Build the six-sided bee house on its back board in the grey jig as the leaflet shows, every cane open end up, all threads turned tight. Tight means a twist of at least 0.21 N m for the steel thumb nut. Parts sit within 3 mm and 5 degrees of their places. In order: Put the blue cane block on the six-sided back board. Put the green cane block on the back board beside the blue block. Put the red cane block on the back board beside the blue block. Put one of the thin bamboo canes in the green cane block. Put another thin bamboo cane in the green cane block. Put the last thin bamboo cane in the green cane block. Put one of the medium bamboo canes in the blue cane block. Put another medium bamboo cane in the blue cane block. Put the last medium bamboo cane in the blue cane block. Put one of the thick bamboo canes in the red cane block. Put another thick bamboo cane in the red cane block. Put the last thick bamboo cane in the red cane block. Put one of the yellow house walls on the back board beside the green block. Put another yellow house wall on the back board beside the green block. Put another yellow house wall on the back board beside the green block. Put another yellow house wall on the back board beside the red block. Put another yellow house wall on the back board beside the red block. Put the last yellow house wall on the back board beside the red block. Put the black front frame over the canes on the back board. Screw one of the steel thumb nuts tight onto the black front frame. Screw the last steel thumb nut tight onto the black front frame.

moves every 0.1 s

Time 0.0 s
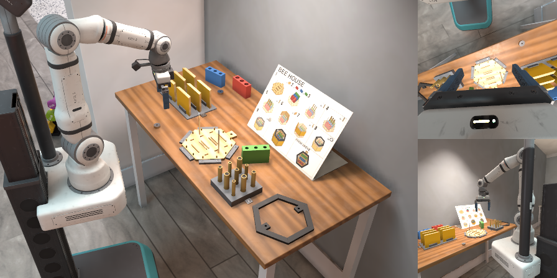C538 R452733610501600500472500596110e388639552

hold
B500500503
B500500512
B500500527
B500500543
R499500501 B500500559
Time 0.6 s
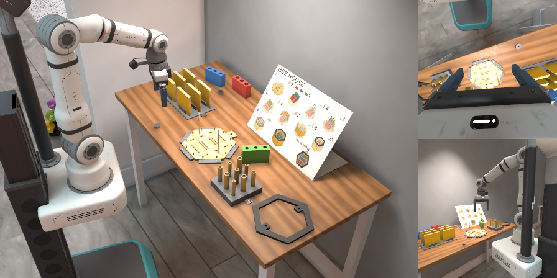C538 R448733614500600500466500594110e388639553

B500500573
B501501586
B502501597
R499500501 B503501606
B503501613
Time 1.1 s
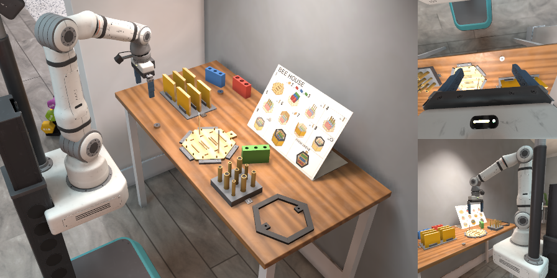C538 R431733629500600500446500584110e386639556

R500500500500499500500 B502501614
B501501614
B500502607
B500503599
R500501502 B499502589
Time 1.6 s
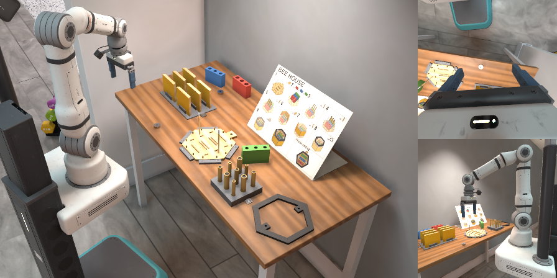C538 R407733642500600500425500566110e384639559

B498502578
B499504560
R501501502 B499503545
R501500499500501500500 B500503530
R501499499 B505503525
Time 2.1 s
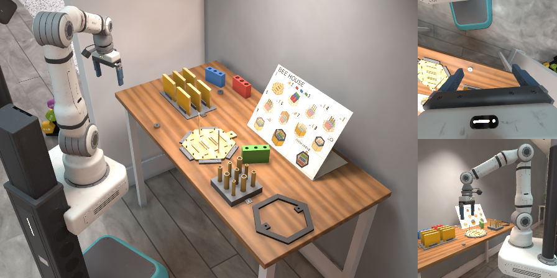C538 R395733645501600500417500556110e382639561

B514504528
R501501502 B524504534
B534503540
B541503545
B546502553
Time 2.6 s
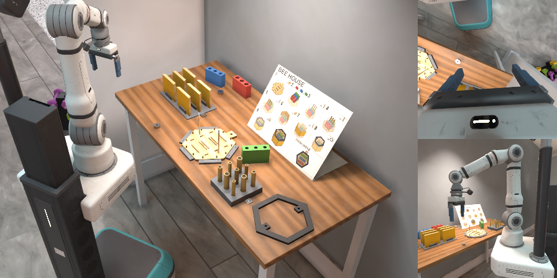C538 R389733662500600500411500545110e387639575

B549503559
R499500500 B549503562
B545503561
B540504556
B533506543
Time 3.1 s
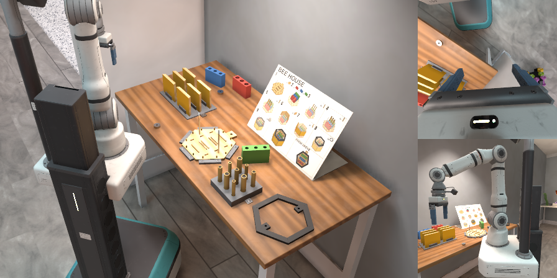C538 R379733684500600500404500526110e394639598

B523506527
R501499498 B512507509
R502499498
R500500500
hold
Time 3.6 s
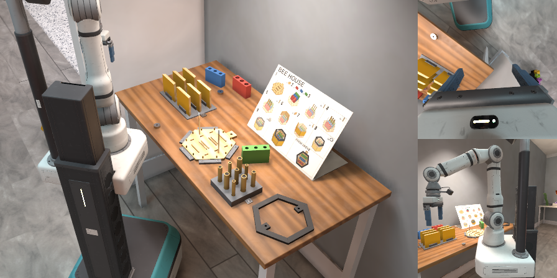C538 R377733687500600500403500523110e396639604

hold
hold
R501500500500501500460 B500500500
R507501503500504500460
R515503507500507500460
R526506513500512500460
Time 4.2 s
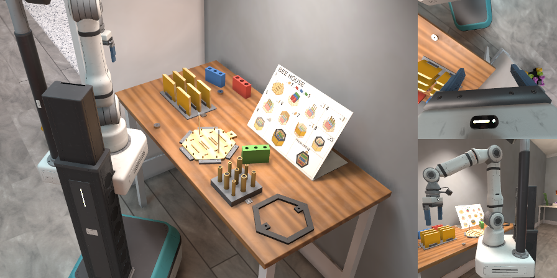C538 R380733689500600500404500528099e396639605

R535509517500516500460
R540511519500518500466
R542511519500519500500
R542511519500519499500
R542512520500520499500
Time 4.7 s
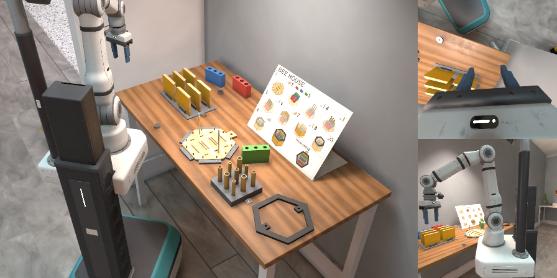C538 R401739699500600500418500558056e397640616

R542512520500520499500
R542512519500519499500
R542511519501519499500
R541511520501519499500
R541512520500519500500
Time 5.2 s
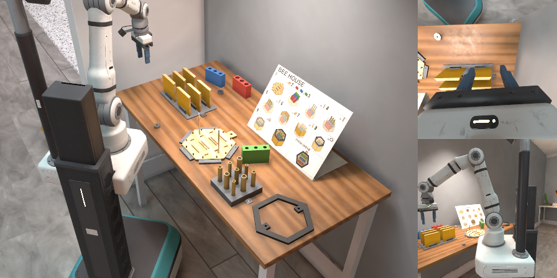C538 R424745709500600500444500583056e403643631

R541512520500519500500
R542512520500519499500
R542511519500519499500
R541512519500519499500
R541512520501519499500
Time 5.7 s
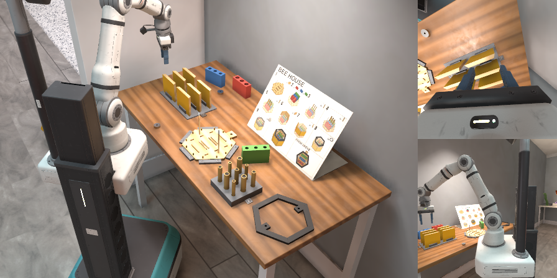C538 R446751720500600499477501597056e414650645

R541512520501519499500
R542511519500519500500
R542511519500519500500
R541512520500519499500
R540512520500519499500
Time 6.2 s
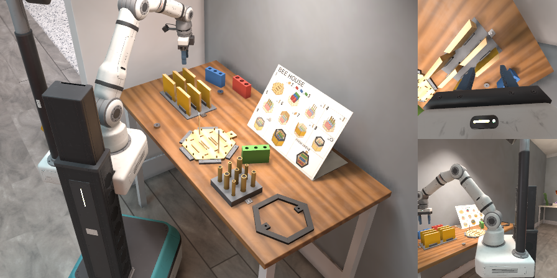C538 R469758730500600499513501599056e427661658

R541512520501519500500
R541512519501519500500
R540513519500519499500
R539514518500519499500
R537515517501519499500
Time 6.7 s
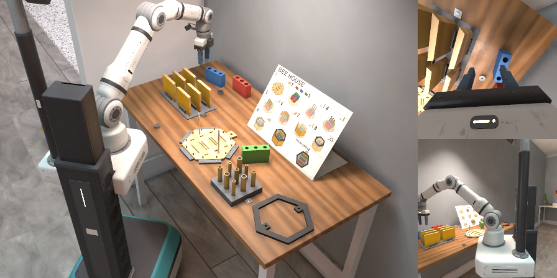C538 R491765741500600499547501588056e441678669

R534517515501518500500
R528519514500517500500
R518519509500512499500
R507517503500507499500
R501509500
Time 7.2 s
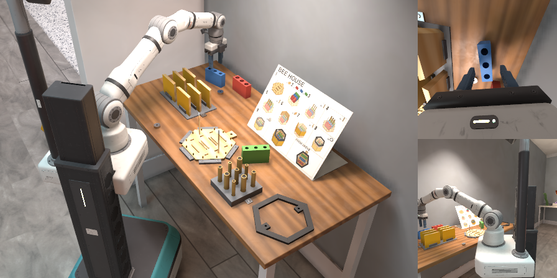C538 R503774746500600499569501573056e449693675

hold
hold
hold
hold
hold
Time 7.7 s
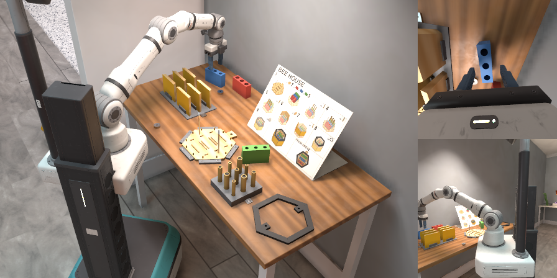C538 R503775746500600499569500572056e449694675

R499505499
R499512497
R499519497501500500500
R499522498
R499518499
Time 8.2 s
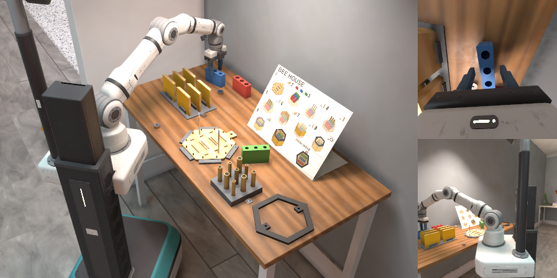C538 R503783745500600500569500572056e450695675

R500513499500500500460
R500507499500500500460
R500503500500500500460
R500500500500500500460
R500500500500500500463
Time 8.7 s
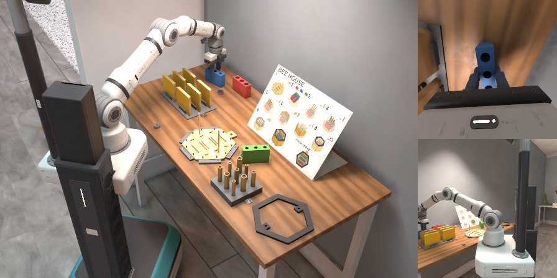C538 R503786745500600500569500573032e450696676

hold
hold
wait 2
R500490500
R500478498
R499464493500501500500
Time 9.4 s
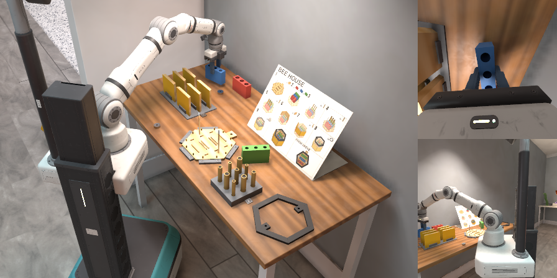C538 R503780745500600500569500572031e450694675

R499456485500503500500
R498456474500504500500
R497461463500503500500
R497470455500503500500
R497479450499503500500
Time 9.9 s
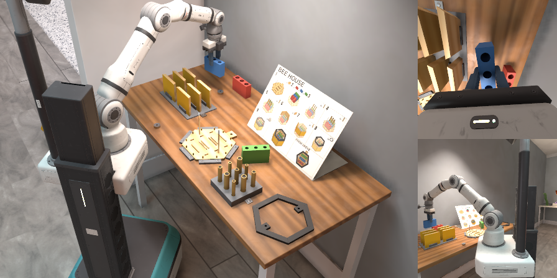C538 R501760727501600501573499568031e445674662

R497486447499503501500
R496489447499503501500
R496491446500503500500
R496492446500502500500
R496492446499502500500
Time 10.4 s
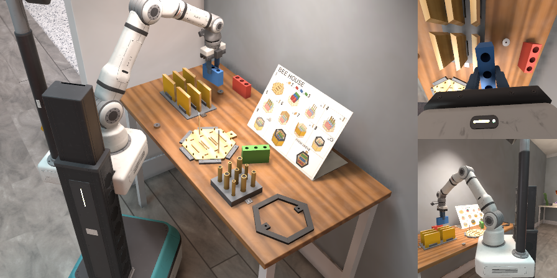C538 R499756698500600501577499564031e439658643

R497492446499503500500
R496492446499503500500
R496491446500503500500
R496491446500502500500
R497492446499502500500
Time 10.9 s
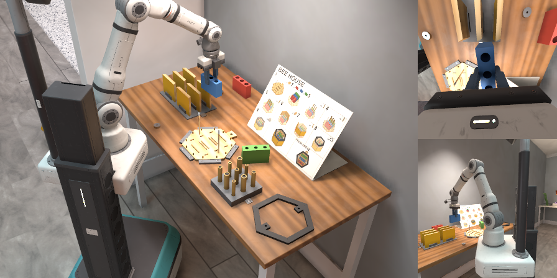C538 R497751668500600501580499561031e430648626

R497492446499503501500
R497492447499503501500
R496492446499502500500
R496493446499502500500
R497496446500503500500
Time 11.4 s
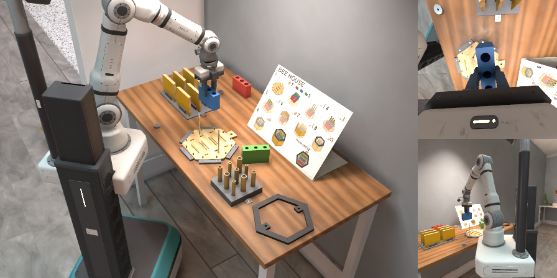C538 R495748639500600501583500556031e421642613

R497500447500503500500
R497509454499503500500
R498520464499503500500
R500535480
R500546493
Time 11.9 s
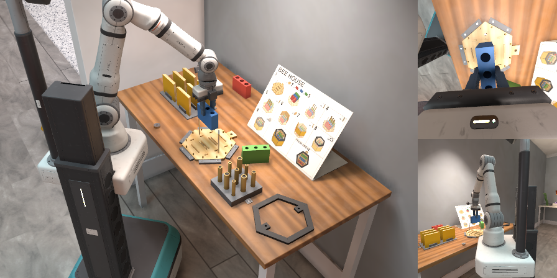C538 R493759621500600501585500553031e421642608

R500550500
R500548501
R500537500
R500524500
R499512500
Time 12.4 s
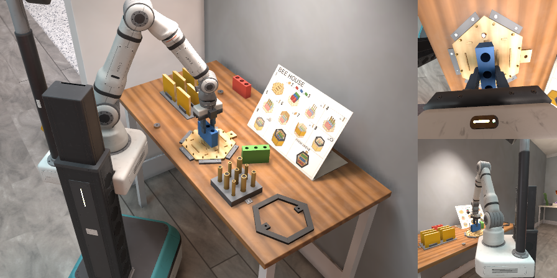C538 R493779621500600500585500553031e437648611

hold
hold
hold
hold
R502502500
R504504500500499500500
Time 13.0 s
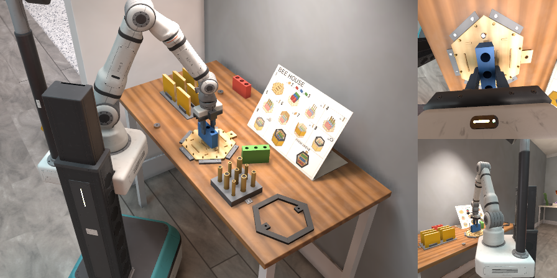C538 R494780621500600500585500553031e438648611

R503505500
R501504500
R499503500
R500504500
R500505500
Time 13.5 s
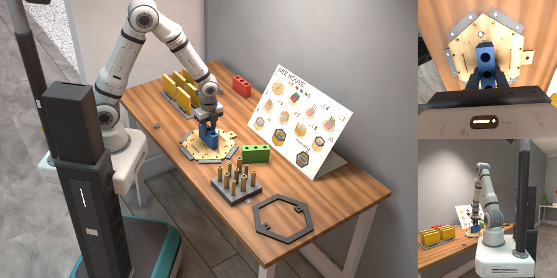C538 R494783621500600500584500554031e441650611

R500504500
R500502500
hold
R500500500
hold
R500500500500500500510
R500500500500500500507
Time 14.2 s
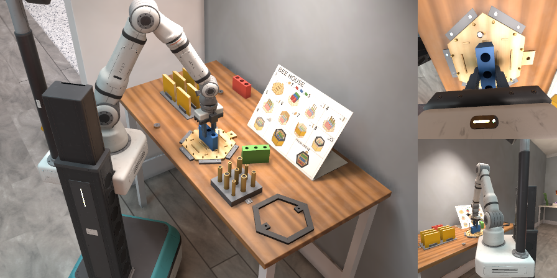C538 R494784621500600500584500554035e442650611

hold
hold
hold
hold
R500491500
R500481500
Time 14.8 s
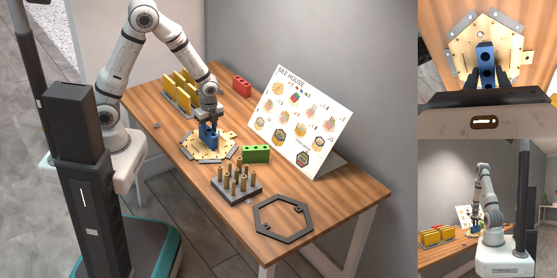C538 R495781621500600500584500554038e441649611

R500476499500497500500
R502476499500493500500
R507473497500488500500
R512471494500484500517
R518475490500482500500
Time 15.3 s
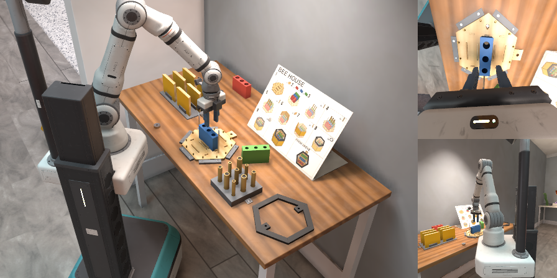C538 R498767619500600500572500569038e432645609

R524481487500481500500
R530488484500481500500
R532493482500482500500
R531497483500484500500
R528500485500486500500
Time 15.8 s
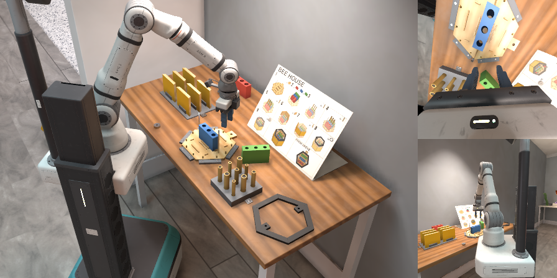C538 R514762610500600501546500589045e439648606

R521502489500490500500
R517502490500492500500
R522503488499490499500
R531505483499486499500
R535509481500483500500
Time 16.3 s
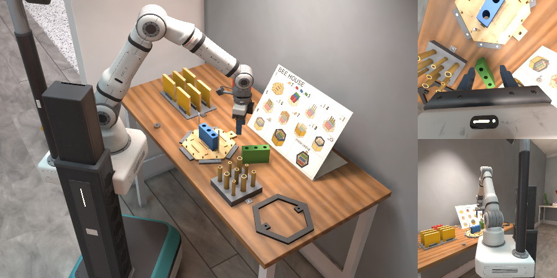C538 R527764603500600500525500597055e449654603

R534512481500481500500
R530516484500481499500
R524520487500483499500
R514521492500488500500
R505518497500493500500
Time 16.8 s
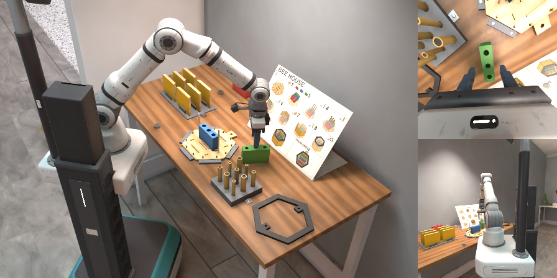C538 R540774596499600500496500600055e462664600

R501511500
hold
hold
hold
R501506501
R503513501500499500500
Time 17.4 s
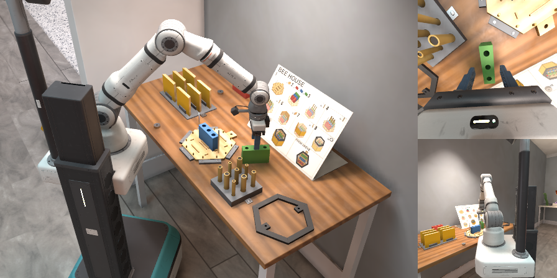C538 R540776596500600500495500600055e464665600

R503519501
R502521500
R500518500
R500512500500500499460
R500507500500500499460
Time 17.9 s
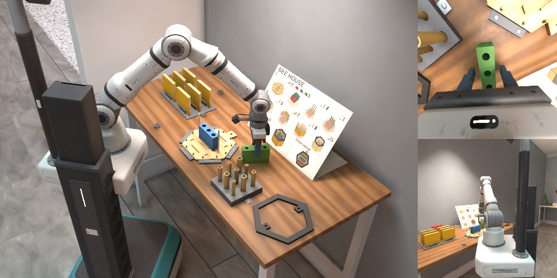C538 R541786596500600500494500600055e469670600

R500503500500500500460
R500501500
R500500500500500500460
R500500500500500500463
hold
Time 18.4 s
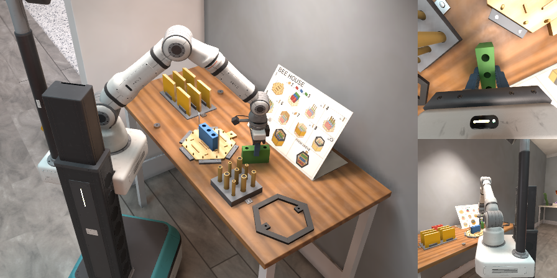C538 R541787596500600500494500600032e469670600

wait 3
R500495500
R499490501500502500500
R495487504500507500500
R490486509500512500500
R485486513500515500500
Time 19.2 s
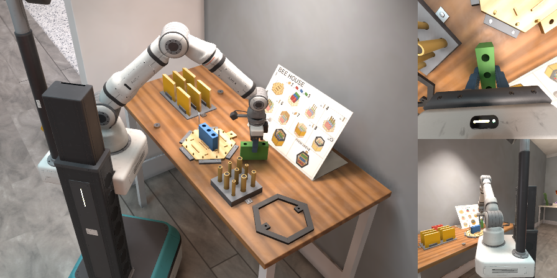C538 R539782598500600500504500600032e466667601

R480488517500517500500
R478490519500518500500
R477491520500518500500
R477493519500517501500
R478494518500515501500
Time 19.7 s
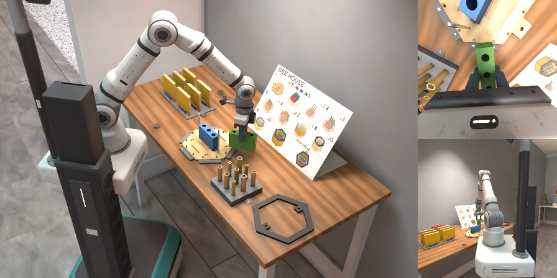C538 R527777608500600500535500593032e456659605

R483496514500511500500
R487497512500509500500
R485497513500511500500
R481496516500513500500
R477496519500515500500
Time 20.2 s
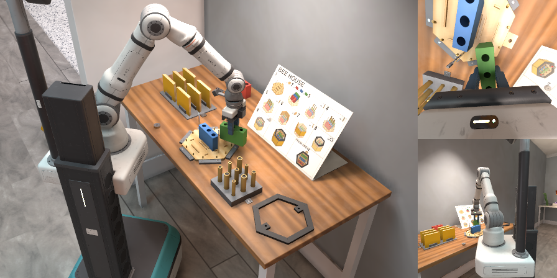C538 R518775616501600500555500583032e450654609

R476497520501517500500
R477499520501518501500
R479501518500518501500
R483505515500517500500
R487508511500515500500
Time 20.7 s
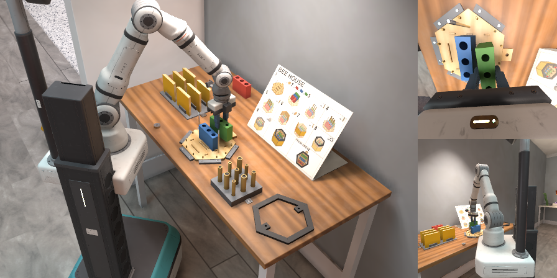C538 R506776626500600500579500561032e443651613

R492511506500509500500
R497513502500504500500
R500508500
hold
hold
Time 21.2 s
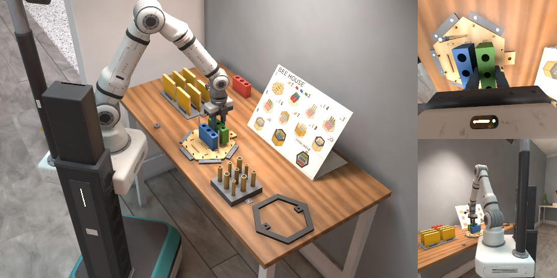C538 R504780628500600500584500554032e445652614

hold
R500501500
R500503500
R500504500
R500503500
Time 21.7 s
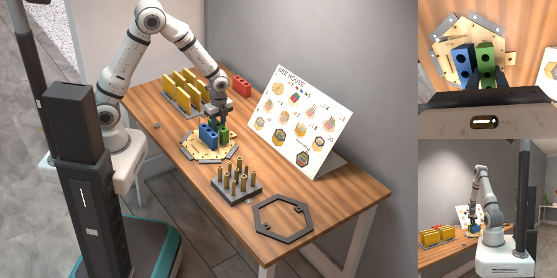C538 R504782628500600500584500554032e446653614

R500503500
R500504500
R500505500
R500504500
R500502500
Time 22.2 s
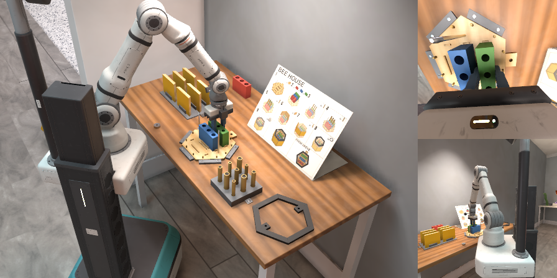C538 R504784628500600500584500554032e447654615

hold
hold
R500501500500500500510
R500501500500500500507
hold
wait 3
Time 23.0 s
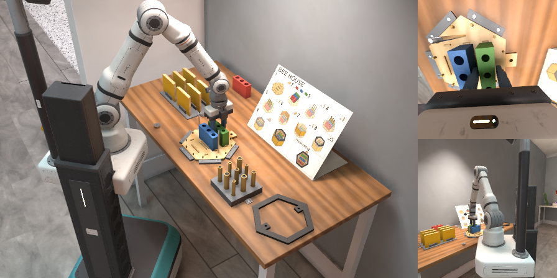C538 R504784628500600500584500554039e448654615

hold
hold
R500489500
R500477501
R502464506
R505458514
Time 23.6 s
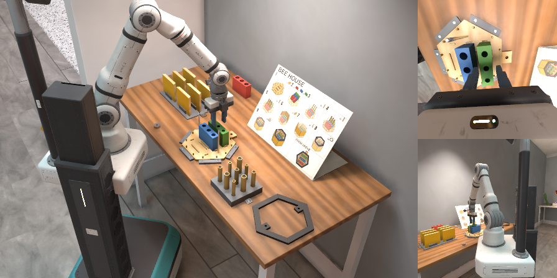C538 R505773629500600500584500554039e442650614

R510467530
R514482544500500500517
R517495552
R517500553
R516502553
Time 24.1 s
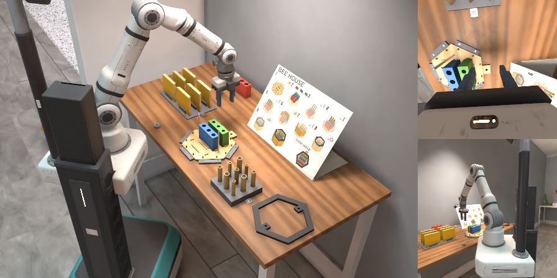C538 R513766654500600500584500554056e443653623

R517502554
R517502554
R517502553
R517502553
R517502554
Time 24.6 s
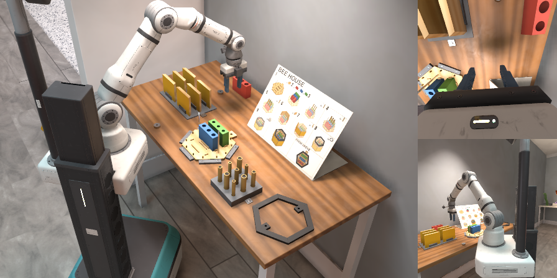C538 R522766683500600500584500554056e452663638

R517503554
R517503553
R517502553
R517503553
R516508550
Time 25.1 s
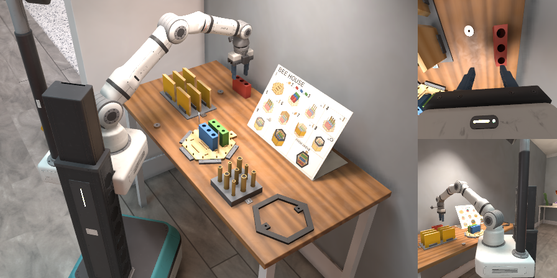C538 R531768712500600500584500554056e461682655

R514513544
R509517528
R504519511
R501511502
hold
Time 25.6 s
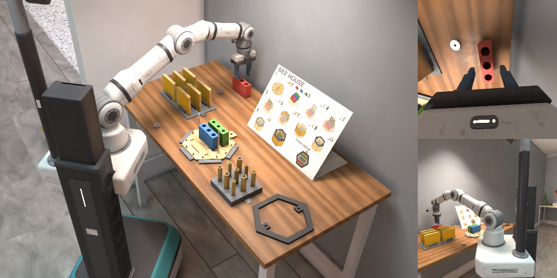C538 R535775722500600500584500554056e466698663

R500500500
hold
R500501499
R500506500500499500500
R499511500
R499518499500499500500
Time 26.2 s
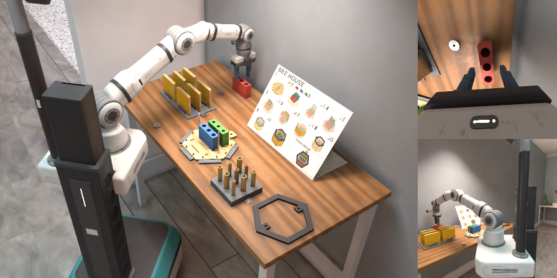C538 R535778722500600500584500554056e466699663

R500520499
R500518499
R500512500500500500460
R499506500500500500460
R500502500500500500460
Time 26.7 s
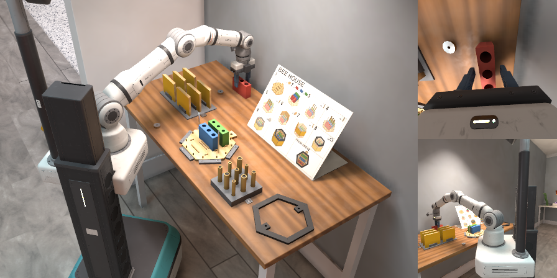C538 R534786722500600500584500555052e467702664

R500501500500500500460
R500500500500500500460
R500500500500500500466
hold
hold
hold
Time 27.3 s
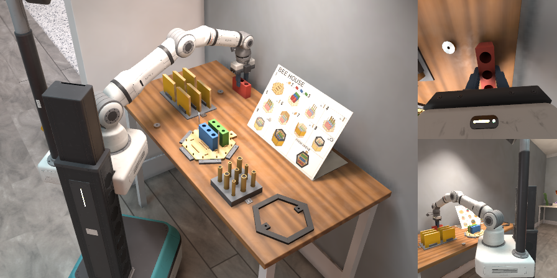C538 R534786722500600500584500555031e467702664

R499490498
R497481494
R491475481
R485475467
R481476458
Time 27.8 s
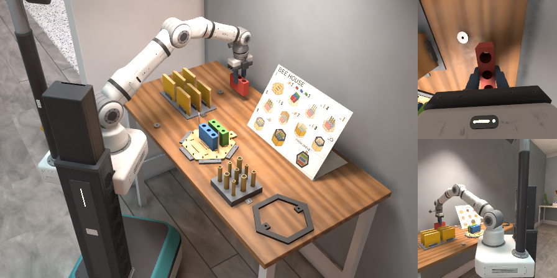C538 R530776712501600500584499555031e463689658

R479480454
R478483453
R478484453
R479483453
R479483454
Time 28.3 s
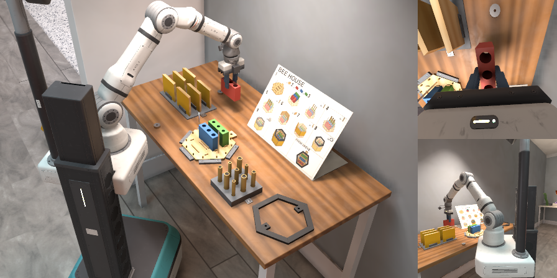C538 R518767687501600500583499555031e452666642

R479483454
R479483453
R478483454
R478484454
R479484454
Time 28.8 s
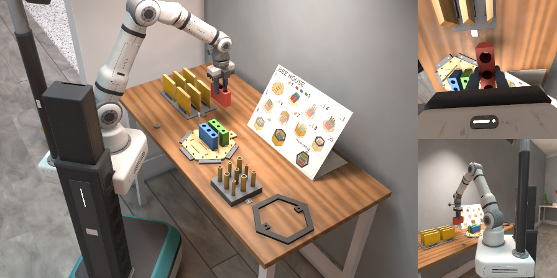C538 R506759662501600500584499555031e439651627

R480483453500501501500
R479483453
R479483454
R479483454499500500500
R479484454
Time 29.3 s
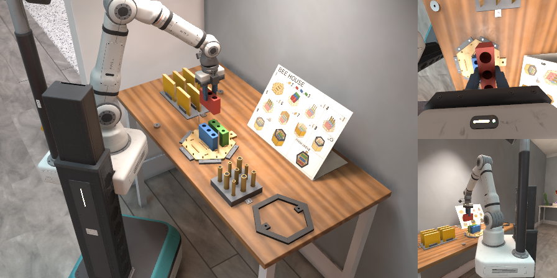C538 R494750637500600501584499554031e422643612

R480485454
R481490456
R484507463
R487526471
R492541481
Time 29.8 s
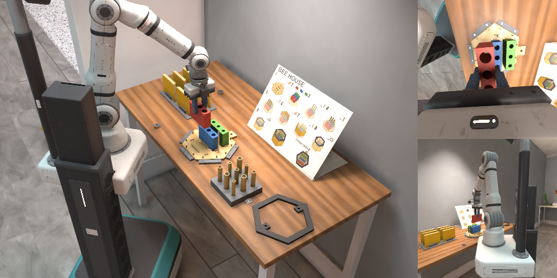C538 R485755617500600500584500554031e412640606

R495548488
R497550494
R499547497
R499536499
R499524500500501499500
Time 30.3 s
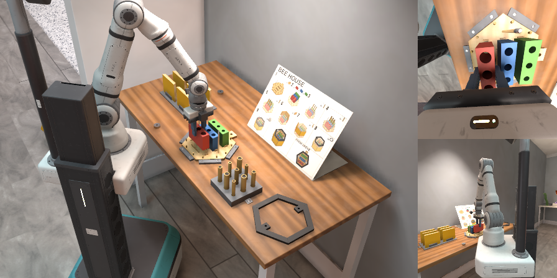C538 R484778615500600500584500554031e430645607

R499511500
R500503500500500500500
hold
hold
R500501500
R500503500
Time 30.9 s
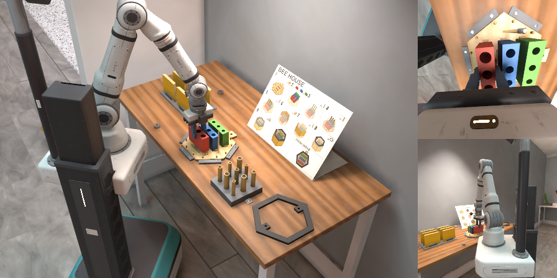C538 R484781615500600500584500554031e432646608

R500504500
R500504500
R500504500
R500504500
R500504500
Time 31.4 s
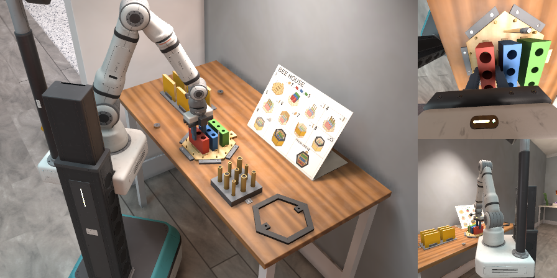C538 R484783615500600500584500554031e435647608

R500504500
R500503500
hold
hold
R500501500500500500510
R500501500500500500508
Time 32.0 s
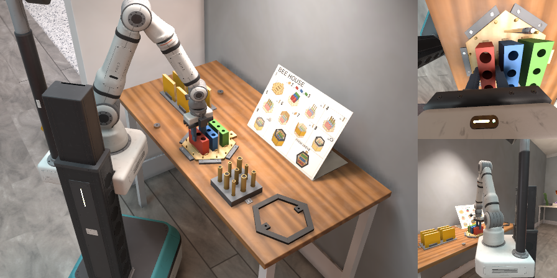C538 R484784615500600500584500554031e436647608

hold
hold
hold
hold
R501490500
R501480499
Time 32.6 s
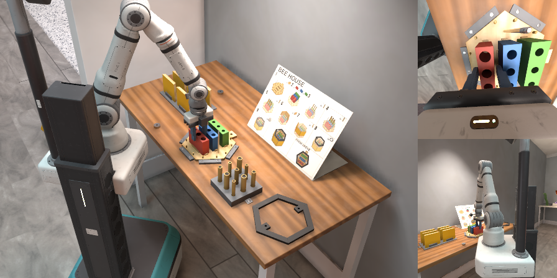C538 R485782615500600500584500554039e435647608

R503469494
R507463488
R514467476
R521475466500501500489
R525484459
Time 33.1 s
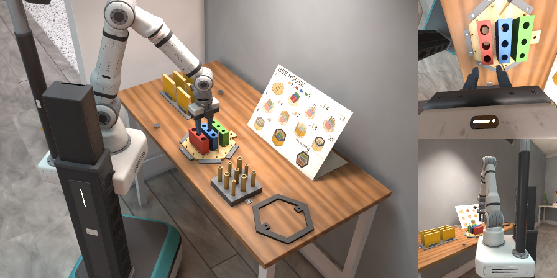C538 R491766603500600500585499553039e424643604

R526490457
R526495456
R526497455
R526499455
R526501456
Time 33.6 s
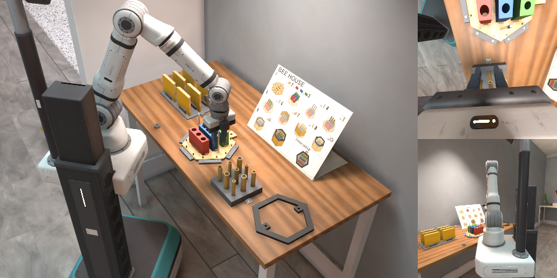C538 R505763579500600500585500553028e434646595

R524506460500501500500
R521510466
R513514479
R505515491
R501509498
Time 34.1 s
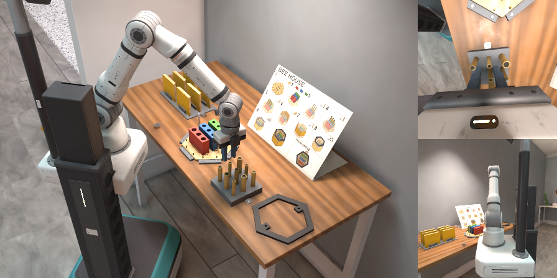C538 R512769566500600501585500552028e444652588

R500503500
hold
hold
R501506501
R503512501500499500500
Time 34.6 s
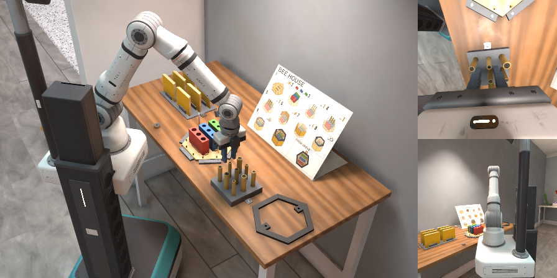C538 R513771566500600500585500553028e445653588

R503518501
R502520500500499500500
R501517500
R501511500500500500472
R500506501
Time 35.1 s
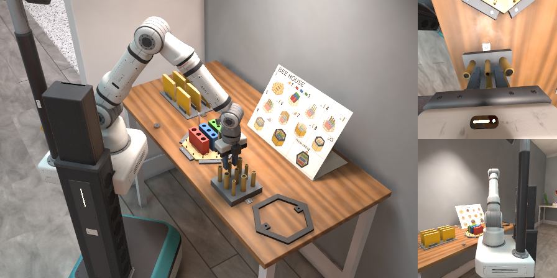C538 R514779566500600500584500553028e450656586

hold
R500501500
hold
hold
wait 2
R500491500
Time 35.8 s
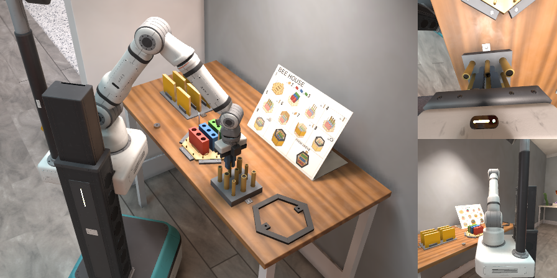C538 R514779567500600501584500553011e451657586

R500480500
R498468503
R495463507
R487464519
R478469531
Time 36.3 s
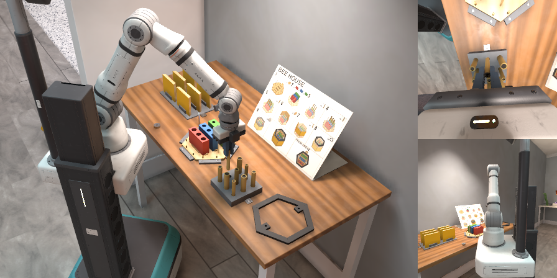C538 R511764570500600500585500553011e440650591

R475479534
R478488531
R484495522
R488497517
R487497522
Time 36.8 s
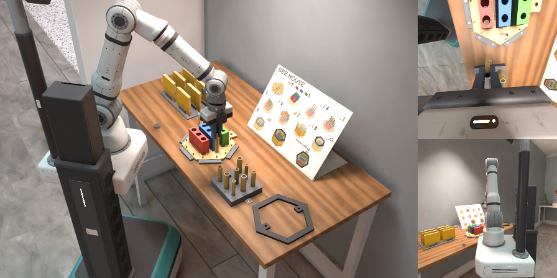C538 R501757585500600500585500553011e427644598

R483496532
R482494542
R485493549500499500500
R492493551
R499494548
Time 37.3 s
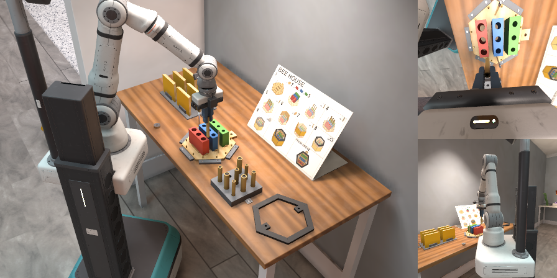C538 R493754607500600499584500554011e418641604

R503496536
R505497525
R507497523
R509499527
R511503535
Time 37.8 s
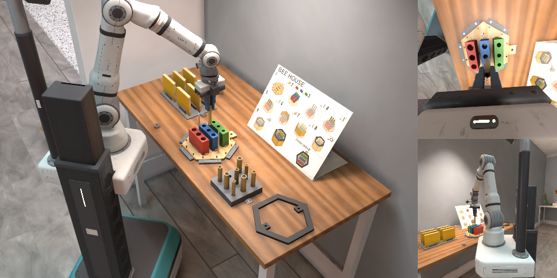C538 R496753624500600500584500554011e421642608

R511506538
R508512527
R503516512
R501511503
hold
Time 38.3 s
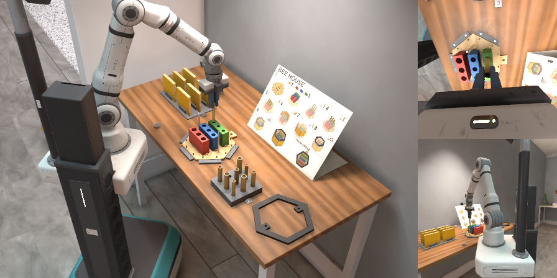C538 R499758635500600500584500554011e429645613

hold
hold
R500500499
R500501499
R500503500
R500505500
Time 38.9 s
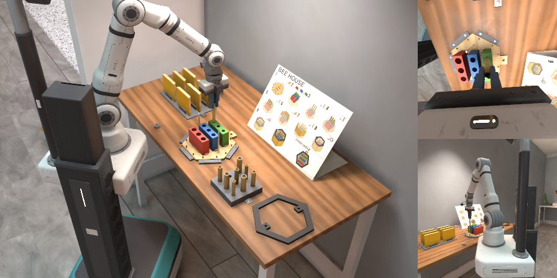C538 R499759635500600500584500554011e429645613

R499509500
R499513500
R500521500
R500527500
R500528500
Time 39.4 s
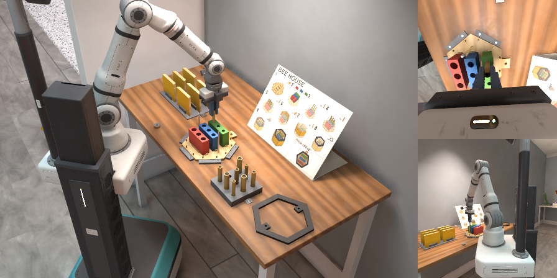C538 R499770635500600500584500554011e435647615

R500525500
R499519500
R500512500
hold
hold
R500501500500500500510
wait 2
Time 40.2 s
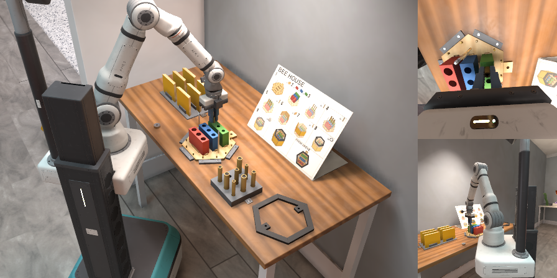C538 R499777635500600500584500554011e440650617

hold
hold
hold
hold
hold
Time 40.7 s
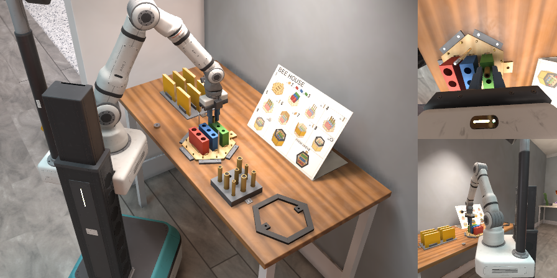C538 R499777635500600500584500554021e440650617

hold
R500491500
R501481499
R503469494
R506464486
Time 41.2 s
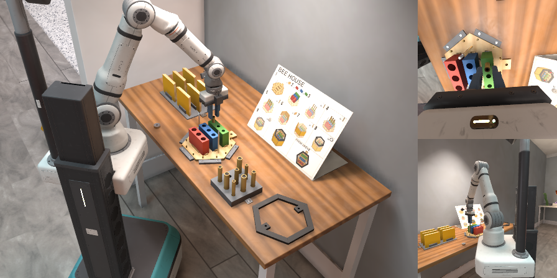C538 R500769634500600500584500554021e435647615

R511468473
R516478462500501500507
R519488456
R520494454
R520498452
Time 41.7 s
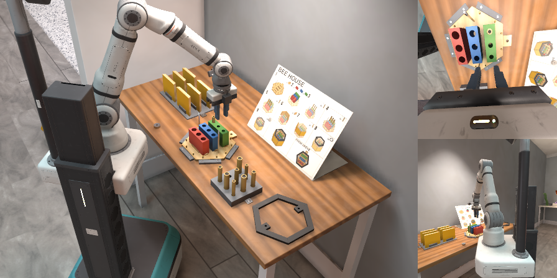C538 R508758614500600501585499553028e433646607

R520500452
R520501452
R520501453
R519501453
R519502453
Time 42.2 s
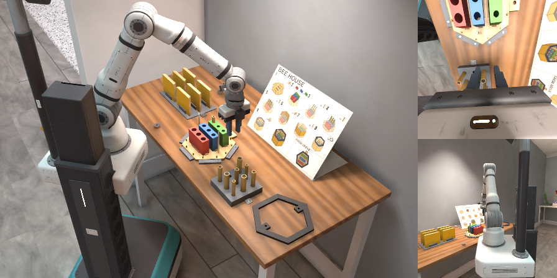C538 R518758589500600501585500553028e442650598

R520504453
R519508454
R517515458
R515520465
R509521479
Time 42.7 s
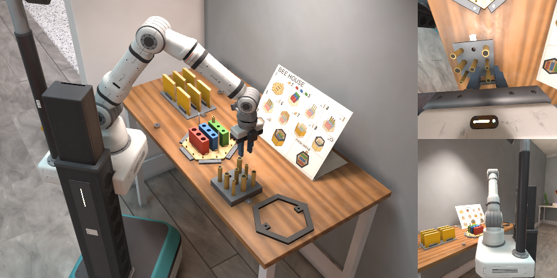C538 R528764565500600501585500553028e453658587

R503519492
R500511499
hold
hold
hold
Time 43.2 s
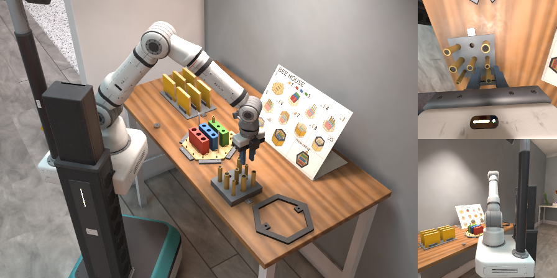C538 R529770563500600500584500554028e455660585

hold
R500505500
R500511500
R500517500
R500520500
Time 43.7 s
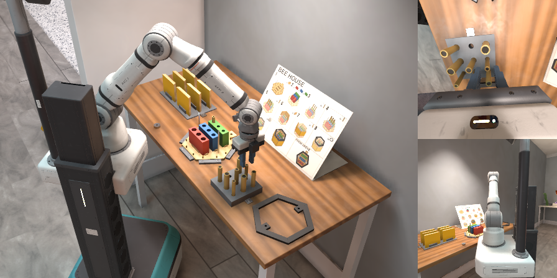C538 R529774563500600500584500554028e457661585

R499516500
R500510500500500500472
R500506500
R500503500
hold
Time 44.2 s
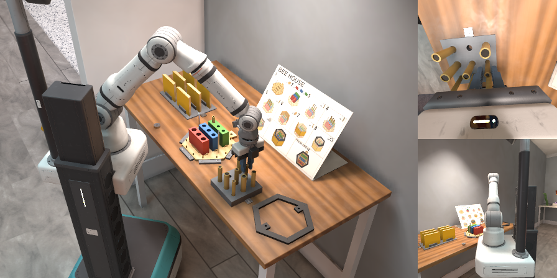C538 R529780563500600500584500554015e460664584

hold
hold
hold
hold
R500490500
R500479500
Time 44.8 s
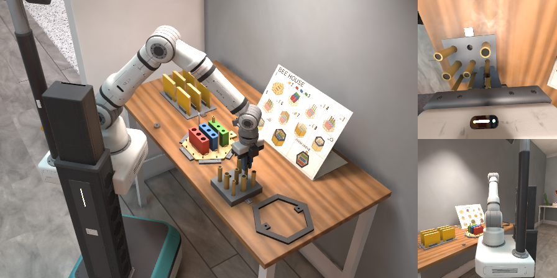C538 R529777563500600500584500554011e459663584

R500468501
R500461501
R499453504
R497448509
R494451518500499500500
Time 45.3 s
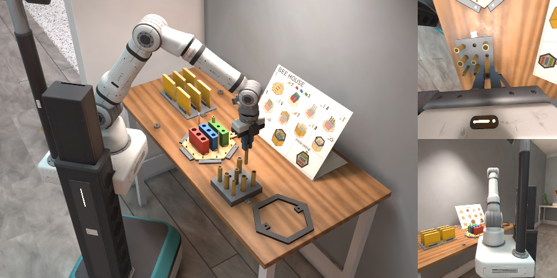C538 R528753566500600500584500554011e449655588

R490461528
R485479540
R481495548
R480504551
R480505552
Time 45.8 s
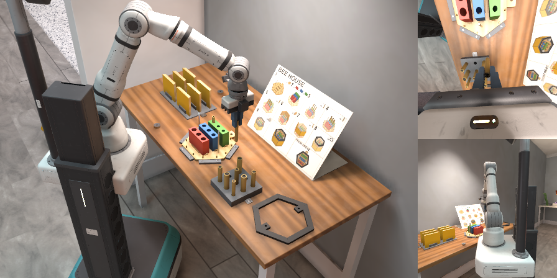C538 R519746589500600500584500554011e437648598

R480505552
R479505552
R480506552
R480507552
R481511549
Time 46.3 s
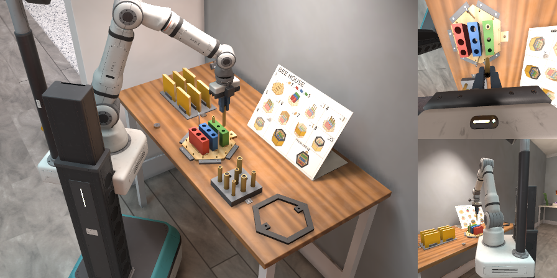C538 R508750618500600500584500554011e430644607

R483516543
R490519527
R496519511
R499512502
R500505500500500500500
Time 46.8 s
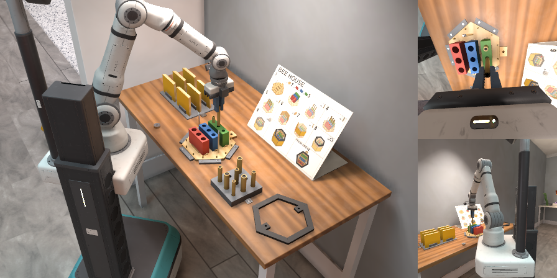C538 R504758628500600500584500554011e431645611

hold
hold
R500500500
R499502500
R499504500
R500505500
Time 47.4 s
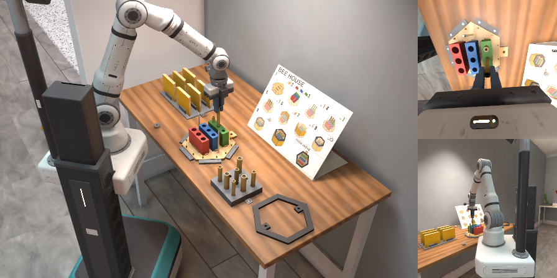C538 R504759628500600500584500554011e432646611

R500508500
R500513500
R500521500
R500527500
R500528500
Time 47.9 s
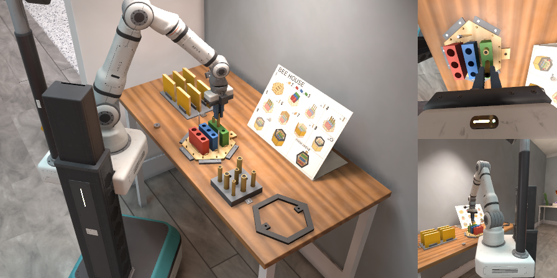C538 R504768628500600500584500554011e437648612

R499525499
R499519499
R500511500
R500505500
hold
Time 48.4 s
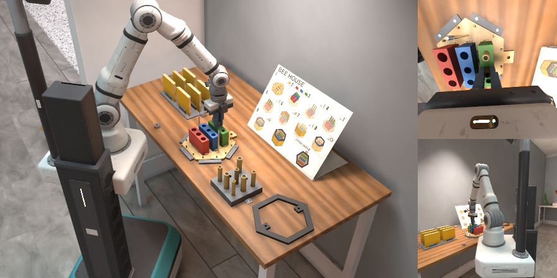C538 R504777628500600500584500554011e443651614

hold
R500501500500500500510
hold
hold
R500500500
hold
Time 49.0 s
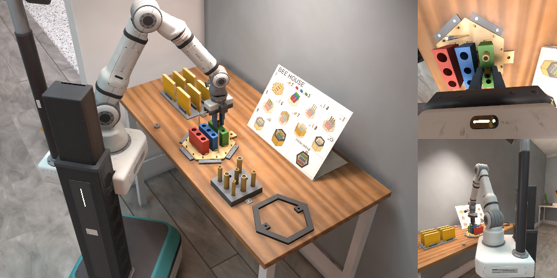C538 R504777628500600500584500554021e443651614

hold
hold
R500489500
R500477499
R501465494
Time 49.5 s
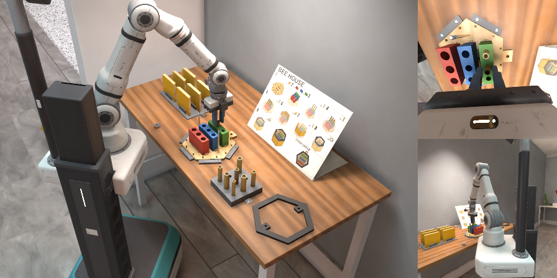C538 R504772627500600500584500554021e440649613

R503459486
R505468470
R507482455500500500507
R508494447
R508500445
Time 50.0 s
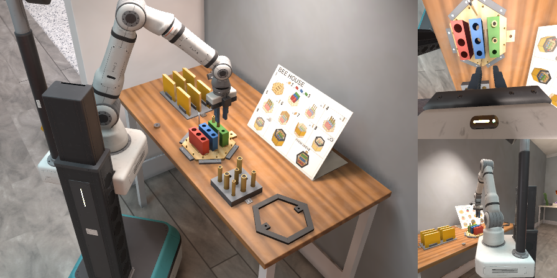C538 R507759609500600501584499554028e432645605

R508503444
R509504444
R508503444
R508503444
R508503444
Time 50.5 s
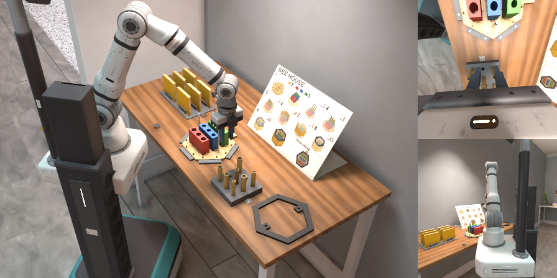C538 R511760579500600501584499554028e437648594

R508504444
R509504445
R509505445
R508509448
R506514454
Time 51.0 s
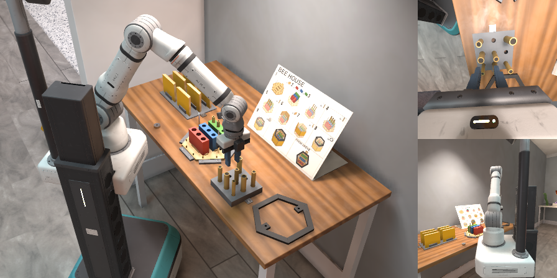C538 R515762550500600501584500554028e445654581

R504518471
R502519488
R501512498
hold
hold
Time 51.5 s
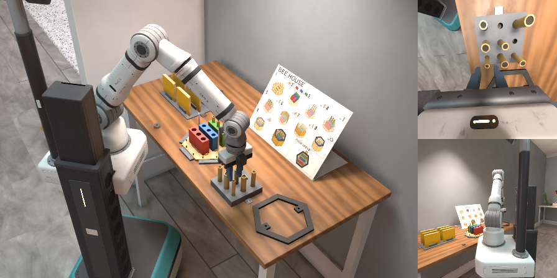C538 R516769542500600500584500554028e449658576

hold
R499506501
R499512500500501500500
R499517500
R500519500
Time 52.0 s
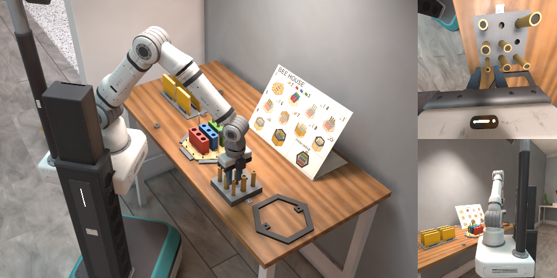C538 R516775542500600500585500553028e451659575

R500516501
R500511500500500500472
R500506500
R500503500
hold
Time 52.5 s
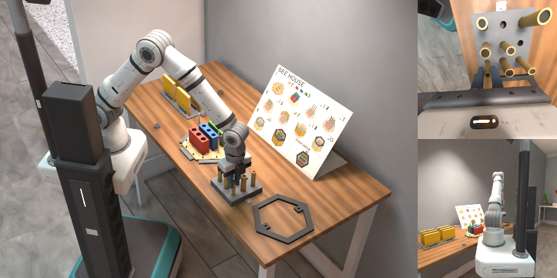C538 R516780542500600500585500553013e453662574

hold
hold
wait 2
R500491500
R500481500
R500471500
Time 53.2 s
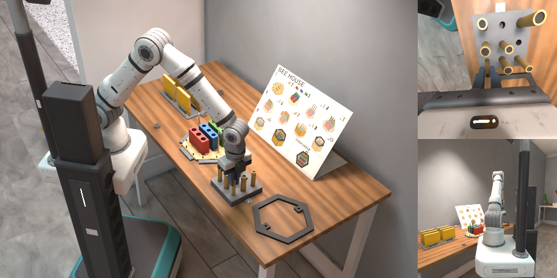C538 R516776542500600500585500553011e451660575

R500464502
R500457507
R499453513500499500500
R498456524
R497463534
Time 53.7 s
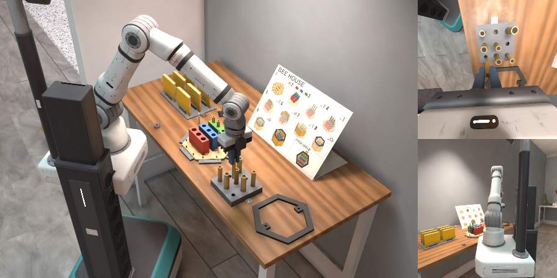C538 R516753548501600500584500554011e441652582

R496474543
R496485548
R496495551
R495501553
R495504553
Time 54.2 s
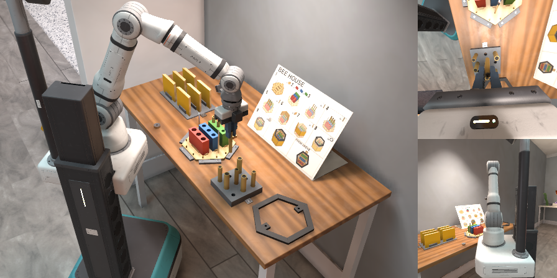C538 R513746574500600499584500554011e433646594

R495505552
R495505552
R495506552
R495507552
R496508552
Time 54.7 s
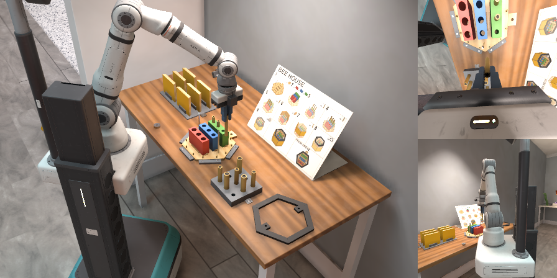C538 R511749602500600499584500554011e431645603

R495511548
R496515541
R498518526
R499517511
R499510502
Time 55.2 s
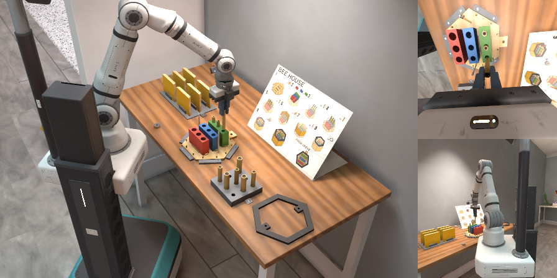C538 R509757620500600500584500554011e434646609

R500503500500499500500
hold
R500500500
hold
R499501500
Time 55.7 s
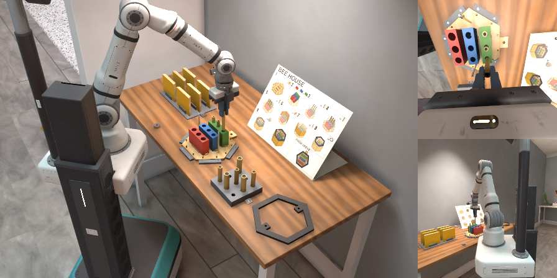C538 R509758620500600500584500555011e434646609

R499502500
R499503500
R500505500
R500509500
R500513500
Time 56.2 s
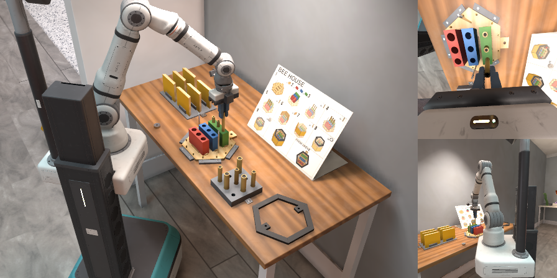C538 R509761620500600500584500555011e436647609

R500520500
R499526500
R500528500
R500525500
R499519500
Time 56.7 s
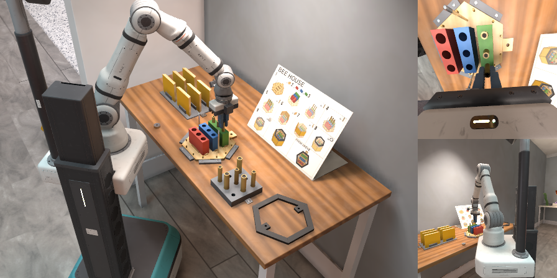C538 R509774620500600500584500555011e443651610

R499512499
R500505499
hold
hold
R500501500500500500510
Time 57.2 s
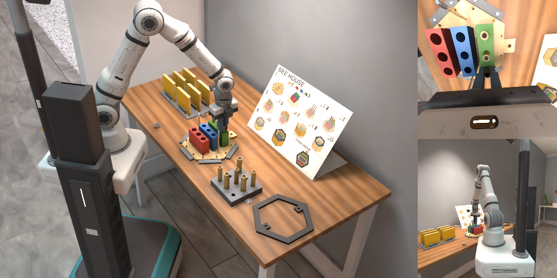C538 R509777620500600500584500555011e445652610

hold
hold
hold
hold
hold
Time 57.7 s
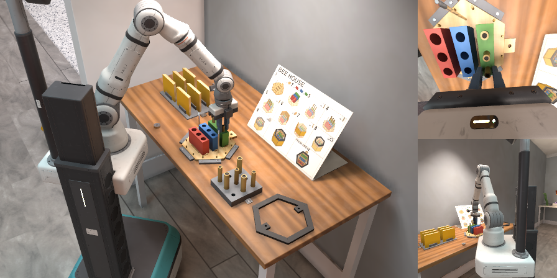C538 R509777620500600500584500555021e445652610

R500490500
R500478499
R500465495
R499460488
R498468472
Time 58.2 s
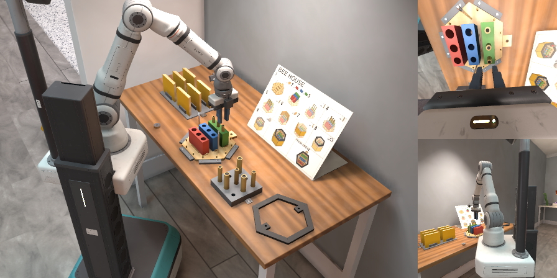C538 R508762616501600500584499555021e437647608

R497481457500501500510
R497494448
R497501446
R497504446
R496504446
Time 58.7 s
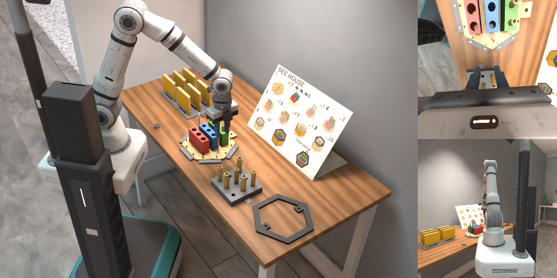C538 R506760588501600501584499554031e433646599

R496504445
R496505446
R497510450
R497516456
R498519472
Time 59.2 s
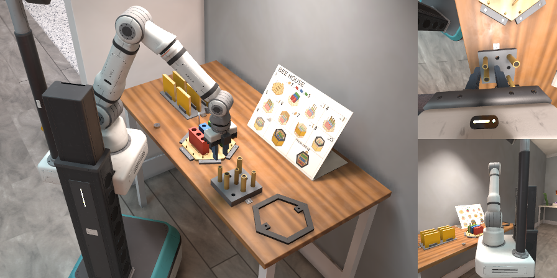C538 R504765562500600501584499554031e436648588

R499519488499501500500
R499512498
R500504500
hold
hold
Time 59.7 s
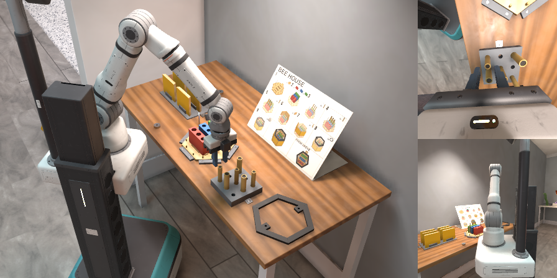C538 R504769561500600500584500554031e439650586

R500506500
R500512500
R500518500
R500520500
R500516500
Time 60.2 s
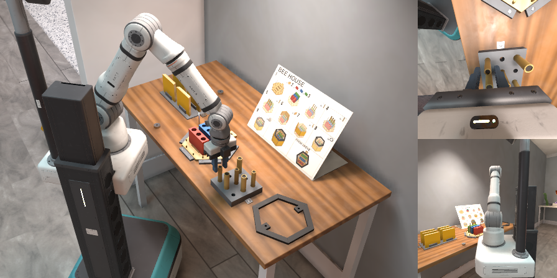C538 R504777561500600500584500554031e444652584

R500511500500500500469
R500506500
R500503500
hold
hold
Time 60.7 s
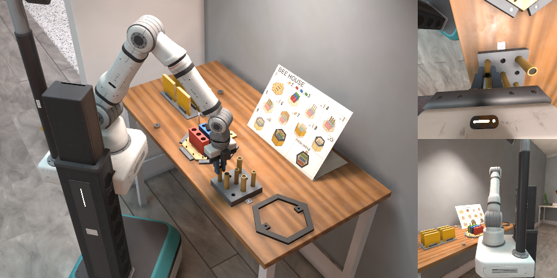C538 R504780561500600500584500554015e446654584

hold
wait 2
R500490500
R500479501
R499470504
R498465509
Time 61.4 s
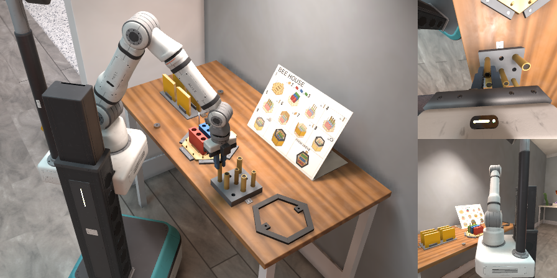C538 R504772561500600500584500554015e441651586

R495465523
R492469538
R490476548
R489483551
R488489552
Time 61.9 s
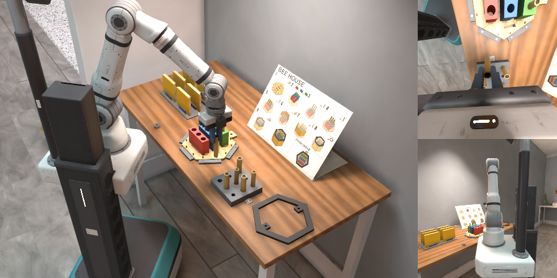C538 R500757581501600499584500554015e427644597

R488492553
R488493554
R488494554
R488495554
R488496554
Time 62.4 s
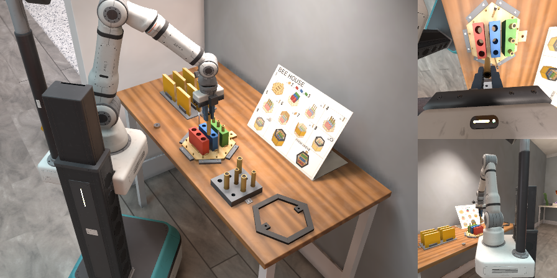C538 R494753610501600499584500554015e418641605

R489501551
R490506544
R494512528
R497515513
R499511504
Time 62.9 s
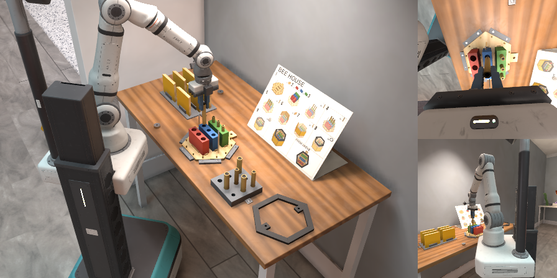C538 R489757629500600500584500554015e419642609

hold
hold
hold
R500501499
R500502499
R499503499
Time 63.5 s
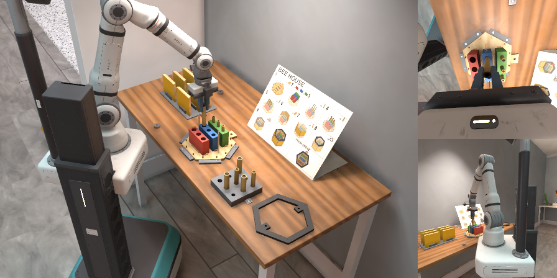C538 R489759629500600500584499554015e420642610

R499505500
R500508500
R501513500
R500520500
R500526500
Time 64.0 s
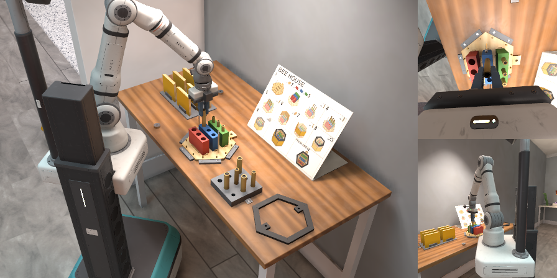C538 R489765629500600500584500554015e424643611

R499528500
R500526500
R500519500
R500512500
R499505500
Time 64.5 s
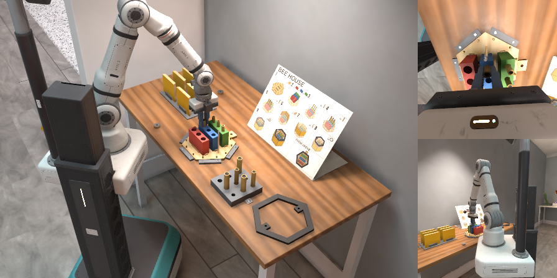C538 R489777629500600500584500554015e433646613

hold
hold
R500500500500500501510
R500500500500500501509
hold
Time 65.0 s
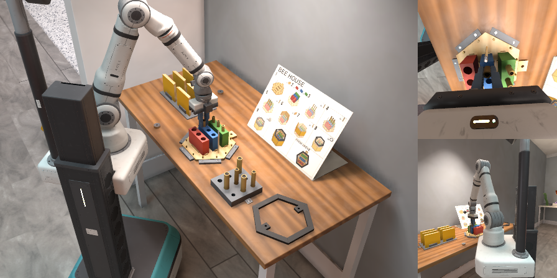C538 R489777629500600500584500554018e433646613

hold
hold
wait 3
R500491500
R501481499
R502470494
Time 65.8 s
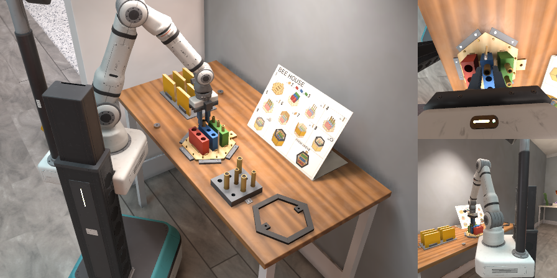C538 R489773629500600500584500554024e430645612

R506466486
R512472473
R518484461500500500507
R521493454
R521497452
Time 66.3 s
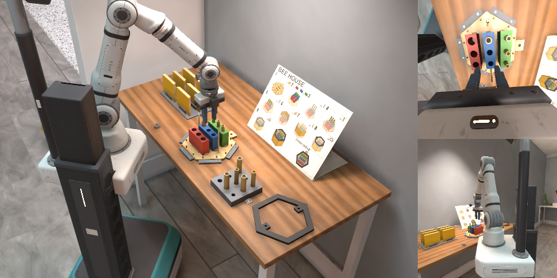C538 R496761612500600501584500554031e426643606

R520498452
R521499452
R521499452
R521499452
R521499452
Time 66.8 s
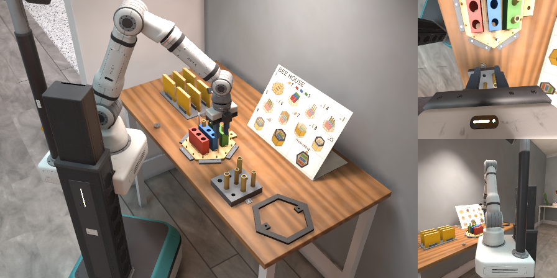C538 R507760587500600501584500554031e434646597

R521499452
R521500453
R520502454
R517512460
R514521468
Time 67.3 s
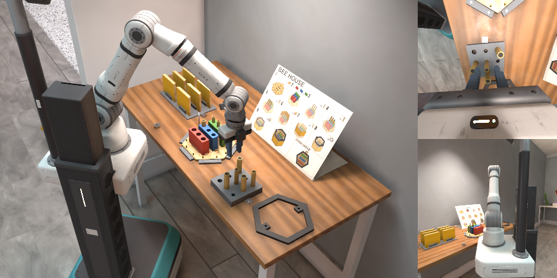C538 R517762562500600501584500554031e445653587

R508524482
R503520494
R500511500
hold
hold
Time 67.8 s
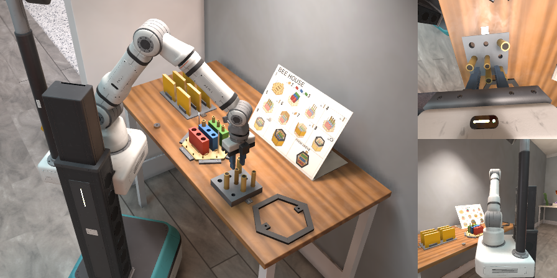C538 R520770557500600500584500554031e450657583

hold
R499505500
R499512500
R500517500
R500519500
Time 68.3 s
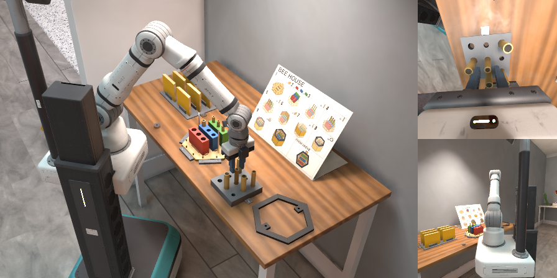C538 R520775557500600500584500554031e452658582

R500515500
R500511500500500500469
R500506501
R500503501
hold
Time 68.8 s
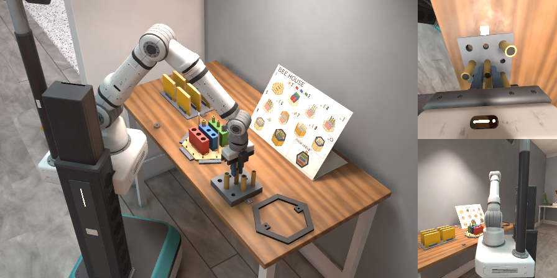C538 R520780557500600500584500554016e455660581

hold
hold
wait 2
R500490500
R500480500
R499470501
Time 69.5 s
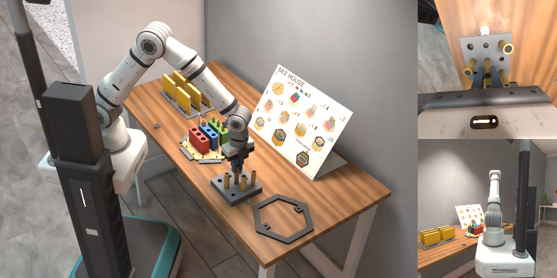C538 R519774557500600500584500554015e453659582

R498464504
R495459514
R491458524
R487463534
R484471541
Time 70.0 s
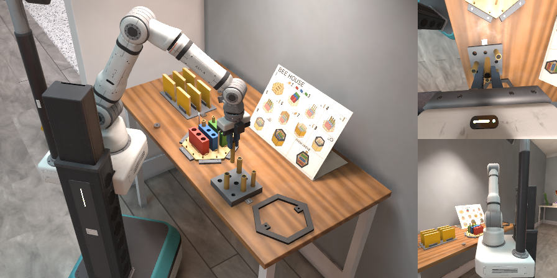C538 R515754569500600500584500554015e440649590

R482478545
R481483548
R481486549
R480488549
R480489549
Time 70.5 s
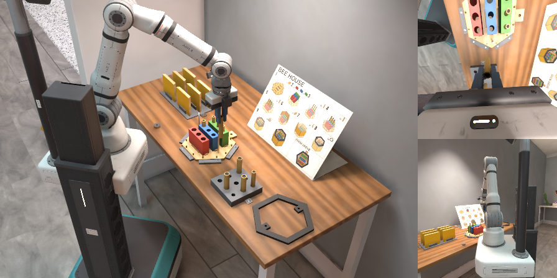C538 R504745595500600500584500554015e425643600

R480491549
R480498549
R481507548
R485521539
R489532528
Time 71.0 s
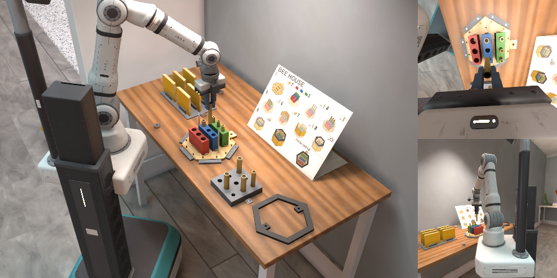C538 R495749619500600500584500554015e418641606

R494532515
R498524505
R499512500
R500504500
hold
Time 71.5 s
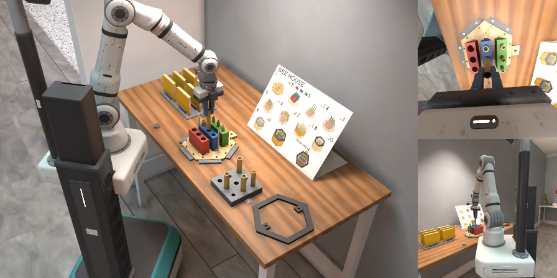C538 R494758621500600500584500554015e423642608

hold
R500502499
R500503499
R500504500
R500505500
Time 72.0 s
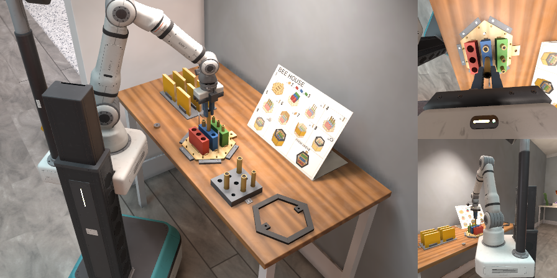C538 R494760621500600500584500554015e423643608

R500509500
R500513500
R500520500
R499526500
R500528500
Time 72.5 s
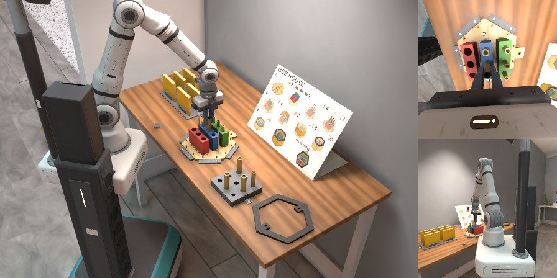C538 R494770621500600500584500554015e430645609

R500526500
R499519500
R499511500
R500505500
hold
hold
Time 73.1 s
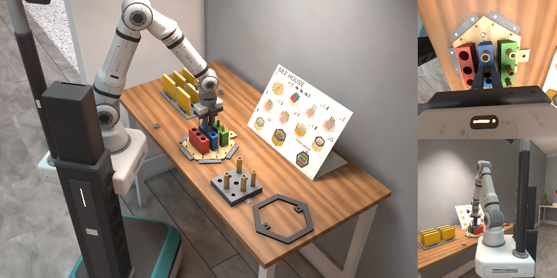C538 R494777621500600500584500554015e436647610

R500501500499500500510
R500501500500500500509
R500501499500500500500
hold
hold
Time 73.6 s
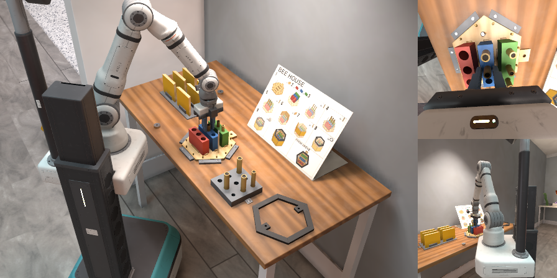C538 R494777621500600500584500554024e436647610

hold
R500500500
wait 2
R500491500
R501481500
R503470495
R508464488
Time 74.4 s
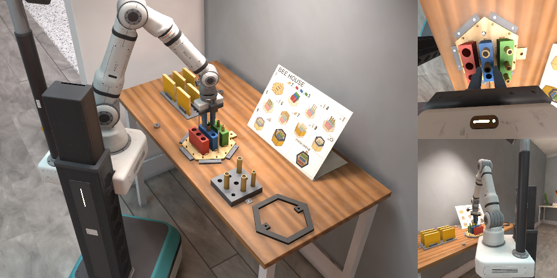C538 R494770620500600500584500554024e431645609

R516469475
R522479464500500500507
R526490458
R527496457
R527500457
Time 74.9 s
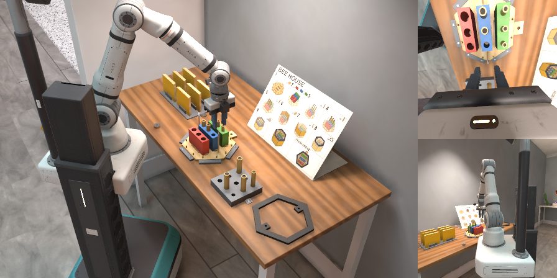C538 R506760602500600501584500554031e432645602

R527502456
R527503456
R527503456
R527503456
R527504457
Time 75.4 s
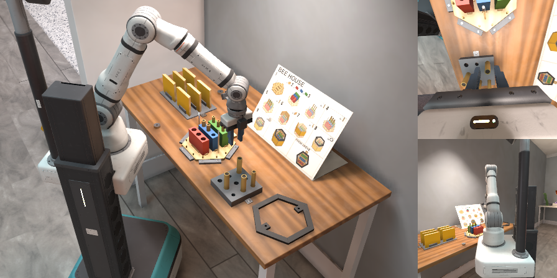C538 R520761578500600500584500554031e445652593

R527505457
R526506457
R524510460
R520514466
R513517480
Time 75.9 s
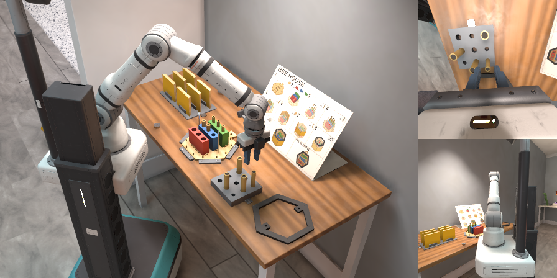C538 R533765556499600500584500554031e457662582

R506516492
R501509499
hold
hold
R500500500
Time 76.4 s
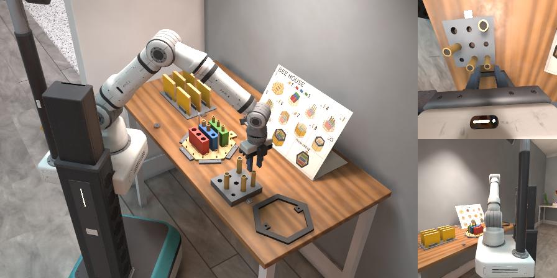C538 R535769554500600500584500554031e460665581

R500501500
R500506500
R499511500
R500516500
R500519500
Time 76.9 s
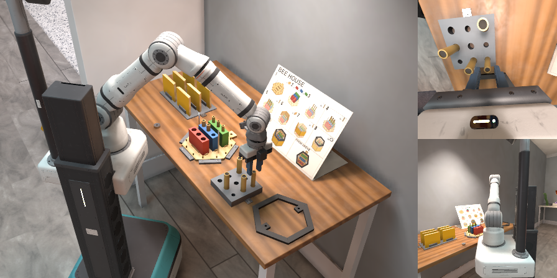C538 R535775554500600500584500554031e461666580

R500516500
R500511500500500500469
R499505500
R500502500
hold
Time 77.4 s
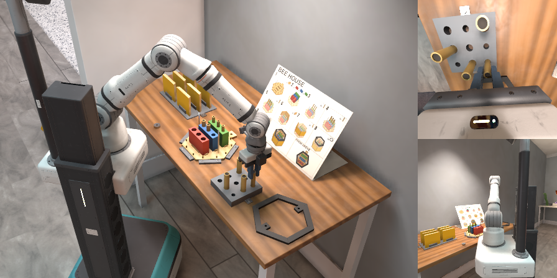C538 R535779554500600500584500554016e463668579

hold
R500500500
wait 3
R500491500
R500481500
R500472501
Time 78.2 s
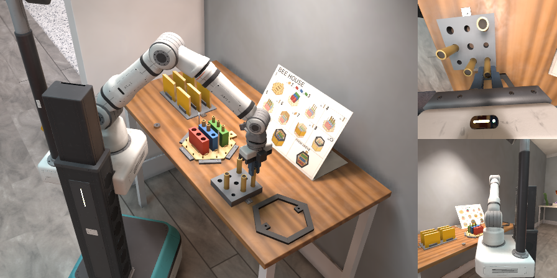C538 R535774554500600500584500554015e462667580

R499466502
R496459507500499500500
R491456514
R485462525
R480472535
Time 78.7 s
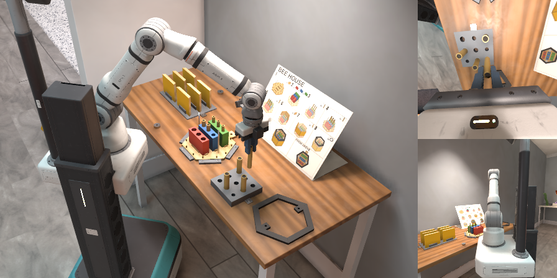C538 R530754562500600500584500554015e451657586

R476480540
R474486542
R474488543
R474488544
R474488544
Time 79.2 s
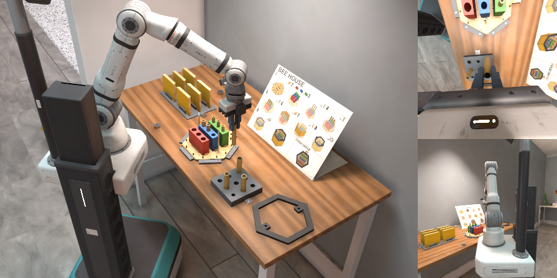C538 R516746585500600499584500554015e436647597

R474489543
R474489543
R474490543
R475498541501499500500
R478510537
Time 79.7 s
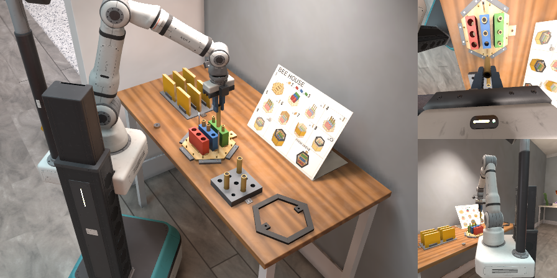C538 R502743608501600500583500555015e421642604

R485526526
R491537515500500501500
R496534506
R499523502
R499511500
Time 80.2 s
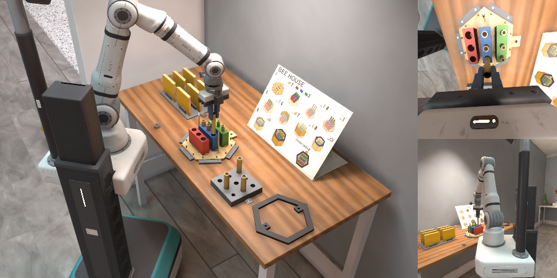C538 R499758614500600500583500555015e426643606

R500504500
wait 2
R500500500
R500502500
R500504500
R501505500
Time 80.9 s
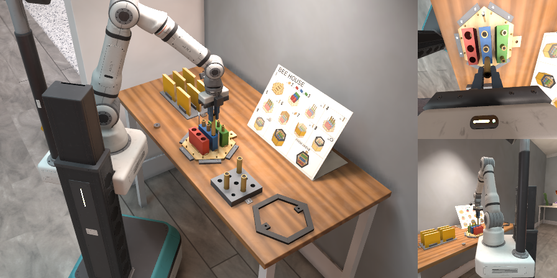C538 R499759614500600500583500555015e427644606

R500508499
R500513499
R500520500
R500527500
R499528500
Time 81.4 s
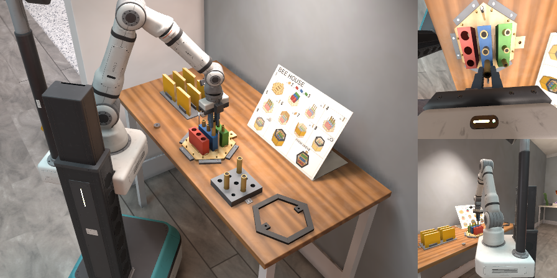C538 R499768613500600500583500555015e433646607

R499525500
R499519500
R500512500
R500505500
hold
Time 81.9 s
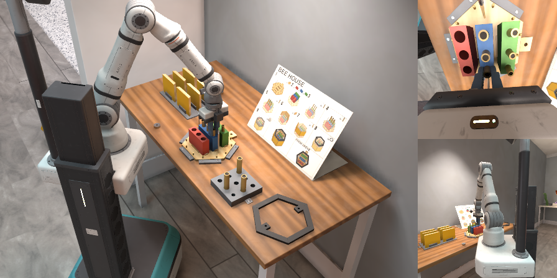C538 R499777613500600500583500555015e439648607

hold
R501502500500500500510
R501502500500500500509
hold
R500500500
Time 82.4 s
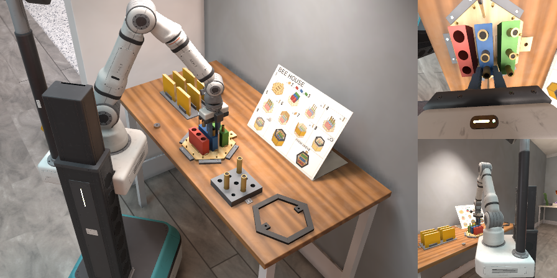C538 R499778613500600500583500555024e440649607

hold
R500499500
hold
hold
R500490500
R501478499
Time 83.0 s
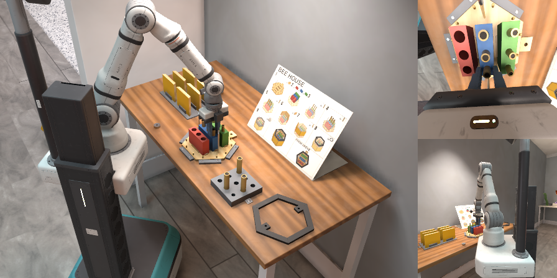C538 R499776613500600500583500555024e438648607

R503466496
R506460489
R514468476
R522482463500500500511
R527496455
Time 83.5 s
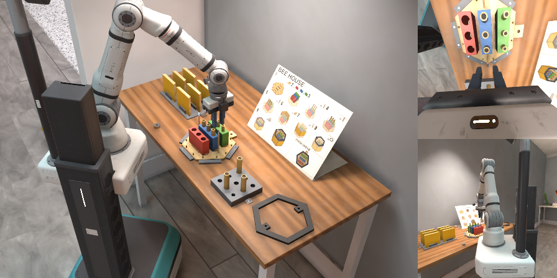C538 R505760604500600500583500555027e431645603

R527503453500501500500
R527505453
R527506454
R526511457
R522516462
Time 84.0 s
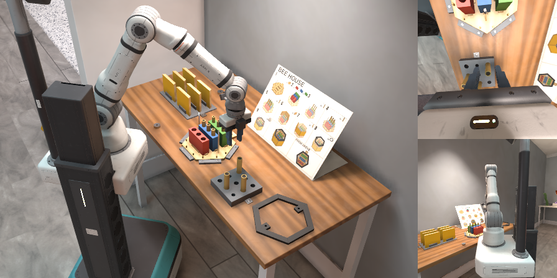C538 R519762579500600501584500554035e445652593

R514519476
R506519490
R501512499
R500504500
hold
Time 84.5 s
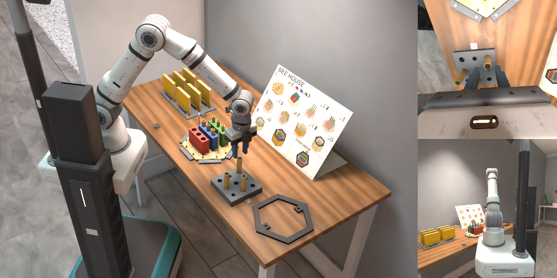C538 R523769572500600500584500554035e451656590

hold
R500506501500501500500
R500512501
R500517500
R500519500
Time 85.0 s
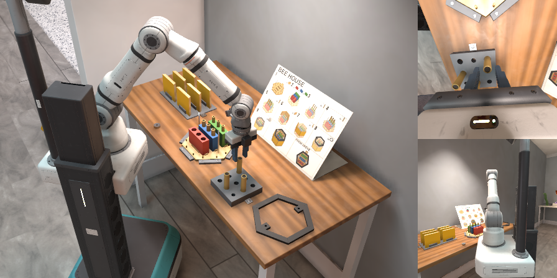C538 R523775572500600500584500554035e453657589

R500517500
R500511500500500500465
R499506500
R500503500
hold
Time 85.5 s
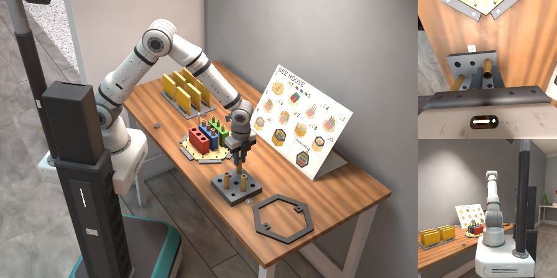C538 R523780572500600500584500554019e456660589

hold
hold
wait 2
R500490500
R500480501
R498471503
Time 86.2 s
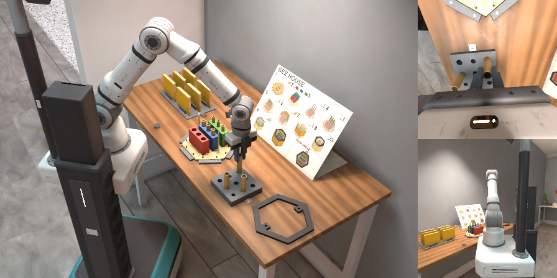C538 R523774573500600500584500554018e454658589

R495467506
R486465516
R476468527
R469475534
R467483537
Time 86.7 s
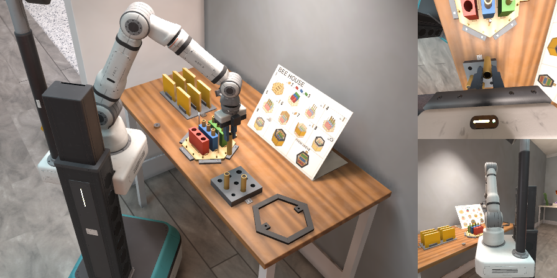C538 R512758585501600500584500554018e438648596

R466488539
R465491540
R465492540
R465493540
R465495540
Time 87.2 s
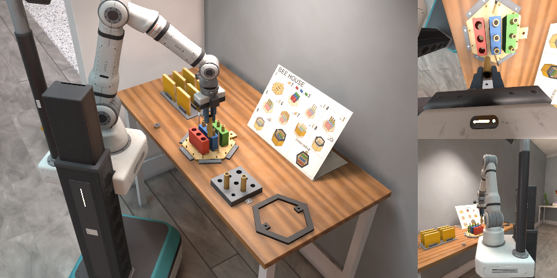C538 R493754606501600500584500554018e420641603

R465497539
R467501537
R472506532
R482511521
R492514509
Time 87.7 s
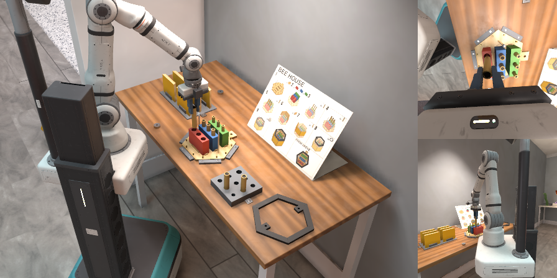C538 R479756622500600500584500554018e409640606

R499510502
R500504501
hold
hold
R500501499
R499502499
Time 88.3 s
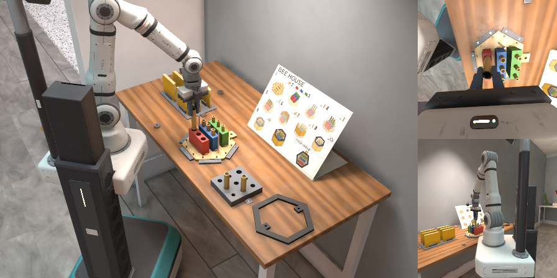C538 R479758622500600500584500554018e411640606

R499503499
R499505500
R500509500
R500513500
R500520500
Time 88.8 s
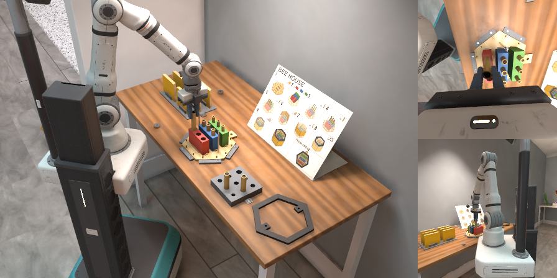C538 R479763622500600500584500554018e414640607

R500526500
R500528500
R500525500
R500518500
R499512500
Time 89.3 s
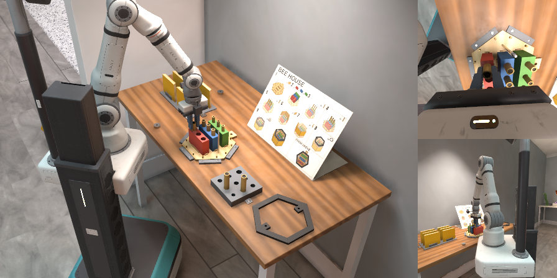C538 R479776622500600500584500554018e425643610

hold
R500501500
hold
hold
R500500500500500500510
hold
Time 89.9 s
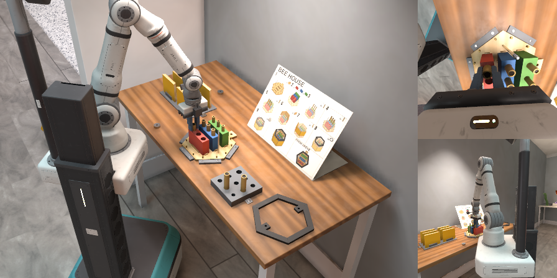C538 R479777622500600500584500554018e426644610

hold
hold
hold
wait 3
R500491500
R501481499
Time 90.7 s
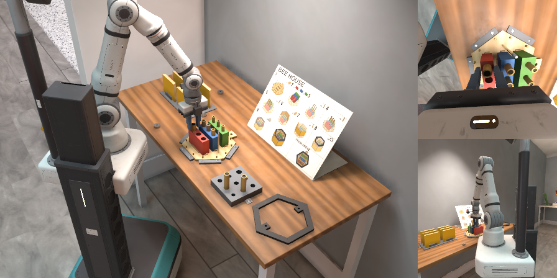C538 R479774622500600500584500554028e425643610

R503470494
R506466486
R512473473
R518484461500500500507
R522493454
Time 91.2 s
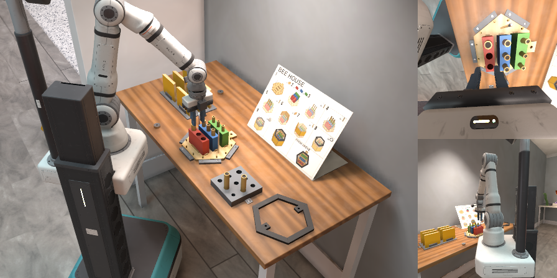C538 R485761609500600501584499554034e416641605

R521497453
R521498453
R522499452
R522499452
R522499452
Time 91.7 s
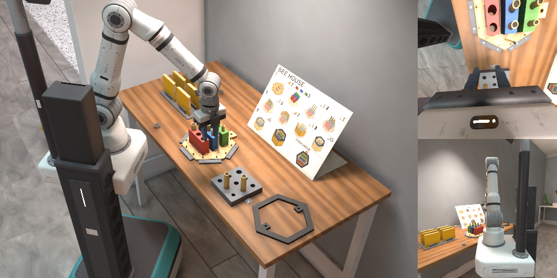C538 R496760583500600501584499554035e425643598

R521499452
R522499452
R522500452
R521503454
R518512460
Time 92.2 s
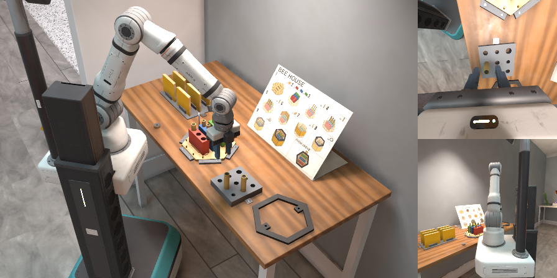C538 R507760558500600501584500554035e436648587

R514521468
R508524482
R503520494
R500511500
hold
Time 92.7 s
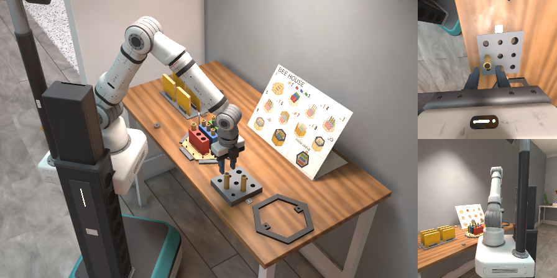C538 R510769551500600500584500554035e444654581

hold
hold
R500506501
R500512501
R500518500
R499519500
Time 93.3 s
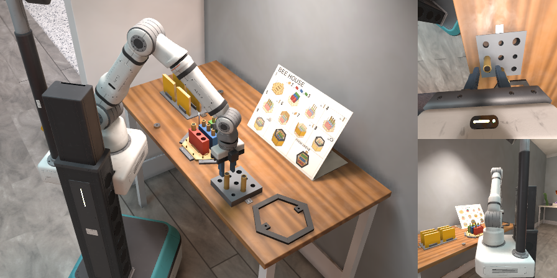C538 R510774551500600500584500554035e447655580

R499516500
R500511500500500500465
R500506500
R500503500
hold
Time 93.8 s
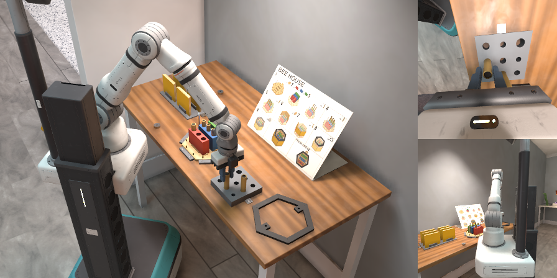C538 R510780551500600500584500554020e449657579

hold
hold
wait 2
R500490500
R500480501
R499470504
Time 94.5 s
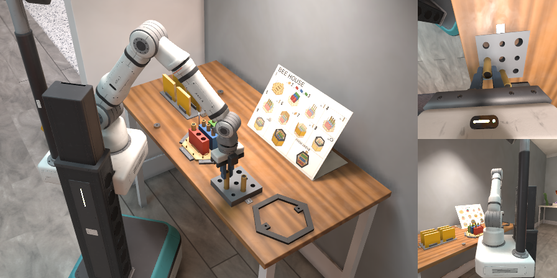C538 R510776551500600500584500554018e447656580

R497464509
R491463521
R486467534
R482474543
R480481547
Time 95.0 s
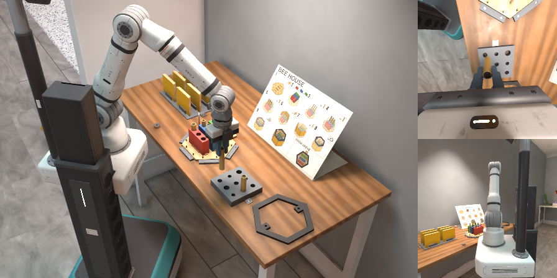C538 R505758565500600500584500554018e433647590

R479486549
R479489550
R479490551
R479491551
R479493551
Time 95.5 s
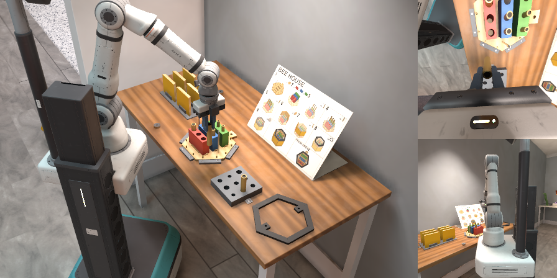C538 R493752592500600500584500554018e418641601

R479496550
R480503547
R483511541
R490517526
R496519511
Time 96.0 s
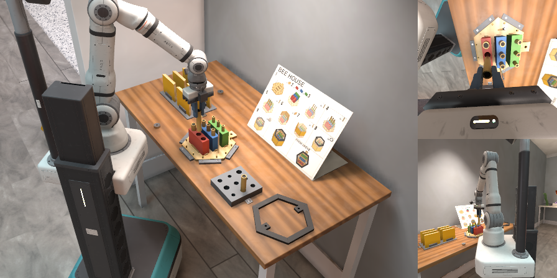C538 R484755614500600500584500554018e411640605

R499513502
hold
hold
R500500500
hold
R499501500
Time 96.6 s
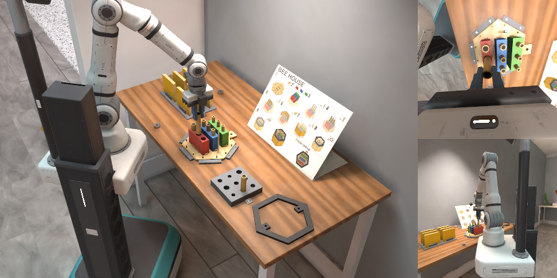C538 R484758615500600501584500554018e414640605

R499502500
R500504500
R500505500
R500508500
R499513500
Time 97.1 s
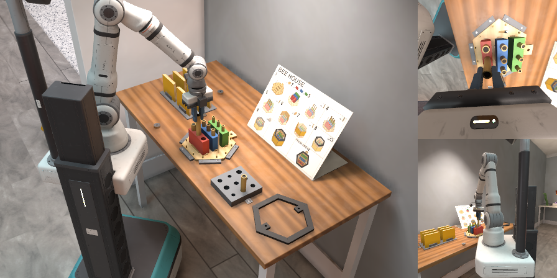C538 R484761615500600500584500554018e415641605

R500521500
R500526500
R500527500
R499525500
R499519500
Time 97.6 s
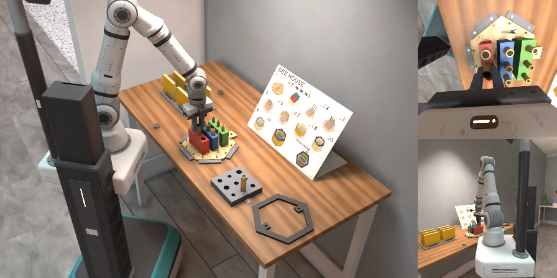C538 R484774615500600501584500554018e426643607

R500512500
R500505500
R500501500499500500500
hold
hold
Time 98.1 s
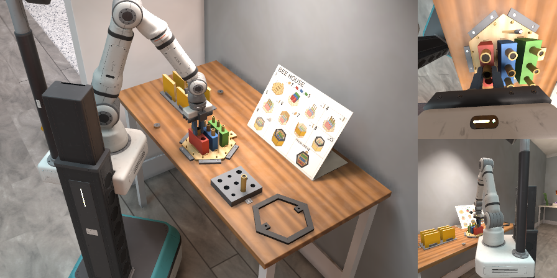C538 R484777615500600500584500554018e429644607

R500500500500500500510
hold
hold
hold
hold
hold
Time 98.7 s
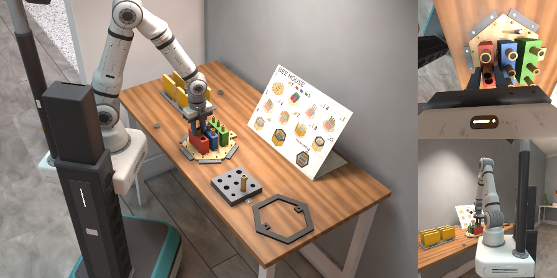C538 R484777615500600500584500554028e429644607

R500491500
R501481499
R503470494
R508465488
R516470476
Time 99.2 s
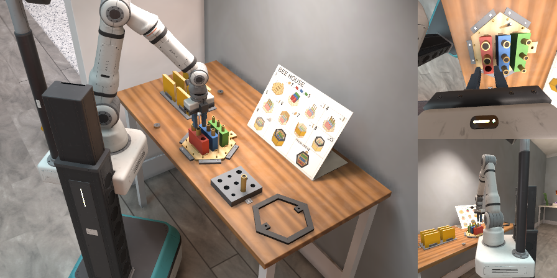C538 R486764611501600500584500554028e420642605

R523479465500500500507
R527489458
R527496457
R528501457
R528503456
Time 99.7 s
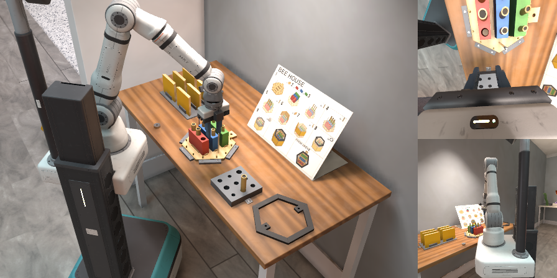C538 R500760588500600500584500554035e427644599

R528503456
R527503457
R528504457
R528505456
R527505456
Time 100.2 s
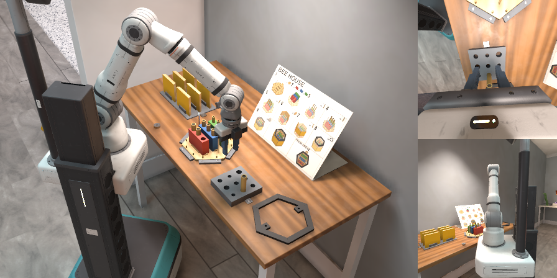C538 R515761565500600500584500554035e441650589

R527507458
R525511461
R522514466
R513516479
R505516492
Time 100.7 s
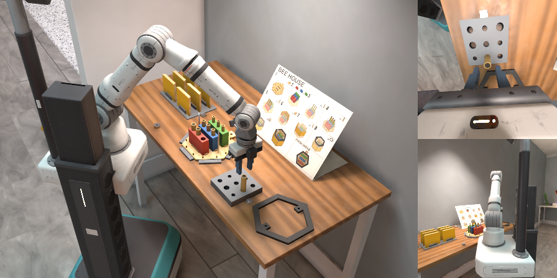C538 R525768548500600500584500554035e453660579

R501509499
R500503500
hold
hold
R500505501
R500511501
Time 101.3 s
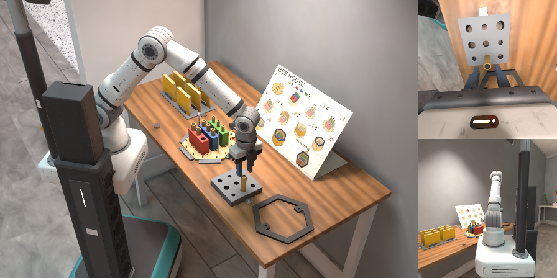C538 R526770548500600500584500554035e455661578

R500517500
R500519500
R499516500
R500511500500500500465
R500506500
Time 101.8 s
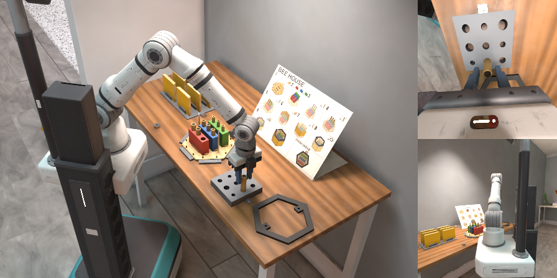C538 R526779548500600500584500554035e458664577

hold
hold
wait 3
R500500500
hold
hold
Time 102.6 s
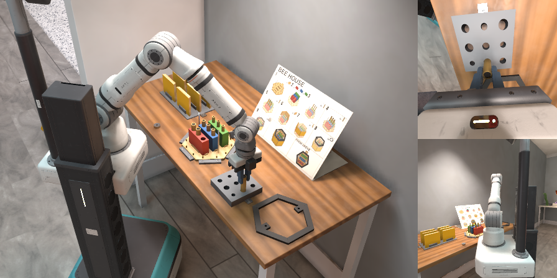C538 R526779548500600500584500554018e458665577

R500491500
R500480501
R498469504
R495463508
R488463520
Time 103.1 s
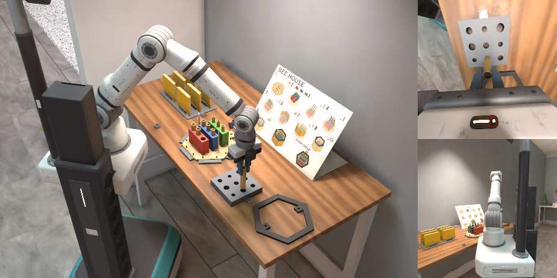C538 R525768550500600500584500554018e453659580

R480467533
R475474541501499501500
R472481544
R471486545
R471489546500500500500
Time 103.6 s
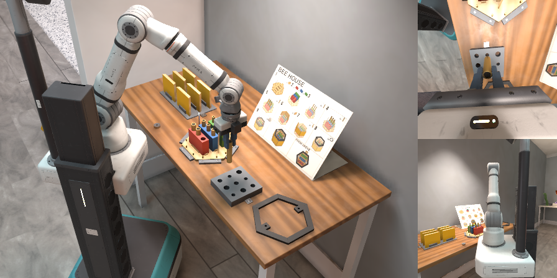C538 R511755571500600500584500554018e436648592

R471490547
R471491547
R471492547
R471496547
R473504544
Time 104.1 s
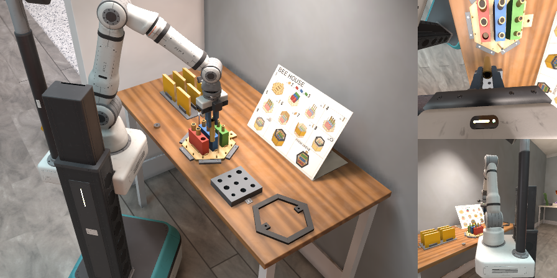C538 R496751596501600499584500554018e419641601

R476511538
R485516524
R493518510
R499513502
R500505501500499500500
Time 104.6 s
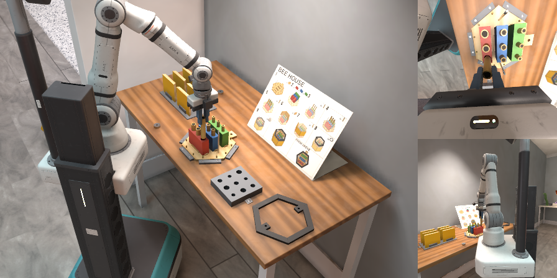C538 R489758607500600500584500554018e417641604

hold
hold
R500501500
R499502500
R499504500
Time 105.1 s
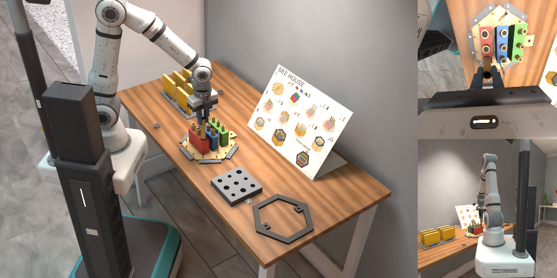C538 R488759607500600500583500555018e417641604

R500505500
R500508500
R500513500
R500521500
R500527500
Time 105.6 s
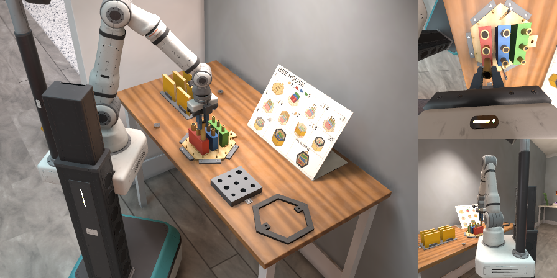C538 R488765607500600500583500555018e422642604

R500527500
R499525500
R499519500
R500512500
R500505500
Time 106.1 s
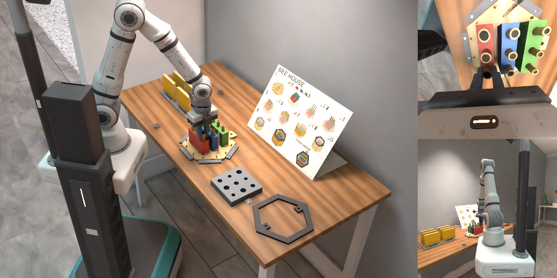C538 R488777607500600500583500555018e432645605

hold
hold
R500501500500500500510
hold
hold
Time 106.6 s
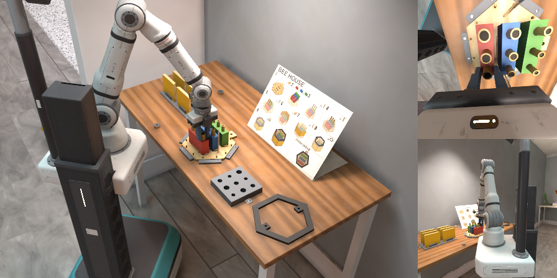C538 R488777607500600500583500555028e432645605

hold
R500499500
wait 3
R500490500
R500479501
R499467504
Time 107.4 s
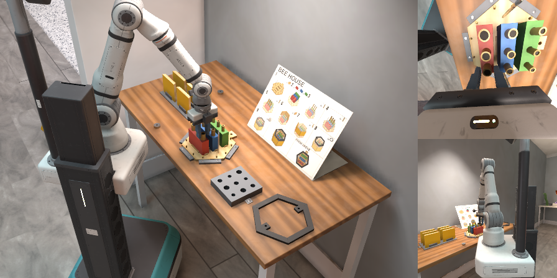C538 R488773607500600500583500555028e428644604

R497461511
R493466525500501500500
R488478539500501501504
R486490548
R486498550
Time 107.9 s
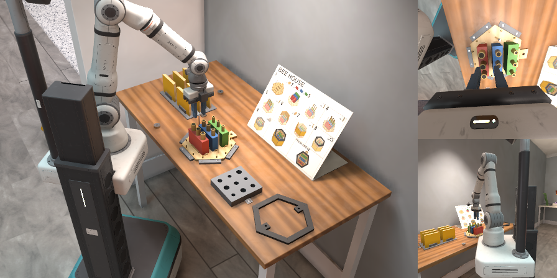C538 R484758623500600500584500555031e415641607

R485501551500501500500
R485502551
R485502552
R485502551
R485502551
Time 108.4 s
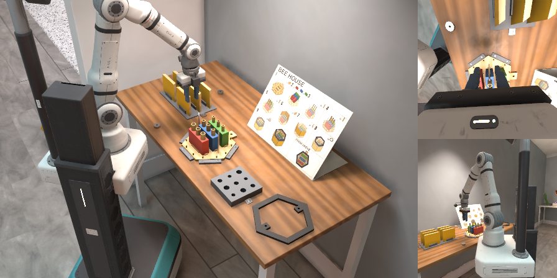C538 R476759650500600499584500554032e415641614

R485502551501501500500
R484503552
R485504551
R486508547
R488514540
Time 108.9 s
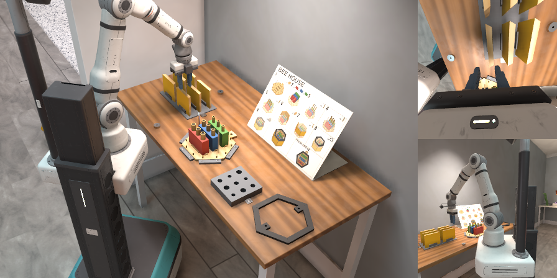C538 R468760677501600499585500553032e418644626

R493518525
R497518511
R500512502
hold
R500501500
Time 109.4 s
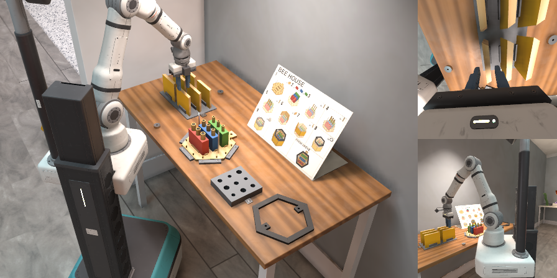C538 R466767684500600500585500553032e421647632

hold
R500501500
R500506500
R500512500
R501518500500499500500
R501521500
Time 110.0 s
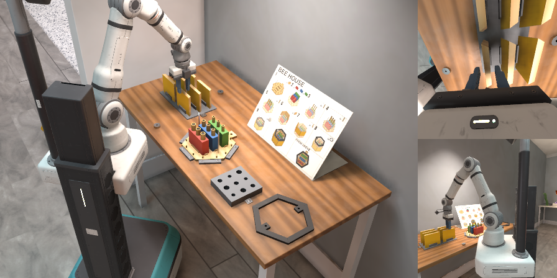C538 R466772684500600500584500554032e424648635

R500518500
R500512500500500500468
R500506500
R500503500
hold
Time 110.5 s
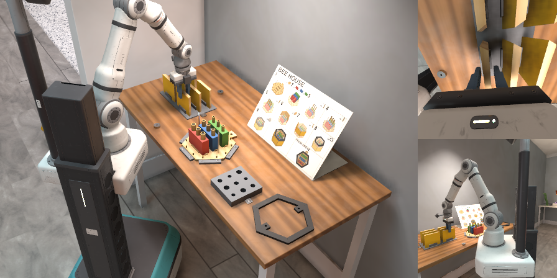C538 R467778684500600500584500554023e427650638

hold
hold
hold
hold
R500491500
R500484500
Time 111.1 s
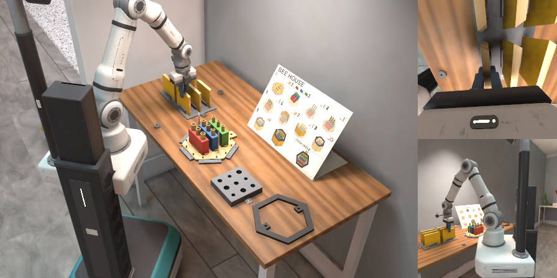C538 R467777684500600500584500554013e426650638

R500482499500498500500
R500483499500494500500
R502478499500489500500
R503473497500485500500
R505472493500483500500
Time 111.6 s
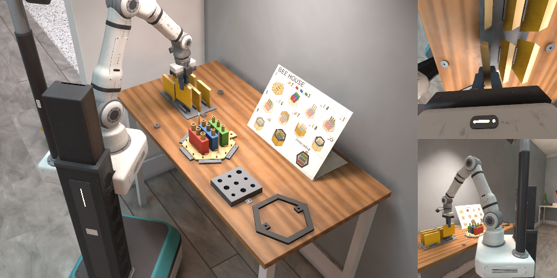C538 R467766683500600500575500566013e421646631

R506474490500482500500
R509476487500481500500
R510478485500481500500
R512481482500482501500
R513483480500482500500
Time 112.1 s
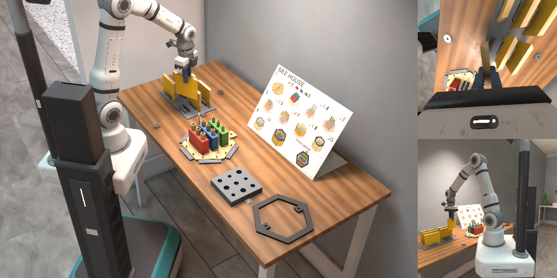C538 R472753676500600500548500588013e417643623

R515486478500481500500
R516488476499481500500
R519491473499481500500
R520492471500481500500
R520493470500482500500
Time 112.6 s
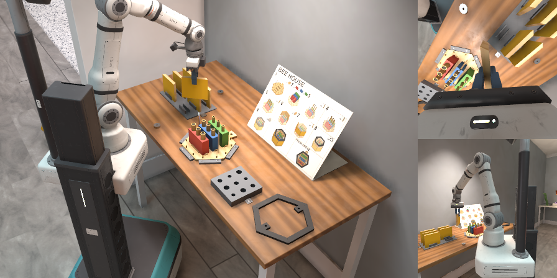C538 R481747662499600500515500599013e416642617

R520494470500482499500
R520495470500481499500
R521495469500481500500
R521495469499481500500
R521495469499481500500
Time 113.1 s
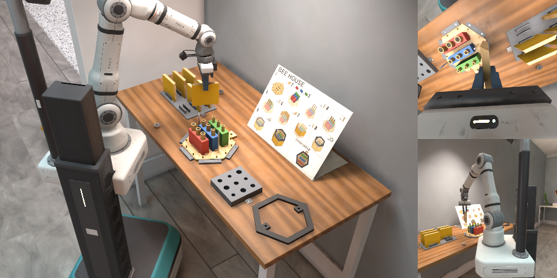C538 R492744645500600501480499598013e418642613

R520495469500481499500
R520495469500481499500
R520495469500481500500
R521495470499482500500
R520497470499482500500
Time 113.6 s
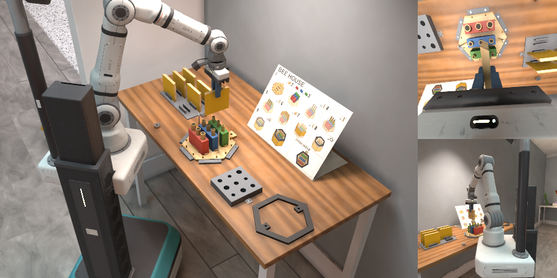C538 R503742629500600500447499585013e423642609

R519498472500481499500
R518500473500481499500
R516502475500481500500
R515506478500481500500
R513510480500482500500
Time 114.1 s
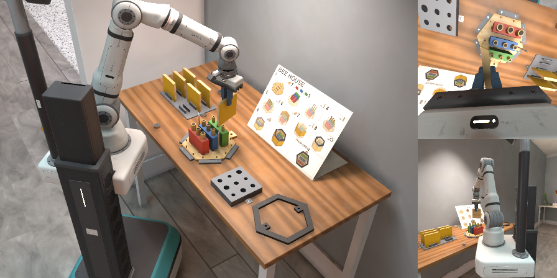C538 R512743615500600501421499561013e429644606

R509513486499485499500
R505517493499489499500
R501526498500494500500
R500536499
R499544500
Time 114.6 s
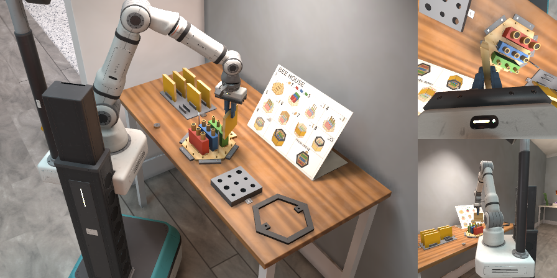C538 R515755611500600500411499546013e437647606

R499546500
R499537500
R500525500
R500512500
hold
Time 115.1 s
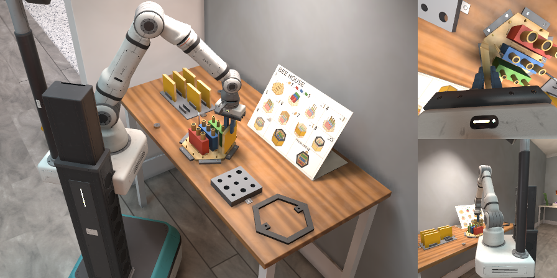C538 R515772611500600500411500546013e446652606

hold
hold
hold
R500501500
R500502499
R499504499
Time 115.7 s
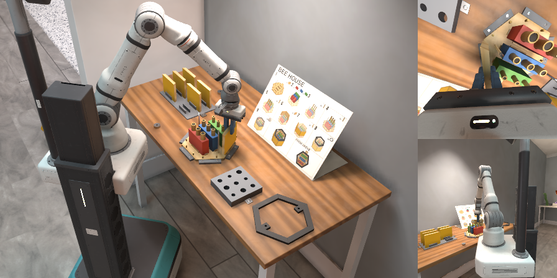C538 R515773610500600500411500546013e447652606

R499505500
R500506500
R500506500
R500506500
R500505500
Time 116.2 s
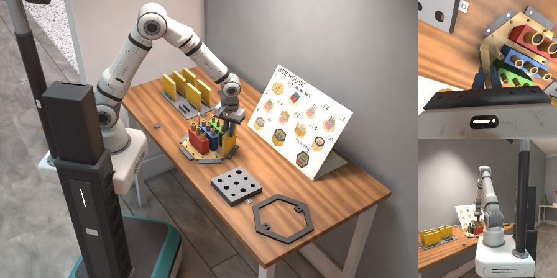C538 R515777610500600500411500546013e449653606

R500503500
hold
hold
R500502500500500500510
R500502500500500500509
hold
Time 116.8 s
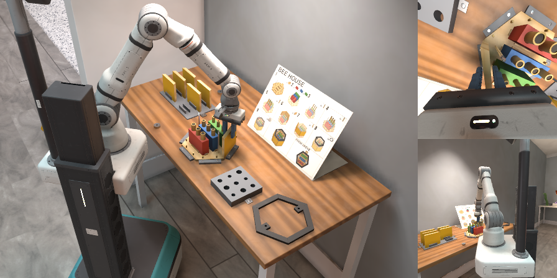C538 R515777610500600500411500546023e449654606

hold
hold
R500499500
hold
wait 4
R500491500
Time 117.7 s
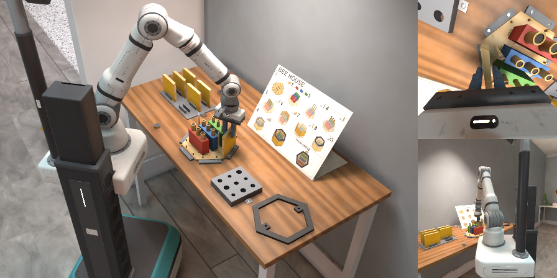C538 R515777610500600500411500546022e449654606

R500482500
R500481500
R500485501500502500500
R498488505500507500500
R496489509500511500510
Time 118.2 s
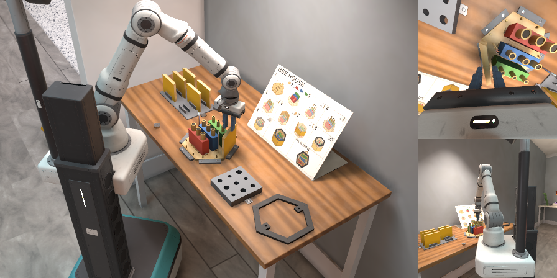C538 R514768612500600500415500552022e444651606

R493490515500515500500
R491492520500518500500
R489493524500519500500
R488494525500519501500
R488496526500518501500
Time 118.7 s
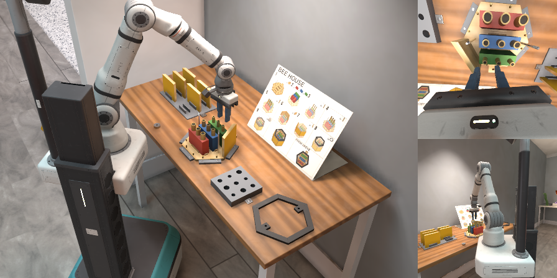C538 R509764623500600500437500577032e438648610

R488497527500518500500
R488497527500519500500
R487498527500519500500
R487498528500519500500
R487498529501519500500
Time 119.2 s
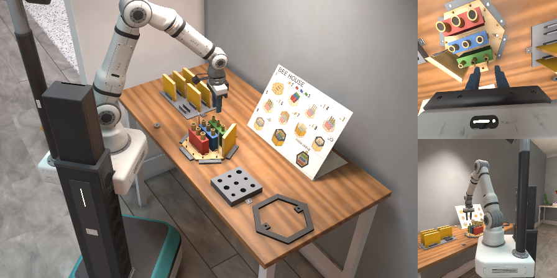C538 R502763639500600499468501595032e434647615

R487498528501518500500
R487499528500518500500
R487499528500519501500
R487498528500519501500
R487498528501519500500
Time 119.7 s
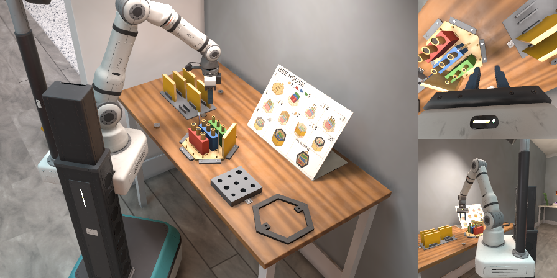C538 R495762654500600499502501600032e431647620

R487498529501519500500
R487499529500518500500
R487499528500518500500
R487498528500519500500
R487498528500519500500
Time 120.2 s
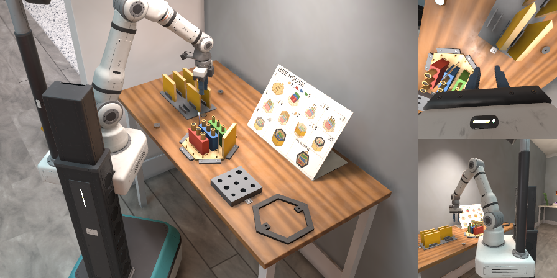C538 R488761669500600499537500593032e429647626

R488499528501519500500
R488500527501519500500
R488501526500518500500
R488502525500518500500
R489503524500519500500
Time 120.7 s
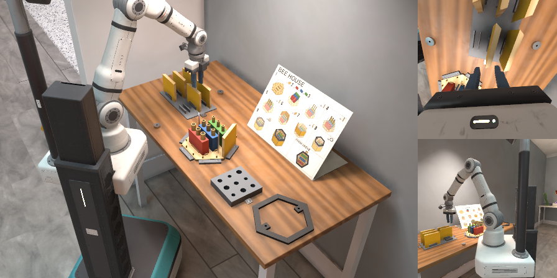C538 R481762684500600499567500575032e427648632

R490504523501519500500
R491507519501517500500
R493509514500515501500
R496510508500510501500
R499511503500505500500
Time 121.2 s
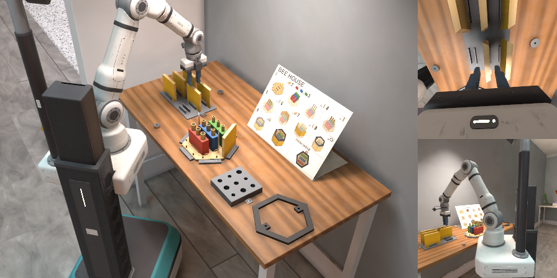C538 R478767691500600500584500555032e429651638

R499508500
hold
R500500500
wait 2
R500505500
R500511499
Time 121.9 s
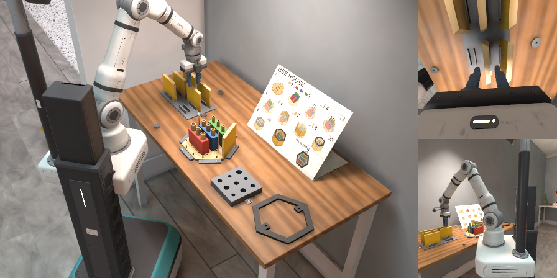C538 R478769692500600500584500554032e429652639

R500518499
R500520500
R500516500
R500511500501501500468
R500506500
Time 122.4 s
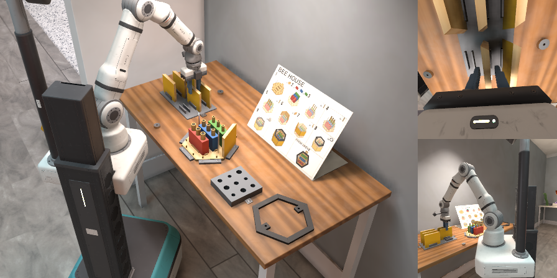C538 R478777691500600500584500554032e433655643

R501503500500500500500
hold
hold
hold
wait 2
R500492500
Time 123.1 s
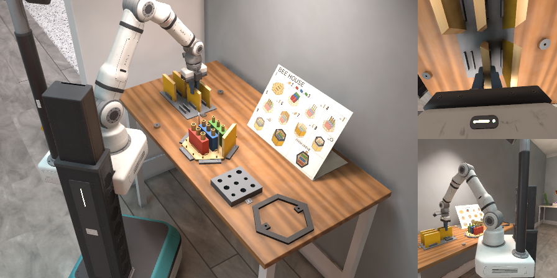C538 R478778692500600500584500554013e433655643

R500485500
R500484500500498500500
R500487499500496500500
R500487499500491500500
R500484499500486500500
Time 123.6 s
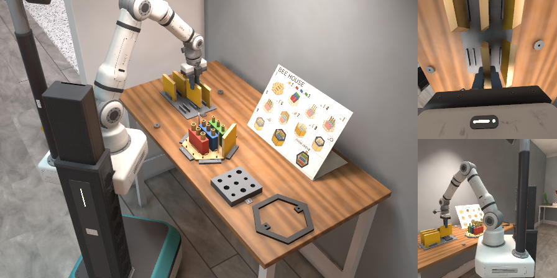C538 R478771691500600500580500560013e430652640

R502483498500483500500
R503483497500481500500
R503483496500481500500
R503484495500481500500
R505486494500481500500
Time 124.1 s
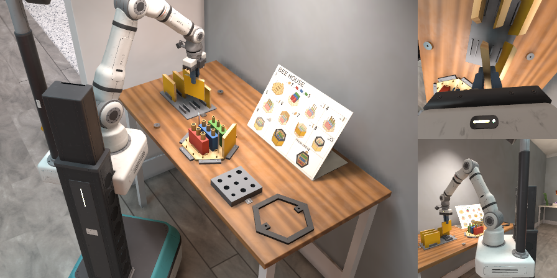C538 R479762689500600500555500583013e427649636

R505487493500481500500
R505489492500481500500
R506490491500482500500
R507490490500482500500
R508491490500481500500
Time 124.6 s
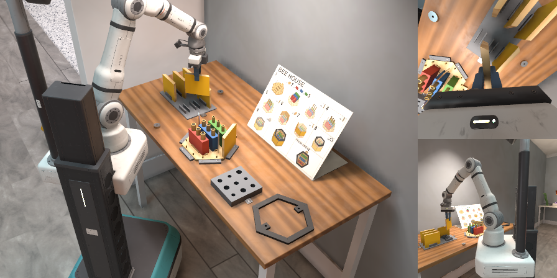C538 R483756685500600500523500597013e426648631

R508493489500481500500
R509494488500481500500
R509494487500481500500
R509495487500481500500
R510497486500481500500
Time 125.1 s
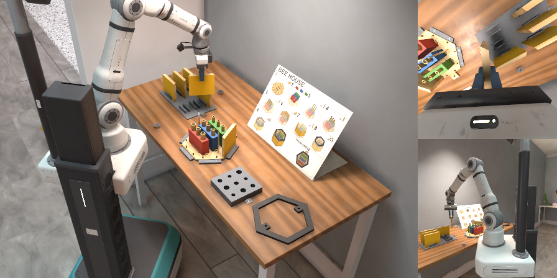C538 R487753678500600500487500599013e426647628

R511497485500481500500
R511498484500482500500
R511499484500482499500
R512500483499481500500
R512500482499481500500
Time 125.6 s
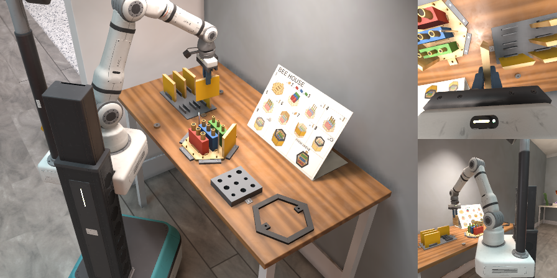C538 R493752670500600500453500588013e428646625

R512501483500481500500
R512501483500481500500
R513501482500481500500
R513501482500481500500
R512500482500481499500
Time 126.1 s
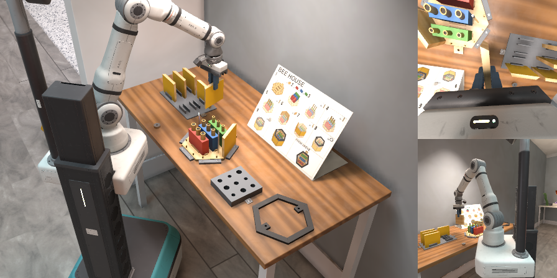C538 R500753660499600500425500566013e431647622

R512500483500481499500
R512501483500481500500
R513502483500482500500
R512503484500482500500
R511503484500481500500
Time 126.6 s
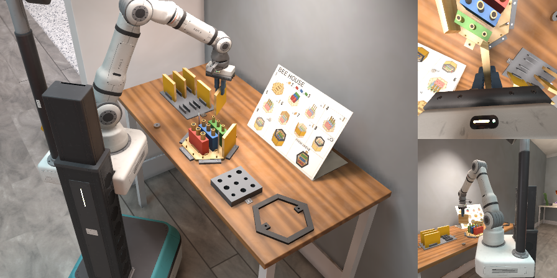C538 R507754651500600500407500536013e434648619

R511504484500481500500
R510504485500481500500
R510504486500481499500
R510505486500481499500
R509506487500481500500
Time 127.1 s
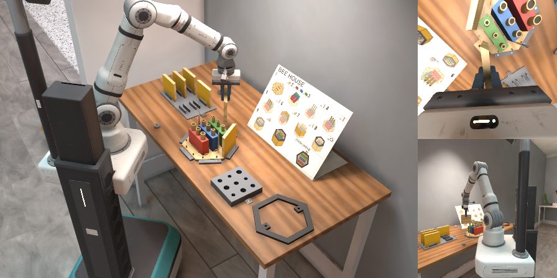C538 R512756643500600500400500501013e438649617

R508508488500481500500
R507509489500481500500
R507509490500481500500
R506511492500481500500
R505513493500482499500
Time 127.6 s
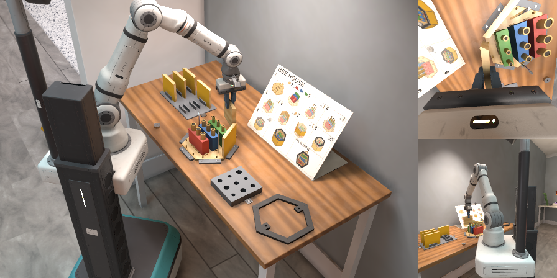C538 R516761637500600500406500465013e443651616

R503513495500484499500
R501513497500487500500
R499513498500491500500
R497513498500496500500
R493513496
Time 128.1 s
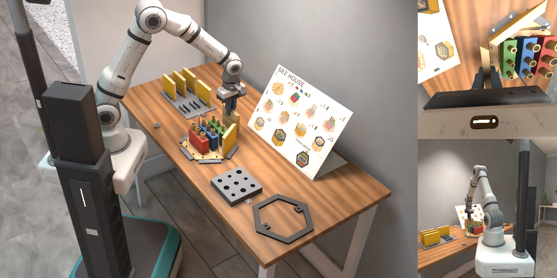C538 R517769635500600500416500446013e446653617

R491512494
R494507495
hold
hold
hold
R499501500
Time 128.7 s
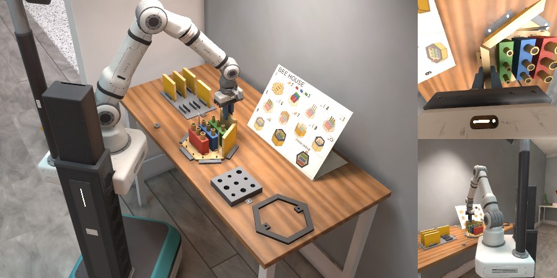C538 R514772634500600500415500447013e447653616

R498502499
R498504499
R499505499
R500506500
R500507500
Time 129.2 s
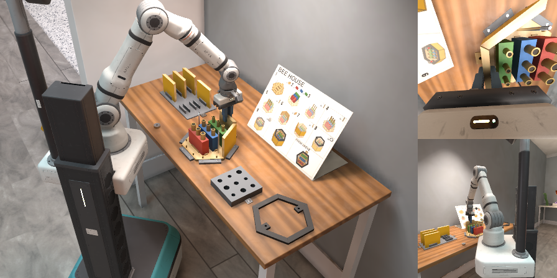C538 R514775633500600500415500447013e448654616

R500506500
R500505500
hold
hold
R500502500500500500510
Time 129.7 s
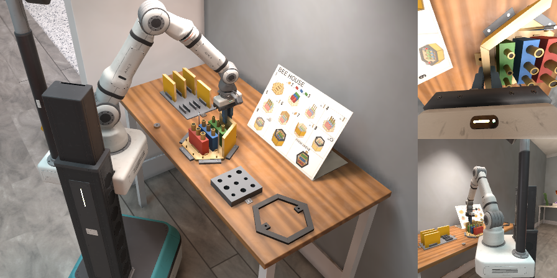C538 R514777633500600500415500447013e449655617

R500502500500500500509
hold
hold
hold
R500499500
hold
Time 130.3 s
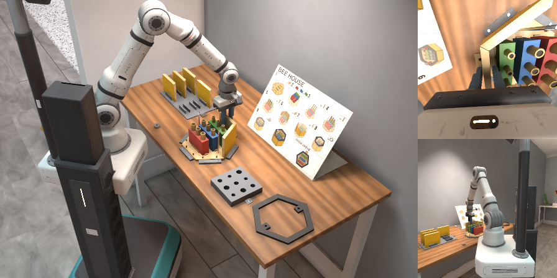C538 R514777633500600500415500447022e449655617

hold
R500490500
R500480501
R498469506
R495463514
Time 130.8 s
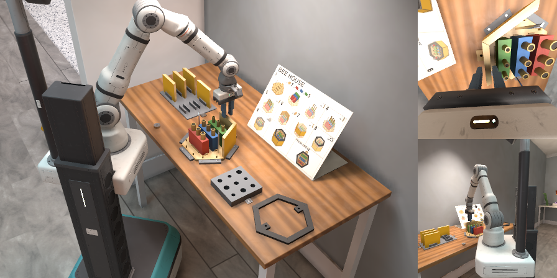C538 R513767635500600500415500447022e444652616

R490468528
R485478540500499501510
R482489547
R482495549
R482499549
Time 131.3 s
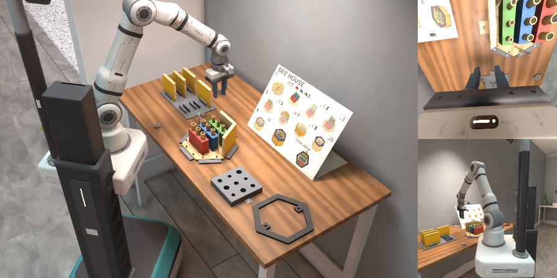C538 R505758658500600499416500446032e436649622

R482501549
R481502549
R481503549
R482504549
R482506549
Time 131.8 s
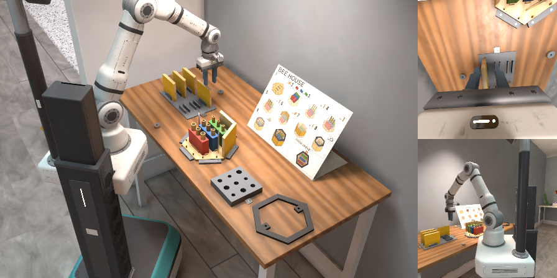C538 R495760685500600499416500446032e435652634

R483510545
R485513539
R491516524
R496516510
R499510502
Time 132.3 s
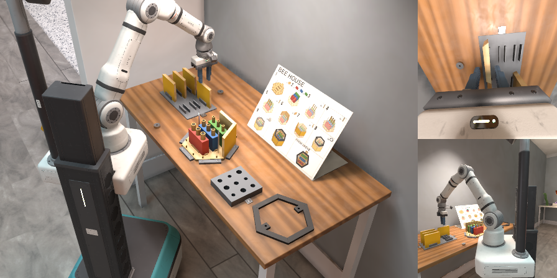C538 R490767699500600500416499446032e436657644

hold
hold
hold
R500505500
R500512500
R500518500
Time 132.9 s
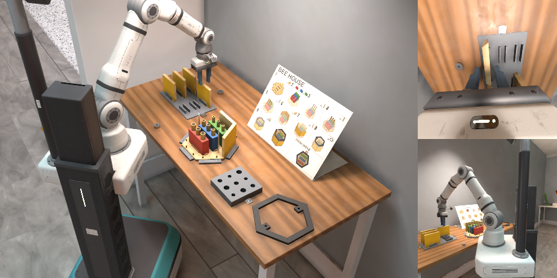C538 R489770699500600500416500446032e437658645

R500520500
R500516500
R500511500500500499468
R500506500
hold
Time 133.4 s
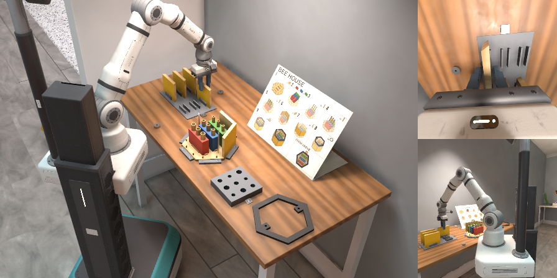C538 R490778699500600500416500446024e440661648

R500501500
hold
hold
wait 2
R500492500
R500485500
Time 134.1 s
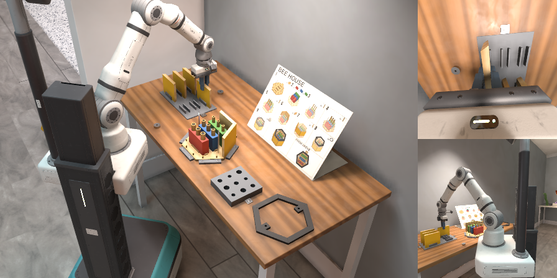C538 R490777699500600500416500446013e439660648

R500485499500502500500
R501489499500505500500
R501491497500509500500
R500490493500513500500
R500491489500516500500
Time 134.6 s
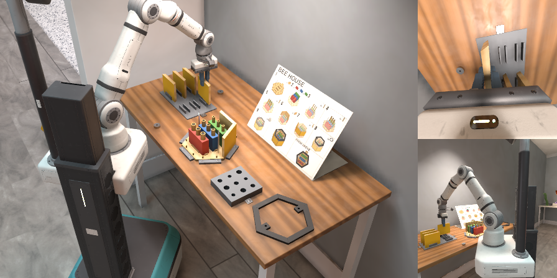C538 R490771697500600500410500457013e437657645

R501492487500518500500
R502494486500519501500
R502493485500519500500
R501494484499519500500
R501495483499518500500
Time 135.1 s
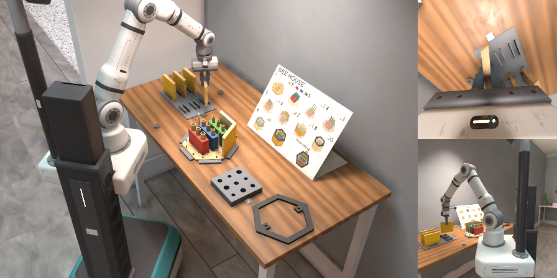C538 R490767690500600500400500491013e435654639

R501496483500518500500
R501496482500519500500
R501496481500519500500
R502496482500518500500
R501497482500518500500
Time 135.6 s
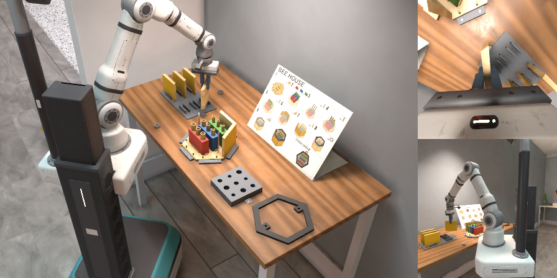C538 R491765680500600500403500526013e434651634

R501497481500519500500
R501497481499519500500
R502497481499518500500
R501497481500518500500
R501497481500519500500
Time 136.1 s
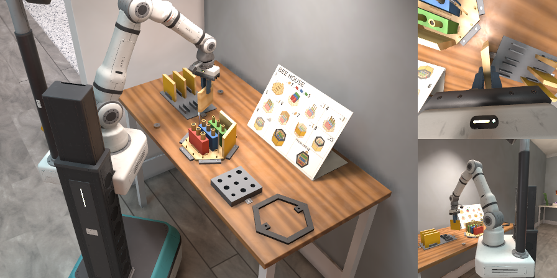C538 R492764670500600500418500557013e432649628

R501498481500519500500
R502498482500518500500
R501498482500518500500
R501499482499519500500
R502500484499519500500
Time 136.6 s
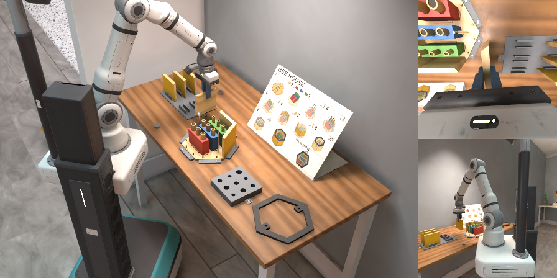C538 R492763660500600500443500582013e430647623

R501500484500518500500
R501500484500518500500
R501501484500519500500
R501503486500519500500
R501504487500518500500
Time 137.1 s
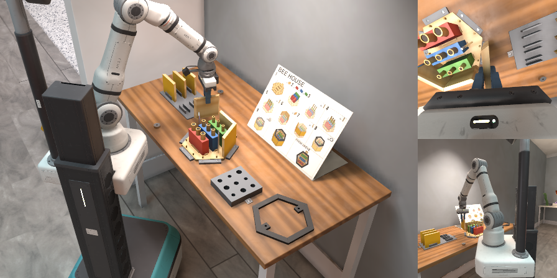C538 R493764652500600500475500597013e430646620

R501505490500516500500
R500507494500513500500
R500510495500508500500
R500512495500504500500
R500513492
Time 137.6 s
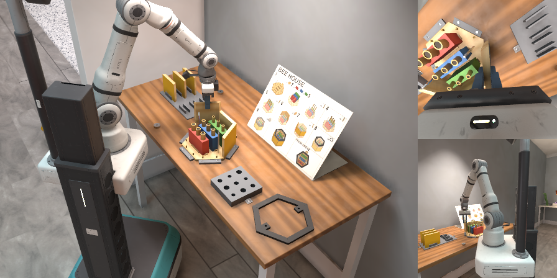C538 R493769648500600500496500600013e432647619

R500512490
R500507493
R500502497
hold
hold
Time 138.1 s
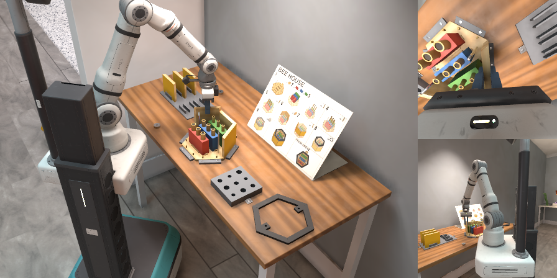C538 R493772645500600500496500600013e434648619

R501501499
R502503498
R501504498
R500505499
R500506500
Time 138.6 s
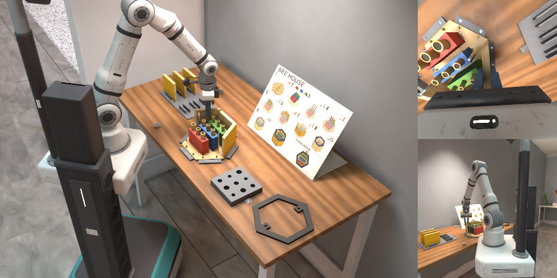C538 R494774644500600500496500600013e435648619

R500507500
R500506500
R500505500
hold
hold
R500502500500500500510
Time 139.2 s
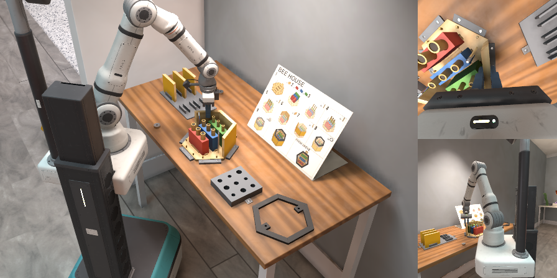C538 R494777644500600500496500600013e437649620

R500502500500500500509
hold
R500501500
hold
hold
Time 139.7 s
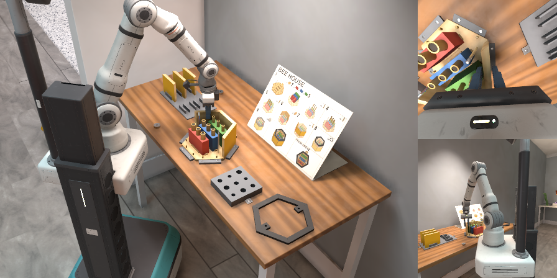C538 R494777644500600500496500600022e437649620

hold
R500491500
R500480500500501500500
R499467501500505500500
R498459504500509500500
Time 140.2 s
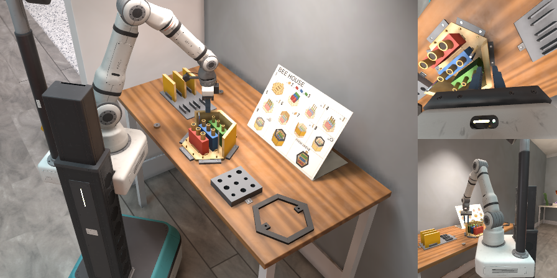C538 R493767644500600500501500600022e432647618

R493459511500513500500
R488465519500517501510
R481479529500517501500
R475492538500516500500
R472500542499516500500
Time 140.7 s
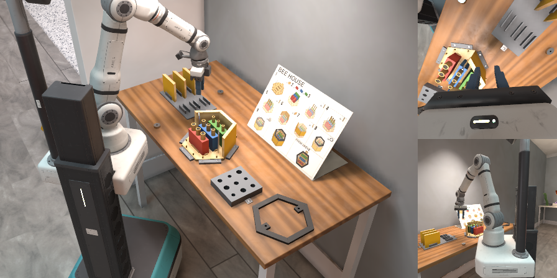C538 R484754659500600500530500595032e420643618

R471503543500515501500
R471505543501515501500
R471505543501515500500
R471505543500515500500
R471506543500514500500
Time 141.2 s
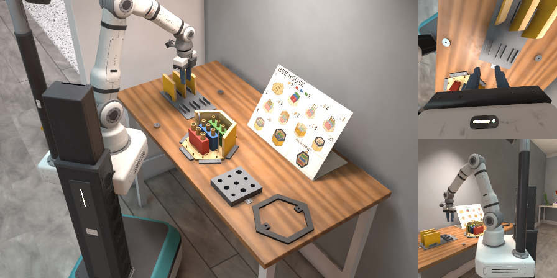C538 R468756682500600499555500583032e418644626

R471506543501514500500
R471505544501515501500
R472505544501515501500
R472507543500515500500
R474512539500515500500
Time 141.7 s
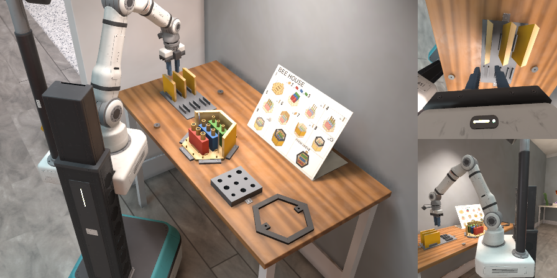C538 R453760705500600499576500565032e416647638

R478517533501515500500
R487520520501511500500
R495518508501505501500
R499511501501502501500
hold
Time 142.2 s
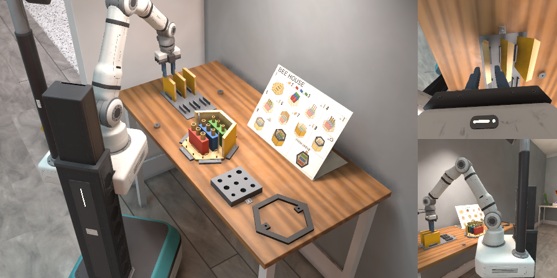C538 R448768713500600500584500554032e417652647

hold
hold
R501506500
R501512500
R500518500
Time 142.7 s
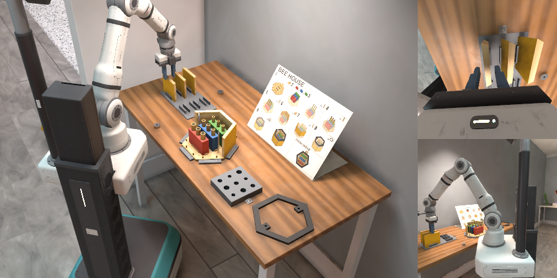C538 R448771713500600500584500554032e418652649

R500520500
R500516499
R500511499500500500468
R500506499
R500503500
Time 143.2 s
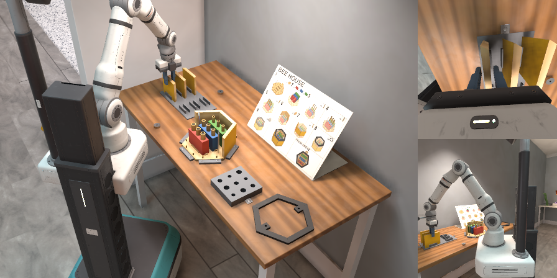C538 R448778713500600500584500554022e420655653

hold
hold
hold
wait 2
R500491500
R500481499500501500500
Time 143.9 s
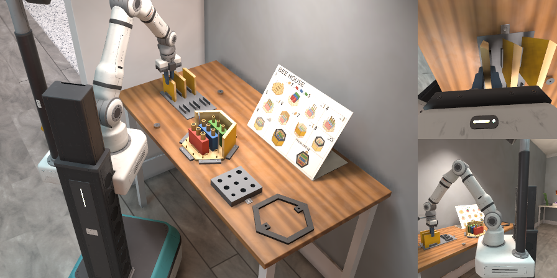C538 R448777713500600500584500554013e420655652

R502474491500506499500
R505472481500512500500
R509475468500516500500
R512482458499517500500
R514488453499517500500
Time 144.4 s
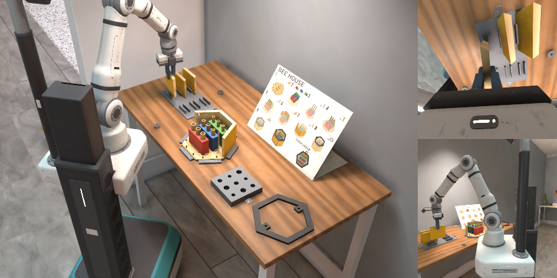C538 R452764700500600500594500534013e416647638

R514492451500517500500
R514494449500516500500
R514495449499516500500
R514495449499516500500
R514496449499516500500
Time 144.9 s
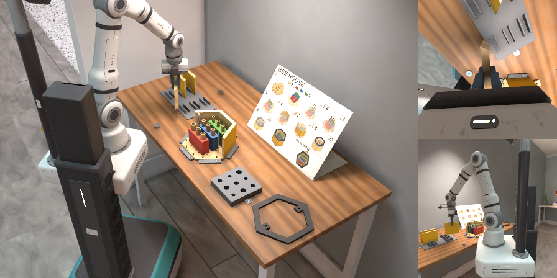C538 R459761673500600501600500504013e413642621

R515496449499516500500
R515497449499516500500
R514499449499516499500
R514501450499517499500
R513507455499517500500
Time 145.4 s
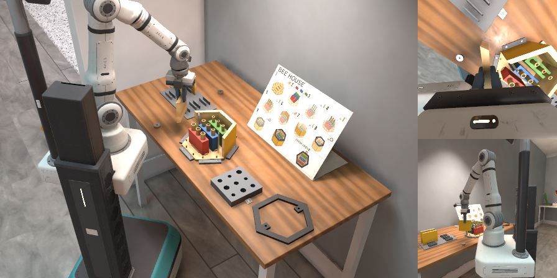C538 R467760645500600501596500473013e408640610

R512514461499517500500
R510520474499513500500
R507524486499508500500
R508521493499504499500
R509515495
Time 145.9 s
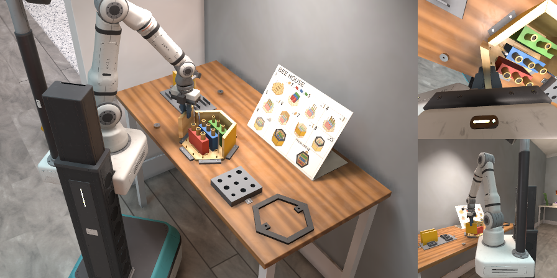C538 R472770633500600500589500454013e416641611

R506507497
R503502499
hold
hold
R500501500
R501502500
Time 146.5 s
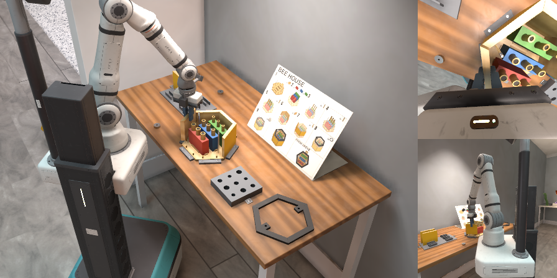C538 R473773632500600500589500454013e419642612

R501504499
R500505499
R500506500
R500507500
R500506500
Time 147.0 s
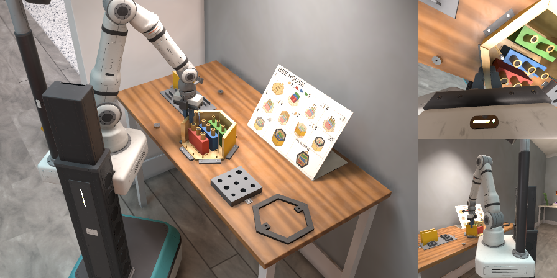C538 R474776632500600500589500454013e422643613

R499505500
hold
hold
hold
R501501500500500500510
R501501500500500500509
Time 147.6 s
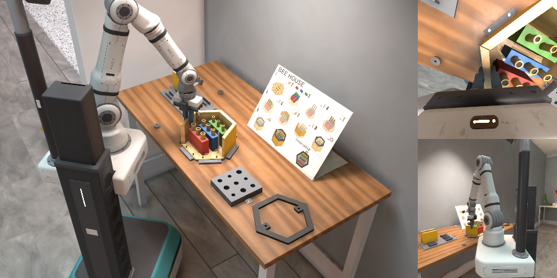C538 R474777632500600500589500454016e423643613

hold
hold
R499499500
hold
hold
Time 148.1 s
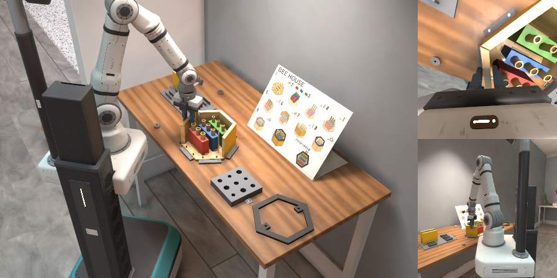C538 R474777632500600500589500454022e423643613

hold
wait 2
R500490500
R501479501500499500500
R500465502500495500500
R499457506500490501500
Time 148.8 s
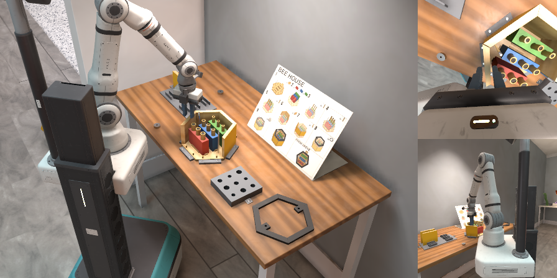C538 R474766633501600500591499459022e416641610

R498457517500485501500
R496466529500482500510
R494482541500483500500
R492495549500484501500
R491503554500485501500
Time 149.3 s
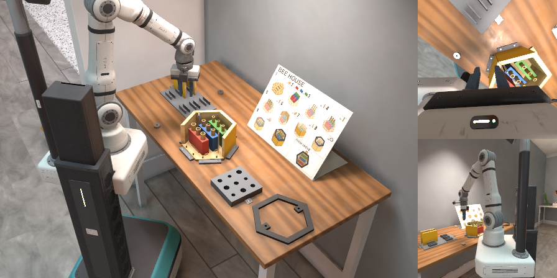C538 R471754652500600499599500488032e408640611

R491505555501485500500
R491506554501485500500
R492506553501486500500
R492506554501486501500
R491505554501486501500
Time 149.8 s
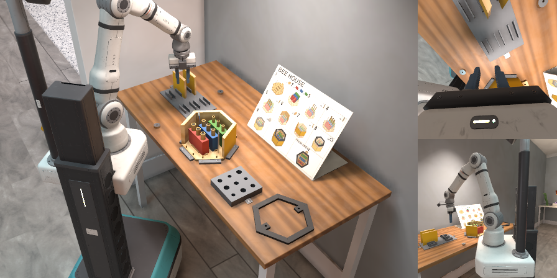C538 R466756681500600499599500515032e416643624

R491506554501485500500
R491506554501485500500
R492506554501486500500
R492507554501486500500
R492512550500485500500
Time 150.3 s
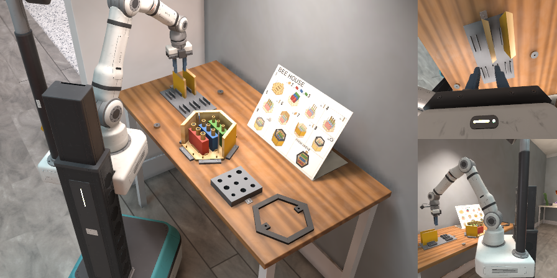C538 R461759710500600500591500541032e421650642

R493517543500485500500
R496520527501489501500
R498519511501494501500
R500512502501498500500
hold
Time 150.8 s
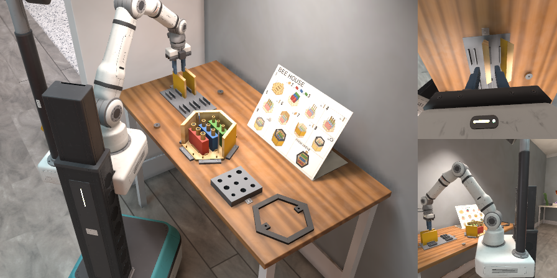C538 R460768720500600500584500554032e423657653

hold
hold
R501506500
R501512500
R500518499
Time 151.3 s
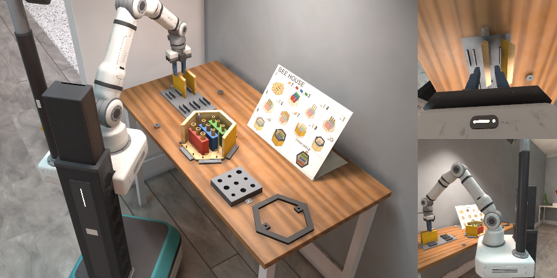C538 R460771720500600500584500554032e424658655

R500519499
R500516500
R500512500500500500468
R500506500
R500502499
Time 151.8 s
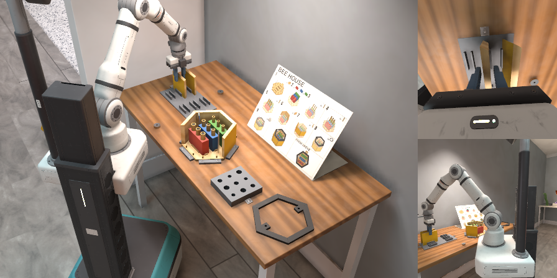C538 R460778720500600500584500554023e426660658

R500501499
hold
hold
R500500500
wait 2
R500491500
R500480498
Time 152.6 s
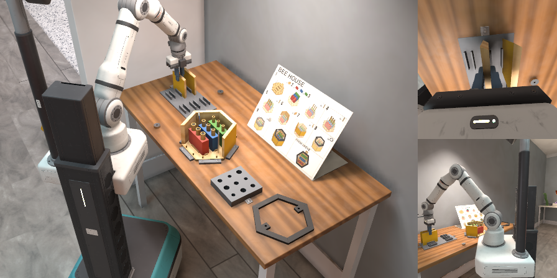C538 R460777720500600500584500554013e426660657

R501470489
R502467477
R504470464
R505476455
R505481450
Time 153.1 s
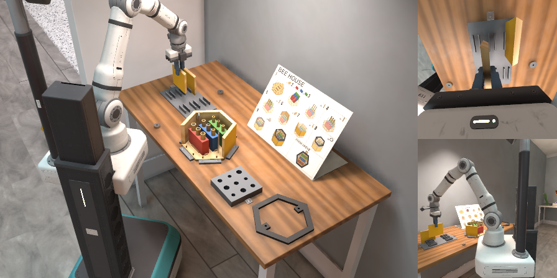C538 R461762706500600501584500554013e421650642

R505484448
R505486447
R506488447
R506488447
R506488447
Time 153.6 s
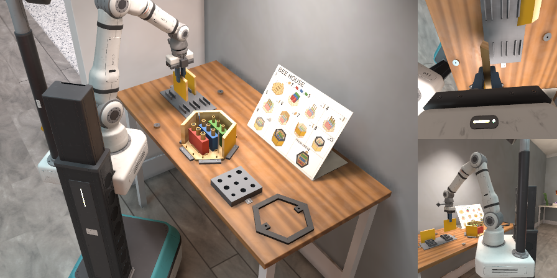C538 R464755677500600501584500554013e413642622

R506487447
R506487447
R506488447
R506488447
R506488448
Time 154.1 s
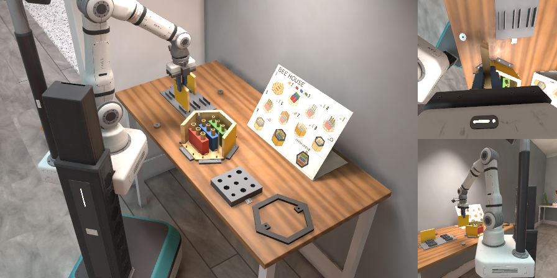C538 R467748649500600501584500554013e402639607

R506488447
R506489447
R506490447
R506495446
R506503448
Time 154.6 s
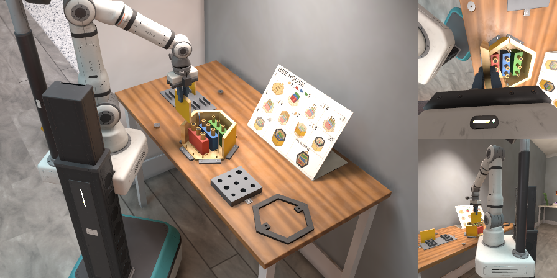C538 R470743620500600501584500554013e392639602

R505517458
R504531470
R502543484
R501548495
R502542501
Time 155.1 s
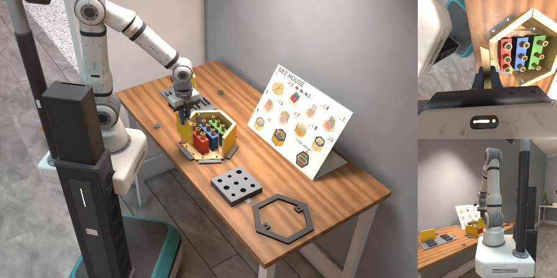C538 R471761607500600500584501554013e404639603

R504531503
R506522504
R508516505
R506508503
R502502501
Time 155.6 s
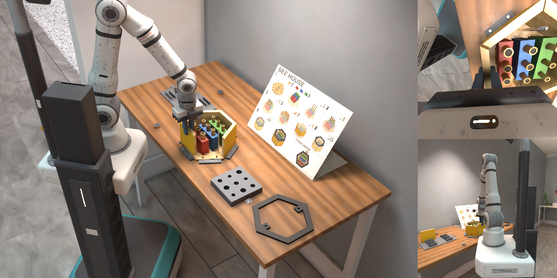C538 R474772609500600500584501554013e417641605

hold
hold
R501502501
R502504501
R502504500
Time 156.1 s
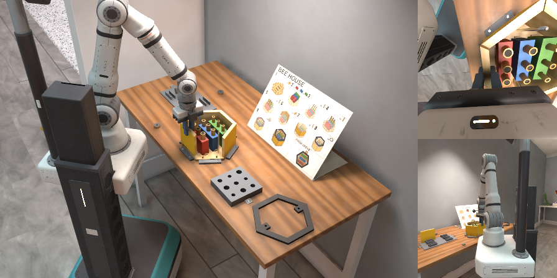C538 R475773609500600500584500554013e419641605

R501504500
R500506500
R500508500
R500507500
R500505500
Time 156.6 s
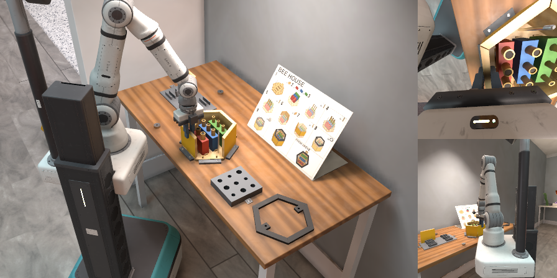C538 R475777609500600500584500554013e422642605

hold
hold
R500501500500500500510
R500501500501500500509
hold
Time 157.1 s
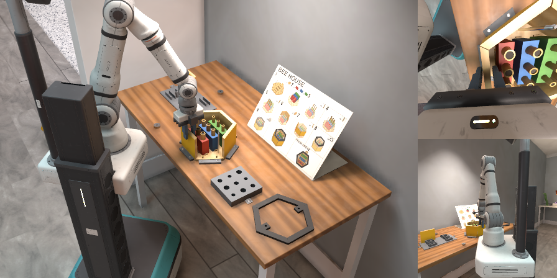C538 R475777609500600501584500554023e423642605

R500500500500500500500
hold
hold
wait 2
R500490500
R500479501
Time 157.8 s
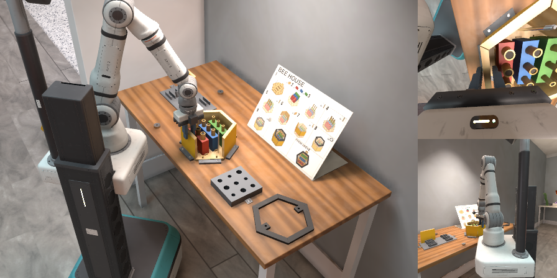C538 R475776609500600500584500554022e421642605

R500466505
R500459512
R499465527
R498478542500500500510
R499491551
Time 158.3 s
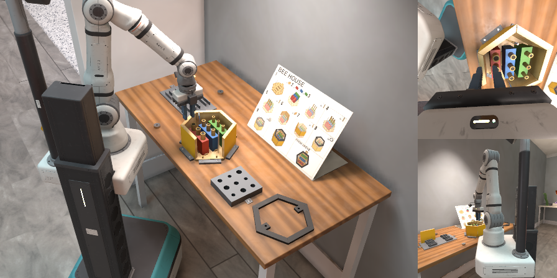C538 R474759620501600500584500554022e406639605

R499499554
R498502555
R498502556
R498502556
R499502556
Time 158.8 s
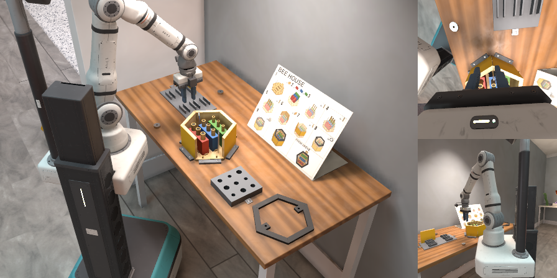C538 R474758649500600499584500554032e413641613

R498502556
R498502556
R498503556
R498503556
R498503555
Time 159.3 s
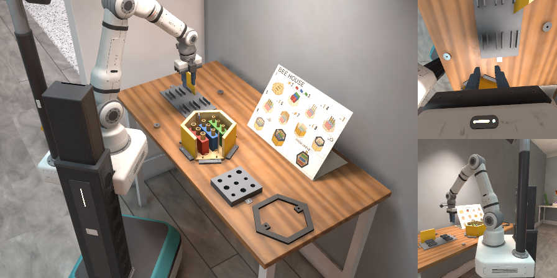C538 R473759679500600500584500554032e420645627

R498502555
R499502556
R499503556
R498503555
R498503554
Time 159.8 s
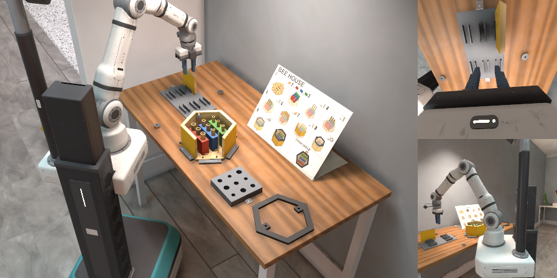C538 R472760709500600500584500554032e426653645

R498508551
R499514544
R499518528
R499518511
R500511502
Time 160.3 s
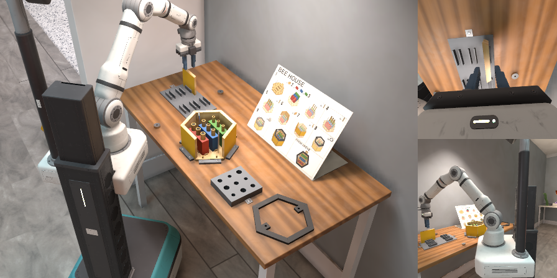C538 R471767727500600500584500554032e430663659

hold
hold
hold
R500505499
R500512499
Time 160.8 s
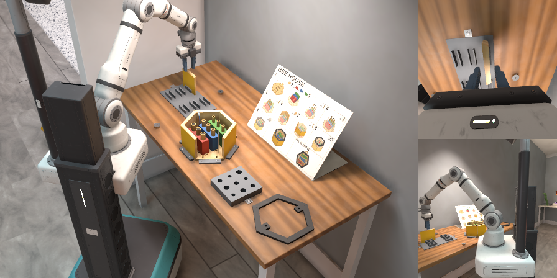C538 R472769727500600500584500554032e430663659

R500518500
R500520500
R500517499
R500512499500500500468
R500506500
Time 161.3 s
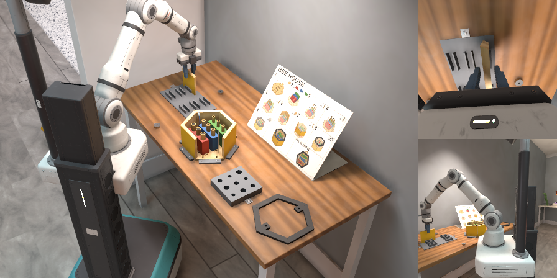C538 R472778727500600500584500554027e432666662

hold
hold
hold
hold
hold
R500490500
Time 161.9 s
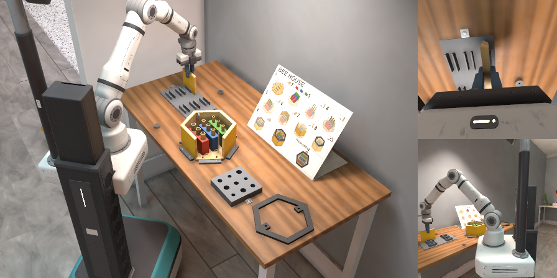C538 R472778727500600500584500554013e432667662

R500480498500499500500
R502471489500496500500
R504467477500492500500
R507469464500489500500
R508476454499489501500
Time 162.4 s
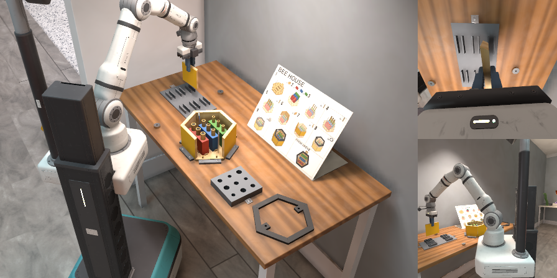C538 R474763716500600501577499564013e429658652

R509482450499489501500
R510485448500490500500
R510486447500490500500
R509487447499490500500
R510488448499490500500
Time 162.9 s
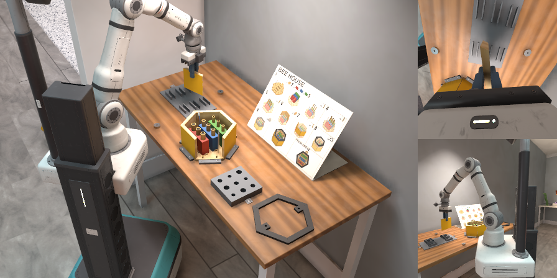C538 R479755688500600501563500577013e425648633

R510488448499490500500
R510488448500490500500
R510488448500490500500
R510487447499490500500
R510487447499490499500
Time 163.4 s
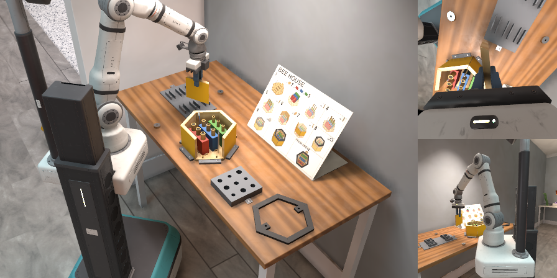C538 R484749659500600501548500588013e418642618

R510488447499490499500
R510488448499490500500
R511488448499490500500
R510488447499490500500
R510488447500490500500
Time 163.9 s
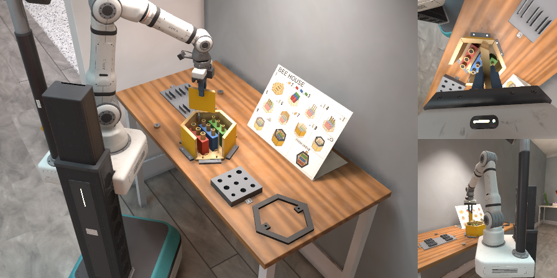C538 R488742631500600501530499595013e411640608

R510488447500490500500
R511490447499490500500
R511494447499489500500
R511502448499488500500
R510512450499487500500
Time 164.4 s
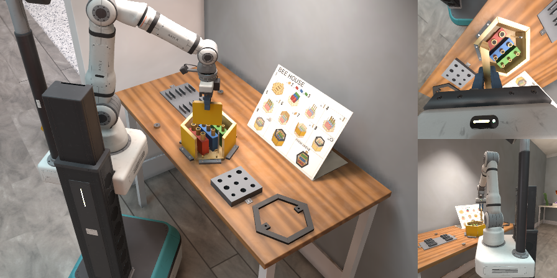C538 R494740603500600501510499599013e411640603

R507528462499486500500
R505542476499487499500
R503550489
R501550497499498500500
R499542502
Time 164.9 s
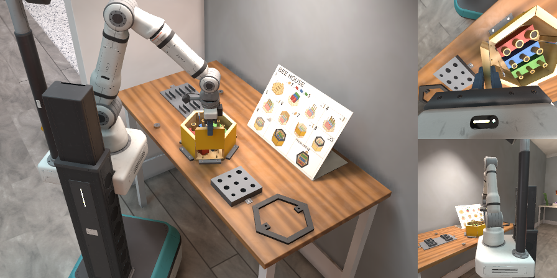C538 R495763594499600500495500600013e425643600

R499532505
R499522507
R500516509
R500508507
hold
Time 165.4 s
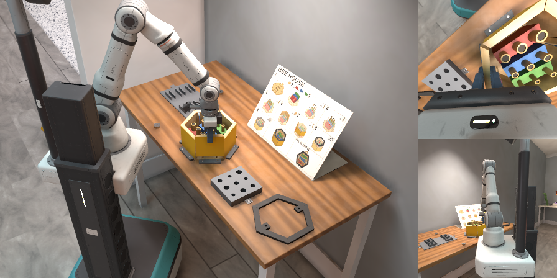C538 R495773598500600500496500600013e433646601

hold
hold
R500501501
R500503502
R500504502
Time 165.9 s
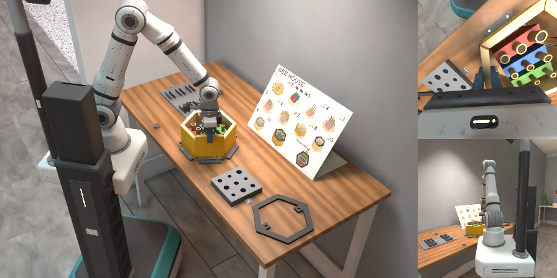C538 R495773598500600500496500600013e434646601

R500505501
R500506500
R500507500
R500507500
R500505500
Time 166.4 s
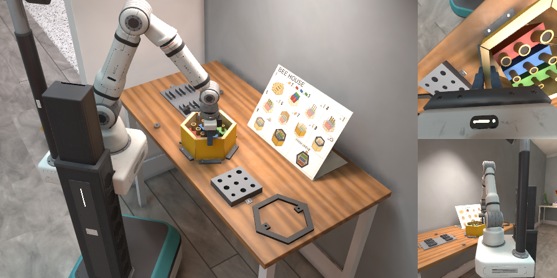C538 R495777598500600500496500600013e436647601

hold
R500502500
hold
hold
R500502500500500500510
R500502500500500500509
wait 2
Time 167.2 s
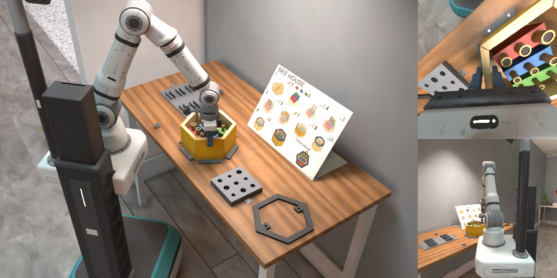C538 R495777598500600500496500600022e437647601

hold
hold
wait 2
R500490500
R500479499500501500500
R502467497500503500500
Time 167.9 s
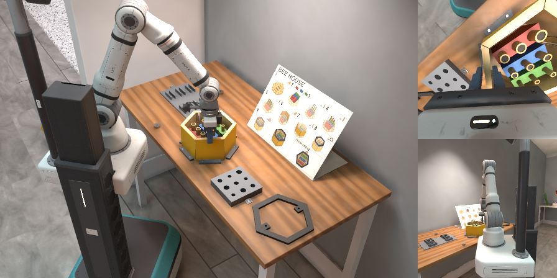C538 R495771598500600500497500600022e433646601

R505462491500505500500
R512470478500506500500
R518484466500507501524
R522499458500507501500
R523508455500507500500
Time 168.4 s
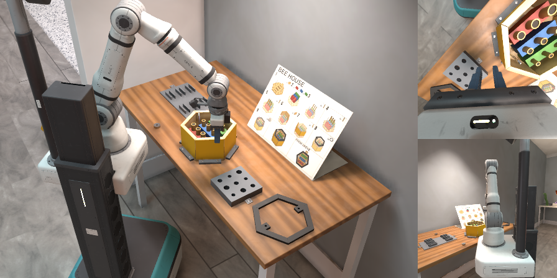C538 R503762582500600500509500600028e431645597

R524511454500506500500
R524512453500506500500
R524512453499506500500
R524511454499506499500
R524512454499506499500
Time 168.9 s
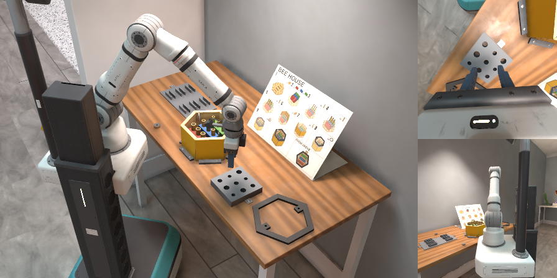C538 R516767557500600501520499598046e446653585

R524512454499506500500
R524512454500506500500
R524512454500506499500
R524512454499506499500
R524511455499506500500
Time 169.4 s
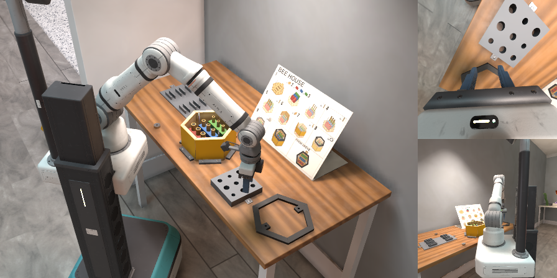C538 R529773532500600501531500595046e458667571

R524511455499507500500
R524511454499507499500
R524512454500506499500
R524513455500506500500
R522517458499506500500
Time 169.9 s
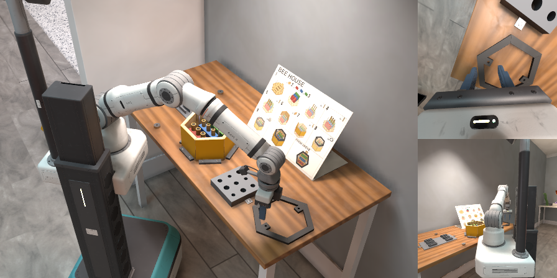C538 R542780507499600501542500591046e469687556

R518521464499506499500
R511522478500505499500
R505520492
R502511499
hold
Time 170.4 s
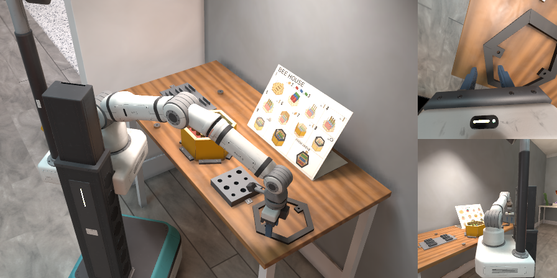C538 R546789499500600501547499588046e473703550

R500500500
hold
R501501501
R504509501
R506517501500499500500
R505520501
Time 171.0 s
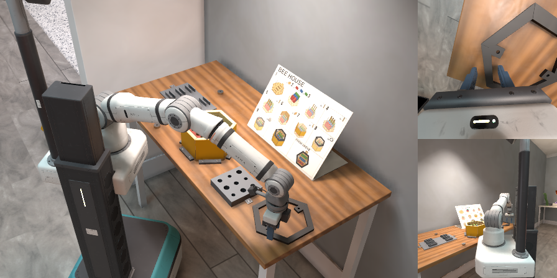C538 R548794499500600501547499588046e475707549

R502517501499499500460
R500511500499500500460
R500505500500500500460
R500501500500500500460
hold
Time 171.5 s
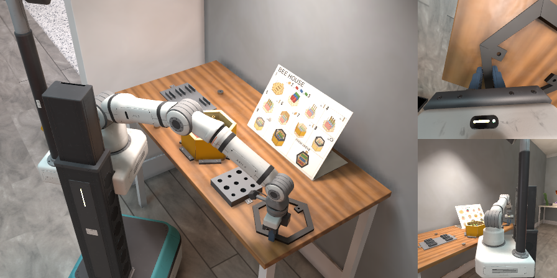C538 R548798499500600500546500589020e476710549

hold
hold
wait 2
R500489500500498500500
R500477502500494500500
R498464507500489500500
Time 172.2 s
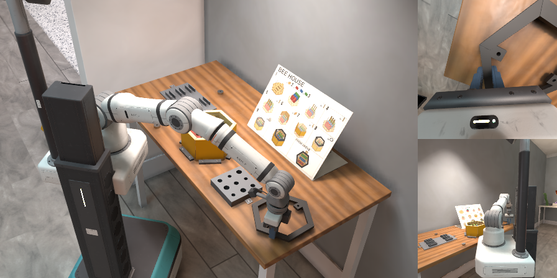C538 R548793500500600500543500590019e475707550

R496457514501484500500
R493457523501482500500
R490463532500481500500
R487470541500481500500
R485476546501481500500
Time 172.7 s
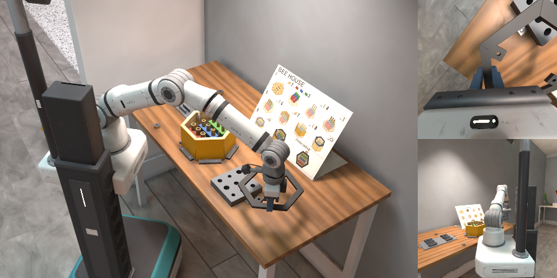C538 R544773514500600499511501599019e469685560

R484482550501482500500
R484487553500482501500
R484489554500483501500
R483489553501483500500
R483489553501483500500
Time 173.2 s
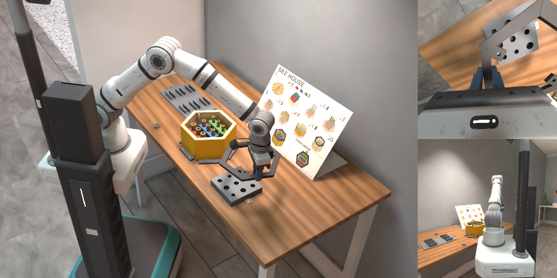C538 R535766542500600499477501597019e459666575

R483490554501483500500
R484490554501483501500
R484490553501483501500
R483489553500483500500
R483489553500483500500
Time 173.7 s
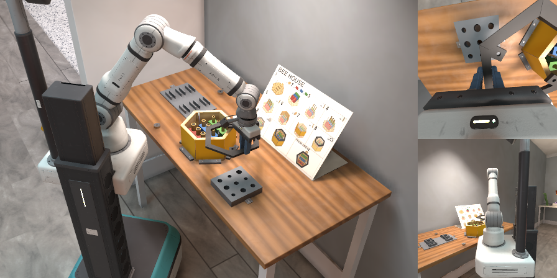C538 R526761571500600499447501585019e449655590

R483490553501483501500
R484491553501483501500
R484493553501483500500
R483496552501482500500
R485504547501481501500
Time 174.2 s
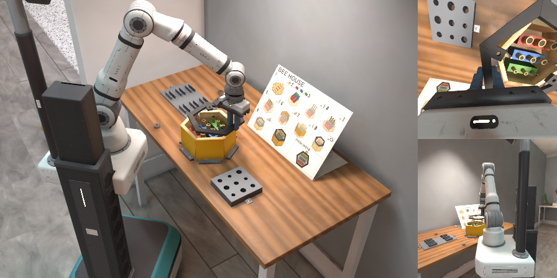C538 R517757600500600499422501563019e439648602

R489511538501482501500
R493517523501488500500
R497518509500493500500
R499511502
hold
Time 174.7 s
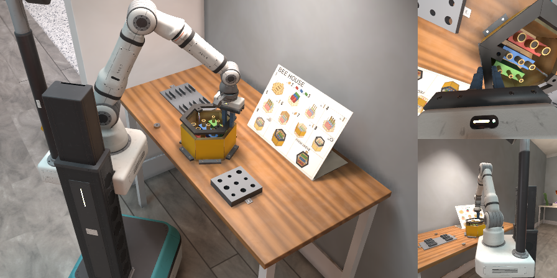C538 R514764611500600499411500546019e441649606

R500500500
hold
hold
hold
R500501500
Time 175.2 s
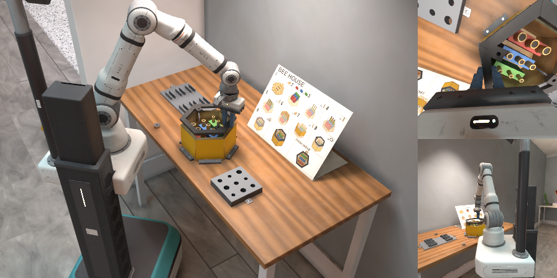C538 R514764611500600500411500546019e441649606

R500503500
R500504500
R500505500
R500507500
R500508500
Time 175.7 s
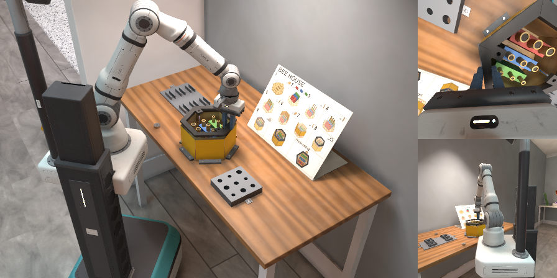C538 R514768611500600500411500546019e443650606

R500509500
R500509500
hold
R499501500
hold
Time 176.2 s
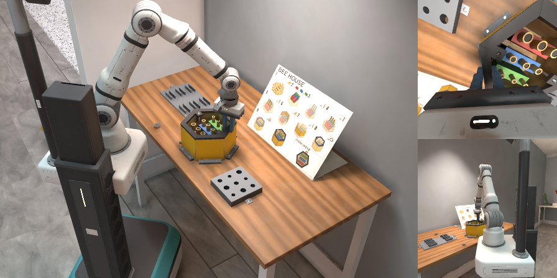C538 R514770611500600499411500546019e444651606

hold
R500500500501500500511
hold
R500501500500500500500
hold
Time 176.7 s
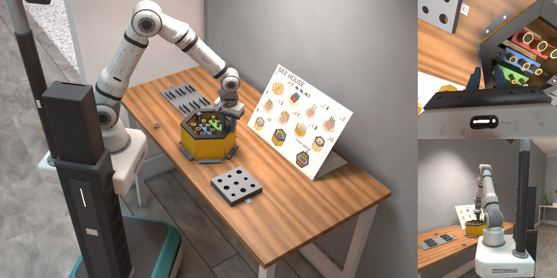C538 R514771611500600500411500546030e444651606

hold
hold
R500489500
R500480502500499500500
R500476511500493500500
R499479523500487500524
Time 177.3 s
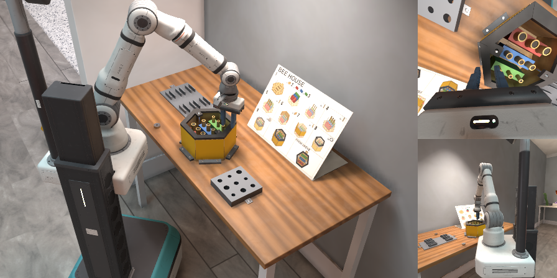C538 R513764613500600500410500543030e441649607

R499488538500484500500
R498498549500483500500
R497506554500483500500
R497509554500484500500
R497511553501485500500
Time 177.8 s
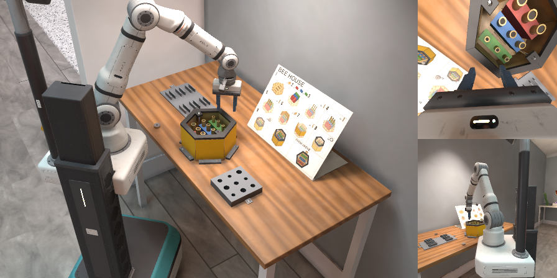C538 R512763638500600499401500513054e441650617

R498512553501485500500
R498512554501485500500
R497512554501485500500
R497512553500486500500
R498512553500486500500
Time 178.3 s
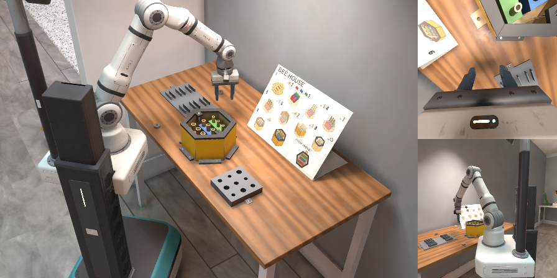C538 R511769667500600499401500485054e446656631

R498512553501485500500
R497512553501485500500
R497512553501485500500
R498512553501485500500
R498513552501485500500
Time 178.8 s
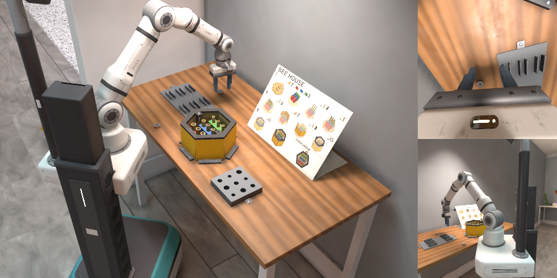C538 R510776696500600500409500458054e450667647

R497515552501485500500
R497519549500484500500
R498521544500485500500
R499521528501489500500
R500519512501494500500
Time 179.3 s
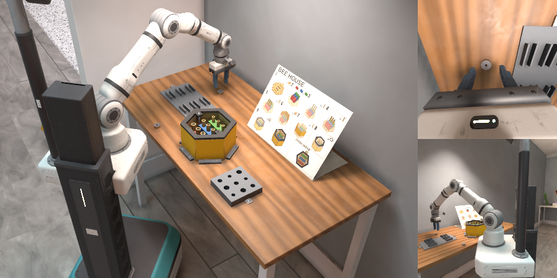C538 R509786719500600499423499436054e453681662

R500511503
hold
hold
hold
hold
hold
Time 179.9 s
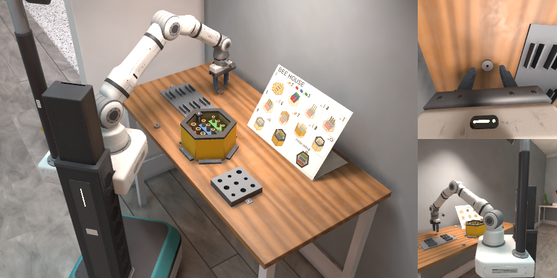C538 R509789720500600500424500434054e454683663

R500509500500498500500
R499518500500497500500
R499521500500498500500
R500516500500499500460
R500509500500499499460
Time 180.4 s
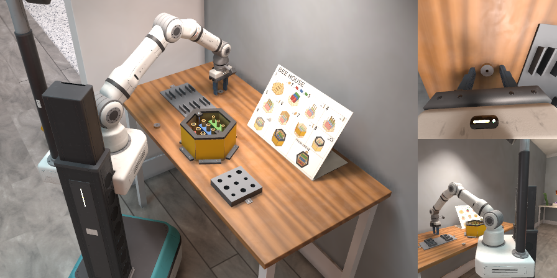C538 R509796720500600500427499432054e455687665

R500504500500500499460
R499501500500500500460
R500500500500500500462
hold
hold
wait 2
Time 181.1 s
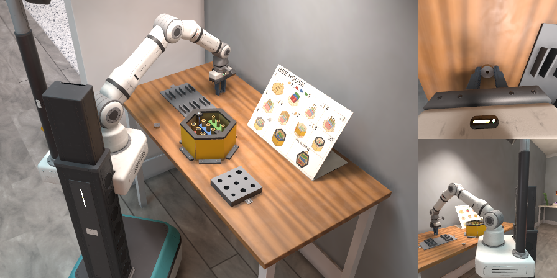C538 R509797720500600500427500432028e455687665

R499491496501498500500
R498480491501495500500
R494471478500492500500
R490469466499489500500
R487469457500487501500
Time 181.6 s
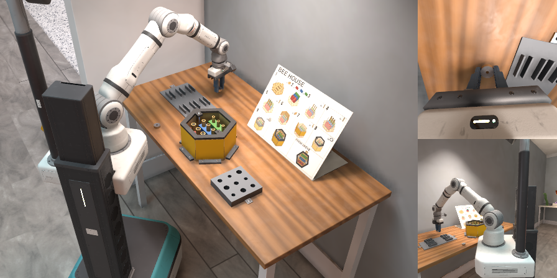C538 R506787712501600500435500424028e452676658

R487471453500487501500
R486473452499487500500
R486474452499487500500
R486474451500487500500
R486474451500487501500
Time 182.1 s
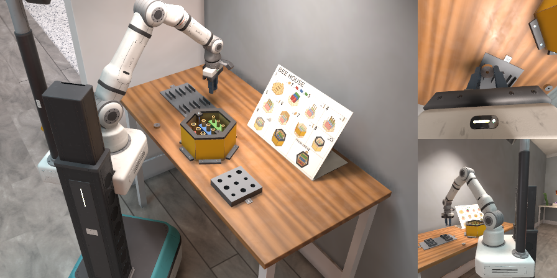C538 R499773686501600501456501410028e441657640

R486474451499487501500
R486474452499487500500
R486474452499487500500
R486474451499487500500
R486475451500487500500
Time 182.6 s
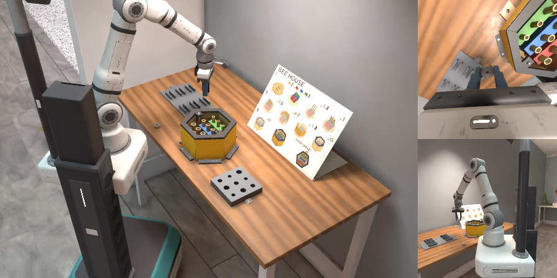C538 R491759660500600500479500402028e427645622

R486477451500487500500
R487482453499486501500
R488489457499486501500
R493501472499490500500
R497509487499494500500
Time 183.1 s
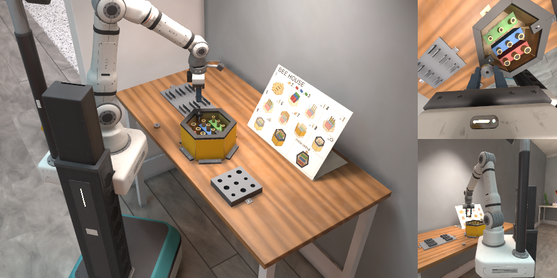C538 R484752637500600501502501400028e414640610

R500509497
hold
hold
hold
R500514500
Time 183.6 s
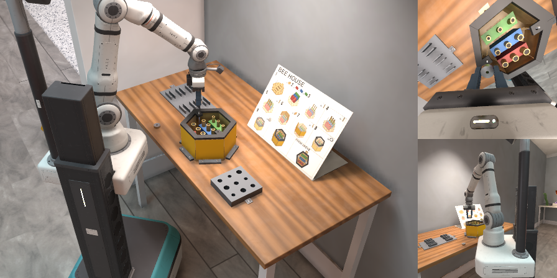C538 R484754637500600500504500400028e415641610

R499526499
R500526500
R500518500
R499510500
R500505500
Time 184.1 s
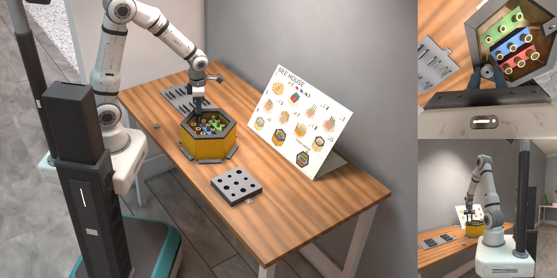C538 R484765637500600500504500400028e422643613

R500503500
R500503500
R500503500
R500502500500504500500
R500501500500523500500
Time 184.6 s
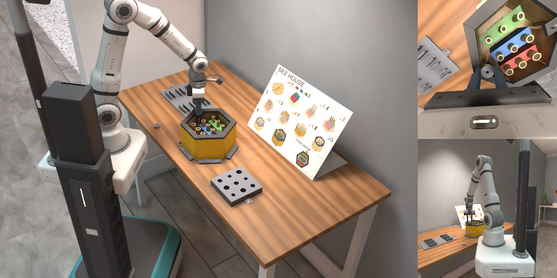C538 R484766637500600500502500400027e423643613

R500501500500543500500
R500501500500552500500
R500501499500555500500
R500501499500555500500
R500501499499555500500
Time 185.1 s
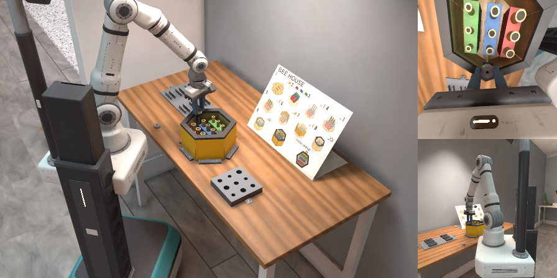C538 R484767637500600500422500437027e423643613

R500501499499555500500
R499501499500555500500
R499501499500555500500
R499501499499555501500
R499501499499555501500
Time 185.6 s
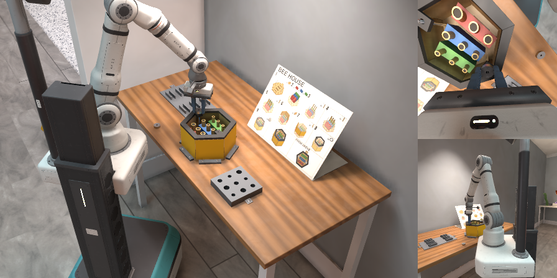C538 R484767637500600500406500533027e423643613

R499501499500555500500
R499501499500555501500
R499501499500555501500
R499501499499555501500
R499501499500555501500
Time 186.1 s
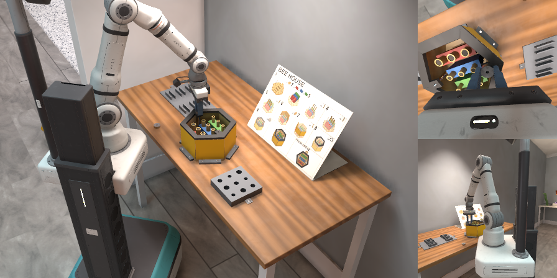C538 R484767637500600500479500598027e423643613

R498501500500555501500
R498500500500555501500
R498500500500555501500
R499500500500555501500
R499500500500555501500
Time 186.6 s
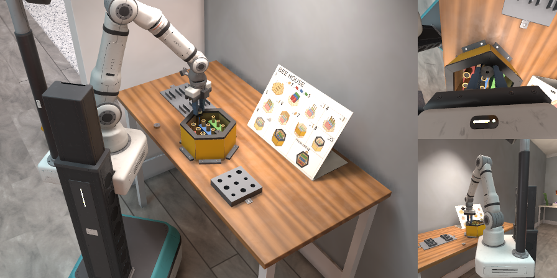C538 R484767637500600500573500569027e423643613

R499500500500555501500
R499500500500554501500
R499500500500554501500
R499500500500555501500
R499500500500555501500
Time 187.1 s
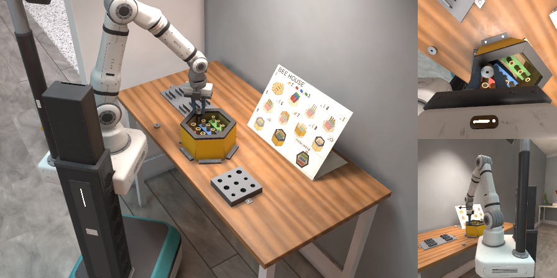C538 R484767637500600500597500474027e423643613

R499500500500554501500
R500500500500551501500
R500500500500532500500
R500500500500511500500
hold
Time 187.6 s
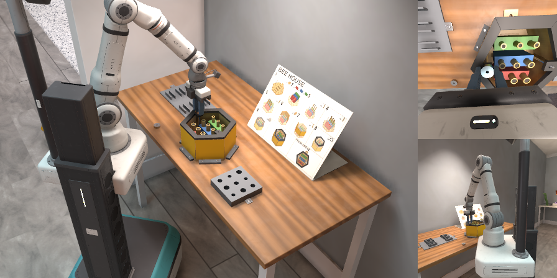C538 R484767637500600500558500419027e423643613

hold
R500500500500497500510
R500500500500491500508
R500500500500473500500
R500500500500455501500
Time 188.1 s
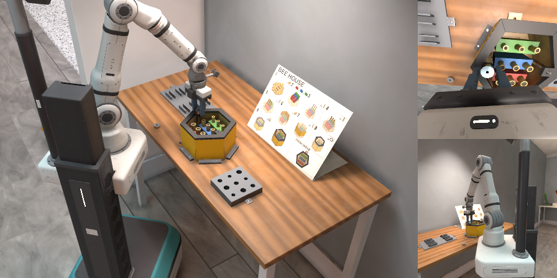C538 R484767637500600500572500431035e423643613

R500500500500447501500
R500500500501446500500
R500500500501445500500
R500500500500445500500
R500500500500445500500
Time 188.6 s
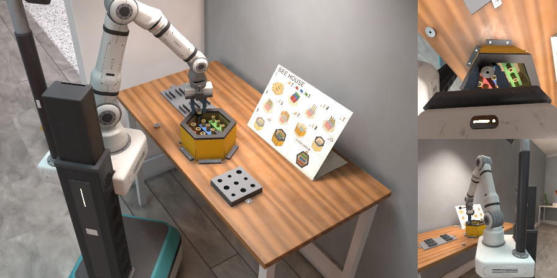C538 R484767637500600500597500525035e423643613

R500500500500445500500
R500500500500445500500
R500500500500445500500
R500500500501445500500
R500499500501445500500
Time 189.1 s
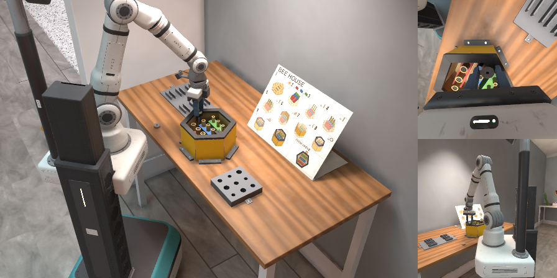C538 R484767637500600500529500596035e423643613

R500500500500445500500
R500500500500444500500
R500500500500444500500
R500500500500445500500
R500500500500445500500
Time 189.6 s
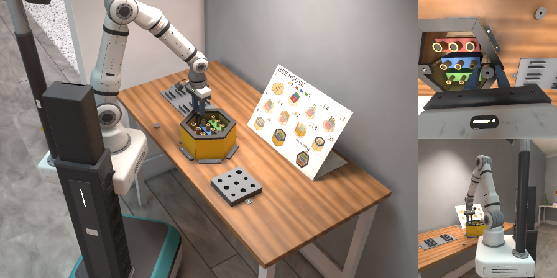C538 R484767637500600500432500573035e423643613

R500500500500445500500
R500499500500445500500
R500500500500445500500
R500500500500445500500
R500500500500445500500
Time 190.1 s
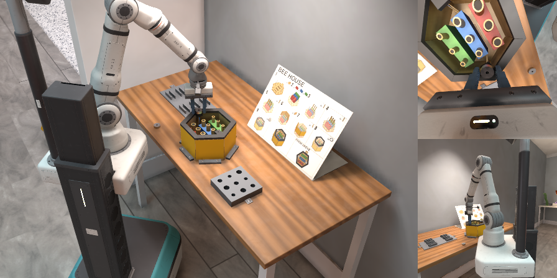C538 R484767637500600500402500479035e423643613

R500500500501445500500
R500500500501445500500
R500500500500445500500
R500499500500445500500
R500500500501445500500
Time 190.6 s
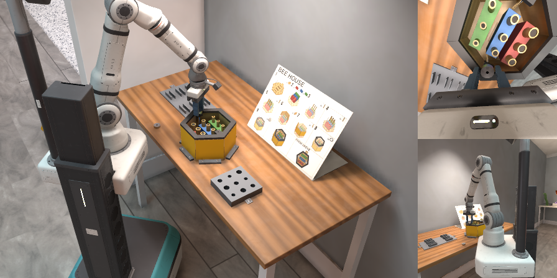C538 R484767637500600500467500405035e423643613

R500500500501449500465
R500500500500471500500
R500500500500497500500
R500500500500525500500
R500500500500545500500
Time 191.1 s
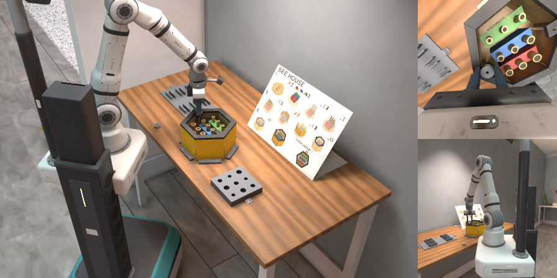C538 R484767637500600500497500400029e423643613

R500500500500554500500
R500500500499555500500
R500500500499555500500
R500500500499555500500
R500500499499555500500
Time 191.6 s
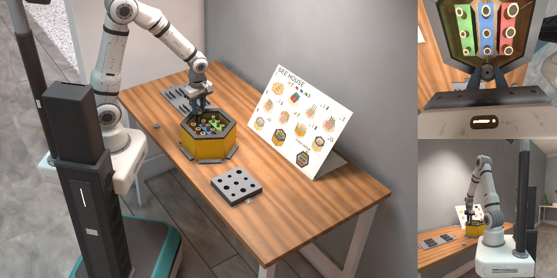C538 R484767637500600500414500450029e423643613

R499500499499555500500
R499500499500556501500
R499499499500556501500
R499499499499555501500
R499499499499555501500
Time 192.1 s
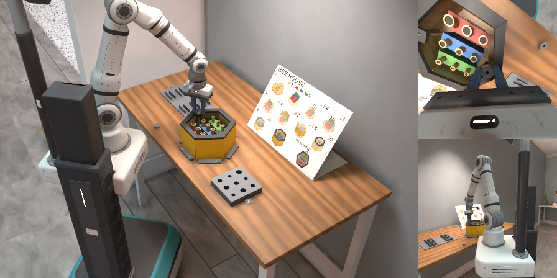C538 R484767637500600500413500549029e423643613

R499499499500555501500
R499499500500555500500
R499499500500555501500
R499499500500555501500
R499499500500555500500
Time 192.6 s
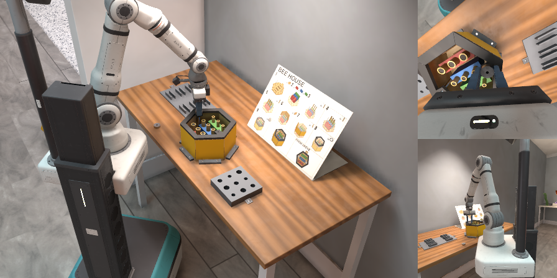C538 R484767637500600500497500600029e423643613

R499499500500555500500
R499499500500556501500
R499499500500556500500
R499499500500555500500
R499499500500555501500
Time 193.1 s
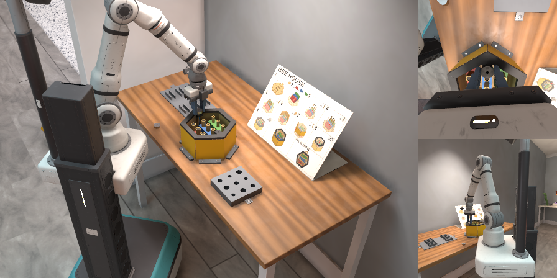C538 R484767637500600500584500554029e423643613

R499499500500555501500
R499499500500555500500
R499499500500555500500
R499499500500555501500
R499499500500555501500
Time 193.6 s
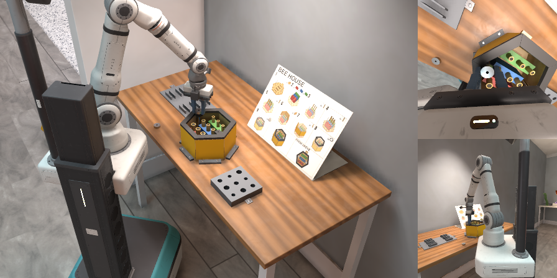C538 R484767637500600500590500456029e423643613

R500499500500552501500
R500499500500533501500
hold
hold
R500499500500500500500
hold
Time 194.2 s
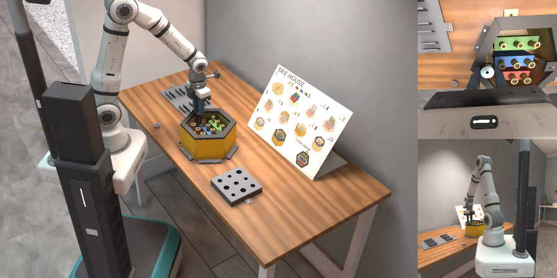C538 R484767637500600500558500418029e423643613

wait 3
R500498500
hold
hold
R500498500500497500510
R500498500500491500506
R500498500500473500500
R499499500500455500500
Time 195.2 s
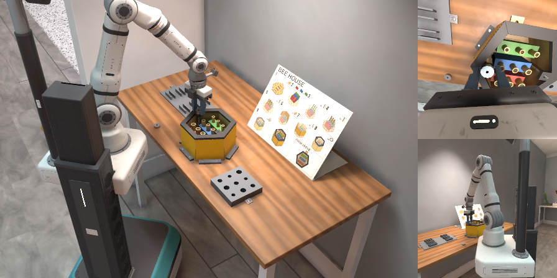C538 R484767637500600500578500438035e423643613

R500500500500447500500
R500500500500445500500
R500500500500445501500
R499500500500445501500
R500500499500445500500
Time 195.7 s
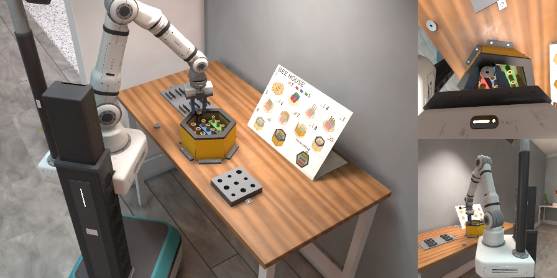C538 R484767637500600500594500535035e423643613

R500500499501445500500
R500500500501445500500
R500500500500445500500
R500500500500445500500
R500500500500445500500
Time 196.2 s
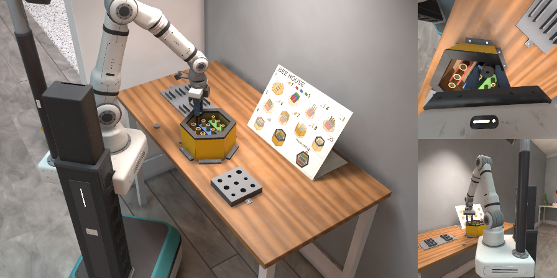C538 R484767637500600500519500598035e423643613

R500500500500445500500
R500499500500445500500
R500499500500445500500
R500500500500445500500
R500500500500445500500
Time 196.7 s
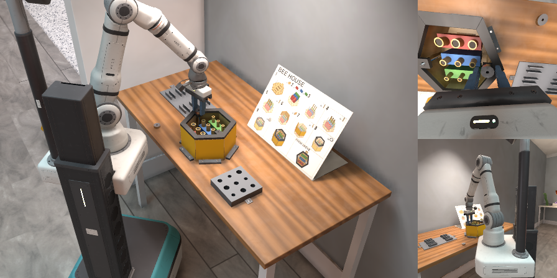C538 R484767637500600500425500566035e423643613

R500500500500445500500
R500500500501445500500
R500500500501445500500
R500500500500445500500
R500500500500445500500
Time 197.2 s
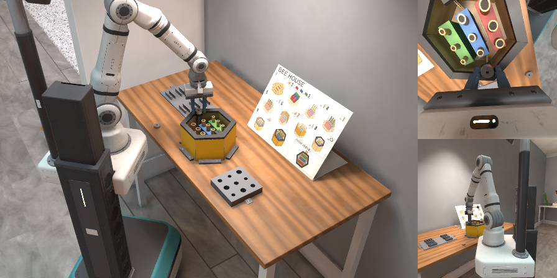C538 R484767637500600500405500470035e423643613

R500500500500445500500
R500500500500445500500
R500499500500445500500
R500499500501445500500
R500500500501445500500
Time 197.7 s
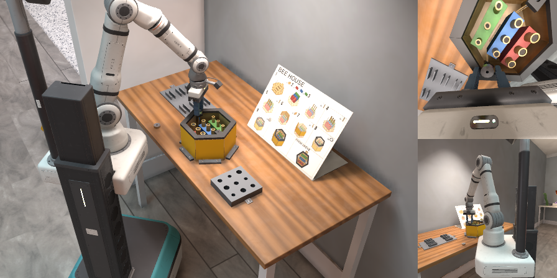C538 R484766637500600500477500403035e423643613

R500500500500449500465
R500500500500470500500
R500501500500497500500
R500501500500525500500
R500501500500545500500
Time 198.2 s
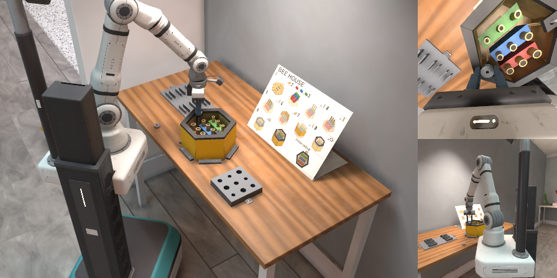C538 R484767637500600500489500401029e423643613

R500501500500554500500
R500501500500556500500
R500501500499557500500
R500501500499557500500
R500501500499556500500
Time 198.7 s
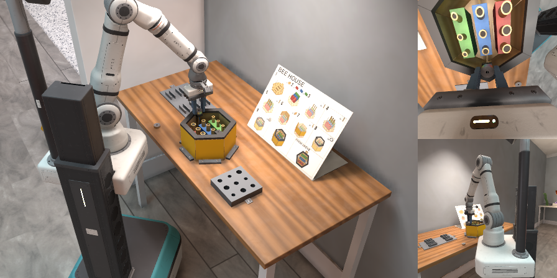C538 R484767637500600500409500459029e423643613

R500501500500556500500
R500501500500556500500
R500501500500556500500
R500501500500556500500
R500501500500556500500
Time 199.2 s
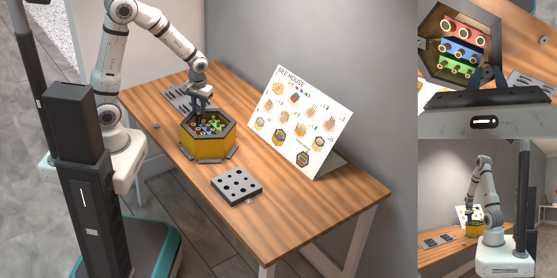C538 R484767637500600500418500557029e423643613

R500500500500556501500
R500500500500556501500
R500500500500555500500
R500500500500555500500
R500500500500555500500
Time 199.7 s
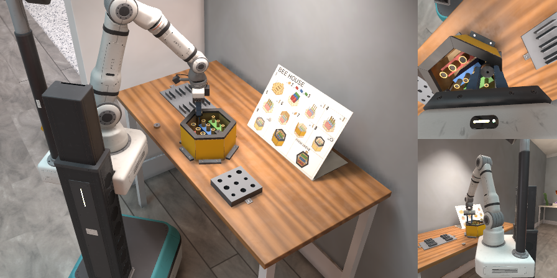C538 R484767637500600500507500600029e423643613

R500500500499555500500
R500500500499555501500
R500500500500555501500
R500500500500555500500
R500500500499555500500
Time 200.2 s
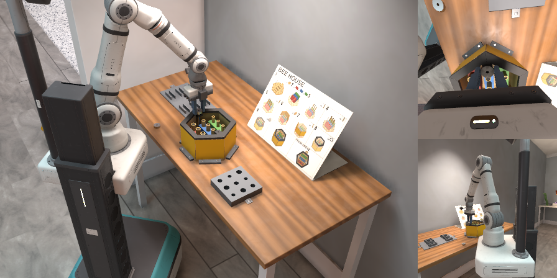C538 R484767637500600500589500545029e423643613

R500500500499555500500
R500500500500556500500
R500500500500556500500
R500500500500555500500
R500500500500555500500
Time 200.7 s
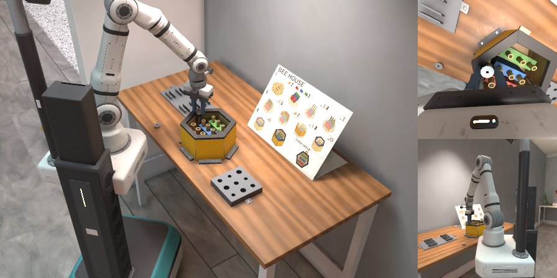C538 R484767637500600500584500446029e423643613

R500500500500551500500
R500500500500532500500
R500500500500512500500
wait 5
R500501500
hold
hold
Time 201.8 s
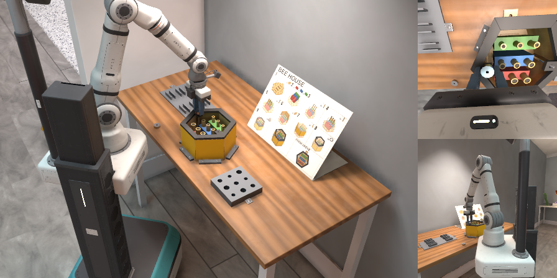C538 R484767637500600500557500418029e423643613

R500501500500497500510
R500501500500491500506
R500501500500473500500
R500500500500455500500
R499500500500446500500
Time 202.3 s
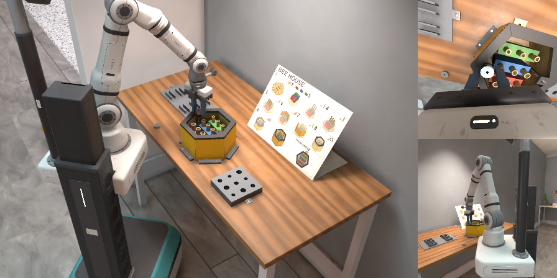C538 R484767637500600500584500446035e423643613

R500500500500445500500
R500499500500445500500
R500499500500445501500
R500500500500445501500
R500500500501445500500
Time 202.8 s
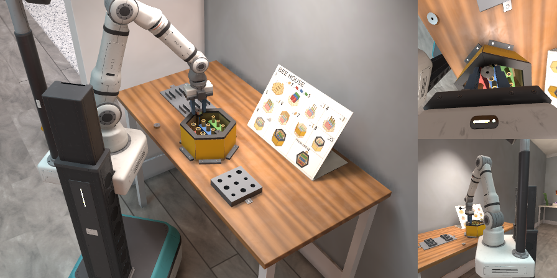C538 R484767637500600500590500544035e423643613

R500500499501445500500
R500500499500445500500
R500500500500445500500
R500500501500445500500
R500500500500445500500
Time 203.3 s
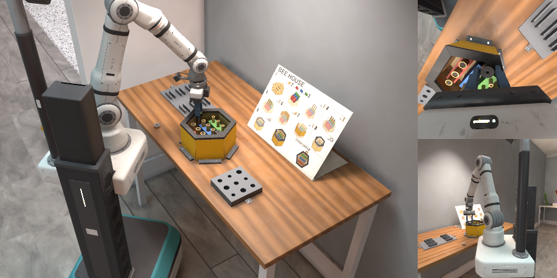C538 R484767637500600500508500600035e423643613

R500500500500445500500
R500500500500445500500
R500500500500445500500
R500500500500445500500
R500500500500445500500
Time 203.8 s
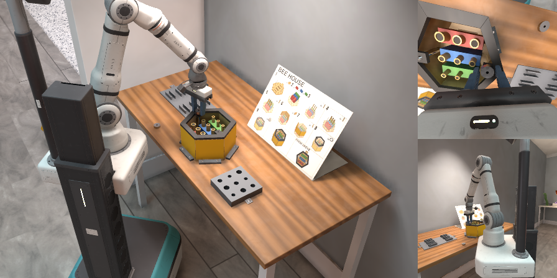C538 R484767637500600500419500558035e423643613

R500500500500444500500
R500499500501444500500
R500499500501445500500
R500500499500445500500
R500500500500445500500
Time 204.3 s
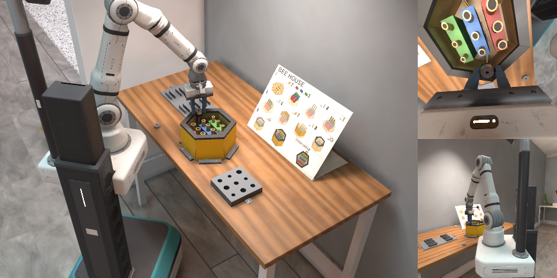C538 R484767637500600500408500460035e423643613

R500500500500445500500
R500500500500445500500
R500500500500445500500
R500500500501445500500
R500500500501449500465
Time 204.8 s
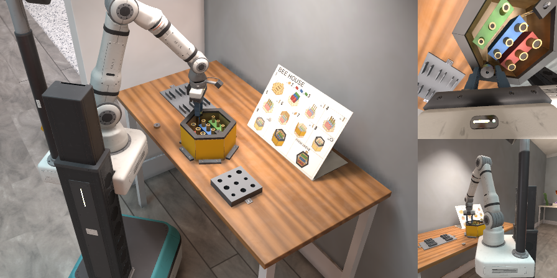C538 R484767637500600500487500401035e423643613

R500500500500471500500
R500501500500497500500
R500501500500525500500
R500501500500545500500
R500501500500554500500
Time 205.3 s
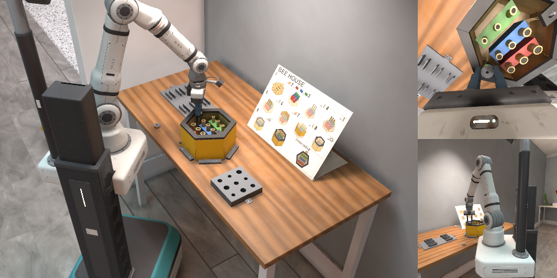C538 R484767637500600500479500402027e423643613

R500501500499556500500
R500501500499557500500
R500501500499557500500
R500500500499556500500
R500500500499556500500
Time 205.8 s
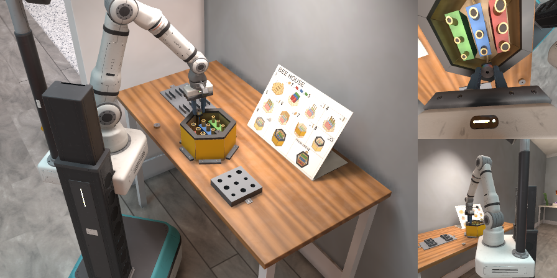C538 R484767637500600500405501468027e423643613

R500500500499555501500
R499500500499555501500
R499500500500555501500
R499500500500555501500
R499500500500555501500
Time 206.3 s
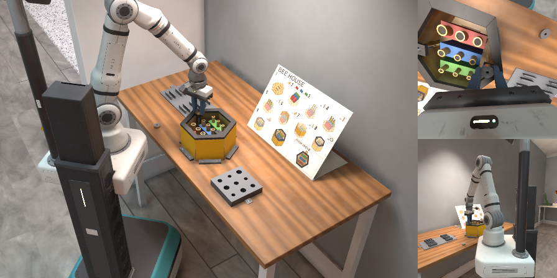C538 R484767637501600500424500565027e423643613

R499500500500556501500
R499500500500556501500
R499500500500555501500
R499500500500555501500
R499500500500555501500
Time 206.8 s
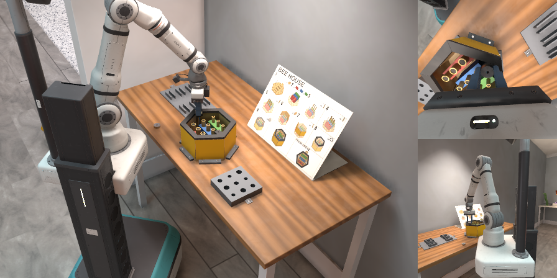C538 R484767637501600500517500599027e423643613

R499500500500555501500
R499500500500556501500
R499500500500556501500
R499500500500555501500
R499500500500555501500
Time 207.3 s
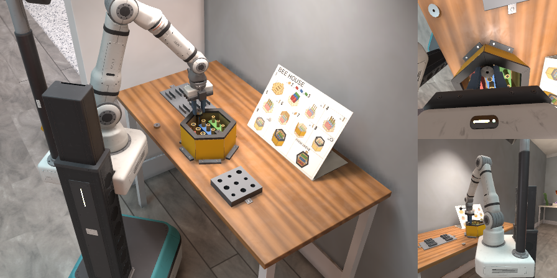C538 R484767637500600500593500536027e423643613

R499500500500555500500
R499500500500555500500
R500500500500555500500
R500500500500555500500
R500500500500552500500
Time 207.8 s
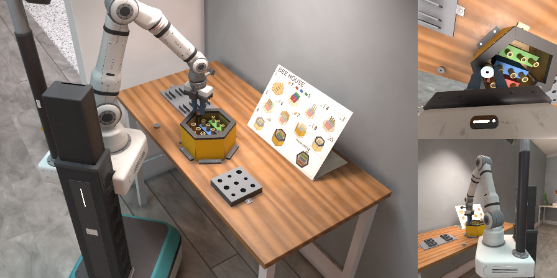C538 R484767637500600500579500438027e423643613

R500500500500533500500
hold
hold
hold
R500500500500497500510
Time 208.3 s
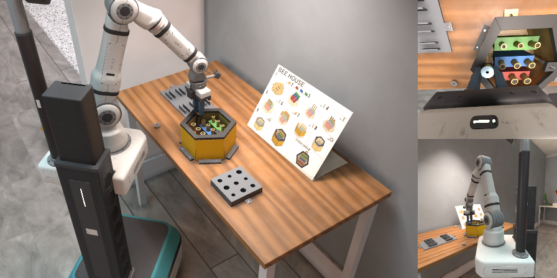C538 R484767637500600500558500418027e423643613

R500500500500491500508
R500500500500473500500
R500500500500455500500
R500500500500446500500
R500500500500444500500
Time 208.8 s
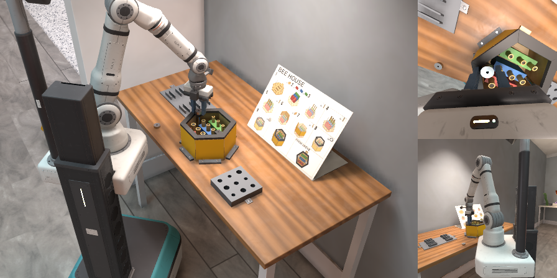C538 R484767637500600500594500465035e423643613

R500499500501444500500
R500499500501444501500
R500500500500445500500
R500500500500445500500
R499500500500444500500
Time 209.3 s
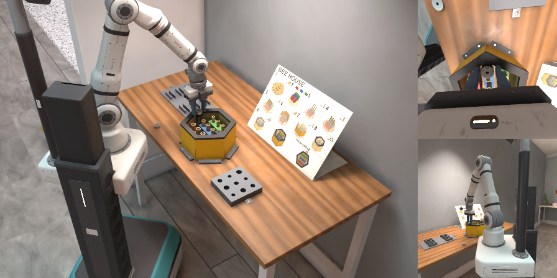C538 R484767637500600500578500563035e423643613

R500500500500444500500
R500500500500444500500
R500500500500444500500
R500500499500445500500
R500500500500445500500
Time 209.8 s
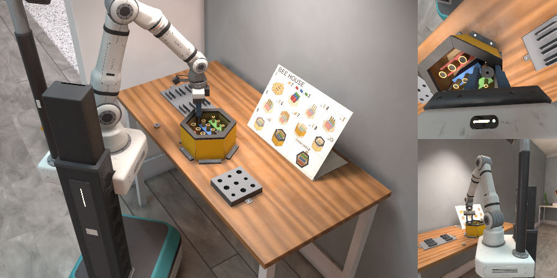C538 R484767637500600500485500599035e423643613

R500500500500444500500
R500500500500444500500
R500499500500445500500
R500499500500445500500
R500500500500444500500
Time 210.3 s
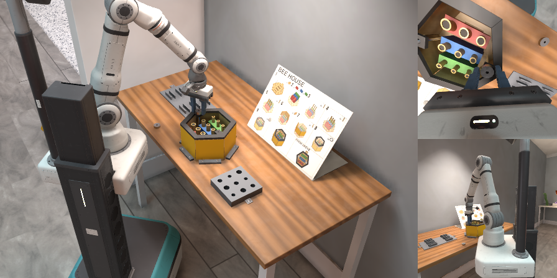C538 R484767637500600500407500537035e423643613

R500500500500444500500
R500500500500444500500
R500500500500444500500
R500500500500445500500
R500500500500449500465
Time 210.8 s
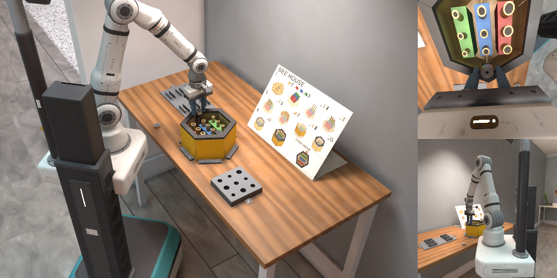C538 R484767637500600500421500438035e423643613

R500500500500470500500
R500500500500497500500
R500501500500525500500
R500501500500545500500
R500500500500554500500
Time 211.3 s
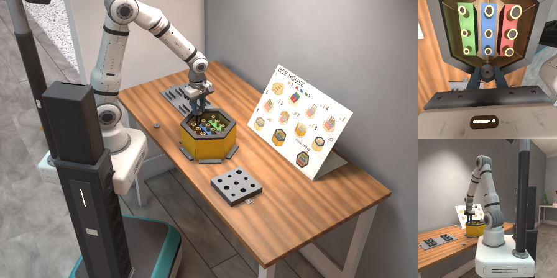C538 R484767637500600500416500445029e423643614

R500500500500556500500
R500500499500555500500
R500500499500555500500
R499500499500555500500
R499500499500555500500
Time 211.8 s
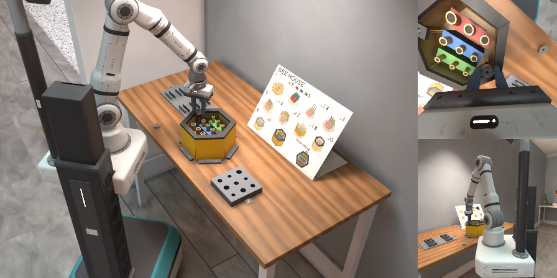C538 R484767637500600500410500544029e423643613

R499500500500555500500
R499500500500555500500
R499500500500555500500
R499500500500555501500
R499500500500555501500
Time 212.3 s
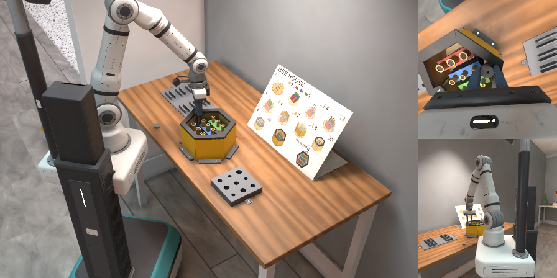C538 R484767637500600500491500600029e423643613

R500500500500556500500
R500500500499555500500
R500500499499552500500
R500500499500533500500
R500500499500513500500
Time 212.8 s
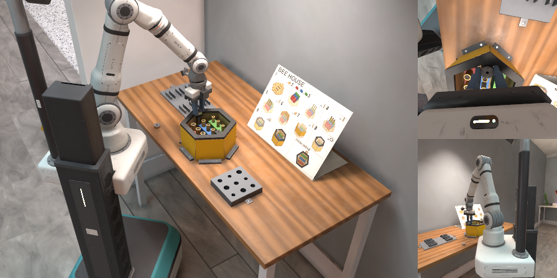C538 R484767637500600500571500570027e423643613

hold
hold
R500500499499523500500
R500500499499543500500
R500500499500533500500
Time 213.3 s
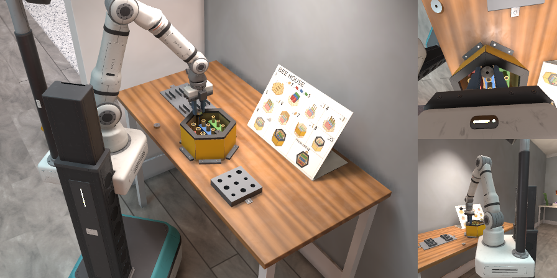C538 R484767637500600500590500544027e423643613

R500500499500513500500
hold
hold
R499500499499525500500
R499500499499544501500
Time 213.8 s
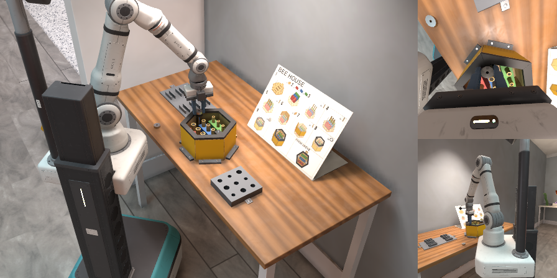C538 R484767637500600500597500523027e423643613

R499500499500534501500
R499500500500515500500
R499500500
hold
R499500500500506500500
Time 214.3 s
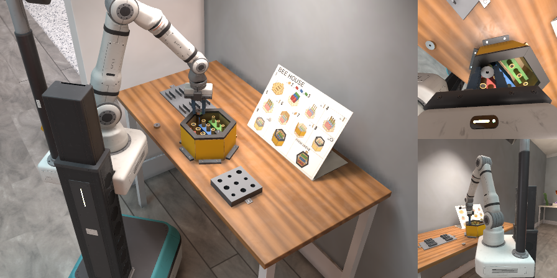C538 R484767637500600500600500494028e423643613

R499500500500525500500
R499500500500542501500
R499500500500532501500
R499500500500513500500
hold
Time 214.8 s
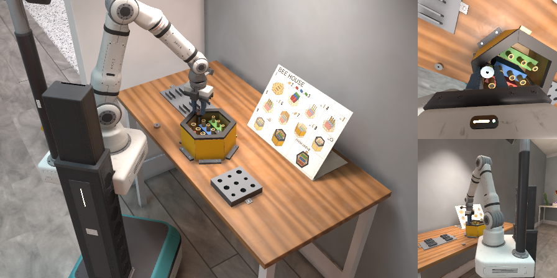C538 R484767637500600500589500454029e423643613

hold
R499500500500524501500
R499500500500543501500
R499500500500532500500
R499500500500512500500
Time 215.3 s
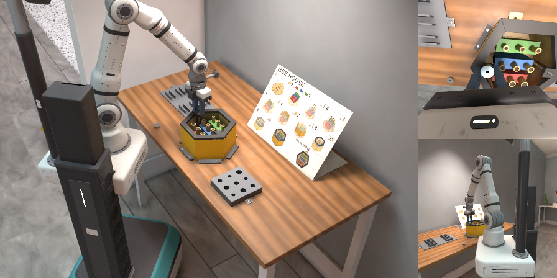C538 R484767637500600500564500423028e423643613

hold
hold
R500500501500502500510
hold
hold
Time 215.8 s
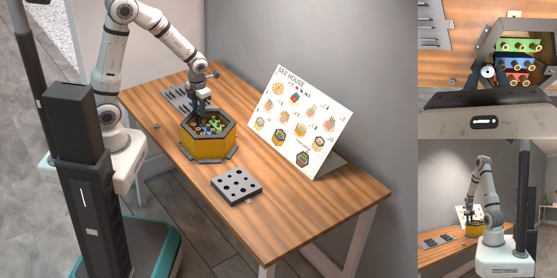C538 R484768637500600500562500422038e423643613

hold
hold
hold
R500492500
R500483500
R500474499
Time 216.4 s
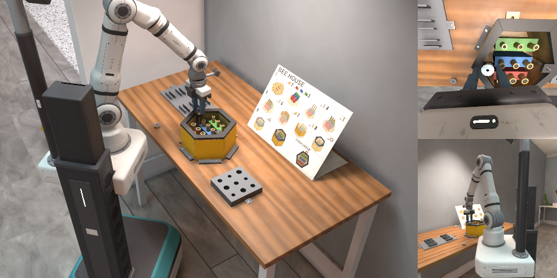C538 R484764637500600500562500421038e421642612

R500470500
R501473500
R500481500
R500490500
hold
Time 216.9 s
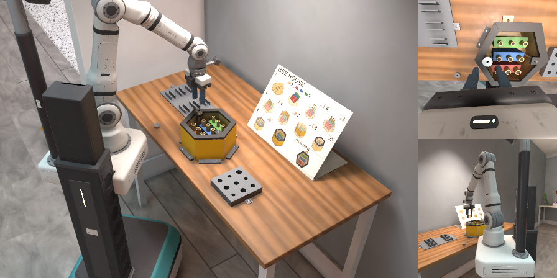C538 R484752637501600500562500421038e413640609

hold
hold
B497500496
B487500485
R500500499 B474501469
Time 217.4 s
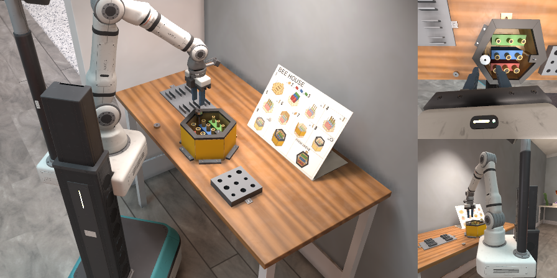C538 R484753632500600500561500420038e413640607

B465501453
R500499498 B461501444
R501500500 B463501440
R500500499 B470501447
B482501459
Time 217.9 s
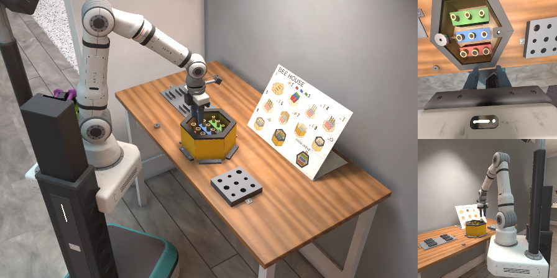C538 R484752601501600500550500413038e410640586

R501501502
hold
R499500502
hold
hold
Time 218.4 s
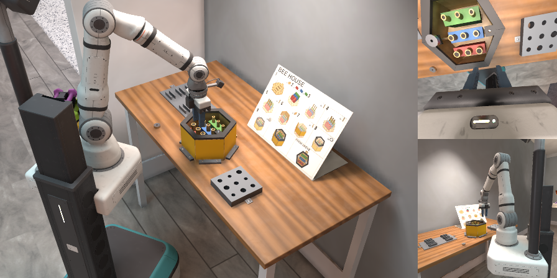C538 R485752599500600500548500412038e411640584

hold
hold
hold
hold
R498500502500497500516 B500500500
R496501504500492500500
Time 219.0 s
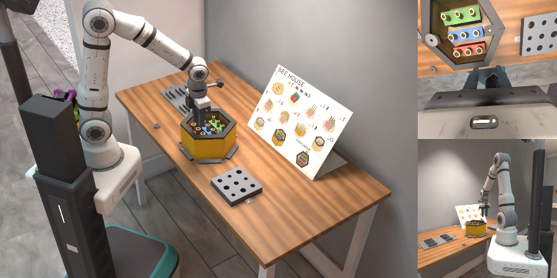C538 R484753599500600500549500413038e411640584

R493502508500487500500
R491503511500484500500
R490504512500482500500
R489505512500482500500
R489505512500482500500
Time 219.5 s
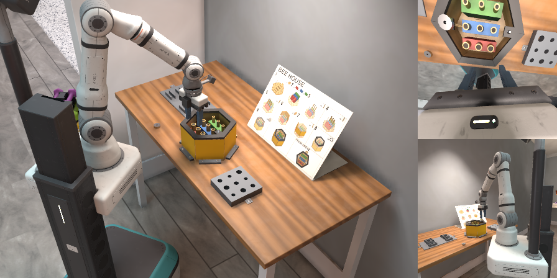C538 R480755604500600500572500431054e409640585

R489504512501481500500
R488505512501481500500
R489505512500481500500
R489505513500481500500
R489505512500482500500
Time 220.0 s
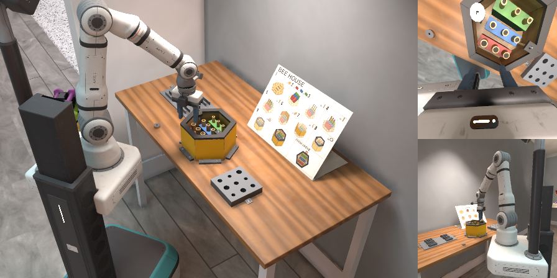C538 R474757611500600500592500461054e407640586

R489504512500482500500
R489504513500481500500
R488505513501481501500
R488505512501481501500
R489505512500482500500
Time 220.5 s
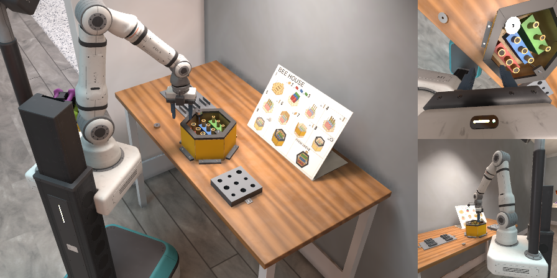C538 R468760618500600500600500495054e406640587

R489505512500482500500
R489505513500481500500
R489505512500481500500
R488505512500481500500
R489505512501482500500
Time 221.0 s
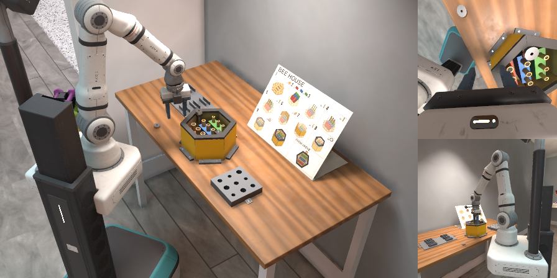C538 R462763625500600500595500530054e406640589

R489505513501482501500
R488505512500481501500
R488505512500481500500
R489505512500482500500
R489505513500482500500
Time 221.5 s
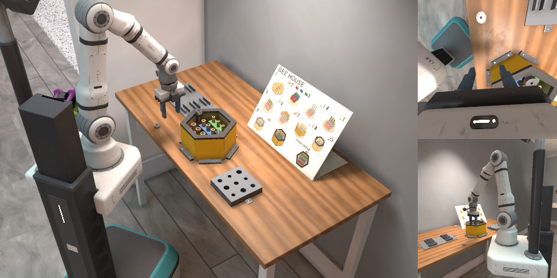C538 R455766631500600500579500561054e406640591

R489505513501481500500
R489505512501481500500
R490505512500481500500
R490506512500481501500
R489506511500482501500
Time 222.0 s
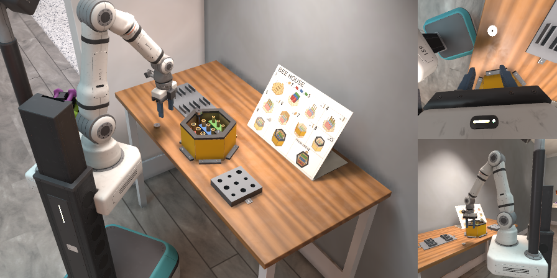C538 R450769638500600500553500585054e407641595

R489506511500482500500
R490506511500481500500
R491507511501481500500
R491507510501482500500
R491507509500482500500
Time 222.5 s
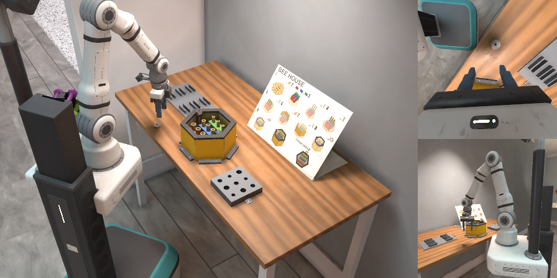C538 R444772644500600500520500598054e408642599

R491508510500481500500
R492508509500481501500
R492509508500481501500
R493509508500482500500
R493510508500482500500
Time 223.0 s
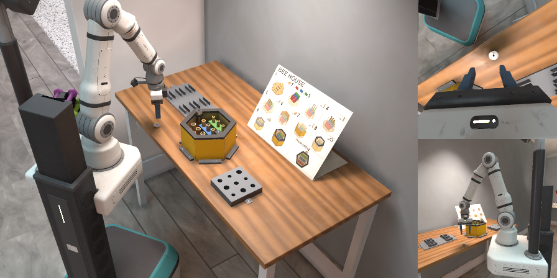C538 R440777649500600500485500599054e410643605

R493510507501481500500
R494511506501481500500
R495512504500482500500
R496513504500482500500
R497512503500483500500
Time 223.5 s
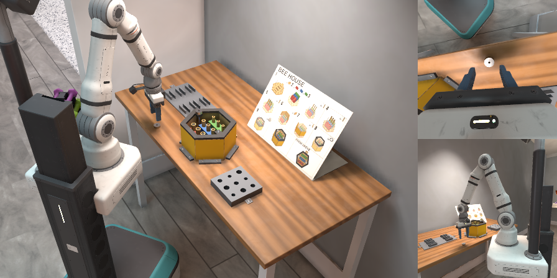C538 R437783652500600500452500588054e412646612

R498512502500486500500
R499512501500491500500
R500510500500495500500
R500506499
hold
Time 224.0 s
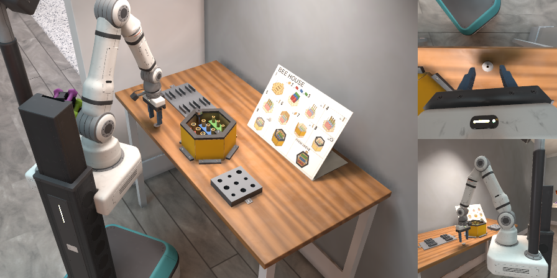C538 R437789653500600500438500579054e415648617

hold
hold
R502509501500498500500
R503518503500496500500
R502521503
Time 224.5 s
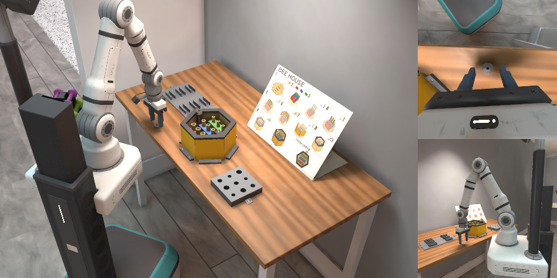C538 R437794654500600499436500577054e417650620

R500517500501499500460
R500510499501500500460
R500504500500500500460
R500501500500500500460
R500500500500500500460
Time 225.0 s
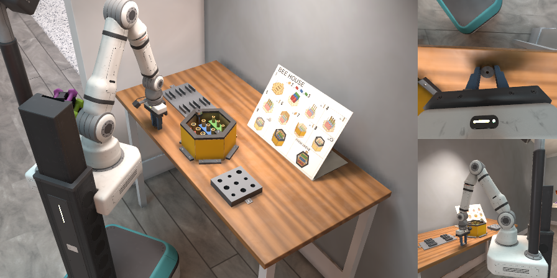C538 R437798653500600500436500577029e420653625

hold
R500500500
hold
hold
R500494500500498500500
R500486500500496500500
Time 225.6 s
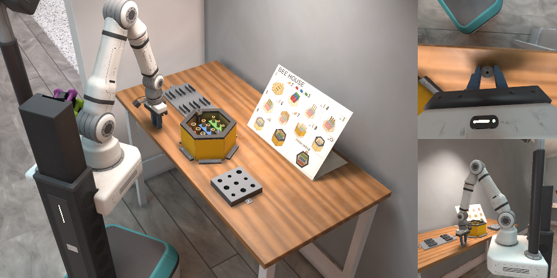C538 R437796653500600500434500575028e419653624

R501477498500492500500
R504470497500487500500
R508467495500484500500
R511467493500482500500
R514470490500481500500
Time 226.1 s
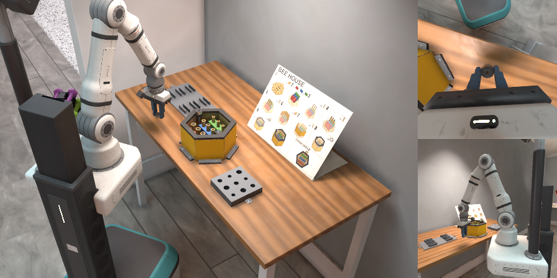C538 R441780651500600500416500555028e413645610

R517473488500482500500
R521475485500482500500
R524477483499482500500
R526480481499481500500
R529483480500481499500
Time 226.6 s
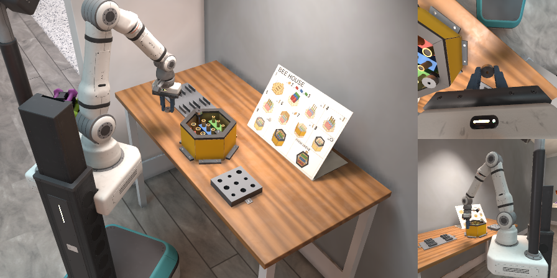C538 R453768642499600500403499523028e409642598

R531485478500482499500
R533486477500482500500
R534486477500481500500
R534487476500481499500
R533487476499482499500
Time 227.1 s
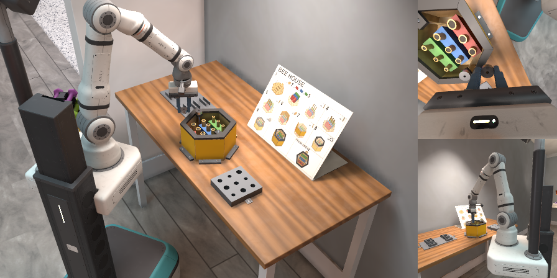C538 R471760629500600501401500488028e411641592

R534487476499482499500
R534487476500481500500
R533487476500481500500
R533488477500482499500
R533489477500482499500
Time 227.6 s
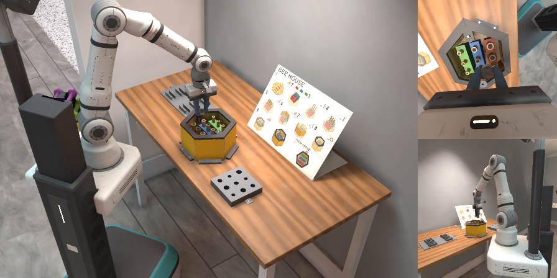C538 R489753616500600501411500455028e417642590

R531491478499482500500
R530493479499482500500
R527497481500482499500
R522502484500483499500
R513508490500488499500
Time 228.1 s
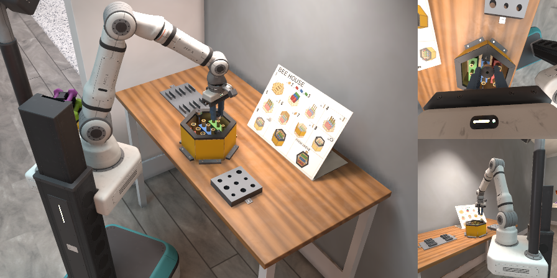C538 R503752605500600500430500429028e426645588

R505511496500494500500
R501508500
R500503500500499500500
hold
hold
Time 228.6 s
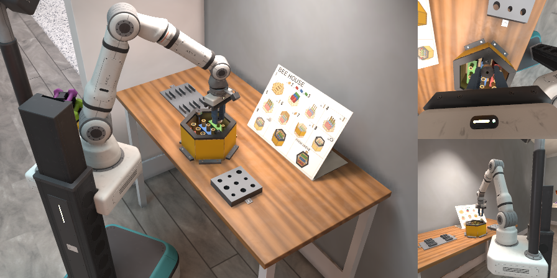C538 R503755605500600500432500426028e428646588

R500512501
R501524501
R501525501
R500517500
R499510500
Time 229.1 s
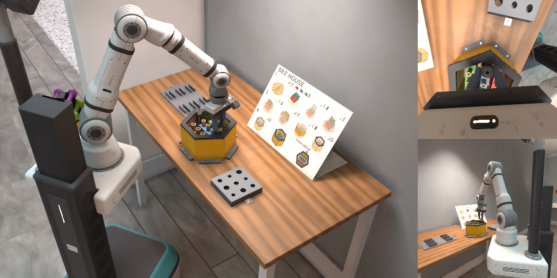C538 R504764605500600500432500426028e433648590

R500506500
R500504500
R499503499
hold
R500501500500504500500
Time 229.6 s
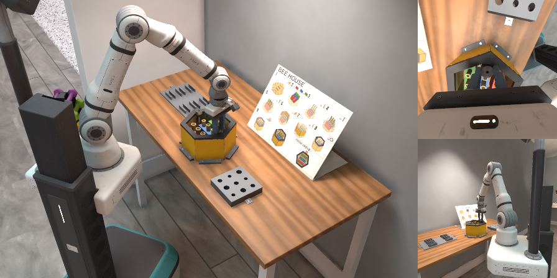C538 R504766605500600500432500427027e435648590

R500501499500522500500
R500501499499541500500
R500501499499550500500
R500501499500552500500
R500501499499553500500
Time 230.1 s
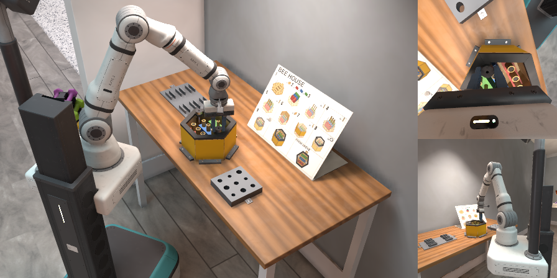C538 R504766605500600500400500497027e435648590

R499501499499553501500
R499501499500553501500
R499501499500553501500
R499501499500553501500
R499500499500553501500
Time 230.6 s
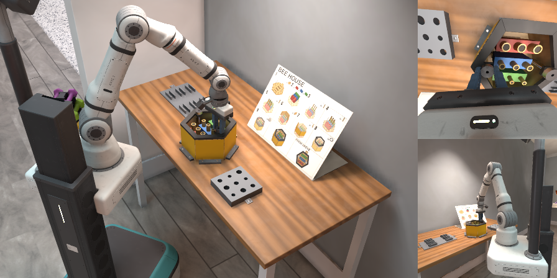C538 R504766605500600500442500581027e435648590

R499500499500553501500
R499500500500553501500
R498500500500553501500
R498500500500552501500
R498500500500552501500
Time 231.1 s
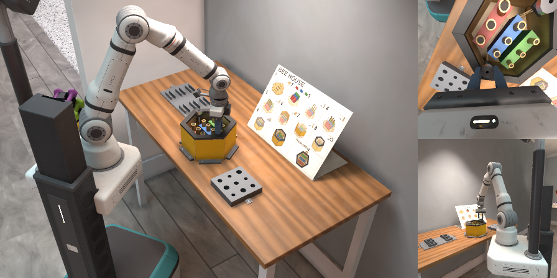C538 R504766605500600500534500594027e435648590

R498500500500553501500
R499500500500553501500
R499500501500553501500
R499500501500553500500
R499500501500552500500
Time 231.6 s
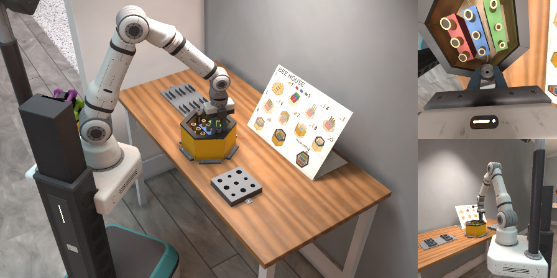C538 R504766605500600500597500524027e435648590

R499500501500552501500
R499500501500553500500
R499500501500553500500
R500500501500552501500
R500500501500552500500
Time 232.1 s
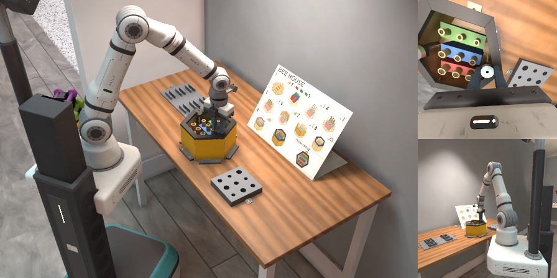C538 R504766605500600500574500433027e435648590

R500500501500549500500
R500500501500531500500
R500500500500511500500
hold
hold
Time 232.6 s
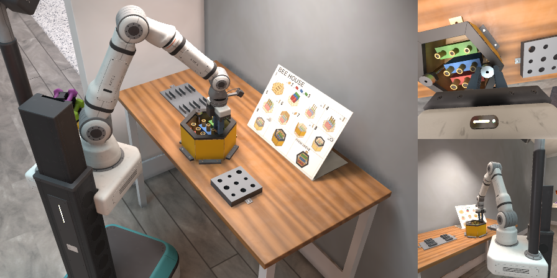C538 R504766605500600500545500410027e435648590

R500500500500497500510
R500500500500491500508
R500500500500473500500
R500500500500455500500
R500500500500446500500
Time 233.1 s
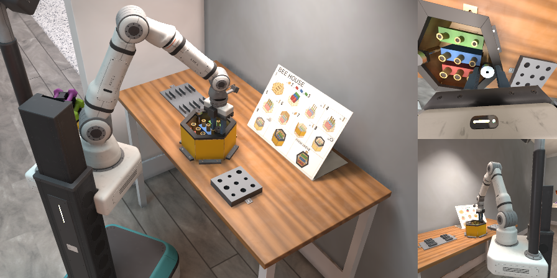C538 R504767605500600500581500442035e435648590

R500500500501445500500
R500500500501445500500
R500500500500445500500
R500500500500445500500
R500500500500445500500
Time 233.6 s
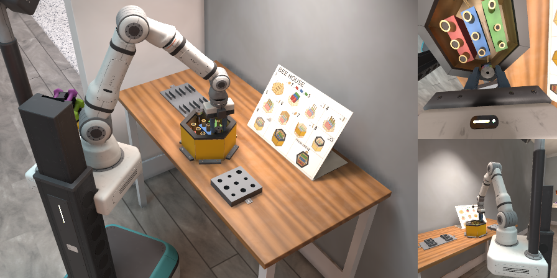C538 R504767605500600500592500540035e435649590

R500500500500445500500
R500499500500445500500
R500499500500445500500
R500500500500445500500
R500500500500445500500
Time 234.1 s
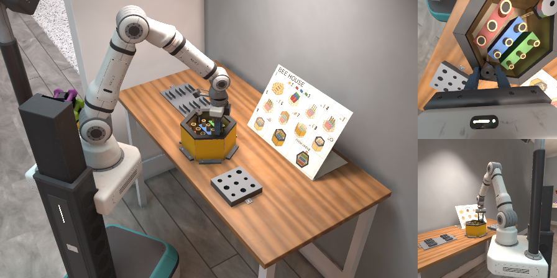C538 R504767605500600500513500599035e435649590

R500500500500444500500
R500500500500444500500
R500500500500445500500
R500500500500445500500
R500500500501445500500
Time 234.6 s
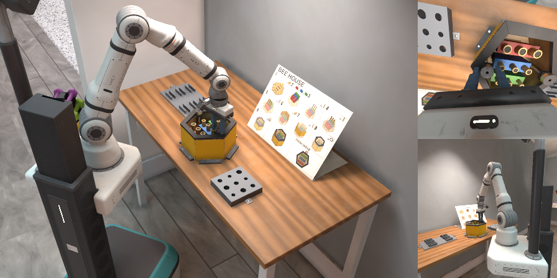C538 R504767605500600500421500562035e435649590

R500500500501445500500
R500500500500445500500
R500500500500445500500
R500499500500445500500
R500499500500445500500
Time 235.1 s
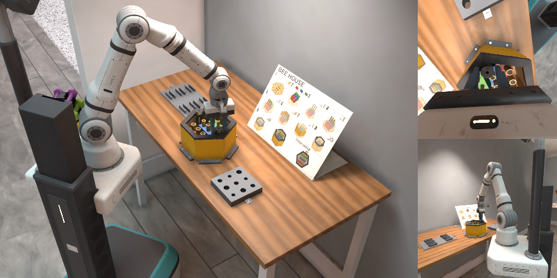C538 R504766605500600500407500464035e435649590

R500500500500445500500
R500500500500445500500
R500500500501445500500
R499500500501445500500
R500500500501449500465
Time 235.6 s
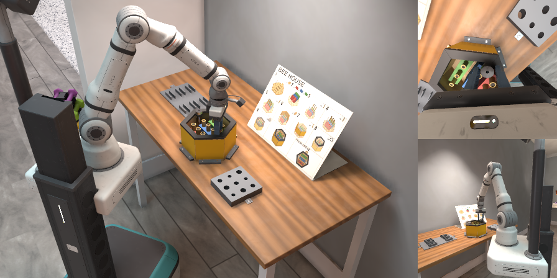C538 R504767605500600500482500402035e435649590

R500500500500470499500
R500500500500497499500
R500500500500525500500
R500500500500545501500
R500500500500554500500
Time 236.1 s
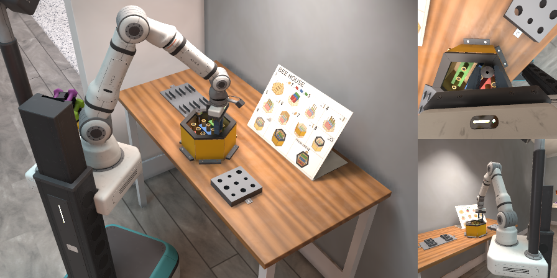C538 R504767605500600500455500411029e435649590

R500500500500556500500
R500499500499555500500
R500499500499555500500
R499499500500555500500
R499499500500555501500
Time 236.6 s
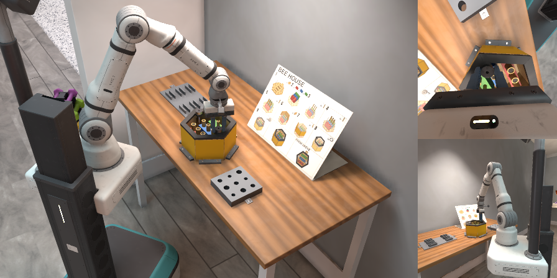C538 R504767605500600500400500493029e435648590

R499499500500555501500
R499499500500555501500
R499499500500555501500
R499499500500556501500
R499499500500556501500
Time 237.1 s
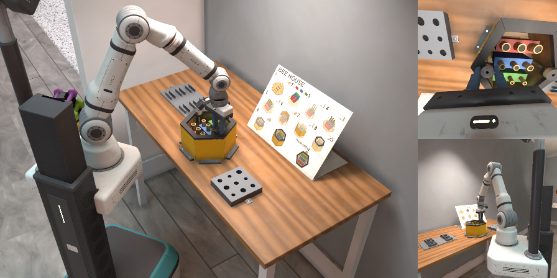C538 R504767605500600500443500582029e435649590

R499499500500555501500
R499499500500555501500
R499499500500555501500
R499499500500555501500
R499499500500555501500
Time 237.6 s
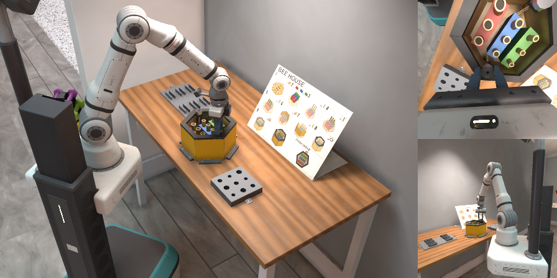C538 R504767605500600500541500591029e435649590

R499499500500555500500
R499499500500555500500
R499499500500556501500
R499499500500556501500
R499499500500555500500
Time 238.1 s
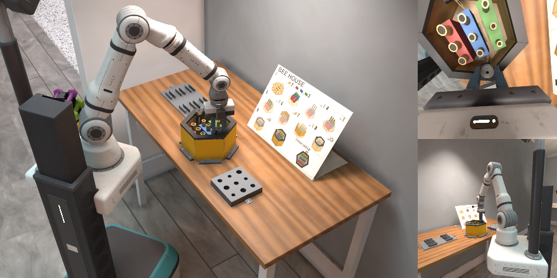C538 R504767605500600500599500511029e435649590

R499499500499555500500
R499499500500555501500
R499499500500555501500
R499499500500555501500
R500499500500551501500
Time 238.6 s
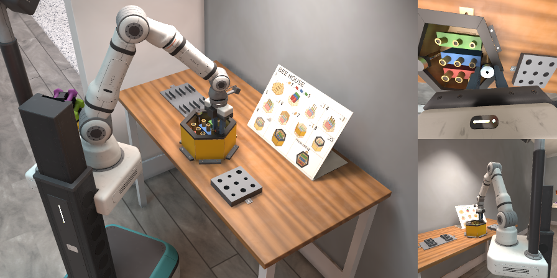C538 R504767605500600500561500421029e435648590

R500499500500532501500
R500499500500512500500
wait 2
R500499500500500500500
hold
R500499500500498500510
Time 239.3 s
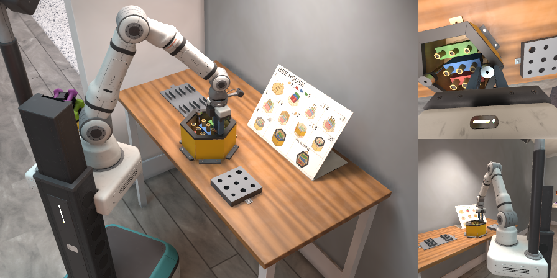C538 R504767605500600500545500411029e435649590

R500499500500496500506
R500499500500483500500
R500499500500463500500
R499499500500450500500
R500500500500446500500
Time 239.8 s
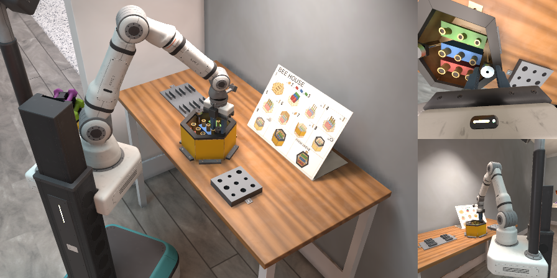C538 R504766605500600500587500451035e435648590

R500500500501445500500
R500500500501445500500
R500500500500445500500
R500500500500444500500
R500500500500445500500
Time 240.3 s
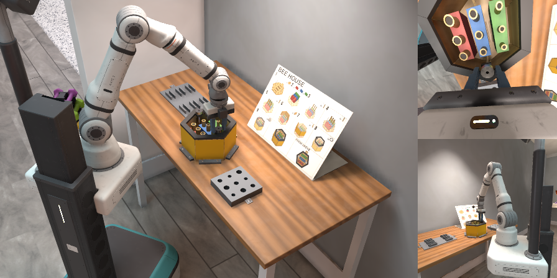C538 R504767605500600500587500550035e435649590

R500500500500445500500
R500500500500445500500
R500500500500445500500
R500499500500445500500
R499499500500445500500
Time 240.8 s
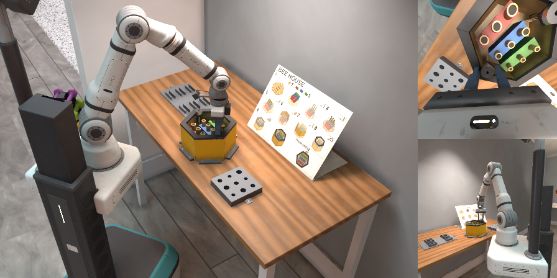C538 R504766605500600500502500600035e435649590

R500500500500445500500
R500500500500445500500
R500500500501445500500
R500500500501445500500
R500500500500445500500
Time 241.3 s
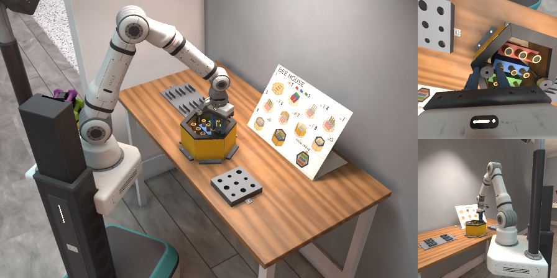C538 R504767605500600500415500553035e435649590

R500500500500445500500
R500500500500445500500
R500500499500445500500
R500500500500445500500
R500499500500445500500
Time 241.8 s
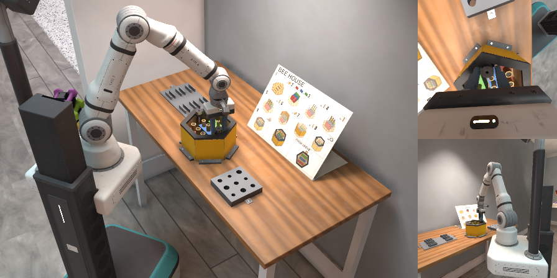C538 R504767605500600500411499455035e435649590

R500499500501445500500
R500500500501445500500
R500500500500445499500
R500500500500445499500
R500500500500459500465
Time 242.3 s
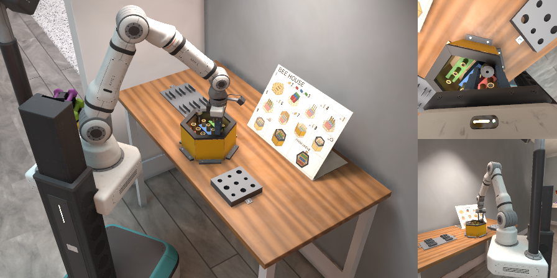C538 R504767605500600500490500400035e435648590

hold
R500501500500511500500
R499500500500537500500
R499500500500551500500
R499500500500555500500
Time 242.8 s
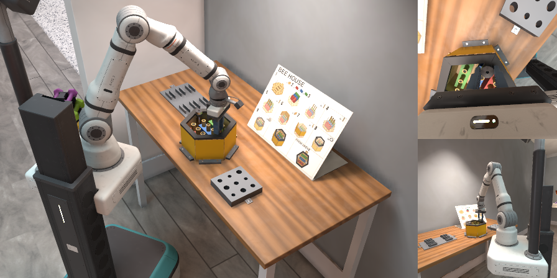C538 R504767605500600500446500416029e435649590

R499500500500555500500
R499500500500556500500
R499500500500556500500
R499500500500555500500
R499500500500555500500
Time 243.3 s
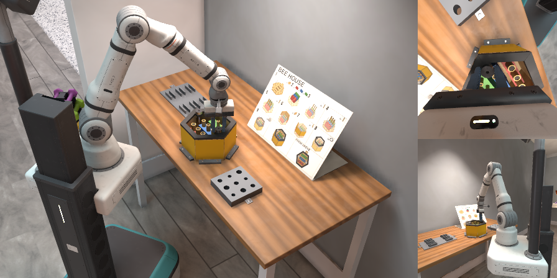C538 R504767605500600500400500503029e435649590

R499500500500555500500
R499500500500555501500
R499500500500556501500
R499500500499556501500
R499500500500555501500
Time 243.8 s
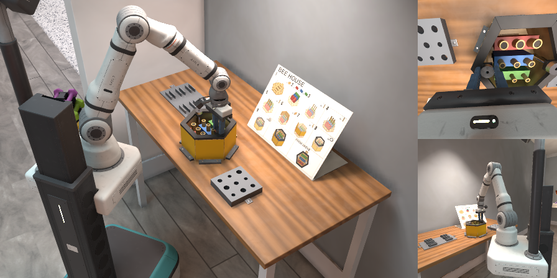C538 R504767605500600500452500588029e435649590

R499500500500555500500
R499500500500555500500
R499500500500555501500
R499500500500555501500
R499500500500555501500
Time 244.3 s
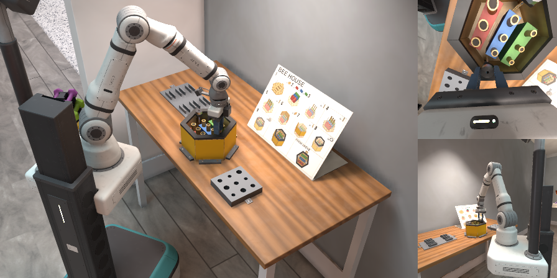C538 R504767605500600500550500586029e435649590

R499500500499555500500
R499500500499556501500
R499500500500556501500
R499500500500555501500
R499500500500555501500
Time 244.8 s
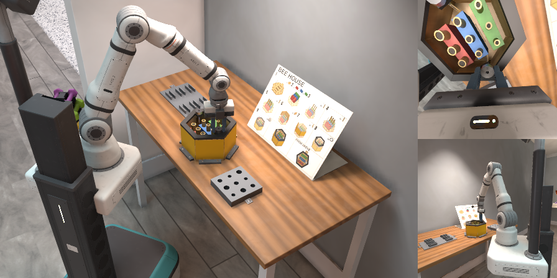C538 R504767605500600500600500501028e435649590

R499499500500555501500
R499499500500555501500
R499499500500555501500
R499499500500555501500
R499499500500543501500
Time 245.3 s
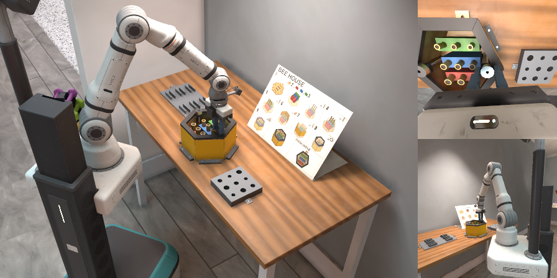C538 R504767605500600500554500416028e435649590

R499499500500521501500
hold
hold
R499499500500497500510
R499499500500491500506
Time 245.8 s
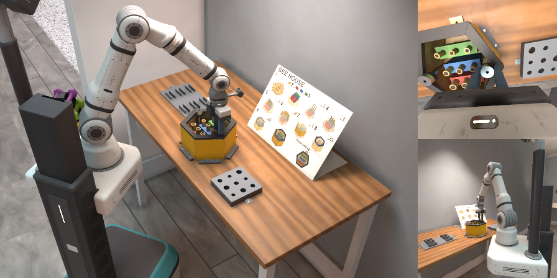C538 R504767605500600500548500412032e435649590

R499499500500473500500
R500500500500454500500
R501500500500446500500
R501500500500445501500
R500500500501445501500
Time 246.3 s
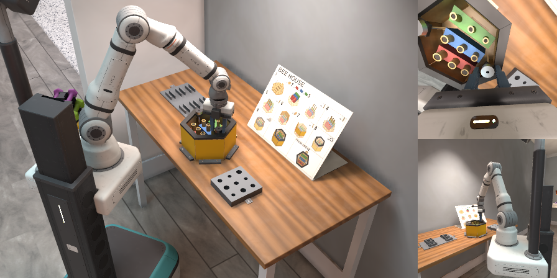C538 R504767605500600500598500480034e435649590

R500500500501445500500
R500500500500445500500
R500499500500445500500
R500500500501445500500
R500500500501445500500
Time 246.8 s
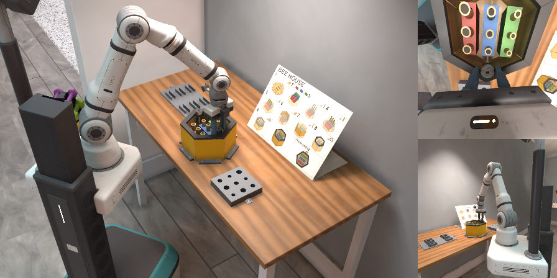C538 R504767605500600500568500573034e435649590

R500500500500445500500
R500500500500445500500
R500500500500445500500
R500500500500445500500
R500500500501445500500
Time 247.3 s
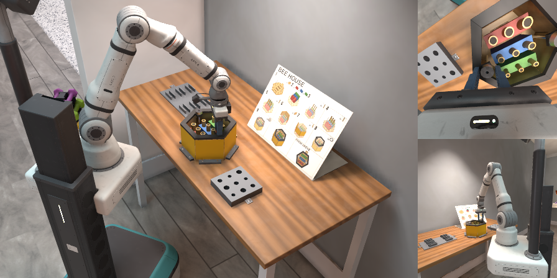C538 R504767605500600500472500596034e435649590

R500500500501445500500
R500499500500444500500
R500499500500444500500
R500500500500445500500
R500500499500445500500
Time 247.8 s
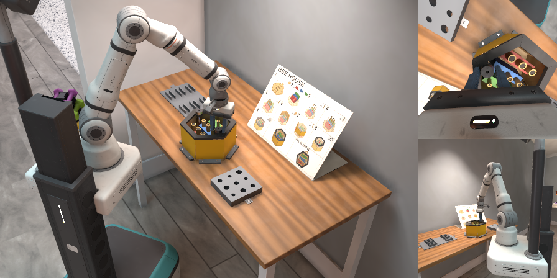C538 R504767605500600500403500525034e435649590

R499500500501445500500
R500500500501445500500
R500500500500445499500
R500500500500445499500
R500499500500445500500
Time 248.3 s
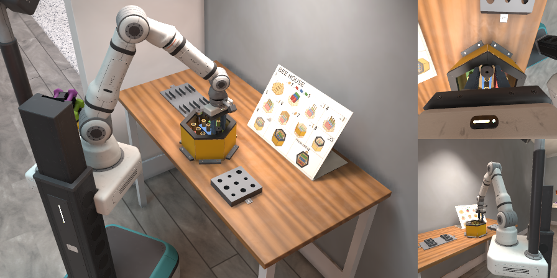C538 R504767605500600500429500429034e435649590

R500499500501445500500
R500500500501445500500
R500500500500449500465
R500500500500471500500
R500501500500497500500
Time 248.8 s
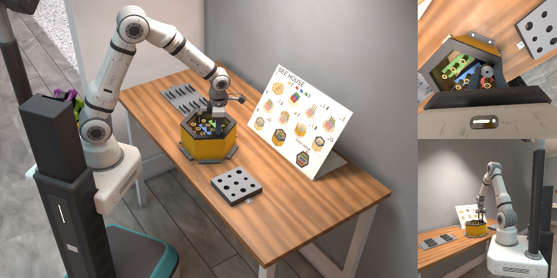C538 R504767605500600500498500400027e435649590

R500501500500525500500
R500501500500545500500
R500501500500554500500
R500501500500556500500
R500501500499556500500
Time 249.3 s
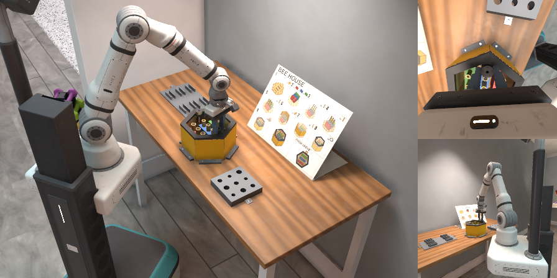C538 R504767605500600500423500436027e435649590

R500501500499556500500
R500501500499556500500
R499501499499556501500
R499501499499556501500
R499501499499556501500
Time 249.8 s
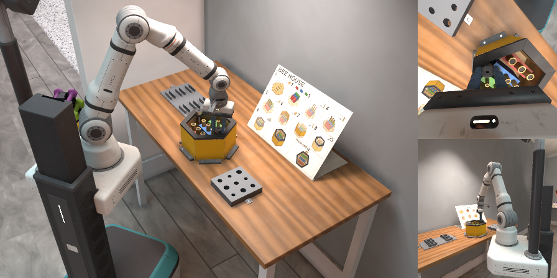C538 R504767605500600500406500533027e435649590

R499501499500556501500
R499501500500556501500
R499501500500556501500
R499501500500555501500
R499500500500555501500
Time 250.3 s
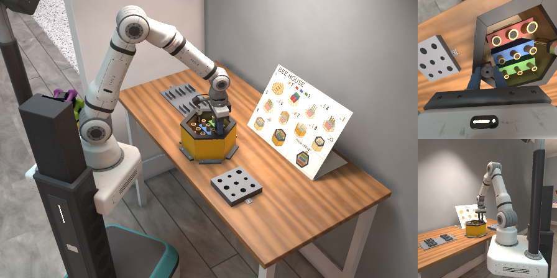C538 R504767605501600500480500598027e435649590

R499500500500555501500
R499500500500555501500
R499500500500555501500
R499500500500555501500
R499500500500555501500
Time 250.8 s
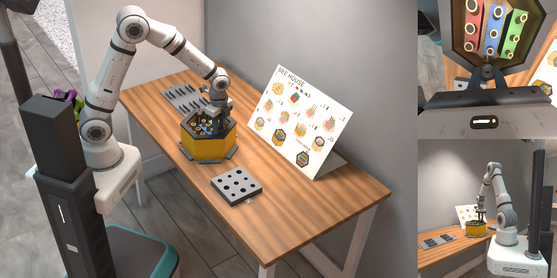C538 R504767605500600500574500567027e435649590

R499500501500556501500
R499500501500556501500
R499500501500555501500
R499500501500555501500
R499500501500555500500
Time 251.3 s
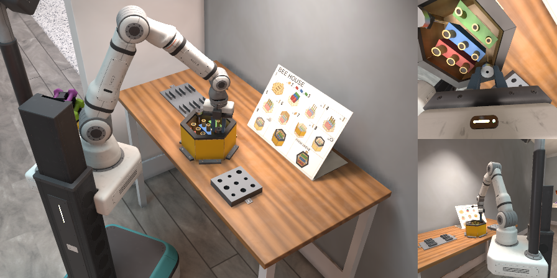C538 R504767605500600500596500470027e435649590

R499500501500555500500
R500500501500555500500
R500500501500551500500
R500500501500532500500
R500500500500512500500
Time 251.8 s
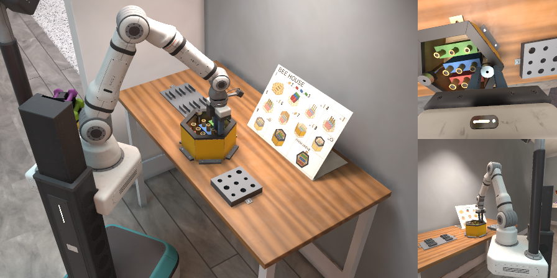C538 R504767605500600500546500411027e435649590

hold
hold
R500500500500497500510
R500500500500491500508
R500500500500473500500
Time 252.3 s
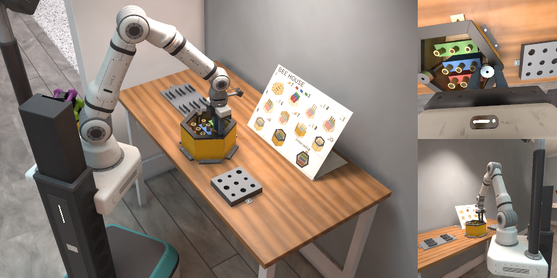C538 R504767605500600500554500416033e435649590

R500500500501454500500
R500500500501446500500
R500500500500445500500
R500500500500444500500
R500500500500444500500
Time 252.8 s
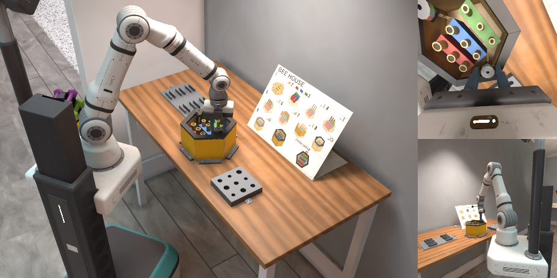C538 R504767605500600500600500501035e435649590

R500500500500444500500
R500499500500444500500
R500499500500445500500
R500500500501445500500
R500500500501444500500
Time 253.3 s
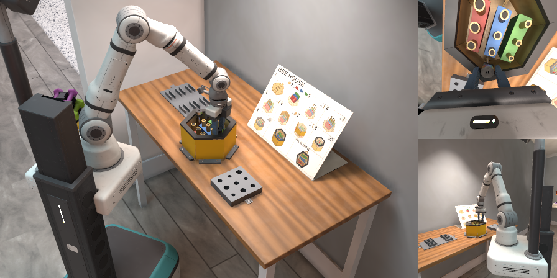C538 R504767605500600500549500587035e435649590

R500500500500444500500
R500500500500444500500
R500500500500445500500
R500500500500445500500
R500500500500444500500
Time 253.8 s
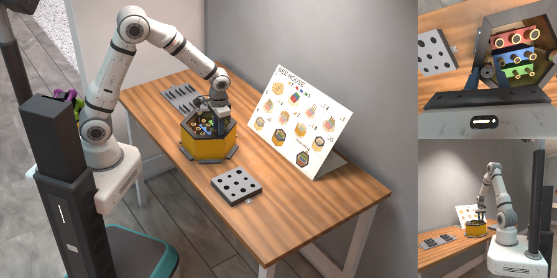C538 R504767605500600500450500587035e435649590

R500500500500444500500
R500500500500445500500
R500500500500445500500
R500500500501444500500
R500500500501444500500
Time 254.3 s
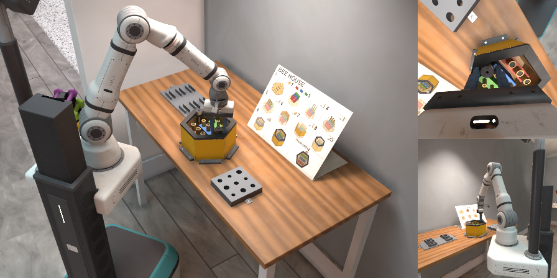C538 R504767605500600500400500500035e435649590

R500499500500444500500
R500499500500444500500
R500500500500445500500
R500500500501445500500
R500500500501449500465
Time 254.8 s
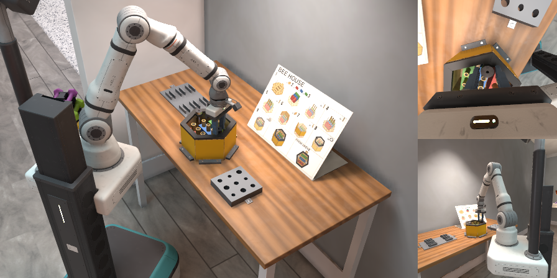C538 R504767605499600500448500414035e435649590

R500500500500470499500
R499501500500497499500
R499501500500525500500
R500501500500545501500
R500501500500554500500
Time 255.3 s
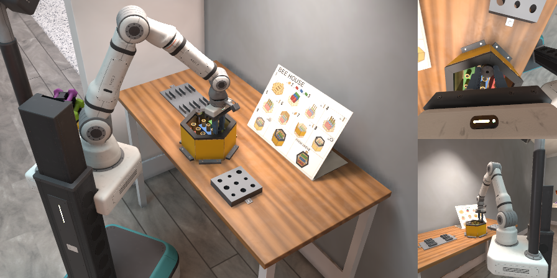C538 R504767605500600500427500432027e435649590

R500501500500556500500
R500500500500556501500
R500500499500556501500
R499500499500555501500
R499500499500555501500
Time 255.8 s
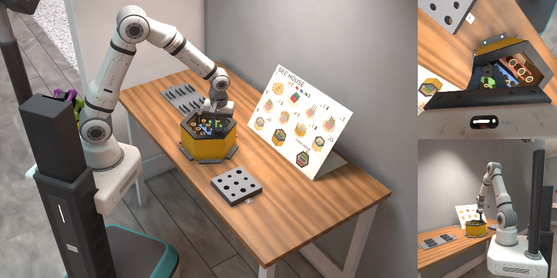C538 R504767605500600500404500528027e435649590

R499500499500555501500
R499500500500555501500
R499500500500555501500
R499500500500555501500
R499500500500555501500
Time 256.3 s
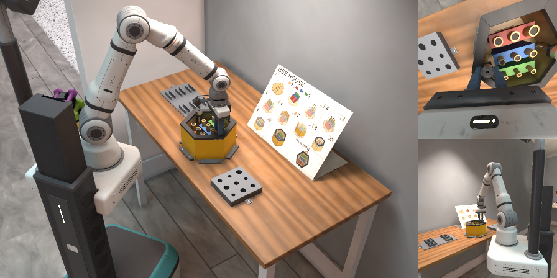C538 R504767605500600500474500597027e435649590

R499500500500556501500
R499500500500556501500
R499500500500555501500
R499500500500555501500
R499500500500552501500
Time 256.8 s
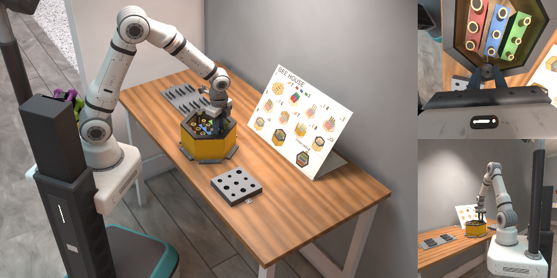C538 R504767605500600500568500573027e435649590

R499500501500534501500
hold
hold
R499500501500502500500
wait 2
R499500501500524500500
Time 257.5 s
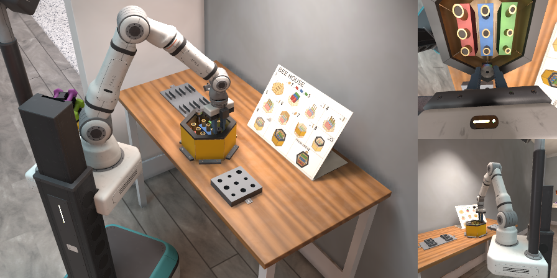C538 R504767605500600500581500558027e435649590

R499500501500544500500
R499500501500533500500
R499500501500514500500
hold
hold
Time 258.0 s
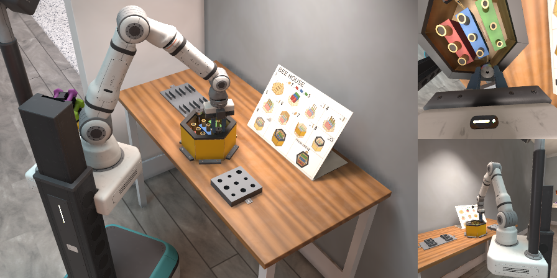C538 R504767605500600500598500521027e435649590

R499500500500525501500
R499500500500544501500
R499500499500534500500
hold
R499500500
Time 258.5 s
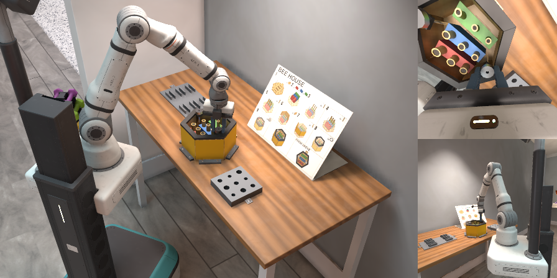C538 R504767605500600500598500479029e435649590

hold
R499500500500504500500
R499500500500524500500
R499500500500541501500
R499500500500531501500
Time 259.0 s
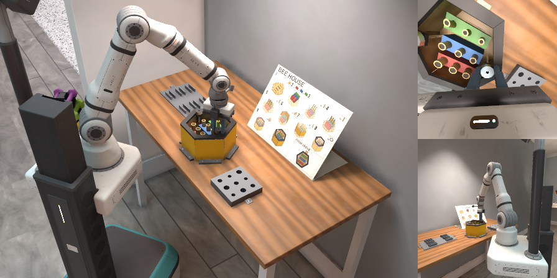C538 R504767605500600500586500449028e435649590

hold
R499500500500503500500
hold
R499500500500502500511
hold
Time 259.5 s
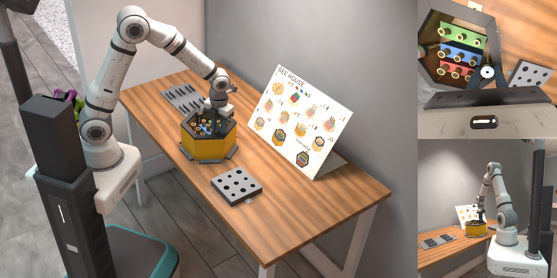C538 R504767605500600500581500441033e435649590

R500500500500501500500
hold
hold
hold
R500492500
R499482500
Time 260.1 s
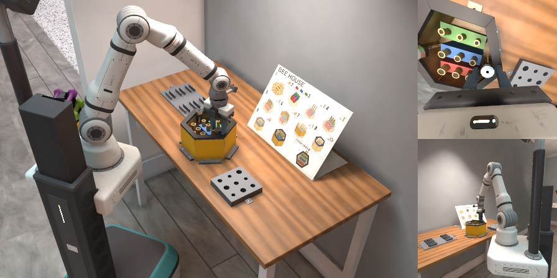C538 R504766605500600500581500441038e435648590

R494471499
R488465497
R482461496
R478459495500500500532
R478460495
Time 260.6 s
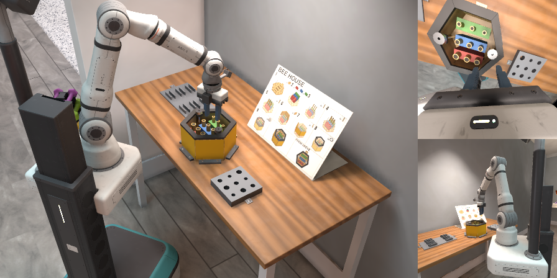C538 R496747604500600500581500441038e418642586

R480464495
R485474496
R490483498
R495492499
R499497500
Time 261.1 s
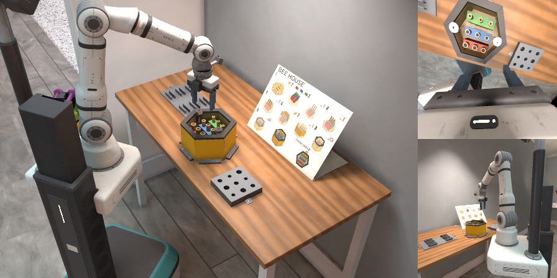C538 R489735602501600500581500441070e406640583

hold
hold
hold
hold
hold
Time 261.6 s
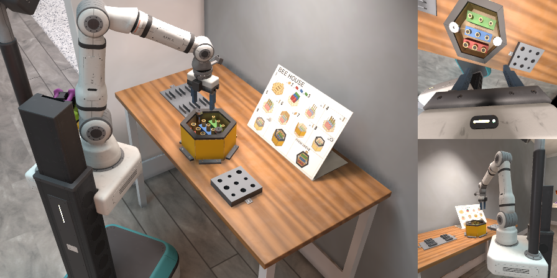C538 R489735602500600500581500441070e406640583

hold
hold
hold
hold
hold
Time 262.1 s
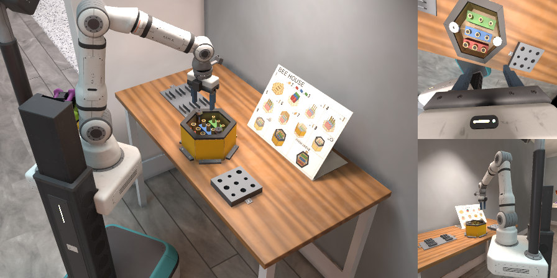C538 R489735602500600500581500441070e406640583

done
